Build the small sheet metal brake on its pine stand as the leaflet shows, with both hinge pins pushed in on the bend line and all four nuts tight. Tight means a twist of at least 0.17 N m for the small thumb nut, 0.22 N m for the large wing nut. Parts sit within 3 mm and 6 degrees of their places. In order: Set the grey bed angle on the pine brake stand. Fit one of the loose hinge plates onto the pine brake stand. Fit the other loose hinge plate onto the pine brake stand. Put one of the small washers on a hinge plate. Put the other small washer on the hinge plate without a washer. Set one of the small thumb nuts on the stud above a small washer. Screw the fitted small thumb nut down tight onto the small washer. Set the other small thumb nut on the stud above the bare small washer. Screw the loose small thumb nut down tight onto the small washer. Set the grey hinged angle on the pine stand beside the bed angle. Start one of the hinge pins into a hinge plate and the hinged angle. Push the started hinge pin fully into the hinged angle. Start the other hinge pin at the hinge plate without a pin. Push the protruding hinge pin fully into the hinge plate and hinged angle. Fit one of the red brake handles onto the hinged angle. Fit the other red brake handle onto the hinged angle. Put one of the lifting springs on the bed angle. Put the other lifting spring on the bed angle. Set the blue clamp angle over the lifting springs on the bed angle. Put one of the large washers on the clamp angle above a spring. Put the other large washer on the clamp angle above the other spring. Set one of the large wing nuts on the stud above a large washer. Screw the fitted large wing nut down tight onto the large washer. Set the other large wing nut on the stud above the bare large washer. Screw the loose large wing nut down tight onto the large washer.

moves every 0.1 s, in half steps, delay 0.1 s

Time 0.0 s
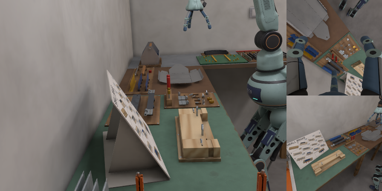C518 R570546700500600500522500403142t500418647i571541647m429541647e656481707

hold
R500494500
R498478499e500480500
R498458499e500458500
R496446500499500502500e502446501
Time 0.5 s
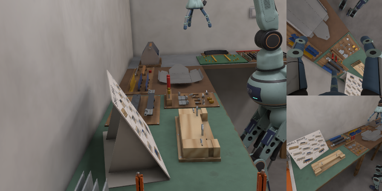C518 R571542700500600500523500403142t500418647i571541647m429541647e656480707

R496450500e502450501
R500456500e500452500
R502466501e500452500
R502480501501500498500e497454501
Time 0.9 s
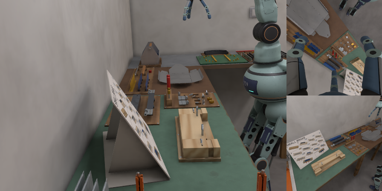C518 R570532700499600499522499403142t500418647i571541647m429541647e656469707

R500496500
R500506500
hold
hold
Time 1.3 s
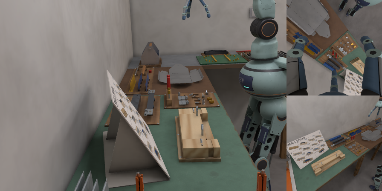C518 R569532700501600500522499403142t500418647i571541647m429541647e656462707

hold
hold
B501502499
B502504499
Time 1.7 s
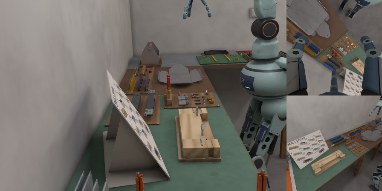C518 R570531700500600499522499403142t500418647i571541647m429541647e656463707

B502507498
B503510497
B504512495
B505515495
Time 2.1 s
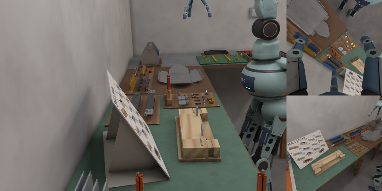C518 R570531697500600499522499402142t500418647i571541647m429541647e656463705

B506518494
B507520493
B508522492
B508524492
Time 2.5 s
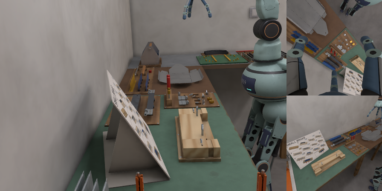C518 R569531691500600499520499402142t500418647i571541647m429541647e655463697

B509527491
B510529490
B510530489
B511532489
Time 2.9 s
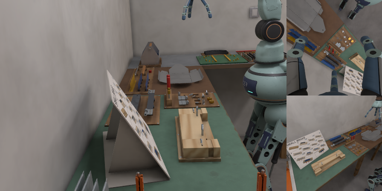C518 R567531681500600499517499401142t500418647i571541647m429541647e653463685

B512534488
B512535488
B512537488
B513537487
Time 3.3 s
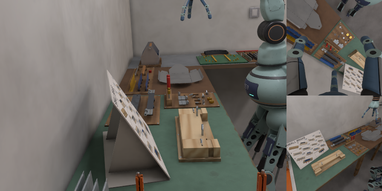C518 R565531669500600499513499401142t500418647i571541647m429541647e651463670

B513538487
B513539487
B514539486
B514539486
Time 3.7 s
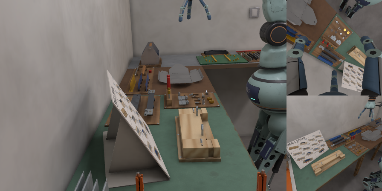C518 R561531655500600499509499400142t500418647i571541647m429541647e648463654

B514540486
B513539487
B513539487
B513539487
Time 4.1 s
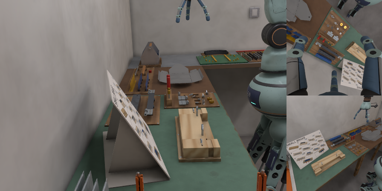C518 R557531642500600499505499400142t500418647i571541647m429541647e643463636

B513538487
B513537487
B513536487
B512535488
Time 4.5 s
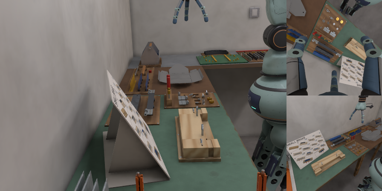C518 R553531629500600499501499400142t500418647i571541647m429541647e639463620

B511533488
B511532489
B510530490
B510528490
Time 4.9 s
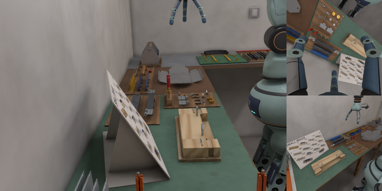C518 R548531618500600499498499400142t500418647i571541647m429541647e634463606

B509526491
B508524492
B507522492
B507520493
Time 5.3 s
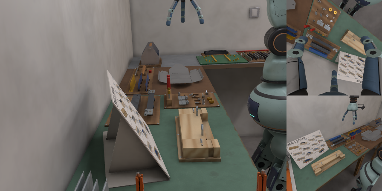C518 R545531609500600499495499400142t500418647i571541647m429541647e630463594

B506517494
B505514495
B504512496
B503509497
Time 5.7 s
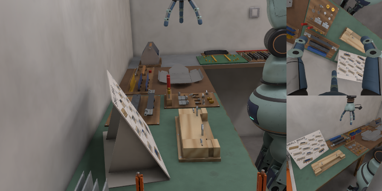C518 R542531604500600500493500400142t500418647i571541647m429541647e627463587

B502506498
B501503499
hold
hold
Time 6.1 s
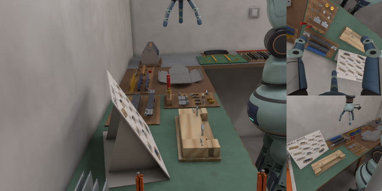C518 R541531602500600500493500400142t500418647i571541647m429541647e626463584

hold
hold
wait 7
R489516503500508500500t500509500i492495500m508495500
R477534507499518502500t500512500i490494500m510494500
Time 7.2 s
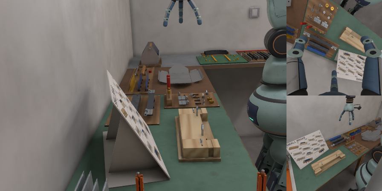C518 R542531602500600499493499400142t500418647i571541647m429541647e626463584

R460554514499530502500t500511500i490495500m510495500
R448572518499538502500t500508499i491495499m509495499
R440584520501544503500t500506500i491495500m509495500
R437588521500548504500t500505500i491494500m509494500
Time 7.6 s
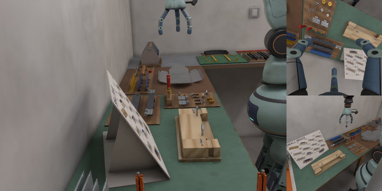C518 R534542605499600499472499404120t500431647i559534647m441534647e617465587

R437590521500550504500t500506500i490494500m510494500
R437588521500548504500t500507500i490494500m510494500
R434590522498548503500t500508500i490495500m510495500
R435590520497548505500t500508500i496498500m504498500
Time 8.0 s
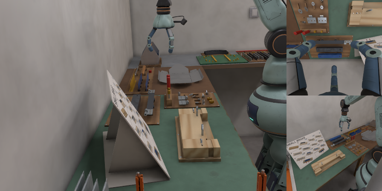C518 R520561610497600499440498420097t500439647i547527647m453527647e601471591

R434592522499550506500t500508500i496498500m504498500
R437588521500548504500t500508500i497498500m503498500
R437588521498548503500t500497500i498499500m502499500
R436590523497550505500t500505499i489494498m511494498
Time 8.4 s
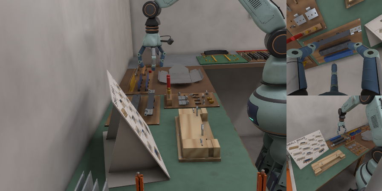C518 R505581614495600500415496447082t500449647i541524647m459524647e584481595

R436590523497550505500t500505500i499499500m501499500
R437588521497548505500t500510499i491495498m509495498
R439584518497546505500t500502500i504502500m496502500
R443576518500542504500i504502500m496502500
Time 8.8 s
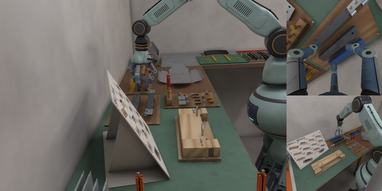C518 R491600619493600500402493482070t500454646i536521646m464521646e569497600

R460554514500530504500i506503501m494503501
R474536508500520504500
R486516504
R496504500499502502500
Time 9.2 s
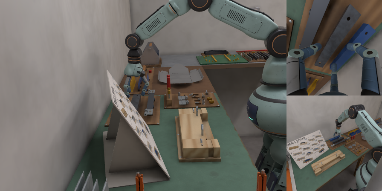C518 R482613622491600501401491506075t500454646i539523646m461523646e561509602

hold
R500500500500500500500
hold
R500502500
R499512502
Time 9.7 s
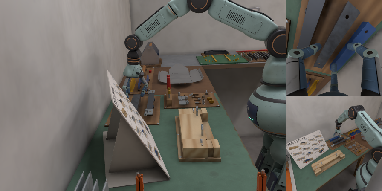C518 R481614622491600501401491507076t500454646i540523647m460523647e560510602

R496524502501500498500
R496534502
R496534500
R497530501
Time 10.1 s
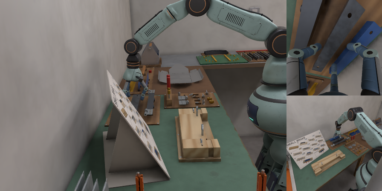C518 R481619623491600501401491507076t500454646i540523647m460523647e559513603

R500520500
R502512501
R500504500
hold
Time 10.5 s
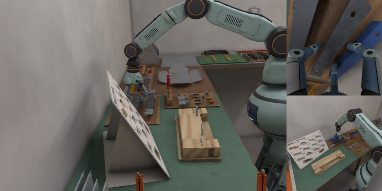C518 R481623623491600501401491507076t500454646i540523647m460523647e557516603

Rt500506500i495497500m505497500
Rt500512500i490494500m510494500
Rt500512500i490494500m510494500
Rt500512500i489494500m511494500
Rt500497500i489494500m511494500
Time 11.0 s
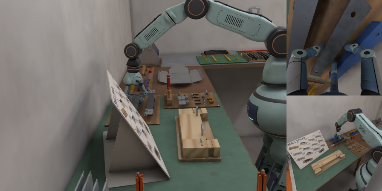C518 R481623623491600501401491507059t500462647i532518647m468518647e557516603

Ri489494500m511494500
Ri489493499m511493499
Rt500509498i495496497m505496497
Rt500519495i487492492m513492492
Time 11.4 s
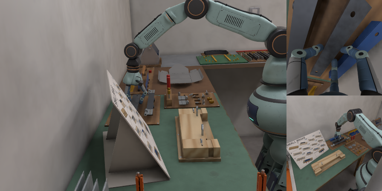C518 R480623623491600501401491507044t500459647i521513647m479513647e557516603

Rt500528491i479487485m521487485
Rt500528490i478485485m522485485
Rt500529490i484485489m516485489
Rt500528490i490487492m510487492
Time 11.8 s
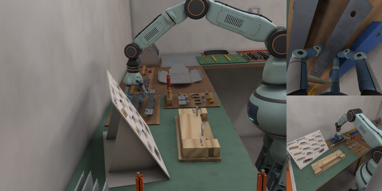C518 R481623623492600501401491507027t500462646i507512640m493512640e557516603

Ri491487493m509487493
Rt500528490i491487493m509487493
hold
hold
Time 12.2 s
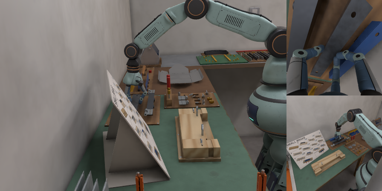C518 R481623623491600501401491507026t500464646i506512640m494512640e557516603

R500476500
R502452497
R511436481500500500500i490486491m510485491
R524434459499500497500
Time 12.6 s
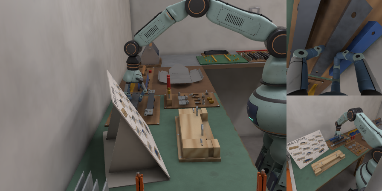C518 R481619623491600501401491507026t500464646i506512640m494512640e559513602

R541450434499500495500
R553472417500500493500
R559486407500500493500
R558490404500500493500
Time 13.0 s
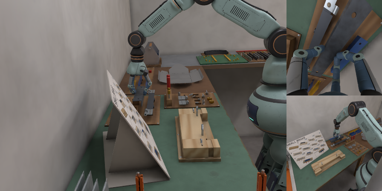C518 R489609609494600501400494507026t500464646i506512640m494512640e565501595

R557490406500500493500
R559490407500500493500
R559490407499500495500
R557490406497500494500
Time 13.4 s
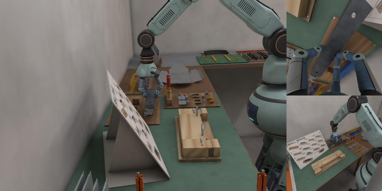C518 R502607589498600501400498507026t500465646i506512640m494512640e571492585

R557490406498500492500
R560492405498500492500
R557492406500500493500
R557490406500500493500
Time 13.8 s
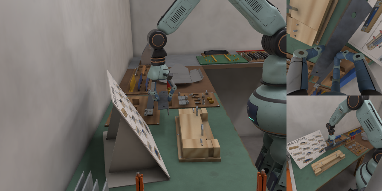C518 R515605568502600500400502508026t500465646i506512640m494513640e577486576

R560490405498500492500
R557490406497500494500
R555492409499500495500
R552492415500500493500
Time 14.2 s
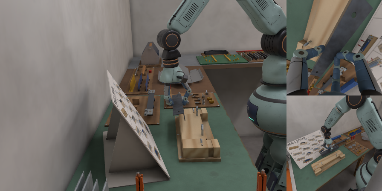C518 R528604548507600500401507508026t500465646i506513640m494513640e583482567

R541492434499500495500
R528494456498500496500
R513496478
hold
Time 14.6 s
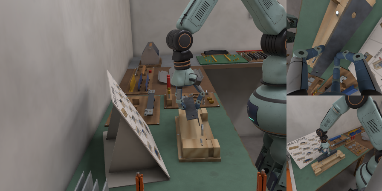C518 R537603533510600500401510508026t500465646i506513640m494513640e587481561

hold
hold
R511498504
R523498509
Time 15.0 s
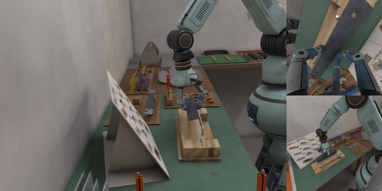C518 R537603532510599499401510508026t500465646i506513640m494513640e587481560

R528496512
R528498512
R523508509
R516518505498498499500
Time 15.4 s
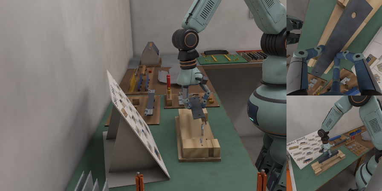C518 R543603534510599499401510507026t500465646i506513640m494513640e590479562

R508526502
R502530501500500500500
R500526500
R500516500
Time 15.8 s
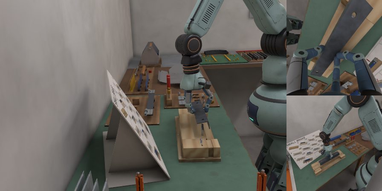C518 R545609535510599499401510507026t500465646i506513640m494513640e588480561

R500510500
R500508500
R500504500
hold
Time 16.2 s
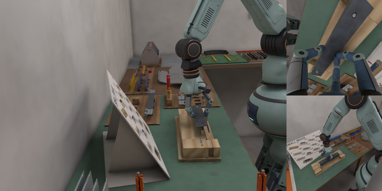C518 R545612535510599499401510507026t500465646i506513640m494513641e586482560

R502498501
hold
R502500501
R502506501501500505500
R503512499504500514500
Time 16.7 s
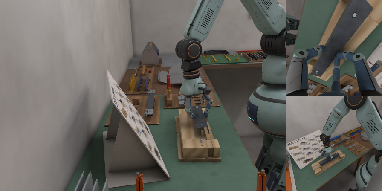C518 R545612535509600499401509507026t500465646i506513640m494513641e586482560

R503518499505500519500
R503522499504500521500
R503520499503500515500
R501514498501500510500
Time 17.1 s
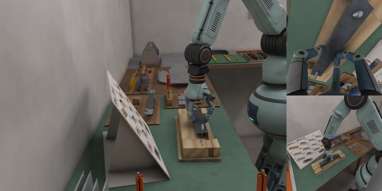C518 R545617535496600502400495507026t500465646i506513640m494513641e587482558

R501508498
hold
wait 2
R500500500t500525491i490490492m510490492
Rt500518495i500496499m500496499
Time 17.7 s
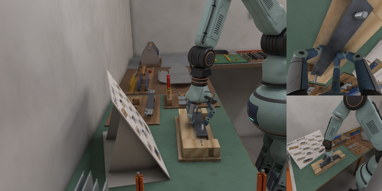C518 R545619535492600502401492507026t500465646i506513640m494513641e587482557

R500496500t500501500i518507505m482507505
R500490500t500496501i524509506m476509506
R499488502t500495500i527510505m473510505
R499488502i518502502m483502502
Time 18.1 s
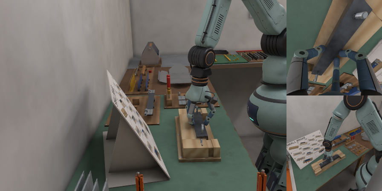C518 R545618535493600502401492507041t500465647i518518644m482518645e587482557

R500490500t500499499i508498500m493498500
R500488500i502497500
R500492500t500501500
R500496500i499499500
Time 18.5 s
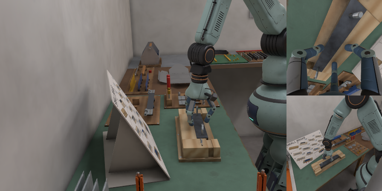C518 R545616535493600502401492507062t500462646i534520646m466520647e589481558

hold
hold
hold
R500480500
R499458506500498500500
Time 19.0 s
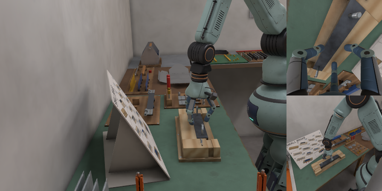C518 R545615535493600502401493507060t500462646i533519646m467519646e589480558

R500454535501488498500
R501466570502478497500
R500488595502472497500
R500504604502468497500
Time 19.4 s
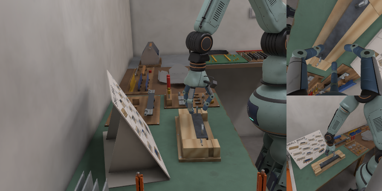C518 R545607545494600502400494495060t500462646i533519646m467519646e595475564

R500514607503466495500
R500516607503466495500
R500518607503466495500
R500516607504466498500
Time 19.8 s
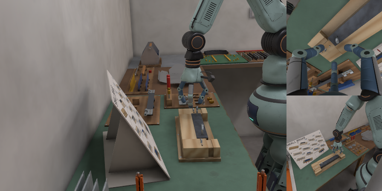C518 R545610568497600501404497471060t500462646i533519646m467519646e594474575

R502516608504466498500
R503518606502466497500
R501518605502466497500
R500518607501464498500
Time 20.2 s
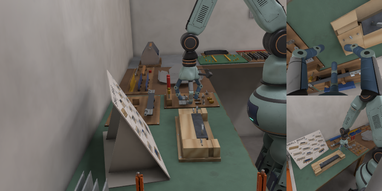C518 R546613592499600501415499447060t500462646i533519646m467519646e591476585

R500516607501466498500
R501516609501466498500
R502516603501466498500
R502516596501468498500
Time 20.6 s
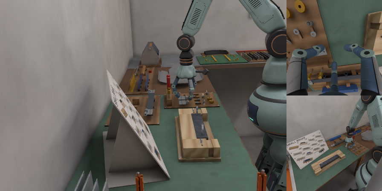C518 R546617615500600500431500427060t500462646i533519646m467519646e587479597

R501512574501476498500
R500508551500484500500
R499504525502492501500
hold
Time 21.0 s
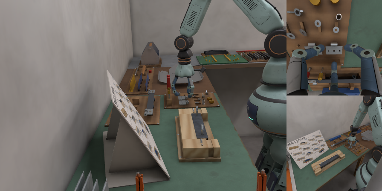C518 R546619629500600499444499417060t500462646i533519646m467519646e586483607

hold
hold
hold
R498516499
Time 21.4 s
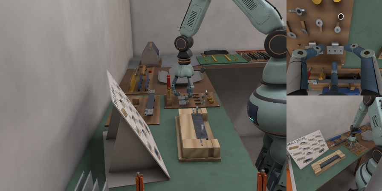C518 R546619629500600500444500417060t500462646i533519646m467519646e586483607

R498532496
R496538495
R497538498
R498530499
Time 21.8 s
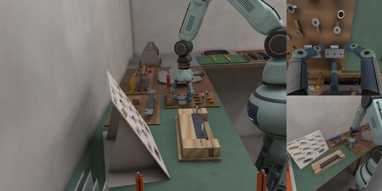C518 R545626628500600500444500417060t500462646i533519646m467519646e582487608

R500522500
R501512498
hold
hold
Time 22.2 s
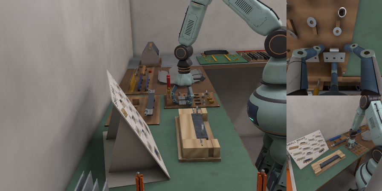C518 R545630628500600500444500417060t500462646i533519646m467519646e579490610

Rt500506500i495498500m505497500
Rt500512500i490495500m510494500
Rt500512500i490495500m510494500
Rt500512500i490494500m510494500
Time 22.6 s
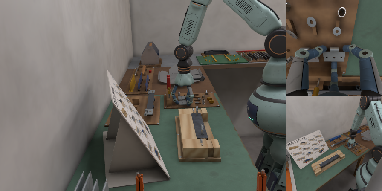C518 R545630628500600500444500417047t500470647i528516646m472516647e579490610

Rt500501500i497499500m502498499
Rt500503498i496499498m507496497
Rt500505497i491498496m512493495
Rt500508497i490497496m515492495
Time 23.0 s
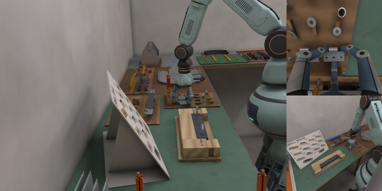C518 R546630628500600500444500417042t500473647i525513646m472516647e579490610

Ri490498497m514492495
Rt500506498i492500498m513492496
Rt500505498i492502498m513492495
hold
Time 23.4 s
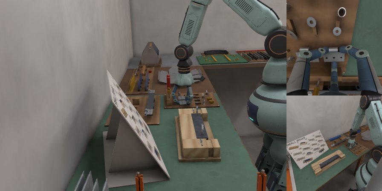C518 R545630628500600500444500417038t500476646i523511645m472516647e579490610

hold
hold
R500482493t500504498i492503498m513491495
R501462478
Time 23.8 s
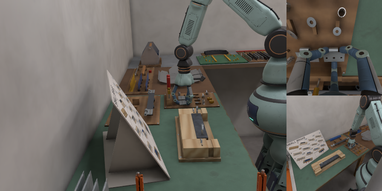C518 R546629628500600500444500417038t500476646i522511645m472517647e579490610

R506458441501500503500
R511466407500500504500
R513472390500500504500
R513472387500500504500t500503499i494503498
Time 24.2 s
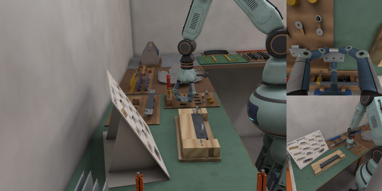C518 R547621613498600501444499417039t500476645i521513645m471516647e584482601

R514472385500500504500
R514474385499500506500t500505498i494496497m514493495
R514476385
R514478392498500503500
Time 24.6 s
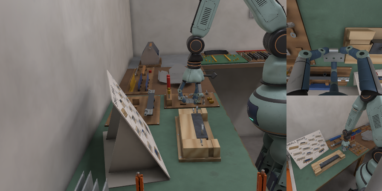C518 R550616589493600502444498417038t500476645i522511644m471516647e591476587

R510490420498500503500i494500499m513492496
R504504449i494502499m512491496
R501508478
Ri493503499m512490496
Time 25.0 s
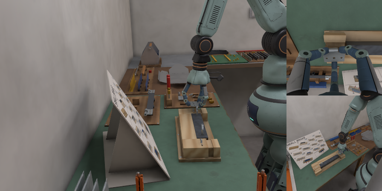C518 R552614574492600501444497417037t500476645i521509644m472517647e594474578

R500500500
hold
R501500498499500502500
R499508497498502503500
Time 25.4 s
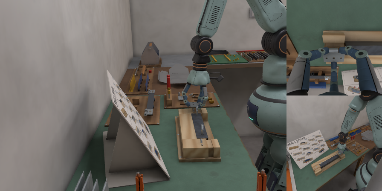C518 R552614574492600501444496417037t500476645i520511645m470516647e594474578

R500514496499506506500
R500518496499504506500
R499518497
R500516500499500502500t500504499i494503498m514491495
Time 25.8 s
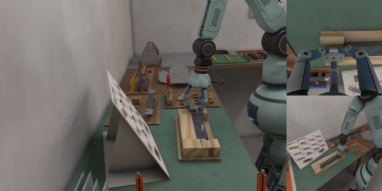C518 R552618573488599500442493419037t500476645i520511645m470516647e592475577

R500512500
R500508500
Ri496498498m515493495
R500502500
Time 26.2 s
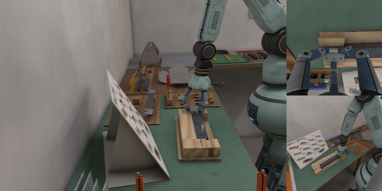C518 R552620573487599500442492419037t500476645i519511644m470515647e589477577

hold
R500500500
hold
Ri495501499m513491495
hold
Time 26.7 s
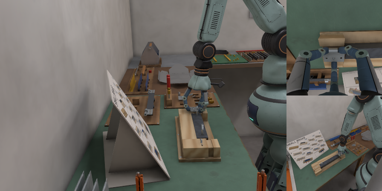C518 R552620573487599500442493419037t500477645i520509643m471517647e589477577

Rt500503499m511493496
Rt500501500i498500500m505497499
Rt500499500i501500500m500501500
Rt500497500i502501500m498502500
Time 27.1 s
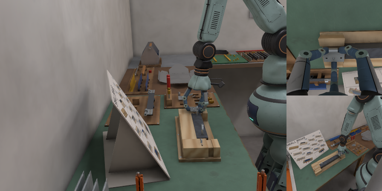C518 R552620573487599500442493419038t500476645i521509644m470517647e589477577

Rt500495500i504502500m496502500
Rt500490501i508506501m495503499
Rt500488501i507507502m497502499
Rt500488502i506506502m502499500
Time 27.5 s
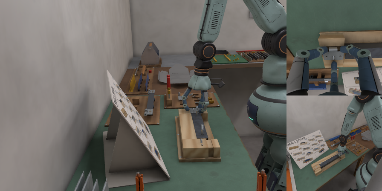C518 R552620573487599500442493419049t500471645i526512644m466519647e589477577

Rt500489502
Rt500489502i503505502
R503500499i504506502
R503498499t500489502i504507502
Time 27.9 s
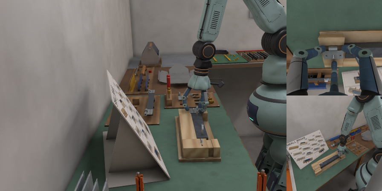C518 R551619573487599500442492419052t500466646i529514646m468518647e590477577

R504498500i504507502
Ri504508502
Ri504508501
Ri504509501
hold
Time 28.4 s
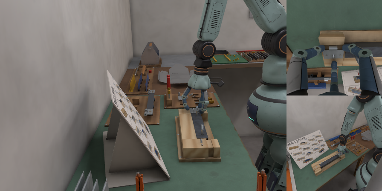C518 R551619573487599500443492418055t500464646i531515647m469518647e590476577

R503500499t500489502i506511501m498501500
R503484499
R503464502i505511500
R499462534501502498500t500499500i501504500
R494474573503502495500t500506499i498496500
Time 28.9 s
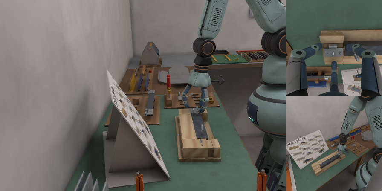C518 R552615573487599500442492419069t500454648i536525647m467519647e594474578

R491492599504500493500t500508499i497493500
R489504610504498493500i497494499
R492512613504498493500
R493514612506500494500
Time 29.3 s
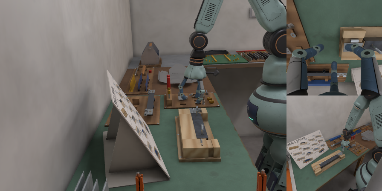C518 R550612592492600501443496418062t500461647i534520647m467519647e595473587

R493516612503500495500
R495516613501498494500
R493514612
R492514613500500496500
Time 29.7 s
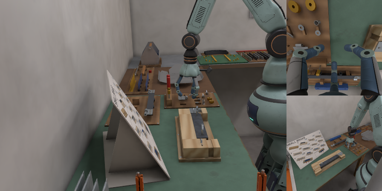C518 R549615616496600502443499418060t500462647i533519646m467519647e591477598

R492514609499500495500
R492514604500498496500
R496512583499498497500
R499508557
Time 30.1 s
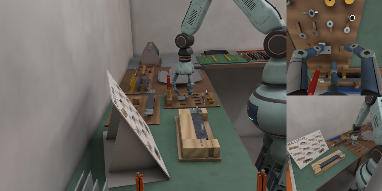C518 R547618639499600500444500417060t500462647i533519646m467519647e587484612

R499504530
R498502511
hold
hold
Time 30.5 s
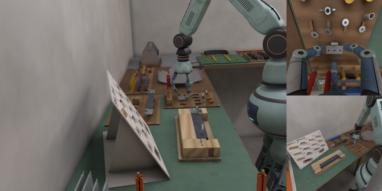C518 R547619647500600500444500417060t500462647i533519646m467519647e587486617

R499516497
R499530497501502498500
R499538497
R498538499
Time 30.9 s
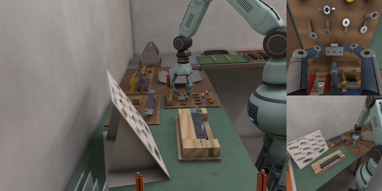C518 R547622647500600500444500417060t500462647i533519646m467519647e585488617

R498532499
R500524500
R501512498
hold
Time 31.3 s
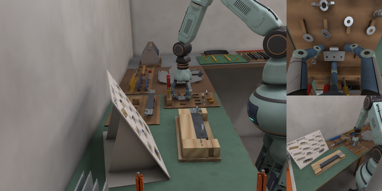C518 R546629647500600500444501417060t500462647i533519646m467519647e581493620

hold
Rt500507499i495497500m506497499
Rt500513499i490494500m511494499
Rt500513500m511494500
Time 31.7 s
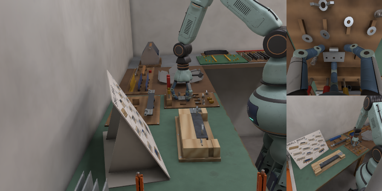C518 R546630647500600501443501418055t500465647i531518646m469517647e581493620

Rt500512500i490494500m499501500
Rt500500499i498500499m504498498
Rt500502497i494499497m510495496
Rt500503497i492499496m517490494
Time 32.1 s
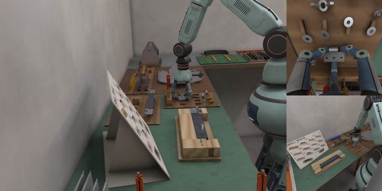C518 R547630647500600500443501418043t500474647i525513646m471517647e581493620

Ri492499497m514491495
Rt500506498i491500498m513492496
hold
Ri492502499
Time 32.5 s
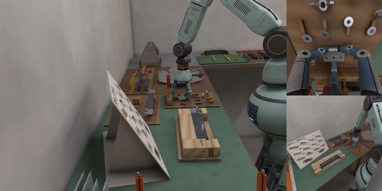C518 R546630647500600501443501417040t500474645i524512645m472516646e581493620

hold
hold
R499478502i491502498m513491496
R499452497
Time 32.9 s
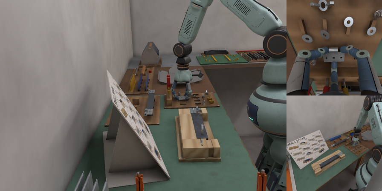C518 R547629647500600500444501417040t500475645i523513646m472516647e581493620

R499428481
R496420459i493496497m515493495
R493438429
R490466402
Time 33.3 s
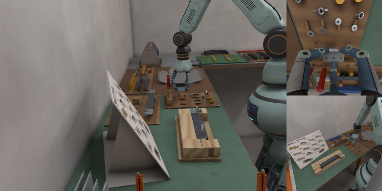C518 R546614641500600501443501418039t500475645i522512645m471516647e588484613

R488484389
R488492389500500500500i494501498m513491495
R491494388
R491494388499498502500t500505499i494503499
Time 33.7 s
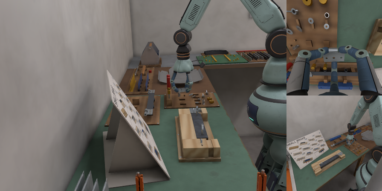C518 R544611617500600502444502417038t500476645i522509644m472516647e590478600

R492494387
R493494385
R495496386499500502500
R497496387i493503498m513490495
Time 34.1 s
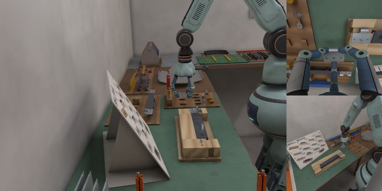C518 R542610592500600502444502417038t500476645i522510645m471516647e591476588

R498494385499500502500
R498494385499500502500
R499494386499500502500
R501496387499500502500
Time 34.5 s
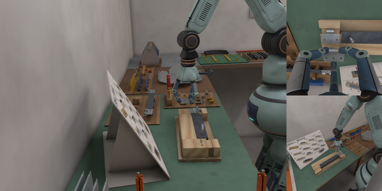C518 R542608568498600503444502417038t500476645i521511644m470515647e592475576

R502494385498500503500
R503494384
R505496385496500502500
R506496386496500502500
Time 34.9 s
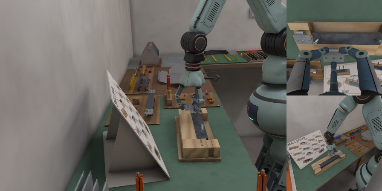C518 R543607543496600503444501417038t500476645i521511644m470515647e593476565

R507494388498500503500
R510496388498500503500t500505498i494503499
R511496386496500502500
R509500389496500502500
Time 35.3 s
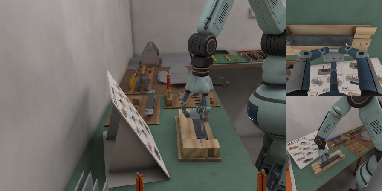C518 R544606518494600503444499417038t500476645i521511644m470515647e593479554

R508512396497500505500t500504498i495498498m515493495
R510528408
R506540446
R501542482
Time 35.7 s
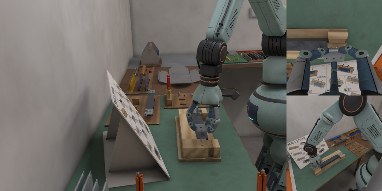C518 R546610497491600502444497417037t500476645i521510644m471517647e593485542

R499524502
R500508504i493501499m513490496
hold
hold
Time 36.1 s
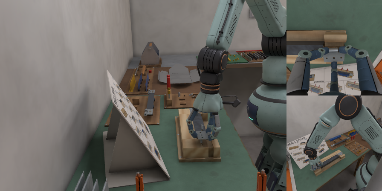C518 R546615496491600501444496417037t500476645i521509645m471516647e591489538

R499506497500504504500i494502498m513491495
R500512496498508508500
R502516497499506506500
R501516498501504503500
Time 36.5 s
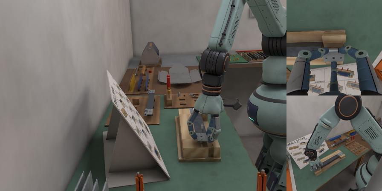C518 R546616496488599501441494419037t500476645i521510644m471516647e591489538

R500516500
R499514502
R499510502i494503499m513490495
hold
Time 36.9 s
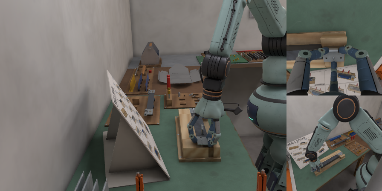C518 R546620496487599502440494420037t500476645i521510644m471515647e590491536

hold
Rt500502500i497501499m507495498
Rt500499500i500499500m501500500
Rt500498500i502501500m498501500
R500502500t500495500i504502500m497502500
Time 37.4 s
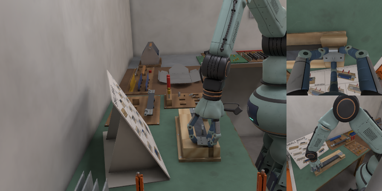C518 R546620496487599502440494420038t500476645i521510645m470516647e590491536

Rt500491501i507506501m495503500
Rt500489501i509508501m496503499
Rt500488502i510509502m500501499
Rt500489502i509508502m503499499
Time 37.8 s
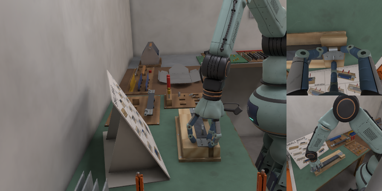C518 R546620496487599501440494420050t500470645i526514645m466519647e590491536

R502502501t500490503i508507502m503499500
R502500501t500490503i502502501
R503498502t500489503i498498500
R503498502i496497500
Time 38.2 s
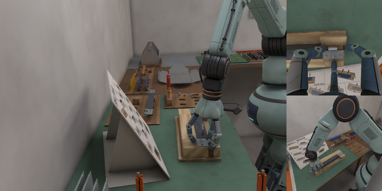C518 R546619495487599501441494420058t500466646i535521647m468518647e590491536

hold
hold
R505500503t500491501
hold
hold
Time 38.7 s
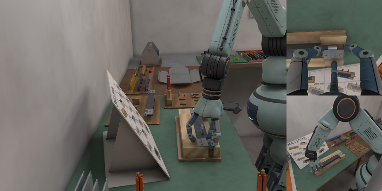C518 R545619496487599501441493420056t500464647i531519647m468518647e590490536

R504476500
R501450503t500498501
R503430518t500506500
R508424537501500498500t500507499i495496500m506497500
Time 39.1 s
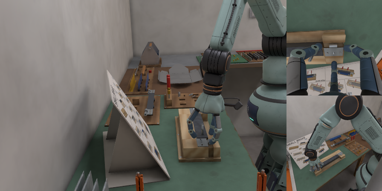C518 R546614496487599501440493420062t500455648i531518647m468518647e592487539

R518448568502500497500t500515499i489493500m511494500
R524480597501498494500t500515499m511494500
R527502608501498494500t500514500i489494500m511494500
R528512611503498495500t500509500i495497500m505497500
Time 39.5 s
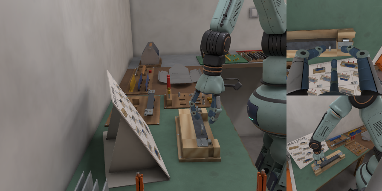C518 R550603510490599501441495420040t500470647i523513647m477514647e599478550

R528516611503498495500t500506500i496498500m504497500
R526516610501498494500t500503499i496498499m504498499
R523516611501498494500t500506498i492495497m508495497
R520516613503498495500t500502500i499500500m501500500
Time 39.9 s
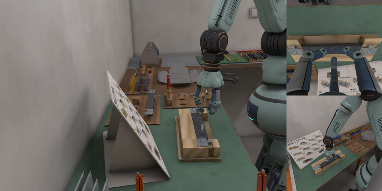C518 R556606534493600502442497419024t500479647i517510647m483510647e601473562

R517516614502500497500
R515516613502500497500
R512516611502500497500
R509516612500500496500i501500500
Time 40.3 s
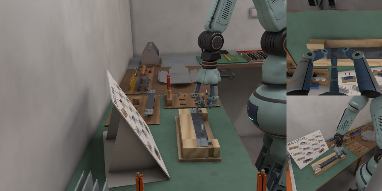C518 R560609559496600502443499418020t500481647i515509647m485509647e601471572

R505516614m499500500
R504516616501498498500
R502516615
R497518616501500498500
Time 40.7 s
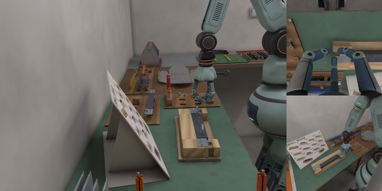C518 R562613583499600501443500418021t500481647i516509647m484509647e598471583

R494518614
R491518615
R490518612
R491520606501500498500
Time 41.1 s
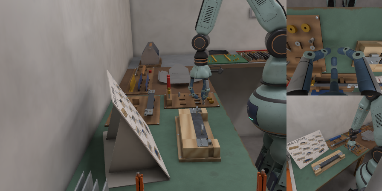C518 R561617608499600500443499418022t500481647i516509647m483509647e594475596

R493524579
R495524548
R495514520
hold
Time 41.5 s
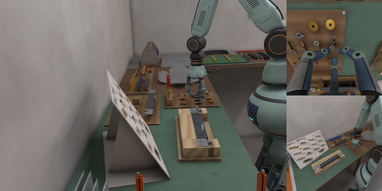C518 R560621625500600499443500418022t500481647i516509647m483509647e590480607

hold
hold
R502514501500498500500
R503526502
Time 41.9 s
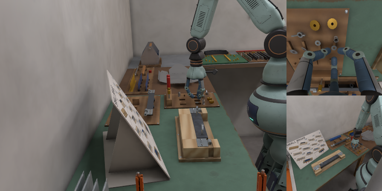C518 R560622626500600500443500418022t500481647i516509647m483509647e590480607

R502530501
R500524500
R501514498
hold
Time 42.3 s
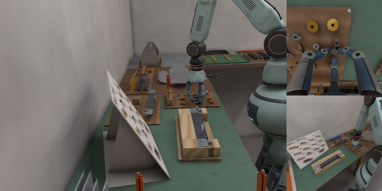C518 R560627626500600500444500417022t500481647i516509647m483509647e586484609

hold
Rt500506500i496497500m505498500
hold
Rt500506500i495497500m505497500
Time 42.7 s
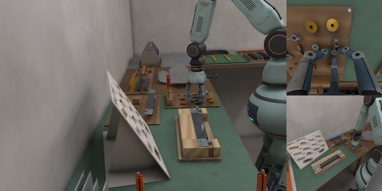C518 R560628626500600500444500417017t500484647i515508647m485509647e585484609

Rt500506500i495498500m505497500
Rt500506500i495498500m505497500
Rt500506500i495497500m505497500
R500502500t500506500i495497500m505497500
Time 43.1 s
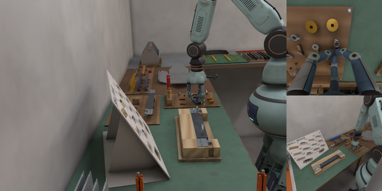C518 R560628626500600500444500417004t500491647i510506647m491505647e585484609

Ri497498499m505497499
Rt500504498i495497497m505497497
Rt500506495i492495494m508495494
hold
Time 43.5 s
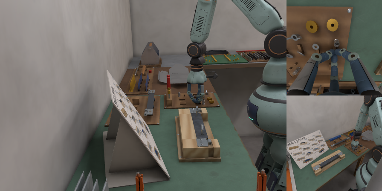C518 R560627626500600500444500417002t500493648i509505648m492505648e586484609

Rt500506496
hold
hold
R499484495
R495466481
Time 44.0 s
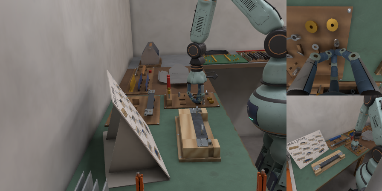C518 R560627626500600500444500417002t500492647i509505647m491505647e585484609

R487462446
R480468412
R474472397
R475474393
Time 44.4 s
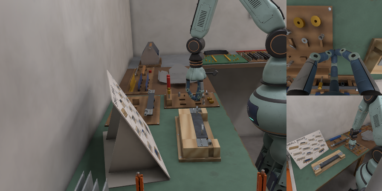C518 R557620612500600501444501417002t500492647i509505647m491505647e589479600

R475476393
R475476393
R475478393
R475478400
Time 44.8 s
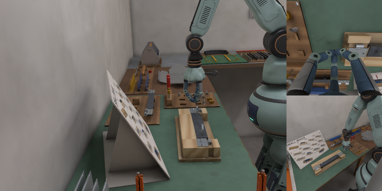C518 R552614589500600501444501417002t500493647i509505647m491505647e591475587

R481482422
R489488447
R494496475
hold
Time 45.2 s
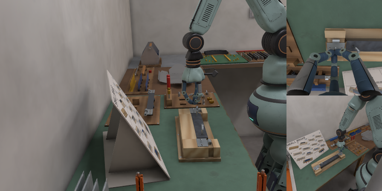C518 R549611574500600501444501417002t500493647i509505647m492505647e593475579

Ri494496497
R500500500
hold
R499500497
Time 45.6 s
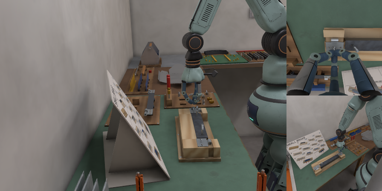C518 R548611574500600500444500417000t500494646i507504646m493504646e593475579

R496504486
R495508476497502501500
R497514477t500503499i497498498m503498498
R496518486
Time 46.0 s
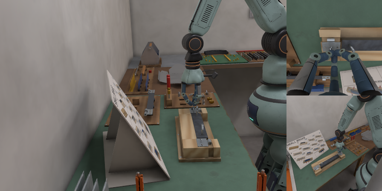C518 R548612570500600499443499418000t500494646i507504646m493504646e592475577

R497514498
R499506506
R499500509
R501500510
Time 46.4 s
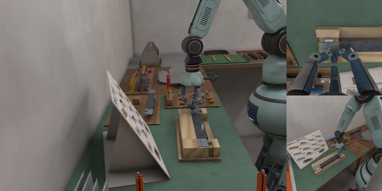C518 R547615570500600499443499418000t500494647i507504646m493505646e589477577

R499500509m504497498
R499500509
R499498509t500499499i500500499m501499499
R500498512t500493500i505503500m495503500
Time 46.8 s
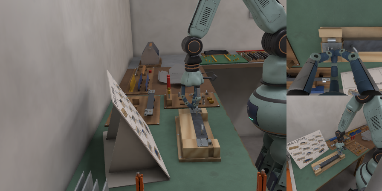C518 R547615572500600499443499418000t500494647i507504646m493504646e589477578

R503494515t500488500i508505500m491505500
R503490518i508505501
R503490518i506503501
R503492518
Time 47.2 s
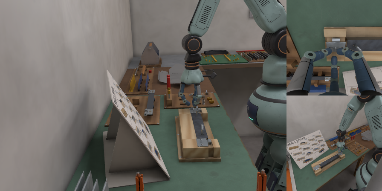C518 R547613575500600499443499418018t500482647i515509646m486509646e590476579

R502494513
hold
hold
hold
R498502499500492500500t500502499i497498499m502498499
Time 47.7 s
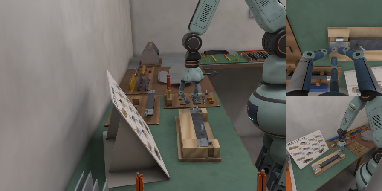C518 R548612578500600499443499418021t500481647i516509647m484509646e592475581

R498502499500484500500t500506498i493496497m506496497
R500504500501476498500t500502499i498499499m502499499
R500504500503468499500t500504499i495497498m504498498
R500504500502464501500t500497502i503502502m497502502
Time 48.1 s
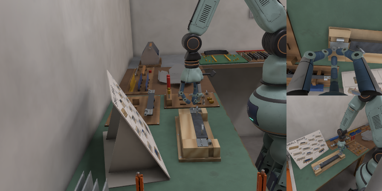C518 R548613578501600499453500412013t500485645i512507645m488507645e591476581

R500504500500464500500
R499504502500464500500t500497501
R499506502500464500500
R500506500500464500500
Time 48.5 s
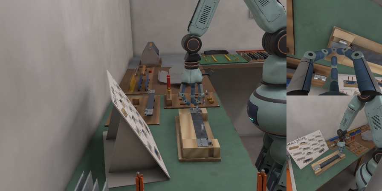C518 R547613578500600500478500402018t500483647i514508647m485509646e590476580

R500506500500464500500
R500506500500464500500
R500508500500468500500
R500510500500476500500
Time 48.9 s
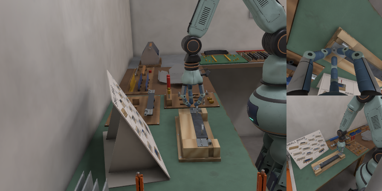C518 R547615578500600500506500400019t500483646i515509647m485509646e589477580

R500510500500484500500
R500514500
R500516500
hold
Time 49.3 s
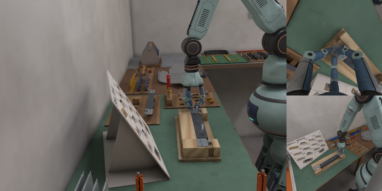C518 R547617578500600500519500402019t500483646i515509647m485509646e587478580

hold
hold
Rt500505500i496498500m504498500
hold
Ri496498500m504498500
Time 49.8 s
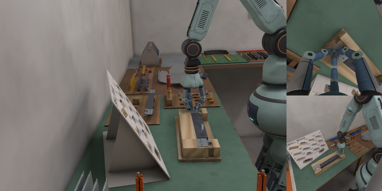C518 R547618578500600500518500402017t500483646i514508647m485509646e586479580

Rt500505500i496497500m504498500
Rt500499500i496497500m504498500
Rt500499500i501500500m504497500
Rt500502499i498499499m501499499
Rt500506498i494497497m505497497
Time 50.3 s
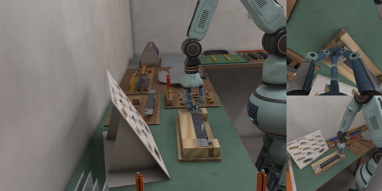C518 R547618578500600500518500402009t500486647i511506647m490506647e586479580

Rt500508497i491495496m507496496
hold
Rt500504498
Rt500503499
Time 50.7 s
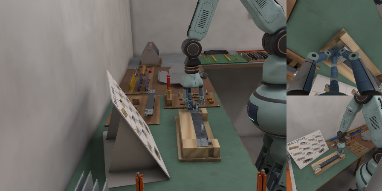C518 R547618578500600500518500402003t500492645i508504646m490506647e586479580

hold
R500500500
R500496500
R499490502
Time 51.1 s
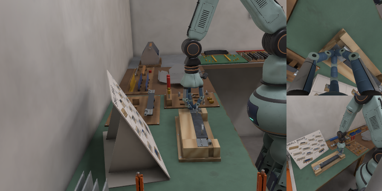C518 R547618578500600500518500402003t500492645i508504646m490505647e587478580

R499486502
R500484500
R500484500
R500486500
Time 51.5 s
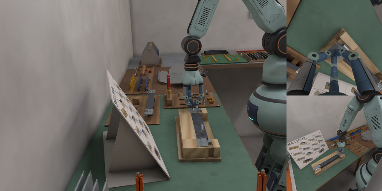C518 R547615578500600500518500402003t500492645i508504646m490505647e589477580

hold
R500498500
hold
hold
R503500495495500504500
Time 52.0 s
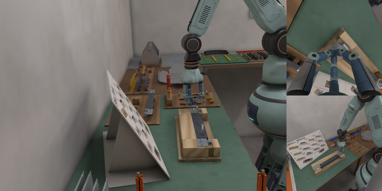C518 R547613578500600500518500402003t500492645i508504646m490505647e590476580

R507500492489500510500
R508500491484500516500
R511500490480500518500
R510500492483500518500
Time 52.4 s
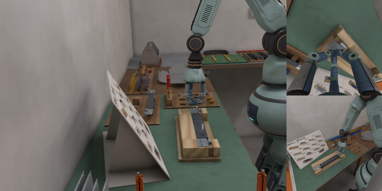C518 R548613575492599490519492402003t500492646i508504646m490505647e592475582

R505498496488500512500
R501498498494500506500
hold
hold
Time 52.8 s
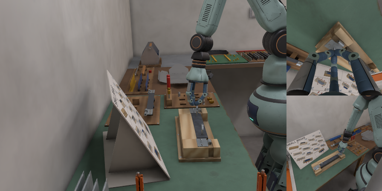C518 R549613574484597483519487403003t500492646i508504646m490505647e595473584

hold
R501508498498500499500
R501516498497500501500
R499516497
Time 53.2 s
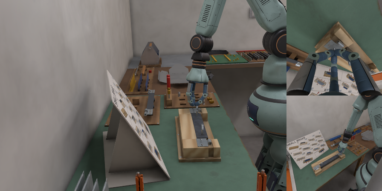C518 R549614574484597482519486403003t500492646i508504646m490505647e594474584

R501512498
hold
R502502501
hold
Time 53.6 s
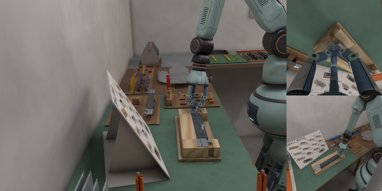C518 R549616574483597482519485403003t500492645i508504646m490505647e591475584

hold
R500504500
R500506500i495497497m507497496
R502506501t500500499i498499498m504498497
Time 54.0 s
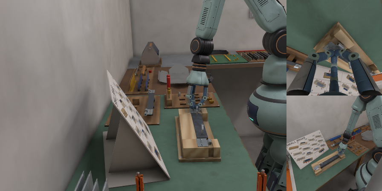C518 R549617574483597482519485403003t500492645i508504646m490505647e591475584

R502504501t500496501i502502500m500501499
Rt500493501i506503501m497503500
Rt500493501i507504501m497503500
Rm496503501
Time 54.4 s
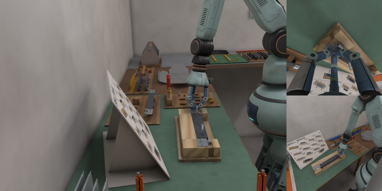C518 R549617574483597482519485403010t500487646i511506646m488507646e590476584

Rm498501500
Rt500499501i503501501
Rt500499501
R500498500t500495501i506503502m498501500
R499480502t500494501
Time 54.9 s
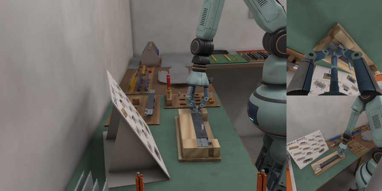C518 R549617574483597482519485403015t500485646i513508646m486508646e590476584

R499462506500504500500t500494501i506503502
R505472526499520495500t500498500i502501500
R515494550498536492500t500501499i499499499
R519508571497550489500
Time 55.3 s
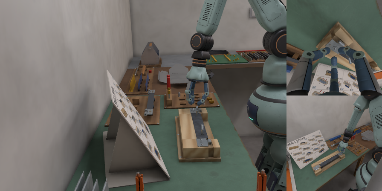C518 R550612576484597483513485402024t500479647i518511647m484509646e596473585

R521514584498560487500
R522516589499566486500t500501500
R523518592499568486500
R523518592501566487500
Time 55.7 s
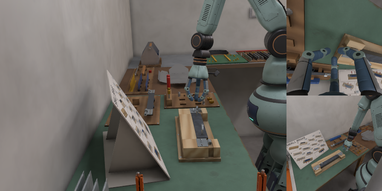C518 R554614594486598487469483406022t500481646i517510646m484509647e596474592

R524518593503568488500
R524518590503568488500
R523518592504568489500
R522518589504566489500
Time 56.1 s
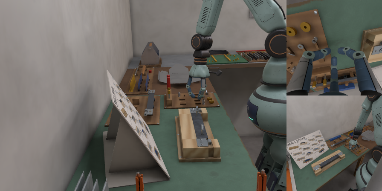C518 R559618614491599493426488434022t500481646i517510646m484509647e594476602

R519516583504562489500
R519514571506554490500
R515510557505544491500
R509508540503532495500
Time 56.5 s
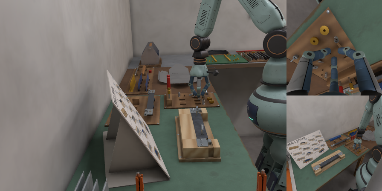C518 R564621632497600498404497473022t500481646i517510646m484509647e593480611

R506506525502520497500
R503502511
R501500503
hold
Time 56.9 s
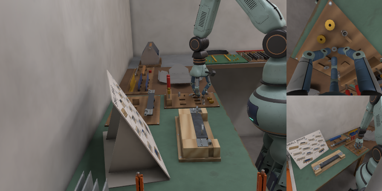C518 R566623638500600500401500490022t500481646i517510646m484509647e592481615

hold
R500502500500494500500
R500506500500486500500
R500512500500480500500
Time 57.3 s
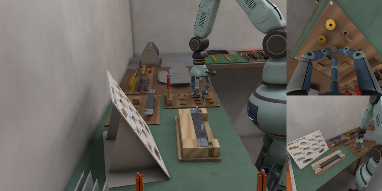C518 R566623638500600500401500487022t500481646i517510646m484509647e592482615

R498516499502478501500
R498522499502484501500
R500526500500492500500
R500516500
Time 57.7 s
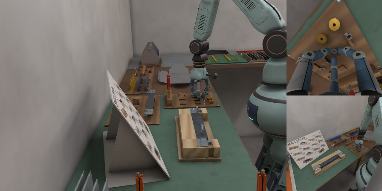C518 R565627638500600500404500474022t500481646i517510646m484509647e590484616

R500506500
hold
Rt500504500i496498500m504498500
hold
Rt500504500i496498500m504498500
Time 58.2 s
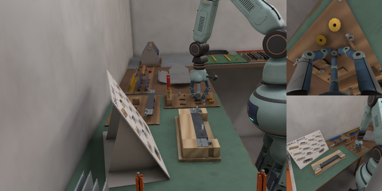C518 R565629638500600500404500473020t500482646i516509646m485509647e588485617

Rt500504500i496498500m504497500
Rt500504500i496498500m504497500
Rt500505500i498499500m501500500
Rt500502499i496498498m504498498
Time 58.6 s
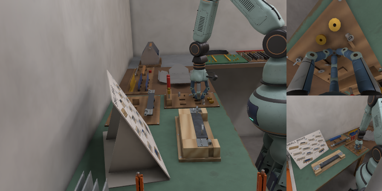C518 R565628638500600500404500473011t500487647i512507647m488506647e589485617

Rt500504497i493496495m507496495
Ri493496496
Rt500502499i496498498m505498498
hold
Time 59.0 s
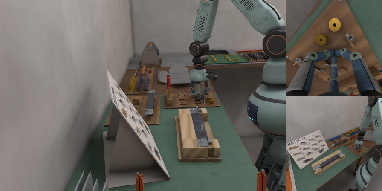C518 R565628638500600500404500473004t500489645i509505645m491505645e589485617

Ri497498499m505498498
Rt500503499i496498499
Rm506497498
hold
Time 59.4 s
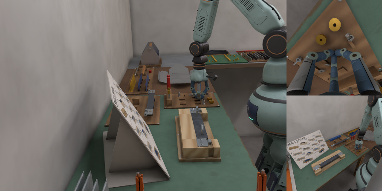C518 R565628638500600500404500473004t500489646i509505645m491504646e589485617

R500496500t500504498i495497497m506497497
R500478500
R500458493501498498500i496497498
R500454456500492496500
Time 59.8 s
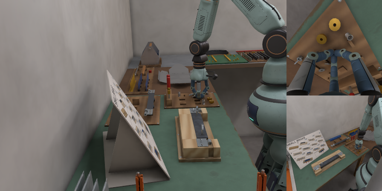C518 R565626638500600500404500473000t500491645i507504644m493503645e590484616

R500460417500484493500
R498474416500484493500t500502502i499500502m501500502
R500490456499492497500
R501500491t500503501m503499501
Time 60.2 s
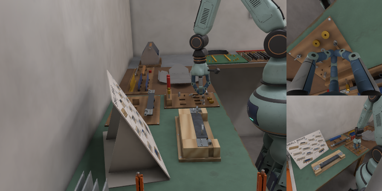C518 R566618625504600501407504465000t500491646i507504645m493503645e594477605

Rt500503499i498499500m502499499
R501502505500500500500t500502499i499499499
R504508516t500498499i502501499m498501499
R509516536499500502500t500492499i507504499m493504499
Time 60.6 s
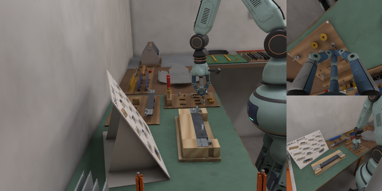C518 R566618624504600501407504464000t500492647i507504647m493504647e594477604

R513522556500500504500t500490500i509505500m491505500
R514526564500500504500m492505500
R512522551500500504500
R506514534
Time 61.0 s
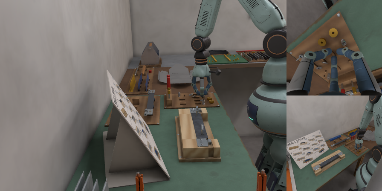C518 R568622635501600500407501464018t500483647i514509646m486508646e593480613

R503506515
R501500503500500500500
hold
hold
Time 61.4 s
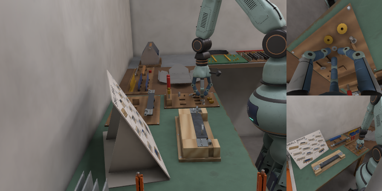C518 R569624639500600500407500464021t500481647i516509647m484510646e593482616

R500514500
R501528498
R501530498
R500520500
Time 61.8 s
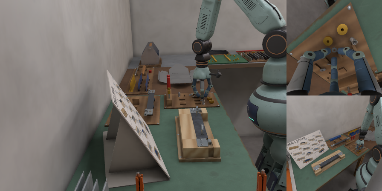C518 R569627639500600500407500464021t500481647i516509647m484510646e591484618

R500512500
hold
Rt500499500
hold
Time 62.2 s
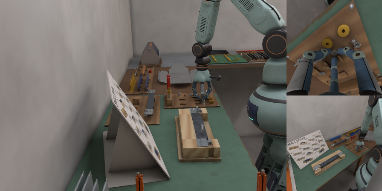C518 R569630639500600500407500464021t500482647i516509647m484510646e589486619

Rt500505500i496497500m504498500
Ri496498500
Ri496498500m504498500
Rt500506500i496498500m504497500
Rt500505500i496498500m504497500
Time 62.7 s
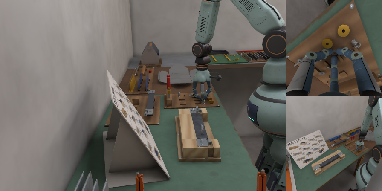C518 R569630639500600500407500464014t500486647i513507647m487508646e589486619

Rt500505500i496497500m504497500
R498500499t500506500i496497500m504498500
Ri495497500m505498500
R500502500t500504500i495497500m505498500
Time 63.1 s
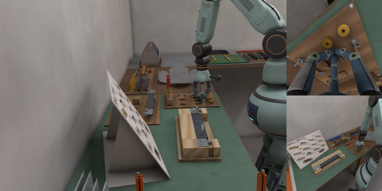C518 R569630639500600500407500464003t500492647i509505647m491505647e589486619

Rt500503498i496498498m504498498
Rt500506496i492496495m508496495
R500502500i492496494m508496494
hold
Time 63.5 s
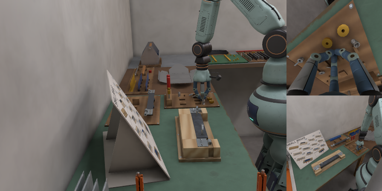C518 R569629639500600500407500464002t500493647i509504648m491505648e589485619

hold
hold
R500478500
R499456490
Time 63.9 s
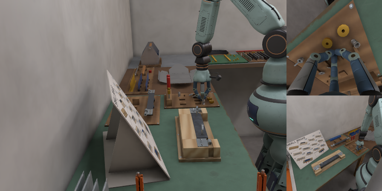C518 R569630639500600500407500464002t500493647i509505647m491505647e589485619

R499454453500494500500
R499462414498488499500
R497472394498486499500
R496480389498486499500
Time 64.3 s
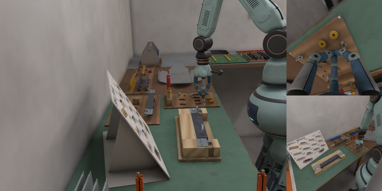C518 R569621629500600500408500460002t500493647i509505647m491505647e594478609

R497484387496486500500
R495484386496484500500
R492484387496484500500
R490484386497486498500
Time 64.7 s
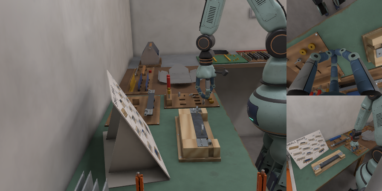C518 R568617605501600499413500450002t500493647i509505647m491505647e597473595

R488484386498486499500
R484484384497486501500
R480486387497486501500
R479486388498486499500
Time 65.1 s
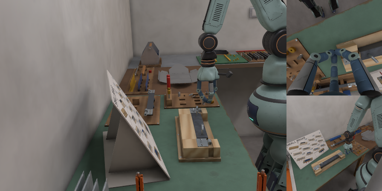C518 R566613580501600499419500441002t500493647i509505647m491505647e599471582

R477484385498486499500
R476484386497486501500
R475486388497486501500
R473486387498488499500
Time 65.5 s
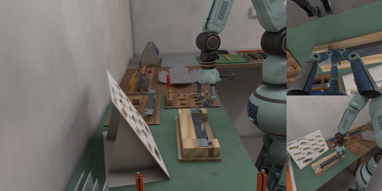C518 R561610556501600499426500433002t500493647i509505647m491505647e600472571

R469486390498488499500
R468488389497488501500
R467488390499488502500
R464486391499488502500
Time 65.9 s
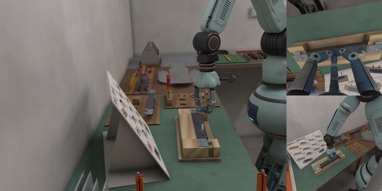C518 R555607532501600499432500426002t500493647i509505647m491505647e597475561

R463488393499488502500
R465492394499488502500
R466504399499488502500
R470520413499490502500
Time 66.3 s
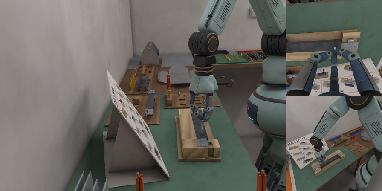C518 R547604509501600500440500420002t500493647i509505647m491505647e593481549

R482536448499494502500
R495540481
R500526500
hold
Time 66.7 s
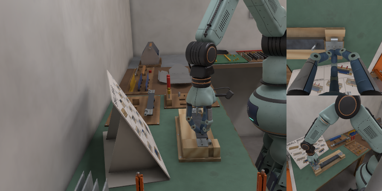C518 R543610496500600500444500417002t500493647i509505647m491505647e588489540

R499500502500500500500
R500500500
R500502500
R502512501
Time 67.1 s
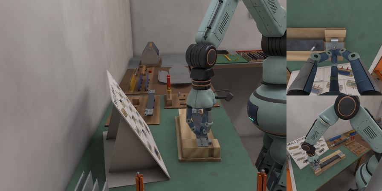C518 R543611497500600500444500417002t500493647i509505647m491505647e588490540

R502522501
R500522500
R500516500
R500508500
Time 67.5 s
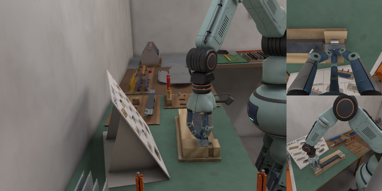C518 R543615497500600500444500417002t500493647i509505647m491505647e587491539

hold
hold
R500504500
R500508500
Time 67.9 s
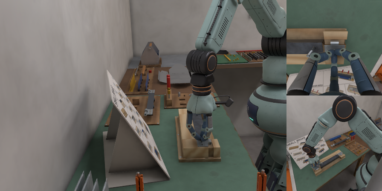C518 R543616497500600500444500417002t500493647i509505647m491505647e586492539

R500508500t500503498i495497497m505497497
Rt500496499i500501498m499500498
R500504500t500492500i504503500m496503500
Rt500491500i505504500m495503500
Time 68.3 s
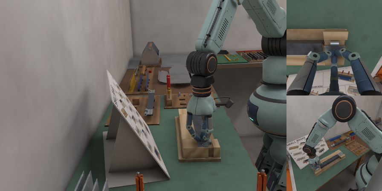C518 R543617497500600500444500417004t500491646i509505646m491505646e586492538

hold
Rt500498500
Ri501500500
hold
R500496500t500494500i505503500m494503500
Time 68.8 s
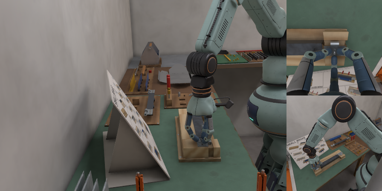C518 R543617497500600500444500417016t500484646i514508647m486508646e586493538

R500476500t500492500i507504500m493504500
R500452500
R502424501t500496500
R501408510m498501500
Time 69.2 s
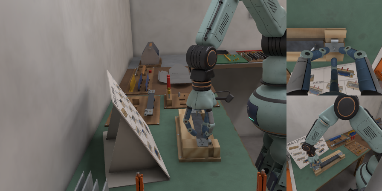C518 R543610497500600500444500417030t500476646i520511647m480511646e588490540

R507420543499504497500
R512450579499506497500
R516482600499506497500
R519508606499508497500
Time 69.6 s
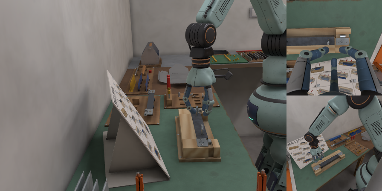C518 R545596509501600499441500419033t500475646i521512647m479512646e595480550

R520520609501508498500
R521522607501508498500
R521524607500508500500
R522524605500508500500
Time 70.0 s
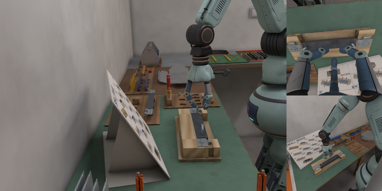C518 R550600532502600498436500423033t500475646i521512647m479512646e598474562

R525522607500508500500
R526522606500508500500
R526522606501508498500
R528522607503508499500
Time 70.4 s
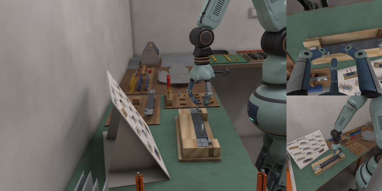C518 R555605555501600497432498427033t500475646i521512647m479512646e600471571

R528522607502510501500
R531522606502510501500
R533522607503508499500
R532522604504508500500
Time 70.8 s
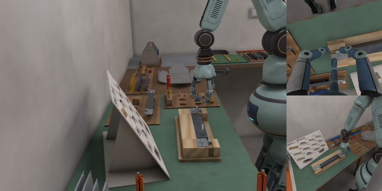C518 R562610579501600496427498432033t500475646i521512647m479512646e601470581

R535524604504508500500
R536522605503508499500
R536522605503508499500
R536522605504508500500
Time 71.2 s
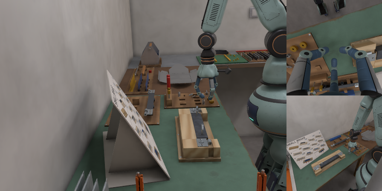C518 R570615601501600497423499436033t500475646i521512647m479512646e599471591

R536524602504508500500
R535524595504508500500
R525526568504506500500
R514524540
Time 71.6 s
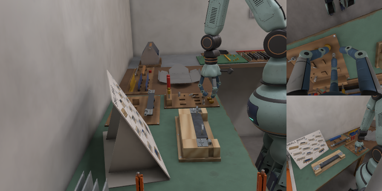C518 R577620622500600499419499441033t500475646i521512647m479512646e598474604

R503514518
R501506505
hold
hold
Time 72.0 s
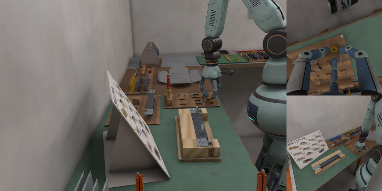C518 R578622625500600500419500441033t500475646i521512647m479512646e597477609

R499516502500502500500
R499530502
R499532502
R500526500
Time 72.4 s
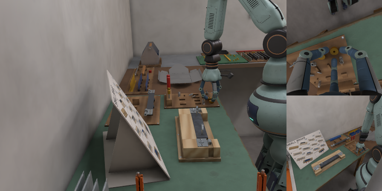C518 R578627626500600500419500442033t500475646i521512647m479512646e594479611

R500516500
hold
R500500500
Rt500505500i495497500m504498500
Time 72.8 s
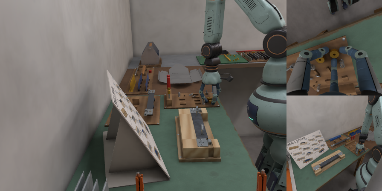C518 R578629626500600500419500442033t500475646i521512647m479512646e590482613

hold
Rt500505500m504498500
Rt500505500i495497500m504498500
Rm504498500
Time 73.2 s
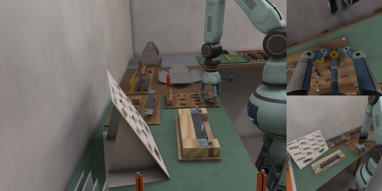C518 R578629626500600500418500442023t500480647i517510647m482510646e591482613

Rt500503499i496498498m503498499
Rt500508496i489493494m510494495
Rt500512494i484490490m516491491
Rt500511494i486491491m514492492
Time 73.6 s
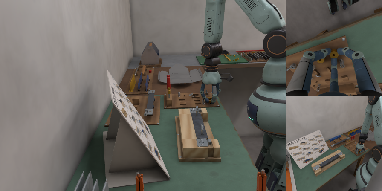C518 R578629626500600500418500442019t500482646i515509647m484509646e591482613

hold
Ri486492492m514492492
Rt500512494i484491491m516491491
Rt500513494i483490490m517491490
hold
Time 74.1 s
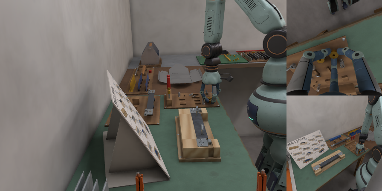C518 R578629626500600500419500442018t500483646i514508646m485509646e591482613

hold
R500474500
R499452497500496500500
R493446484500482500500
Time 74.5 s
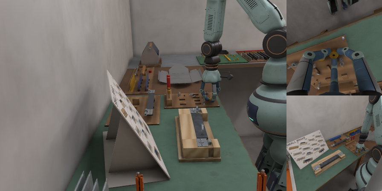C518 R578626626500600500419500442018t500483646i514508646m485509646e592481612

R483454469498464499500t500515493i482490489m518490489
R473466459498446499500t500517491i479488487m520488487
R469478450499434502500t500519490i477487485m523487485
R468488444497430501500i476486484m524486484
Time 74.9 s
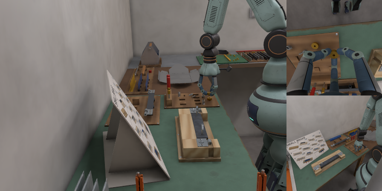C518 R574617619500600500441500419018t500483646i514508646m485509646e599474603

R468492444497430501500t500517491i478488486m521487486
R466492443496428502500t500515492i481490488m519489488
R466492443498428503500t500517491i478488486m522487486
R466494443499428502500t500519490i476487484m524486484
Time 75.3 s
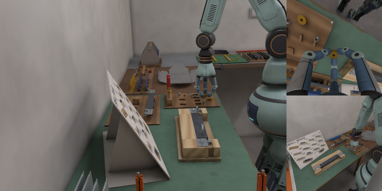C518 R567615606500600498491498400018t500483646i514508646m485508646e598473596

R467494441499428502500
R467494441499428502500
R466492443500430500500
R466492443500430500500
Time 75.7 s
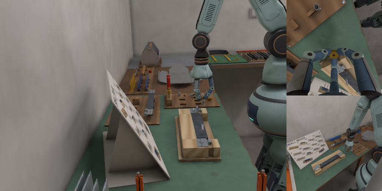C518 R560614594500600498544498410017t500483646i514508646m485508646e596473589

R467494441500428500500
R469494442500430500500
R469494445501432503500
R472494453501442503500
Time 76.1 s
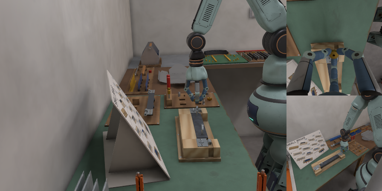C518 R553612581501600499584499446017t500483646i514508646m485508646e594474583

R478496462500452500500
R486498473500466500500t500517491i479489487m521488486
R491498483499480502500t500513494i484491491m517490490
R495498493499490502500
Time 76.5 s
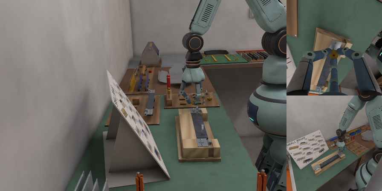C518 R548611574500600500597500476017t500483646i514508646m485508646e592475579

hold
hold
R501510503
R504518505
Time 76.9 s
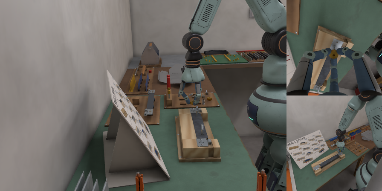C518 R548611573500600500598500478018t500483646i514508646m485508646e592475578

R502520504499500502500
R501516503
R500514500
R500512500
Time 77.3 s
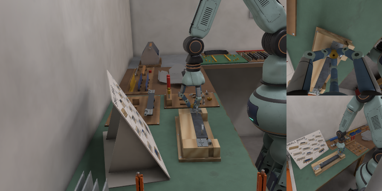C518 R548615574499600499598501478018t500483646i514508646m485508646e590476579

R500508500
hold
Rt500516492i481490489m520489488
Rt500518491i479489487m522488486
R500502500500508500500t500520489i477487484m524486483
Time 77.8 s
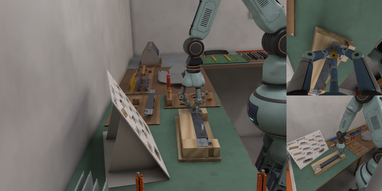C518 R548617574499600499598501478018t500483646i514508646m485508646e588477578

R502502501500550500500
R503502499500594500500t500519489i476487484
R503500499500612500500i477488485
R503500499498618499500
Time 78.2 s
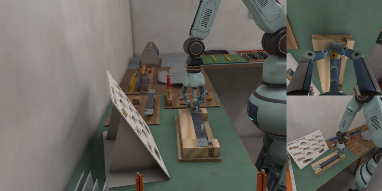C518 R548617574499600500578501437017t500483646i514507645m485509645e588477578

R501502498499620497500
R501500498501620498500
R502500497500618500500
R501500498500616500500
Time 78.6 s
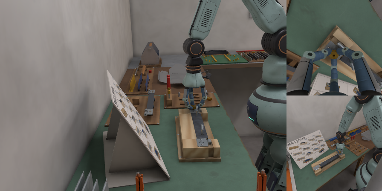C518 R549617573500600501499501400017t500484645i514507645m485509645e588477578

R499500497500616500500
R499500497500618500500
R499500497498620499500
R498500499498618499500
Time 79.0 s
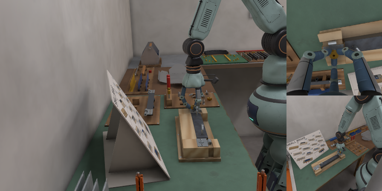C518 R548617573500600501423501436017t500484645i514507645m484509645e588478577

R498500499500618500500
R498500499500618500500
R498500499500618500500i477489485
R497500501500618500500
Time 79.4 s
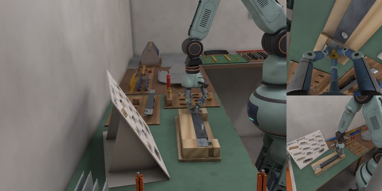C518 R548617573501600500402501520017t500484645i514507645m484509645e588478578

R499500502500616500500
R499500502500618500500
R499500502500618500500
R499500502500618500500
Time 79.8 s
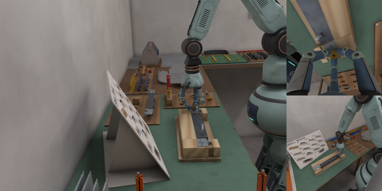C518 R548617573501600500453501588017t500484645i514508645m484509645e587478578

R501500503500616500500
R501500503500618500500
R501498503500618500500
R502498501500618500500
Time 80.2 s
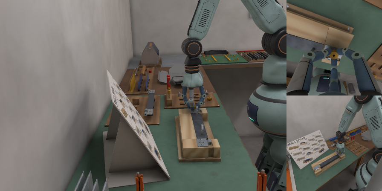C518 R548617574501600499539501592017t500484645i514508645m484509645e587478578

R502496501500616500500
R502496501500608500500
R502496501500570500500
hold
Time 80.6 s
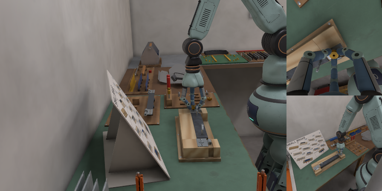C518 R548617574500600499593501536017t500484645i514508645m484509645e588478579

hold
hold
R501492498502500501500t500510496i487494494m513492493
R502490497503492499500t500499500i499500500m501500500
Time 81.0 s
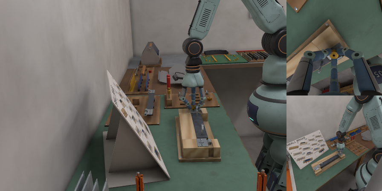C518 R548617574500600499595500532017t500484645i514508646m484509645e588478579

R502486497501450498500t500498500i502501500m498501500
R499484497500406500500t500497499i503501499m496502500
R501488498500386500500t500495500i506503499m495503500
R502498501500380500500
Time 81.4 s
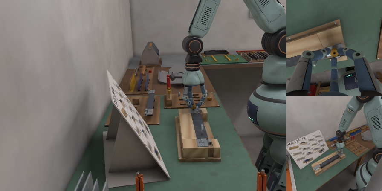C518 R548614573500600500570500571023t500480645i516509646m482510646e590476578

R500502500500382500500t500496501
R500500500500382500500i502502501
R500500500500380500500
R500500500500382500500t500499500
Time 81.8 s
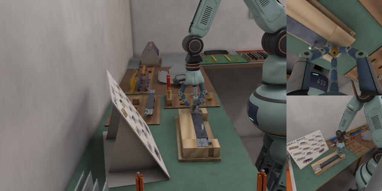C518 R548614573500600500488500599033t500476646i521512646m478512646e590476578

R500500500500382500500m500501500
R500500500500380500500
R500500500500380500500
R500500500500380500500
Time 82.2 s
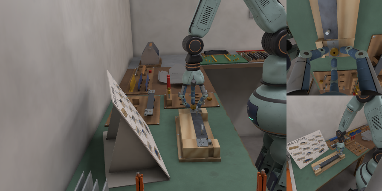C518 R548614573500600500415500552034t500475646i522513647m478513646e590476578

R500500500500382500500
R500500500500382500500
R500500500500382500500
R500500500500382500500
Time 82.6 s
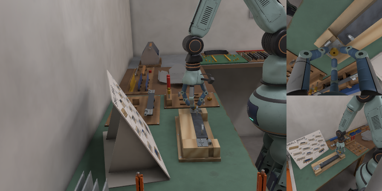C518 R548614573500600500406500467034t500475646i522513647m478513646e590476578

R500500500500380500500
R500500500500380500500
R500500500500382500500
R500500500500380500500
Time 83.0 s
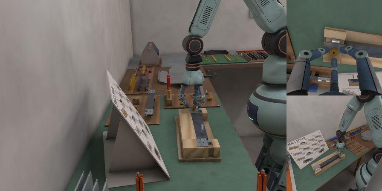C518 R548614573500600499467499406034t500475646i522513647m478513646e590476578

R500500500502380501500
R500500500502380501500
R500504500500382500500
R500506500500380500500
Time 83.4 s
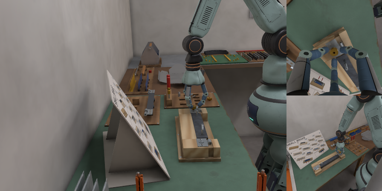C518 R548614573500600500554500416034t500475646i522513647m478513646e590476578

R500510500500380500500
R500512500500388500500t500505500i495497500m504497500
R500508500500432500500t500504500i497498499m502498500
R500502500500480500500t500509496i488493494m511493495
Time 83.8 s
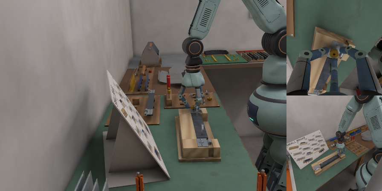C518 R548616573501600500598499482030t500477646i520512647m480512646e588477578

R500500500500504500500t500505500i496497500m504498500
R500500500500516500500t500501501m502499501
R500500500500556500500t500503499i496498499m503498499
R500500500500596500500t500512494i484491490m515491491
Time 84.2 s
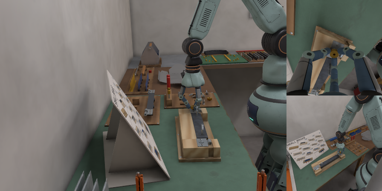C518 R548616573501600500597499475022t500480647i516509647m484509646e588477578

R500500500500614500500t500519489i476488483m522487484
R500500500500616500500t500520489i475487482m524486483
R500498500500618500500t500518489i475489483m523486484
R500498500500618500500t500518490m522486485
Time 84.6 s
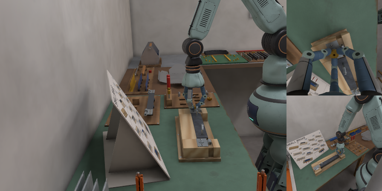C518 R548617573501600500545499411017t500483645i515506644m486509644e588478578

R500498500500616500500
R500498500500618500500
R500498500500618500500
R500498500500616500500i474490483
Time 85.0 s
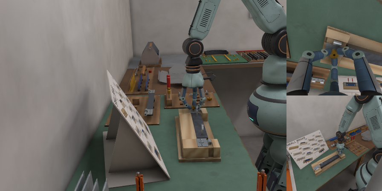C518 R548617573500600500459500409017t500483644i515507644m486509644e588478578

R500498500500616500500
R500498500500618500500
R500498500498620499500
R500498500498618499500
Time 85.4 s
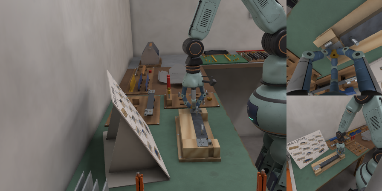C518 R548617573500600500404500473017t500483644i515507644m486509644e588478578

R500498500500618500500i474491483m522485485
R500498500500618500500
R500498500500618500500
R500498500500618500500
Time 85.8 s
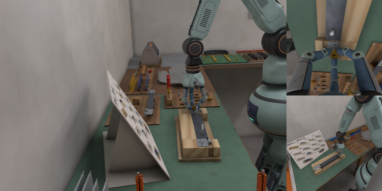C518 R548617573500600500419500558017t500483644i514508644m485508645e588478578

R502498501500616500500
R502498501500616500500
R502498501500618500500
R502498501500618500500
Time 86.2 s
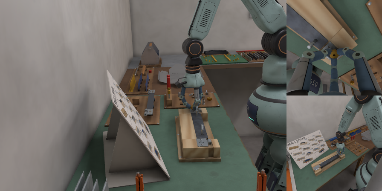C518 R548617573500600500493500600017t500483644i514508644m485508645e588478578

R502498501500618500500
R503498499500618500500
R503498499500618500500
R503498499500608500500i474491482m522487485
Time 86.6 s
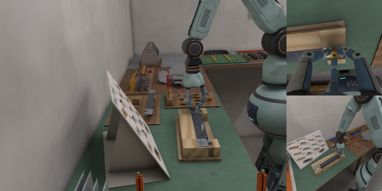C518 R548617574500600500573500568017t500483644i514508644m485508645e588478578

R501498498500568500500
R501498498500526500500
hold
hold
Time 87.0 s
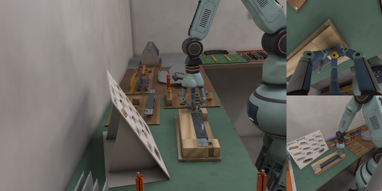C518 R548617574501600500595500533017t500483644i514508644m485509645e588478578

R501494498t500513493i480492488m517490490
R501490498500490500500t500505498i492497497m506496497
R501488498500448500500t500499500i501501500m499500500
R501484498499404502500t500497500i502501500m498502500
R501486498499386502500i503501499m498502499
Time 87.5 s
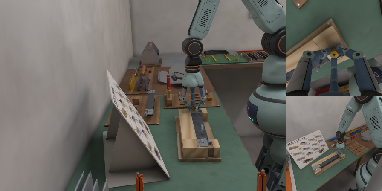C518 R548616574501600500588499548020t500482645i515509645m484508645e588477578

R502494501500382500500
R500500500500380500500t500497501i504502501m497502501
R498502499500382500500t500496501i504502501m497502501
R500502500500380500500i504502502m497502502
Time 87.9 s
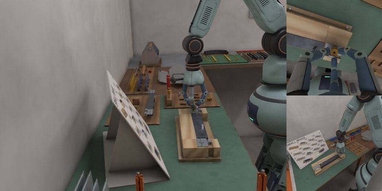C518 R548614573500600500520500598025t500479645i518510645m482510645e590476578

R500500500500380500500t500497501
R500500500500380500500m498501501
R500500500500382500500
R500500500500380500500
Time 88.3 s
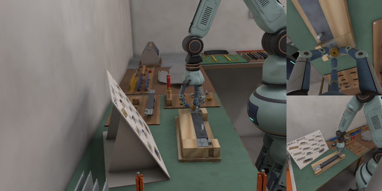C518 R548614573500600500436500577033t500475646i521512646m479512647e590476578

R500500500500382500500
R500500500500380500500
R500500500500380500500
R499500502500382500500
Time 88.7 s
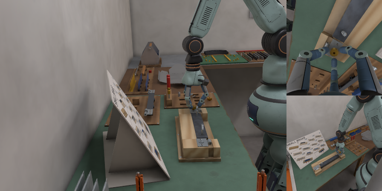C518 R548614573500600500400500497034t500475646i521512647m478513647e590476578

R499500502500380500500
R500500500500380500500
R501500498500380500500
R500500500500382500500
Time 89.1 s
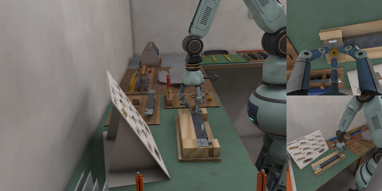C518 R548614573500600499440500420034t500475646i521512647m478513647e590476578

R500500500500380500500
R500500500500382500500
R500500500500382500500
R500502500500380500500
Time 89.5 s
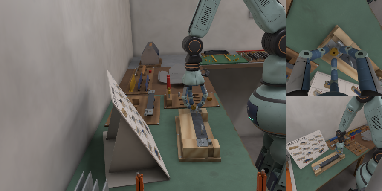C518 R548614573501600499525499403034t500475646i521512647m478513647e590476578

R500506500499380502500
R500510500499380502500
R500512500502388501500t500505500i495497500m505497500
R500508500502432501500t500504500i497499499m503498499
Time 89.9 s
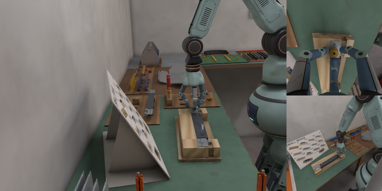C518 R548616573501600499591499459034t500475646i521512647m478513647e589477578

R500502500500480500500t500509497i488493495m512493495
R500500500500504500500t500505500i496498500m504498500
R500500500500516500500
R500500500500554500500t500504499i495497498m506497498
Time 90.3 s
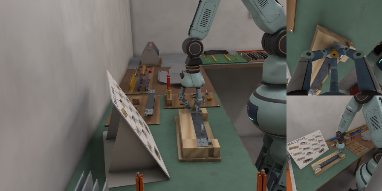C518 R548617573500600500599500486021t500481646i516509645m484509645e588478578

R500502500500596500500t500513493i483490489m517490489
R502502501500616500500t500520487i473485480m525485481
R502500501500620500500
R502500501500618500500t500519489i475486482m524487483
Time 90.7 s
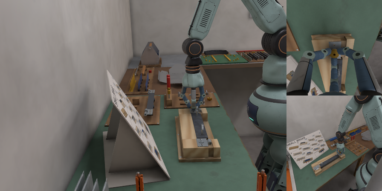C518 R548617573500600500573500432018t500483645i515508645m485508645e588478578

R500498500500618500500i476486483m524488484
R500498500500618500500t500518490
R501498498500618500500
R501498498500618500500
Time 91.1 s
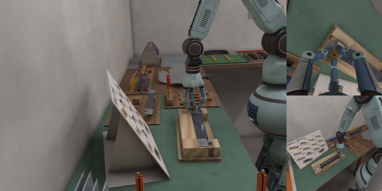C518 R548617574500600500493500400017t500483645i515509645m485507644e588478578

R500498500500618500500
R501498498500618500500
R501498498500618500500
R501498498500620500500m525489484
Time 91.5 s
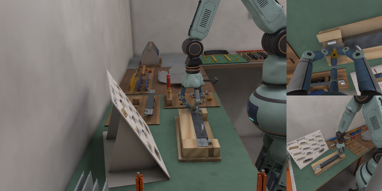C518 R548617574501600500419501442017t500483645i514508645m485507645e588478578

R501498498500618500500
R501498498499618502500
R500498500499618502500
R498498499500618500500
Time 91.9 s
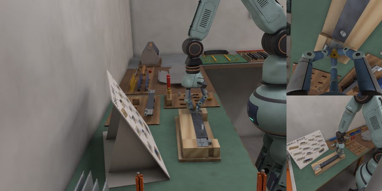C518 R548617574500600500404500527017t500483645i515509645m485508645e588478578

R498498499500618500500
R498498499500618500500
R498498499500618500500
R498498499500618500500
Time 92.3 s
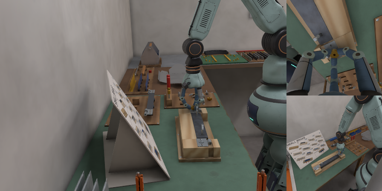C518 R548617574500600500460500592017t500483645i515508645m486508645e588478578

R500498500500620500500
R500498500500618500500
R500500500500618500500
R500500500500618500500
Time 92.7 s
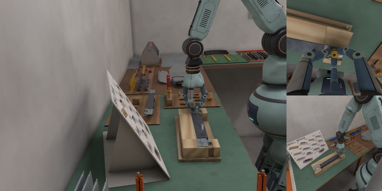C518 R548617573501600500546500589017t500483645i515508645m486508645e588478578

R500498500500612500500
R500498500500570500500
Ri475486482m525490484
hold
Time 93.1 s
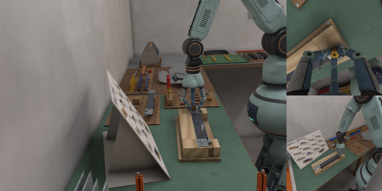C518 R548617573500600499594500535017t500483645i515508645m486508645e588478578

R500498500500500500500
hold
Rt500513494i480489488m519492489
R500496500t500505498i493496497m507497497
R500492500500492500500t500499500i501500500m499500500
R499488502500450500500t500497500i502501500m497501500
R499486502500406500500t500497499i503501499m497502499
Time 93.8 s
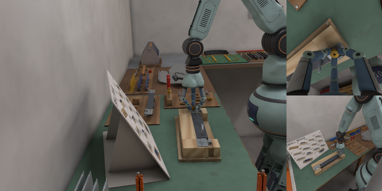C518 R548617573500600499594500535020t500482645i516509646m485508645e588478578

R500490500500384500500m499502499
R500498500500380500500t500498500i502502500m498502500
R500500500500382500500t500497501i503502501m497502501
R500500500500382500500t500496502m497502502
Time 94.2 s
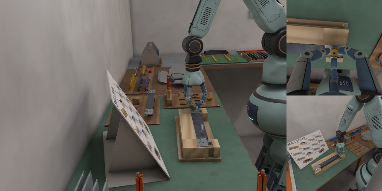C518 R548615573500600500540500591026t500479645i519510645m482510645e589477578

R502500501500380500500
R502500501500380500500i502501501m498501501
R500500500500382500500
R498500499500382500500t500499500
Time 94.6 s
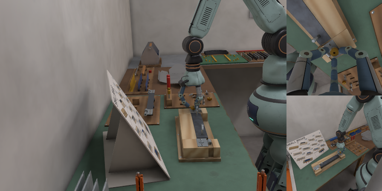C518 R548615574500600500454500589032t500476646i521512646m479512646e590477578

R500500500500382500500
R500500500500380500500
R500500500500382500500
R500500500500380500500
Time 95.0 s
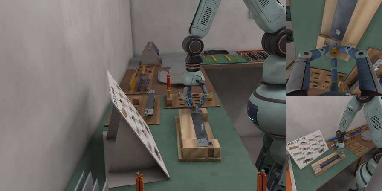C518 R548615573500600500402500520034t500475646i522512646m478512646e590476578

R500500500500380500500
R500500500500382500500
R500500500500380500500
R500500500500380500500
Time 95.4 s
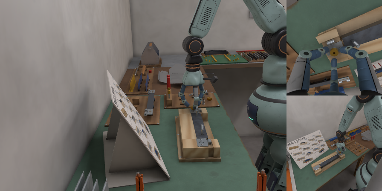C518 R548615573500600500423500436034t500475646i522512646m478512646e590476578

R500500500500380500500
R500500500500382500500
R500500500500382500500
R500500500500380500500
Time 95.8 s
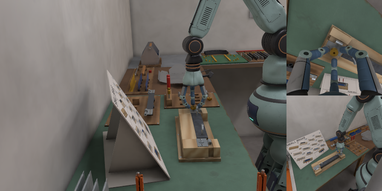C518 R548615573500600499502499400034t500475646i522512646m478512646e590477578

R500502500502382501500
R500506500502380501500
R500510500500380500500
R500512500500390500500t500506500i495497500m505497500
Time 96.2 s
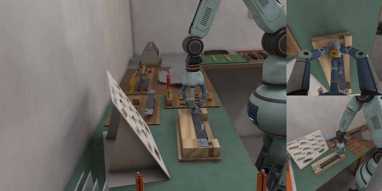C518 R548615573500600500580500440034t500475646i522512646m478512646e589477578

R500508500500434500500t500504499i498499499m503499499
Rt500509497i488493495m512493495
R500500500500502500500t500504500i496498500m504498500
R500500500500516500500t500502501i498499501
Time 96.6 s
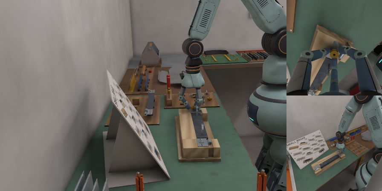C518 R548617573501600500599499487024t500480645i518510645m483510645e588478578

R500500500500556500500t500502499i496498498m504498498
R500502500500596500500t500511494i484491491m515490491
R500502500500614500500t500519489i476486483m524484482
R500500500500618500500t500519489i476487483
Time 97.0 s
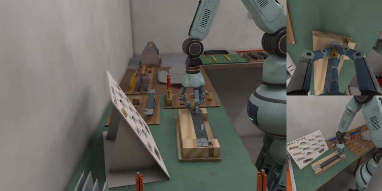C518 R548617573501600500587499450019t500482645i515508645m486510645e587478578

R499498502500618500500i477487484
R499498502500618500500i478487485
R500498500500620500500
R500498500500618500500m522484484
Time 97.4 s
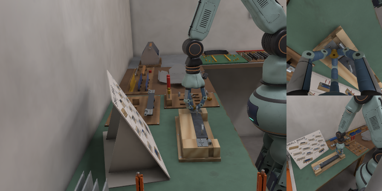C518 R548617573500600500515500401017t500483644i514509644m487509644e587478578

R500498500500618500500
R502498501500616500500
R502498501500620500500
R502498501498620499500
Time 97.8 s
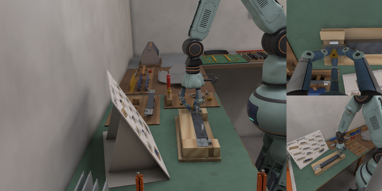C518 R548617573500600500433500425017t500483644i514509644m486509644e587478578

R502498501498620499500
R502498501500618500500
R503498499500616500500
R503498499500618500500
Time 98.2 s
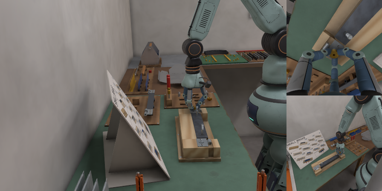C518 R548617574500600500400500505017t500483644i514509644m487509644e587478578

R503498499500618500500i479485485m522483483
R501498498500620500500
R501498498500618500500
R501498498500618500500
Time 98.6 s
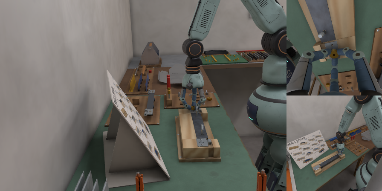C518 R548617574500600500441500581017t500483644i514508644m486509644e587478578

R501498498500618500500
R501498498500618500500
R501498498500618500500
R499498497500620500500m521482484
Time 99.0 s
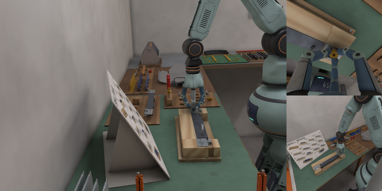C518 R548617574500600500525500597017t500483644i514508644m487509644e587478578

R499498497500618500500
R498498499500610500500
R498498499500568500500
R498498499500526500500
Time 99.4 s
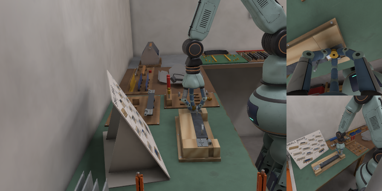C518 R548617574501600500590499544017t500482645i514508644m486509644e587478578

hold
hold
R498494499t500514493i484489489m517487488
R498492499499490502500t500505498i494496497m506495497
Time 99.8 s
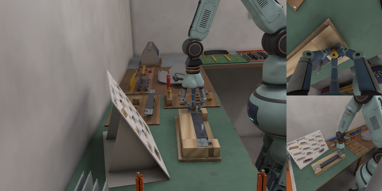C518 R548617574501600500595499533017t500482645i514508644m486508644e587478578

R498488499499450502500t500499500i501500500m499500500
R498484499500406500500t500497500i503501500m497501500
R498486499500384500500m498502499
R500496500500380500500
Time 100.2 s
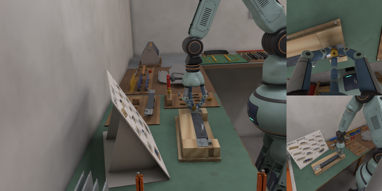C518 R548615573501600500569500572022t500480645i516510645m484509645e589477578

R500500500500380500500t500498501i503502501m496502501
R500500500500380500500t500497501i504502501m496502501
R500500500499382502500t500496502i504502502m496502502
R500500500500382500500t500497501i503502501
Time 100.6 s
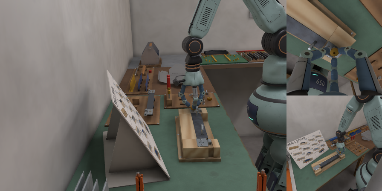C518 R548615573501600500486500599029t500477646i519511645m481511645e589477578

R500500500500380500500m498501501
R500500500500380500500
R500500500500382500500
R500500500500380500500
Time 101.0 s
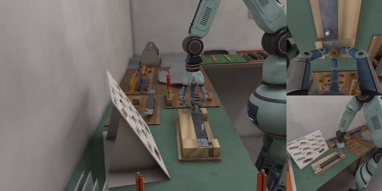C518 R548615573500600500414500551034t500475647i521512646m479513646e589477578

R500500500500380500500
R500500500500382500500
R500500500500382500500
R500500500500382500500
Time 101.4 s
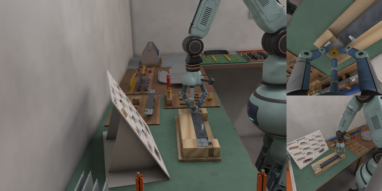C518 R548615573500600500406500465034t500475647i521513646m478513646e589477578

R500500500500380500500
R500500500500380500500
R500500500500382500500
R500500500500380500500
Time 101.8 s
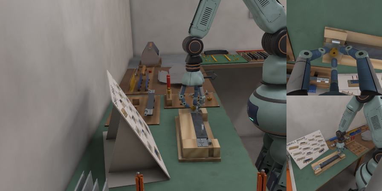C518 R548615573500600499469500405034t500475647i521513646m478513646e589477578

R500500500500380500500
R500500500500382500500
R500504500500380500500
R500506500500380500500
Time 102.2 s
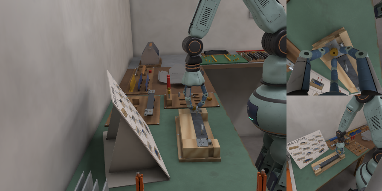C518 R548615573501600499555499416034t500475647i521513646m478513646e589477578

R500510500499380502500
R500512500499388502500t500506500i496497500m505497500
R500508500500432500500t500504499i498499499m502498499
R500502500500474500500t500509496i489493495m512493495
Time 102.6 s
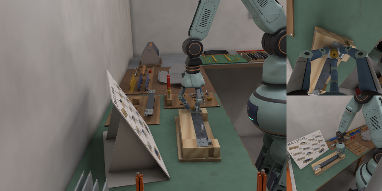C518 R548617573501600499599499484030t500478647i520512646m480512647e588478578

Rt500505500i497498500m504498500
Rt500502501i497498501
Rt500502500i496498499m504498499
Rt500511494i485491491m515491491
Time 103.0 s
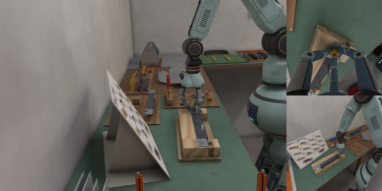C518 R548617573500600499599499489022t500481647i517510646m484509646e587478578

Rt500517490i478488485m522487485
hold
hold
R500500500500550500500m521487485
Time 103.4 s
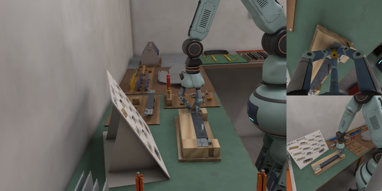C518 R548617573501600499599499489018t500483645i515508644m486508645e587478578

R500500500500600500500t500516491i478489486m522487485
R500498500500618500500t500517490i477489485m523486484
R500498500501618498500i476489485
R500500500501620498500m523485483
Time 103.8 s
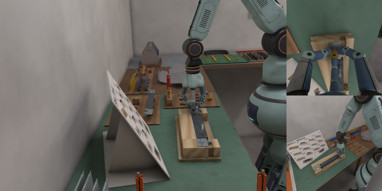C518 R548617574500600499568499427017t500483645i515508644m486509645e587478578

R501500498500618500500
R501498498500620500500
R500498500500620500500
R500500500500618500500
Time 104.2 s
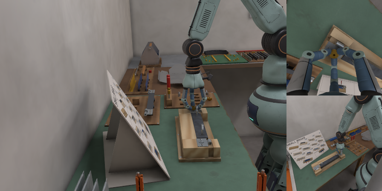C518 R548617573500600500486500401017t500483645i515507644m486508645e587478578

R500500500500620500500
R500498500500620500500
R500498500500614500500
R500500500498588499500
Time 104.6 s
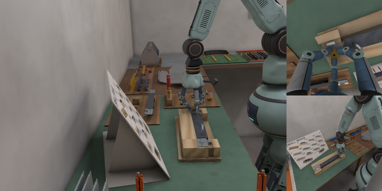C518 R548617573500600500414500449017t500483644i515507644m486508645e587478578

R500500500498564499500
R500498500500550500500i476490485
R500498500500544500500
R500500500500544500500
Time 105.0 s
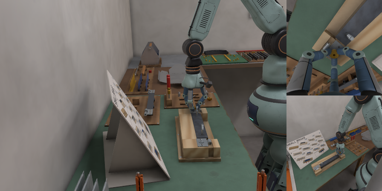C518 R548617573500600500400500494017t500483644i515507644m486508645e587478578

R500498500500546500500
R500498500500546500500
R500500500500546500500
R500498500500546500500
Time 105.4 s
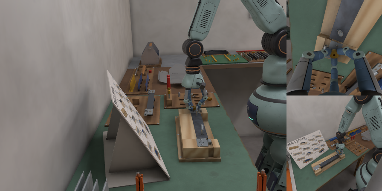C518 R548618573500600500404500528017t500483644i515507644m486509645e587478578

R500498500500546500500i476491485m522484483
R500500500500546500500
R500498500500546500500
R500498500500546500500
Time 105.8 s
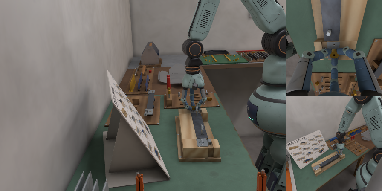C518 R548618574500600500419500559017t500483644i515508644m486509644e587478578

R501500498500546500500
R501498498500546500500
R501498498500544500500i475492485m520482484
R501498498500534500500
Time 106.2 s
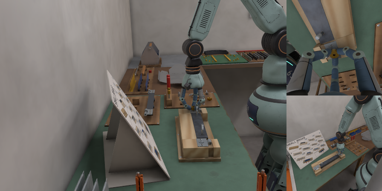C518 R548618574500600500444500583017t500483644i515508644m488511644e587478578

R500498500500522500500m519480484
R500498500500518500500
R500500500500496500500
Rm518479484
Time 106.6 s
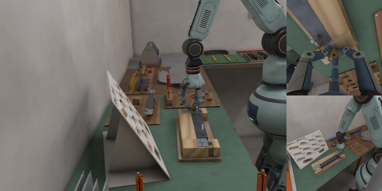C518 R548618574500600500457500590017t500483644i515508644m488511644e587478578

hold
hold
hold
R501500498500512500500
R501500498500522500500m518479484
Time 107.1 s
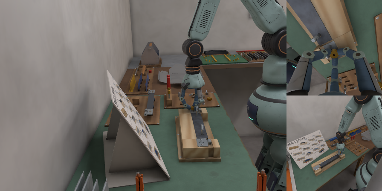C518 R548618574500600500454500589017t500483644i514509644m488510644e587478578

R501500498500526500500
R501500498500524500500
R501500498500516500500m517478484
hold
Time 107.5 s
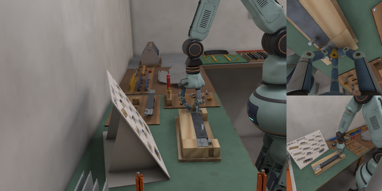C518 R548618574500600500469500595017t500483644i515509644m488510644e587478578

hold
R501498498500474500500t500514493i481493489m516485488
R501496498500448500500t500505498i493498497m505494497
R501492498500460500500t500499500i501500500m499501500
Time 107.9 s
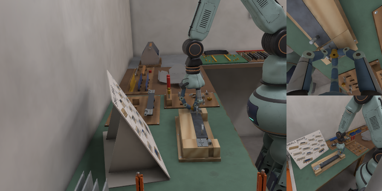C518 R548617574500600500457500590017t500483645i514510644m487510644e587478578

R500490500t500497500i503500500m498502500
R500484500
R500480500
R500476500t500499500i502500500m498501500
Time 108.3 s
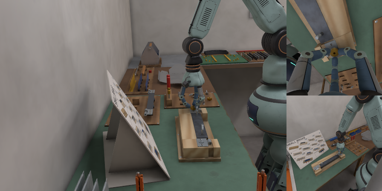C518 R548615574500600500447500585023t500480645i517510645m485511645e589477578

R500476500t500497501i503501501m496501501
R500484500t500496502i504502502m495501502
hold
Rt500498501m497500501
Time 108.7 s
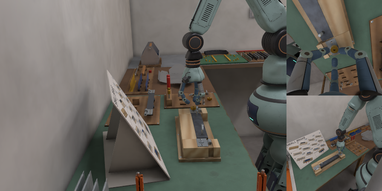C518 R548611574500600500447500585030t500477646i520512646m481512646e593475579

hold
Rt500499500i501500500
R503494506500494500500
R507490516500486500500
R514494531500472500500
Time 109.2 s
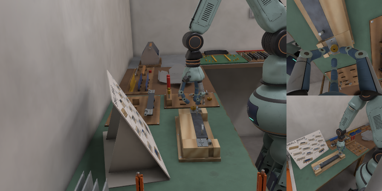C518 R549610574500600500444500583033t500475647i521512646m479512646e593474579

R520502544500460500500
R527510560500448500500
R533516570500438500500
R536518574500432500500
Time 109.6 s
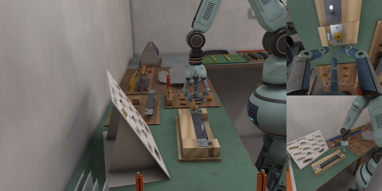C518 R554611585500600499420501560033t500475647i521512646m479512646e595473583

R536516577500432500500
R536516577500432500500
R538518578502430501500
R536518577502428501500
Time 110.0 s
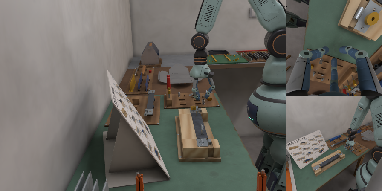C518 R562615602500600498401500514033t500475647i521512646m479512646e596473592

R536516577503428499500
R536516577503430499500
R536518577503430499500
R535518576502432501500
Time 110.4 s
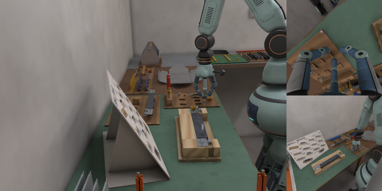C518 R570619618500600499408500462033t500475647i521512646m479512646e596475601

R532516572502436501500
R531514562503444499500
R525512549503454499500
R518508533503468499500
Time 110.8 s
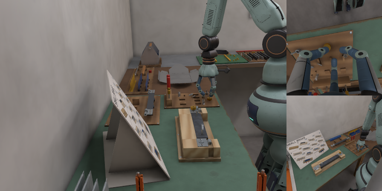C518 R576622633500600499433499426033t500475647i521512646m479512646e597478612

R510504522503480499500
hold
R501502503500498500500
hold
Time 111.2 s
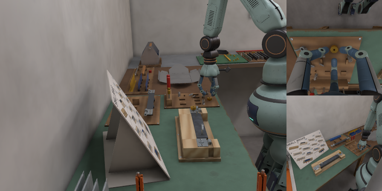C518 R578623637500600500443500418033t500475647i521512646m479512646e598479615

hold
R498514499
R498528499501498498500
R500530500
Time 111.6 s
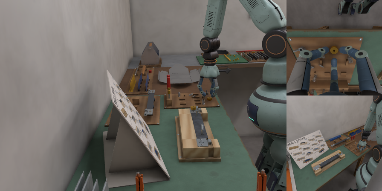C518 R578625637500600500444500417033t500475647i521512646m479512646e597480616

R500524500
R500514500
hold
hold
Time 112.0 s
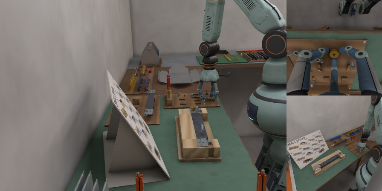C518 R578629637501600500444500417033t500475647i521512646m479512646e593483619

Rt500505500i496498500m504498500
hold
Rt500505500m504498500
Rt500505500i496498500m504498500
Rt500505500i496498500m504498500
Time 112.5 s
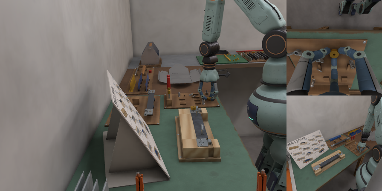C518 R578629637501600500444500417024t500480647i518510646m483510647e593483619

Ri496498500m504498500
Rt500506497i493496496m508495496
Rt500512494i485491491m516490491
Rt500514492i483490489m518489488
Rt500513493i484491491m516490490
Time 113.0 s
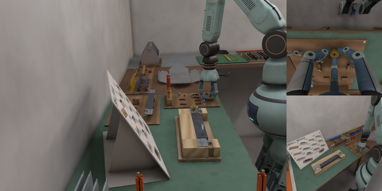C518 R578629637501600500444500417019t500483646i515509646m485509647e593483619

Ri484490491m517490490
Rt500515492i481489488m519489488
Rt500516491i480488487m521488487
Rt500517491i479488486m521488486
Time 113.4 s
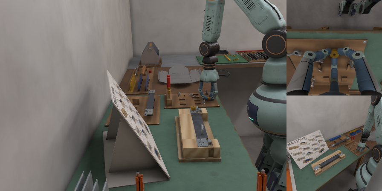C518 R578629637501600500444500417018t500483646i515509646m485509646e593483619

Rt500518490i478487485m522487485
R500496500i477487485m523486484
R499476497i477486485
R497456489500496500500
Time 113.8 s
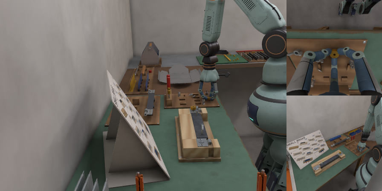C518 R578629637501600500444500417017t500484646i515509646m486508646e593483619

R490454457499478502500t500519490
R482464424499458502500
R474472402498446499500
R469476390498442499500
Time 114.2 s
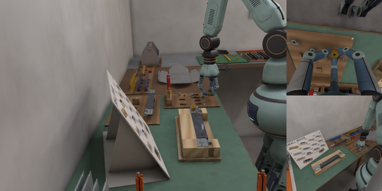C518 R576620628500600500458500409017t500484646i515509646m485508646e598476609

R470478385496440500500
R473478384496438500500
R472480386496438500500t500518490m523488485
R470480385496438500500
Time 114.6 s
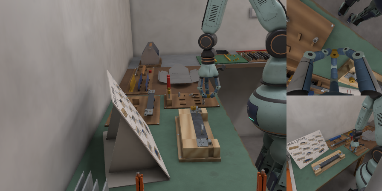C518 R570615604501600499502499400017t500484646i515509646m485508646e599472594

R470480385496438500500
R470478385495438501500
R472480386495440501500
R470480385497440501500
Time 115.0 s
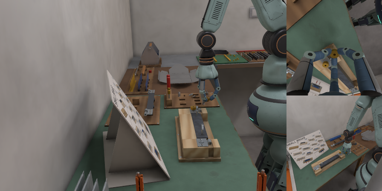C518 R564611579502600498547498412017t500484646i515509646m486508646e600470582

R470480385497440501500
R470480385497440501500
R471480383497438501500
R471480383499438502500
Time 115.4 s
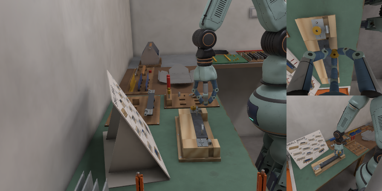C518 R558606555502600498581497441017t500484646i515509646m486508646e600471572

R471482383499440502500
R471480383499440502500
R472482386499440502500
R472482386499440502500
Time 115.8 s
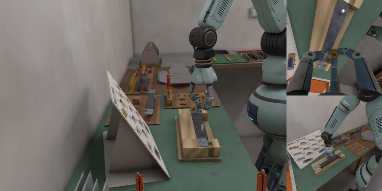C518 R551602530502600500599498483017t500484646i515509646m486508646e598474561

R472484386499442502500
R471494391499444502500
R477524408499452502500
R484552435499464502500
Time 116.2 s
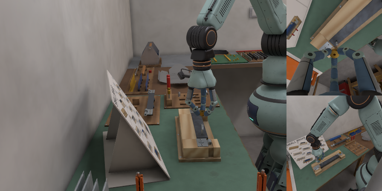C518 R545599505501600501596499528017t500484646i515509646m486508646e594481549

R492558465498480499500
R497550489
R499530502
hold
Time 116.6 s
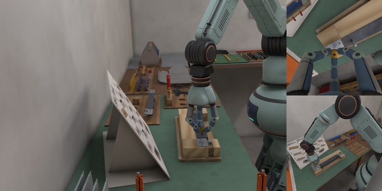C518 R543610496501600501590499544017t500484646i515509646m486508646e588489540

hold
hold
R500510500501500503500
R500520500
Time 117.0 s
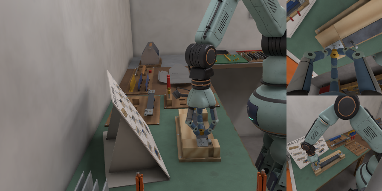C518 R543611496501600500590499543017t500484646i515509646m486508646e588490540

R501520498
R500516500499500502500
R500512500
R500510500
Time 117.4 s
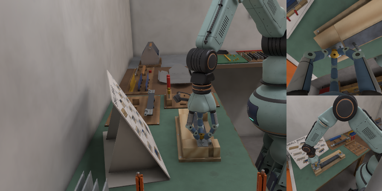C518 R543615496499600500590500544017t500484646i515509646m486508646e587491539

R500508500
hold
Ri476486484m523488485
hold
R499502502500508500500
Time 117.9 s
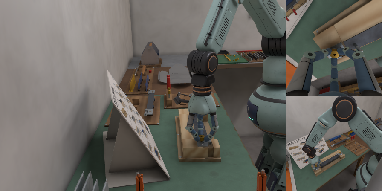C518 R543616496499600500590501544017t500484646i515509646m486508646e587492538

R499502502500550500500
R499502502500594500500
R499502502500612500500
R501502503500618500500
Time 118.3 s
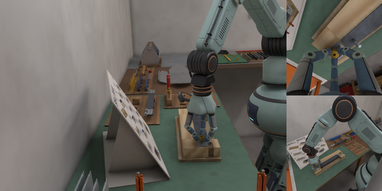C518 R543616496499600500600501509017t500484646i515508646m486509646e586492538

R501502503500618500500
R501502503501618498500
R501502503501618498500
R501502503500616500500i475487483m523487484
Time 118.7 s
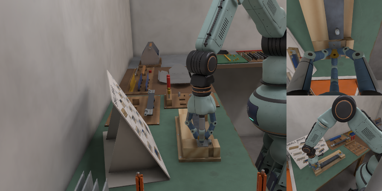C518 R543616496500600501571501429017t500484646i515508646m486509646e586493538

R503500502500616500500
R503500502500618500500
R503502502500618500500
R502500501500618500500
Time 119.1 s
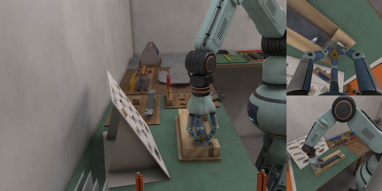C518 R543616497501600501491501400017t500484646i515509645m486508645e586493538

R503500499500616500500
R503500499500616500500
R503500499498618499500
R503500499498618499500
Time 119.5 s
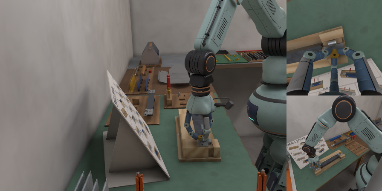C518 R543616497501600501418501443017t500484645i515509645m486508645e586493539

R501500498500618500500
R501500498500616500500
R501500498500616500500
R501500498500616500500
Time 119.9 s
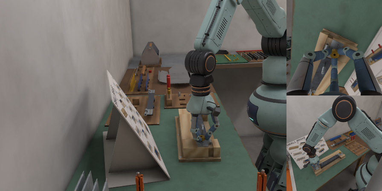C518 R543616497501600499404502527017t500484645i515509645m486508645e586492539

R501500498500618500500
R501500498500616500500
R498498499500616500500
R498498499500618500500
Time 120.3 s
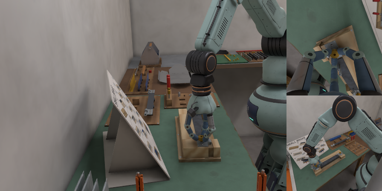C518 R543616496500600499459501591017t500484645i515509645m486508645e586492539

R498496499500618500500
R500496500500610500500
R500496500502568501500
hold
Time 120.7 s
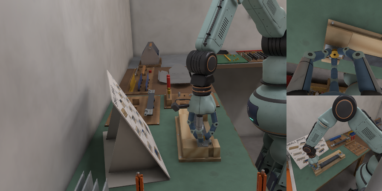C518 R543616496500600499543501590017t500484645i515509645m486508645e586492539

R500496500500504500500
hold
Rt500514493i480489488m518491489
R499494502t500505498i493496497m507497497
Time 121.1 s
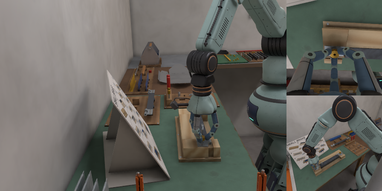C518 R543616496499600500552500585017t500484645i515509646m486508645e586492539

R499490502501492498500t500499500i501500500m499500500
R499488502501450498500t500497500i503502500m498501500
R499486502500406500500t500496499i504502499m496502499
R502490501500386500500t500493500i505503500m495503500
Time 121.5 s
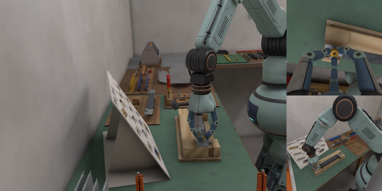C518 R543614496500600500529500596023t500481646i517510646m483510646e587492539

R502498501501382498500
R500500500500382500500
R498500499500380500500
R500500500500380500500
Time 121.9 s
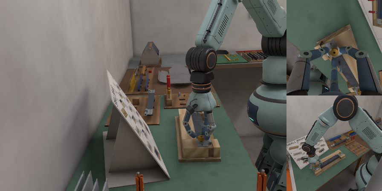C518 R543614497500600500444500583034t500475646i522512646m479512646e587491539

R500502500500382500500
R500500500500382500500
R500500500500382500500
R500500500500382500500
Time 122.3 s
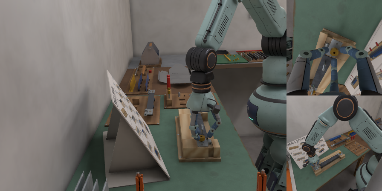C518 R543614496500600500400500508034t500475646i522513646m479512646e587491539

R500500500500380500500
R500500500500380500500
R500500500502380501500
R500500500502380501500
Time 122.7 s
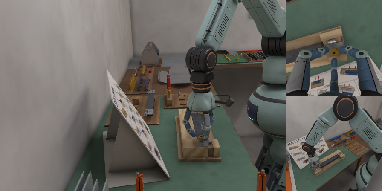C518 R543614497500600500431500427034t500475646i522513646m479512646e587491539

R500500500501382498500
R500500500501382498500
R500500500500382500500
R500500500500382500500
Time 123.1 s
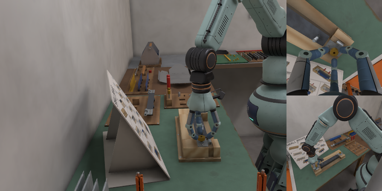C518 R543614497501600500514500401034t500475646i522513646m479512646e587491539

R500500500500382500500
R500500500500382500500
R500500500500382500500
R500502500500382500500
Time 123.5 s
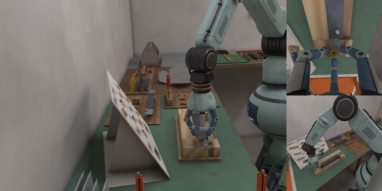C518 R543614497501600500586500449034t500475646i522513646m479512646e587491539

R500506500500382500500
R500510500500382500500
R500512500500390500500t500505500i496498500m504497500
R500508500500432500500t500511500i491495500m509495500
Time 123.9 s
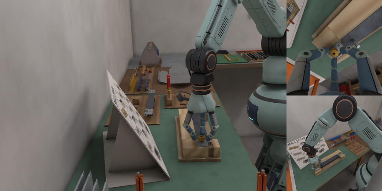C518 R543615496501600500594499534034t500475646i522513646m479512646e587492539

R500502500500478500500t500508500i493496500m507496500
R500500500500502500500t500505498i492496497m508496497
R500500500500516500500t500511493i484491490m516491490
R500500500500556500500t500520488i475485482m525486482
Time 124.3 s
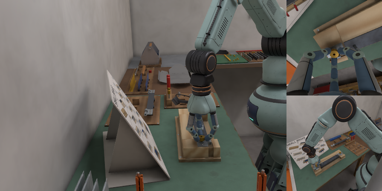C518 R543616497501600500587499550020t500482646i516509646m485509646e586492539

R500500500499598502500t500518490i477487485m522486485
R500498500499614502500t500514493i482490489m517488489
R500498500500618500500t500516492i479488487m518486487
R500498500500620500500t500519490i477487485m521485485
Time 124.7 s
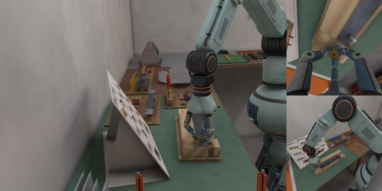C518 R543616496500600500598500481018t500483645i515508645m487509645e586492539

R499498502500618500500t500520489i476486483m522484483
R499498502500618500500
R502498501500618500500
R502498501500618500500m522483483
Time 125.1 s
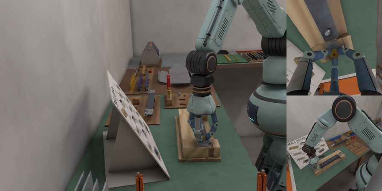C518 R543616496500600500547500412017t500483645i514509645m487509645e586492538

R502498501500618500500
R502498501500616500500
R502498501500618500500
R502498501498620499500
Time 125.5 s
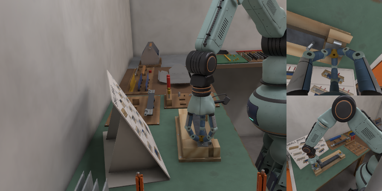C518 R543616496500600501462501407017t500483645i514509645m486509645e586492538

R502498501499620502500
R502498501500618500500
R502498501500618500500
R502498501500618500500
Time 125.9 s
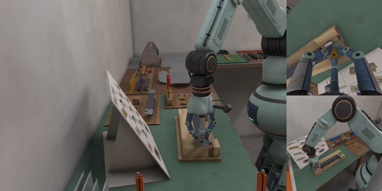C518 R543616497500600500404501472017t500483645i514509645m487509645e586492538

R503498499500618500500
R503498499499620502500i477485484m521482483
R503498499499618502500
R503498499500618500500
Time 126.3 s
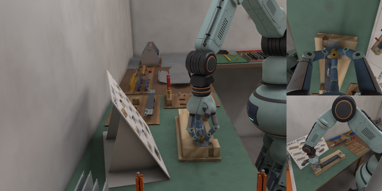C518 R543616497500600500418500557017t500483645i514509645m486509645e586492538

R501498498500618500500
R501498498500620500500
R501498498499618502500
R501498498499618502500
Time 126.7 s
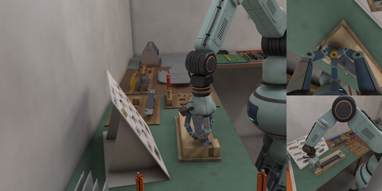C518 R543617497501600500492500600017t500483645i514509645m486508645e586492538

R501498498500608500500
R501498498500570500500
R500498500500526500500
hold
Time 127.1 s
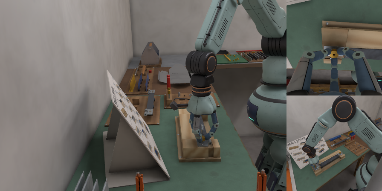C518 R543617497500600500553500585017t500483645i514508645m486508645e586492538

Rt500518490i480486486m518483486
Rt500513493i485489490m513486490
hold
Rt500514493i485489491
R499496497t500517491i483488488m516485488
Rt500519490i480486486m519484486
Rt500521489i478485484m521483484
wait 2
R499494497t500511495i488492493m511490493
R499490497500492500500t500499500i500499500m500499500
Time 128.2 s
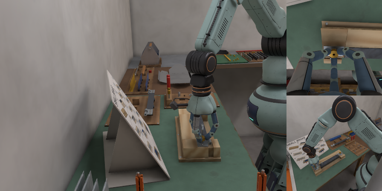C518 R543616497501600500553499585017t500482645i515508645m486508645e586492539

R498486499500450500500t500498500i502501500m498501500
R498484499500404500500t500496500i503501500m497502500
R500488500500384500500i502501499
R502498501500382500500t500497500i503502500m496502500
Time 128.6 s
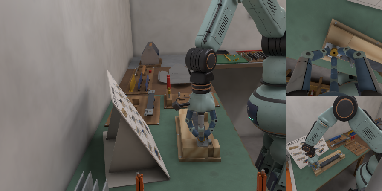C518 R543614496500600500509500600023t500479646i517509645m483509645e587491539

R500500500500380500500t500497501i503502501m496502501
R500500500500382500500i503502501m496502501
R500500500500380500500t500498501i503502501m497502501
R500500500500382500500
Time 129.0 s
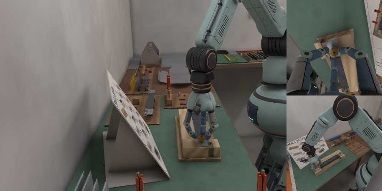C518 R543614496500600500428500569031t500476646i520511646m479511646e587491539

R500500500501380498500t500499500
R500500500501382498500
R500500500500382500500
R500500500500382500500
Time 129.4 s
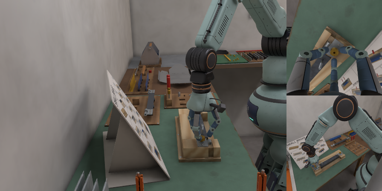C518 R543614496500600500401500487034t500475646i522512646m478512647e587491539

R500500500500380500500
R500500500500380500500
R500500500500382500500
R500500500500382500500
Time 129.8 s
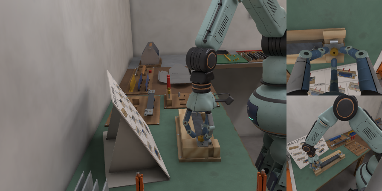C518 R543614496500600500449500414034t500475646i522512646m478512647e587491539

R500500500500382500500
R500500500502380501500
R500500500502380501500
R500500500500382500500
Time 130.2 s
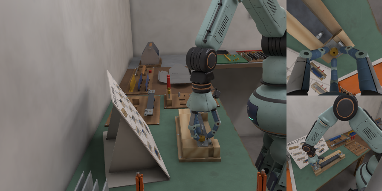C518 R543614496500600500535500406034t500475646i522512646m478512647e587491539

R500500500501380498500
R500500500500382500500
R500502500500382500500
R500506500500382500500
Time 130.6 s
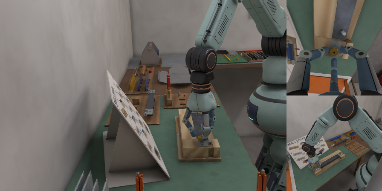C518 R543614496500600500595500469034t500475646i522512646m478512647e587491539

R500510500500380500500
R500512500500388500500t500506500i496498500m505497500
R500508500500432500500t500504499i498499499m503499499
Rt500509496i488493495m512493494
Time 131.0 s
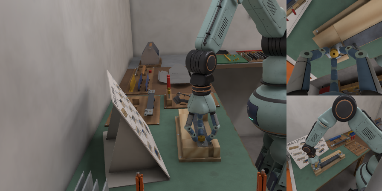C518 R543616496501600500587499549030t500478647i520512646m480511647e586492539

R500500500500502500500t500504500i493496500m504498500
R500500500500516500500t500500501
R500500500500556500500t500502499i497499499m503499499
R500502500500596500500t500512494i486492491m515491491
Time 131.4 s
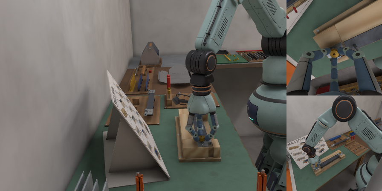C518 R543616496501600500591499543022t500480646i516509647m484509646e586492539

R500502500500614500500t500520489i476488483m524485482
R500500500500620500500i476489483
R500500500500620500500i476490484
R500498500500618500500
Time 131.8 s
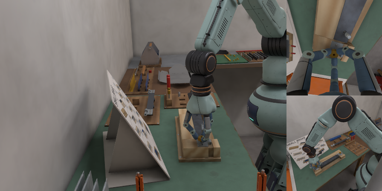C518 R543616497501600500592499460017t500483644i515506644m486509644e586492539

R500498500500618500500i477491485
R500500500500618500500m523485483
R500498500500618500500
R500498500500618500500
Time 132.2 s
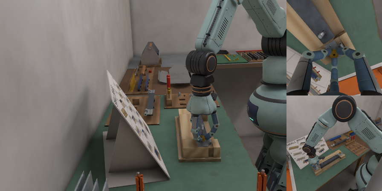C518 R543616497500600500527500404017t500483644i515506644m486509645e586492539

R500500500500618500500t500517491i476492485m523484483
R500500500500620500500
R500498500500618500500
R500498500500618500500
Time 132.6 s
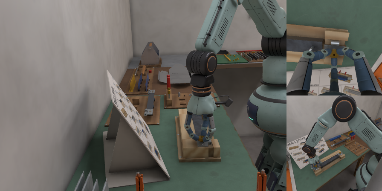C518 R543616496500600500442500418017t500483644i515507644m485508645e586492538

R499500502500618500500
R499500502500620500500
R499498502500618500500
R502500501499618502500
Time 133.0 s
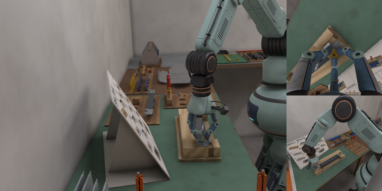C518 R543616496500600501400500494017t500483644i515507644m485508645e586493538

R502500501499618502500i476493485m523484483
R502498501498618499500
R502500501498618499500
R502500501500618500500
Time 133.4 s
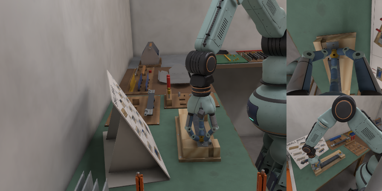C518 R543616496501600500432500573017t500483644i514508644m485508645e586492538

R502498501500618500500
R502500501500620500500
R502500501500618500500
R503500499500608500500
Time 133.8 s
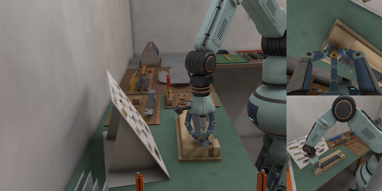C518 R543617497501600500514500599017t500483644i514508644m485508645e586492539

R503500499502570501500
hold
hold
hold
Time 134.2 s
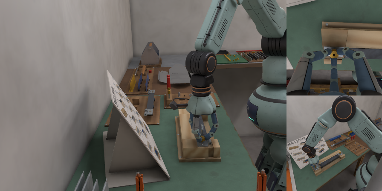C518 R543617497500600501553499585017t500483644i514508644m485508645e586492538

R503496499t500508496i487496494m513491493
R503492499500492500500t500501500i499500500m501500500
R503488499500450500500t500498500i502501500m498501500
R501486498500404500500t500497500i502502500m497502500
R502490501500384500500t500498499i502501499m498501499
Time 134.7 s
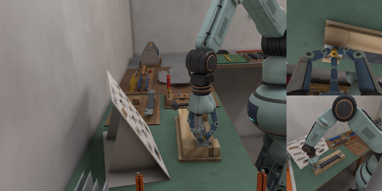C518 R543615496500600501531499595021t500481645i516509645m483509645e586492539

R500496500500380500500t500497500i503502500m497502500
R500500500501380498500t500497501i504502501m497502501
R500500500501382498500t500496502i504502502m497502502
R500500500500380500500i503502502
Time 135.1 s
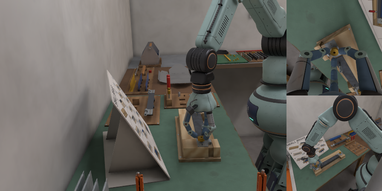C518 R543614497500600501445500583028t500478645i519511645m480511645e587491539

R500500500500380500500m498502501
R500500500500382500500t500499500m499501500
R500500500501382498500i501501500
R500500500501382498500
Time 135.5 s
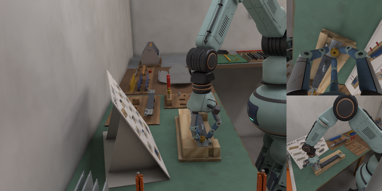C518 R543614497500600500400500508033t500475646i521512646m478512647e587491539

R500500500500382500500
R500500500500382500500
R500500500500380500500
R498500499500380500500
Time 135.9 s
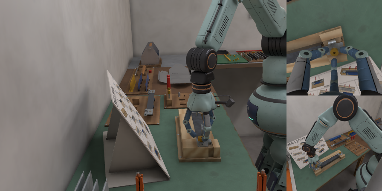C518 R543614496500600500431500428034t500475646i522513646m478512647e587491539

R500500500500380500500
R500500500501380498500
R500500500500382500500
R500500500500382500500
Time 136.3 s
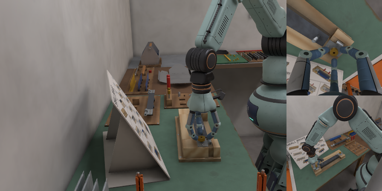C518 R543614496501600500514500401034t500475646i522513646m478512647e587491539

R500500500502382501500
R500500500500380500500
R500500500500380500500
R500502500500380500500
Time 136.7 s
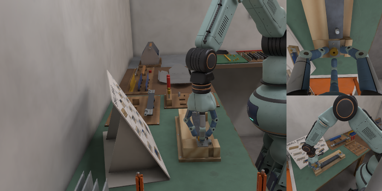C518 R543614496501600500586500448034t500475646i522513646m478512647e587491539

R500506500500380500500
R500510500500382500500
R500512500500390500500t500505500i495497500m505497500
R500508500500432500500t500504500i498498499m503499499
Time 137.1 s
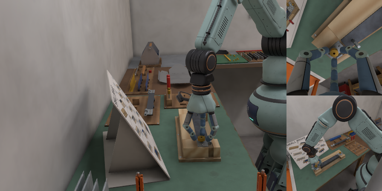C518 R543616496501600500594499534034t500475646i522513646m478512647e586492539

Rt500509497i488493495m512493495
R500500500500502500500t500504500i496498500m504498500
R500500500500516500500t500503501
R500500500500556500500t500504498i496498498m505497498
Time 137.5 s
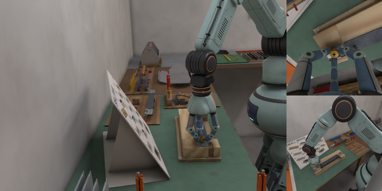C518 R543616496501600500587499550021t500481646i516509645m484509646e586492538

R500502500500596500500t500513493i484491490m516490490
R502502501500614500500t500521487i475486481m525485481
R502500501500618500500t500520489i476486483m524486483
R502498501500620500500m523488484
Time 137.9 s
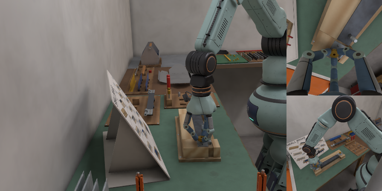C518 R543617496500600500598500482017t500483645i515509644m486507644e586492538

R502498501500620500500i477487485m523489485
R502498501500618500500
R502498501500618500500i477486485
R502498501500616500500
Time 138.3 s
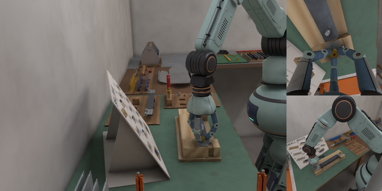C518 R543617496500600500548500412017t500483645i514509644m485507644e586492538

R502498501500618500500
R502498501500618500500
R503498499500620500500
R503498499498618499500
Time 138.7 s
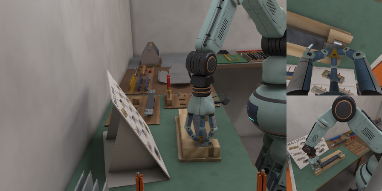C518 R543617497500600501462500408017t500483645i515509644m486507644e586492538

R501498498498618499500t500518490i477485484m524489484
R501498498500618500500
R501498498500618500500
R501498498500618500500
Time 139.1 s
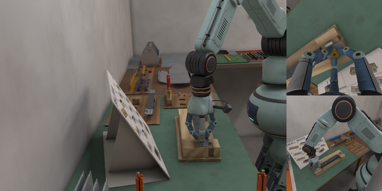C518 R543617497501600500404501472017t500483645i515509644m486508644e586493538

R501498498499618502500
R501500498499618502500
R501498498500616500500
R498498499500616500500
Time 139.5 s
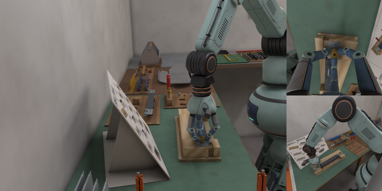C518 R543617497500600500418500557017t500483645i515509645m486508644e586492538

R498500499500618500500
R500498500500618500500
R500498500500620500500
R500500500500618500500i476486483m524490485
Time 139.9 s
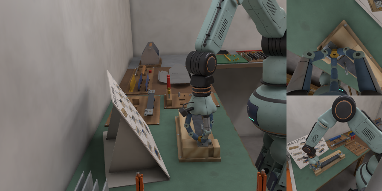C518 R543617496501600500491500600017t500483645i515508645m486508644e586493538

R500500500500610500500
R499498502500568500500
R499498502502524501500
hold
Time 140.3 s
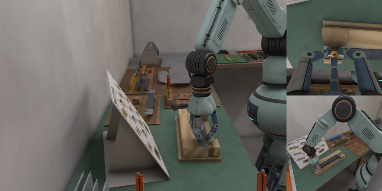C518 R543617496501600500553500585017t500483645i515508645m486508644e586493538

R499500502500500500500
hold
hold
R499496502t500514493i481489488m518492489
R499492502500492500500t500505498i493496497m507497497
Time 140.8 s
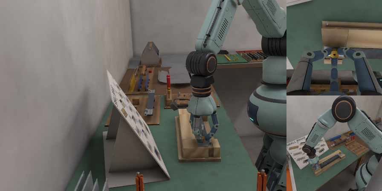C518 R543617496500600500553500585017t500483645i515508645m486508644e586493538

R499488502500450500500t500499500i501500500m499500500
R499484502500404500500t500497500i503501500m498502500
R500486500500384500500t500497499i503501499m498502499
R500496500500380500500t500497500i503501500m498502500
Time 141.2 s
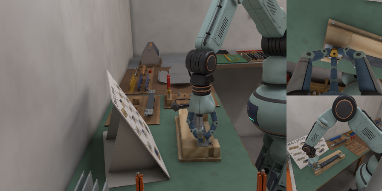C518 R543615496500600500520500598021t500482645i516509645m484508645e587492539

R500502500500380500500t500496501i503502501m496502501
R500502500500382500500i503502502m496502502
R500500500500382500500t500497501m496502501
R500500500500380500500t500498501i502502501
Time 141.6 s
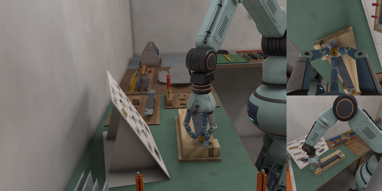C518 R543615496500600500436500577029t500477646i520511646m481511646e587491539

R500500500501382498500
R500500500501382498500
R500500500500380500500t500499500m499501501
R500500500500380500500
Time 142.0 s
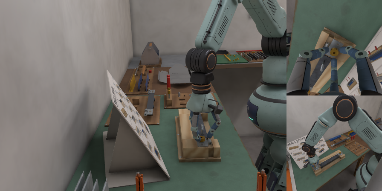C518 R543615496501600500400501498034t500475647i521513646m478512646e587491539

R500500500500380500500
R500500500500380500500
R500500500500380500500
R500500500500382500500
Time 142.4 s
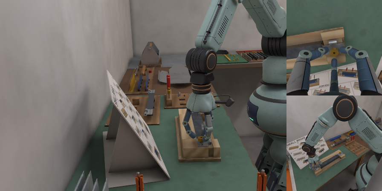C518 R543615496500600500440500420035t500474646i522513647m477513647e587491539

R500500500500382500500
R500500500500380500500
R500500500502380501500
R500500500502380501500
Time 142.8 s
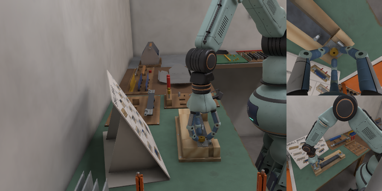C518 R543615496500600500524500403035t500474646i522513647m477513647e587491539

R500500500500382500500
R500500500500382500500
R500502500500382500500
R500506500500380500500
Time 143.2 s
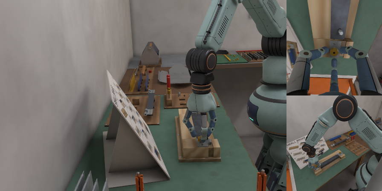C518 R543615497500600500591500459035t500474646i522513647m477513647e587491539

R500510500500382500500
R500512500500388500500t500506500i495497500m506497500
R500508500500430500500t500504500i498498499m503498499
R500502500500474500500t500509497i488493495m513493495
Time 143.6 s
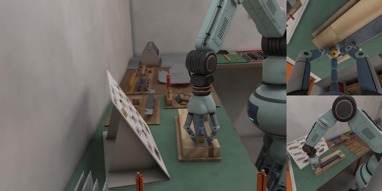C518 R543616496500600500590500543033t500476647i521512647m478513647e586492538

Rt500517492i478487488m522487487
Rt500522488i473484482m527484482
Rt500519490i476486484
Rm523486484
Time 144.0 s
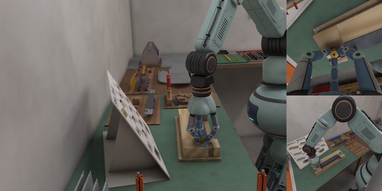C518 R543617497500600500585500553017t500483645i514508644m487509644e586493538

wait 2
R500498500500550500500m522485484
R500498500500600500500
R500500500500618500500
R500500500500620500500
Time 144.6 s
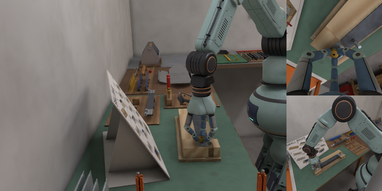C518 R543617496500600500600500508017t500483645i514508644m486509644e586492538

R500498500500620500500
R499498502500620500500
R499500502500620500500
R499500502500620500500
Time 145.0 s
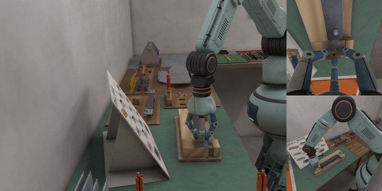C518 R543617496500600500569500427017t500483645i514509644m486509644e586492538

R499498502500620500500
R501500503500618500500
R502500501500620500500
R502498501498614499500
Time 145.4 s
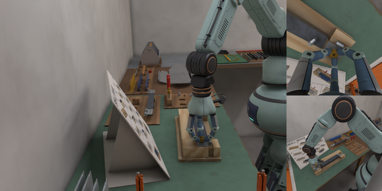C518 R543617496500600500486500401017t500483645i514508644m486509644e586493538

R501500503498588499500
R502500501500564500500
R502498501500550500500
R502498501500546500500
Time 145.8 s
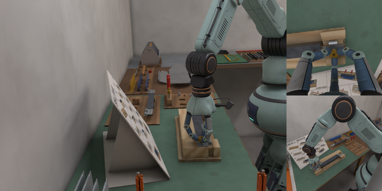C518 R543617496500600500431500427017t500483645i514508644m486509644e586493538

R502500501500546500500
R502500501500546500500
R502498501500546500500
R502498501500544500500i477486484m521484484
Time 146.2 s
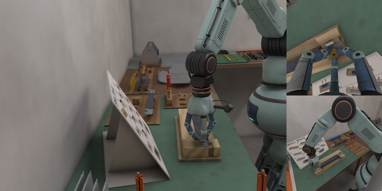C518 R543617496500600500411500455017t500483645i514508644m487509644e586493538

R503498499500546500500
R503498499500546500500
R503500499500546500500
R503498499500548500500
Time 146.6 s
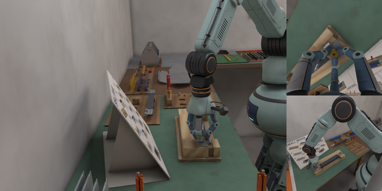C518 R543617497500600501401500487017t500483645i515507644m487510644e586493538

R503498499500546500500i476487484m520482485
R503500499500544500500
R503498499500534500500
R501498498500524500500i474489483m519481484
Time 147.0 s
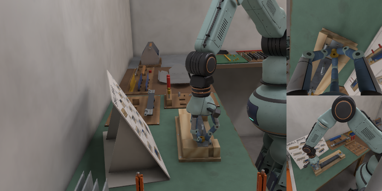C518 R543617497500600501402500520018t500483645i516506645m487510644e586493538

R502500497500516500500
R500500500500500500500
hold
Ri472490482m519484486
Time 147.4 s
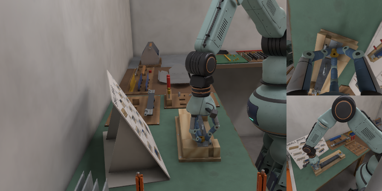C518 R543617497501600501403500526017t500483645i517506645m487507644e586493538

hold
hold
R501500498500504500500
R501500498500518500500
R500500500500532500500
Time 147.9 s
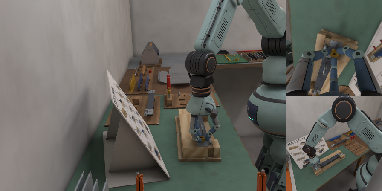C518 R543617497501600501404500528017t500483645i516506645m486506644e586493538

R500500500500524500500i471491482m520486486
R500500500500510500500
hold
hold
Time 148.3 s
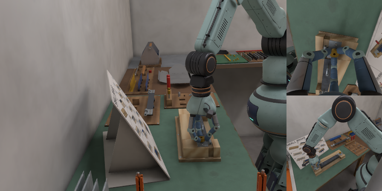C518 R543617497501600501409500541017t500483645i517506645m487507644e586493538

hold
hold
R500502500
hold
Rt501518490i470492482m519486486
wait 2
R498502499500516500500
R498502499500530500500
R498502499500524500500
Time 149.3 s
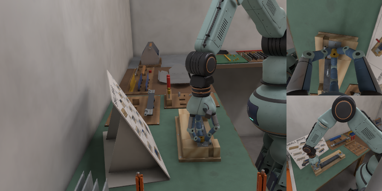C518 R543617497501600500412500547017t500483645i516506645m487507644e586493538

Rt501518490i470493481
hold
hold
R498500499500472500500t501510495i484495492m510492494
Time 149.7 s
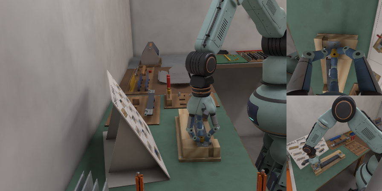C518 R543617497501600500415500553017t500483645i516506645m487507644e586493538

R498498499500448500500t500499500i499500500m501500500
R498494499500462500500t500498500i502500500m499502500
R500492500t500497500i503500500m499503500
R500486500
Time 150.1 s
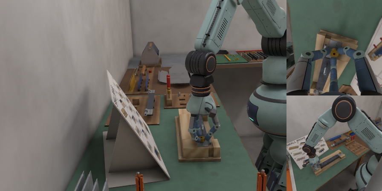C518 R543616497501600500405500530022t500480645i518508645m484507645e586492539

R500482500
R500476500t500499500i501502500m497502500
R500476500t500498501i502503501m496502501
R500484500t500497501i502504501m495503501
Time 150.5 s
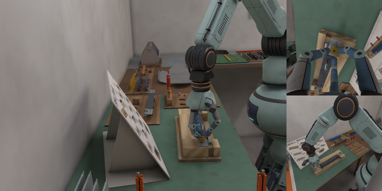C518 R543612497500600500405500530025t500479645i519509645m483510645e587490540

Rt500497501i502503501m496502501
Rt500498501i501502501m498501501
Rm499501501
R500498500502498501500
R500484504503496499500
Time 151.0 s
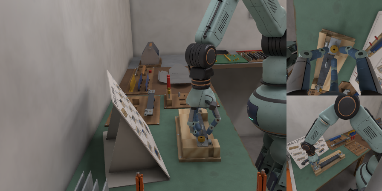C518 R543611497501600500405500530033t500476646i521512646m479512646e588490540

R497472510505492499500
R492476525511478497500
R490490541519464495500i499500500
R485500554526454495500t500504499i494497498m505497498
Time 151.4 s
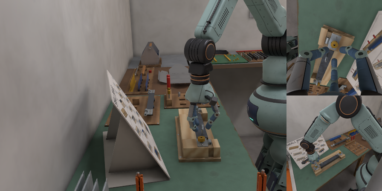C518 R542606500501600505402500521033t500475646i521512647m479513646e589488542

R483502562529446494500t500501500i499500500m500499500
R482504566532440493500t500505499i494497498m506496498
R482506571533440491500t500499501i502501501m499500501
R482508571534440490500m499501501
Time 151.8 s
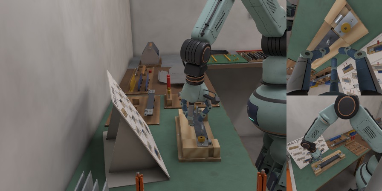C518 R538607513500597526402504482027t500478646i518511646m481511646e587490541

R483508569533440487500i503501501
R483506569532440484500
R482506571533442482500
R483508569534442478500
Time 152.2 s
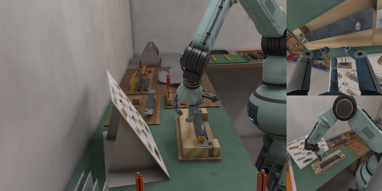C518 R534608530492588547421523444030t500477647i520511646m480511646e585492541

R485510570535442476500
R483508569535446476500
R485508570534446474500
R485508570533446471500
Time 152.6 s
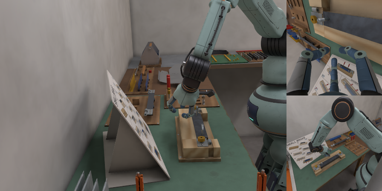C518 R530609545483577562456551426030t500477647i520511646m480511647e582494541

R483508569533448471500
R483508569534448469500
R485506570534448469500
R485506570534450469500
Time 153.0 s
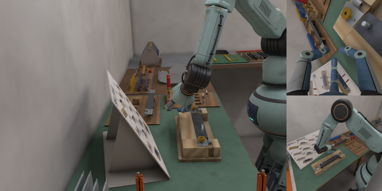C518 R526610561473565571501574433030t500477647i520511646m480511647e579496544

R485508570535450467500
R485508570535450467500
R484508572535452467500
R484506572535452467500
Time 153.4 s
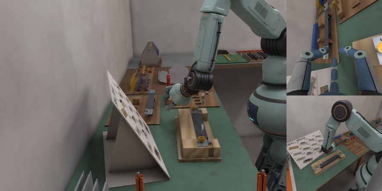C518 R522612577459554574542583462030t500477647i520511646m480511647e574498548

R484506574536450466500
R484506574536450466500
R484506574535452467500
R484506574535450467500
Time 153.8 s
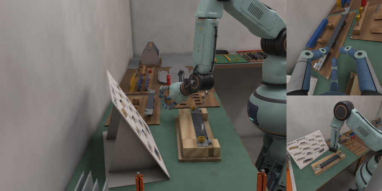C518 R518613593446547570569572504030t500477647i520511646m480511647e569499558

R484506574535450467500
R483506573534452469500
R484506572533454471500
R485506561529460475500
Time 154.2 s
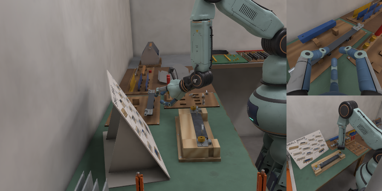C518 R514614609434545560575547548030t500477647i520511646m480511647e565500573

R488504549524466479500
R493502533515476486500
R496500523510486492500
R498500511505494496500
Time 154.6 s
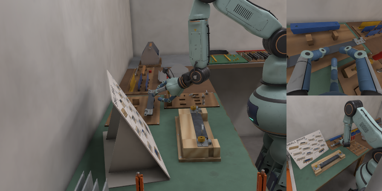C518 R511615619427547551565524572030t500477647i520511646m480511647e564500587

hold
R500500500500500500500
hold
R497502501
R494518499499500502500
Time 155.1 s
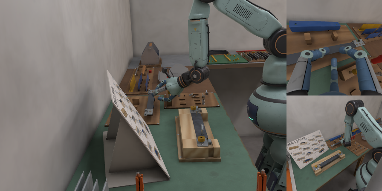C518 R511615621427547550564521574030t500477647i520511646m480511647e565500589

R489534498500500504500
R481534501
R474524501501500503500
R471512502
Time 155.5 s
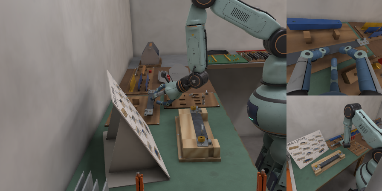C518 R509620621426545550563522574030t500477647i520511646m480511647e561506589

R474506501
R486502501
R496500500
hold
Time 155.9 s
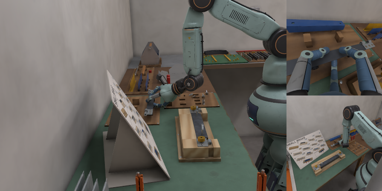C518 R503622621426545550563523574030t500477647i520511646m480511647e559508589

Rt500506500i496498500m504498500
hold
Rt500506500i496498500m504497500
Rt500506500i496498500m504497500
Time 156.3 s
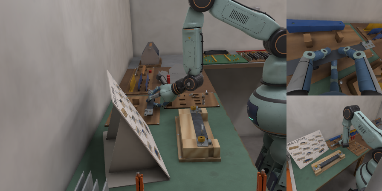C518 R503622621426545550563523574022t500482647i517510647m483510647e559508589

Rt500506500i496498500m504497500
Rt500506499i496498500m505498500
Rt500507499i496498500m505498500
Rt500507499i496498500m501500499
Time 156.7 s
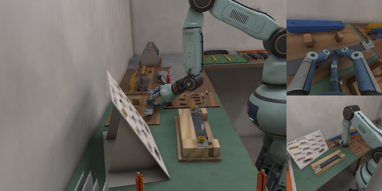C518 R503622621426545550563523574013t500487647i513508647m486508647e559508589

Rt500501499i496497500m500500499
Ri496497500
Ri495497500
Ri495498500
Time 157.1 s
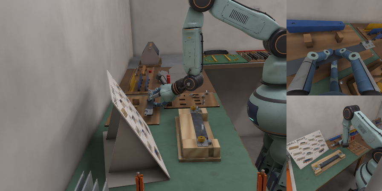C518 R503622621426545550563523574010t500487647i509505647m486508647e559508589

Rt500502499i498499499m502499499
Rt500511495i489494492m513493493
Rt500519489i480489483m523487485
Rt500524485i475486478m528484479
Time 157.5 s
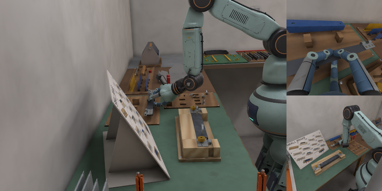C518 R503622621426545550563523574004t500488647i504501645m487507646e559508589

Ri477488480
Ri477489481
hold
hold
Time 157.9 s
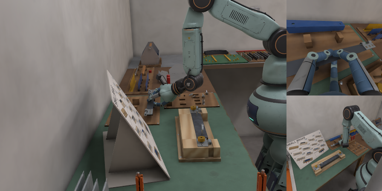C518 R503622621425544550563523574002t500489646i503499643m488506646e559509589

R493478500
R486452501
R483418497
R494402487t500520487
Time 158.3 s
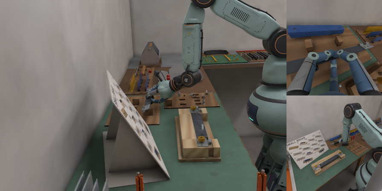C518 R501616621426545550563523574000t500491645i502501643m489505645e561505589

R521418457500500504500i479488482
R547446423499500506500
R559470407500500507500
R562480402499500509500
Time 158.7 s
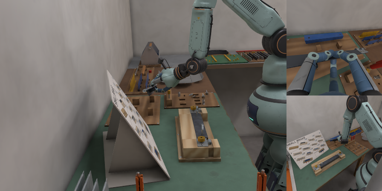C518 R507601610424543549562525574000t500492645i502501643m489504645e572490582

R562484402499502509500
R564486403499502509500
R564488403499500509500
R565488401501500510500
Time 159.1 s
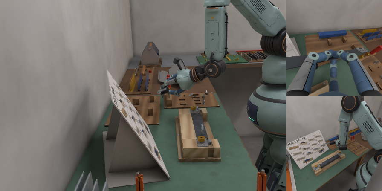C518 R521598589422539549561529573000t500492645i502501643m489504645e577488565

R565486401501500510500
R563486400501500510500
R564488403501500510500
R564488403501500510500
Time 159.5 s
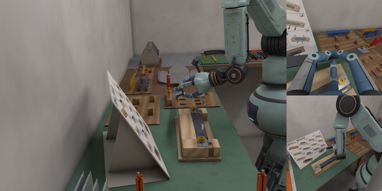C518 R535595567420533549559533574000t500492645i502501643m489504645e586488546

R565488401501500510500
R565490401502500508500
R565496401502500508500
R559508407501500510500
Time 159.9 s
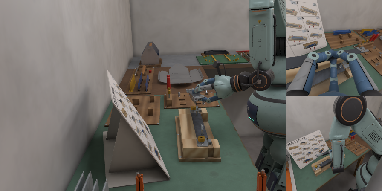C518 R549593546418527550556536574000t500492645i502501643m489504645e600490529

R545544431502500508500
R527574458
R511574481
R503556495
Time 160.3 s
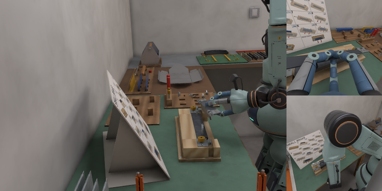C518 R557603533416523550555537575000t500492645i501501643m489504645e607501513

R502528501
R502508501
hold
hold
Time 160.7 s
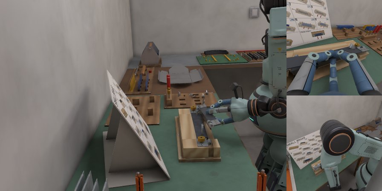C518 R557609533416523550555537575000t500492645i502502643m488503645e606509508

R501502498504500500500
R503506499512500500500
R504508500516502496500
R504510500518502497500
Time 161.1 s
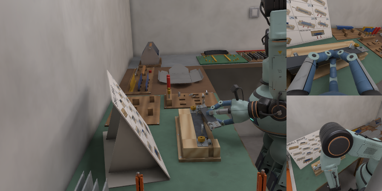C518 R557610533417521551555533577000t500492645i502502643m488502645e606511507

R503514499516502500500
R500518500512502503500
R500518500506500506500
R499516502503500506500
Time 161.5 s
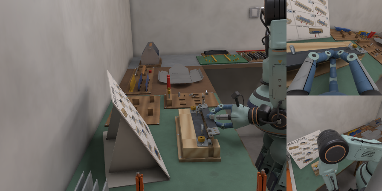C518 R558613533418515555557524579000t500492645i501502643m488502645e606517504

R500508500
R500502500
hold
hold
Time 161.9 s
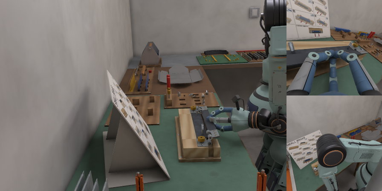C518 R557615533417513555556525579000t500492645i501502643m488502645e605521502

hold
R500498500504500498500
R500498500507498495500
R500500500507498495500
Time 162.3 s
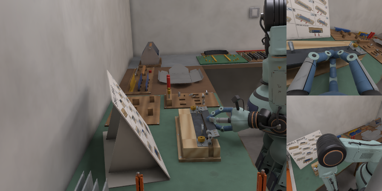C518 R557615533417513555556522580000t500492645i501502643m488502645e605521502

R500504500507500495500
R498506499506500497500
R500508500
R500508500
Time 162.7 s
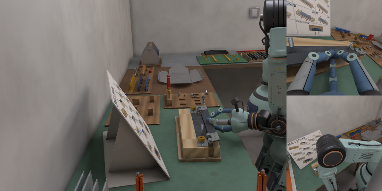C518 R557617533417513555556517581000t500492645i501502643m488502645e605522502

R500508500m527490481
R500508500
R500508500
Rt500518488
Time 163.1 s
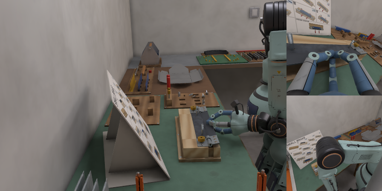C518 R557619533417513555556517581000t500493645i501502643m487501645e604525501

hold
hold
R500500500t500516490i482488485m524490484
Rt500506496i494495494m514496493
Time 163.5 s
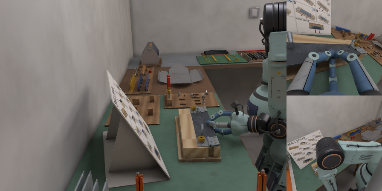C518 R557619533417513555556517581000t500493645i501502643m487501644e604525501

R500500500t500495501i508503502m501503500
Rt500491502i513506504m497506502
Ri512506504m496506502
Rm498506501
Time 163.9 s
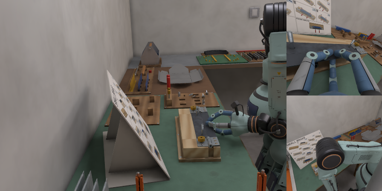C518 R557619533417513555556517581011t500486646i509506645m484504646e604525501

Rt500498500m501506501
Rm502504500
Rm502501500
hold
Rm502498499
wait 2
R519496488t500491500i508504500m493504499
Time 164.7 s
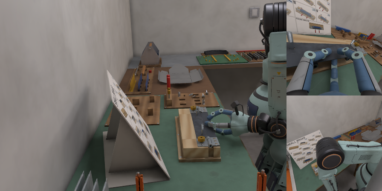C518 R557619533417513555556517581019t500483646i515509647m484509647e604525501

R536486477m492504499
R528452484496502502500m492505499
R508422502492506507500i503502500m497502500
R489430526480514518500
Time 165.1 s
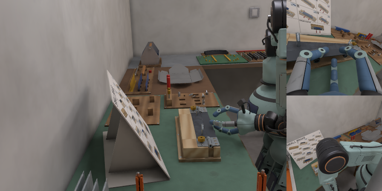C518 R562615530417513555556518581034t500475646i521512647m478513646e610521500

R479456543466522531500
R477476551457526538500
R476484558452528542500
R475490559452530542500
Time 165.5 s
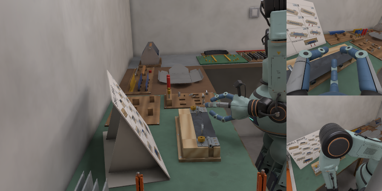C518 R559603538423511563560547565036t500474646i522513647m477513646e605511507

R474494561453530544500
R475494559455530545500
R475494559455530545500
R475494559457528546500
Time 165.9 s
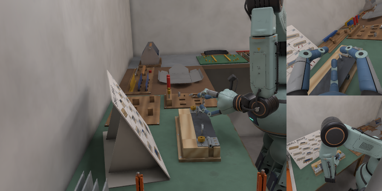C518 R554602552435512575549582529036t500474646i522513647m477513646e595509514

R475496559459528550500
R473496558461530551500
R473494558463530552500
R475494559465530552500
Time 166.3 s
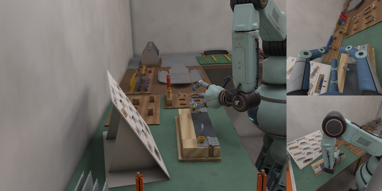C518 R549601565448515584516598492036t500474646i522513647m477513646e586506524

R475496559467530553500
R476496558470532555500
R476494558472532556500
R475494559474532557500
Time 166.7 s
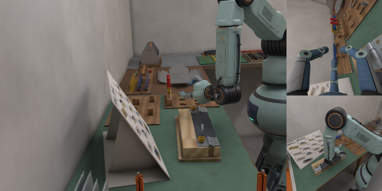C518 R544600578461518590472591470036t500474646i522513647m477513646e578504535

R475494559476530558500
R474494561477532559500
R475494559479532560500
R475496559482532559500
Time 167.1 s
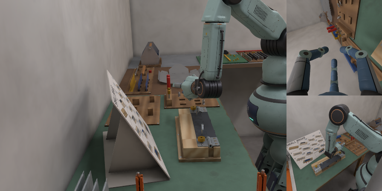C518 R538599592475522594430563467036t500474646i522513647m477513646e572502546

R475496559484532560500
R475494559486534559500
R475494559488534560500
R476496558491534559500
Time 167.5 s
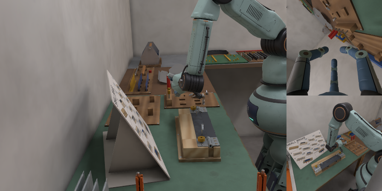C518 R533598605489525596404521483036t500474646i522513647m477513646e568501557

R476500558491534559500
R476506558491532559500
R478514554491530555500
R484534544494524543500
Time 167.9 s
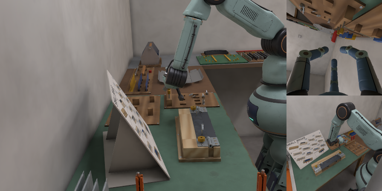C518 R528598618501530595404475509036t500474646i522513647m477513646e564502567

R490554529496518530500
R495556513497510517500
R498546503
R500526500
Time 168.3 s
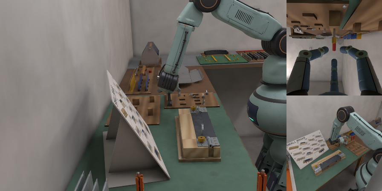C518 R526608625508534594415453524036t500474646i522513647m477513646e559509572

hold
R500500500
hold
R502502501
R502512508
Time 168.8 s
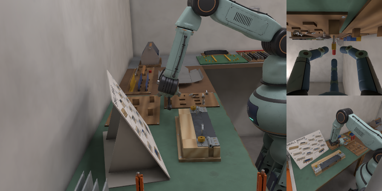C518 R526611625507534594415453524036t500474646i522513647m477513646e558512572

R502522517
R502528520
R503526518500498500500
R501514510
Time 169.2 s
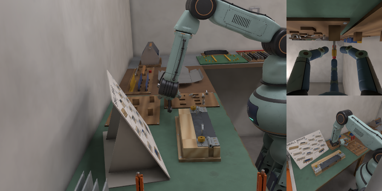C518 R526616628507534594415453524036t500474646i522513647m477513646e556515573

R501504503
hold
Rt500505500i495497500m503498501
hold
Rt500505500i495497500m504498500
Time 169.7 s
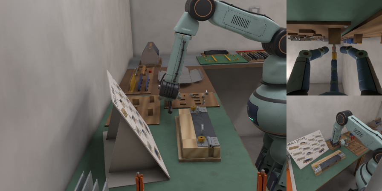C518 R526617629506534594415453523035t500475646i522512647m477513646e555516574

Rt500505500i495497500m505497500
Rt500505500i495497500m505497500
Rt500505500i495497500m505497500
Rt500505500i495497499m500500499
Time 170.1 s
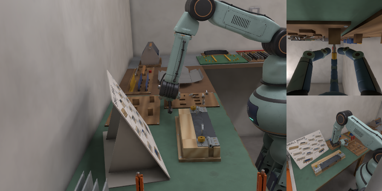C518 R526617629506534594415453523022t500482646i515509647m481511647e555516574

Rt500505500i495497500
Rt500501500i498499499m504498499
Rt500504497i493496496m511494496
Rt500507496i489493493m515492494
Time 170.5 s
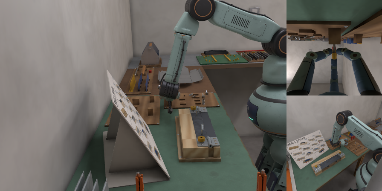C518 R526617629506534594415453523018t500486647i512507648m481511647e555516574

Rt500509495i488493493m515492493
Ri488493493
Rt500510495i486492492m516491492
Rt500511495i484491491m517490491
Rt500512494i484491490m518490490
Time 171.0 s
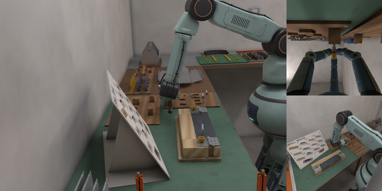C518 R526617629506534594415453523015t500486646i512507647m483509647e555516574

hold
R500492500
R500478500
R500462500
R500454500
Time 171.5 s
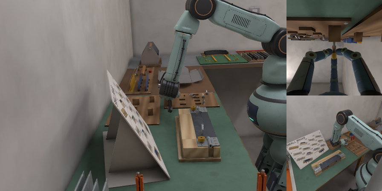C518 R526615629506534594415453523015t500486646i511506646m483509647e556514574

R500456500
R500462500
R499464495501500498500
R500464488500498496500
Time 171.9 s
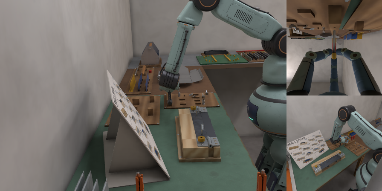C518 R527606629506534594415453523015t500486646i511506646m483509647e560507575

R500470468496492486500
R504482438493486473500
R506494411490482462500
R505502396487478455500
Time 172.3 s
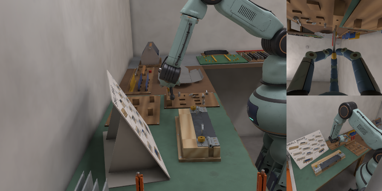C518 R527600621505537593409464519015t500486646i511506646m483509647e564501571

R505506392485476454500
R506506390486474452500
R506506390486474452500
R507506388486474452500
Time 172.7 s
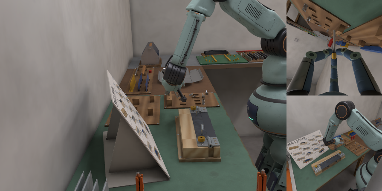C518 R528601598502545589400498503015t500486646i511506646m483509647e569499559

R509508389486472452500
R509508389484468451500
R511508390483466453500
R513508390483464453500
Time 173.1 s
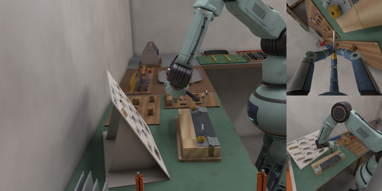C518 R530602574501554584408533480015t500486646i511506646m483509647e573499548

R513508390483462453500
R512506391482460455500m517491491
R513506390482458455500
R515506391482456455500
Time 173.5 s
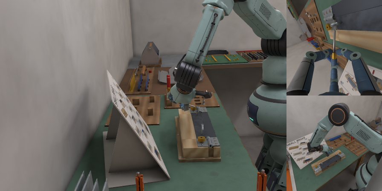C518 R533604550498564577434556451015t500486646i511506646m483509647e578500538

R517508392482456455500
R517508392483454458500
R519508393482450459500
R519506393480448458500
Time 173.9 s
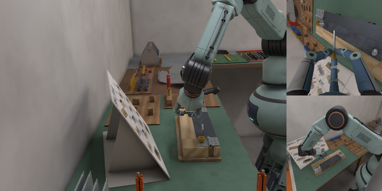C518 R536606525497574567475564428015t500486646i511506646m483509647e583502530

R521506396481448461500
R523508397482444464500
R523508397482444464500
R522506399482444464500
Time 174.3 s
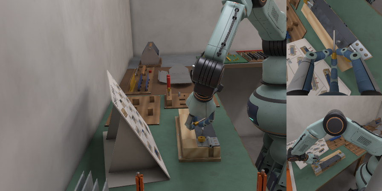C518 R541607502495584554525554419015t500486646i511506646m483509647e587505523

R520508403481444466500
R521512404481444466500
R517522415483452469500
R513538434486462476500
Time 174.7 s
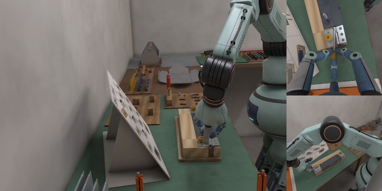C518 R546609480499591541568531434015t500486646i511506646m483509647e589511517

R508548458490476485500
R504548481494490494500
R502534497
R499516502
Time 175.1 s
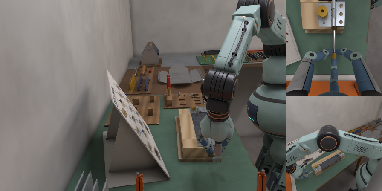C518 R548618469503594534583517447015t500486646i511506646m483509647e588521512

R499504502500500500500
hold
hold
R499498509497498501500
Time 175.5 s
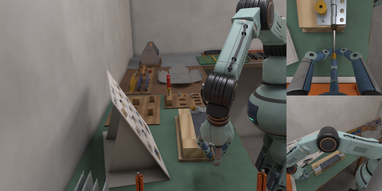C518 R548621469503594534583517447015t500486646i511506646m483509647e588522511

R499496518497496501500
R499496518497498501500
R500498512
R501500510
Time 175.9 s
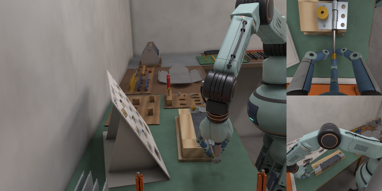C518 R548620472502595532584516448015t500486646i511506646m483509647e588518513

R501500510
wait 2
R499500502
hold
R501500503
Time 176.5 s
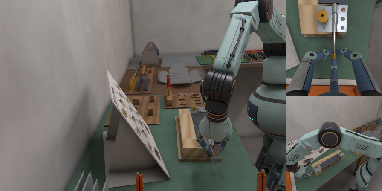C518 R548620474502595532584516448015t500486646i511507646m483509647e588516514

R502500513
R502500524
R501500531m517492492
R502498532
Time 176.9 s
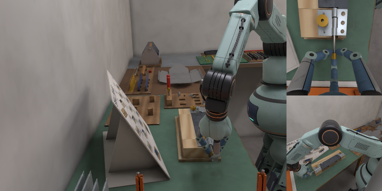C518 R548620477502595532584516448015t500486646i511507646m483509647e588514516

R502498532
R502500529t500509496i488492493m513493494
R501500519t500503499i496497498m505497499
Rt500499500i501500500m499500500
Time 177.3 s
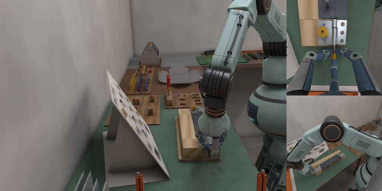C518 R548620482502595532584516448015t500486646i511507646m482510647e588510519

Rt500497500i503502500m498501500
Rt500495500i504502500m496502499
Rt500492500i508504500m496503499
R500500500t500494500
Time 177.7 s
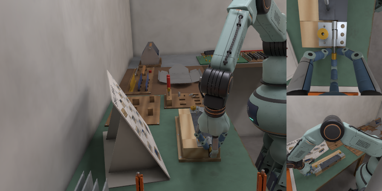C518 R548620483502595532584516448023t500482646i514509647m479512647e588510519

Rm500501499
Rt500497501m503499500
R500496500507500500500
R500492500517500498500
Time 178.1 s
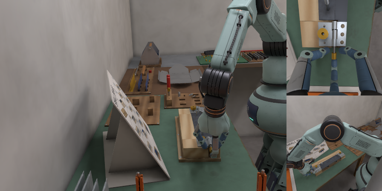C518 R548620483502594533584516448030t500477646i519512646m479513647e588510519

R499488497526502499500m501499500
R498486499533502499500
R500486504532500498500m502498499
R501490510526500499500
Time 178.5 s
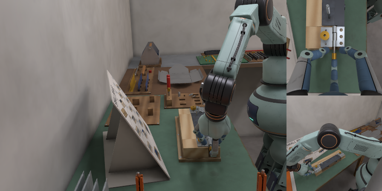C518 R548617483504586551584525452033t500477647i520512647m476514648e588518514

R502494517519502499500m506496498
R501498522513500498500m509495497
R500498523510500499500m511493496
R500498521509500501500m512493496
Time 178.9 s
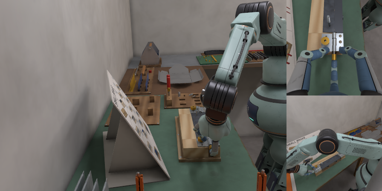C518 R549616486505579562584530455036t500477647i520512647m473516649e588525511

R501498514m514492495
Rm514491495
R500500507m515491495
Rm516490494
Rm517489493
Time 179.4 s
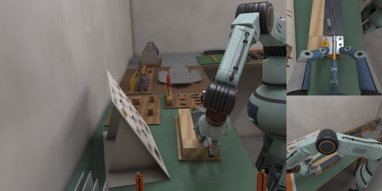C518 R549616487504577564584532456035t500477647i520512647m474515648e587525511

R499498509m518489493
R499498513m519489493
Rm520488492
Rm521487491
Rm522487491
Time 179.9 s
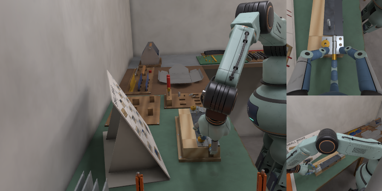C518 R549616488504577563584532456035t500477647i520512647m474515648e587524511

Rm523486490
R501496510t500497500i503501500m521487490
R500482500m522487490
R498464492503502502500t500498500i502501500m522487489
R495450513506512510500m521487489
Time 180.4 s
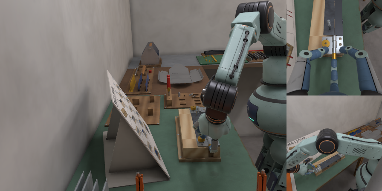C518 R549613487504577564584532455035t500474647i522513647m478512647e588524511

R493448544507522523500m502498499
R489464575511532537500m487507507
R488482592512542547500m484510508
R485492600513546549500
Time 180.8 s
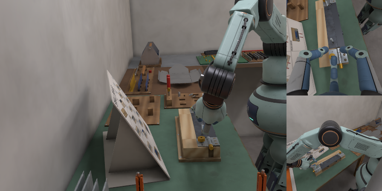C518 R547604498501573568565551444029t500474647i522513647m486507643e588515515

R483496604514548552500m494504502
R483500604515548553500
R484500607515548553500
R484498607513546554500
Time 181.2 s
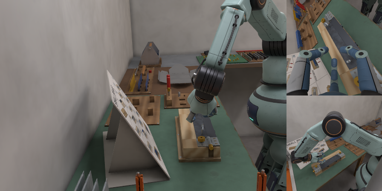C518 R543604521500566575517574435035t500474647i522513647m478512646e585507523

R482498610513544556500
R482498610513542556500
R484500611513542556500
R483500613513540556500
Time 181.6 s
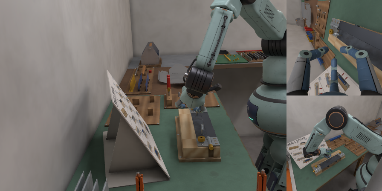C518 R540603546500558582464576446035t500474647i522513647m478513647e581502532

R483500613513538556500
R485500614512538558500
R484498615514536559500
R483498613513534556500
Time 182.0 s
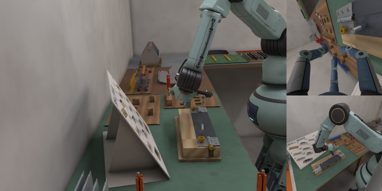C518 R536603571502550587423556470035t500474647i522513647m478513647e575500543

R483500613511532557500
R483498613511530557500
R482498614511530557500
R482500614511528557500
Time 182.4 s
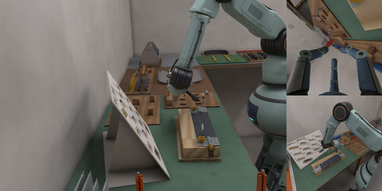C518 R533602596503542590402519495035t500474647i522513647m478513647e569500555

R482500614511526557500
R483500613512526555500
R483504613510526554500
R484516599508522549500
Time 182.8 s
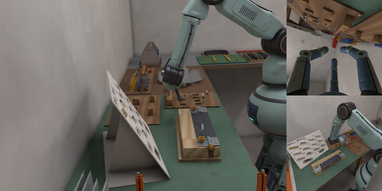C518 R529602621506537593404476515035t500474647i522513647m478513647e564502568

R486530580506516541500
R490540545505510524500
R498542515
R500526500
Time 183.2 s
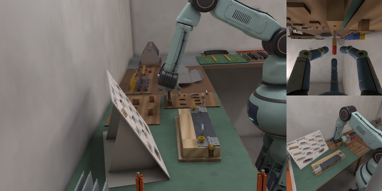C518 R527609636508534594415453524035t500474647i522513647m478513647e559508579

hold
R500502500
hold
R500502500
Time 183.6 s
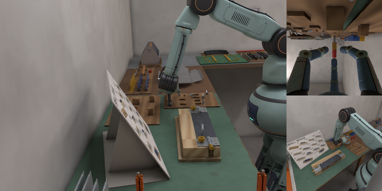C518 R527611636507534594415453524035t500474647i522513647m478513647e557511579

R499512509499500502500
R501522519
R501526522
R501526519500498500500
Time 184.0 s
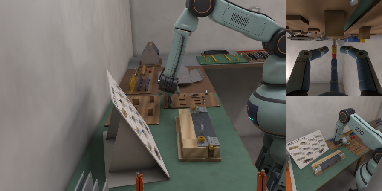C518 R527614638507534594415453524035t500474647i522513647m478513647e556513580

R500516512
hold
hold
Rt500505500i495497500m504498500
hold
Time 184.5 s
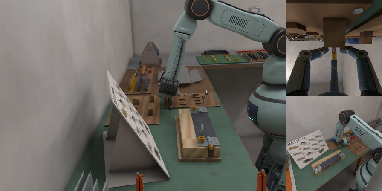C518 R527617640507534594415453523035t500474647i522513647m478513647e555516582

Rt500505500m504498500
Rt500505500i495497500m504497500
Rt500505500i495497500m501500500
Rt500505500i495497500m500500499
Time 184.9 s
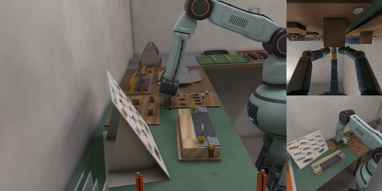C518 R527617640506534594415453523025t500480647i517510647m481511647e555516582

Rt500505500i495497500
Rt500505500i495497500
Rt500501500i497499500
Rt500505497i493496496m507496497
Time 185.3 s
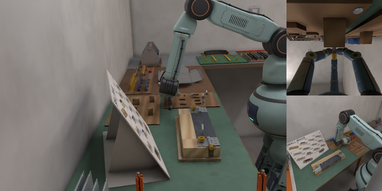C518 R527617640506534594415453523018t500485647i512507647m481511646e555516582

Rt500509495i488492492m514492494
Rt500513493i484490489m517490492
hold
Rt500510495i487493492m513493494
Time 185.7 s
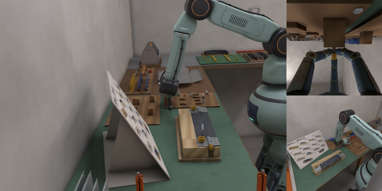C518 R527617640507534594415453523015t500486646i511506646m482510646e555516582

Rt500508496i490495494m510494495
hold
Ri489495494
R500498500
R500484500
R500468500
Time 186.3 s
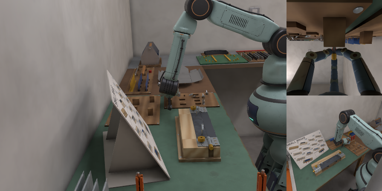C518 R527617640506534594415453523015t500486646i511506646m482510646e555516582

R500456500
R500454500
R500458500
R501466498
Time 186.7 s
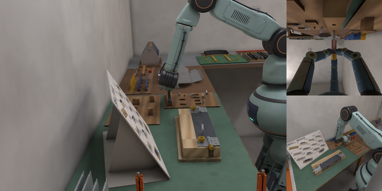C518 R527608640506535594415453523015t500486646i511506646m482510646e559509582

R503482495496504495500
R505496491488508488500
R508502486479514481500
R514504480470520476500
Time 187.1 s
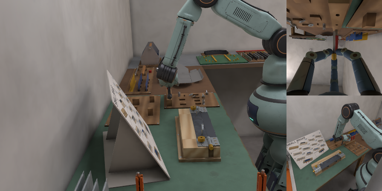C518 R528605639512540591413460529015t500486646i511506646m482510646e561504582

R518506473461524468500t500509496i488494493m511493495
R522508471454526464500t500510495i487493492m513492494
R525510466446526466500t500511494i485492491m515491493
R527512465440526472500t500512494m516491492
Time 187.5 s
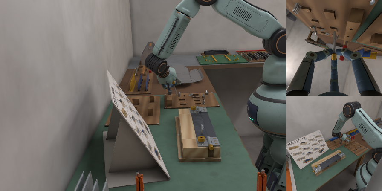C518 R533607632539559571415493552015t500487646i511506646m482510646e563502585

R530512464435524481500i485492491
R533512464432522490500
R535512460430520501500
R539514458431518511500
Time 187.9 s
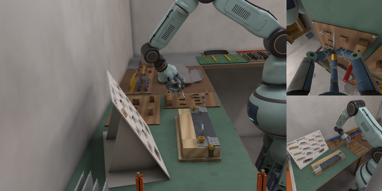C518 R540610622555578528425531559015t500487646i511506646m482510646e565500593

R542514455435518524500
R546514453441518537500
R548514449452516546500
R550516446462514554500
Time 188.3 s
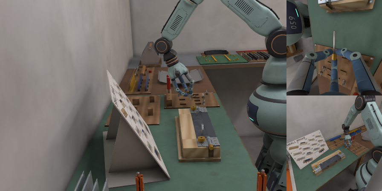C518 R548613611537591483424540551015t500487646i511506646m482510646e575491602

R545516450474514552500
R538516462486512543500
R526522478494508526500
R515526490497504512500
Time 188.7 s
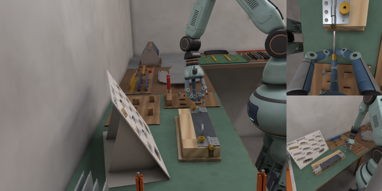C518 R556617601502594467417520553015t500487646i511506646m482510646e587481604

R506520497t500507496i490495494m511493495
R501506498499500502500
R501500498
hold
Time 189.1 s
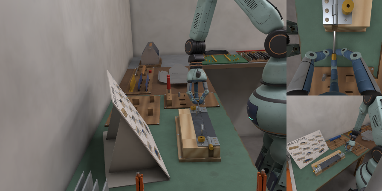C518 R557621600498594466417518553015t500486646i511506646m482510646e587482605

hold
R496500491500498500500
R492500482502496501500
R493500480
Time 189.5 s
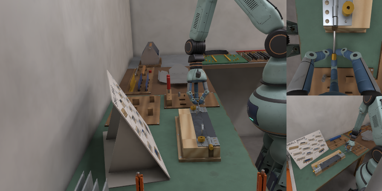C518 R556621598498594466417517552015t500486646i511506646m482510646e586482605

R497500485
R500500488
R499500490
hold
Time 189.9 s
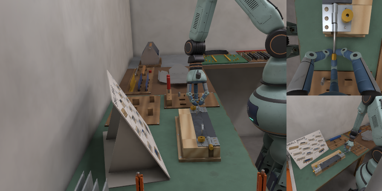C518 R556621595498594466416517552015t500486646i511506646m482510646e586482603

hold
Rt499509496i488494494m513493494
Rt499510495i487493492m515492492
R500500496t499512494i485492491m516491491
R499500486
R498500476t499511495m516491492
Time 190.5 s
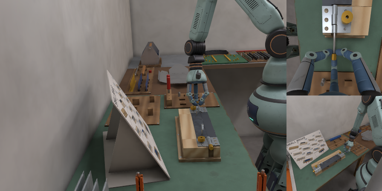C518 R556621594498594466416517552015t500487646i510506646m482510646e586482602

R498500468t499511495
R499500467
R498500468
R497500473t499508496i490494494m513492494
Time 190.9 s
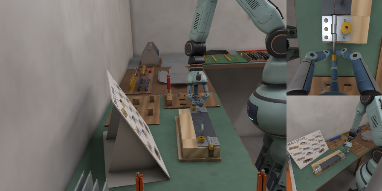C518 R555621589498594467416517552014t500488646i510507646m481511646e585481599

R499500481t500503499i496498498m504497498
R501500491t500499500i501501500m499500500
Rt500497500i503502500m498501500
Rt500495500i505502500m497502500
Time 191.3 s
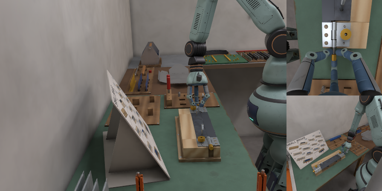C518 R555621586498594467416517552018t500487646i510508646m479512647e585481597

Rt500492500i509504500m496502499
Rt500493501i507503501m496502500
Rt500493501i505502501m499501500
R500500500498500499500i504501501m503499500
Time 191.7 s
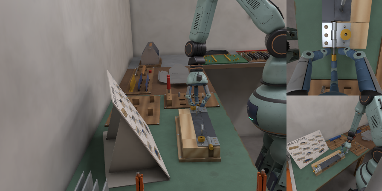C518 R555621586498594466416517552029t500481645i517511646m475514646e585481597

R501496498493500500500t500494502i504501501m505497500
R503492499484500500500t500496501i502500500m500499500
R503486502474502501500t500503499i497497498m503498498
R501484503468504502500t500509497i490494496m508495496
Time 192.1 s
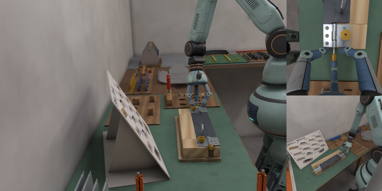C518 R555619586498591459416521550033t500476647i519511646m476514647e585481599

R500484500471504502500t500511496i487493495m512493495
R500488493476502502500t500506498i492496497m510494496
R499492481481500501500t500493503i508505504m504497501
R500498477486500501500m505497501
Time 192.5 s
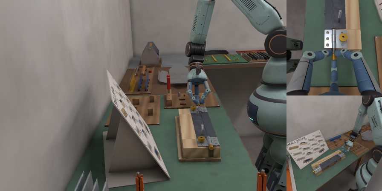C518 R555616585495581442417529547019t500486643i508505642m475514646e584484606

R501500475488500500500i510506504m509495500
R499500478491500499500m511494498
R499500486t500499500i502501500m512493497
Rm513493496
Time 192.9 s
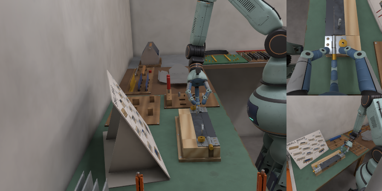C518 R555616581495577436417532545035t500477647i519511647m473515649e582486607

Rm514492496
Rm515491495
R501498494t500494500i505503500m511493495
R501486505497498501500t500491500i508504500m508495495
R501476519497494501500i507504500m508495494
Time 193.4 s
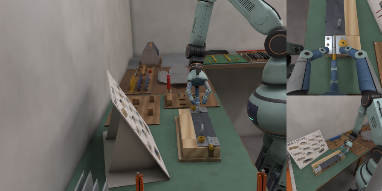C518 R555615582495577436417532545038t500474647i522513647m474515648e582486607

R494480526498478499500m505497495
R488490528497460498500m496503500
R482496531495444497500m492505503
R480498535493434496500m492505503
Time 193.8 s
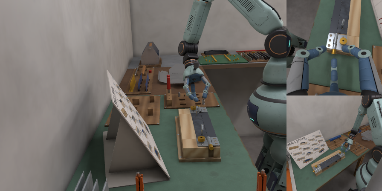C518 R554611587510575435409533525042t500468647i527516647m479512644e582486609

R480498535493432496500m495503502
R478500534492430498500
R478500534492430498500
R480500535493428496500
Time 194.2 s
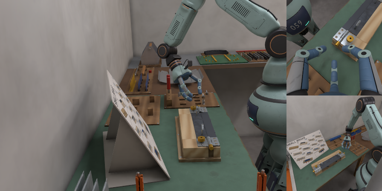C518 R550611595543571445410535475047t500468647i528516647m473516646e572496609

R481500533492428493500
R479502532492430490500
R479502532493432489500
R481500533493430489500
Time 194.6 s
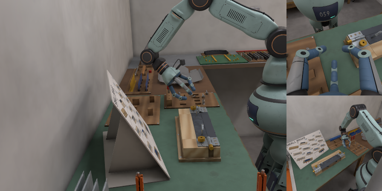C518 R546610604570565471438536431047t500468647i528516647m473516646e562508605

R484500532494430487500
R484500532493430484500
R485500530493432484500
R485502530494432483500
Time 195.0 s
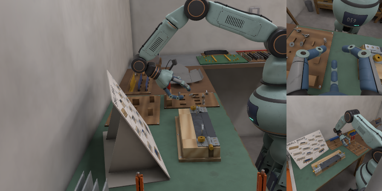C518 R543610612582556508485536408047t500468647i528516647m473516646e556517597

R484502532496430479500
R485500533499430478500
R486500531499430478500
R487502534500430477500
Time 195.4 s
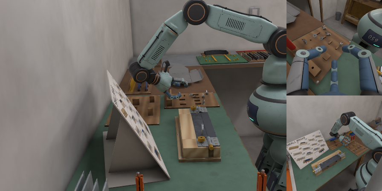C518 R539609621575545548537531413047t500468647i528516647m473516646e553521588

R487502534502432476500
R489502535504432477500
R489500535507432476500
R490500536509432477500
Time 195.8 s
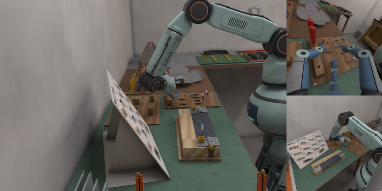C518 R535609630549532581580522444047t500468647i528516647m473516646e553519581

R490502536509434477500
R493502535509436477500
R494502531508444479500
R495502525506456482500
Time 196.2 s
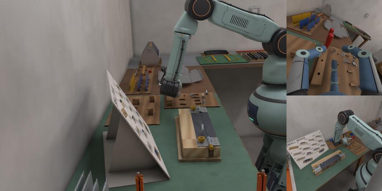C518 R532609638509520598599508489047t500468647i528516647m473516646e555516578

R496500519504470489500
R497500512502480492500
hold
hold
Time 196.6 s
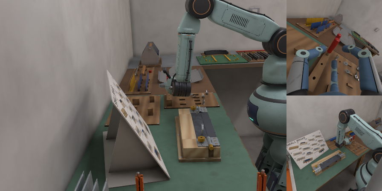C518 R530609641491518598600500510047t500468647i528516647m473516646e556514581

hold
R499502513
R500504528500498500500
R500506535
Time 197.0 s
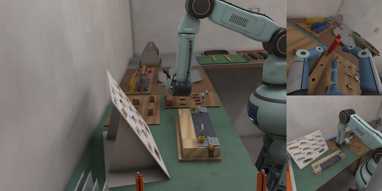C518 R530609643490517598600500510047t500468647i528516647m473516646e556514581

R499506537
R497506533
R499506525
R499504513
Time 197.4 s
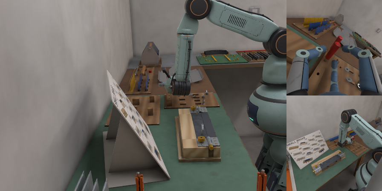C518 R530610651490517598599500511047t500468647i528516647m473516646e555515587

R500500504
hold
Rt500506500i495497500m505497500
Rt500512500i490494500m510494500
Rt500512500i490494500m510494500
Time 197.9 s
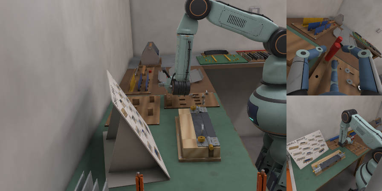C518 R530611652490517598599500511046t500469647i527516647m473516646e555516589

Rt500513500i489494500m510494500
Rt500503499i496498499m503498499
Rt500509495i488493493m511494494
Rt500517490i480487486m519489487
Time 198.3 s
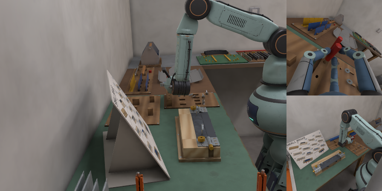C518 R530611652490517598599500511023t500480648i517511648m484510647e555516589

Rt500521488i478485484m521487485
Ri485486489m514488490
Rt500523488i491486493m509487493
Rt500522488i492485493m508486493
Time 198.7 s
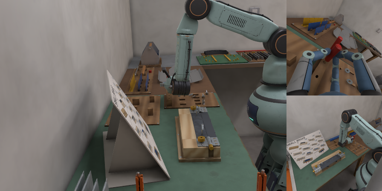C518 R530611652490517598599500511011t500481646i506509641m494509641e555516589

Rt500521489i492484493m508485493
hold
Ri493483492m507484492
hold
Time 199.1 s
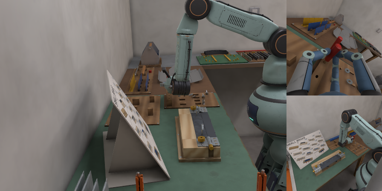C518 R530611652490517598599500511011t500481646i507509643m494508642e555516589

R500498500t500522488m506484493
R500484500i494484493m505484493
R500468500
R500456500t500523487i495483493m504484493
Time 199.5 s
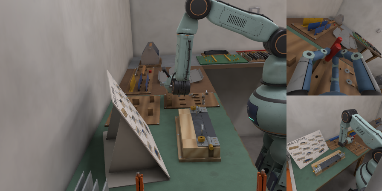C518 R530609652490517598599500511010t500481646i507508643m494507642e556514589

R500450500
R498456499502500501500t500524487i496483493m503483493
R501466498501500503500
R507482483496502507500i497483494m502483494
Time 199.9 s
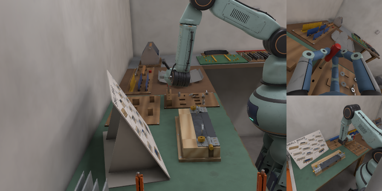C518 R530600652489517598599500511010t500480646i507508643m494507642e560506588

R517496466491504516500
R530502441485508526500
R542506420478510534500t500525486i498483494m501483494
R550506406474512540500
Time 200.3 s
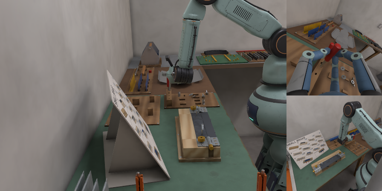C518 R534598644490523597599512508011t500480646i507508643m494507642e564501583

R556508401472512544500
R556508401470514543500
R554508400470518543500
R555508398469520542500
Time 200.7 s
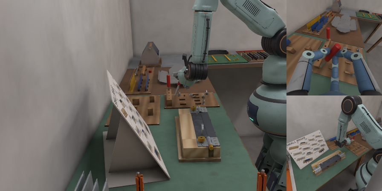C518 R545600623488538592590543494011t500480646i507508643m494507642e572492571

R556510396470520540500
R555510398471524538500
R555510398470526536500
R555508398470526536500
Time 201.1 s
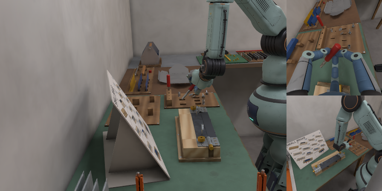C518 R557602601486553584571564471011t500480646i507508643m494507642e582485559

R555508398470528536500
R555510398470530531500
R553510397469532529500t500526485i499483495m500483495
R552510399469534529500
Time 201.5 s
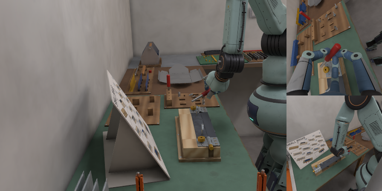C518 R569605579486566573544571445011t500480646i507508643m494507642e594480550

R555510398470534527500
R555514398471534525500
R552524403473534523500
R541548422477528519500
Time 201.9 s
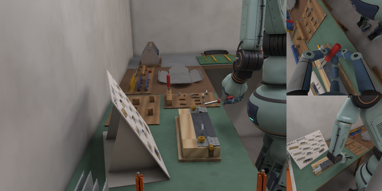C518 R581607556487578562513563423011t500480646i508508643m493507643e604478544

R531568444483522513500
R516568468490512506500
R506554490495504501500
R502530501
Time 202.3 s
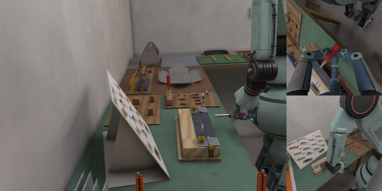C518 R587620543487583554494554416011t500480646i508508643m493507643e604485532

hold
hold
hold
R489500503500498500500
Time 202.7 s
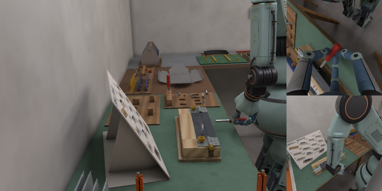C518 R588624543487584553494553415011t500480646i508508643m493507643e602487530

R481500505499494502500
R481500505
R484500504501498503500
R486500504
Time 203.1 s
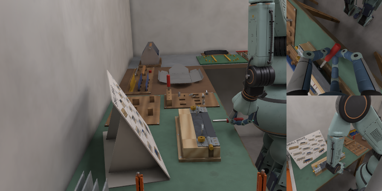C518 R584624544485584552496552415011t500480646i508508643m493507643e601487531

R488500500
hold
hold
hold
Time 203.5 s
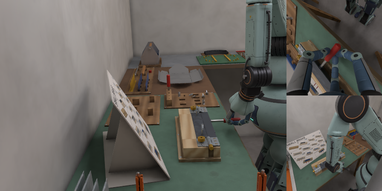C518 R582624545484583553495553415011t500480646i508508643m494507643e600488531

R488500500
R476500502
R473498503
R477498503
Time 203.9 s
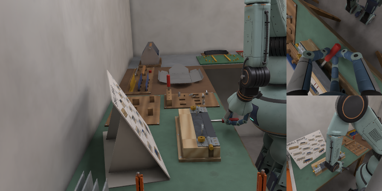C518 R580624545484583553495553415011t500480646i508508643m494507643e598488532

R483500502
R488500500
R494500499
hold
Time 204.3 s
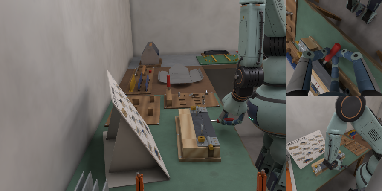C518 R576624545485583553495553415011t500480646i508508643m494507643e596489533

hold
Rt500514494i498493498m501493498
Rt500501500i499500500m501500500
Rt500498500i502501500m498501500
Rt500496500i504501500m496502500
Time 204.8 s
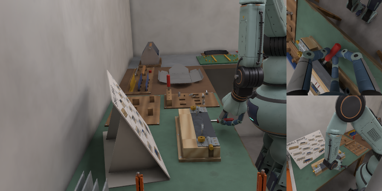C518 R575624545484583553495553415012t500480647i508509644m494508643e596489533

Rt500490499i513505501m486506502
Rt500488499i518507502m482507503
Rt500494500i514505502
Ri508503502m491503502
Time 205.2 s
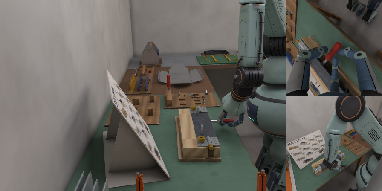C518 R575624545484583553495553415033t500470646i518513645m483512644e596489533

hold
Rm498501501
Ri501500500
Rm499500500
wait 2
R501478494t500499500i501500500m499501500
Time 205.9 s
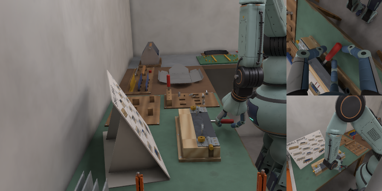C518 R575624545484583553495553415046t500469647i527516646m474515646e596489533

R502452489501498498500
R496430507505494496500
R486422531510488492500m499500500
R472442564519480483500
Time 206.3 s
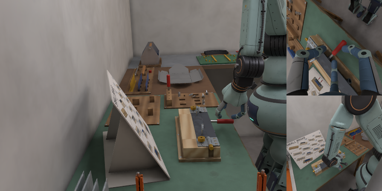C518 R575612546484583554499555416047t500468647i527516646m473516646e601482538

R461472591527472477500
R456494604531468474500
R456502607531468474500
R456506607531468471500
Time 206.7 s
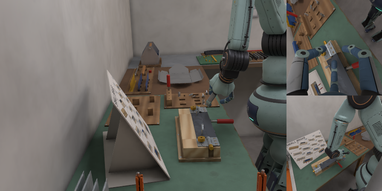C518 R567606566486574566526567430048t500468647i528516646m472516646e598479547

R456506607532468470500
R455506608533470468500
R456506607532472465500
R457508605531474463500
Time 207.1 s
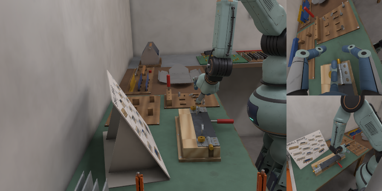C518 R557607589486561578556570455048t500468647i528516646m472516646e586485553

R456508607531474463500
R455508608529476462500
R455506608530478460500
R456506607531480458500
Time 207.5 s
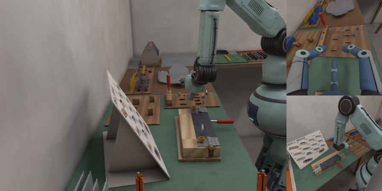C518 R548608613488547587581556481048t500468647i528516646m472516646e573493563

R456508607530482457500
R455508608529484454500
R456508607529486454500
R460508600527486458500
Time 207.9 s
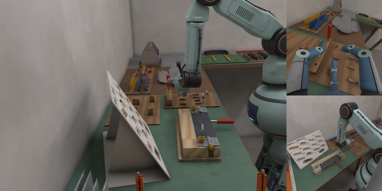C518 R538608636491531595596527500048t500468647i528516646m472516646e563503576

R466508587524488463500
R475506562518492473500
R483504541512494484500
R491502520507496492500
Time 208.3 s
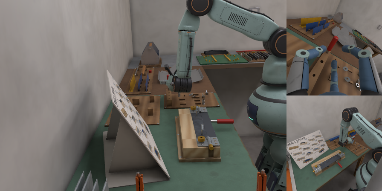C518 R532609652491519598600503509048t500468647i528516646m472516646e557512588

hold
hold
hold
R499504513
R498506527
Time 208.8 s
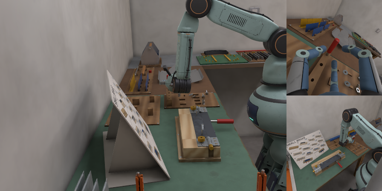C518 R531609654490517598599500510048t500468647i528516646m472516646e556514590

R496508535
R497508537498498499500
R499506534
R499504525
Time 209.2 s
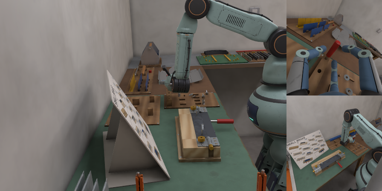C518 R531610661490518598599500510048t500468647i528516646m472516646e556515595

R499504513
hold
hold
Rt500506500i495497500m505497500
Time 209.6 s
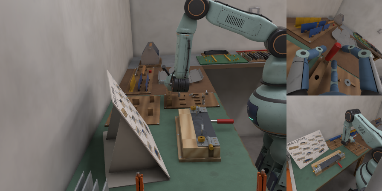C518 R530611664489518598599500511048t500468647i528516646m472516646e556516598

Rt500512500i490494500m510494500
Rt500512500i490494500m510494500
Rt500512500i489494500m511494500
Rt500503499i496498499m504498499
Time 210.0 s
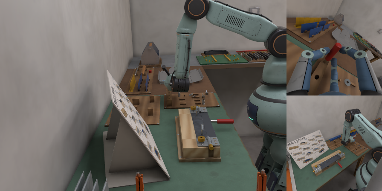C518 R530611664489518598599500511027t500479647i519511647m481511647e556516598

Rt500510495i488493493m511494494
Rt500517490i480487486m519488487
Rt500521488i478485484m521487485
Ri485486489m514488490
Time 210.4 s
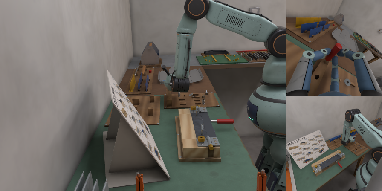C518 R530611664489518598599500511013t500481646i508510642m492509642e556516598

Rt500522488i491486493m510486492
Ri492485493m509486492
Rt500521489i493484493m508485492
hold
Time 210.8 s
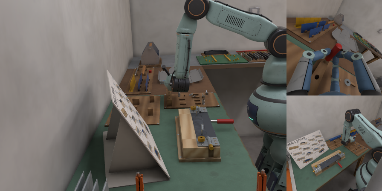C518 R530611664489518598599500511011t500482646i506509642m494508642e556516598

hold
R500484500i494483492m507484492
R500466500
R500454500
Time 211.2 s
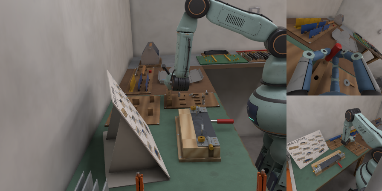C518 R530609664489518598599500511011t500481646i507508642m494508642e557515598

R500450500t500523488i495483494m505484493
R498456499
R499466497
R507480481496502507500t500523487i497483493m504483493
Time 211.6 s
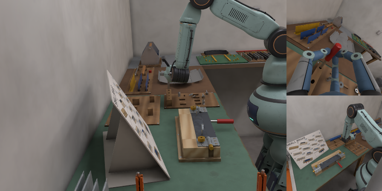C518 R530599664489518598599500511010t500481646i507508643m493508642e561506597

R515494458491504516500
R525498429486508524500
R534500406482510531500t500524486i499483494m502483493
R540500396477510535500
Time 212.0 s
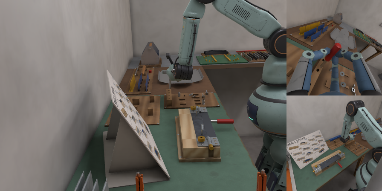C518 R535598652490525596599515507010t500480646i507508642m493507642e564501591

R541502394476510537500
R543502391475512539500t500525486i499483495m501483494
R542502392474512536500
R542500392475514534500
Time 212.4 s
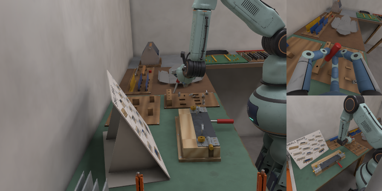C518 R544598629488538592591542495010t500480646i507507643m493507642e571492577

R542500392475516534500
R540502391474516533500
R541502390472518532500
R543502391471520530500
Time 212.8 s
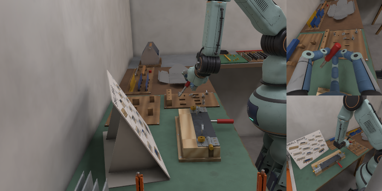C518 R552599605485551585576561477010t500480646i507507643m493507642e581485564

R539502393472520528500
R540502391472520528500
R540502391470522527500
R541502394471522525500
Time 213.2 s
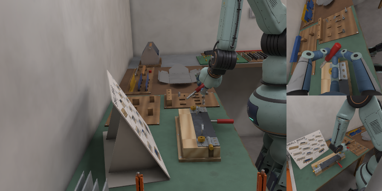C518 R561600582484564575557569454010t500480646i507507643m493507642e593479555

R542502392473524523500
R540502391472526521500
R538502390470526520500t500526485i499483495m500483495
R540502391471526518500
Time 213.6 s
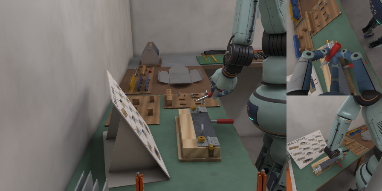C518 R570601558484575564534565432010t500480646i507507643m493507642e602476549

R540502391470528515500
R540502391471530513500
R540506391471528513500
R538520395471528513500
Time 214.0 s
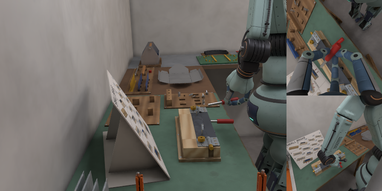C518 R579601535486585551511552416011t500480646i507507643m493507643e609475545

R537538406474526513500
R524570435482518508500
R513590466489508503500
R504582486
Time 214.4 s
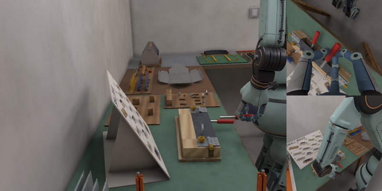C518 R586613518485591540494539408011t500480646i507507643m493507643e611480535

R500558496
R502530501
hold
hold
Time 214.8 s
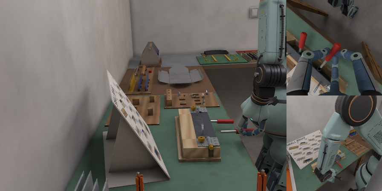C518 R586623517486591539493538408011t500480646i507507643m493507643e607488526

hold
R487500502
R477500503
R477500503
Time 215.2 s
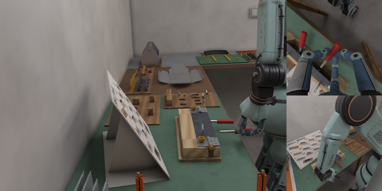C518 R584623517486591538494538408011t500480646i507507643m493507643e606488527

R480500502
R485500503
R487500502
R493500500
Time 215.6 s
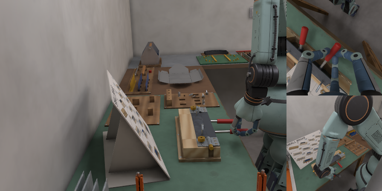C518 R580623517486591538494538408011t500480646i507507643m493507643e604488528

hold
hold
R488500500
R477500503
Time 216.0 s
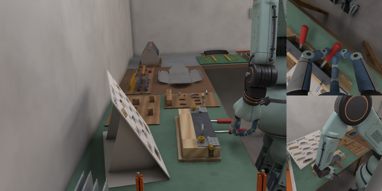C518 R580623517486591538494538408011t500480646i507507643m493507643e604488528

R473500503
R477500500
R483500502
R490498501
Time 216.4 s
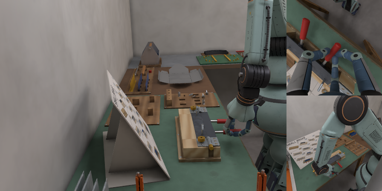C518 R574623518486591538494538408011t500480646i507507643m493507643e601489529

R493498500
hold
hold
Rt500520489i497490496m502490496
Rt500507497i499496499m500496499
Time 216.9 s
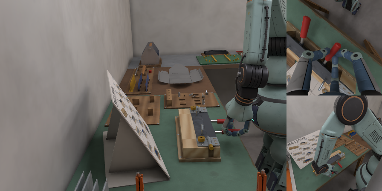C518 R573623518486591538494538408011t500480646i508507643m493507643e600489529

Rt500499500i501500500m499500500
Rt500497500i503501500m497501500
Rt500495500i505502500m495502500
R500500500t500488500i516507502m482508503
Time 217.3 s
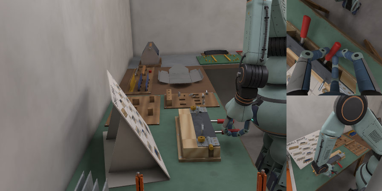C518 R573623518486591538494538408015t500477646i509509643m492508643e600489529

Rt500492500i516506502
Ri512505502
Ri506502501m493502501
Ri503501501
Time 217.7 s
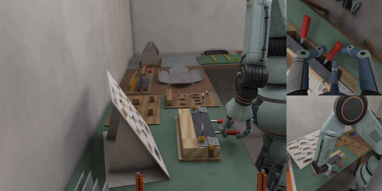C518 R573623518486591538494538408043t500469646i524515645m476515646e600489529

Rm498500501
hold
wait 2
R503480495
R503458495
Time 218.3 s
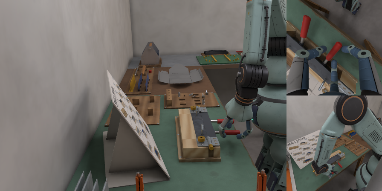C518 R573623518486591538494538408046t500469646i526515646m473515647e600489529

R500446521497498494500
R496448558494498487500t500505500i496497500m505497500
R493468588490500481500t500511500i490494500m510494500
R491492606488500477500t500511500m510494500
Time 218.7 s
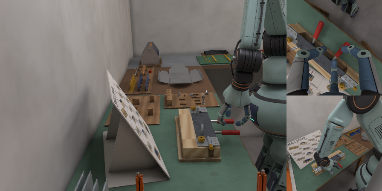C518 R573612525491593535497535406041t500471646i525514646m475514647e603481539

R490504612488498477500t500502499i496498499m504498498
R491506611489498480500t500509496i488493494m513493494
R491508611487498483500t500503499i496498498m505497498
R491508611486498487500t500511497i488493495m513493495
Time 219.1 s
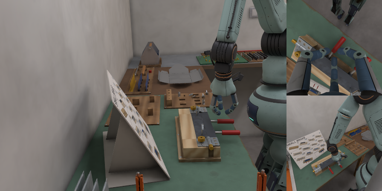C518 R572613549507597525503525403017t500481644i514508644m487508644e598476556

R492508613486498492500t500514494i483490490m517490490
R493508612485498494500t500498502i505503503m494503503
R494508610486496496500i509506506
R495508613487496502500
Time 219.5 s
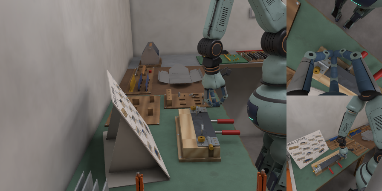C518 R571615573513598513505512401005t500487644i509504642m492504642e595474571

R493506612488496505500t500496502
R493506612491496504500
R493508612493496508500
R495508613497496510500
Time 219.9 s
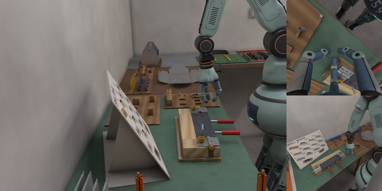C518 R569617597510599503507503400021t500481647i516509647m484509646e594474587

R495508608498496511500
R496508602498496511500
R496506579499498509500
R497504554499498506500
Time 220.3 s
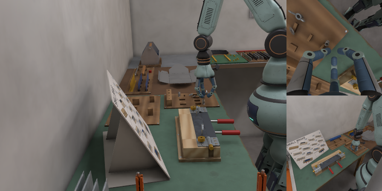C518 R568618619502600500509500400021t500481647i516509647m484509646e595476601

R498504527
hold
R498500499
hold
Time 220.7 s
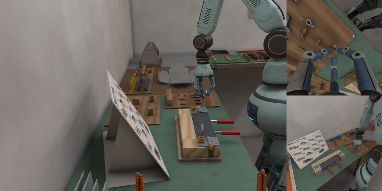C518 R568619624500600499510499401021t500481647i516509647m484509646e595477606

R500502500
R500518500502500501500
R501534498
R501540498
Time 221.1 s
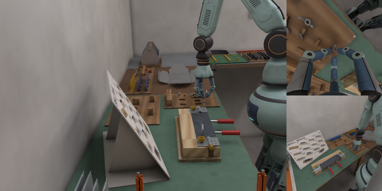C518 R568622624500600500510500401021t500481647i516509647m484509646e594477606

R501534498
R500520500
R500506500
hold
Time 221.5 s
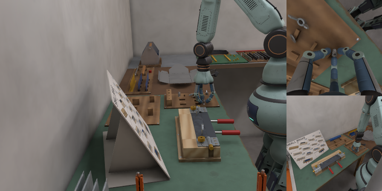C518 R568628624500600500510500401021t500481647i516509647m484509646e588482609

Rt500505500i496497500m503498501
hold
Rt500505500i495497500m504498500
Rt500505500i495497500m505497500
Rt500505500i495497500m505497500
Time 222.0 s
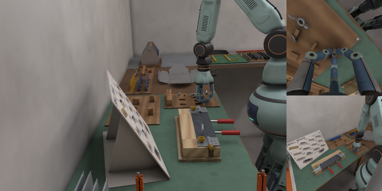C518 R568627624500600500510500401013t500486647i512507647m486507647e588482609

Rt500501499i498499499m502499499
Rt500504497i494497496m506497496
Rt500507495i490494493m510495493
Rt500509495i488493492m511494493
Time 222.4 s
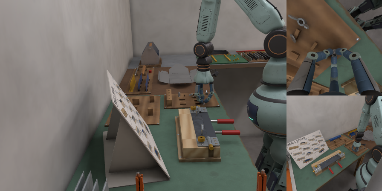C518 R568627624500600500510500401010t500487647i511506647m488507647e588482609

Ri489494493
Ri489494494
hold
hold
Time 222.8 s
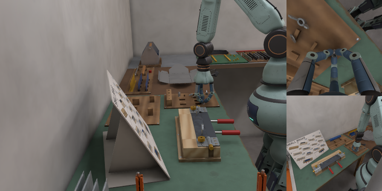C518 R568627624500600500510500401008t500488646i510506646m489506646e588482609

R498480492500502500500
R494460478500506500500
R485456443498518499500
R474462410498528499500
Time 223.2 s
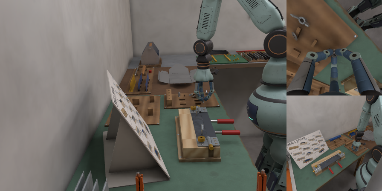C518 R567623622499600500508501400008t500488646i510506646m489506646e591479606

R468466396498532499500
R468466391497532501500
R468466389496532500500
R469466390496534500500
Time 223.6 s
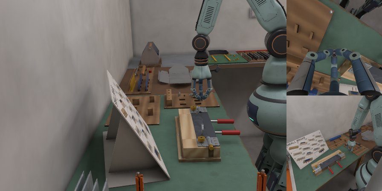C518 R561615601500600500486500401008t500488646i510506646m489506646e595474592

R469468390498534499500
R468468389498534499500
R468468391498534499500
R470468397500532500500
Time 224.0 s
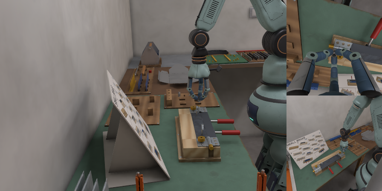C518 R555608577500600500461500408008t500488646i510506646m489506646e599471580

R477476420499524502500
R486484445497516501500
R491492472498510499500
R496498491
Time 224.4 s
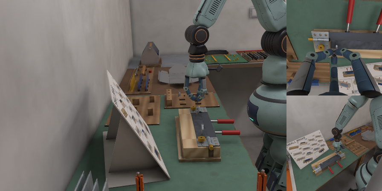C518 R550603559500600500445500417008t500488646i510506646m489506646e600471574

hold
hold
R503512502496500500500
R503524502
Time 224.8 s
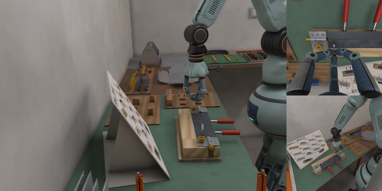C518 R549602558501600500443500418008t500488646i510506646m489506646e600471573

R502526501
R500524500498498499500
R503530499
R500536500
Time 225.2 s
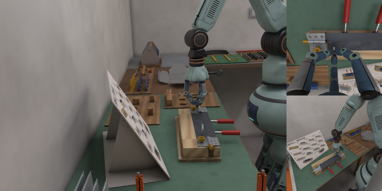C518 R550607558501600498444499417008t500488646i510506646m489506646e596473573

R500536500
R500532500
R503520499
hold
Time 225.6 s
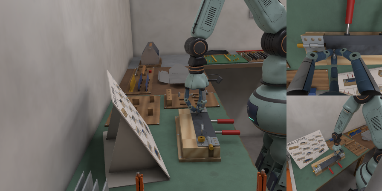C518 R550615558501600498444499417008t500488646i510506646m489506646e590477571

hold
R500500500
Rt500506498i492495496m508495496
Rt500502500i497498499m503498499
Rt500499500i501501500m499501500
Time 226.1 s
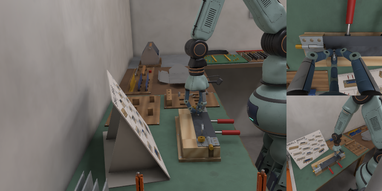C518 R550616558501600498444499417008t500488646i510506646m489506646e589477571

Rt500497500i503502500m497502500
Rt500495499i504502499m496502499
hold
Ri504502500m498501500
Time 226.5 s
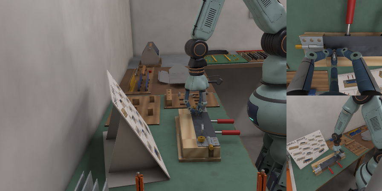C518 R550616558501600498444499417014t500485646i513507646m486508646e589477571

hold
Rt500499501
Rt500499501m500501501
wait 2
R500478500
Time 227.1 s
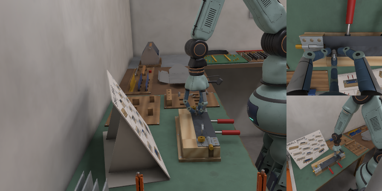C518 R550616558501600498444499417021t500481647i516509646m484509647e589477571

R500456504500502500500
R500442521500504500500
R497444545500506500500
R493470575502510501500
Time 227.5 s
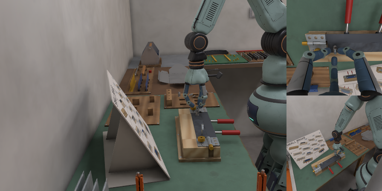C518 R550608560501600498443499418021t500481647i516509646m484510647e596473574

R492500597503514499500
R490514608501516498500
R490518608502516501500
R492518609502516501500
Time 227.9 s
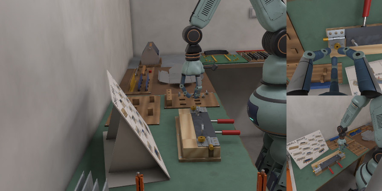C518 R549605579501600497435499424021t500481647i516509646m484510647e597472582

R494518610503516499500
R492520609503516499500
R490520608502516501500
R492520609502516501500
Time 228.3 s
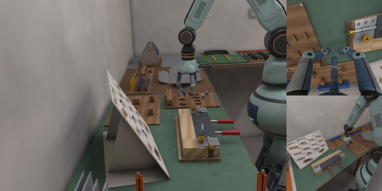C518 R547609603501600498427499432021t500481647i516509646m484510647e593475592

R494518610504516500500
R492518609504516500500
R490520608503516499500
R492520609503516499500
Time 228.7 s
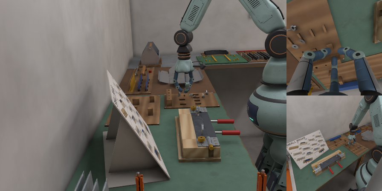C518 R545613626500600498419499441021t500481647i516509646m484510647e589480604

R492520609503514499500
R492518604502514501500
R495518596502514501500
R495514576503512502500
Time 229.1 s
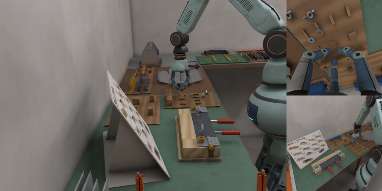C518 R543617649500600499413500451021t500481647i516509646m484510647e586487617

R497508549503508499500
R498504524
R498502508502502501500
R500500500
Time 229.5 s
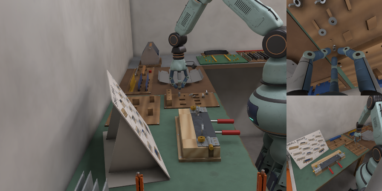C518 R543619662501600500410500456021t500481647i516509646m484510647e585492624

hold
R500502500
R498518499
R497534498
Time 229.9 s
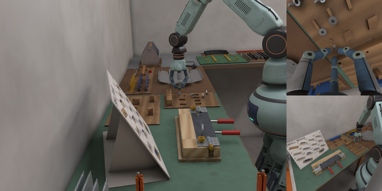C518 R543619662500600500410500457021t500481647i516509646m484510647e585492624

R498538499
R500532500
R501518498
R500506500
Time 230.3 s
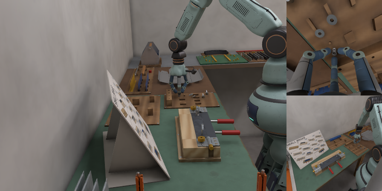C518 R542626662500600500410500457021t500481647i516509646m484510647e582496626

hold
Rt500505500i496498500m505497500
hold
Rt500505500i496498500m505497500
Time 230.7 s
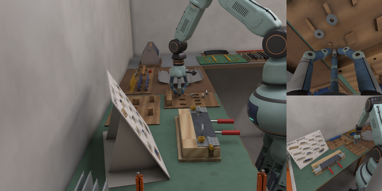C518 R542627662500600500410500457017t500484647i515509647m486509647e582496626

Rt500505500i496497500m505497500
Rt500505500i496497500m505497500
Rt500501500i499499500m502498499
Rt500504498i495497497m506496496
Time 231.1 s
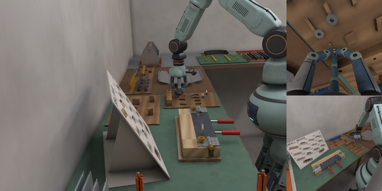C518 R542627662500600500410500457010t500488648i512507648m489507648e582496626

Rt500507495i490495494m510494493
Rt500509495i488494493m512493493
hold
hold
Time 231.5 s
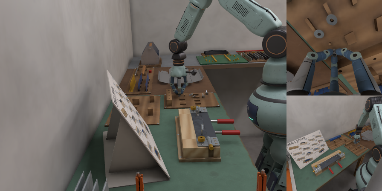C518 R542627662500600500410500457008t500488646i511506646m490506647e582496626

Ri490494494
hold
hold
R500482493500498500500
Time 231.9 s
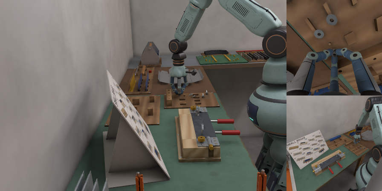C518 R542627662500600500410500457008t500488646i511506646m490506647e582496626

R499466478
R496466444500494500500
R495476409498490499500
R494482392498490499500
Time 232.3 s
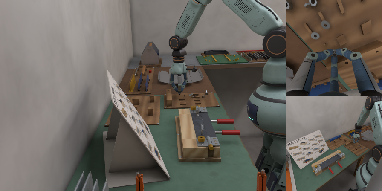C518 R542621653500600500411500454008t500488646i511506646m490506647e583492621

R493484389498490499500
R493484389498488499500
R493484389498488499500
R495486390498488499500
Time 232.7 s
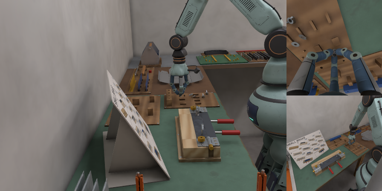C518 R540618629500600500416500446008t500488646i511506646m490506647e584485608

R497486390498488499500
R497486390498490499500
R497484390498490499500
R499484391498488499500
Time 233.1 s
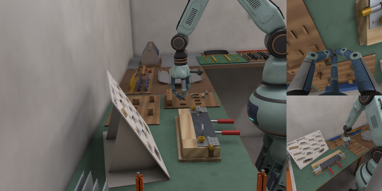C518 R540615605501600500420501440008t500488646i511506646m490506647e585481595

R502484390498488499500
R504486389498490499500
R503486388497490501500
R504486389497488501500
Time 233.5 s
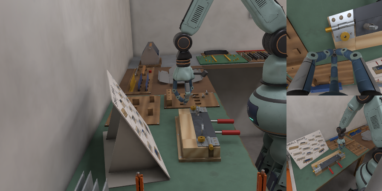C518 R540611580501600500426501433008t500488646i511506646m490506647e588478583

R505486392498488499500
R504484389498490499500
R507484388497490501500
R510486388499488502500
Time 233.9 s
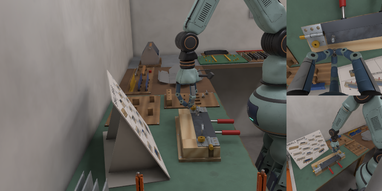C518 R541608557501600500431501427008t500488646i511506646m490506647e590477572

R512486389500488500500
R512486389498490499500
R511486390497490501500
R511486393497490501500
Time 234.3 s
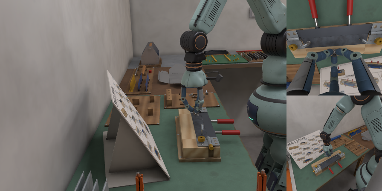C518 R544605532501600501438501422008t500488646i511506646m490506647e593477562

R513486399497490501500
R509490422500492500500
R505494447500494500500
R502498476
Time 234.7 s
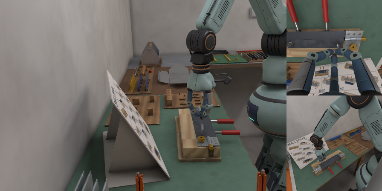C518 R546602513500600501443501418008t500488646i511506646m490506647e594479552

hold
R500500500
hold
R500502500
R499512502
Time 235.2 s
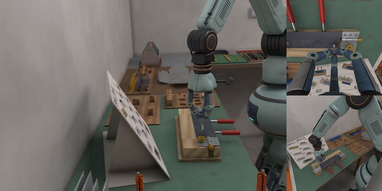C518 R546602511500600501444501417008t500488646i511506646m490506647e594480551

R499522502497500501500
R499524502
R500522500
R502528501
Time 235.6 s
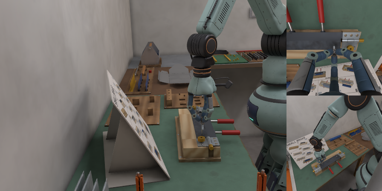C518 R546606511500600499444500417008t500488646i511506646m490506647e592481550

R502538501
R500538500
R498532499
R500518500
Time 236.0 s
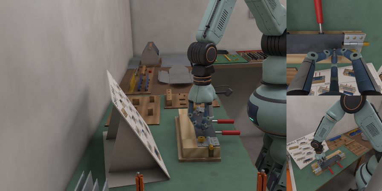C518 R546613511500600499444500417008t500488646i511506646m490506647e589485548

hold
hold
hold
Rt500504498i495497497m505496497
Rt500499500i499500500m501500500
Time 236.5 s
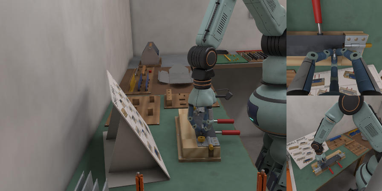C518 R546615511500600499444499417008t500488646i511506646m490506647e588486547

Rt500498500i502501500m498501500
Rt500496500i503502500m496502500
Rt500495500i505503500m494504500
Rm495503500
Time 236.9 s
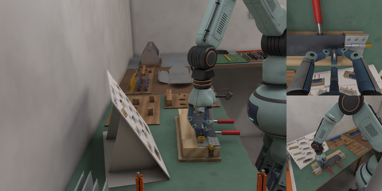C518 R546615511500600499444499417013t500485647i513507646m488507647e588486547

Ri502501500
hold
hold
hold
R500476500t500488500i510506500m490505500
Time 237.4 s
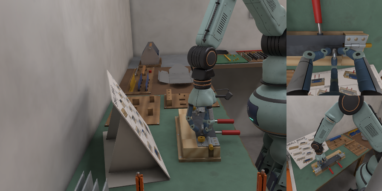C518 R546615511500600499444499417022t500481647i517509646m483510647e588486547

R498450503t500477500i520512500m480511500
R482440522500506500500t500476500i522513500m478513500
R466444547500512500500t500483500
R447468571500518500500m492505499
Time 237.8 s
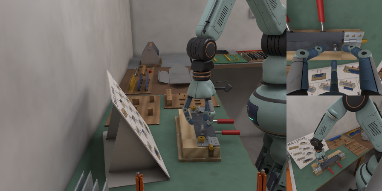C518 R545607513500600499442499418059t500462647i532518647m468518647e591482551

R435494587501524503500
R429508593501526503500
R428510595499524502500
R428510595501524503500
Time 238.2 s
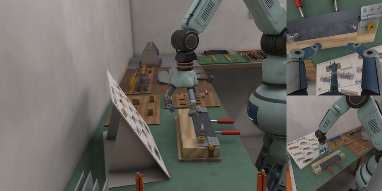C518 R532603531499600499430498429076t500454647i540523647m460523647e588481560

R430510596501526503500
R432510592501526503500
R429510593500526504500
R429510593500524504500
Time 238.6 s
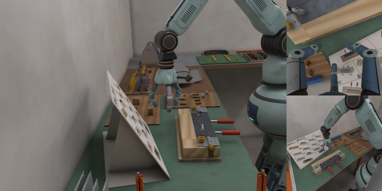C518 R516605552498600499418497443076t500454647i540523647m460523646e580485569

R428510595501524503500
R430510596501526503500
R431512594501526503500
R431510594501526503500
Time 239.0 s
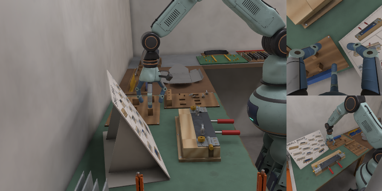C518 R501608572496600499408495460076t500454647i540523647m460523646e571492578

R429510593500526504500
R428510595500524504500
R431512594501524503500
R431512594501526503500
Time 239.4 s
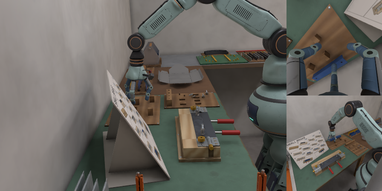C518 R485610593494600499403494478076t500454647i540523647m460523646e563502588

R431510594500526504500
R430510591500524504500
R432510588501524503500
R448508569501518503500
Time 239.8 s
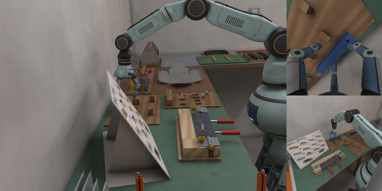C518 R470612613492600500400492497076t500454647i540523647m460523646e555520598

R465504544501512503500
R482500522501506503500
hold
hold
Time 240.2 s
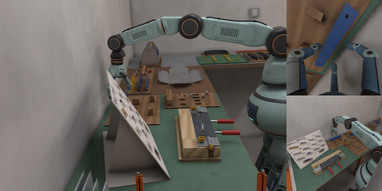C518 R462613624492600500401492507076t500454647i540523647m460523646e550536603

hold
R499514497
R499528497
R499536497
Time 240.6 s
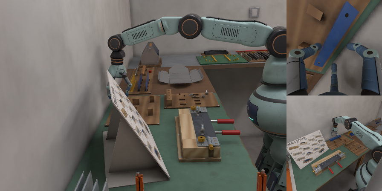C518 R462614624491600501401491507076t500454647i540523647m460523646e550536603

R498536499
R498532499
R500522500
R500512500
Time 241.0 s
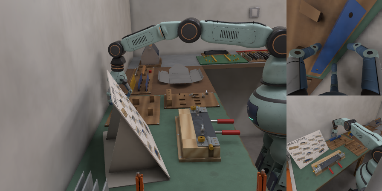C518 R462621624491600501401491507076t500454647i540523647m460523646e550541603

hold
hold
Rt500506499i495497500m505497500
Rt500513499i490494500m510494500
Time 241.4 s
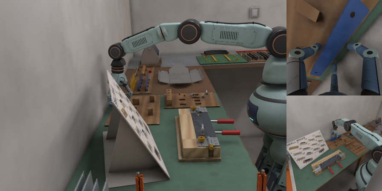C518 R462623624491600501401491507076t500454647i540523647m460523646e549542603

Rt500512500i490494500m510494500
Rt500512500i490494500m510494500
Rt500497500i489494500m510494500
Ri490494500m510494500
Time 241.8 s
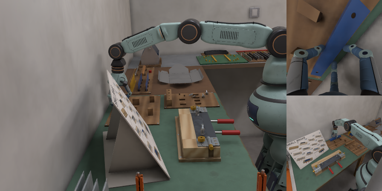C518 R462623624491600501401491507053t500464647i529517647m471517647e549541603

Ri489493500m511493500
Rt500506499i496497498m504497498
Rt500517496i487492493m513492493
Rt500526492i478487486m522487486
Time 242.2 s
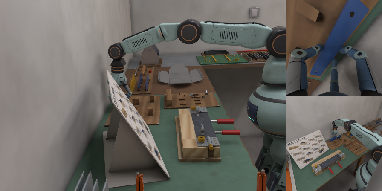C518 R462623624491600501401491507043t500460647i520513647m479513647e549542603

Rt500528490i476485484m524485484
Rt500529490i481484487m519485487
Ri491486493m508486493
Ri490486492m510487492
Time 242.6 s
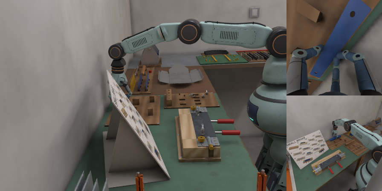C518 R462623624491600501401491507026t500462647i506511640m494511640e549542603

hold
hold
R498476499
R502452497
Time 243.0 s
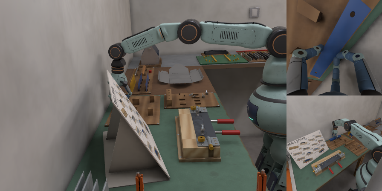C518 R462623624491600501401491507026t500462647i506511640m494511640e549542603

R523442481
R550448462
R576462445
R588476436499502497500
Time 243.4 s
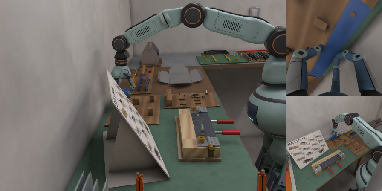C518 R469612618490600501401490507026t500463647i506512640m494512640e553524601

R592486433
R592490433500500496500
R593488432
R590488430
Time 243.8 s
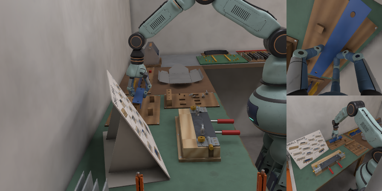C518 R489610604491600501401491508026t500463647i506512640m494512640e564501593

R586488425499500495500
R585488422
R579486421
R576486417
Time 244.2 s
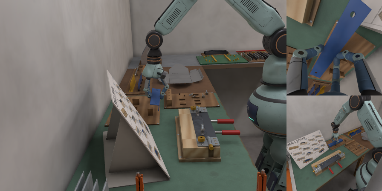C518 R508607587493600501401493508026t500463647i506512640m494512640e575488585

R574486413
R569486410
R563484407499500497500
R558484404
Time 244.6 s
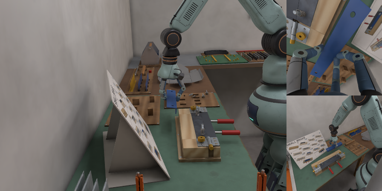C518 R523605568493600501401493508026t500463647i506512640m494512640e585480577

R552484399498500496500
R544486396498498496500
R537486397
R531490403
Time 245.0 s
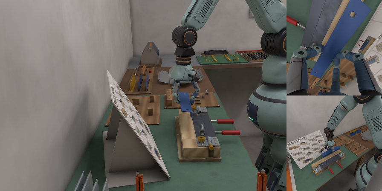C518 R534602546494600501400494507026t500463647i506512640m494512640e592476568

R523500428
R514508457
R504506481
hold
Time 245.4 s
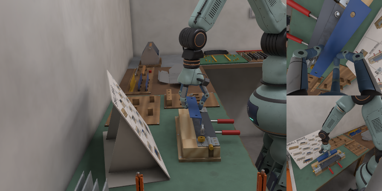C518 R539602533495600501400494507026t500463647i506512640m494512640e593477561

R500498500
R500498500499500497500
hold
hold
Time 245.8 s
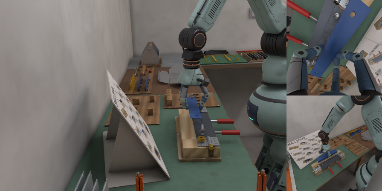C518 R539602533496600501400496507026t500463647i506512640m494512640e593477561

R510502506499500495500
R520506509498498487500
R523510511499498486500
R522514510499500486500
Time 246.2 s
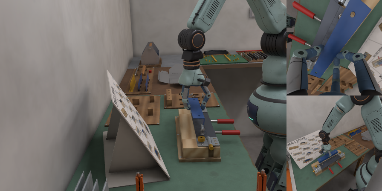C518 R541604534501600500400501507026t500463647i506512640m494512640e592477562

R515522506501500491500
R505530503500500496500
R500528500
R498520499
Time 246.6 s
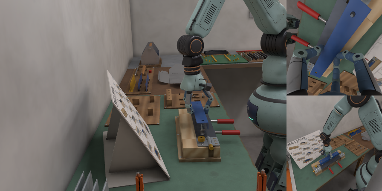C518 R544609535507600500400507507026t500463647i506512640m494512640e589480561

R500514500
R502510501
R500504500
R500500500
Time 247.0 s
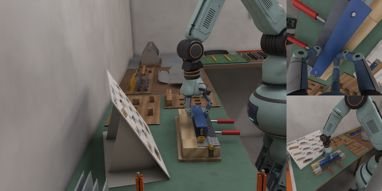C518 R544613535507600500400507507026t500463647i506512640m494512640e587482560

hold
hold
R500500500502500501500
R500504500502500504500
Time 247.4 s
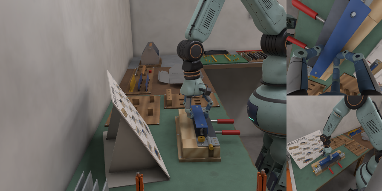C518 R544613535507600500400507507026t500463647i506512640m494512640e586482560

R501506498
R503506499502502501500
R502504501
R500500500500500500500
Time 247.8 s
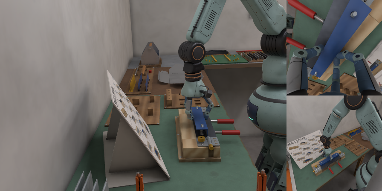C518 R544614535505600501400505508026t500463647i506512640m494512640e586482559

hold
hold
R502500501t500522493i491491493m509491494
Rt500508498i497496498m503496498
Rt500499500i501500500m499500500
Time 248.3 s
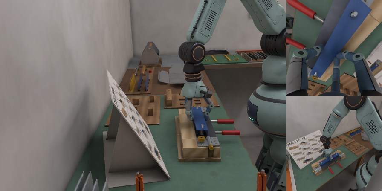C518 R544615535504600501400504507027t500463647i506512641m494512640e586482559

Rt500497500i503501500m497501500
R500496500t500495500i504502500m496502500
Rt500493500i520508504m480507504
Rt500495500i526507505m475507505
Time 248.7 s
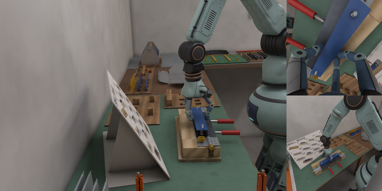C518 R544614535505600501400505507035t500458647i509515641m490514641e586482559

Rt500501499i520504504m480504504
Rt500506499m490501502
Rt500507500i503499501
R500496500
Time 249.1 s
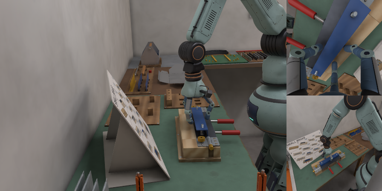C518 R544614535505600501400505507061t500459646i531519646m468519646e586482559

R500492500
R499490502
hold
Rt500502499i501500500
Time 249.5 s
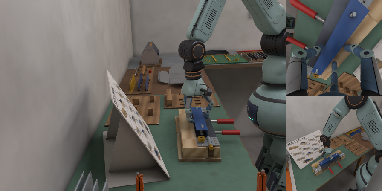C518 R544613535505600501400505507060t500461647i532519646m468519646e587482559

hold
hold
R500474500t500501500
R499452506
R498456543501500498500m499500500
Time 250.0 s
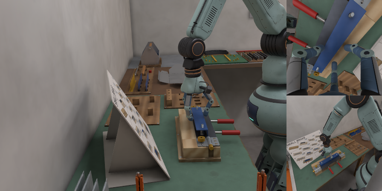C518 R544609535505600501400505507059t500463646i533519646m468519646e588480560

R498474582503500495500t500505500i495497500m504497500
R496494606505500491500t500511500i490494500m509494500
R496510614505498491500t500511500i490494500m510494500
R498518615505498491500t500511500i490494500m510494500
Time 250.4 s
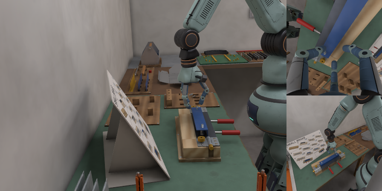C518 R544605553509600503401509507046t500470646i527515647m473516646e591477568

R500518616505500491500t500510500i490495500m510494500
R500520616504500493500t500505499i493496498m506496498
R501522617504500493500t500503500i497498500m503499500
R505520614503500490500t500505498i493496497m506496497
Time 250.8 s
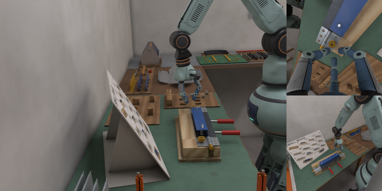C518 R544609578514599504401514507023t500480646i517510646m483510645e587478578

R505520614503500490500t500513495i484491492m515491493
R508520613502500492500t500502499i498499499m502499499
R510520614501500491500t500505498i493496497m507496497
R510522614501500491500t500493504i509505505m492505505
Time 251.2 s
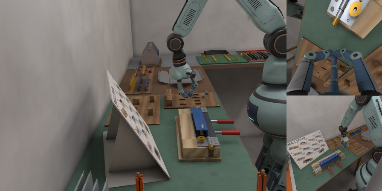C518 R546613603521598505402521507006t500487643i509505642m491505642e583482590

R511522615501500491500
R514520615499500490500
R515520613499500490500
R518522612497502489500t500499500
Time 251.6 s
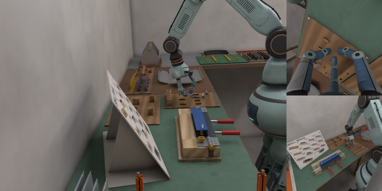C518 R549617628528596503404528507019t500482647i515509646m484509646e579488604

R520522613496502491500
R521522612496500491500
R518518603496500491500
R515514581
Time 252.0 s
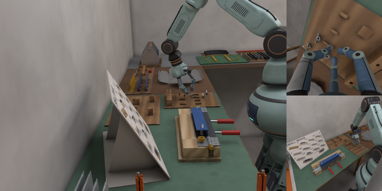C518 R553622652535594499407535507021t500482647i516509646m484509646e577496619

R510510554499500497500
R504506528
R500502507501500498500
hold
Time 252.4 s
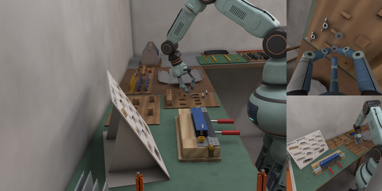C518 R555624663537593497407537507021t500482647i516509646m484509646e577502627

hold
R504514500
R507526500499500497500
R508526498
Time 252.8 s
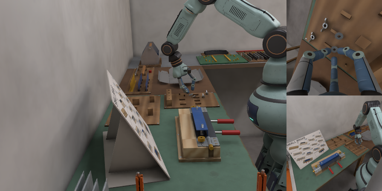C518 R556625662538592497408538507021t500482647i516509646m484509646e577503627

R507520500
hold
R503502499
hold
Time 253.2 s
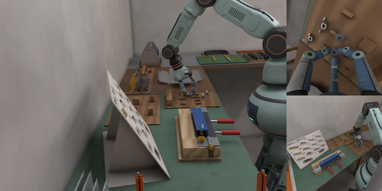C518 R557629662539592497408539507021t500482647i516509646m484509646e575505628

hold
Rt500505500i496498500m504498500
hold
Rt500505500i496498500m504498500
Rt500505500i496498500m504498500
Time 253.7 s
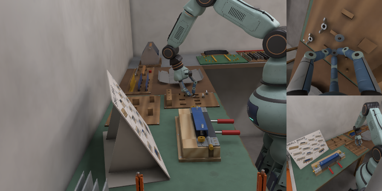C518 R557629662539592497408539507015t500485647i514508646m486508646e575505628

Rt500505500i496498500m504498500
R500502500t500505500i496498500m505497500
Rt500505500i499500500m501500500
R500502500t500503498i496498498m504498498
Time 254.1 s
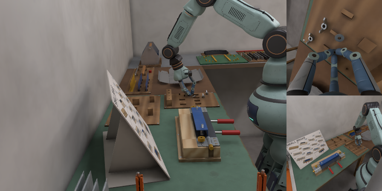C518 R557628662539592497408539507008t500490647i511506647m489506647e575505628

Rt500506496i492496495m508495495
R500502500
R500500500
hold
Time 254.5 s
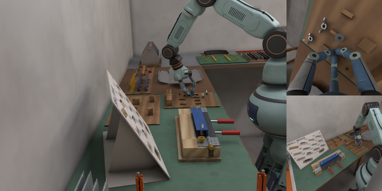C518 R557628662539592497408539507008t500490647i512506647m489506647e575505628

hold
R500482493499498502500
R499464478498494503500
R497460442497484505500
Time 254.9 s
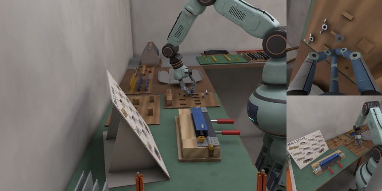C518 R556626661538592497408538506008t500490647i512506647m489507647e576504628

R493468408495474509500
R492474391494470510500
R494476388494468510500
R494476388493468512500
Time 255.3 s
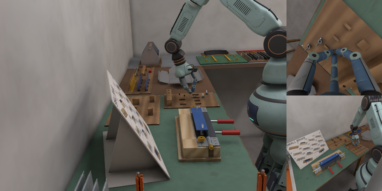C518 R555619641532595501406532486008t500490647i512506647m489507647e579493616

R494476388493470512500
R492476387493468512500
R492476387493468512500
R494476388491468511500
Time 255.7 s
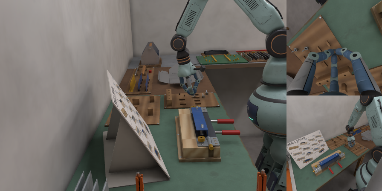C518 R554614617522597504410522462008t500490647i512506647m489507647e584482600

R494478388492468509500
R494478388494470510500
R492476387493468512500
R492476387491468511500
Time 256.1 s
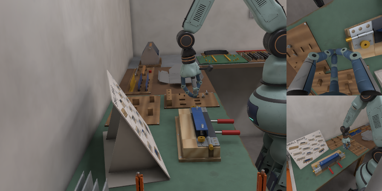C518 R552609593513599505420514442008t500490647i512506647m489507647e590476587

R491476388491468511500
R493478389491468511500
R492480395493470512500
R493484417495478509500
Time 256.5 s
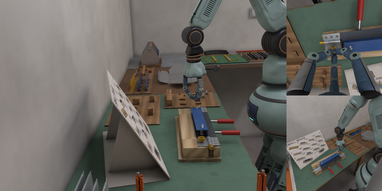C518 R551604569504600502436504423008t500490647i512506647m489507647e597472578

R496488444495484504500
R497494473496492502500
R498498492
hold
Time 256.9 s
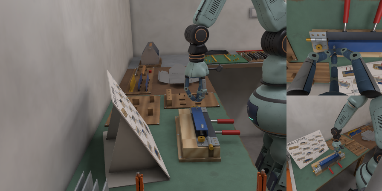C518 R550602558500600500444500417008t500490647i512506647m489507647e600471573

hold
R500510500
R500522500
R499526502
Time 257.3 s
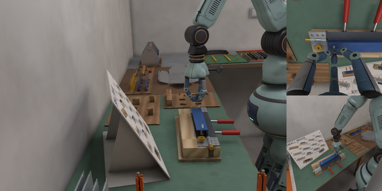C518 R550604558500600500444500417008t500490647i512506647m489507647e599471573

R499524502
R502518501
R502514501
R500508500
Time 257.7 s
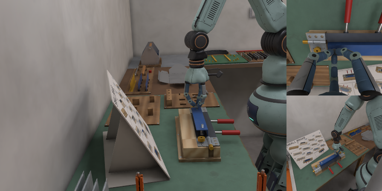C518 R550608559500600500444500417008t500490647i512506647m489507647e595474572

hold
hold
R500504500
R500508500
hold
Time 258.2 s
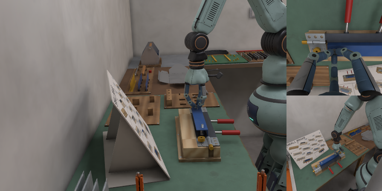C518 R550609559500600500444500417008t500490647i512506647m489507647e594474572

R500504500t500506497
Rt500502498i495498497m504497497
Rt500496499i501501498m498501498
Rt500491500i505504500m494503500
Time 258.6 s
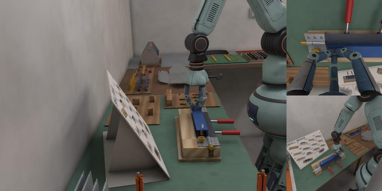C518 R550610559500600500444500417008t500489647i512506647m489506647e593475572

Rt500490500i506504500m494504500
Rt500494501
hold
hold
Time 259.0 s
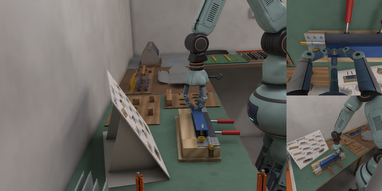C518 R550610559500600500444500417023t500480646i516510646m484509646e593475572

hold
hold
R500480500
R499462509498500499500
R503476546498496492500
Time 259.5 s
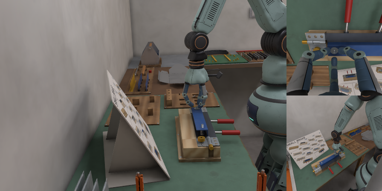C518 R550608559500600500444500417024t500480647i518510646m483510646e595474572

R505502586496494484500t500501500m501500500
R503516606493492480500t500505498i495497498m505497498
R504520609493492480500t500501500i501500500m500499500
R506522608495492481500t500504499i496498499m504498499
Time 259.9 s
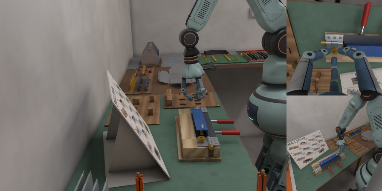C518 R551608577512599495448502415019t500483646i516509646m485509646e594474580

R506524608495492481500t500499501i501500501m499501501
R505524610492492482500i500500501
R505524607490492485500
R505524607488492488500t500499500
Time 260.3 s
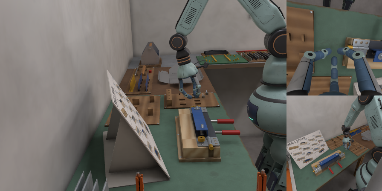C518 R552612600526596489453503412020t500483647i516509646m485509646e585480593

R506524608484492488500t500499500
R506522608480494491500
R508524609479494492500
R507524606478494494500
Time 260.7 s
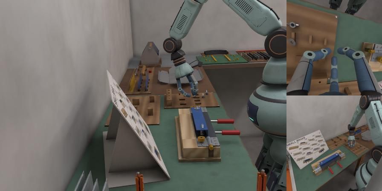C518 R554617623533591477458493410021t500482647i516509647m484509646e579490610

R507524606475494495500
R507524606474494497500
R507522599477496496500
R505516575483498497500
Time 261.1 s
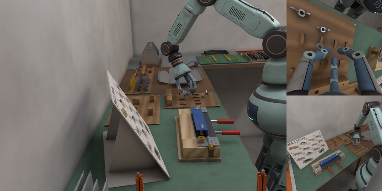C518 R555622646538584462461477411021t500481647i516509647m484509646e576504629

R503512550489498498500
R502506524494498499500
hold
hold
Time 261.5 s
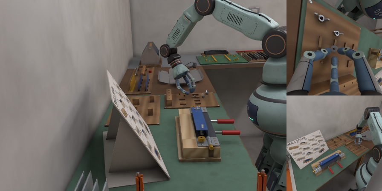C518 R556624655539580455462470412021t500481647i516509647m484509646e576515638

hold
R504512493503498499500
R507522488
R510522487
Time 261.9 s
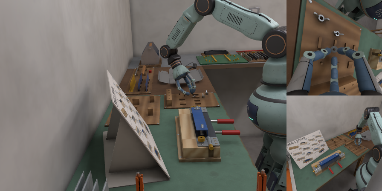C518 R557625654540581457463471412021t500481647i516509647m484509646e576515638

R508516491501500498500
R505510496
R501504498
hold
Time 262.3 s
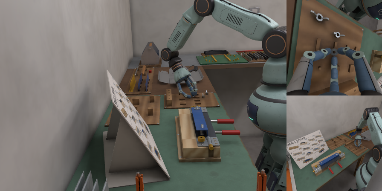C518 R558628653541581457462472412020t500482646i516509647m484509646e575516638

hold
Rt500504500i496498500m504497500
R500500500
Rt500504500i495497500m504497500
Rt500504500i495497500m504497500
Rt500504500i495497500m504498500
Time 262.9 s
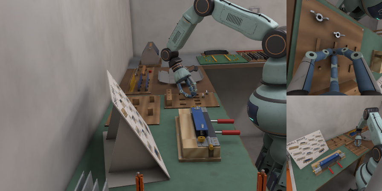C518 R558628653541581457462472412012t500486646i513507647m488507647e575516638

Rt500504500i495497500m505498500
Rt500505500i499500499m501500499
Rt500502499i495497497m505497498
Rt500505497i491495494m508495495
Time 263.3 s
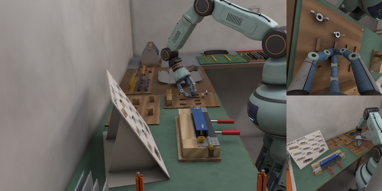C518 R558628653541581457462472412008t500489647i511506648m489506648e575516638

hold
hold
R500500500
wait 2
R495480504
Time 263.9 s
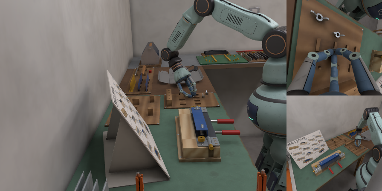C518 R558628653541581457462472412008t500489647i511506647m489506647e575516638

R492462502502500501500
R492458474508500502500
R495466437512502503500
R493470408517502503500
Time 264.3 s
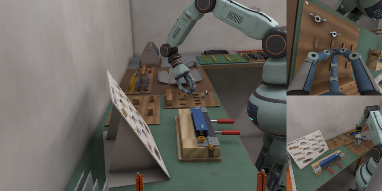C518 R557622651540582459463474411008t500489647i511506647m489506647e576510634

R491476393520502502500
R489478387520502502500
R491480388520504502500
R492480387521504503500
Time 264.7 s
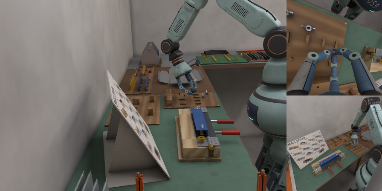C518 R555617629538588471462486409008t500489647i511506647m489506647e577496618

R491480388520502505500
R492480387519502504500
R491480388519504504500
R491480388518504506500
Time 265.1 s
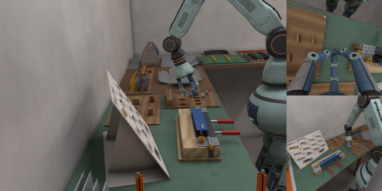C518 R553613605535592485460500408008t500489647i511506647m489506647e580485599

R492480387515504506500
R494480388510504506500
R491480388508506510500
R491480388505506512500
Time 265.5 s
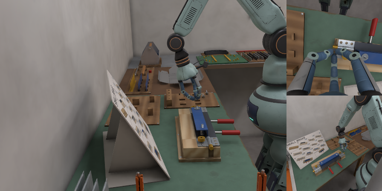C518 R552609581531595496457510410008t500489647i511506647m489506647e584480583

R493482389502506513500
R493480389502506513500
R493482389501508514500
R491482388500508516500
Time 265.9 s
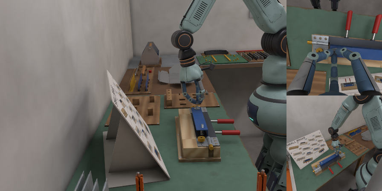C518 R550604557522598499453510412008t500489647i511506647m489506647e590477572

R493480389501506514500
R493480389499506513500
R493484389499506513500
R492488391501506514500
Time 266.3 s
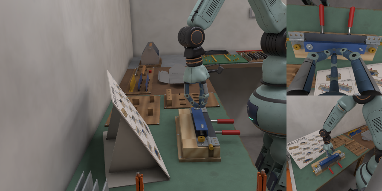C518 R548600533511599500447505415008t500489647i511506647m489506647e594476562

R493494401499506513500
R495512432499504509500
R498526468500502504500
R499520490
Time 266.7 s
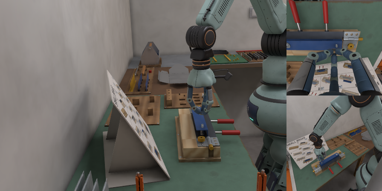C518 R547600513501600501444502417008t500489647i511506647m489506647e595479552

hold
hold
R500510500497500501500
R500522500
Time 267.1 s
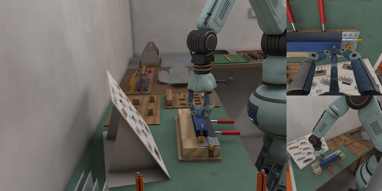C518 R546602511501600501443501418008t500489647i511506647m489506647e594480551

R499526502
R500522500
R502518501499500502500
R502514501
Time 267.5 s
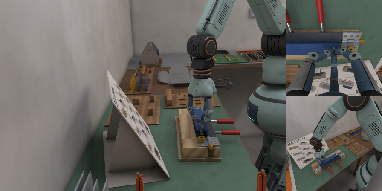C518 R546607511500600500443500418008t500489647i511506647m489506647e592482550

R500508500
hold
hold
hold
R500504500
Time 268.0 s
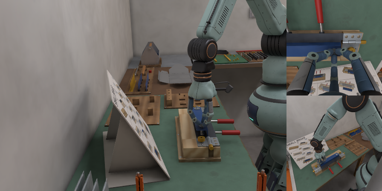C518 R546609511500600499443499418008t500489647i511506647m489506647e591483549

R500508500
R500506500
R500504500
Rt500502498i494497497m505498497
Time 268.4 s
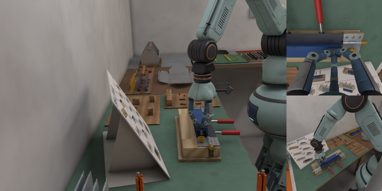C518 R546610511500600499443499418008t500489647i511506647m489506647e591483549

Rt500496499i501501498m498501498
Rt500492500i505504499m494504499
Rt500492501i506505500m493504500
Rm494504501
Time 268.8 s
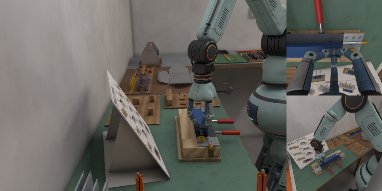C518 R546610511500600499443499418015t500483646i513507646m487507646e590483549

Rt500498500i503502500m497502501
hold
hold
hold
R501478503t500499500i501500500
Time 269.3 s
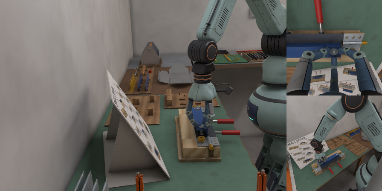C518 R546610511500600499443499418024t500480647i517510646m482510647e590483549

R505460512500502500500
R517472550501510498500
R530494587501518498500
R535506606500522500500
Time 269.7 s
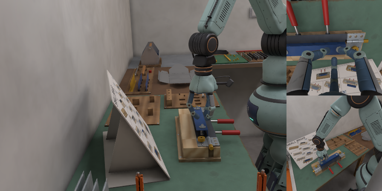C518 R549605518500600499439500421025t500479647i518510646m482510647e594479553

R536510609500522500500
R537512607501522498500
R536512609501522498500
R533512610501522498500
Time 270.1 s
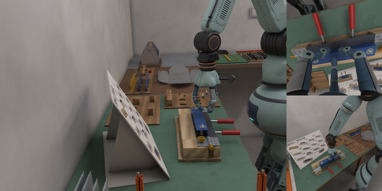C518 R557607542500600499427499432025t500479647i518510646m482510647e598473564

R531512610501522498500
R529512609501522498500
R528514611501522498500
R524514614503524499500
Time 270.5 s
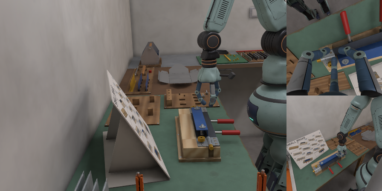C518 R564610566501600498417499445025t500479647i518510646m482510647e601471575

R521514614503524499500
R518512612503522499500
R517514614503522499500
R514514615503524499500
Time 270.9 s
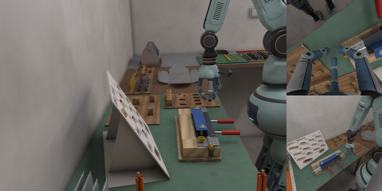C518 R568613590501600498408500461025t500479647i518510646m482510647e601470586

R513514616503524499500
R510514617503524499500
R507514615503524499500
R503514618504524500500
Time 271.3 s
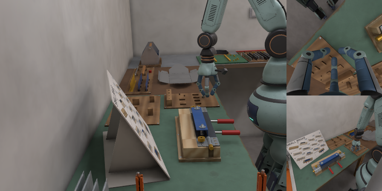C518 R571616615501600498402500478025t500479647i518510646m482510647e599473598

R500514618504524500500
R501514614503522499500
R500514607503520499500
R500512583503516499500
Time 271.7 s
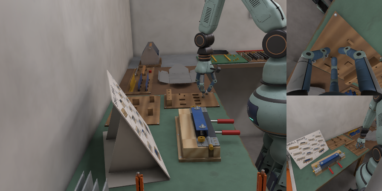C518 R572619640500600499400500495025t500479647i518510646m482510647e598477612

R499508557503512499500
R499504530
R499500509502502501500
hold
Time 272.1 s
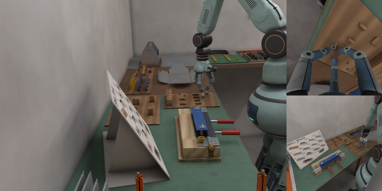C518 R572620650500600499400500503025t500479647i518510646m482510647e597481620

hold
R501516498
R504532498
R503538499
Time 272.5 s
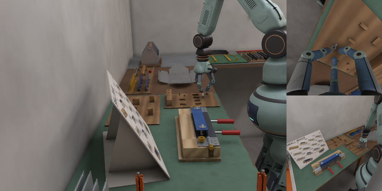C518 R572622650500600500400500503025t500479647i518510646m482510647e597481620

R503536499
R501528498
R500520500
R500510500
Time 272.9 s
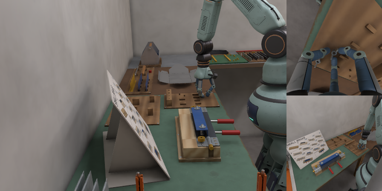C518 R573629650500600500400500503025t500479647i518510646m482510647e593486624

hold
R500502500
Rm499501500
Rt500505500i496498500m504497500
hold
Rt500505500i496498500
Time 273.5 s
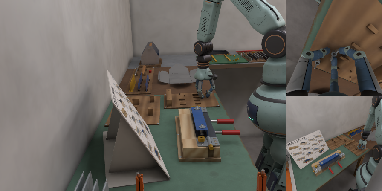C518 R573630650500600500400500503024t500480647i518510646m483510647e592487625

Rt500505500i496498500m505497500
R500500500t500505500i496498500m505498500
Rt500500499i496497500m501500500
Rt500499499i495496499
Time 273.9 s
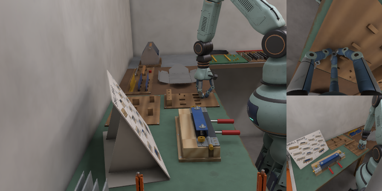C518 R573630650500600500400500503015t500485647i513509647m487508647e592487625

Ri495496499
R500502500i495496500
Rt500503499i497498498m505497498
Rt500507497i494497496m509494495
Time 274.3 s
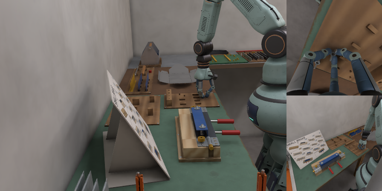C518 R573630650500600500400500503013t500483647i510506647m487508647e592487625

Rt500509496i492496494m512493493
R500500500m510493494
hold
Rm509493495
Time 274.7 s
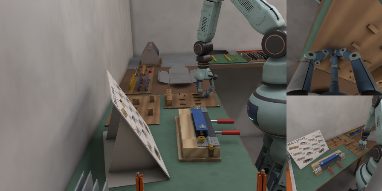C518 R573630650500600500400500503010t500485646i509505646m488507646e592487625

hold
Ri493497496
R500498500
R500482496500498500500
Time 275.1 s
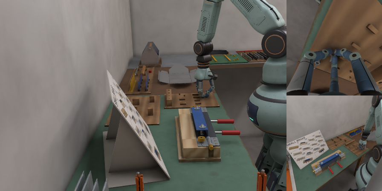C518 R573630650500600500400500503010t500485646i509505646m488507646e592487625

R500468488501492498500
R500470468500478500500
R498480448500462500500
R497484429498446499500
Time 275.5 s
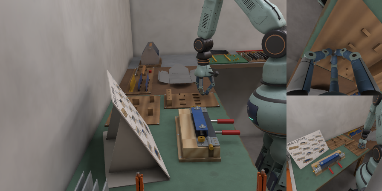C518 R573625646500600500400500495010t500485646i509505646m488507646e595483620

R498482416498436499500
R498482408497432501500
R496484407497432501500
R496484407496432500500
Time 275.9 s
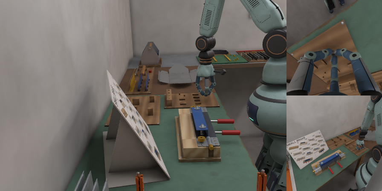C518 R572621629500600500413500451010t500485646i509505646m488507646e595478610

R496482407496432500500
R494482406497430501500
R491484404497430501500i493497497m509492495
R488484405498430499500
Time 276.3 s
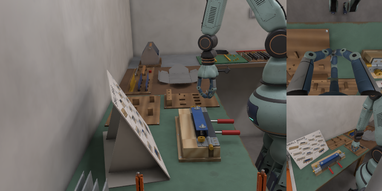C518 R571617609500600498449499414010t500485646i509505646m488507646e597473597

R487482407498430499500
R484482405497432501500
R482484404497432501500
R481484406497430501500
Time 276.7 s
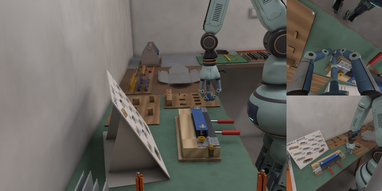C518 R569614588502600499499499400010t500485646i509505646m488507646e600471586

R479484405497430501500
R478482404497430501500
R478482404497432501500
R475484404497432501500
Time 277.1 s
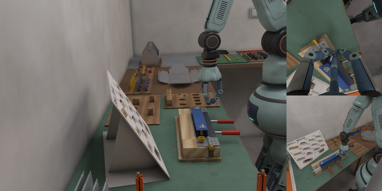C518 R565610568502600499550498414010t500485646i509505646m488507646e601470576

R471484402497430501500
R469484403497430501500i494498497
R468484405499432502500
R468484405499432502500
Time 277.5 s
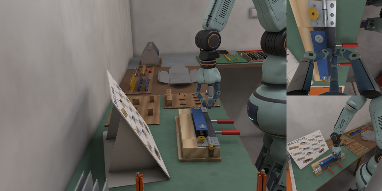C518 R559606547502600499587498451010t500485646i509505646m488507646e600472568

R466484404499432502500
R465484405499434502500
R469486410499436502500
R473490424499444502500
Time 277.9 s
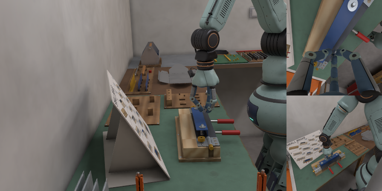C518 R552603526501600501600499500010t500485646i509506646m488507646e597475559

R477494440500456500500
R485502461498472499500
R493510477497484501500
R497508489499492502500
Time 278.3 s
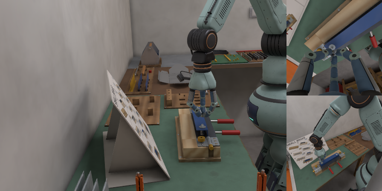C518 R547602513501600501594499533010t500485646i509506646m488507646e594479552

R499504497
Rt499508496i495498498
hold
hold
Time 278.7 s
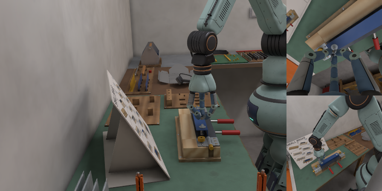C518 R546603511500600501593499537010t500485646i509506646m488507646e594480551

R501510503497500501500t500505498i498499499m507493496
R501522505496500500500
R501526505
R501522503498500499500m508493495
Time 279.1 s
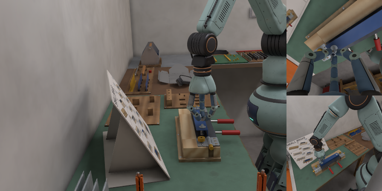C518 R547605512500600499593500537011t500485646i510506646m488507647e593481551

R501518503
R501514503
R500508500
hold
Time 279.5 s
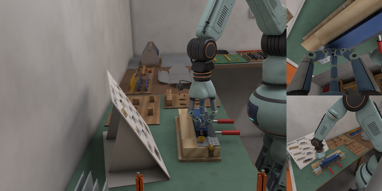C518 R547609512501600498593500537011t500484646i510506646m488507646e591482550

Rt499507497i496499498m508492495
Rt499508497i495498498
R499502502500508500500t499508496i494498497m509491494
R502502501500550500500t499508496
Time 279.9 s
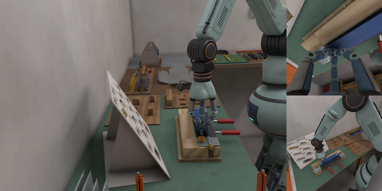C518 R547610512501600498593500536011t500485646i509506646m488507646e591483550

R503500499500594500500t499508496
R503500499500614500500t499508497i496498498
R501502498500618500500
R502502497500618500500
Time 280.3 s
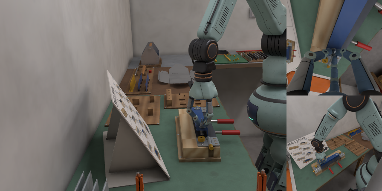C518 R547610512499600498595500469010t500485646i509506646m488507646e591482550

R502500497500618500500
R499500497500618500500
R499502497500618500500
R499502497500618500500
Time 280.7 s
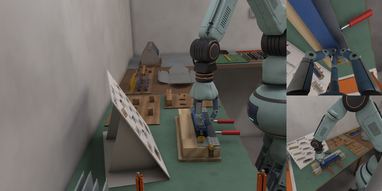C518 R547610511498600500536501407010t500485646i509506646m489508646e592482549

R498502499500620500500
R497502498500620500500
R497500498500618500500
R496500500500618500500
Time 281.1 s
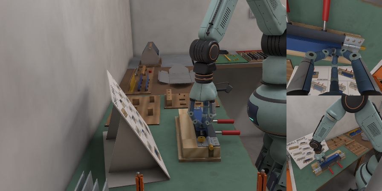C518 R547610511499600502451501413010t500485646i509506646m489508646e591483548

R497502501500620500500
R497502501499620502500
R496502502499618502500
R496500502500618500500
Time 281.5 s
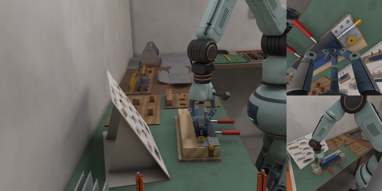C518 R546610511500600503401501484010t500485646i510506646m489508646e590484547

R498502503500616500500
R498502503500618500500
R498500503500620500500
R500502504500618500500
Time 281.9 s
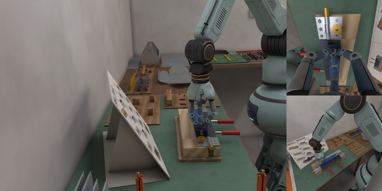C518 R546610511503600502425501566010t500485646i510506646m489507646e589484548

R500500504499616502500t499508496m507490495
R501500503502616501500
R501500503500618500500
R502498504500618500500
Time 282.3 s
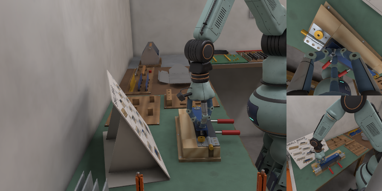C518 R546610512503600500504500600010t500485646i510506646m489507646e589484549

R503496502500608500500
R502498501500570500500t499509496i496499499
hold
hold
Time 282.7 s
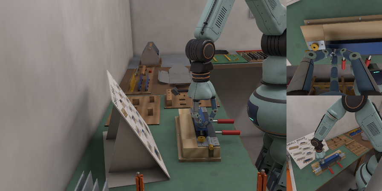C518 R546610512502600498562500578011t500484646i509506646m488507646e590483550

hold
R499498497503498502500t500504498i498499499m504495497
R501500494505496503500t500499500i500500499m501500500
R501500494502494504500t500498500i502501500m498501500
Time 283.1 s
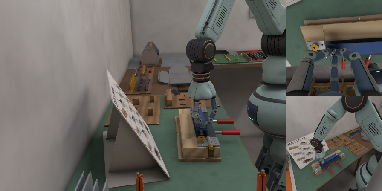C518 R546610512501600500562500579011t500484646i510506647m489508647e590483549

R500498496500490500500t500495500i503502500m496501500
R499498497500482500500t500490500i511506500m489504500
R500498500500470500500t500488500i517509499m483506499
R502498501500436500500i513507499m483507499
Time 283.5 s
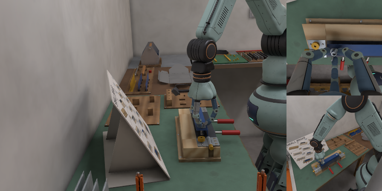C518 R546609511500600500553500585025t500477646i516510647m483511647e591483549

R500500500500402500500i507503500m492504500
R500500500500386500500i501501500m499501500
R500500500500382500500m503499500
R500500500500382500500m503499500
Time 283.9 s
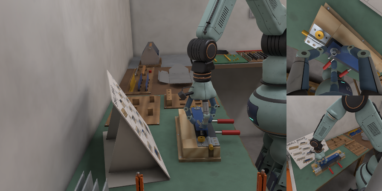C518 R546609511500600500483500599045t500470646i526515646m472516646e591483549

R500500500500382500500
R500500500501384498500
R500500500501382498500
R500500500500382500500
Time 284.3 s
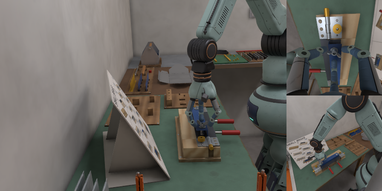C518 R546609511500600501413500549043t500470646i526515646m474515646e591483549

R500500500500382500500
R500500500500382500500
R500500500500384500500
R500500500501382498500
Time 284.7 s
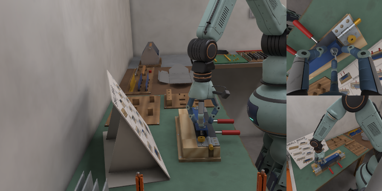C518 R546609511500600500407500464043t500470646i526515646m475515646e591483549

R500500500501382498500
R500500500500382500500
R500500500500384500500
R500500500500382500500
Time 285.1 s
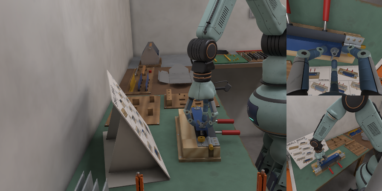C518 R546609512500600500469500405043t500470646i526515646m475515646e591483549

R500500500500382500500
R500500500500382500500
R500500500501384498500
R500500500501384498500
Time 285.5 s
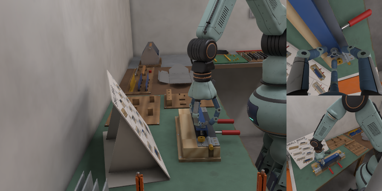C518 R546609511500600500554500416043t500470646i526515646m475515646e591483549

R500500500500382500500t500503500i497498500m502498500
R500504500500382500500t500504499i495497499m504497499
R500506500500390500500t500504500i497498500m503498500
R500504500500434500500t500504501i497498501m503498501
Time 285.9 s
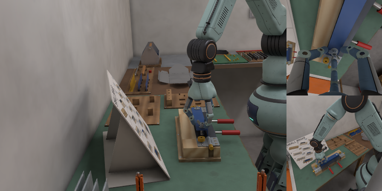C518 R546610512501600501599499487037t500473646i523514646m477513646e591483549

Rt500503501i497498501m503499501
R500500500500502500500t500504500i496498500m503498500
R500500500500516500500t500506500i495497500m504498500
R500500500500556500500i495497500m504498500
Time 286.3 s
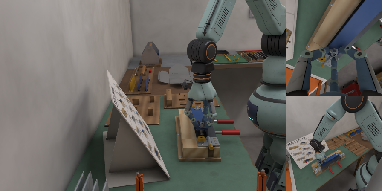C518 R546610511501600501600499504029t500478647i519512647m480512646e590483548

R500500500499596502500t500505500i496497500m504498500
R502500501500614500500t500500499i495497500m504498500
R502500501500618500500i495497500m504497500
R502500501500620500500i495497500m504497500
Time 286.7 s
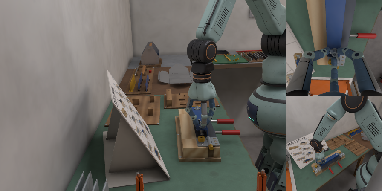C518 R546610511501600500579500438021t500480647i514508647m484509647e590483548

R502500501500620500500i497498500m504497500
R500500500500618500500i500500499m505498500
R500500500500620500500t500504499i494496497m505498498
R500500500500618500500t500511496i486492492m511494493
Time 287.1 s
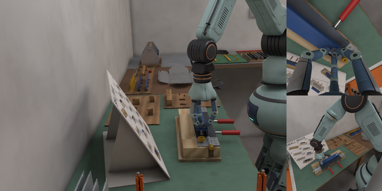C518 R546610511500600500500500400018t500479647i513507647m488507647e590483548

R502500501500620500500t500516493i478488487m517489488
R500500500500618500500t500516492i478487485m518489487
R502500501500618500500i479487486m518490488
R502498501500618500500
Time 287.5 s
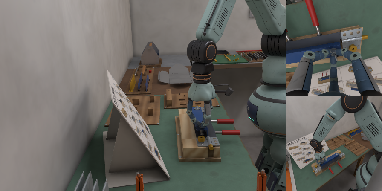C518 R546610511500600500422500437010t500485644i510507646m489504645e590484548

R502498501500620500500t500510495m518492489
R502498501500618500500
R502498501500618500500
R503498499500620500500
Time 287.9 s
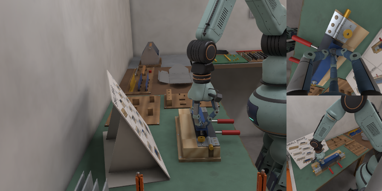C518 R546610512500600500402500521010t500485644i510507646m489504645e590484548

R503498499500620500500
R501498498500618500500
R501498498500618500500
R501498498500618500500
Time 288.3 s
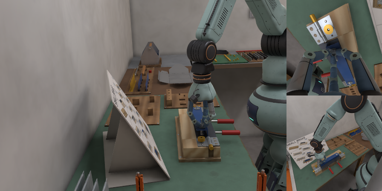C518 R546610512501600500456500590010t500485644i510507646m489504645e590484548

R499498497500620500500
R498498499500618500500
R498498499501610503500
R498498499501570503500
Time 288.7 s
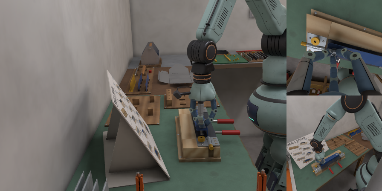C518 R547610512501600500541499591010t500485644i510507646m489504645e590484548

R498498499500524500500
Ri481487487m519494489
hold
Rt500508496i486490491m514495492
Rt500503499i495496498m505498498
R497496501500496500500t500499500i501500500m499500500
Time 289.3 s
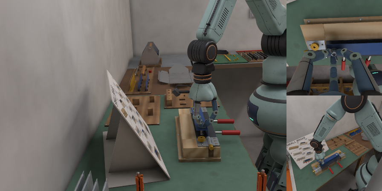C518 R547610511501600501559499581010t500485644i510507647m489504645e590484548

R497496501500492500500t500497500i502501500m497501500
R498496499500488500500t500495499i504502499m496503499
R498496499500482500500t500485501i515508499m487510500
R500498500500470500500t500485501i515507499m486511500
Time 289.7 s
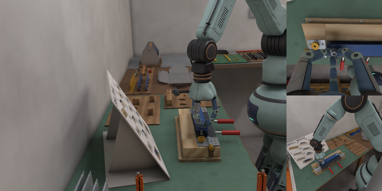C518 R546610511501600501554499584019t500481644i513509647m484506645e590483548

R500498500500438500500t500493502i511505500m491508501
R500500500500406500500i504502500m497503501
R500500500498392499500
R500500500498388499500
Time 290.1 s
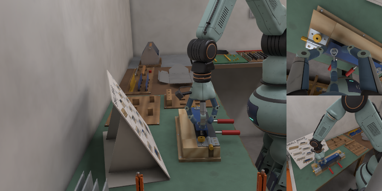C518 R546609511500600501503499600044t500471647i526515646m474515646e591483548

R500500500500386500500
R500500500500388500500
R500500500500388500500
R499500502500390500500t500499500
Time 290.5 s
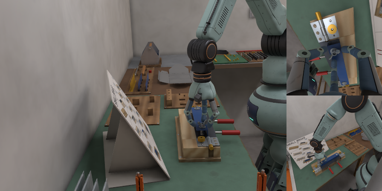C518 R546609511500600500427500568043t500471647i526515646m474514647e591483549

R500500500500388500500
R500500500500388500500
R500500500500388500500
R500500500501390498500
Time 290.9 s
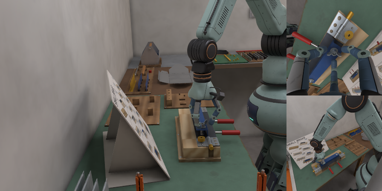C518 R546609511500600500400500491043t500470647i526515646m474514647e591483549

R500500500501388498500
R500500500500388500500
R500500500500386500500
R500500500500386500500
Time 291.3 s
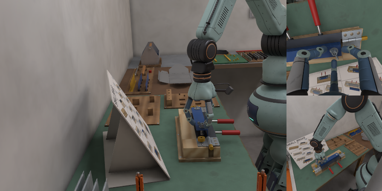C518 R546609511500600500441500420043t500470647i526515646m474514647e591483549

R500500500500390500500
R500500500500390500500
R500500500500388500500
R500500500500386500500
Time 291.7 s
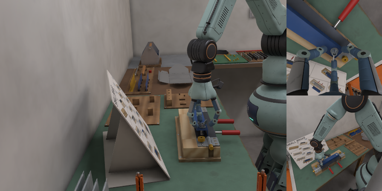C518 R546609511500600500520500402043t500470647i526515646m474514647e591483549

R500500500500386500500
R500500500500390500500t500503500i497498500m503499500
R500502500500390500500t500505499i496497499m506497498
R500504500500396500500t500504500i497498500m504498500
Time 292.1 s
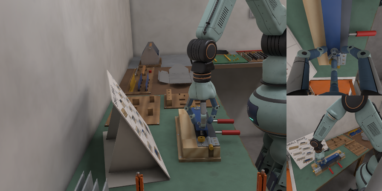C518 R546609511500600500587500451041t500472647i524515646m475514647e591483549

R500504500500438500500t500505500i497498500m504498500
Ri497498501m503498501
R500500500500502500500t500504500m504498500
R500500500500516500500t500505500i497498500m504498500
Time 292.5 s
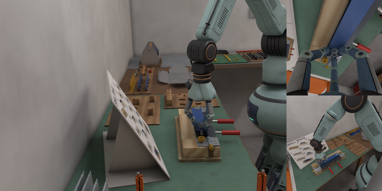C518 R546610511501600500599499486031t500477646i521512646m480511647e590483548

R500500500500554500500i496497500m505497500
R500500500500592500500t500505500i496497500
R500500500500610500500t500505500i500501500m504497500
R501500498500614500500t500505500i499502500m505497500
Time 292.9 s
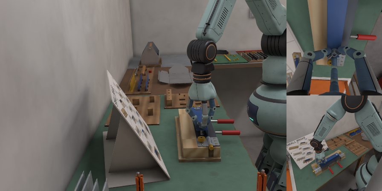C518 R546610512501600500581500442022t500483646i520508647m485509647e590483548

R499500497500616500500t500505500m505497500
R498500499500616500500t500505500i498502499m500500499
R500500500500616500500t500503498i493498497m504497497
R502502501500614500500t500509495i486493494m511492493
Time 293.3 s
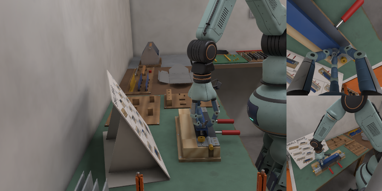C518 R546610511500600500508500400018t500486647i520511647m488508647e590483548

R502502501500614500500t500514492i481489490m518487489
R503500499500616500500t500516491i483490490m519486487
R503498499500616500500i487490492
R503498499500614500500m517487488
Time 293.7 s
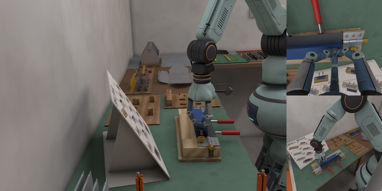C518 R546610512500600500430500429010t500488646i512508644m490507646e590484548

R501498498500614500500
R501498498500614500500m516486488
R501498498500616500500
R499498497499616502500
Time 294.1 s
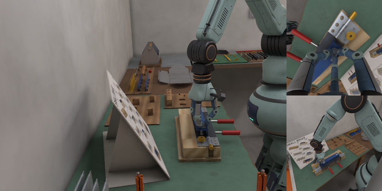C518 R546610512501600501400501507010t500488646i513508644m491507645e590484548

R499498497499614502500t500516491m515486489
R499498497499614502500
R499500497500616500500
R497498498500616500500
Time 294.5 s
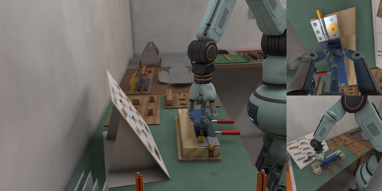C518 R547611512501600501441500581010t500487646i513508644m491506646e590484548

R497498498499614502500i488490492m514485488
R498500499499616502500
R497500501500614500500
R496498500500606500500
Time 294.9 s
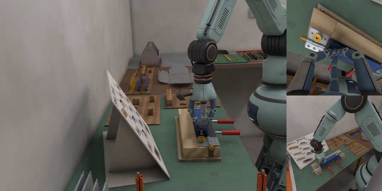C518 R547611511501600500523500597010t500487646i512508644m490506645e590484548

R497498501502566501500i489489493m514485489
hold
R496498502500504500500
hold
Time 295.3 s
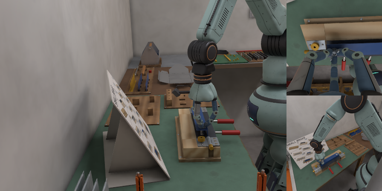C518 R547611511501600501559499581010t500487646i512508644m490505646e590484548

hold
R500500500500500500500
Ri491489493
hold
hold
R500500500
Rm513485489
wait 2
Rt499516491i491491494m513488490
R497498501500498500500t500508496i496495497m506493496
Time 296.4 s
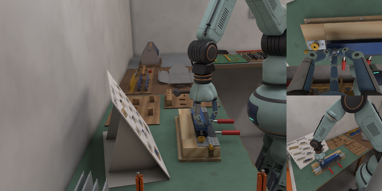C518 R547611511501600500560499580010t500487646i513507645m491505645e590484548

R496496502500494500500t500499500i501500500m499500500
R496496502500492500500t500498500i502501500m498501500
R497496501500490500500t500496500i504502500m497502500
R497496501499484502500t500488500i512505501m489507500
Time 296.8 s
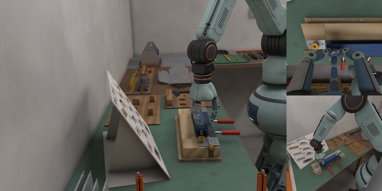C518 R547610511501600500556499583014t500484647i513509645m488506646e590484548

R498498499499470502500t500485499i517508501m485510499
R500498500500438500500t500489500i518508501m488508500
R500500500501408498500t500496500i511504501m494504500
R500500500500394500500i499499501
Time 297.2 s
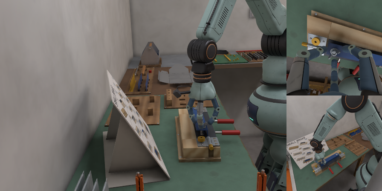C518 R546610511500600500524500597046t500470646i530517646m475515646e591483549

R500500500500390500500
R500500500500388500500i494497500
R500500500500390500500
R500500500500390500500
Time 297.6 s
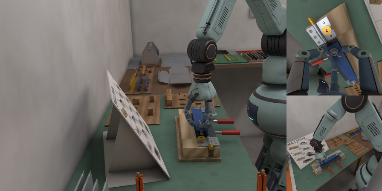C518 R546610511500600500444500583044t500471646i527515647m474515646e591483548

R500500500500390500500
R500500500500390500500
R500500500500392500500
R500500500501390498500
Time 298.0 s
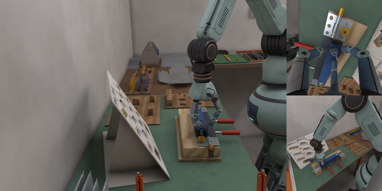C518 R546610511500600500401500516043t500471646i526515647m474515646e591483549

R500500500501390498500
R500500500500390500500
R500500500500390500500
R500500500500388500500
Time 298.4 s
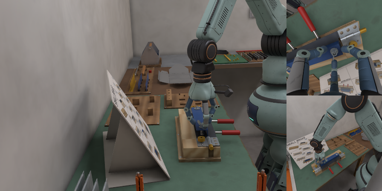C518 R546610511500600500421500438043t500471646i526515647m474515646e591483548

R500500500500390500500
R500500500500390500500
R500500500500390500500
R500500500500390500500
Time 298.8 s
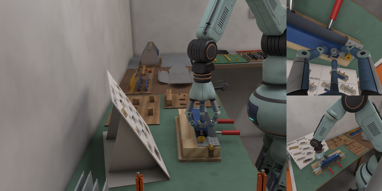C518 R546610511500600500493500400043t500471646i526515647m474515646e591483549

R500500500500390500500
R500500500500392500500
R500500500500390500500t500503500i497499500m503498501
R500502500500390500500t500504499i495497498m504497499
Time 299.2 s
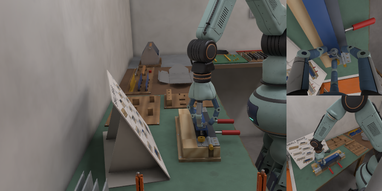C518 R546610511500600500569500427043t500471646i526515647m474515646e591483549

R500504500502396501500t500504500i496498500m503498500
R500504500502438501500t500504500i496498500m504498500
R500502500500482500500t500503501
R500500500500504500500t500504500i497498500m503498500
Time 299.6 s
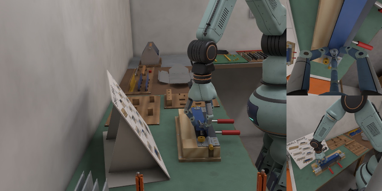C518 R546610511500600500597500478033t500476646i521512646m478513646e590484548

R500500500500516500500t500505500i497498500m504498500
R500500500500552500500t500505500i497498500m504498500
R500500500500590500500t500505500i497498500m504498500
R502500501500610500500t500499500i496498500m504497500
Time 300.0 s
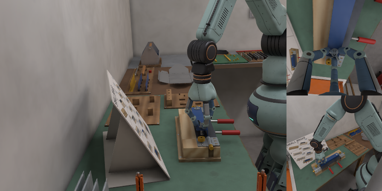C518 R546610511500600500588500452025t500480647i518510646m483510646e590484548

R502502501500614500500m504497500
R502502501500612500500i496498500m504497500
R500500500500612500500i496498500m504498500
R500500500500614500500i496498500m504498500
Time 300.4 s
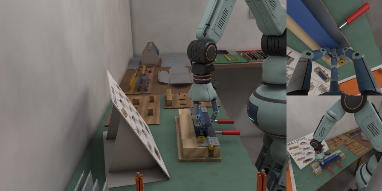C518 R546611511500600500523500403020t500478647i514508646m487508647e590484548

R502500501500614500500t500502499i500499500m501500500
R502500501500612500500t500508497i493496496m507495496
R501500498500612500500t500514494i485492491m515491491
R501500498500612500500t500518492i480489487m520488487
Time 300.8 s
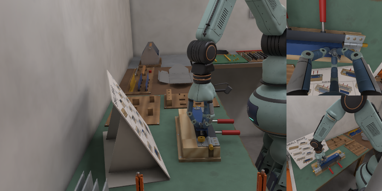C518 R546611512501600500441501419017t500479647i513507646m488507647e590484548

R501498498500612500500
R500498500500612500500m519491487
R503498499500614500500
R503498499500612500500t500510495
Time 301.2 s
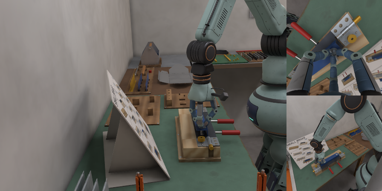C518 R546611512501600500400501490010t500486644i511508646m489503645e590484548

R501498498500612500500
R501498498500614500500i483488488
R499498497500612500500
R499498497502614501500
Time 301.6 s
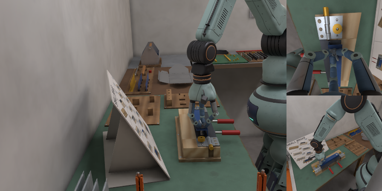C518 R547611512501600500427501568010t500486644i511508646m489503645e590484548

R499498497502612501500
R499498497499612502500
R498498499499612502500
R497498498500614500500
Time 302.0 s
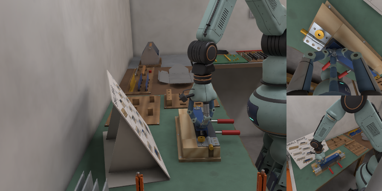C518 R547611512500600500502500600010t500486644i511507645m489503645e590484548

R497498498500606500500
R497498501500566500500
R497498501500522500500
hold
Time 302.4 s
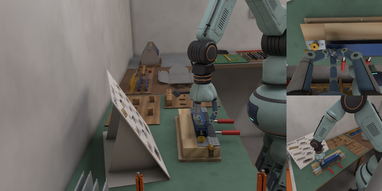C518 R547611511501600500559499581010t500485644i511507645m489503645e590484548

hold
R500500500500500500500
hold
Ri482490488m518494489
hold
Rt500509495i485491490m515495491
R497498501500498500500t500504498i494496497m507498497
R496496502500496500500t500499500i501500500m499500500
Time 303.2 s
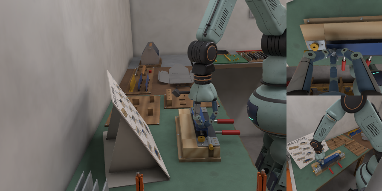C518 R547611511501600500559499581010t500485644i511507645m489503645e590484548

R496496502499494502500t500497500i503501500m498501500
R497496501499492502500t500495500i504502500m497502499
R497496501500486500500t500486501i513507500m487510500
R497496501500474500500t500484501i512506501m485512500
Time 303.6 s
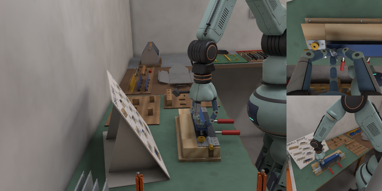C518 R547610511500600500555500584018t500481645i514509646m486505645e590483548

R500498500500446500500t500489502m490509501
R500500500500414500500t500498501m496504501
R500500500500396500500
R500500500500392500500
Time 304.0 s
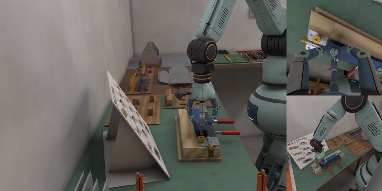C518 R546610512500600500508500600044t500469647i525515646m474515646e590483548

R500500500500392500500t500501500
R500500500500392500500
R500500500501392498500
R500500500501392498500
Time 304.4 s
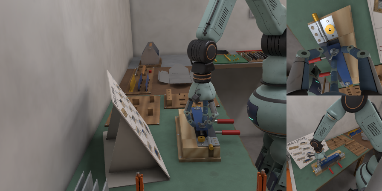C518 R546610512500600500433500575043t500470647i525515646m474515647e590483548

R500500500500392500500
R500500500500392500500
R500500500500392500500
R500500500500390500500
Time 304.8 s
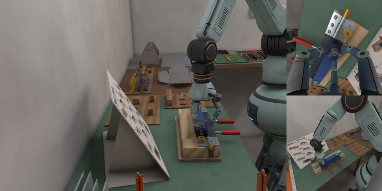C518 R546610512500600501400500502043t500470647i525515646m474515647e590483548

R500500500500392500500
R500500500500392500500
R500500500501392498500
R500500500501392498500
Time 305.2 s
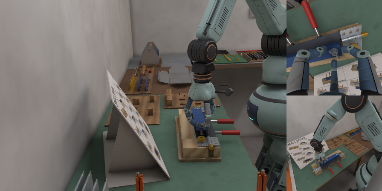C518 R546610512500600500430500429043t500470647i525515646m474515647e590483548

R500500500500390500500
R500500500500392500500t500503500i498499500m503498500
R500502500500392500500t500504499i496497499m505497499
R500504500500396500500t500502500i498499500m502499500
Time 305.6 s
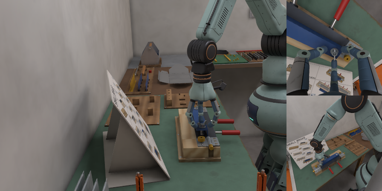C518 R546610512500600500504500400041t500472647i524514646m475514647e590483548

R500504500500428500500t500505500i496498500m504498500
R500502500500470500500m504498500
Rt500504500i496498500
Rt500505500i496498500m504498500
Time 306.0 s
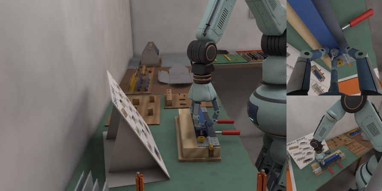C518 R546611512500600500545500411031t500477646i520512646m480512646e590484548

Ri496498500m504498500
Rt500504500i496498500m504498500
Rt500505500i496497500m504498500
Ri496497500m504497500
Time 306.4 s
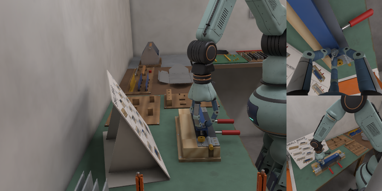C518 R546611511500600500545500411022t500482646i516510646m483510647e590484548

Rt500505500i500499500m500499500
Rt500505500i501500500m499500500
Rt500502500
Rt500504497i492495496m509495496
Rt500510494i484490491m517490491
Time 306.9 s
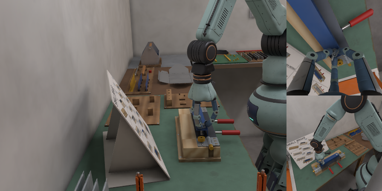C518 R546611512500600500545500411018t500486647i515510647m484510647e590484548

Rt500515492i478487487m522487487
R500500500t500515492i483488489m517488489
Ri484489490
Ri485489490
hold
R500500500500502500500
R500500500500538500500
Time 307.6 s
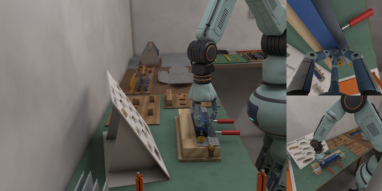C518 R546611511500600500545500411010t500487646i511508645m489508645e590484548

R500500500500582500500i485488490m515488490
R500500500500606500500
R499500502500612500500t500513493i486492492m511486491
R499500502500612500500t500515492i484492491m513485490
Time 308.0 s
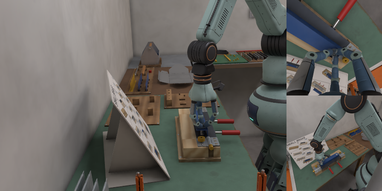C518 R546611511500600500495500400010t500487646i512505645m490509645e590484548

R499500502500612500500
R499500502500614500500m512484490
R499500502500614500500
R499500502500612500500
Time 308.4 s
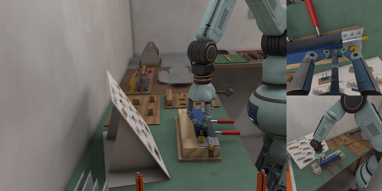C518 R546611511500600500422501438010t500487646i512506645m490509645e590484548

R501500503500612500500
R501500503500612500500
R501500503500614500500t500516491i484492491m512483490
R501500503500614500500
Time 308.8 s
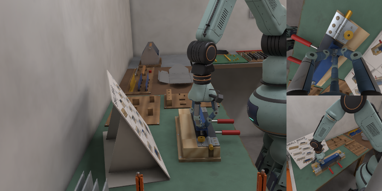C518 R546611511501600500401501517010t500487646i511506645m490508645e590484548

R501500503500612500500
R501500503500612500500
R502500501500614500500
R502500501500612500500
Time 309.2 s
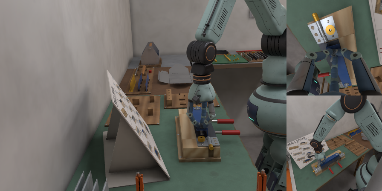C518 R546611511501600500448500585010t500487646i510506645m489507646e590484548

R502500501502612501500t500516491i486492491m512483489
R502500501502614501500
R503500499500612500500
R503500499500574500500
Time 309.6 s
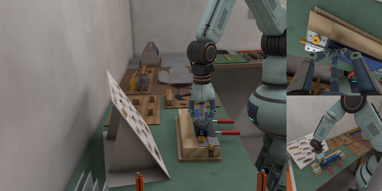C518 R546611512500600501530499595010t500487646i510506645m488507646e590484548

R501500498500530500500
R501500498500506500500
Ri487492492m512482489
Rt500514492i489494493m511485491
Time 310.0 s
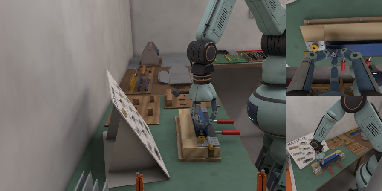C518 R546611512501600500560499580010t500486646i510506645m488507646e590484548

R501498498500498500500t500506497i495497498m505494497
R501498498500496500500t500499500i501500500m499500500
R501496498500492500500t500497500i502501500m497501500
R501496498500490500500t500496500i504502500m496502500
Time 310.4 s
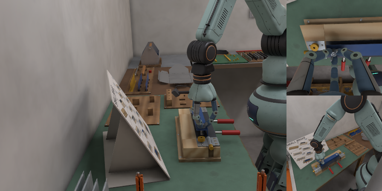C518 R546611512501600500558499581013t500485646i512507646m488508646e590484548

R500496500500484500500t500486500i513507500m486507500
R498498499500474500500i515509500m485508500
R498498499500444500500t500491500i512507501m490505501
R500500500500410500500i505503501m497502501
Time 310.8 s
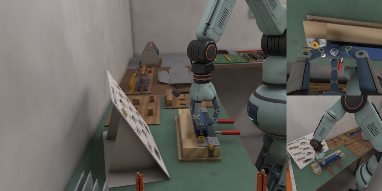C518 R546610511501600500543499590040t500472647i523514646m476514646e590484548

R502500501500392500500
R500500500500388500500
R500500500500386500500
R500500500500386500500
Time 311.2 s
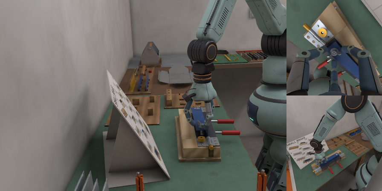C518 R546610511500600500465500594043t500471646i526515647m474515647e590483548

R500500500500386500500
R500500500501386498500
R500500500501386498500
R500500500498386499500
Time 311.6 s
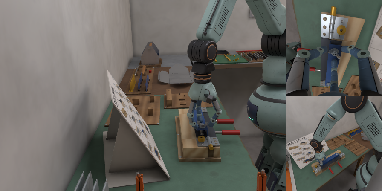C518 R546610511500600501406500534043t500471646i526515647m475515647e590483548

R500500500498386499500
R500500500500386500500
R500500500500386500500
R500500500500386500500
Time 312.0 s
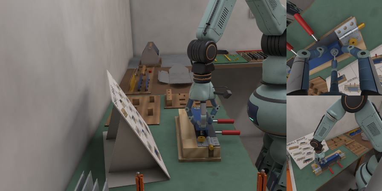C518 R546610511500600500413500451043t500471646i526515647m475515647e590483548

R500500500500386500500
R500500500500388500500
R500500500500386500500
R500500500500386500500
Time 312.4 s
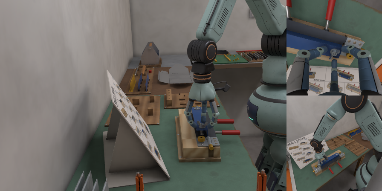C518 R546610511501600500479500402043t500471646i526515647m475515647e590483548

R500500500502384501500
R500500500502386501500
R500500500500386500500
R500500500500388500500t500503500i497498500m502498500
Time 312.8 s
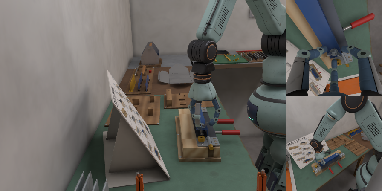C518 R546610511500600500561500421043t500471646i526515647m475515647e590483548

R500502500500388500500t500503499i495497498m505497498
R500504500500390500500t500502500i498499500m502498500
R500504500500424500500t500504500i496498500m504498500
R500502500500468500500m503498501
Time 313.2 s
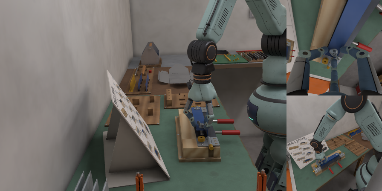C518 R546611511500600500599500489037t500473646i523513646m478513646e590484548

Rt500504500i497498500m504498500
Rt500504500i496498500m505497500
Rt500504500i496498500m505497500
Rt500504500i496498500m504497500
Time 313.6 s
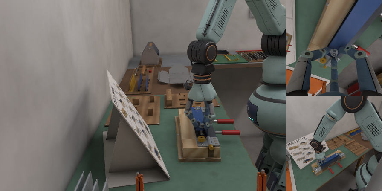C518 R546611511500600500600500496027t500479646i519511646m482510647e590484548

Rt500504500i496498500m505497500
Rt500504500i496498500m505497499
Rt500504500i496497500m506497499
Rt500499500i496497500m506497499
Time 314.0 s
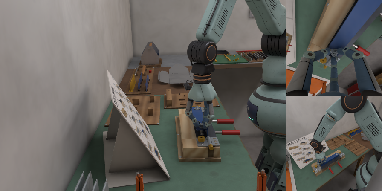C518 R546611511500600500600500496017t500483647i515509646m486507647e590484548

Ri496497500m501500500
Rt500502499i498499499m504499498
Rt500509497i491495495m511495494
Rt500514494i486492491m517492490
Rt500514494i485491490m518491489
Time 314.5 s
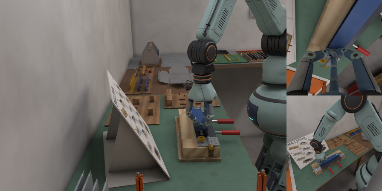C518 R546611511500600500600500496013t500485646i512507646m487506647e590484548

Rt500513493i483490489m519490488
Rt500514493i481489488m520490487
hold
R499500502500502500500m521490487
R499500502500526500500
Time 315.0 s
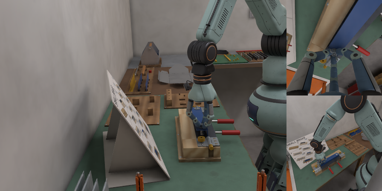C518 R546611511500600500600500496010t500486645i512507646m488505646e590484548

R499500502500558500500
R501500503500574500500
R501500503500578500500
R501500503500580500500
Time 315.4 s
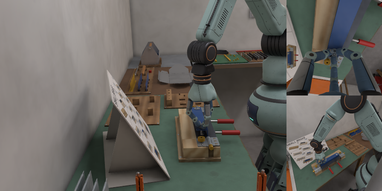C518 R546611511500600500593500462010t500487645i512507646m489506646e590484548

R501500503500580500500
R501500503500580500500t500513493i479490487m520489487
R501500503501580498500
R501500503501580498500
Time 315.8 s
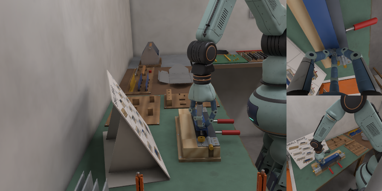C518 R546611511500600500556500417010t500487645i512507646m490507646e590484548

R502500504500580500500
R503500502502580501500i480490487m517488488
R503500502500580500500
R505500503500580500500i478492486m515485488
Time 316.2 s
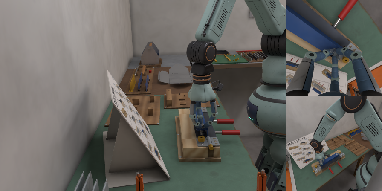C518 R546611511500600500501500400011t500487645i514506647m492508646e590484548

R506500501501580498500
R506500501501580498500
R505500499500582500500
R505500499500582500500t501513493i476493486m513485489
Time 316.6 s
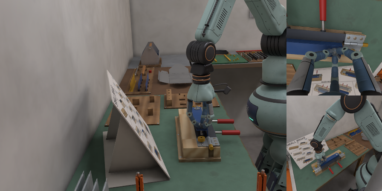C518 R546611512500600500445500416010t500487645i515506647m492507645e590484548

R506500497500578500500i477491487m515487489
R506500494500562500500
R504500493500542500500
R504500493500532500500
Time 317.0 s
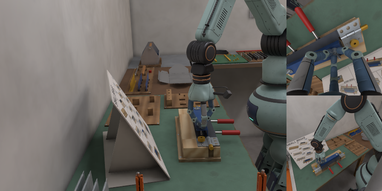C518 R546611512500600500410500456009t500488645i516506647m492504645e590484548

R504500493500530500500
R502500492500530500500
R503500490500530500500
R503500490503528499500i473493486m513491490
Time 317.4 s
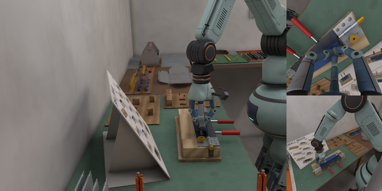C518 R546611513500600500403500476009t500488645i518504647m494504644e590484549

R500500496500496500500i474492486
hold
hold
Rm515491489
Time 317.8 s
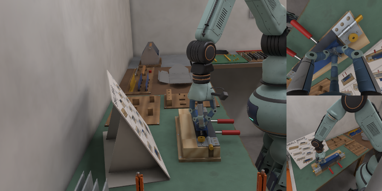C518 R546611513500600499403500478009t500488645i518504647m494504644e590483549

hold
Rt500510495i480493490m512493492
R501498494503500499500t500504498i492497497m505497497
R502496489503498499500t500499500i501500500m499500500
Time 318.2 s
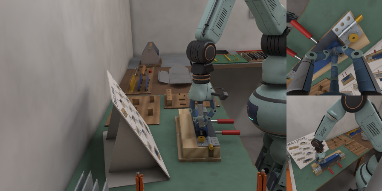C518 R546611513500600499402500478009t500488645i518504647m494504644e590483549

R503494488502496501500t500497500i503501500m497501500
R503494490500492500500t500495500i504502500m496502500
R503494490500486500500t500484500i511509499m483510500
R502494492500476500500t500481501i507509500m483510502
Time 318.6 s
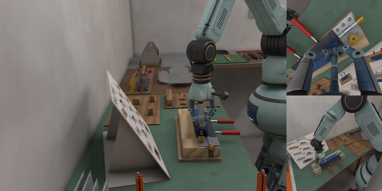C518 R546611512501600500404501472016t500485645i521506647m490506645e590484549

R504494493500450500500t500480501i504507500m487507502
R503498495500424500500t500486501i500503500m494503501
R500500500500412500500t500500501i499502500
R499500502500410500500t500506500i499501500
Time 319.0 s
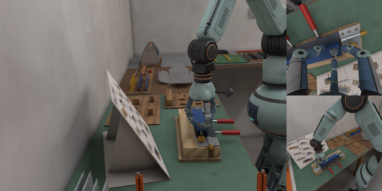C518 R546610511500600500425500434048t500463646i527514647m475514646e591483548

R500500500500410500500t500507500
R500500500501410498500t500504500i497499500m502499500
R500502500501408498500t500505500
R500504500500414500500t500503499i495497498m505497499
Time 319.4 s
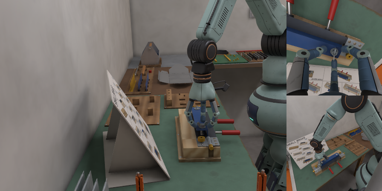C518 R546610511501600501483501401042t500470647i525514647m476514646e590483548

R500504500500444500500t500503500i497498500m502499500
Rt500504500i496498500m504498500
Rm503498501
Rt500504500i496498500
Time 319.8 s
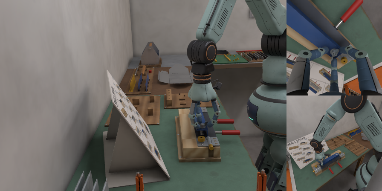C518 R546610511501600500517500401033t500475646i521512646m479512646e590484548

Rt500504500i496498500m504498500
Rt500504500i496498500m505497500
Rt500504500i496498500m505497500
Rt500504500i496497500m505497500
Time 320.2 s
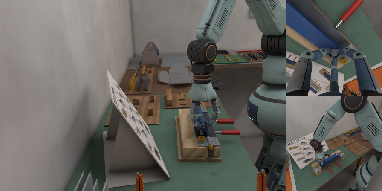C518 R546610511501600501516500401023t500480646i517510647m484510647e590484548

Rt500504501i496497500m501500500
Rt500504500i495497499
Rt500505500i495497499m499500499
Rt500506500i495496500
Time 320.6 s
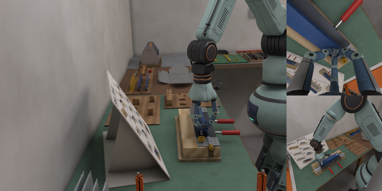C518 R546610511501600501516500401017t500485647i514509647m485509647e590484548

Rt500501500i495496500
Rt500499499i494495499
Rt500499499i493494498
Rt500506498i493494496m504497498
Rt500513495i486490491m512493494
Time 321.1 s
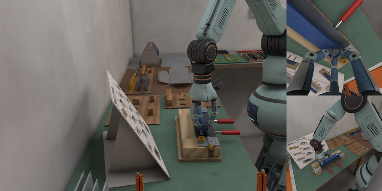C518 R547610511501600501516500401015t500485647i511508649m485509646e590484548

Rt500518491i479486485m518489489
Rt500518490i478485483m517489489
Rt500517491i479485484m516489490
hold
Ri480485485
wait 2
R497500501499522502500
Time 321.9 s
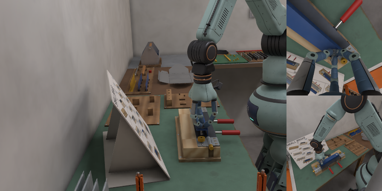C518 R547611511501600501516500401010t500488646i509508647m488508645e590484548

R497500501499546502500
R496500500500554500500
R496500500500556500500m514486490
R497500501500556500500
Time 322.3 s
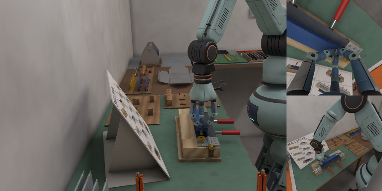C518 R547611511501600500490500401009t500488646i511505647m490510645e590484548

R497500501500556500500i476490484m510483491
R497500501500556500500i475492484m508481491
R499500502500558500500i474494484m504479492
R499500502499558502500t501517491i474495485m501477493
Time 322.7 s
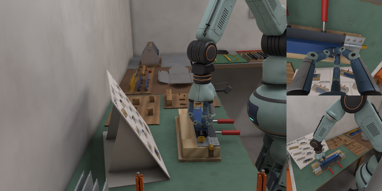C518 R547611511501600501451501413010t500487647i512502647m495513643e590484548

R498500503499556502500t501517491i476496486m500475493
R497498505500542500500t501518490i478497487m500474493
R499500502500494500500t501518490i477498488
Rt501519490i477499488
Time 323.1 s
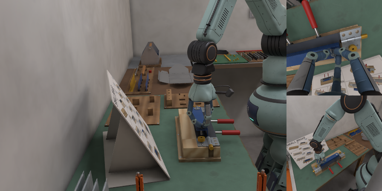C518 R546611511501600501424501435010t500486647i510501646m498515642e590484548

Rt501519490
Rt502519489i477498487
Rt502519489i478496487
R500500504499500502500t501515492i484494491m502482495
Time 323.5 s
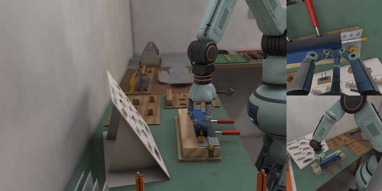C518 R547611510501600501430501428008t500486647i508504646m495512643e590484548

R500498504499476502500t500506498i494498497m502495499
R497496505500452500500t500499500i501500500m500501500
R497494505500462500500t500497500i503501500m498502500
R496492502t500495500i504501500m496503500
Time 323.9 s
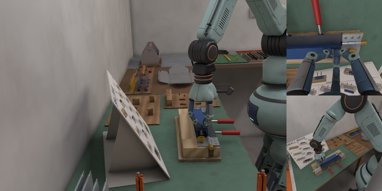C518 R547610511501600501444501417009t500486648i509506647m494512644e590484548

R499488502t500492499i510504499m488502502
R500482500500500500500t500494500i510505499m490499503
R500476500i507504500m493500503
R500474500i502502500m495498502
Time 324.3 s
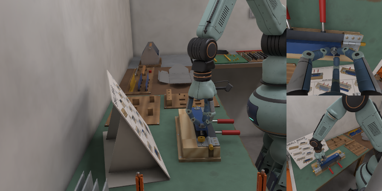C518 R547608511500600501450501414025t500478647i517509646m486515645e592482549

R500484500m497497501
Rt500500499
hold
hold
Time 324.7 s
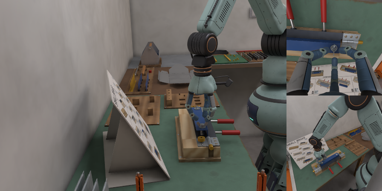C518 R547604511500600501450501414028t500478647i519511646m481511647e593481550

R503494518500502500500
R509488540500508500500m501499499
R516494572500516500500t500503499i495497498m506497498
R520502597500520500500t500499500i500501500m501500500
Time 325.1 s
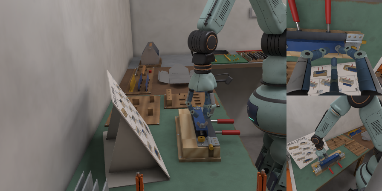C518 R548603517500600500446501416028t500478646i519511646m482510646e594479553

R523508608500522500500t500504499i495497498m505497498
R523510611500524500500t500498501i502501501m498501501
R523512611500524500500t500503499i497498499m503498498
R525512612501524498500t500499501i502501501m497502501
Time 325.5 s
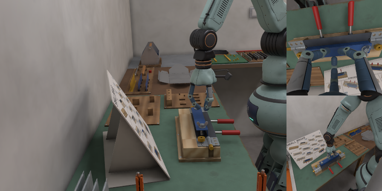C518 R553605540500600499433500426023t500479646i517510645m485509646e598474564

R525510612503524499500
R523510611503524499500t500499501i502501501
R523512611502524501500
R522512613502524501500
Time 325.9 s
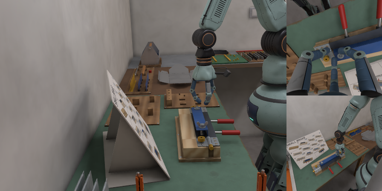C518 R558607565500600499420500440025t500479647i518510646m483510646e601471574

R525512612503522499500
R525512612503522499500
R523510611503524499500
R522510613503524499500
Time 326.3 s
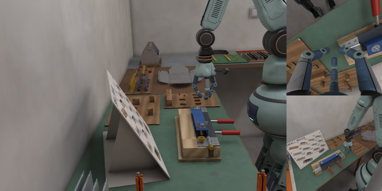C518 R564610589500600499411500455025t500479647i518510646m482510646e602470584

R522512613502524501500
R524512614502524501500
R524512614503524499500
R522512613503522499500
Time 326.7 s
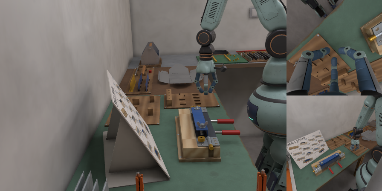C518 R569612613500600499404499471025t500479647i518510646m482510646e602471595

R523514615503522499500
R523512615503524499500
R523512611501524498500
R523514611501524498500
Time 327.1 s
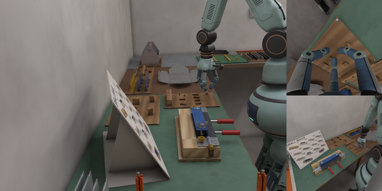C518 R574615637500600499401500489025t500479647i518510646m482510646e601474609

R523514611503522499500
R521514603503520499500
R515518578503516499500
R509522544503510499500
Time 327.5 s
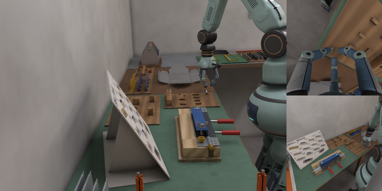C518 R579618659500600499400500505025t500479647i518510646m482510646e602480623

R502514520
hold
R500500500500500500500
hold
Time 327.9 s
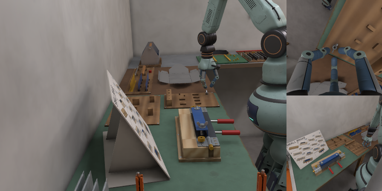C518 R580620663500600500400500508025t500479647i518510646m482510646e602482627

hold
R498514499
R496530500
R497536501
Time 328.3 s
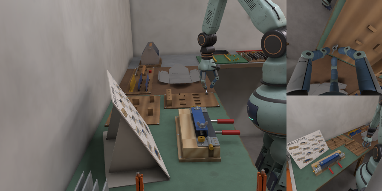C518 R580622663500600500400500508025t500479647i518510646m482510646e601483628

R498534499
R500528500
R500520500
hold
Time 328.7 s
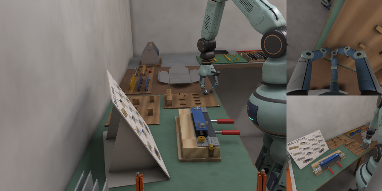C518 R580629663500600500400500508025t500479647i518510646m482510646e598488632

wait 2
Rt500505500i496498500m504498500
hold
Rt500505500m504498500
Rt500505500i496498500m504497500
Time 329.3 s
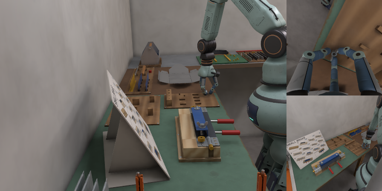C518 R580630663500600500400500508020t500482647i516509646m484509646e598489633

Rt500505500i496498500m504497500
Rt500500499i496497500m504497500
R500502500i496497500m499500500
Rt500500499i495496499
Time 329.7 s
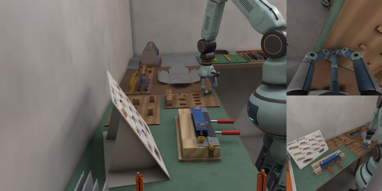C518 R580630663500600500400500508014t500485647i513508647m487508647e598488632

Rt500502499i498499499m502499499
Rt500506498i496497497m508495496
Rt500509497i493495495m513493494
Rt500507497i493496496m510493495
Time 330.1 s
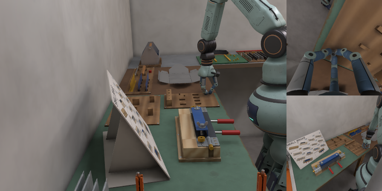C518 R580630663500600500400500508013t500484646i511506647m487508647e598489633

hold
hold
R500502500m508493496
hold
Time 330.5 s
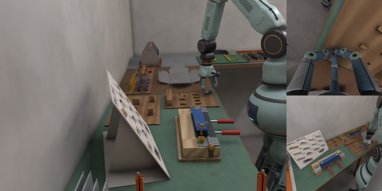C518 R580630663500600500400500508011t500485646i510506646m489507646e598489633

hold
Rt500508497i492497496m509492495
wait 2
R498484496500496500500
R495468488500490500500
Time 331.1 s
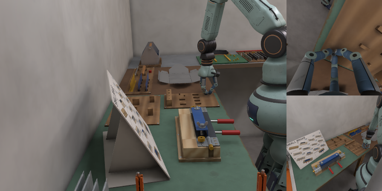C518 R580630663500600500400500508011t500485647i510506646m489507647e598489633

R492468470500474500500
R487478451500458500500
R480482435498444499500
R477482424498434499500
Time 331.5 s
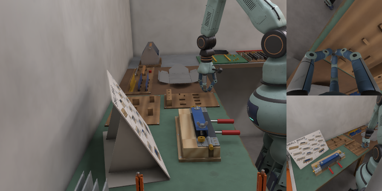C518 R577624655500600500401500484011t500485647i510506646m488507647e599483626

R477482420497430501500
R476482419497430501500m509491494
R477482417498428499500
R477482417498428499500
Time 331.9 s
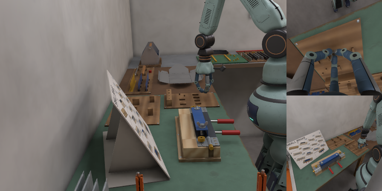C518 R572620638500600500423500436011t500485647i510506646m488507647e597479615

R476482419497428501500
R477482417497428501500
R477484417497428501500
R475484416499428502500i493498497
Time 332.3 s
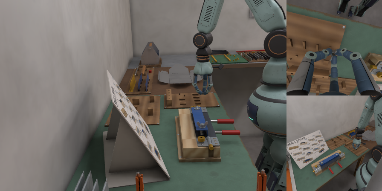C518 R567616619501600499468500405011t500485647i510506646m488507647e597475603

R474482418499430502500
R474482418498428499500
R477482417498428499500
R477482417497428501500
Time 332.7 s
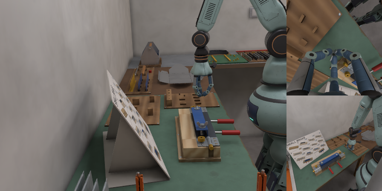C518 R562612602501600500523499403011t500485647i509507646m488507647e598472593

R477482417497428501500
R475482416499428502500t499508496i494497497
R475482416499430502500
R477484417497430501500
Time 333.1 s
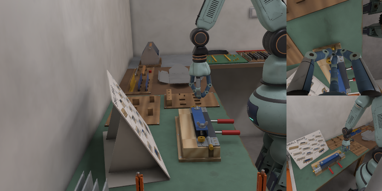C518 R557608583501600500570500429011t500485647i509507646m488507647e600471584

R476484419498430499500
R478484422500434500500
R482486432497442501500
R486488445497452501500
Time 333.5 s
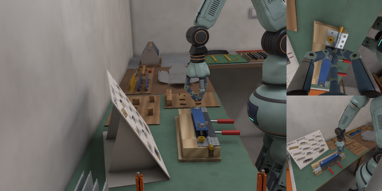C518 R552604566501600501596500473011t500485646i510506646m488507647e600471577

R487492462497466501500t499508496i495497498m510492494
R493496477500480500500
R497498489500490500500
hold
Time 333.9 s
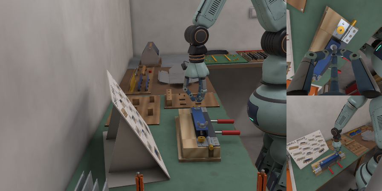C518 R550603559501600500600499495011t500485646i510506646m488507647e599471573

hold
hold
R499512502497500501500
R501524503
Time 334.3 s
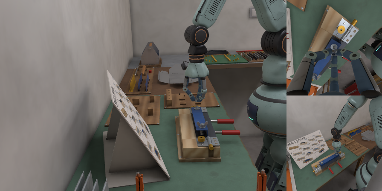C518 R550603558500600500600500496011t500485646i510506647m488507647e599471573

R502526504498502499500
R501522503
R502518501498500499500
R500514500
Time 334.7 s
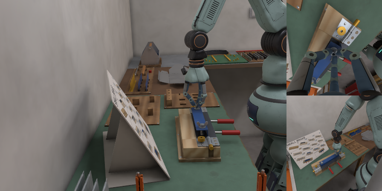C518 R550608559501600498600499495011t500485646i510506647m488507647e596473573

R500508500
hold
hold
R500502500500550500500t499507496i495498497m510491493
R501502498501598498500
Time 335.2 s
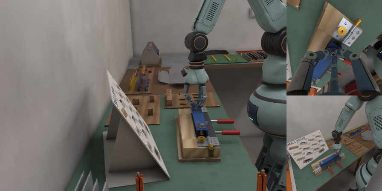C518 R550610559501600498600499495011t500486646i510506646m488507647e594474573

R501502498501616498500
R501502498500620500500
R501500498500618500500
R500500500500618500500
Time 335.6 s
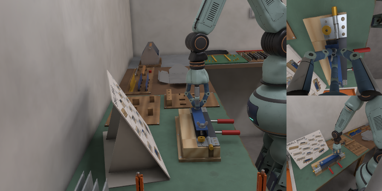C518 R550610558500600498566499425011t500485646i510506646m489508646e594474572

R498502499500618500500
R498500499500620500500t499508497i495499498m509489494
R498500499500618500500
R498502499500620500500
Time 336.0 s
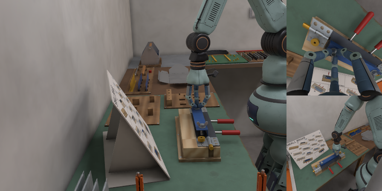C518 R550610558498600499484499401011t500485646i510506646m489508646e595474572

R498502499498618499500
R498500499498618499500
R497502501500620500500
R497502501500618500500
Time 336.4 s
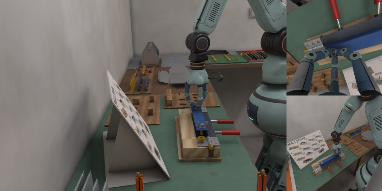C518 R549610558499600500413499451011t500485646i510507646m489508646e594474571

R497500501500618500500
R499502502500618500500
R499502502500618500500
R499502502498618499500
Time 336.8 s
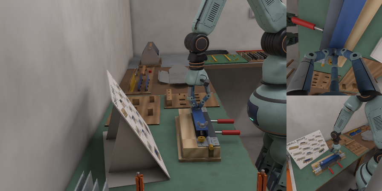C518 R549610558500600502407499537011t500485646i510507646m489508646e594475571

R499502502500620500500
R499500502500618500500
R499502502500618500500
R501502503500618500500
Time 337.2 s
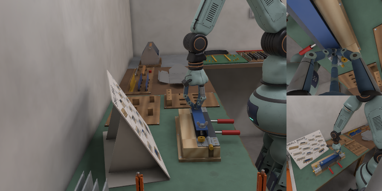C518 R549610559502600501470500595011t500485646i510507646m489508646e593475572

R501500503500616500500
R502498501500618500500
R502498501500618500500
R500498500502610501500
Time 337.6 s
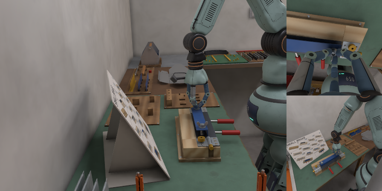C518 R550610559502600499555499583011t500485646i510507646m489507646e593475572

R500498500502570501500
R499498502500524500500
hold
hold
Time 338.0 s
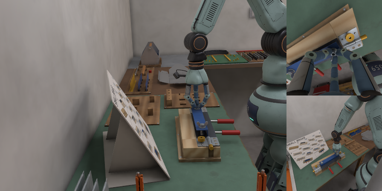C518 R550610559502600499590499544011t500485646i510507646m489508647e594475572

R499500497502498501500t499506497i497499498m507492495
R498500496502496504500t500502499i499500499m502497498
R498500496501492503500t500499500i501500500m499500500
R499500497500490500500t500496500i502501500m497501500
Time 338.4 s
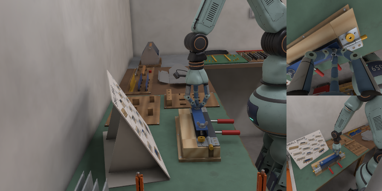C518 R550610559501600500589499545012t500485646i511507646m489508647e594474572

R500498500500482500500t500494500i504502500m495501500
R500498500500468500500t500485500i515508499m484507499
R500498500500436500500t500489500i514507500m483507499
R500500500500402500500i510505500m490505500
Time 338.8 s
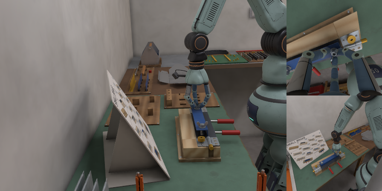C518 R550609559500600500582500558024t500478646i516510646m483511647e594474572

R500500500500388500500m497501500
R500500500500384500500
R500500500500384500500
R500500500500386500500
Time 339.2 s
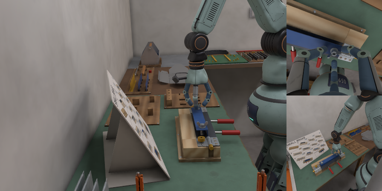C518 R550609559500600500516500599043t500471646i525515646m473515646e594474572

R500500500500384500500
R500500500500384500500
R500500500500384500500
R500500500500384500500
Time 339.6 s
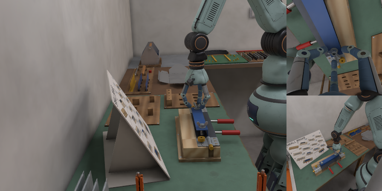C518 R550609559500600500435500576043t500471646i526515646m474515646e594474572

R500500500500386500500
R500500500500384500500
R500500500500384500500
R500500500500384500500
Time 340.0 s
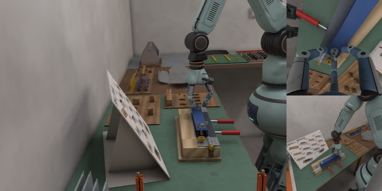C518 R550609558500600500400500499043t500471646i526515646m474515646e594474572

R500500500500384500500
R500500500500384500500
R500500500500384500500
R500500500500386500500
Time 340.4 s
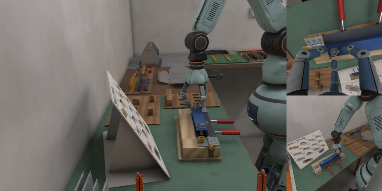C518 R550609558500600499437500422043t500471646i526515646m474515646e594474572

R500500500500384500500
R500500500502384501500
R500500500502384501500
R500500500500384500500t500502500i497498500m503498500
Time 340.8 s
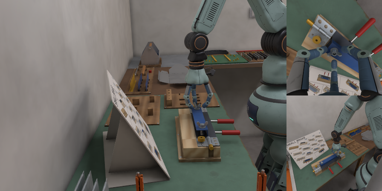C518 R550609559500600500519500402043t500471646i526515646m474515646e594474572

R500504500500384500500t500503499i495497499m505497499
R500506500500392500500t500503500i497498500m503498500
R500504500500436500500t500503501i497498501m503498501
Rt500503501i497498501m503499501
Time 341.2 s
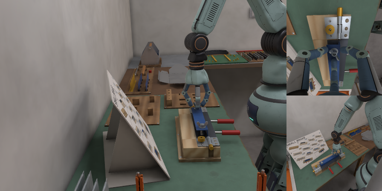C518 R550610558501600500586499449036t500473646i522513646m477513646e594475572

R500500500500502500500t500504500i496498500m504498500
R500500500500516500500t500505500i495497500m505498500
R500500500500556500500t500505500i495497500m504497500
R500500500500596500500t500505500i496497500m504498500
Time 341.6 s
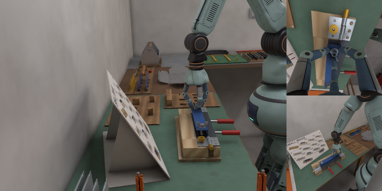C518 R550610558501600500588499453028t500478646i519511647m481511647e594475572

R500500500500614500500t500500499i495497500m504497500
R502500501500614500500t500500499i495497500m505497500
R502500501500616500500i495497500
R502500501500618500500i499500499m505497500
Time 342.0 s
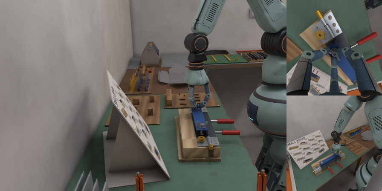C518 R549610559500600500530500405020t500479646i514508647m485508647e594475572

R500500500500618500500t500500501i500500499m505497500
R500500500500618500500t500502499i495497497m504498498
R500500500498618499500t500509496i486492493m510494493
R503500499498618499500t500515493i479488488m517491488
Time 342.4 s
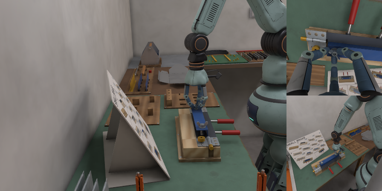C518 R549610559500600500445500417018t500478647i514508647m489506647e594475572

R501500498500618500500t500517492i478487486m519490487
R501498498501616498500t500515493
R503498499501618498500t500510495
R503498499500618500500
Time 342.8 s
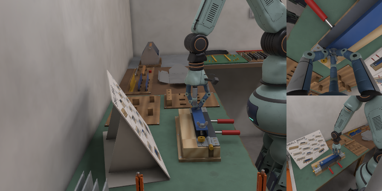C518 R549610559501600500401501490010t500485644i509508646m489504645e593475572

R503498499500616500500
R501498498500616500500m520492488
R501498498500616500500
R501498498500618500500
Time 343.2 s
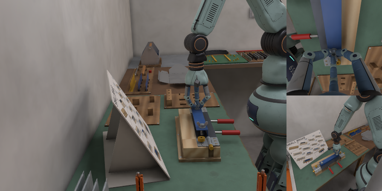C518 R549611559501600500429501570010t500485644i509508646m489504645e593475572

R499498497500618500500
R499498497500618500500
R499498497500616500500
R498498496500618500500
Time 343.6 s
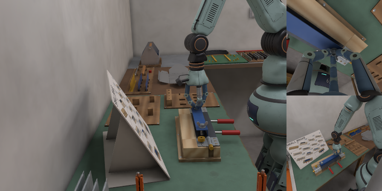C518 R550611559501600500509500600010t500485644i509507646m489504645e593475572

R497498498502618501500
R497498498502610501500
R496498500499568502500
R496498500499526502500
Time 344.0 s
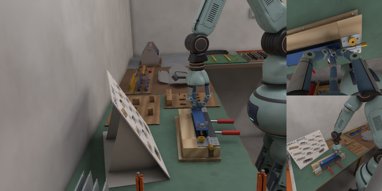C518 R550611559501600500581499559010t500485644i509507646m489503645e593475572

hold
hold
R496498500500496500500t500508496i486489491m515495491
R496496500500494500500t500503499i495496498m505498498
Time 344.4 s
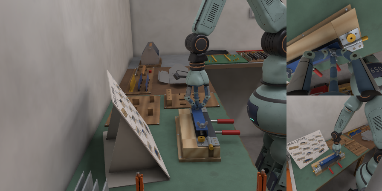C518 R550611559501600500587500548010t500485644i509507646m489503646e593475572

R496496500500492500500t500499500i501500500m499501500
R496496500499490502500t500497500i502501500m498502500
R497496501499482502500t500495500i504502499m497502499
R499496502500470500500t500484501i516507499m487510499
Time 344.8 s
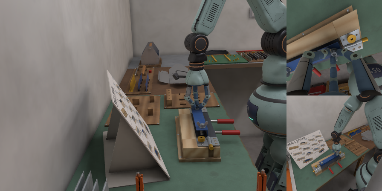C518 R550610558501600500585500553014t500483644i511509647m486505646e594475572

R500498500500436500500t500488501i516507499m485512499
R500498500500404500500t500493501i511504500m485513500
R500500500500390500500t500499501m490510500
R500500500500390500500m499501501
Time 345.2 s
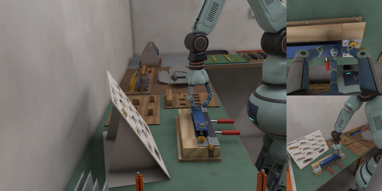C518 R550610559501600500553500585044t500470645i525515646m473515645e594474572

R500500500500388500500m504497501
R500500500500386500500
R500500500500388500500
R500500500500390500500m502499500
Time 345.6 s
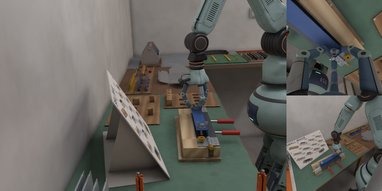C518 R550610558500600500471500596045t500470646i526515646m472516647e594474572

R500500500500388500500
R500500500500386500500
R500500500500388500500
R500500500500388500500
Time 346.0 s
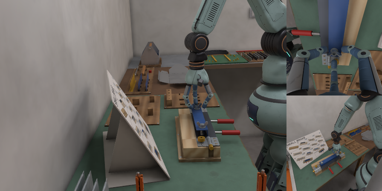C518 R550610558500600500409500542044t500470646i526515646m474515647e594474572

R500500500500388500500
R500500500500388500500
R500500500500388500500
R499500502500388500500
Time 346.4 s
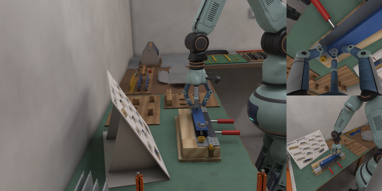C518 R550610558500600500408500460044t500470646i526515646m474515646e594474572

R499500502500388500500
R500500500500388500500
R501500498500386500500
R500500500500388500500
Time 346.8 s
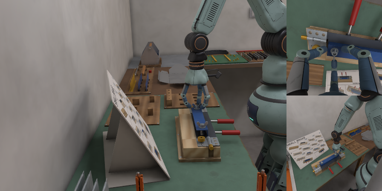C518 R550610559500600499468500405044t500470646i526515646m474515646e594474572

R500500500500388500500
R500500500500386500500t500503500i497498500m503498500
R500502500502388501500t500504499i495497499m505497498
R500506500502396501500t500504500i497498500m504498500
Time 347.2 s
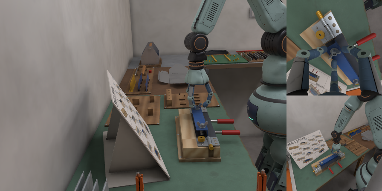C518 R550610559501600499550499414042t500471646i526515646m475515647e594474572

R500504500500436500500t500504501i497498501m504498501
R500502500500480500500t500503501i497499501m502499501
R500500500500504500500t500504500i497498500m504498500
R500500500500516500500t500506500i495498500m505497500
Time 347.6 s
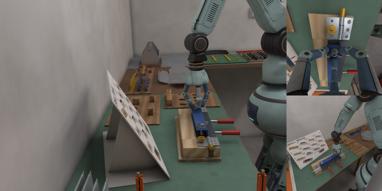C518 R550610559501600500585500448033t500476647i522512647m479512647e593475572

R500500500500554500500i496497500
R500500500500594500500t500505500i496498500m504497500
R500500500500610500500t500505500i499500500m505497500
R498500499500614500500t500505500m505497500
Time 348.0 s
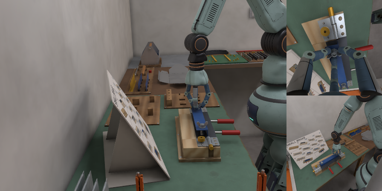C518 R550611559501600500559500419023t500482647i519509647m484509647e593475572

R498500499500614500500t500505500i499502499m505497500
R498500499500614500500t500505500m501500499
R498500499500614500500t500503499i493498498m504497498
R500500500500614500500t500508495i484493493m511492493
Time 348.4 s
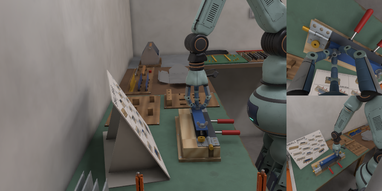C518 R550611559501600500477500403018t500487647i521510647m488508647e593475572

R501500498500616500500t500514491i479488489m518488489
R503500499500616500500t500517490i483489490m519487487
R503498499500616500500i488490493
R501498498500616500500t500517491i488489493m517488488
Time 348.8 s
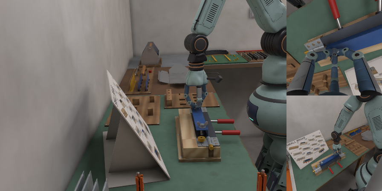C518 R549611559500600500411500454010t500487646i512508645m491507646e593475572

R501498498500616500500m516487488
R500498496500614500500i488489492
R500500496500614500500
R499500497499614502500
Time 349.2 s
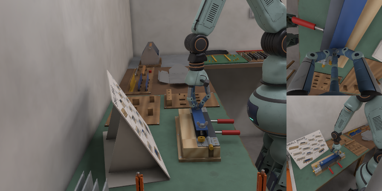C518 R550611559501600500407501538010t500487646i513507645m491507646e593475572

R498498496499616502500i489488492m515486488
R498498496500616500500
R497500498500616500500
R497498498500614500500m514485489
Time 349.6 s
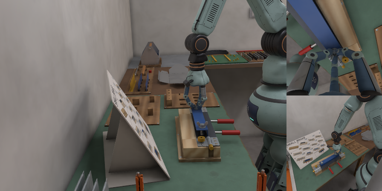C518 R550611559501600500469500595010t500487646i513507645m491506646e593475572

R496498500500614500500
R496500500500616500500i490488493
R496498500501616503500
R495498501502608501500
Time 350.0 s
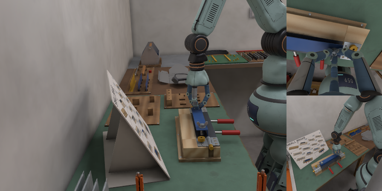C518 R550611558501600500551500586010t500487647i513507645m491506646e593475572

R495500501500568500500t499518490i492488494
R496500502500524500500
hold
hold
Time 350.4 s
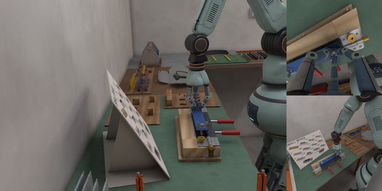C518 R550611558501600500587499549010t500487647i513507645m491506646e593475572

R495498504500496500500t499514493i493493496m511490492
Rt500505498i498497499m504496498
R496496502499494502500t500499500i501500500m499500500
R496496502499488502500t500497500i503501500m498501500
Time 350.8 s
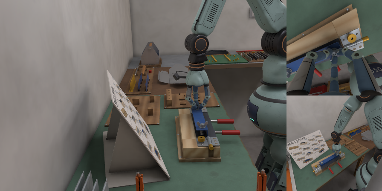C518 R550611558501600500587499550011t500487647i513508645m490506646e593475572

R496496502500482500500t500495499i505501499m496502499
R497496501500470500500t500484499i516507500m485508499
R499498502500436500500t500486500i518508501m484509499
R500500500500404500500t500491500i519508501m488507500
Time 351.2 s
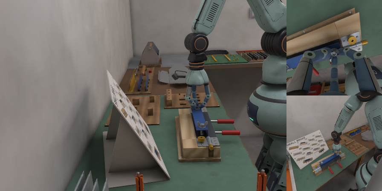C518 R550610558501600499579500562023t500480646i517512645m485509646e594475572

R500500500500392500500i507503501m496502501
R500500500500388500500i497498501
R500500500500388500500i493497500
R500500500500388500500i494497500
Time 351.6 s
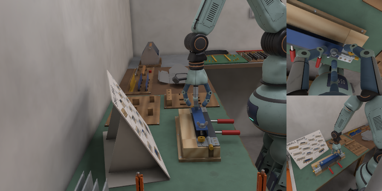C518 R550610559501600500514500599048t500471646i532518646m473515647e594475572

R500500500500390500500
R500500500500388500500
R500500500500388500500
R500500500500390500500
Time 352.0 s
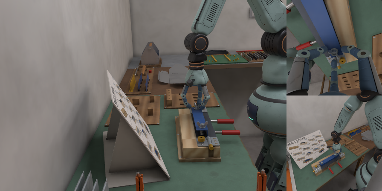C518 R550610559501600500435500576043t500471646i526515646m474515647e594475572

R500500500500388500500
R500500500500388500500
R500500500500388500500
R500500500500388500500
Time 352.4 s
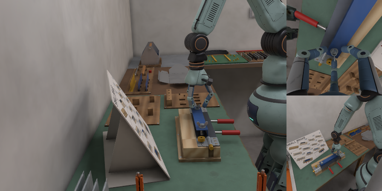C518 R550610559500600500400500503043t500471646i526515646m474515647e594475572

R500500500500390500500
R500500500500390500500
R500500500500390500500
R500500500500388500500
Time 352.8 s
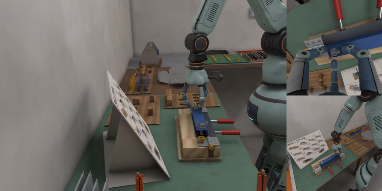C518 R550610558500600500431500428043t500471646i526515646m474515647e594475572

R500500500500390500500
R500500500500388500500
R500500500500388500500
R500500500500388500500t500501500m501500500
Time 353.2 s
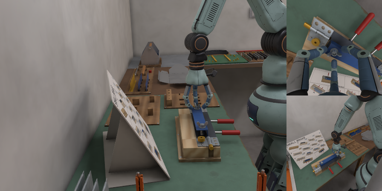C518 R550610558500600500507499400043t500471646i526515646m474515647e594475572

R500502500500388500500t500504499i494497498m506497498
R500506500500396500500t500504500i496498500m504498500
R500504500500438500500t500504500m504498500
Rt500503501i498499501m503498501
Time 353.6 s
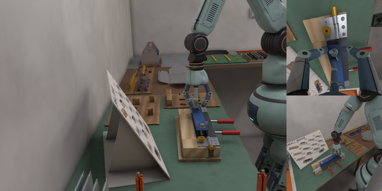C518 R550611558501600500578499437036t500473646i522513645m478513646e593475572

R500500500500504500500t500504500i497498500m504498500
R500500500500516500500t500504500i496498500m504497500
R500500500502554501500t500505500i496498500m504497500
R500500500502592501500t500504500i496498500m504497500
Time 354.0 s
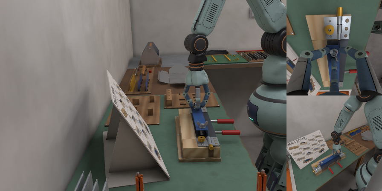C518 R550611558501600500580499440028t500478646i520511646m481511647e593475572

R500500500500610500500t500499500i496498500m504498500
R502500501500614500500i496498500m505498500
R502500501500616500500i496498500m505498500
R500500500500616500500i496498500m505497500
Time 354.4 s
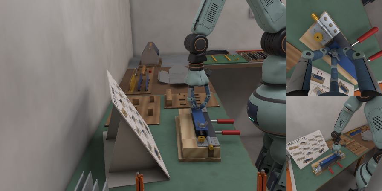C518 R549611559500600500517500401022t500478647i515509646m486508647e593475572

R500500500500614500500i496497500m502498500
R500500500500614500500t500502499i499499499m502498499
R500500500500614500500t500508497i492495495m509493494
R500500500500614500500t500513494i484493490m516489489
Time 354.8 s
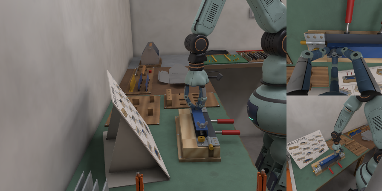C518 R550611558500600500436500423019t500478647i514506647m488509648e593475572

R500500500500614500500t500515493i479491487m520486485
R502500501500614500500t500510495m519487486
R502498501500614500500m519487487
R502498501500614500500t500509496
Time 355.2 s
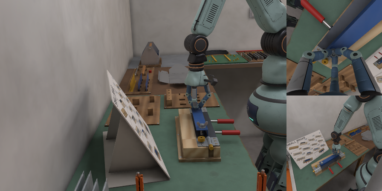C518 R549611558500600500400500497011t500485643i512503645m490508646e593475571

R502498501500614500500i481494489
R502498501500614500500m518486487
R503498499500614500500
R503498499500616500500
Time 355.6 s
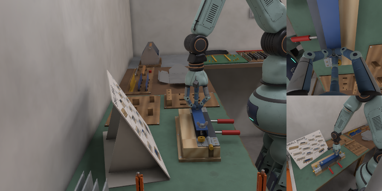C518 R549611559501600500432500573010t500485644i512503645m491508646e593475572

R501498498500614500500
R501500498500614500500
R501500498499614502500
R501498498499614502500
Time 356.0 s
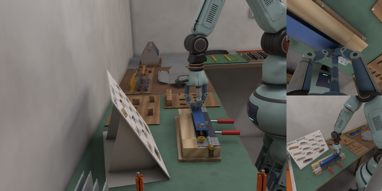C518 R550611559501600500511500599010t500485644i512503645m491508646e593475572

R499500497500614500500i480495489m517484486
R498500499500606500500
R498498499500566500500
hold
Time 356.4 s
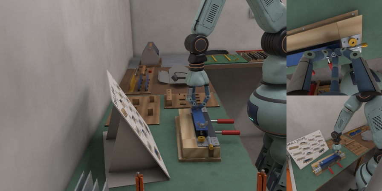C518 R550611559501600500581499559010t500485644i512503645m491509646e593475572

hold
Ri481496489
hold
Rt500507497i486496493m514488491
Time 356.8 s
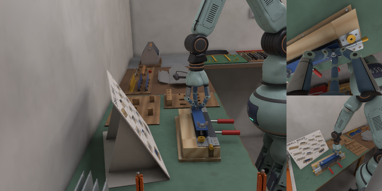C518 R550611559501600500587499550010t500485644i511503645m491508646e593475572

Rt500502499i495499498m505496497
R497498498499496502500t500499500i501500500m499501500
R497496498499492502500t500497500i503501500m497502500
R498496499500490500500t500495500i504502499m496502499
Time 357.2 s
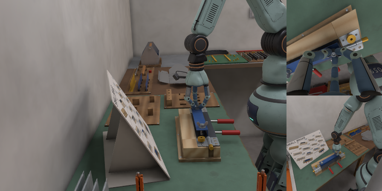C518 R550611559501600500586500550012t500485644i512504645m489509647e593475572

R501498498500484500500t500485501i513509500m485507499
R500498500500470500500t500489502i512509501m485506500
R500498500500436500500i509508502m489504501
R500500500500404500500m496501500
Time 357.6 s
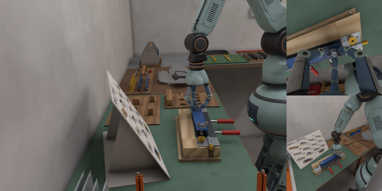C518 R550610559501600500579500562036t500473645i522511645m478514646e593475572

R500500500500390500500
R500500500500386500500
R500500500500386500500
R500500500500388500500
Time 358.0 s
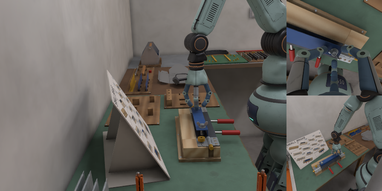C518 R550610558501600500512500599043t500471646i525514647m474515646e593475572

R500500500500386500500
R500500500500386500500
R500500500500386500500
R500500500500386500500
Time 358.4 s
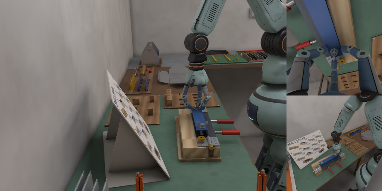C518 R550610558501600500433500574043t500471646i525514647m474515646e593475572

R500500500500386500500
R500500500498388499500
R500500500498388499500
R500500500500388500500
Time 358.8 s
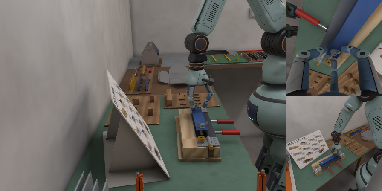C518 R550610558501600500400501497043t500471646i525514647m474515646e594475572

R500500500500386500500
R500500500500386500500
R500500500500388500500
R500500500500386500500
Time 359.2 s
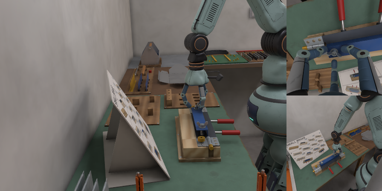C518 R550610558501600500437500423043t500471646i525514647m474515646e593475572

R500500500500388500500
R500500500500388500500
R500500500499386502500
R500500500499386502500t500503500i497499500m503498500
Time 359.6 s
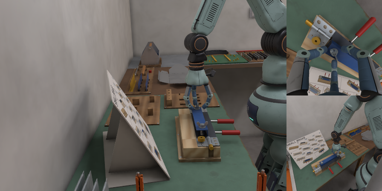C518 R550610558501600500517500401043t500471646i525514647m474515646e593475572

R500502500500386500500t500503499i494497498m504497499
R500506500500394500500t500503501i496498500m503498501
R500504500500434500500t500504500i496498500m503498500
Rt500503501m503498501
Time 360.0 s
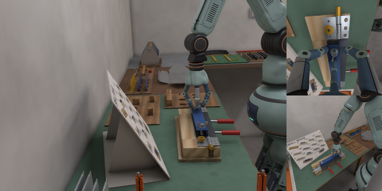C518 R550611558501600499584499446035t500474646i521512646m477513646e593475572

R500500500t500505500i496498500m504498500
Rt500504500i496498500m504498500
R500500500500500500500t500505500i496498500m504498500
Rt500505500i496498500m504498500
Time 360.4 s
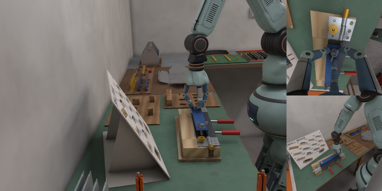C518 R550611558501600500589499455027t500479647i518511646m481511647e593475572

Rt500505500i496498500m504498500
Rt500505500i496497500m504497500
Rt500505500i496497500m504497500
Rt500501500i496497500m505497500
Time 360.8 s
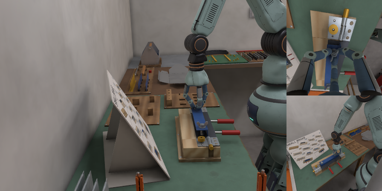C518 R550611558501600500589499455017t500485647i514509647m485509647e593475572

Rt500499500i495497500m500500499
Ri494496499
Ri494496499m499500499
Ri493495498
Rt500505498i493495496m504497498
Rt500511495i486491491m512493494
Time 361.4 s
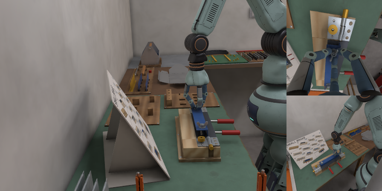C518 R550611559501600500589499455014t500484647i511507648m486508646e593475572

Rt500517492i479487485m519489489
Rt500516491i478486484m518489488
hold
hold
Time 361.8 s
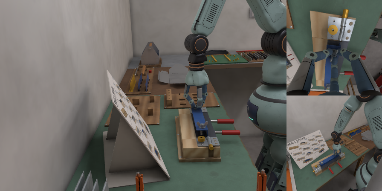C518 R550611559501600500589499455010t500487646i509506647m488507645e593475572

R497500498500550500500i479487485
R497500498500600500500t500515492
R498500499502616501500
R497500501502620501500i477491485m515486489
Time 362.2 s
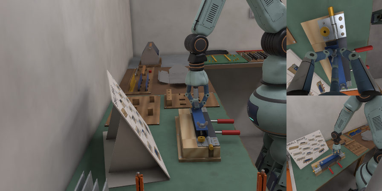C518 R550611559501600500559499419009t500487646i511504647m490509645e593475572

R497500501499620502500
R497500501499620502500
R497500501500622500500
R497500501500622500500i477492485m514485489
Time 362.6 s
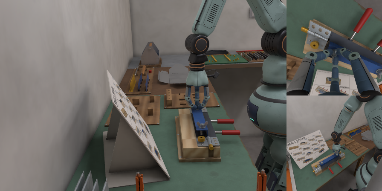C518 R550611558500600500475500403009t500487646i510504647m490510645e593475572

R496500502500620500500
R498500503500620500500
R498500503500620500500
R498500503500620500500i476493486m514484489
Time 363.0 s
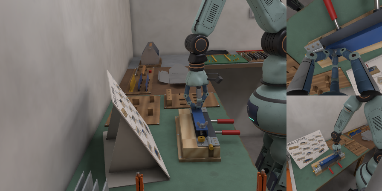C518 R550611558500600500409500460009t500487646i510505647m490509645e593475571

R500500504500622500500
R501500503500622500500
R501500503500622500500
R502502504500620500500
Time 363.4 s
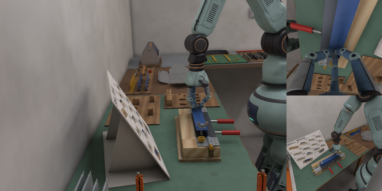C518 R549611558500600500411500546009t500487646i510505647m489509645e593475572

R502502504501622498500
R503500502501618498500
R503502502500598500500t501515492i477493486m514484489
R504502500500578500500
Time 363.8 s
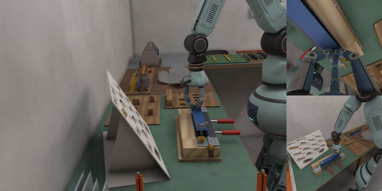C518 R549611559500600500478500598009t500487646i509505647m490509645e593475572

R503502499500570500500
R503502499500568500500
R503502499498568499500t501515492i477493486m513482489
R503502499498568499500
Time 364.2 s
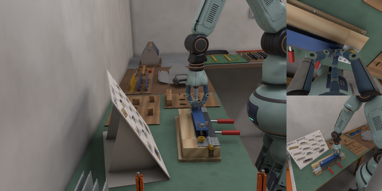C518 R549611559500600500530500595009t500487646i509506647m490509645e593475572

R501502498501568498500
R502502497501568498500
R502502497500568500500
R501502498500564500500
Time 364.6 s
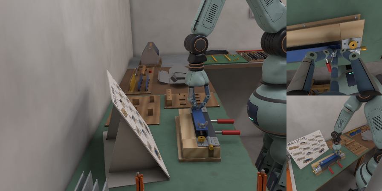C518 R549611559501600500572500569009t500487646i509506647m489508645e593475572

R500502496500540500500
hold
R499502497500504500500
hold
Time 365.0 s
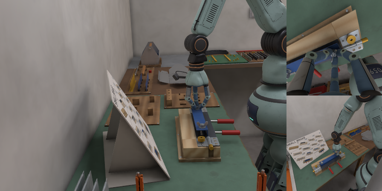C518 R550611559501600500586499550009t500487646i508507647m489508645e593475572

hold
R499500497500498500500t501511494i483493490m512490492
R499498497499496502500t500504498i494498497m504495498
R499498497499494502500t500499500i501500500m499500500
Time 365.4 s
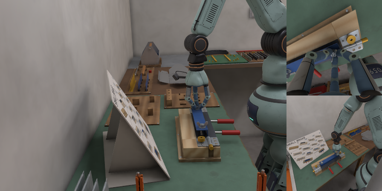C518 R550611559501600500586499551009t500486646i508508647m489508645e593475572

R499498497500490500500t500497500i503501500m497501500
R499498497500484500500t500495500i504502500m495502500
R501498498500472500500t500484500i516508499m484507500
R500498500500440500500t500487500i518508498m482507500
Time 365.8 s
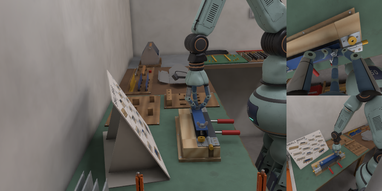C518 R549611559500600500580500559018t500482646i513510647m486511645e593475572

R500498500500410500500i512505499m488505501
R500500500500398500500t500498500i504501500m497501501
R500500500500394500500m502499501
R500500500500396500500
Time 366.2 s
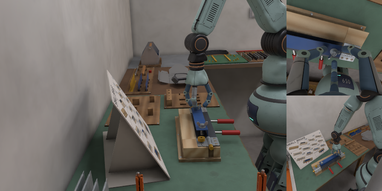C518 R550610559500600500526500596045t500471646i526515646m472516646e593475572

R500500500500396500500
R500500500500394500500
R500500500500394500500
R500500500500396500500
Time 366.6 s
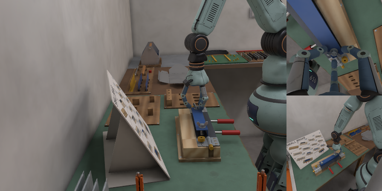C518 R550610558500600500449500586043t500471646i526515646m474515647e593475572

R500500500500396500500
R500500500500394500500
R500500500500394500500
R500502500500394500500
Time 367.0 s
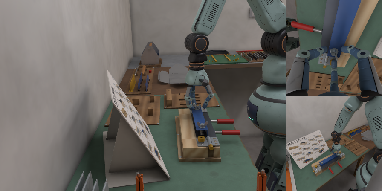C518 R550610558500600500403500525043t500471646i526515646m474515647e594475572

R500502500500394500500
R500502500500394500500t500504499i494497498m506496498
R500504500500402500500t500504500i496498500m504497500
R500504500500438500500t500504500i496498500m504498500
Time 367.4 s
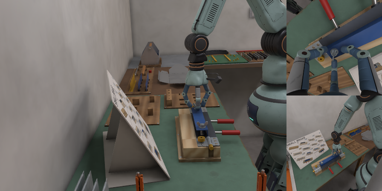C518 R550611558500600499414500449038t500472646i523514646m477514646e593475572

Rt500504501i498498501m503498501
Rt500504500i497498500m504498500
R500500500500500500500t500505500i496498500m504498500
Rt500505500i496498500m504497500
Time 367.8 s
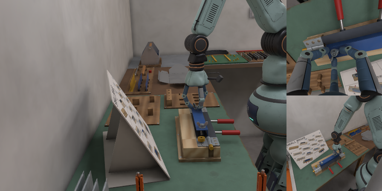C518 R550611558500600499425500434029t500477647i520511646m481511647e593475572

Rt500505500i496498500m504498500
Rt500505500i496498500m504498500
Rt500505500i496498500m504498500
Rt500505500i496498500m504497500
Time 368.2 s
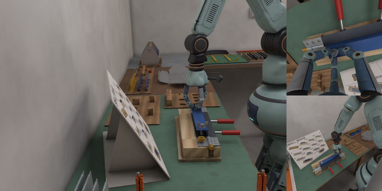C518 R549611558500600499425500434019t500484647i515509646m485509647e593475572

Rt500503500i496497500m504497500
Rt500499500i496497500m505497500
Ri500500499m506496499
Rt500500499i501500499m506496499
Rm506496499
Ri500499500m503498499
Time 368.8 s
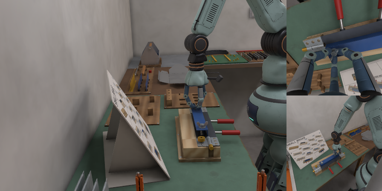C518 R549611558500600499425500434014t500483647i514508646m489507648e593475572

Rt500508497i492495496m510494494
R504504500501500498500t500514494i484491492m517490489
Rt500517491i480488487m522486484
Ri481489488m521486485
Rt500515492
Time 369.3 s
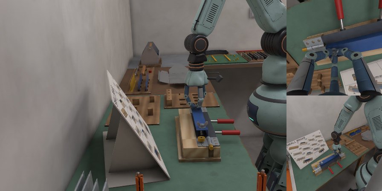C518 R549611559500600500425500434010t500486646i512507646m491507647e593475572

Rm520486485
hold
R503502499500504500500
R503502499500524500500
R503502499501544498500
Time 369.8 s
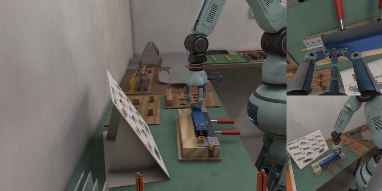C518 R549611559500600500424500435010t500486646i512507646m491506647e593475572

R503502499501554498500
R503502499500556500500
R503502499500556500500
R503502499500556500500
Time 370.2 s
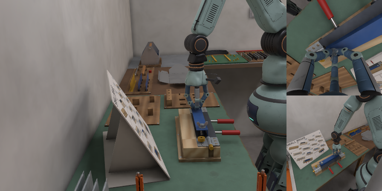C518 R549611559500600500406500466010t500486646i512507646m491507647e593475572

R501502498498556499500
R501500498498556499500
R501502498501556498500i480491488m518484486
R502502497501558498500
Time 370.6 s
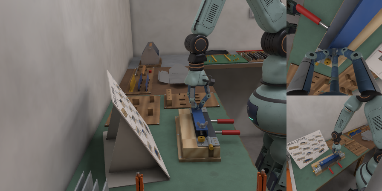C518 R549611559500600499400500507010t500486646i512507646m492508647e593475572

R501500498500558500500
R501502498500556500500m517481486
R501502498500556500500
R501500498500556500500
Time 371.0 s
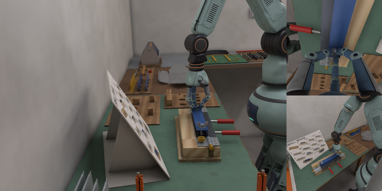C518 R549611559500600500412500547010t500486646i512506646m493509647e593475572

R501500498498558499500i480493488m515479485
R501500498498556499500m514477485
R501500498500556500500
R501500498500556500500i481494489m512474485
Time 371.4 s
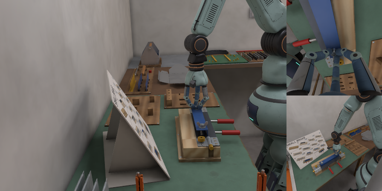C518 R549611559501600500438501578010t500486646i511506645m494511646e593475572

R501500498500558500500
R501500498500558500500i482496490m510472485
R502500497498556499500
R502500497498556499500
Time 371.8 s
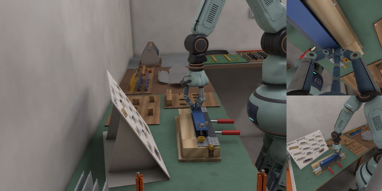C518 R549611559500600500475500597009t500486646i510505645m496512646e593475572

R503500499500558500500i484497491m509471486
R504500498500558500500
R504500498500558500500
R505500496500556500500
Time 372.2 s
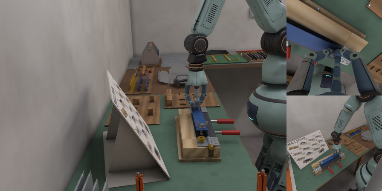C518 R549611559500600500517500599008t500486646i508505644m498513645e593475572

R505500496500556500500
R502500497498558499500t501515492i484499492m504472488
R502500497499558497500t501516492m502474491
R503500495501558498500
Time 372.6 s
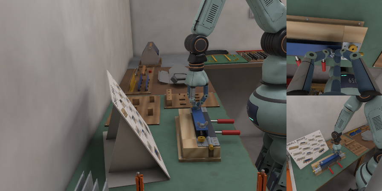C518 R549611559500600499555501584007t500486646i508505644m502510643e593475572

R501500494502556501500
R501500494500554500500t501516491i484497491m497477494
R500500496500536500500t501516491i483497491m497478494
R500502496t501516491
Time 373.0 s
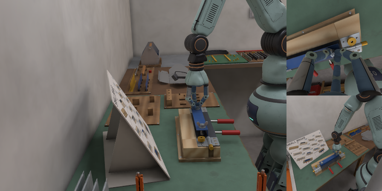C518 R550611559500600499583500555006t500486646i509504644m504508642e593475572

Rt502517491
Rt502517490
Rt501513493i489496493m499486496
R500500496500500500500t500504498i496499498m500496499
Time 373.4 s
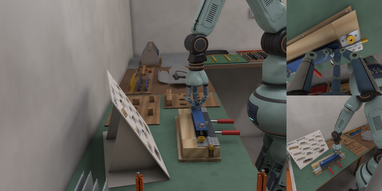C518 R550611559501600500586500550006t500486646i509503644m504508642e593475572

R500498496500496500500t500499500i501501500m499501500
R500498496500494500500t500497500i503502500m497502500
R500498496500492500500t500495500i504502500m494502501
R499496497500484500500t500483500i515510501m473508504
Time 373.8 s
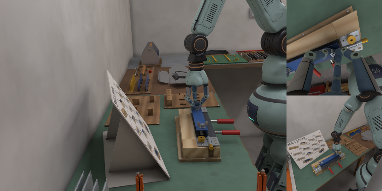C518 R550611559501600500585499553011t500483647i512505644m504510641e593475572

R499496497499470502500t500487500m467510505
R501500498499440502500t500492500i510508502m465510504
R501502498502410501500m471507502
R501500498502396501500m486498501
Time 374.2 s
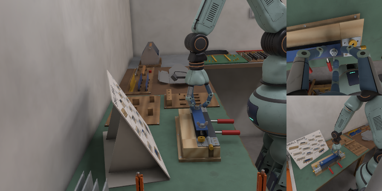C518 R550610559500600499562500579045t500470647i525514646m473520646e594475572

R500500500500394500500m503495501
R499500502500394500500m509494501
R499500502500394500500m509496500
R500500500500394500500m505498500
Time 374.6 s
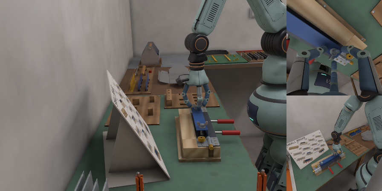C518 R550610559500600500487500599046t500470647i526515647m471516647e594475572

R500500500500394500500
R500500500500394500500
R500500500500394500500
R500500500500396500500
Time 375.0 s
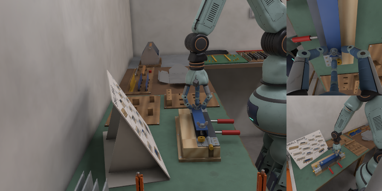C518 R550610559500600500420500559044t500470647i526515647m474515647e594475572

R500500500500394500500
R500500500500394500500
R500500500500394500500
R500500500500394500500
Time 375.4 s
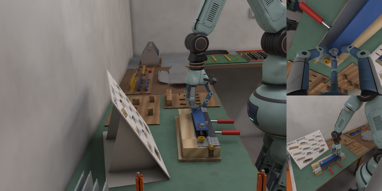C518 R550610559500600499401500484044t500470647i526515647m474515647e594475572

R500502500500392500500t500503500i497498500m503498500
R500504500500394500500t500505498i495497498m505497498
R500506500500402500500t500505500i496498500m504498500
R500504500502438501500t500505500i496498500m504498500
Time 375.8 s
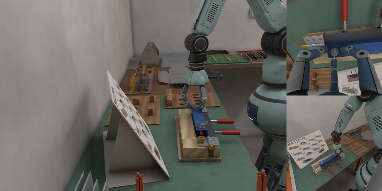C518 R550611559500600499442500418037t500474646i522513646m477513646e593475572

hold
Rt500504500i497498500m504498500
Rt500505500i496498500m499500500
Rm499500500
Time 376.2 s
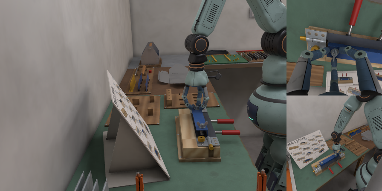C518 R550611559500600500458500409029t500478646i519511646m479512647e593475572

Rt500505500i496498500
Rt500505500i496498500
Rt500505500i496498500
Rt500505500i496498500
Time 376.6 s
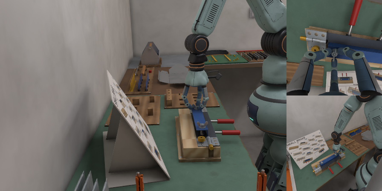C518 R550611559500600500458500409023t500485646i515509646m478513647e593475572

Rt500505500i496498500
Rt500501500i500499500m501500500
Rt500506497i493495496m509495497
Rt500512493i485491490m516491492
Rt500516491i480488487m521488489
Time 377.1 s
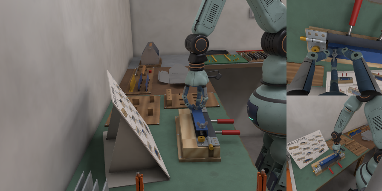C518 R550611559500600500457500409018t500488647i513508646m479512647e593475572

Rm519489490
hold
R498498499500500500500
Rm517488490
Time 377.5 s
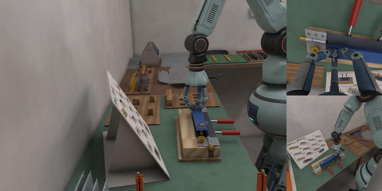C518 R550611559501600500458500409016t500488646i512508646m481512646e593475572

hold
R500498500501504503500
R500498500501522503500
R498498499500544500500
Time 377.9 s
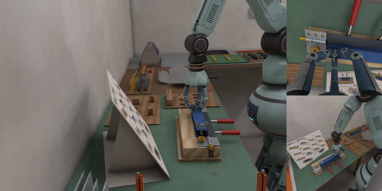C518 R550611559500600500455500411016t500488646i512507646m481512646e593475572

R498498499500554500500
R500498500502556501500
R500498500502556501500i478493487m514485491
R500498500499556502500m512482491
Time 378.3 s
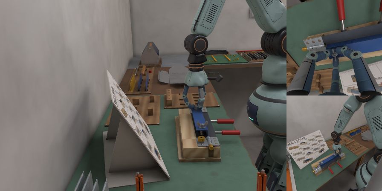C518 R550611559501600500424501435017t500488646i515504646m484515646e593475572

R500498500501556503500
R497498498501556503500t501514492i476494486m506496497
R495498497500554500500i479492487m511498494
R495500497500556500500
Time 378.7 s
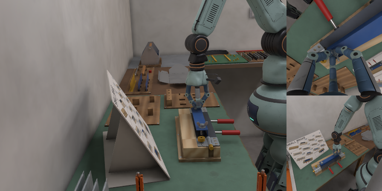C518 R550611559501600499404501471009t500490645i516502646m488502642e593475572

R496500495502556501500
R495500493502554501500
R495500493502542501500m506498497
R493500492501528503500
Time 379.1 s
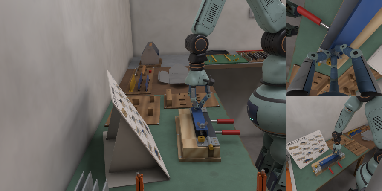C518 R550611560501600500401501510009t500490645i520498646m493504639e593475572

R492500490499520502500
R492498490500520500500
R492498490502520501500
R490498489502520501500
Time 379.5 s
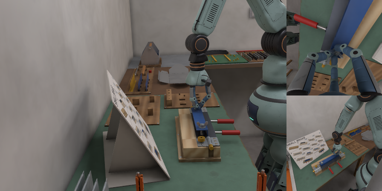C518 R551611560501600499403501525008t500491645i520497646m494504639e593475572

R490498489502520501500
R490498489502520501500
R488498488502520501500
R498502496500496500500
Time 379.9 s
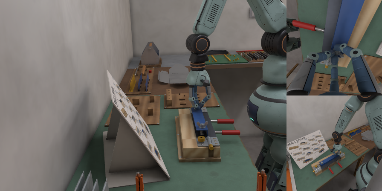C518 R551611560501600499407501537007t500492644i521496646m495504639e593475572

hold
hold
hold
hold
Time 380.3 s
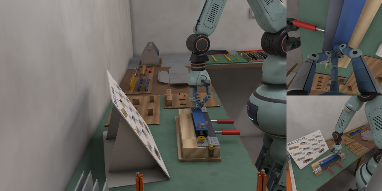C518 R551611560500600499406501534006t500494643i519496645m494505639e593475572

R495498497503472499500t500508495i476499489m503497499
R495496497503448499500t500503497i480501492m499499501
R497494498500460500500t500492501i491507498m493503505
R496492500500484500500t500486503i500511501m489507507
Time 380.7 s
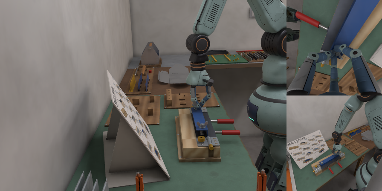C518 R551611559501600500401501513007t500493644i518497645m492503640e594475572

R497486501t500485503i505512502m489508506
R500480500t500487503i505512502
R502476501t500493501i502509501m497502501
R502476501t500499500i500504500
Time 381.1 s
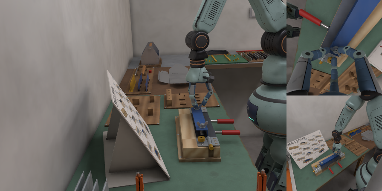C518 R551608560500600500400501510029t500476647i520509647m481511646e596473573

R500486500t500502500i499501500
Ri499499500
Rt500502500
R500500500
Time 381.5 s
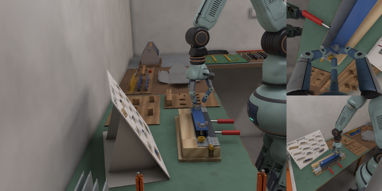C518 R551605560501600500400501510029t500477647i519512647m481511647e598472573

R501496498t500495500i505502500m495503500
R508484491t500489500i510505500m490505500
R515468483m491505500
R523446472i506503500
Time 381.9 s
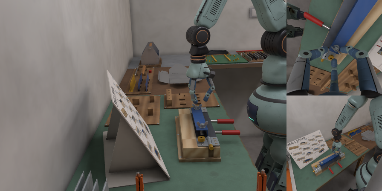C518 R552603558501600500400501510041t500471647i525514647m475514647e600471573

R529430462
R534422457
R532426461
R524444470
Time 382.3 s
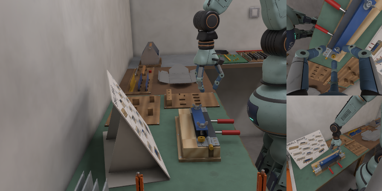C518 R559587550500600500400500509050t500467647i529516647m471516647e614466575

R517464480
R506484490
hold
R500500500
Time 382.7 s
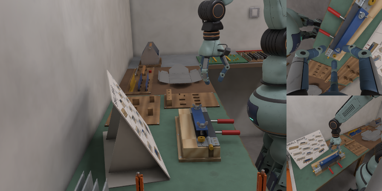C518 R561581546500600500400500509050t500467647i529516647m471516647e621464577

hold
R500500500
hold
hold
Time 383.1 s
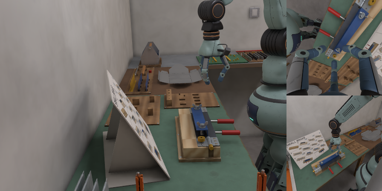C518 R562581546501600500400501509050t500467647i529516647m471516647e621464577

hold
hold
hold
hold
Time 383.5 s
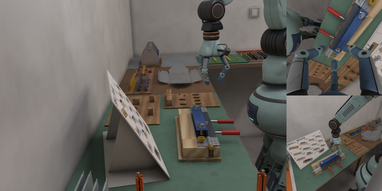C518 R561581546501600500400501509050t500467647i529516647m471516647e621464577

done
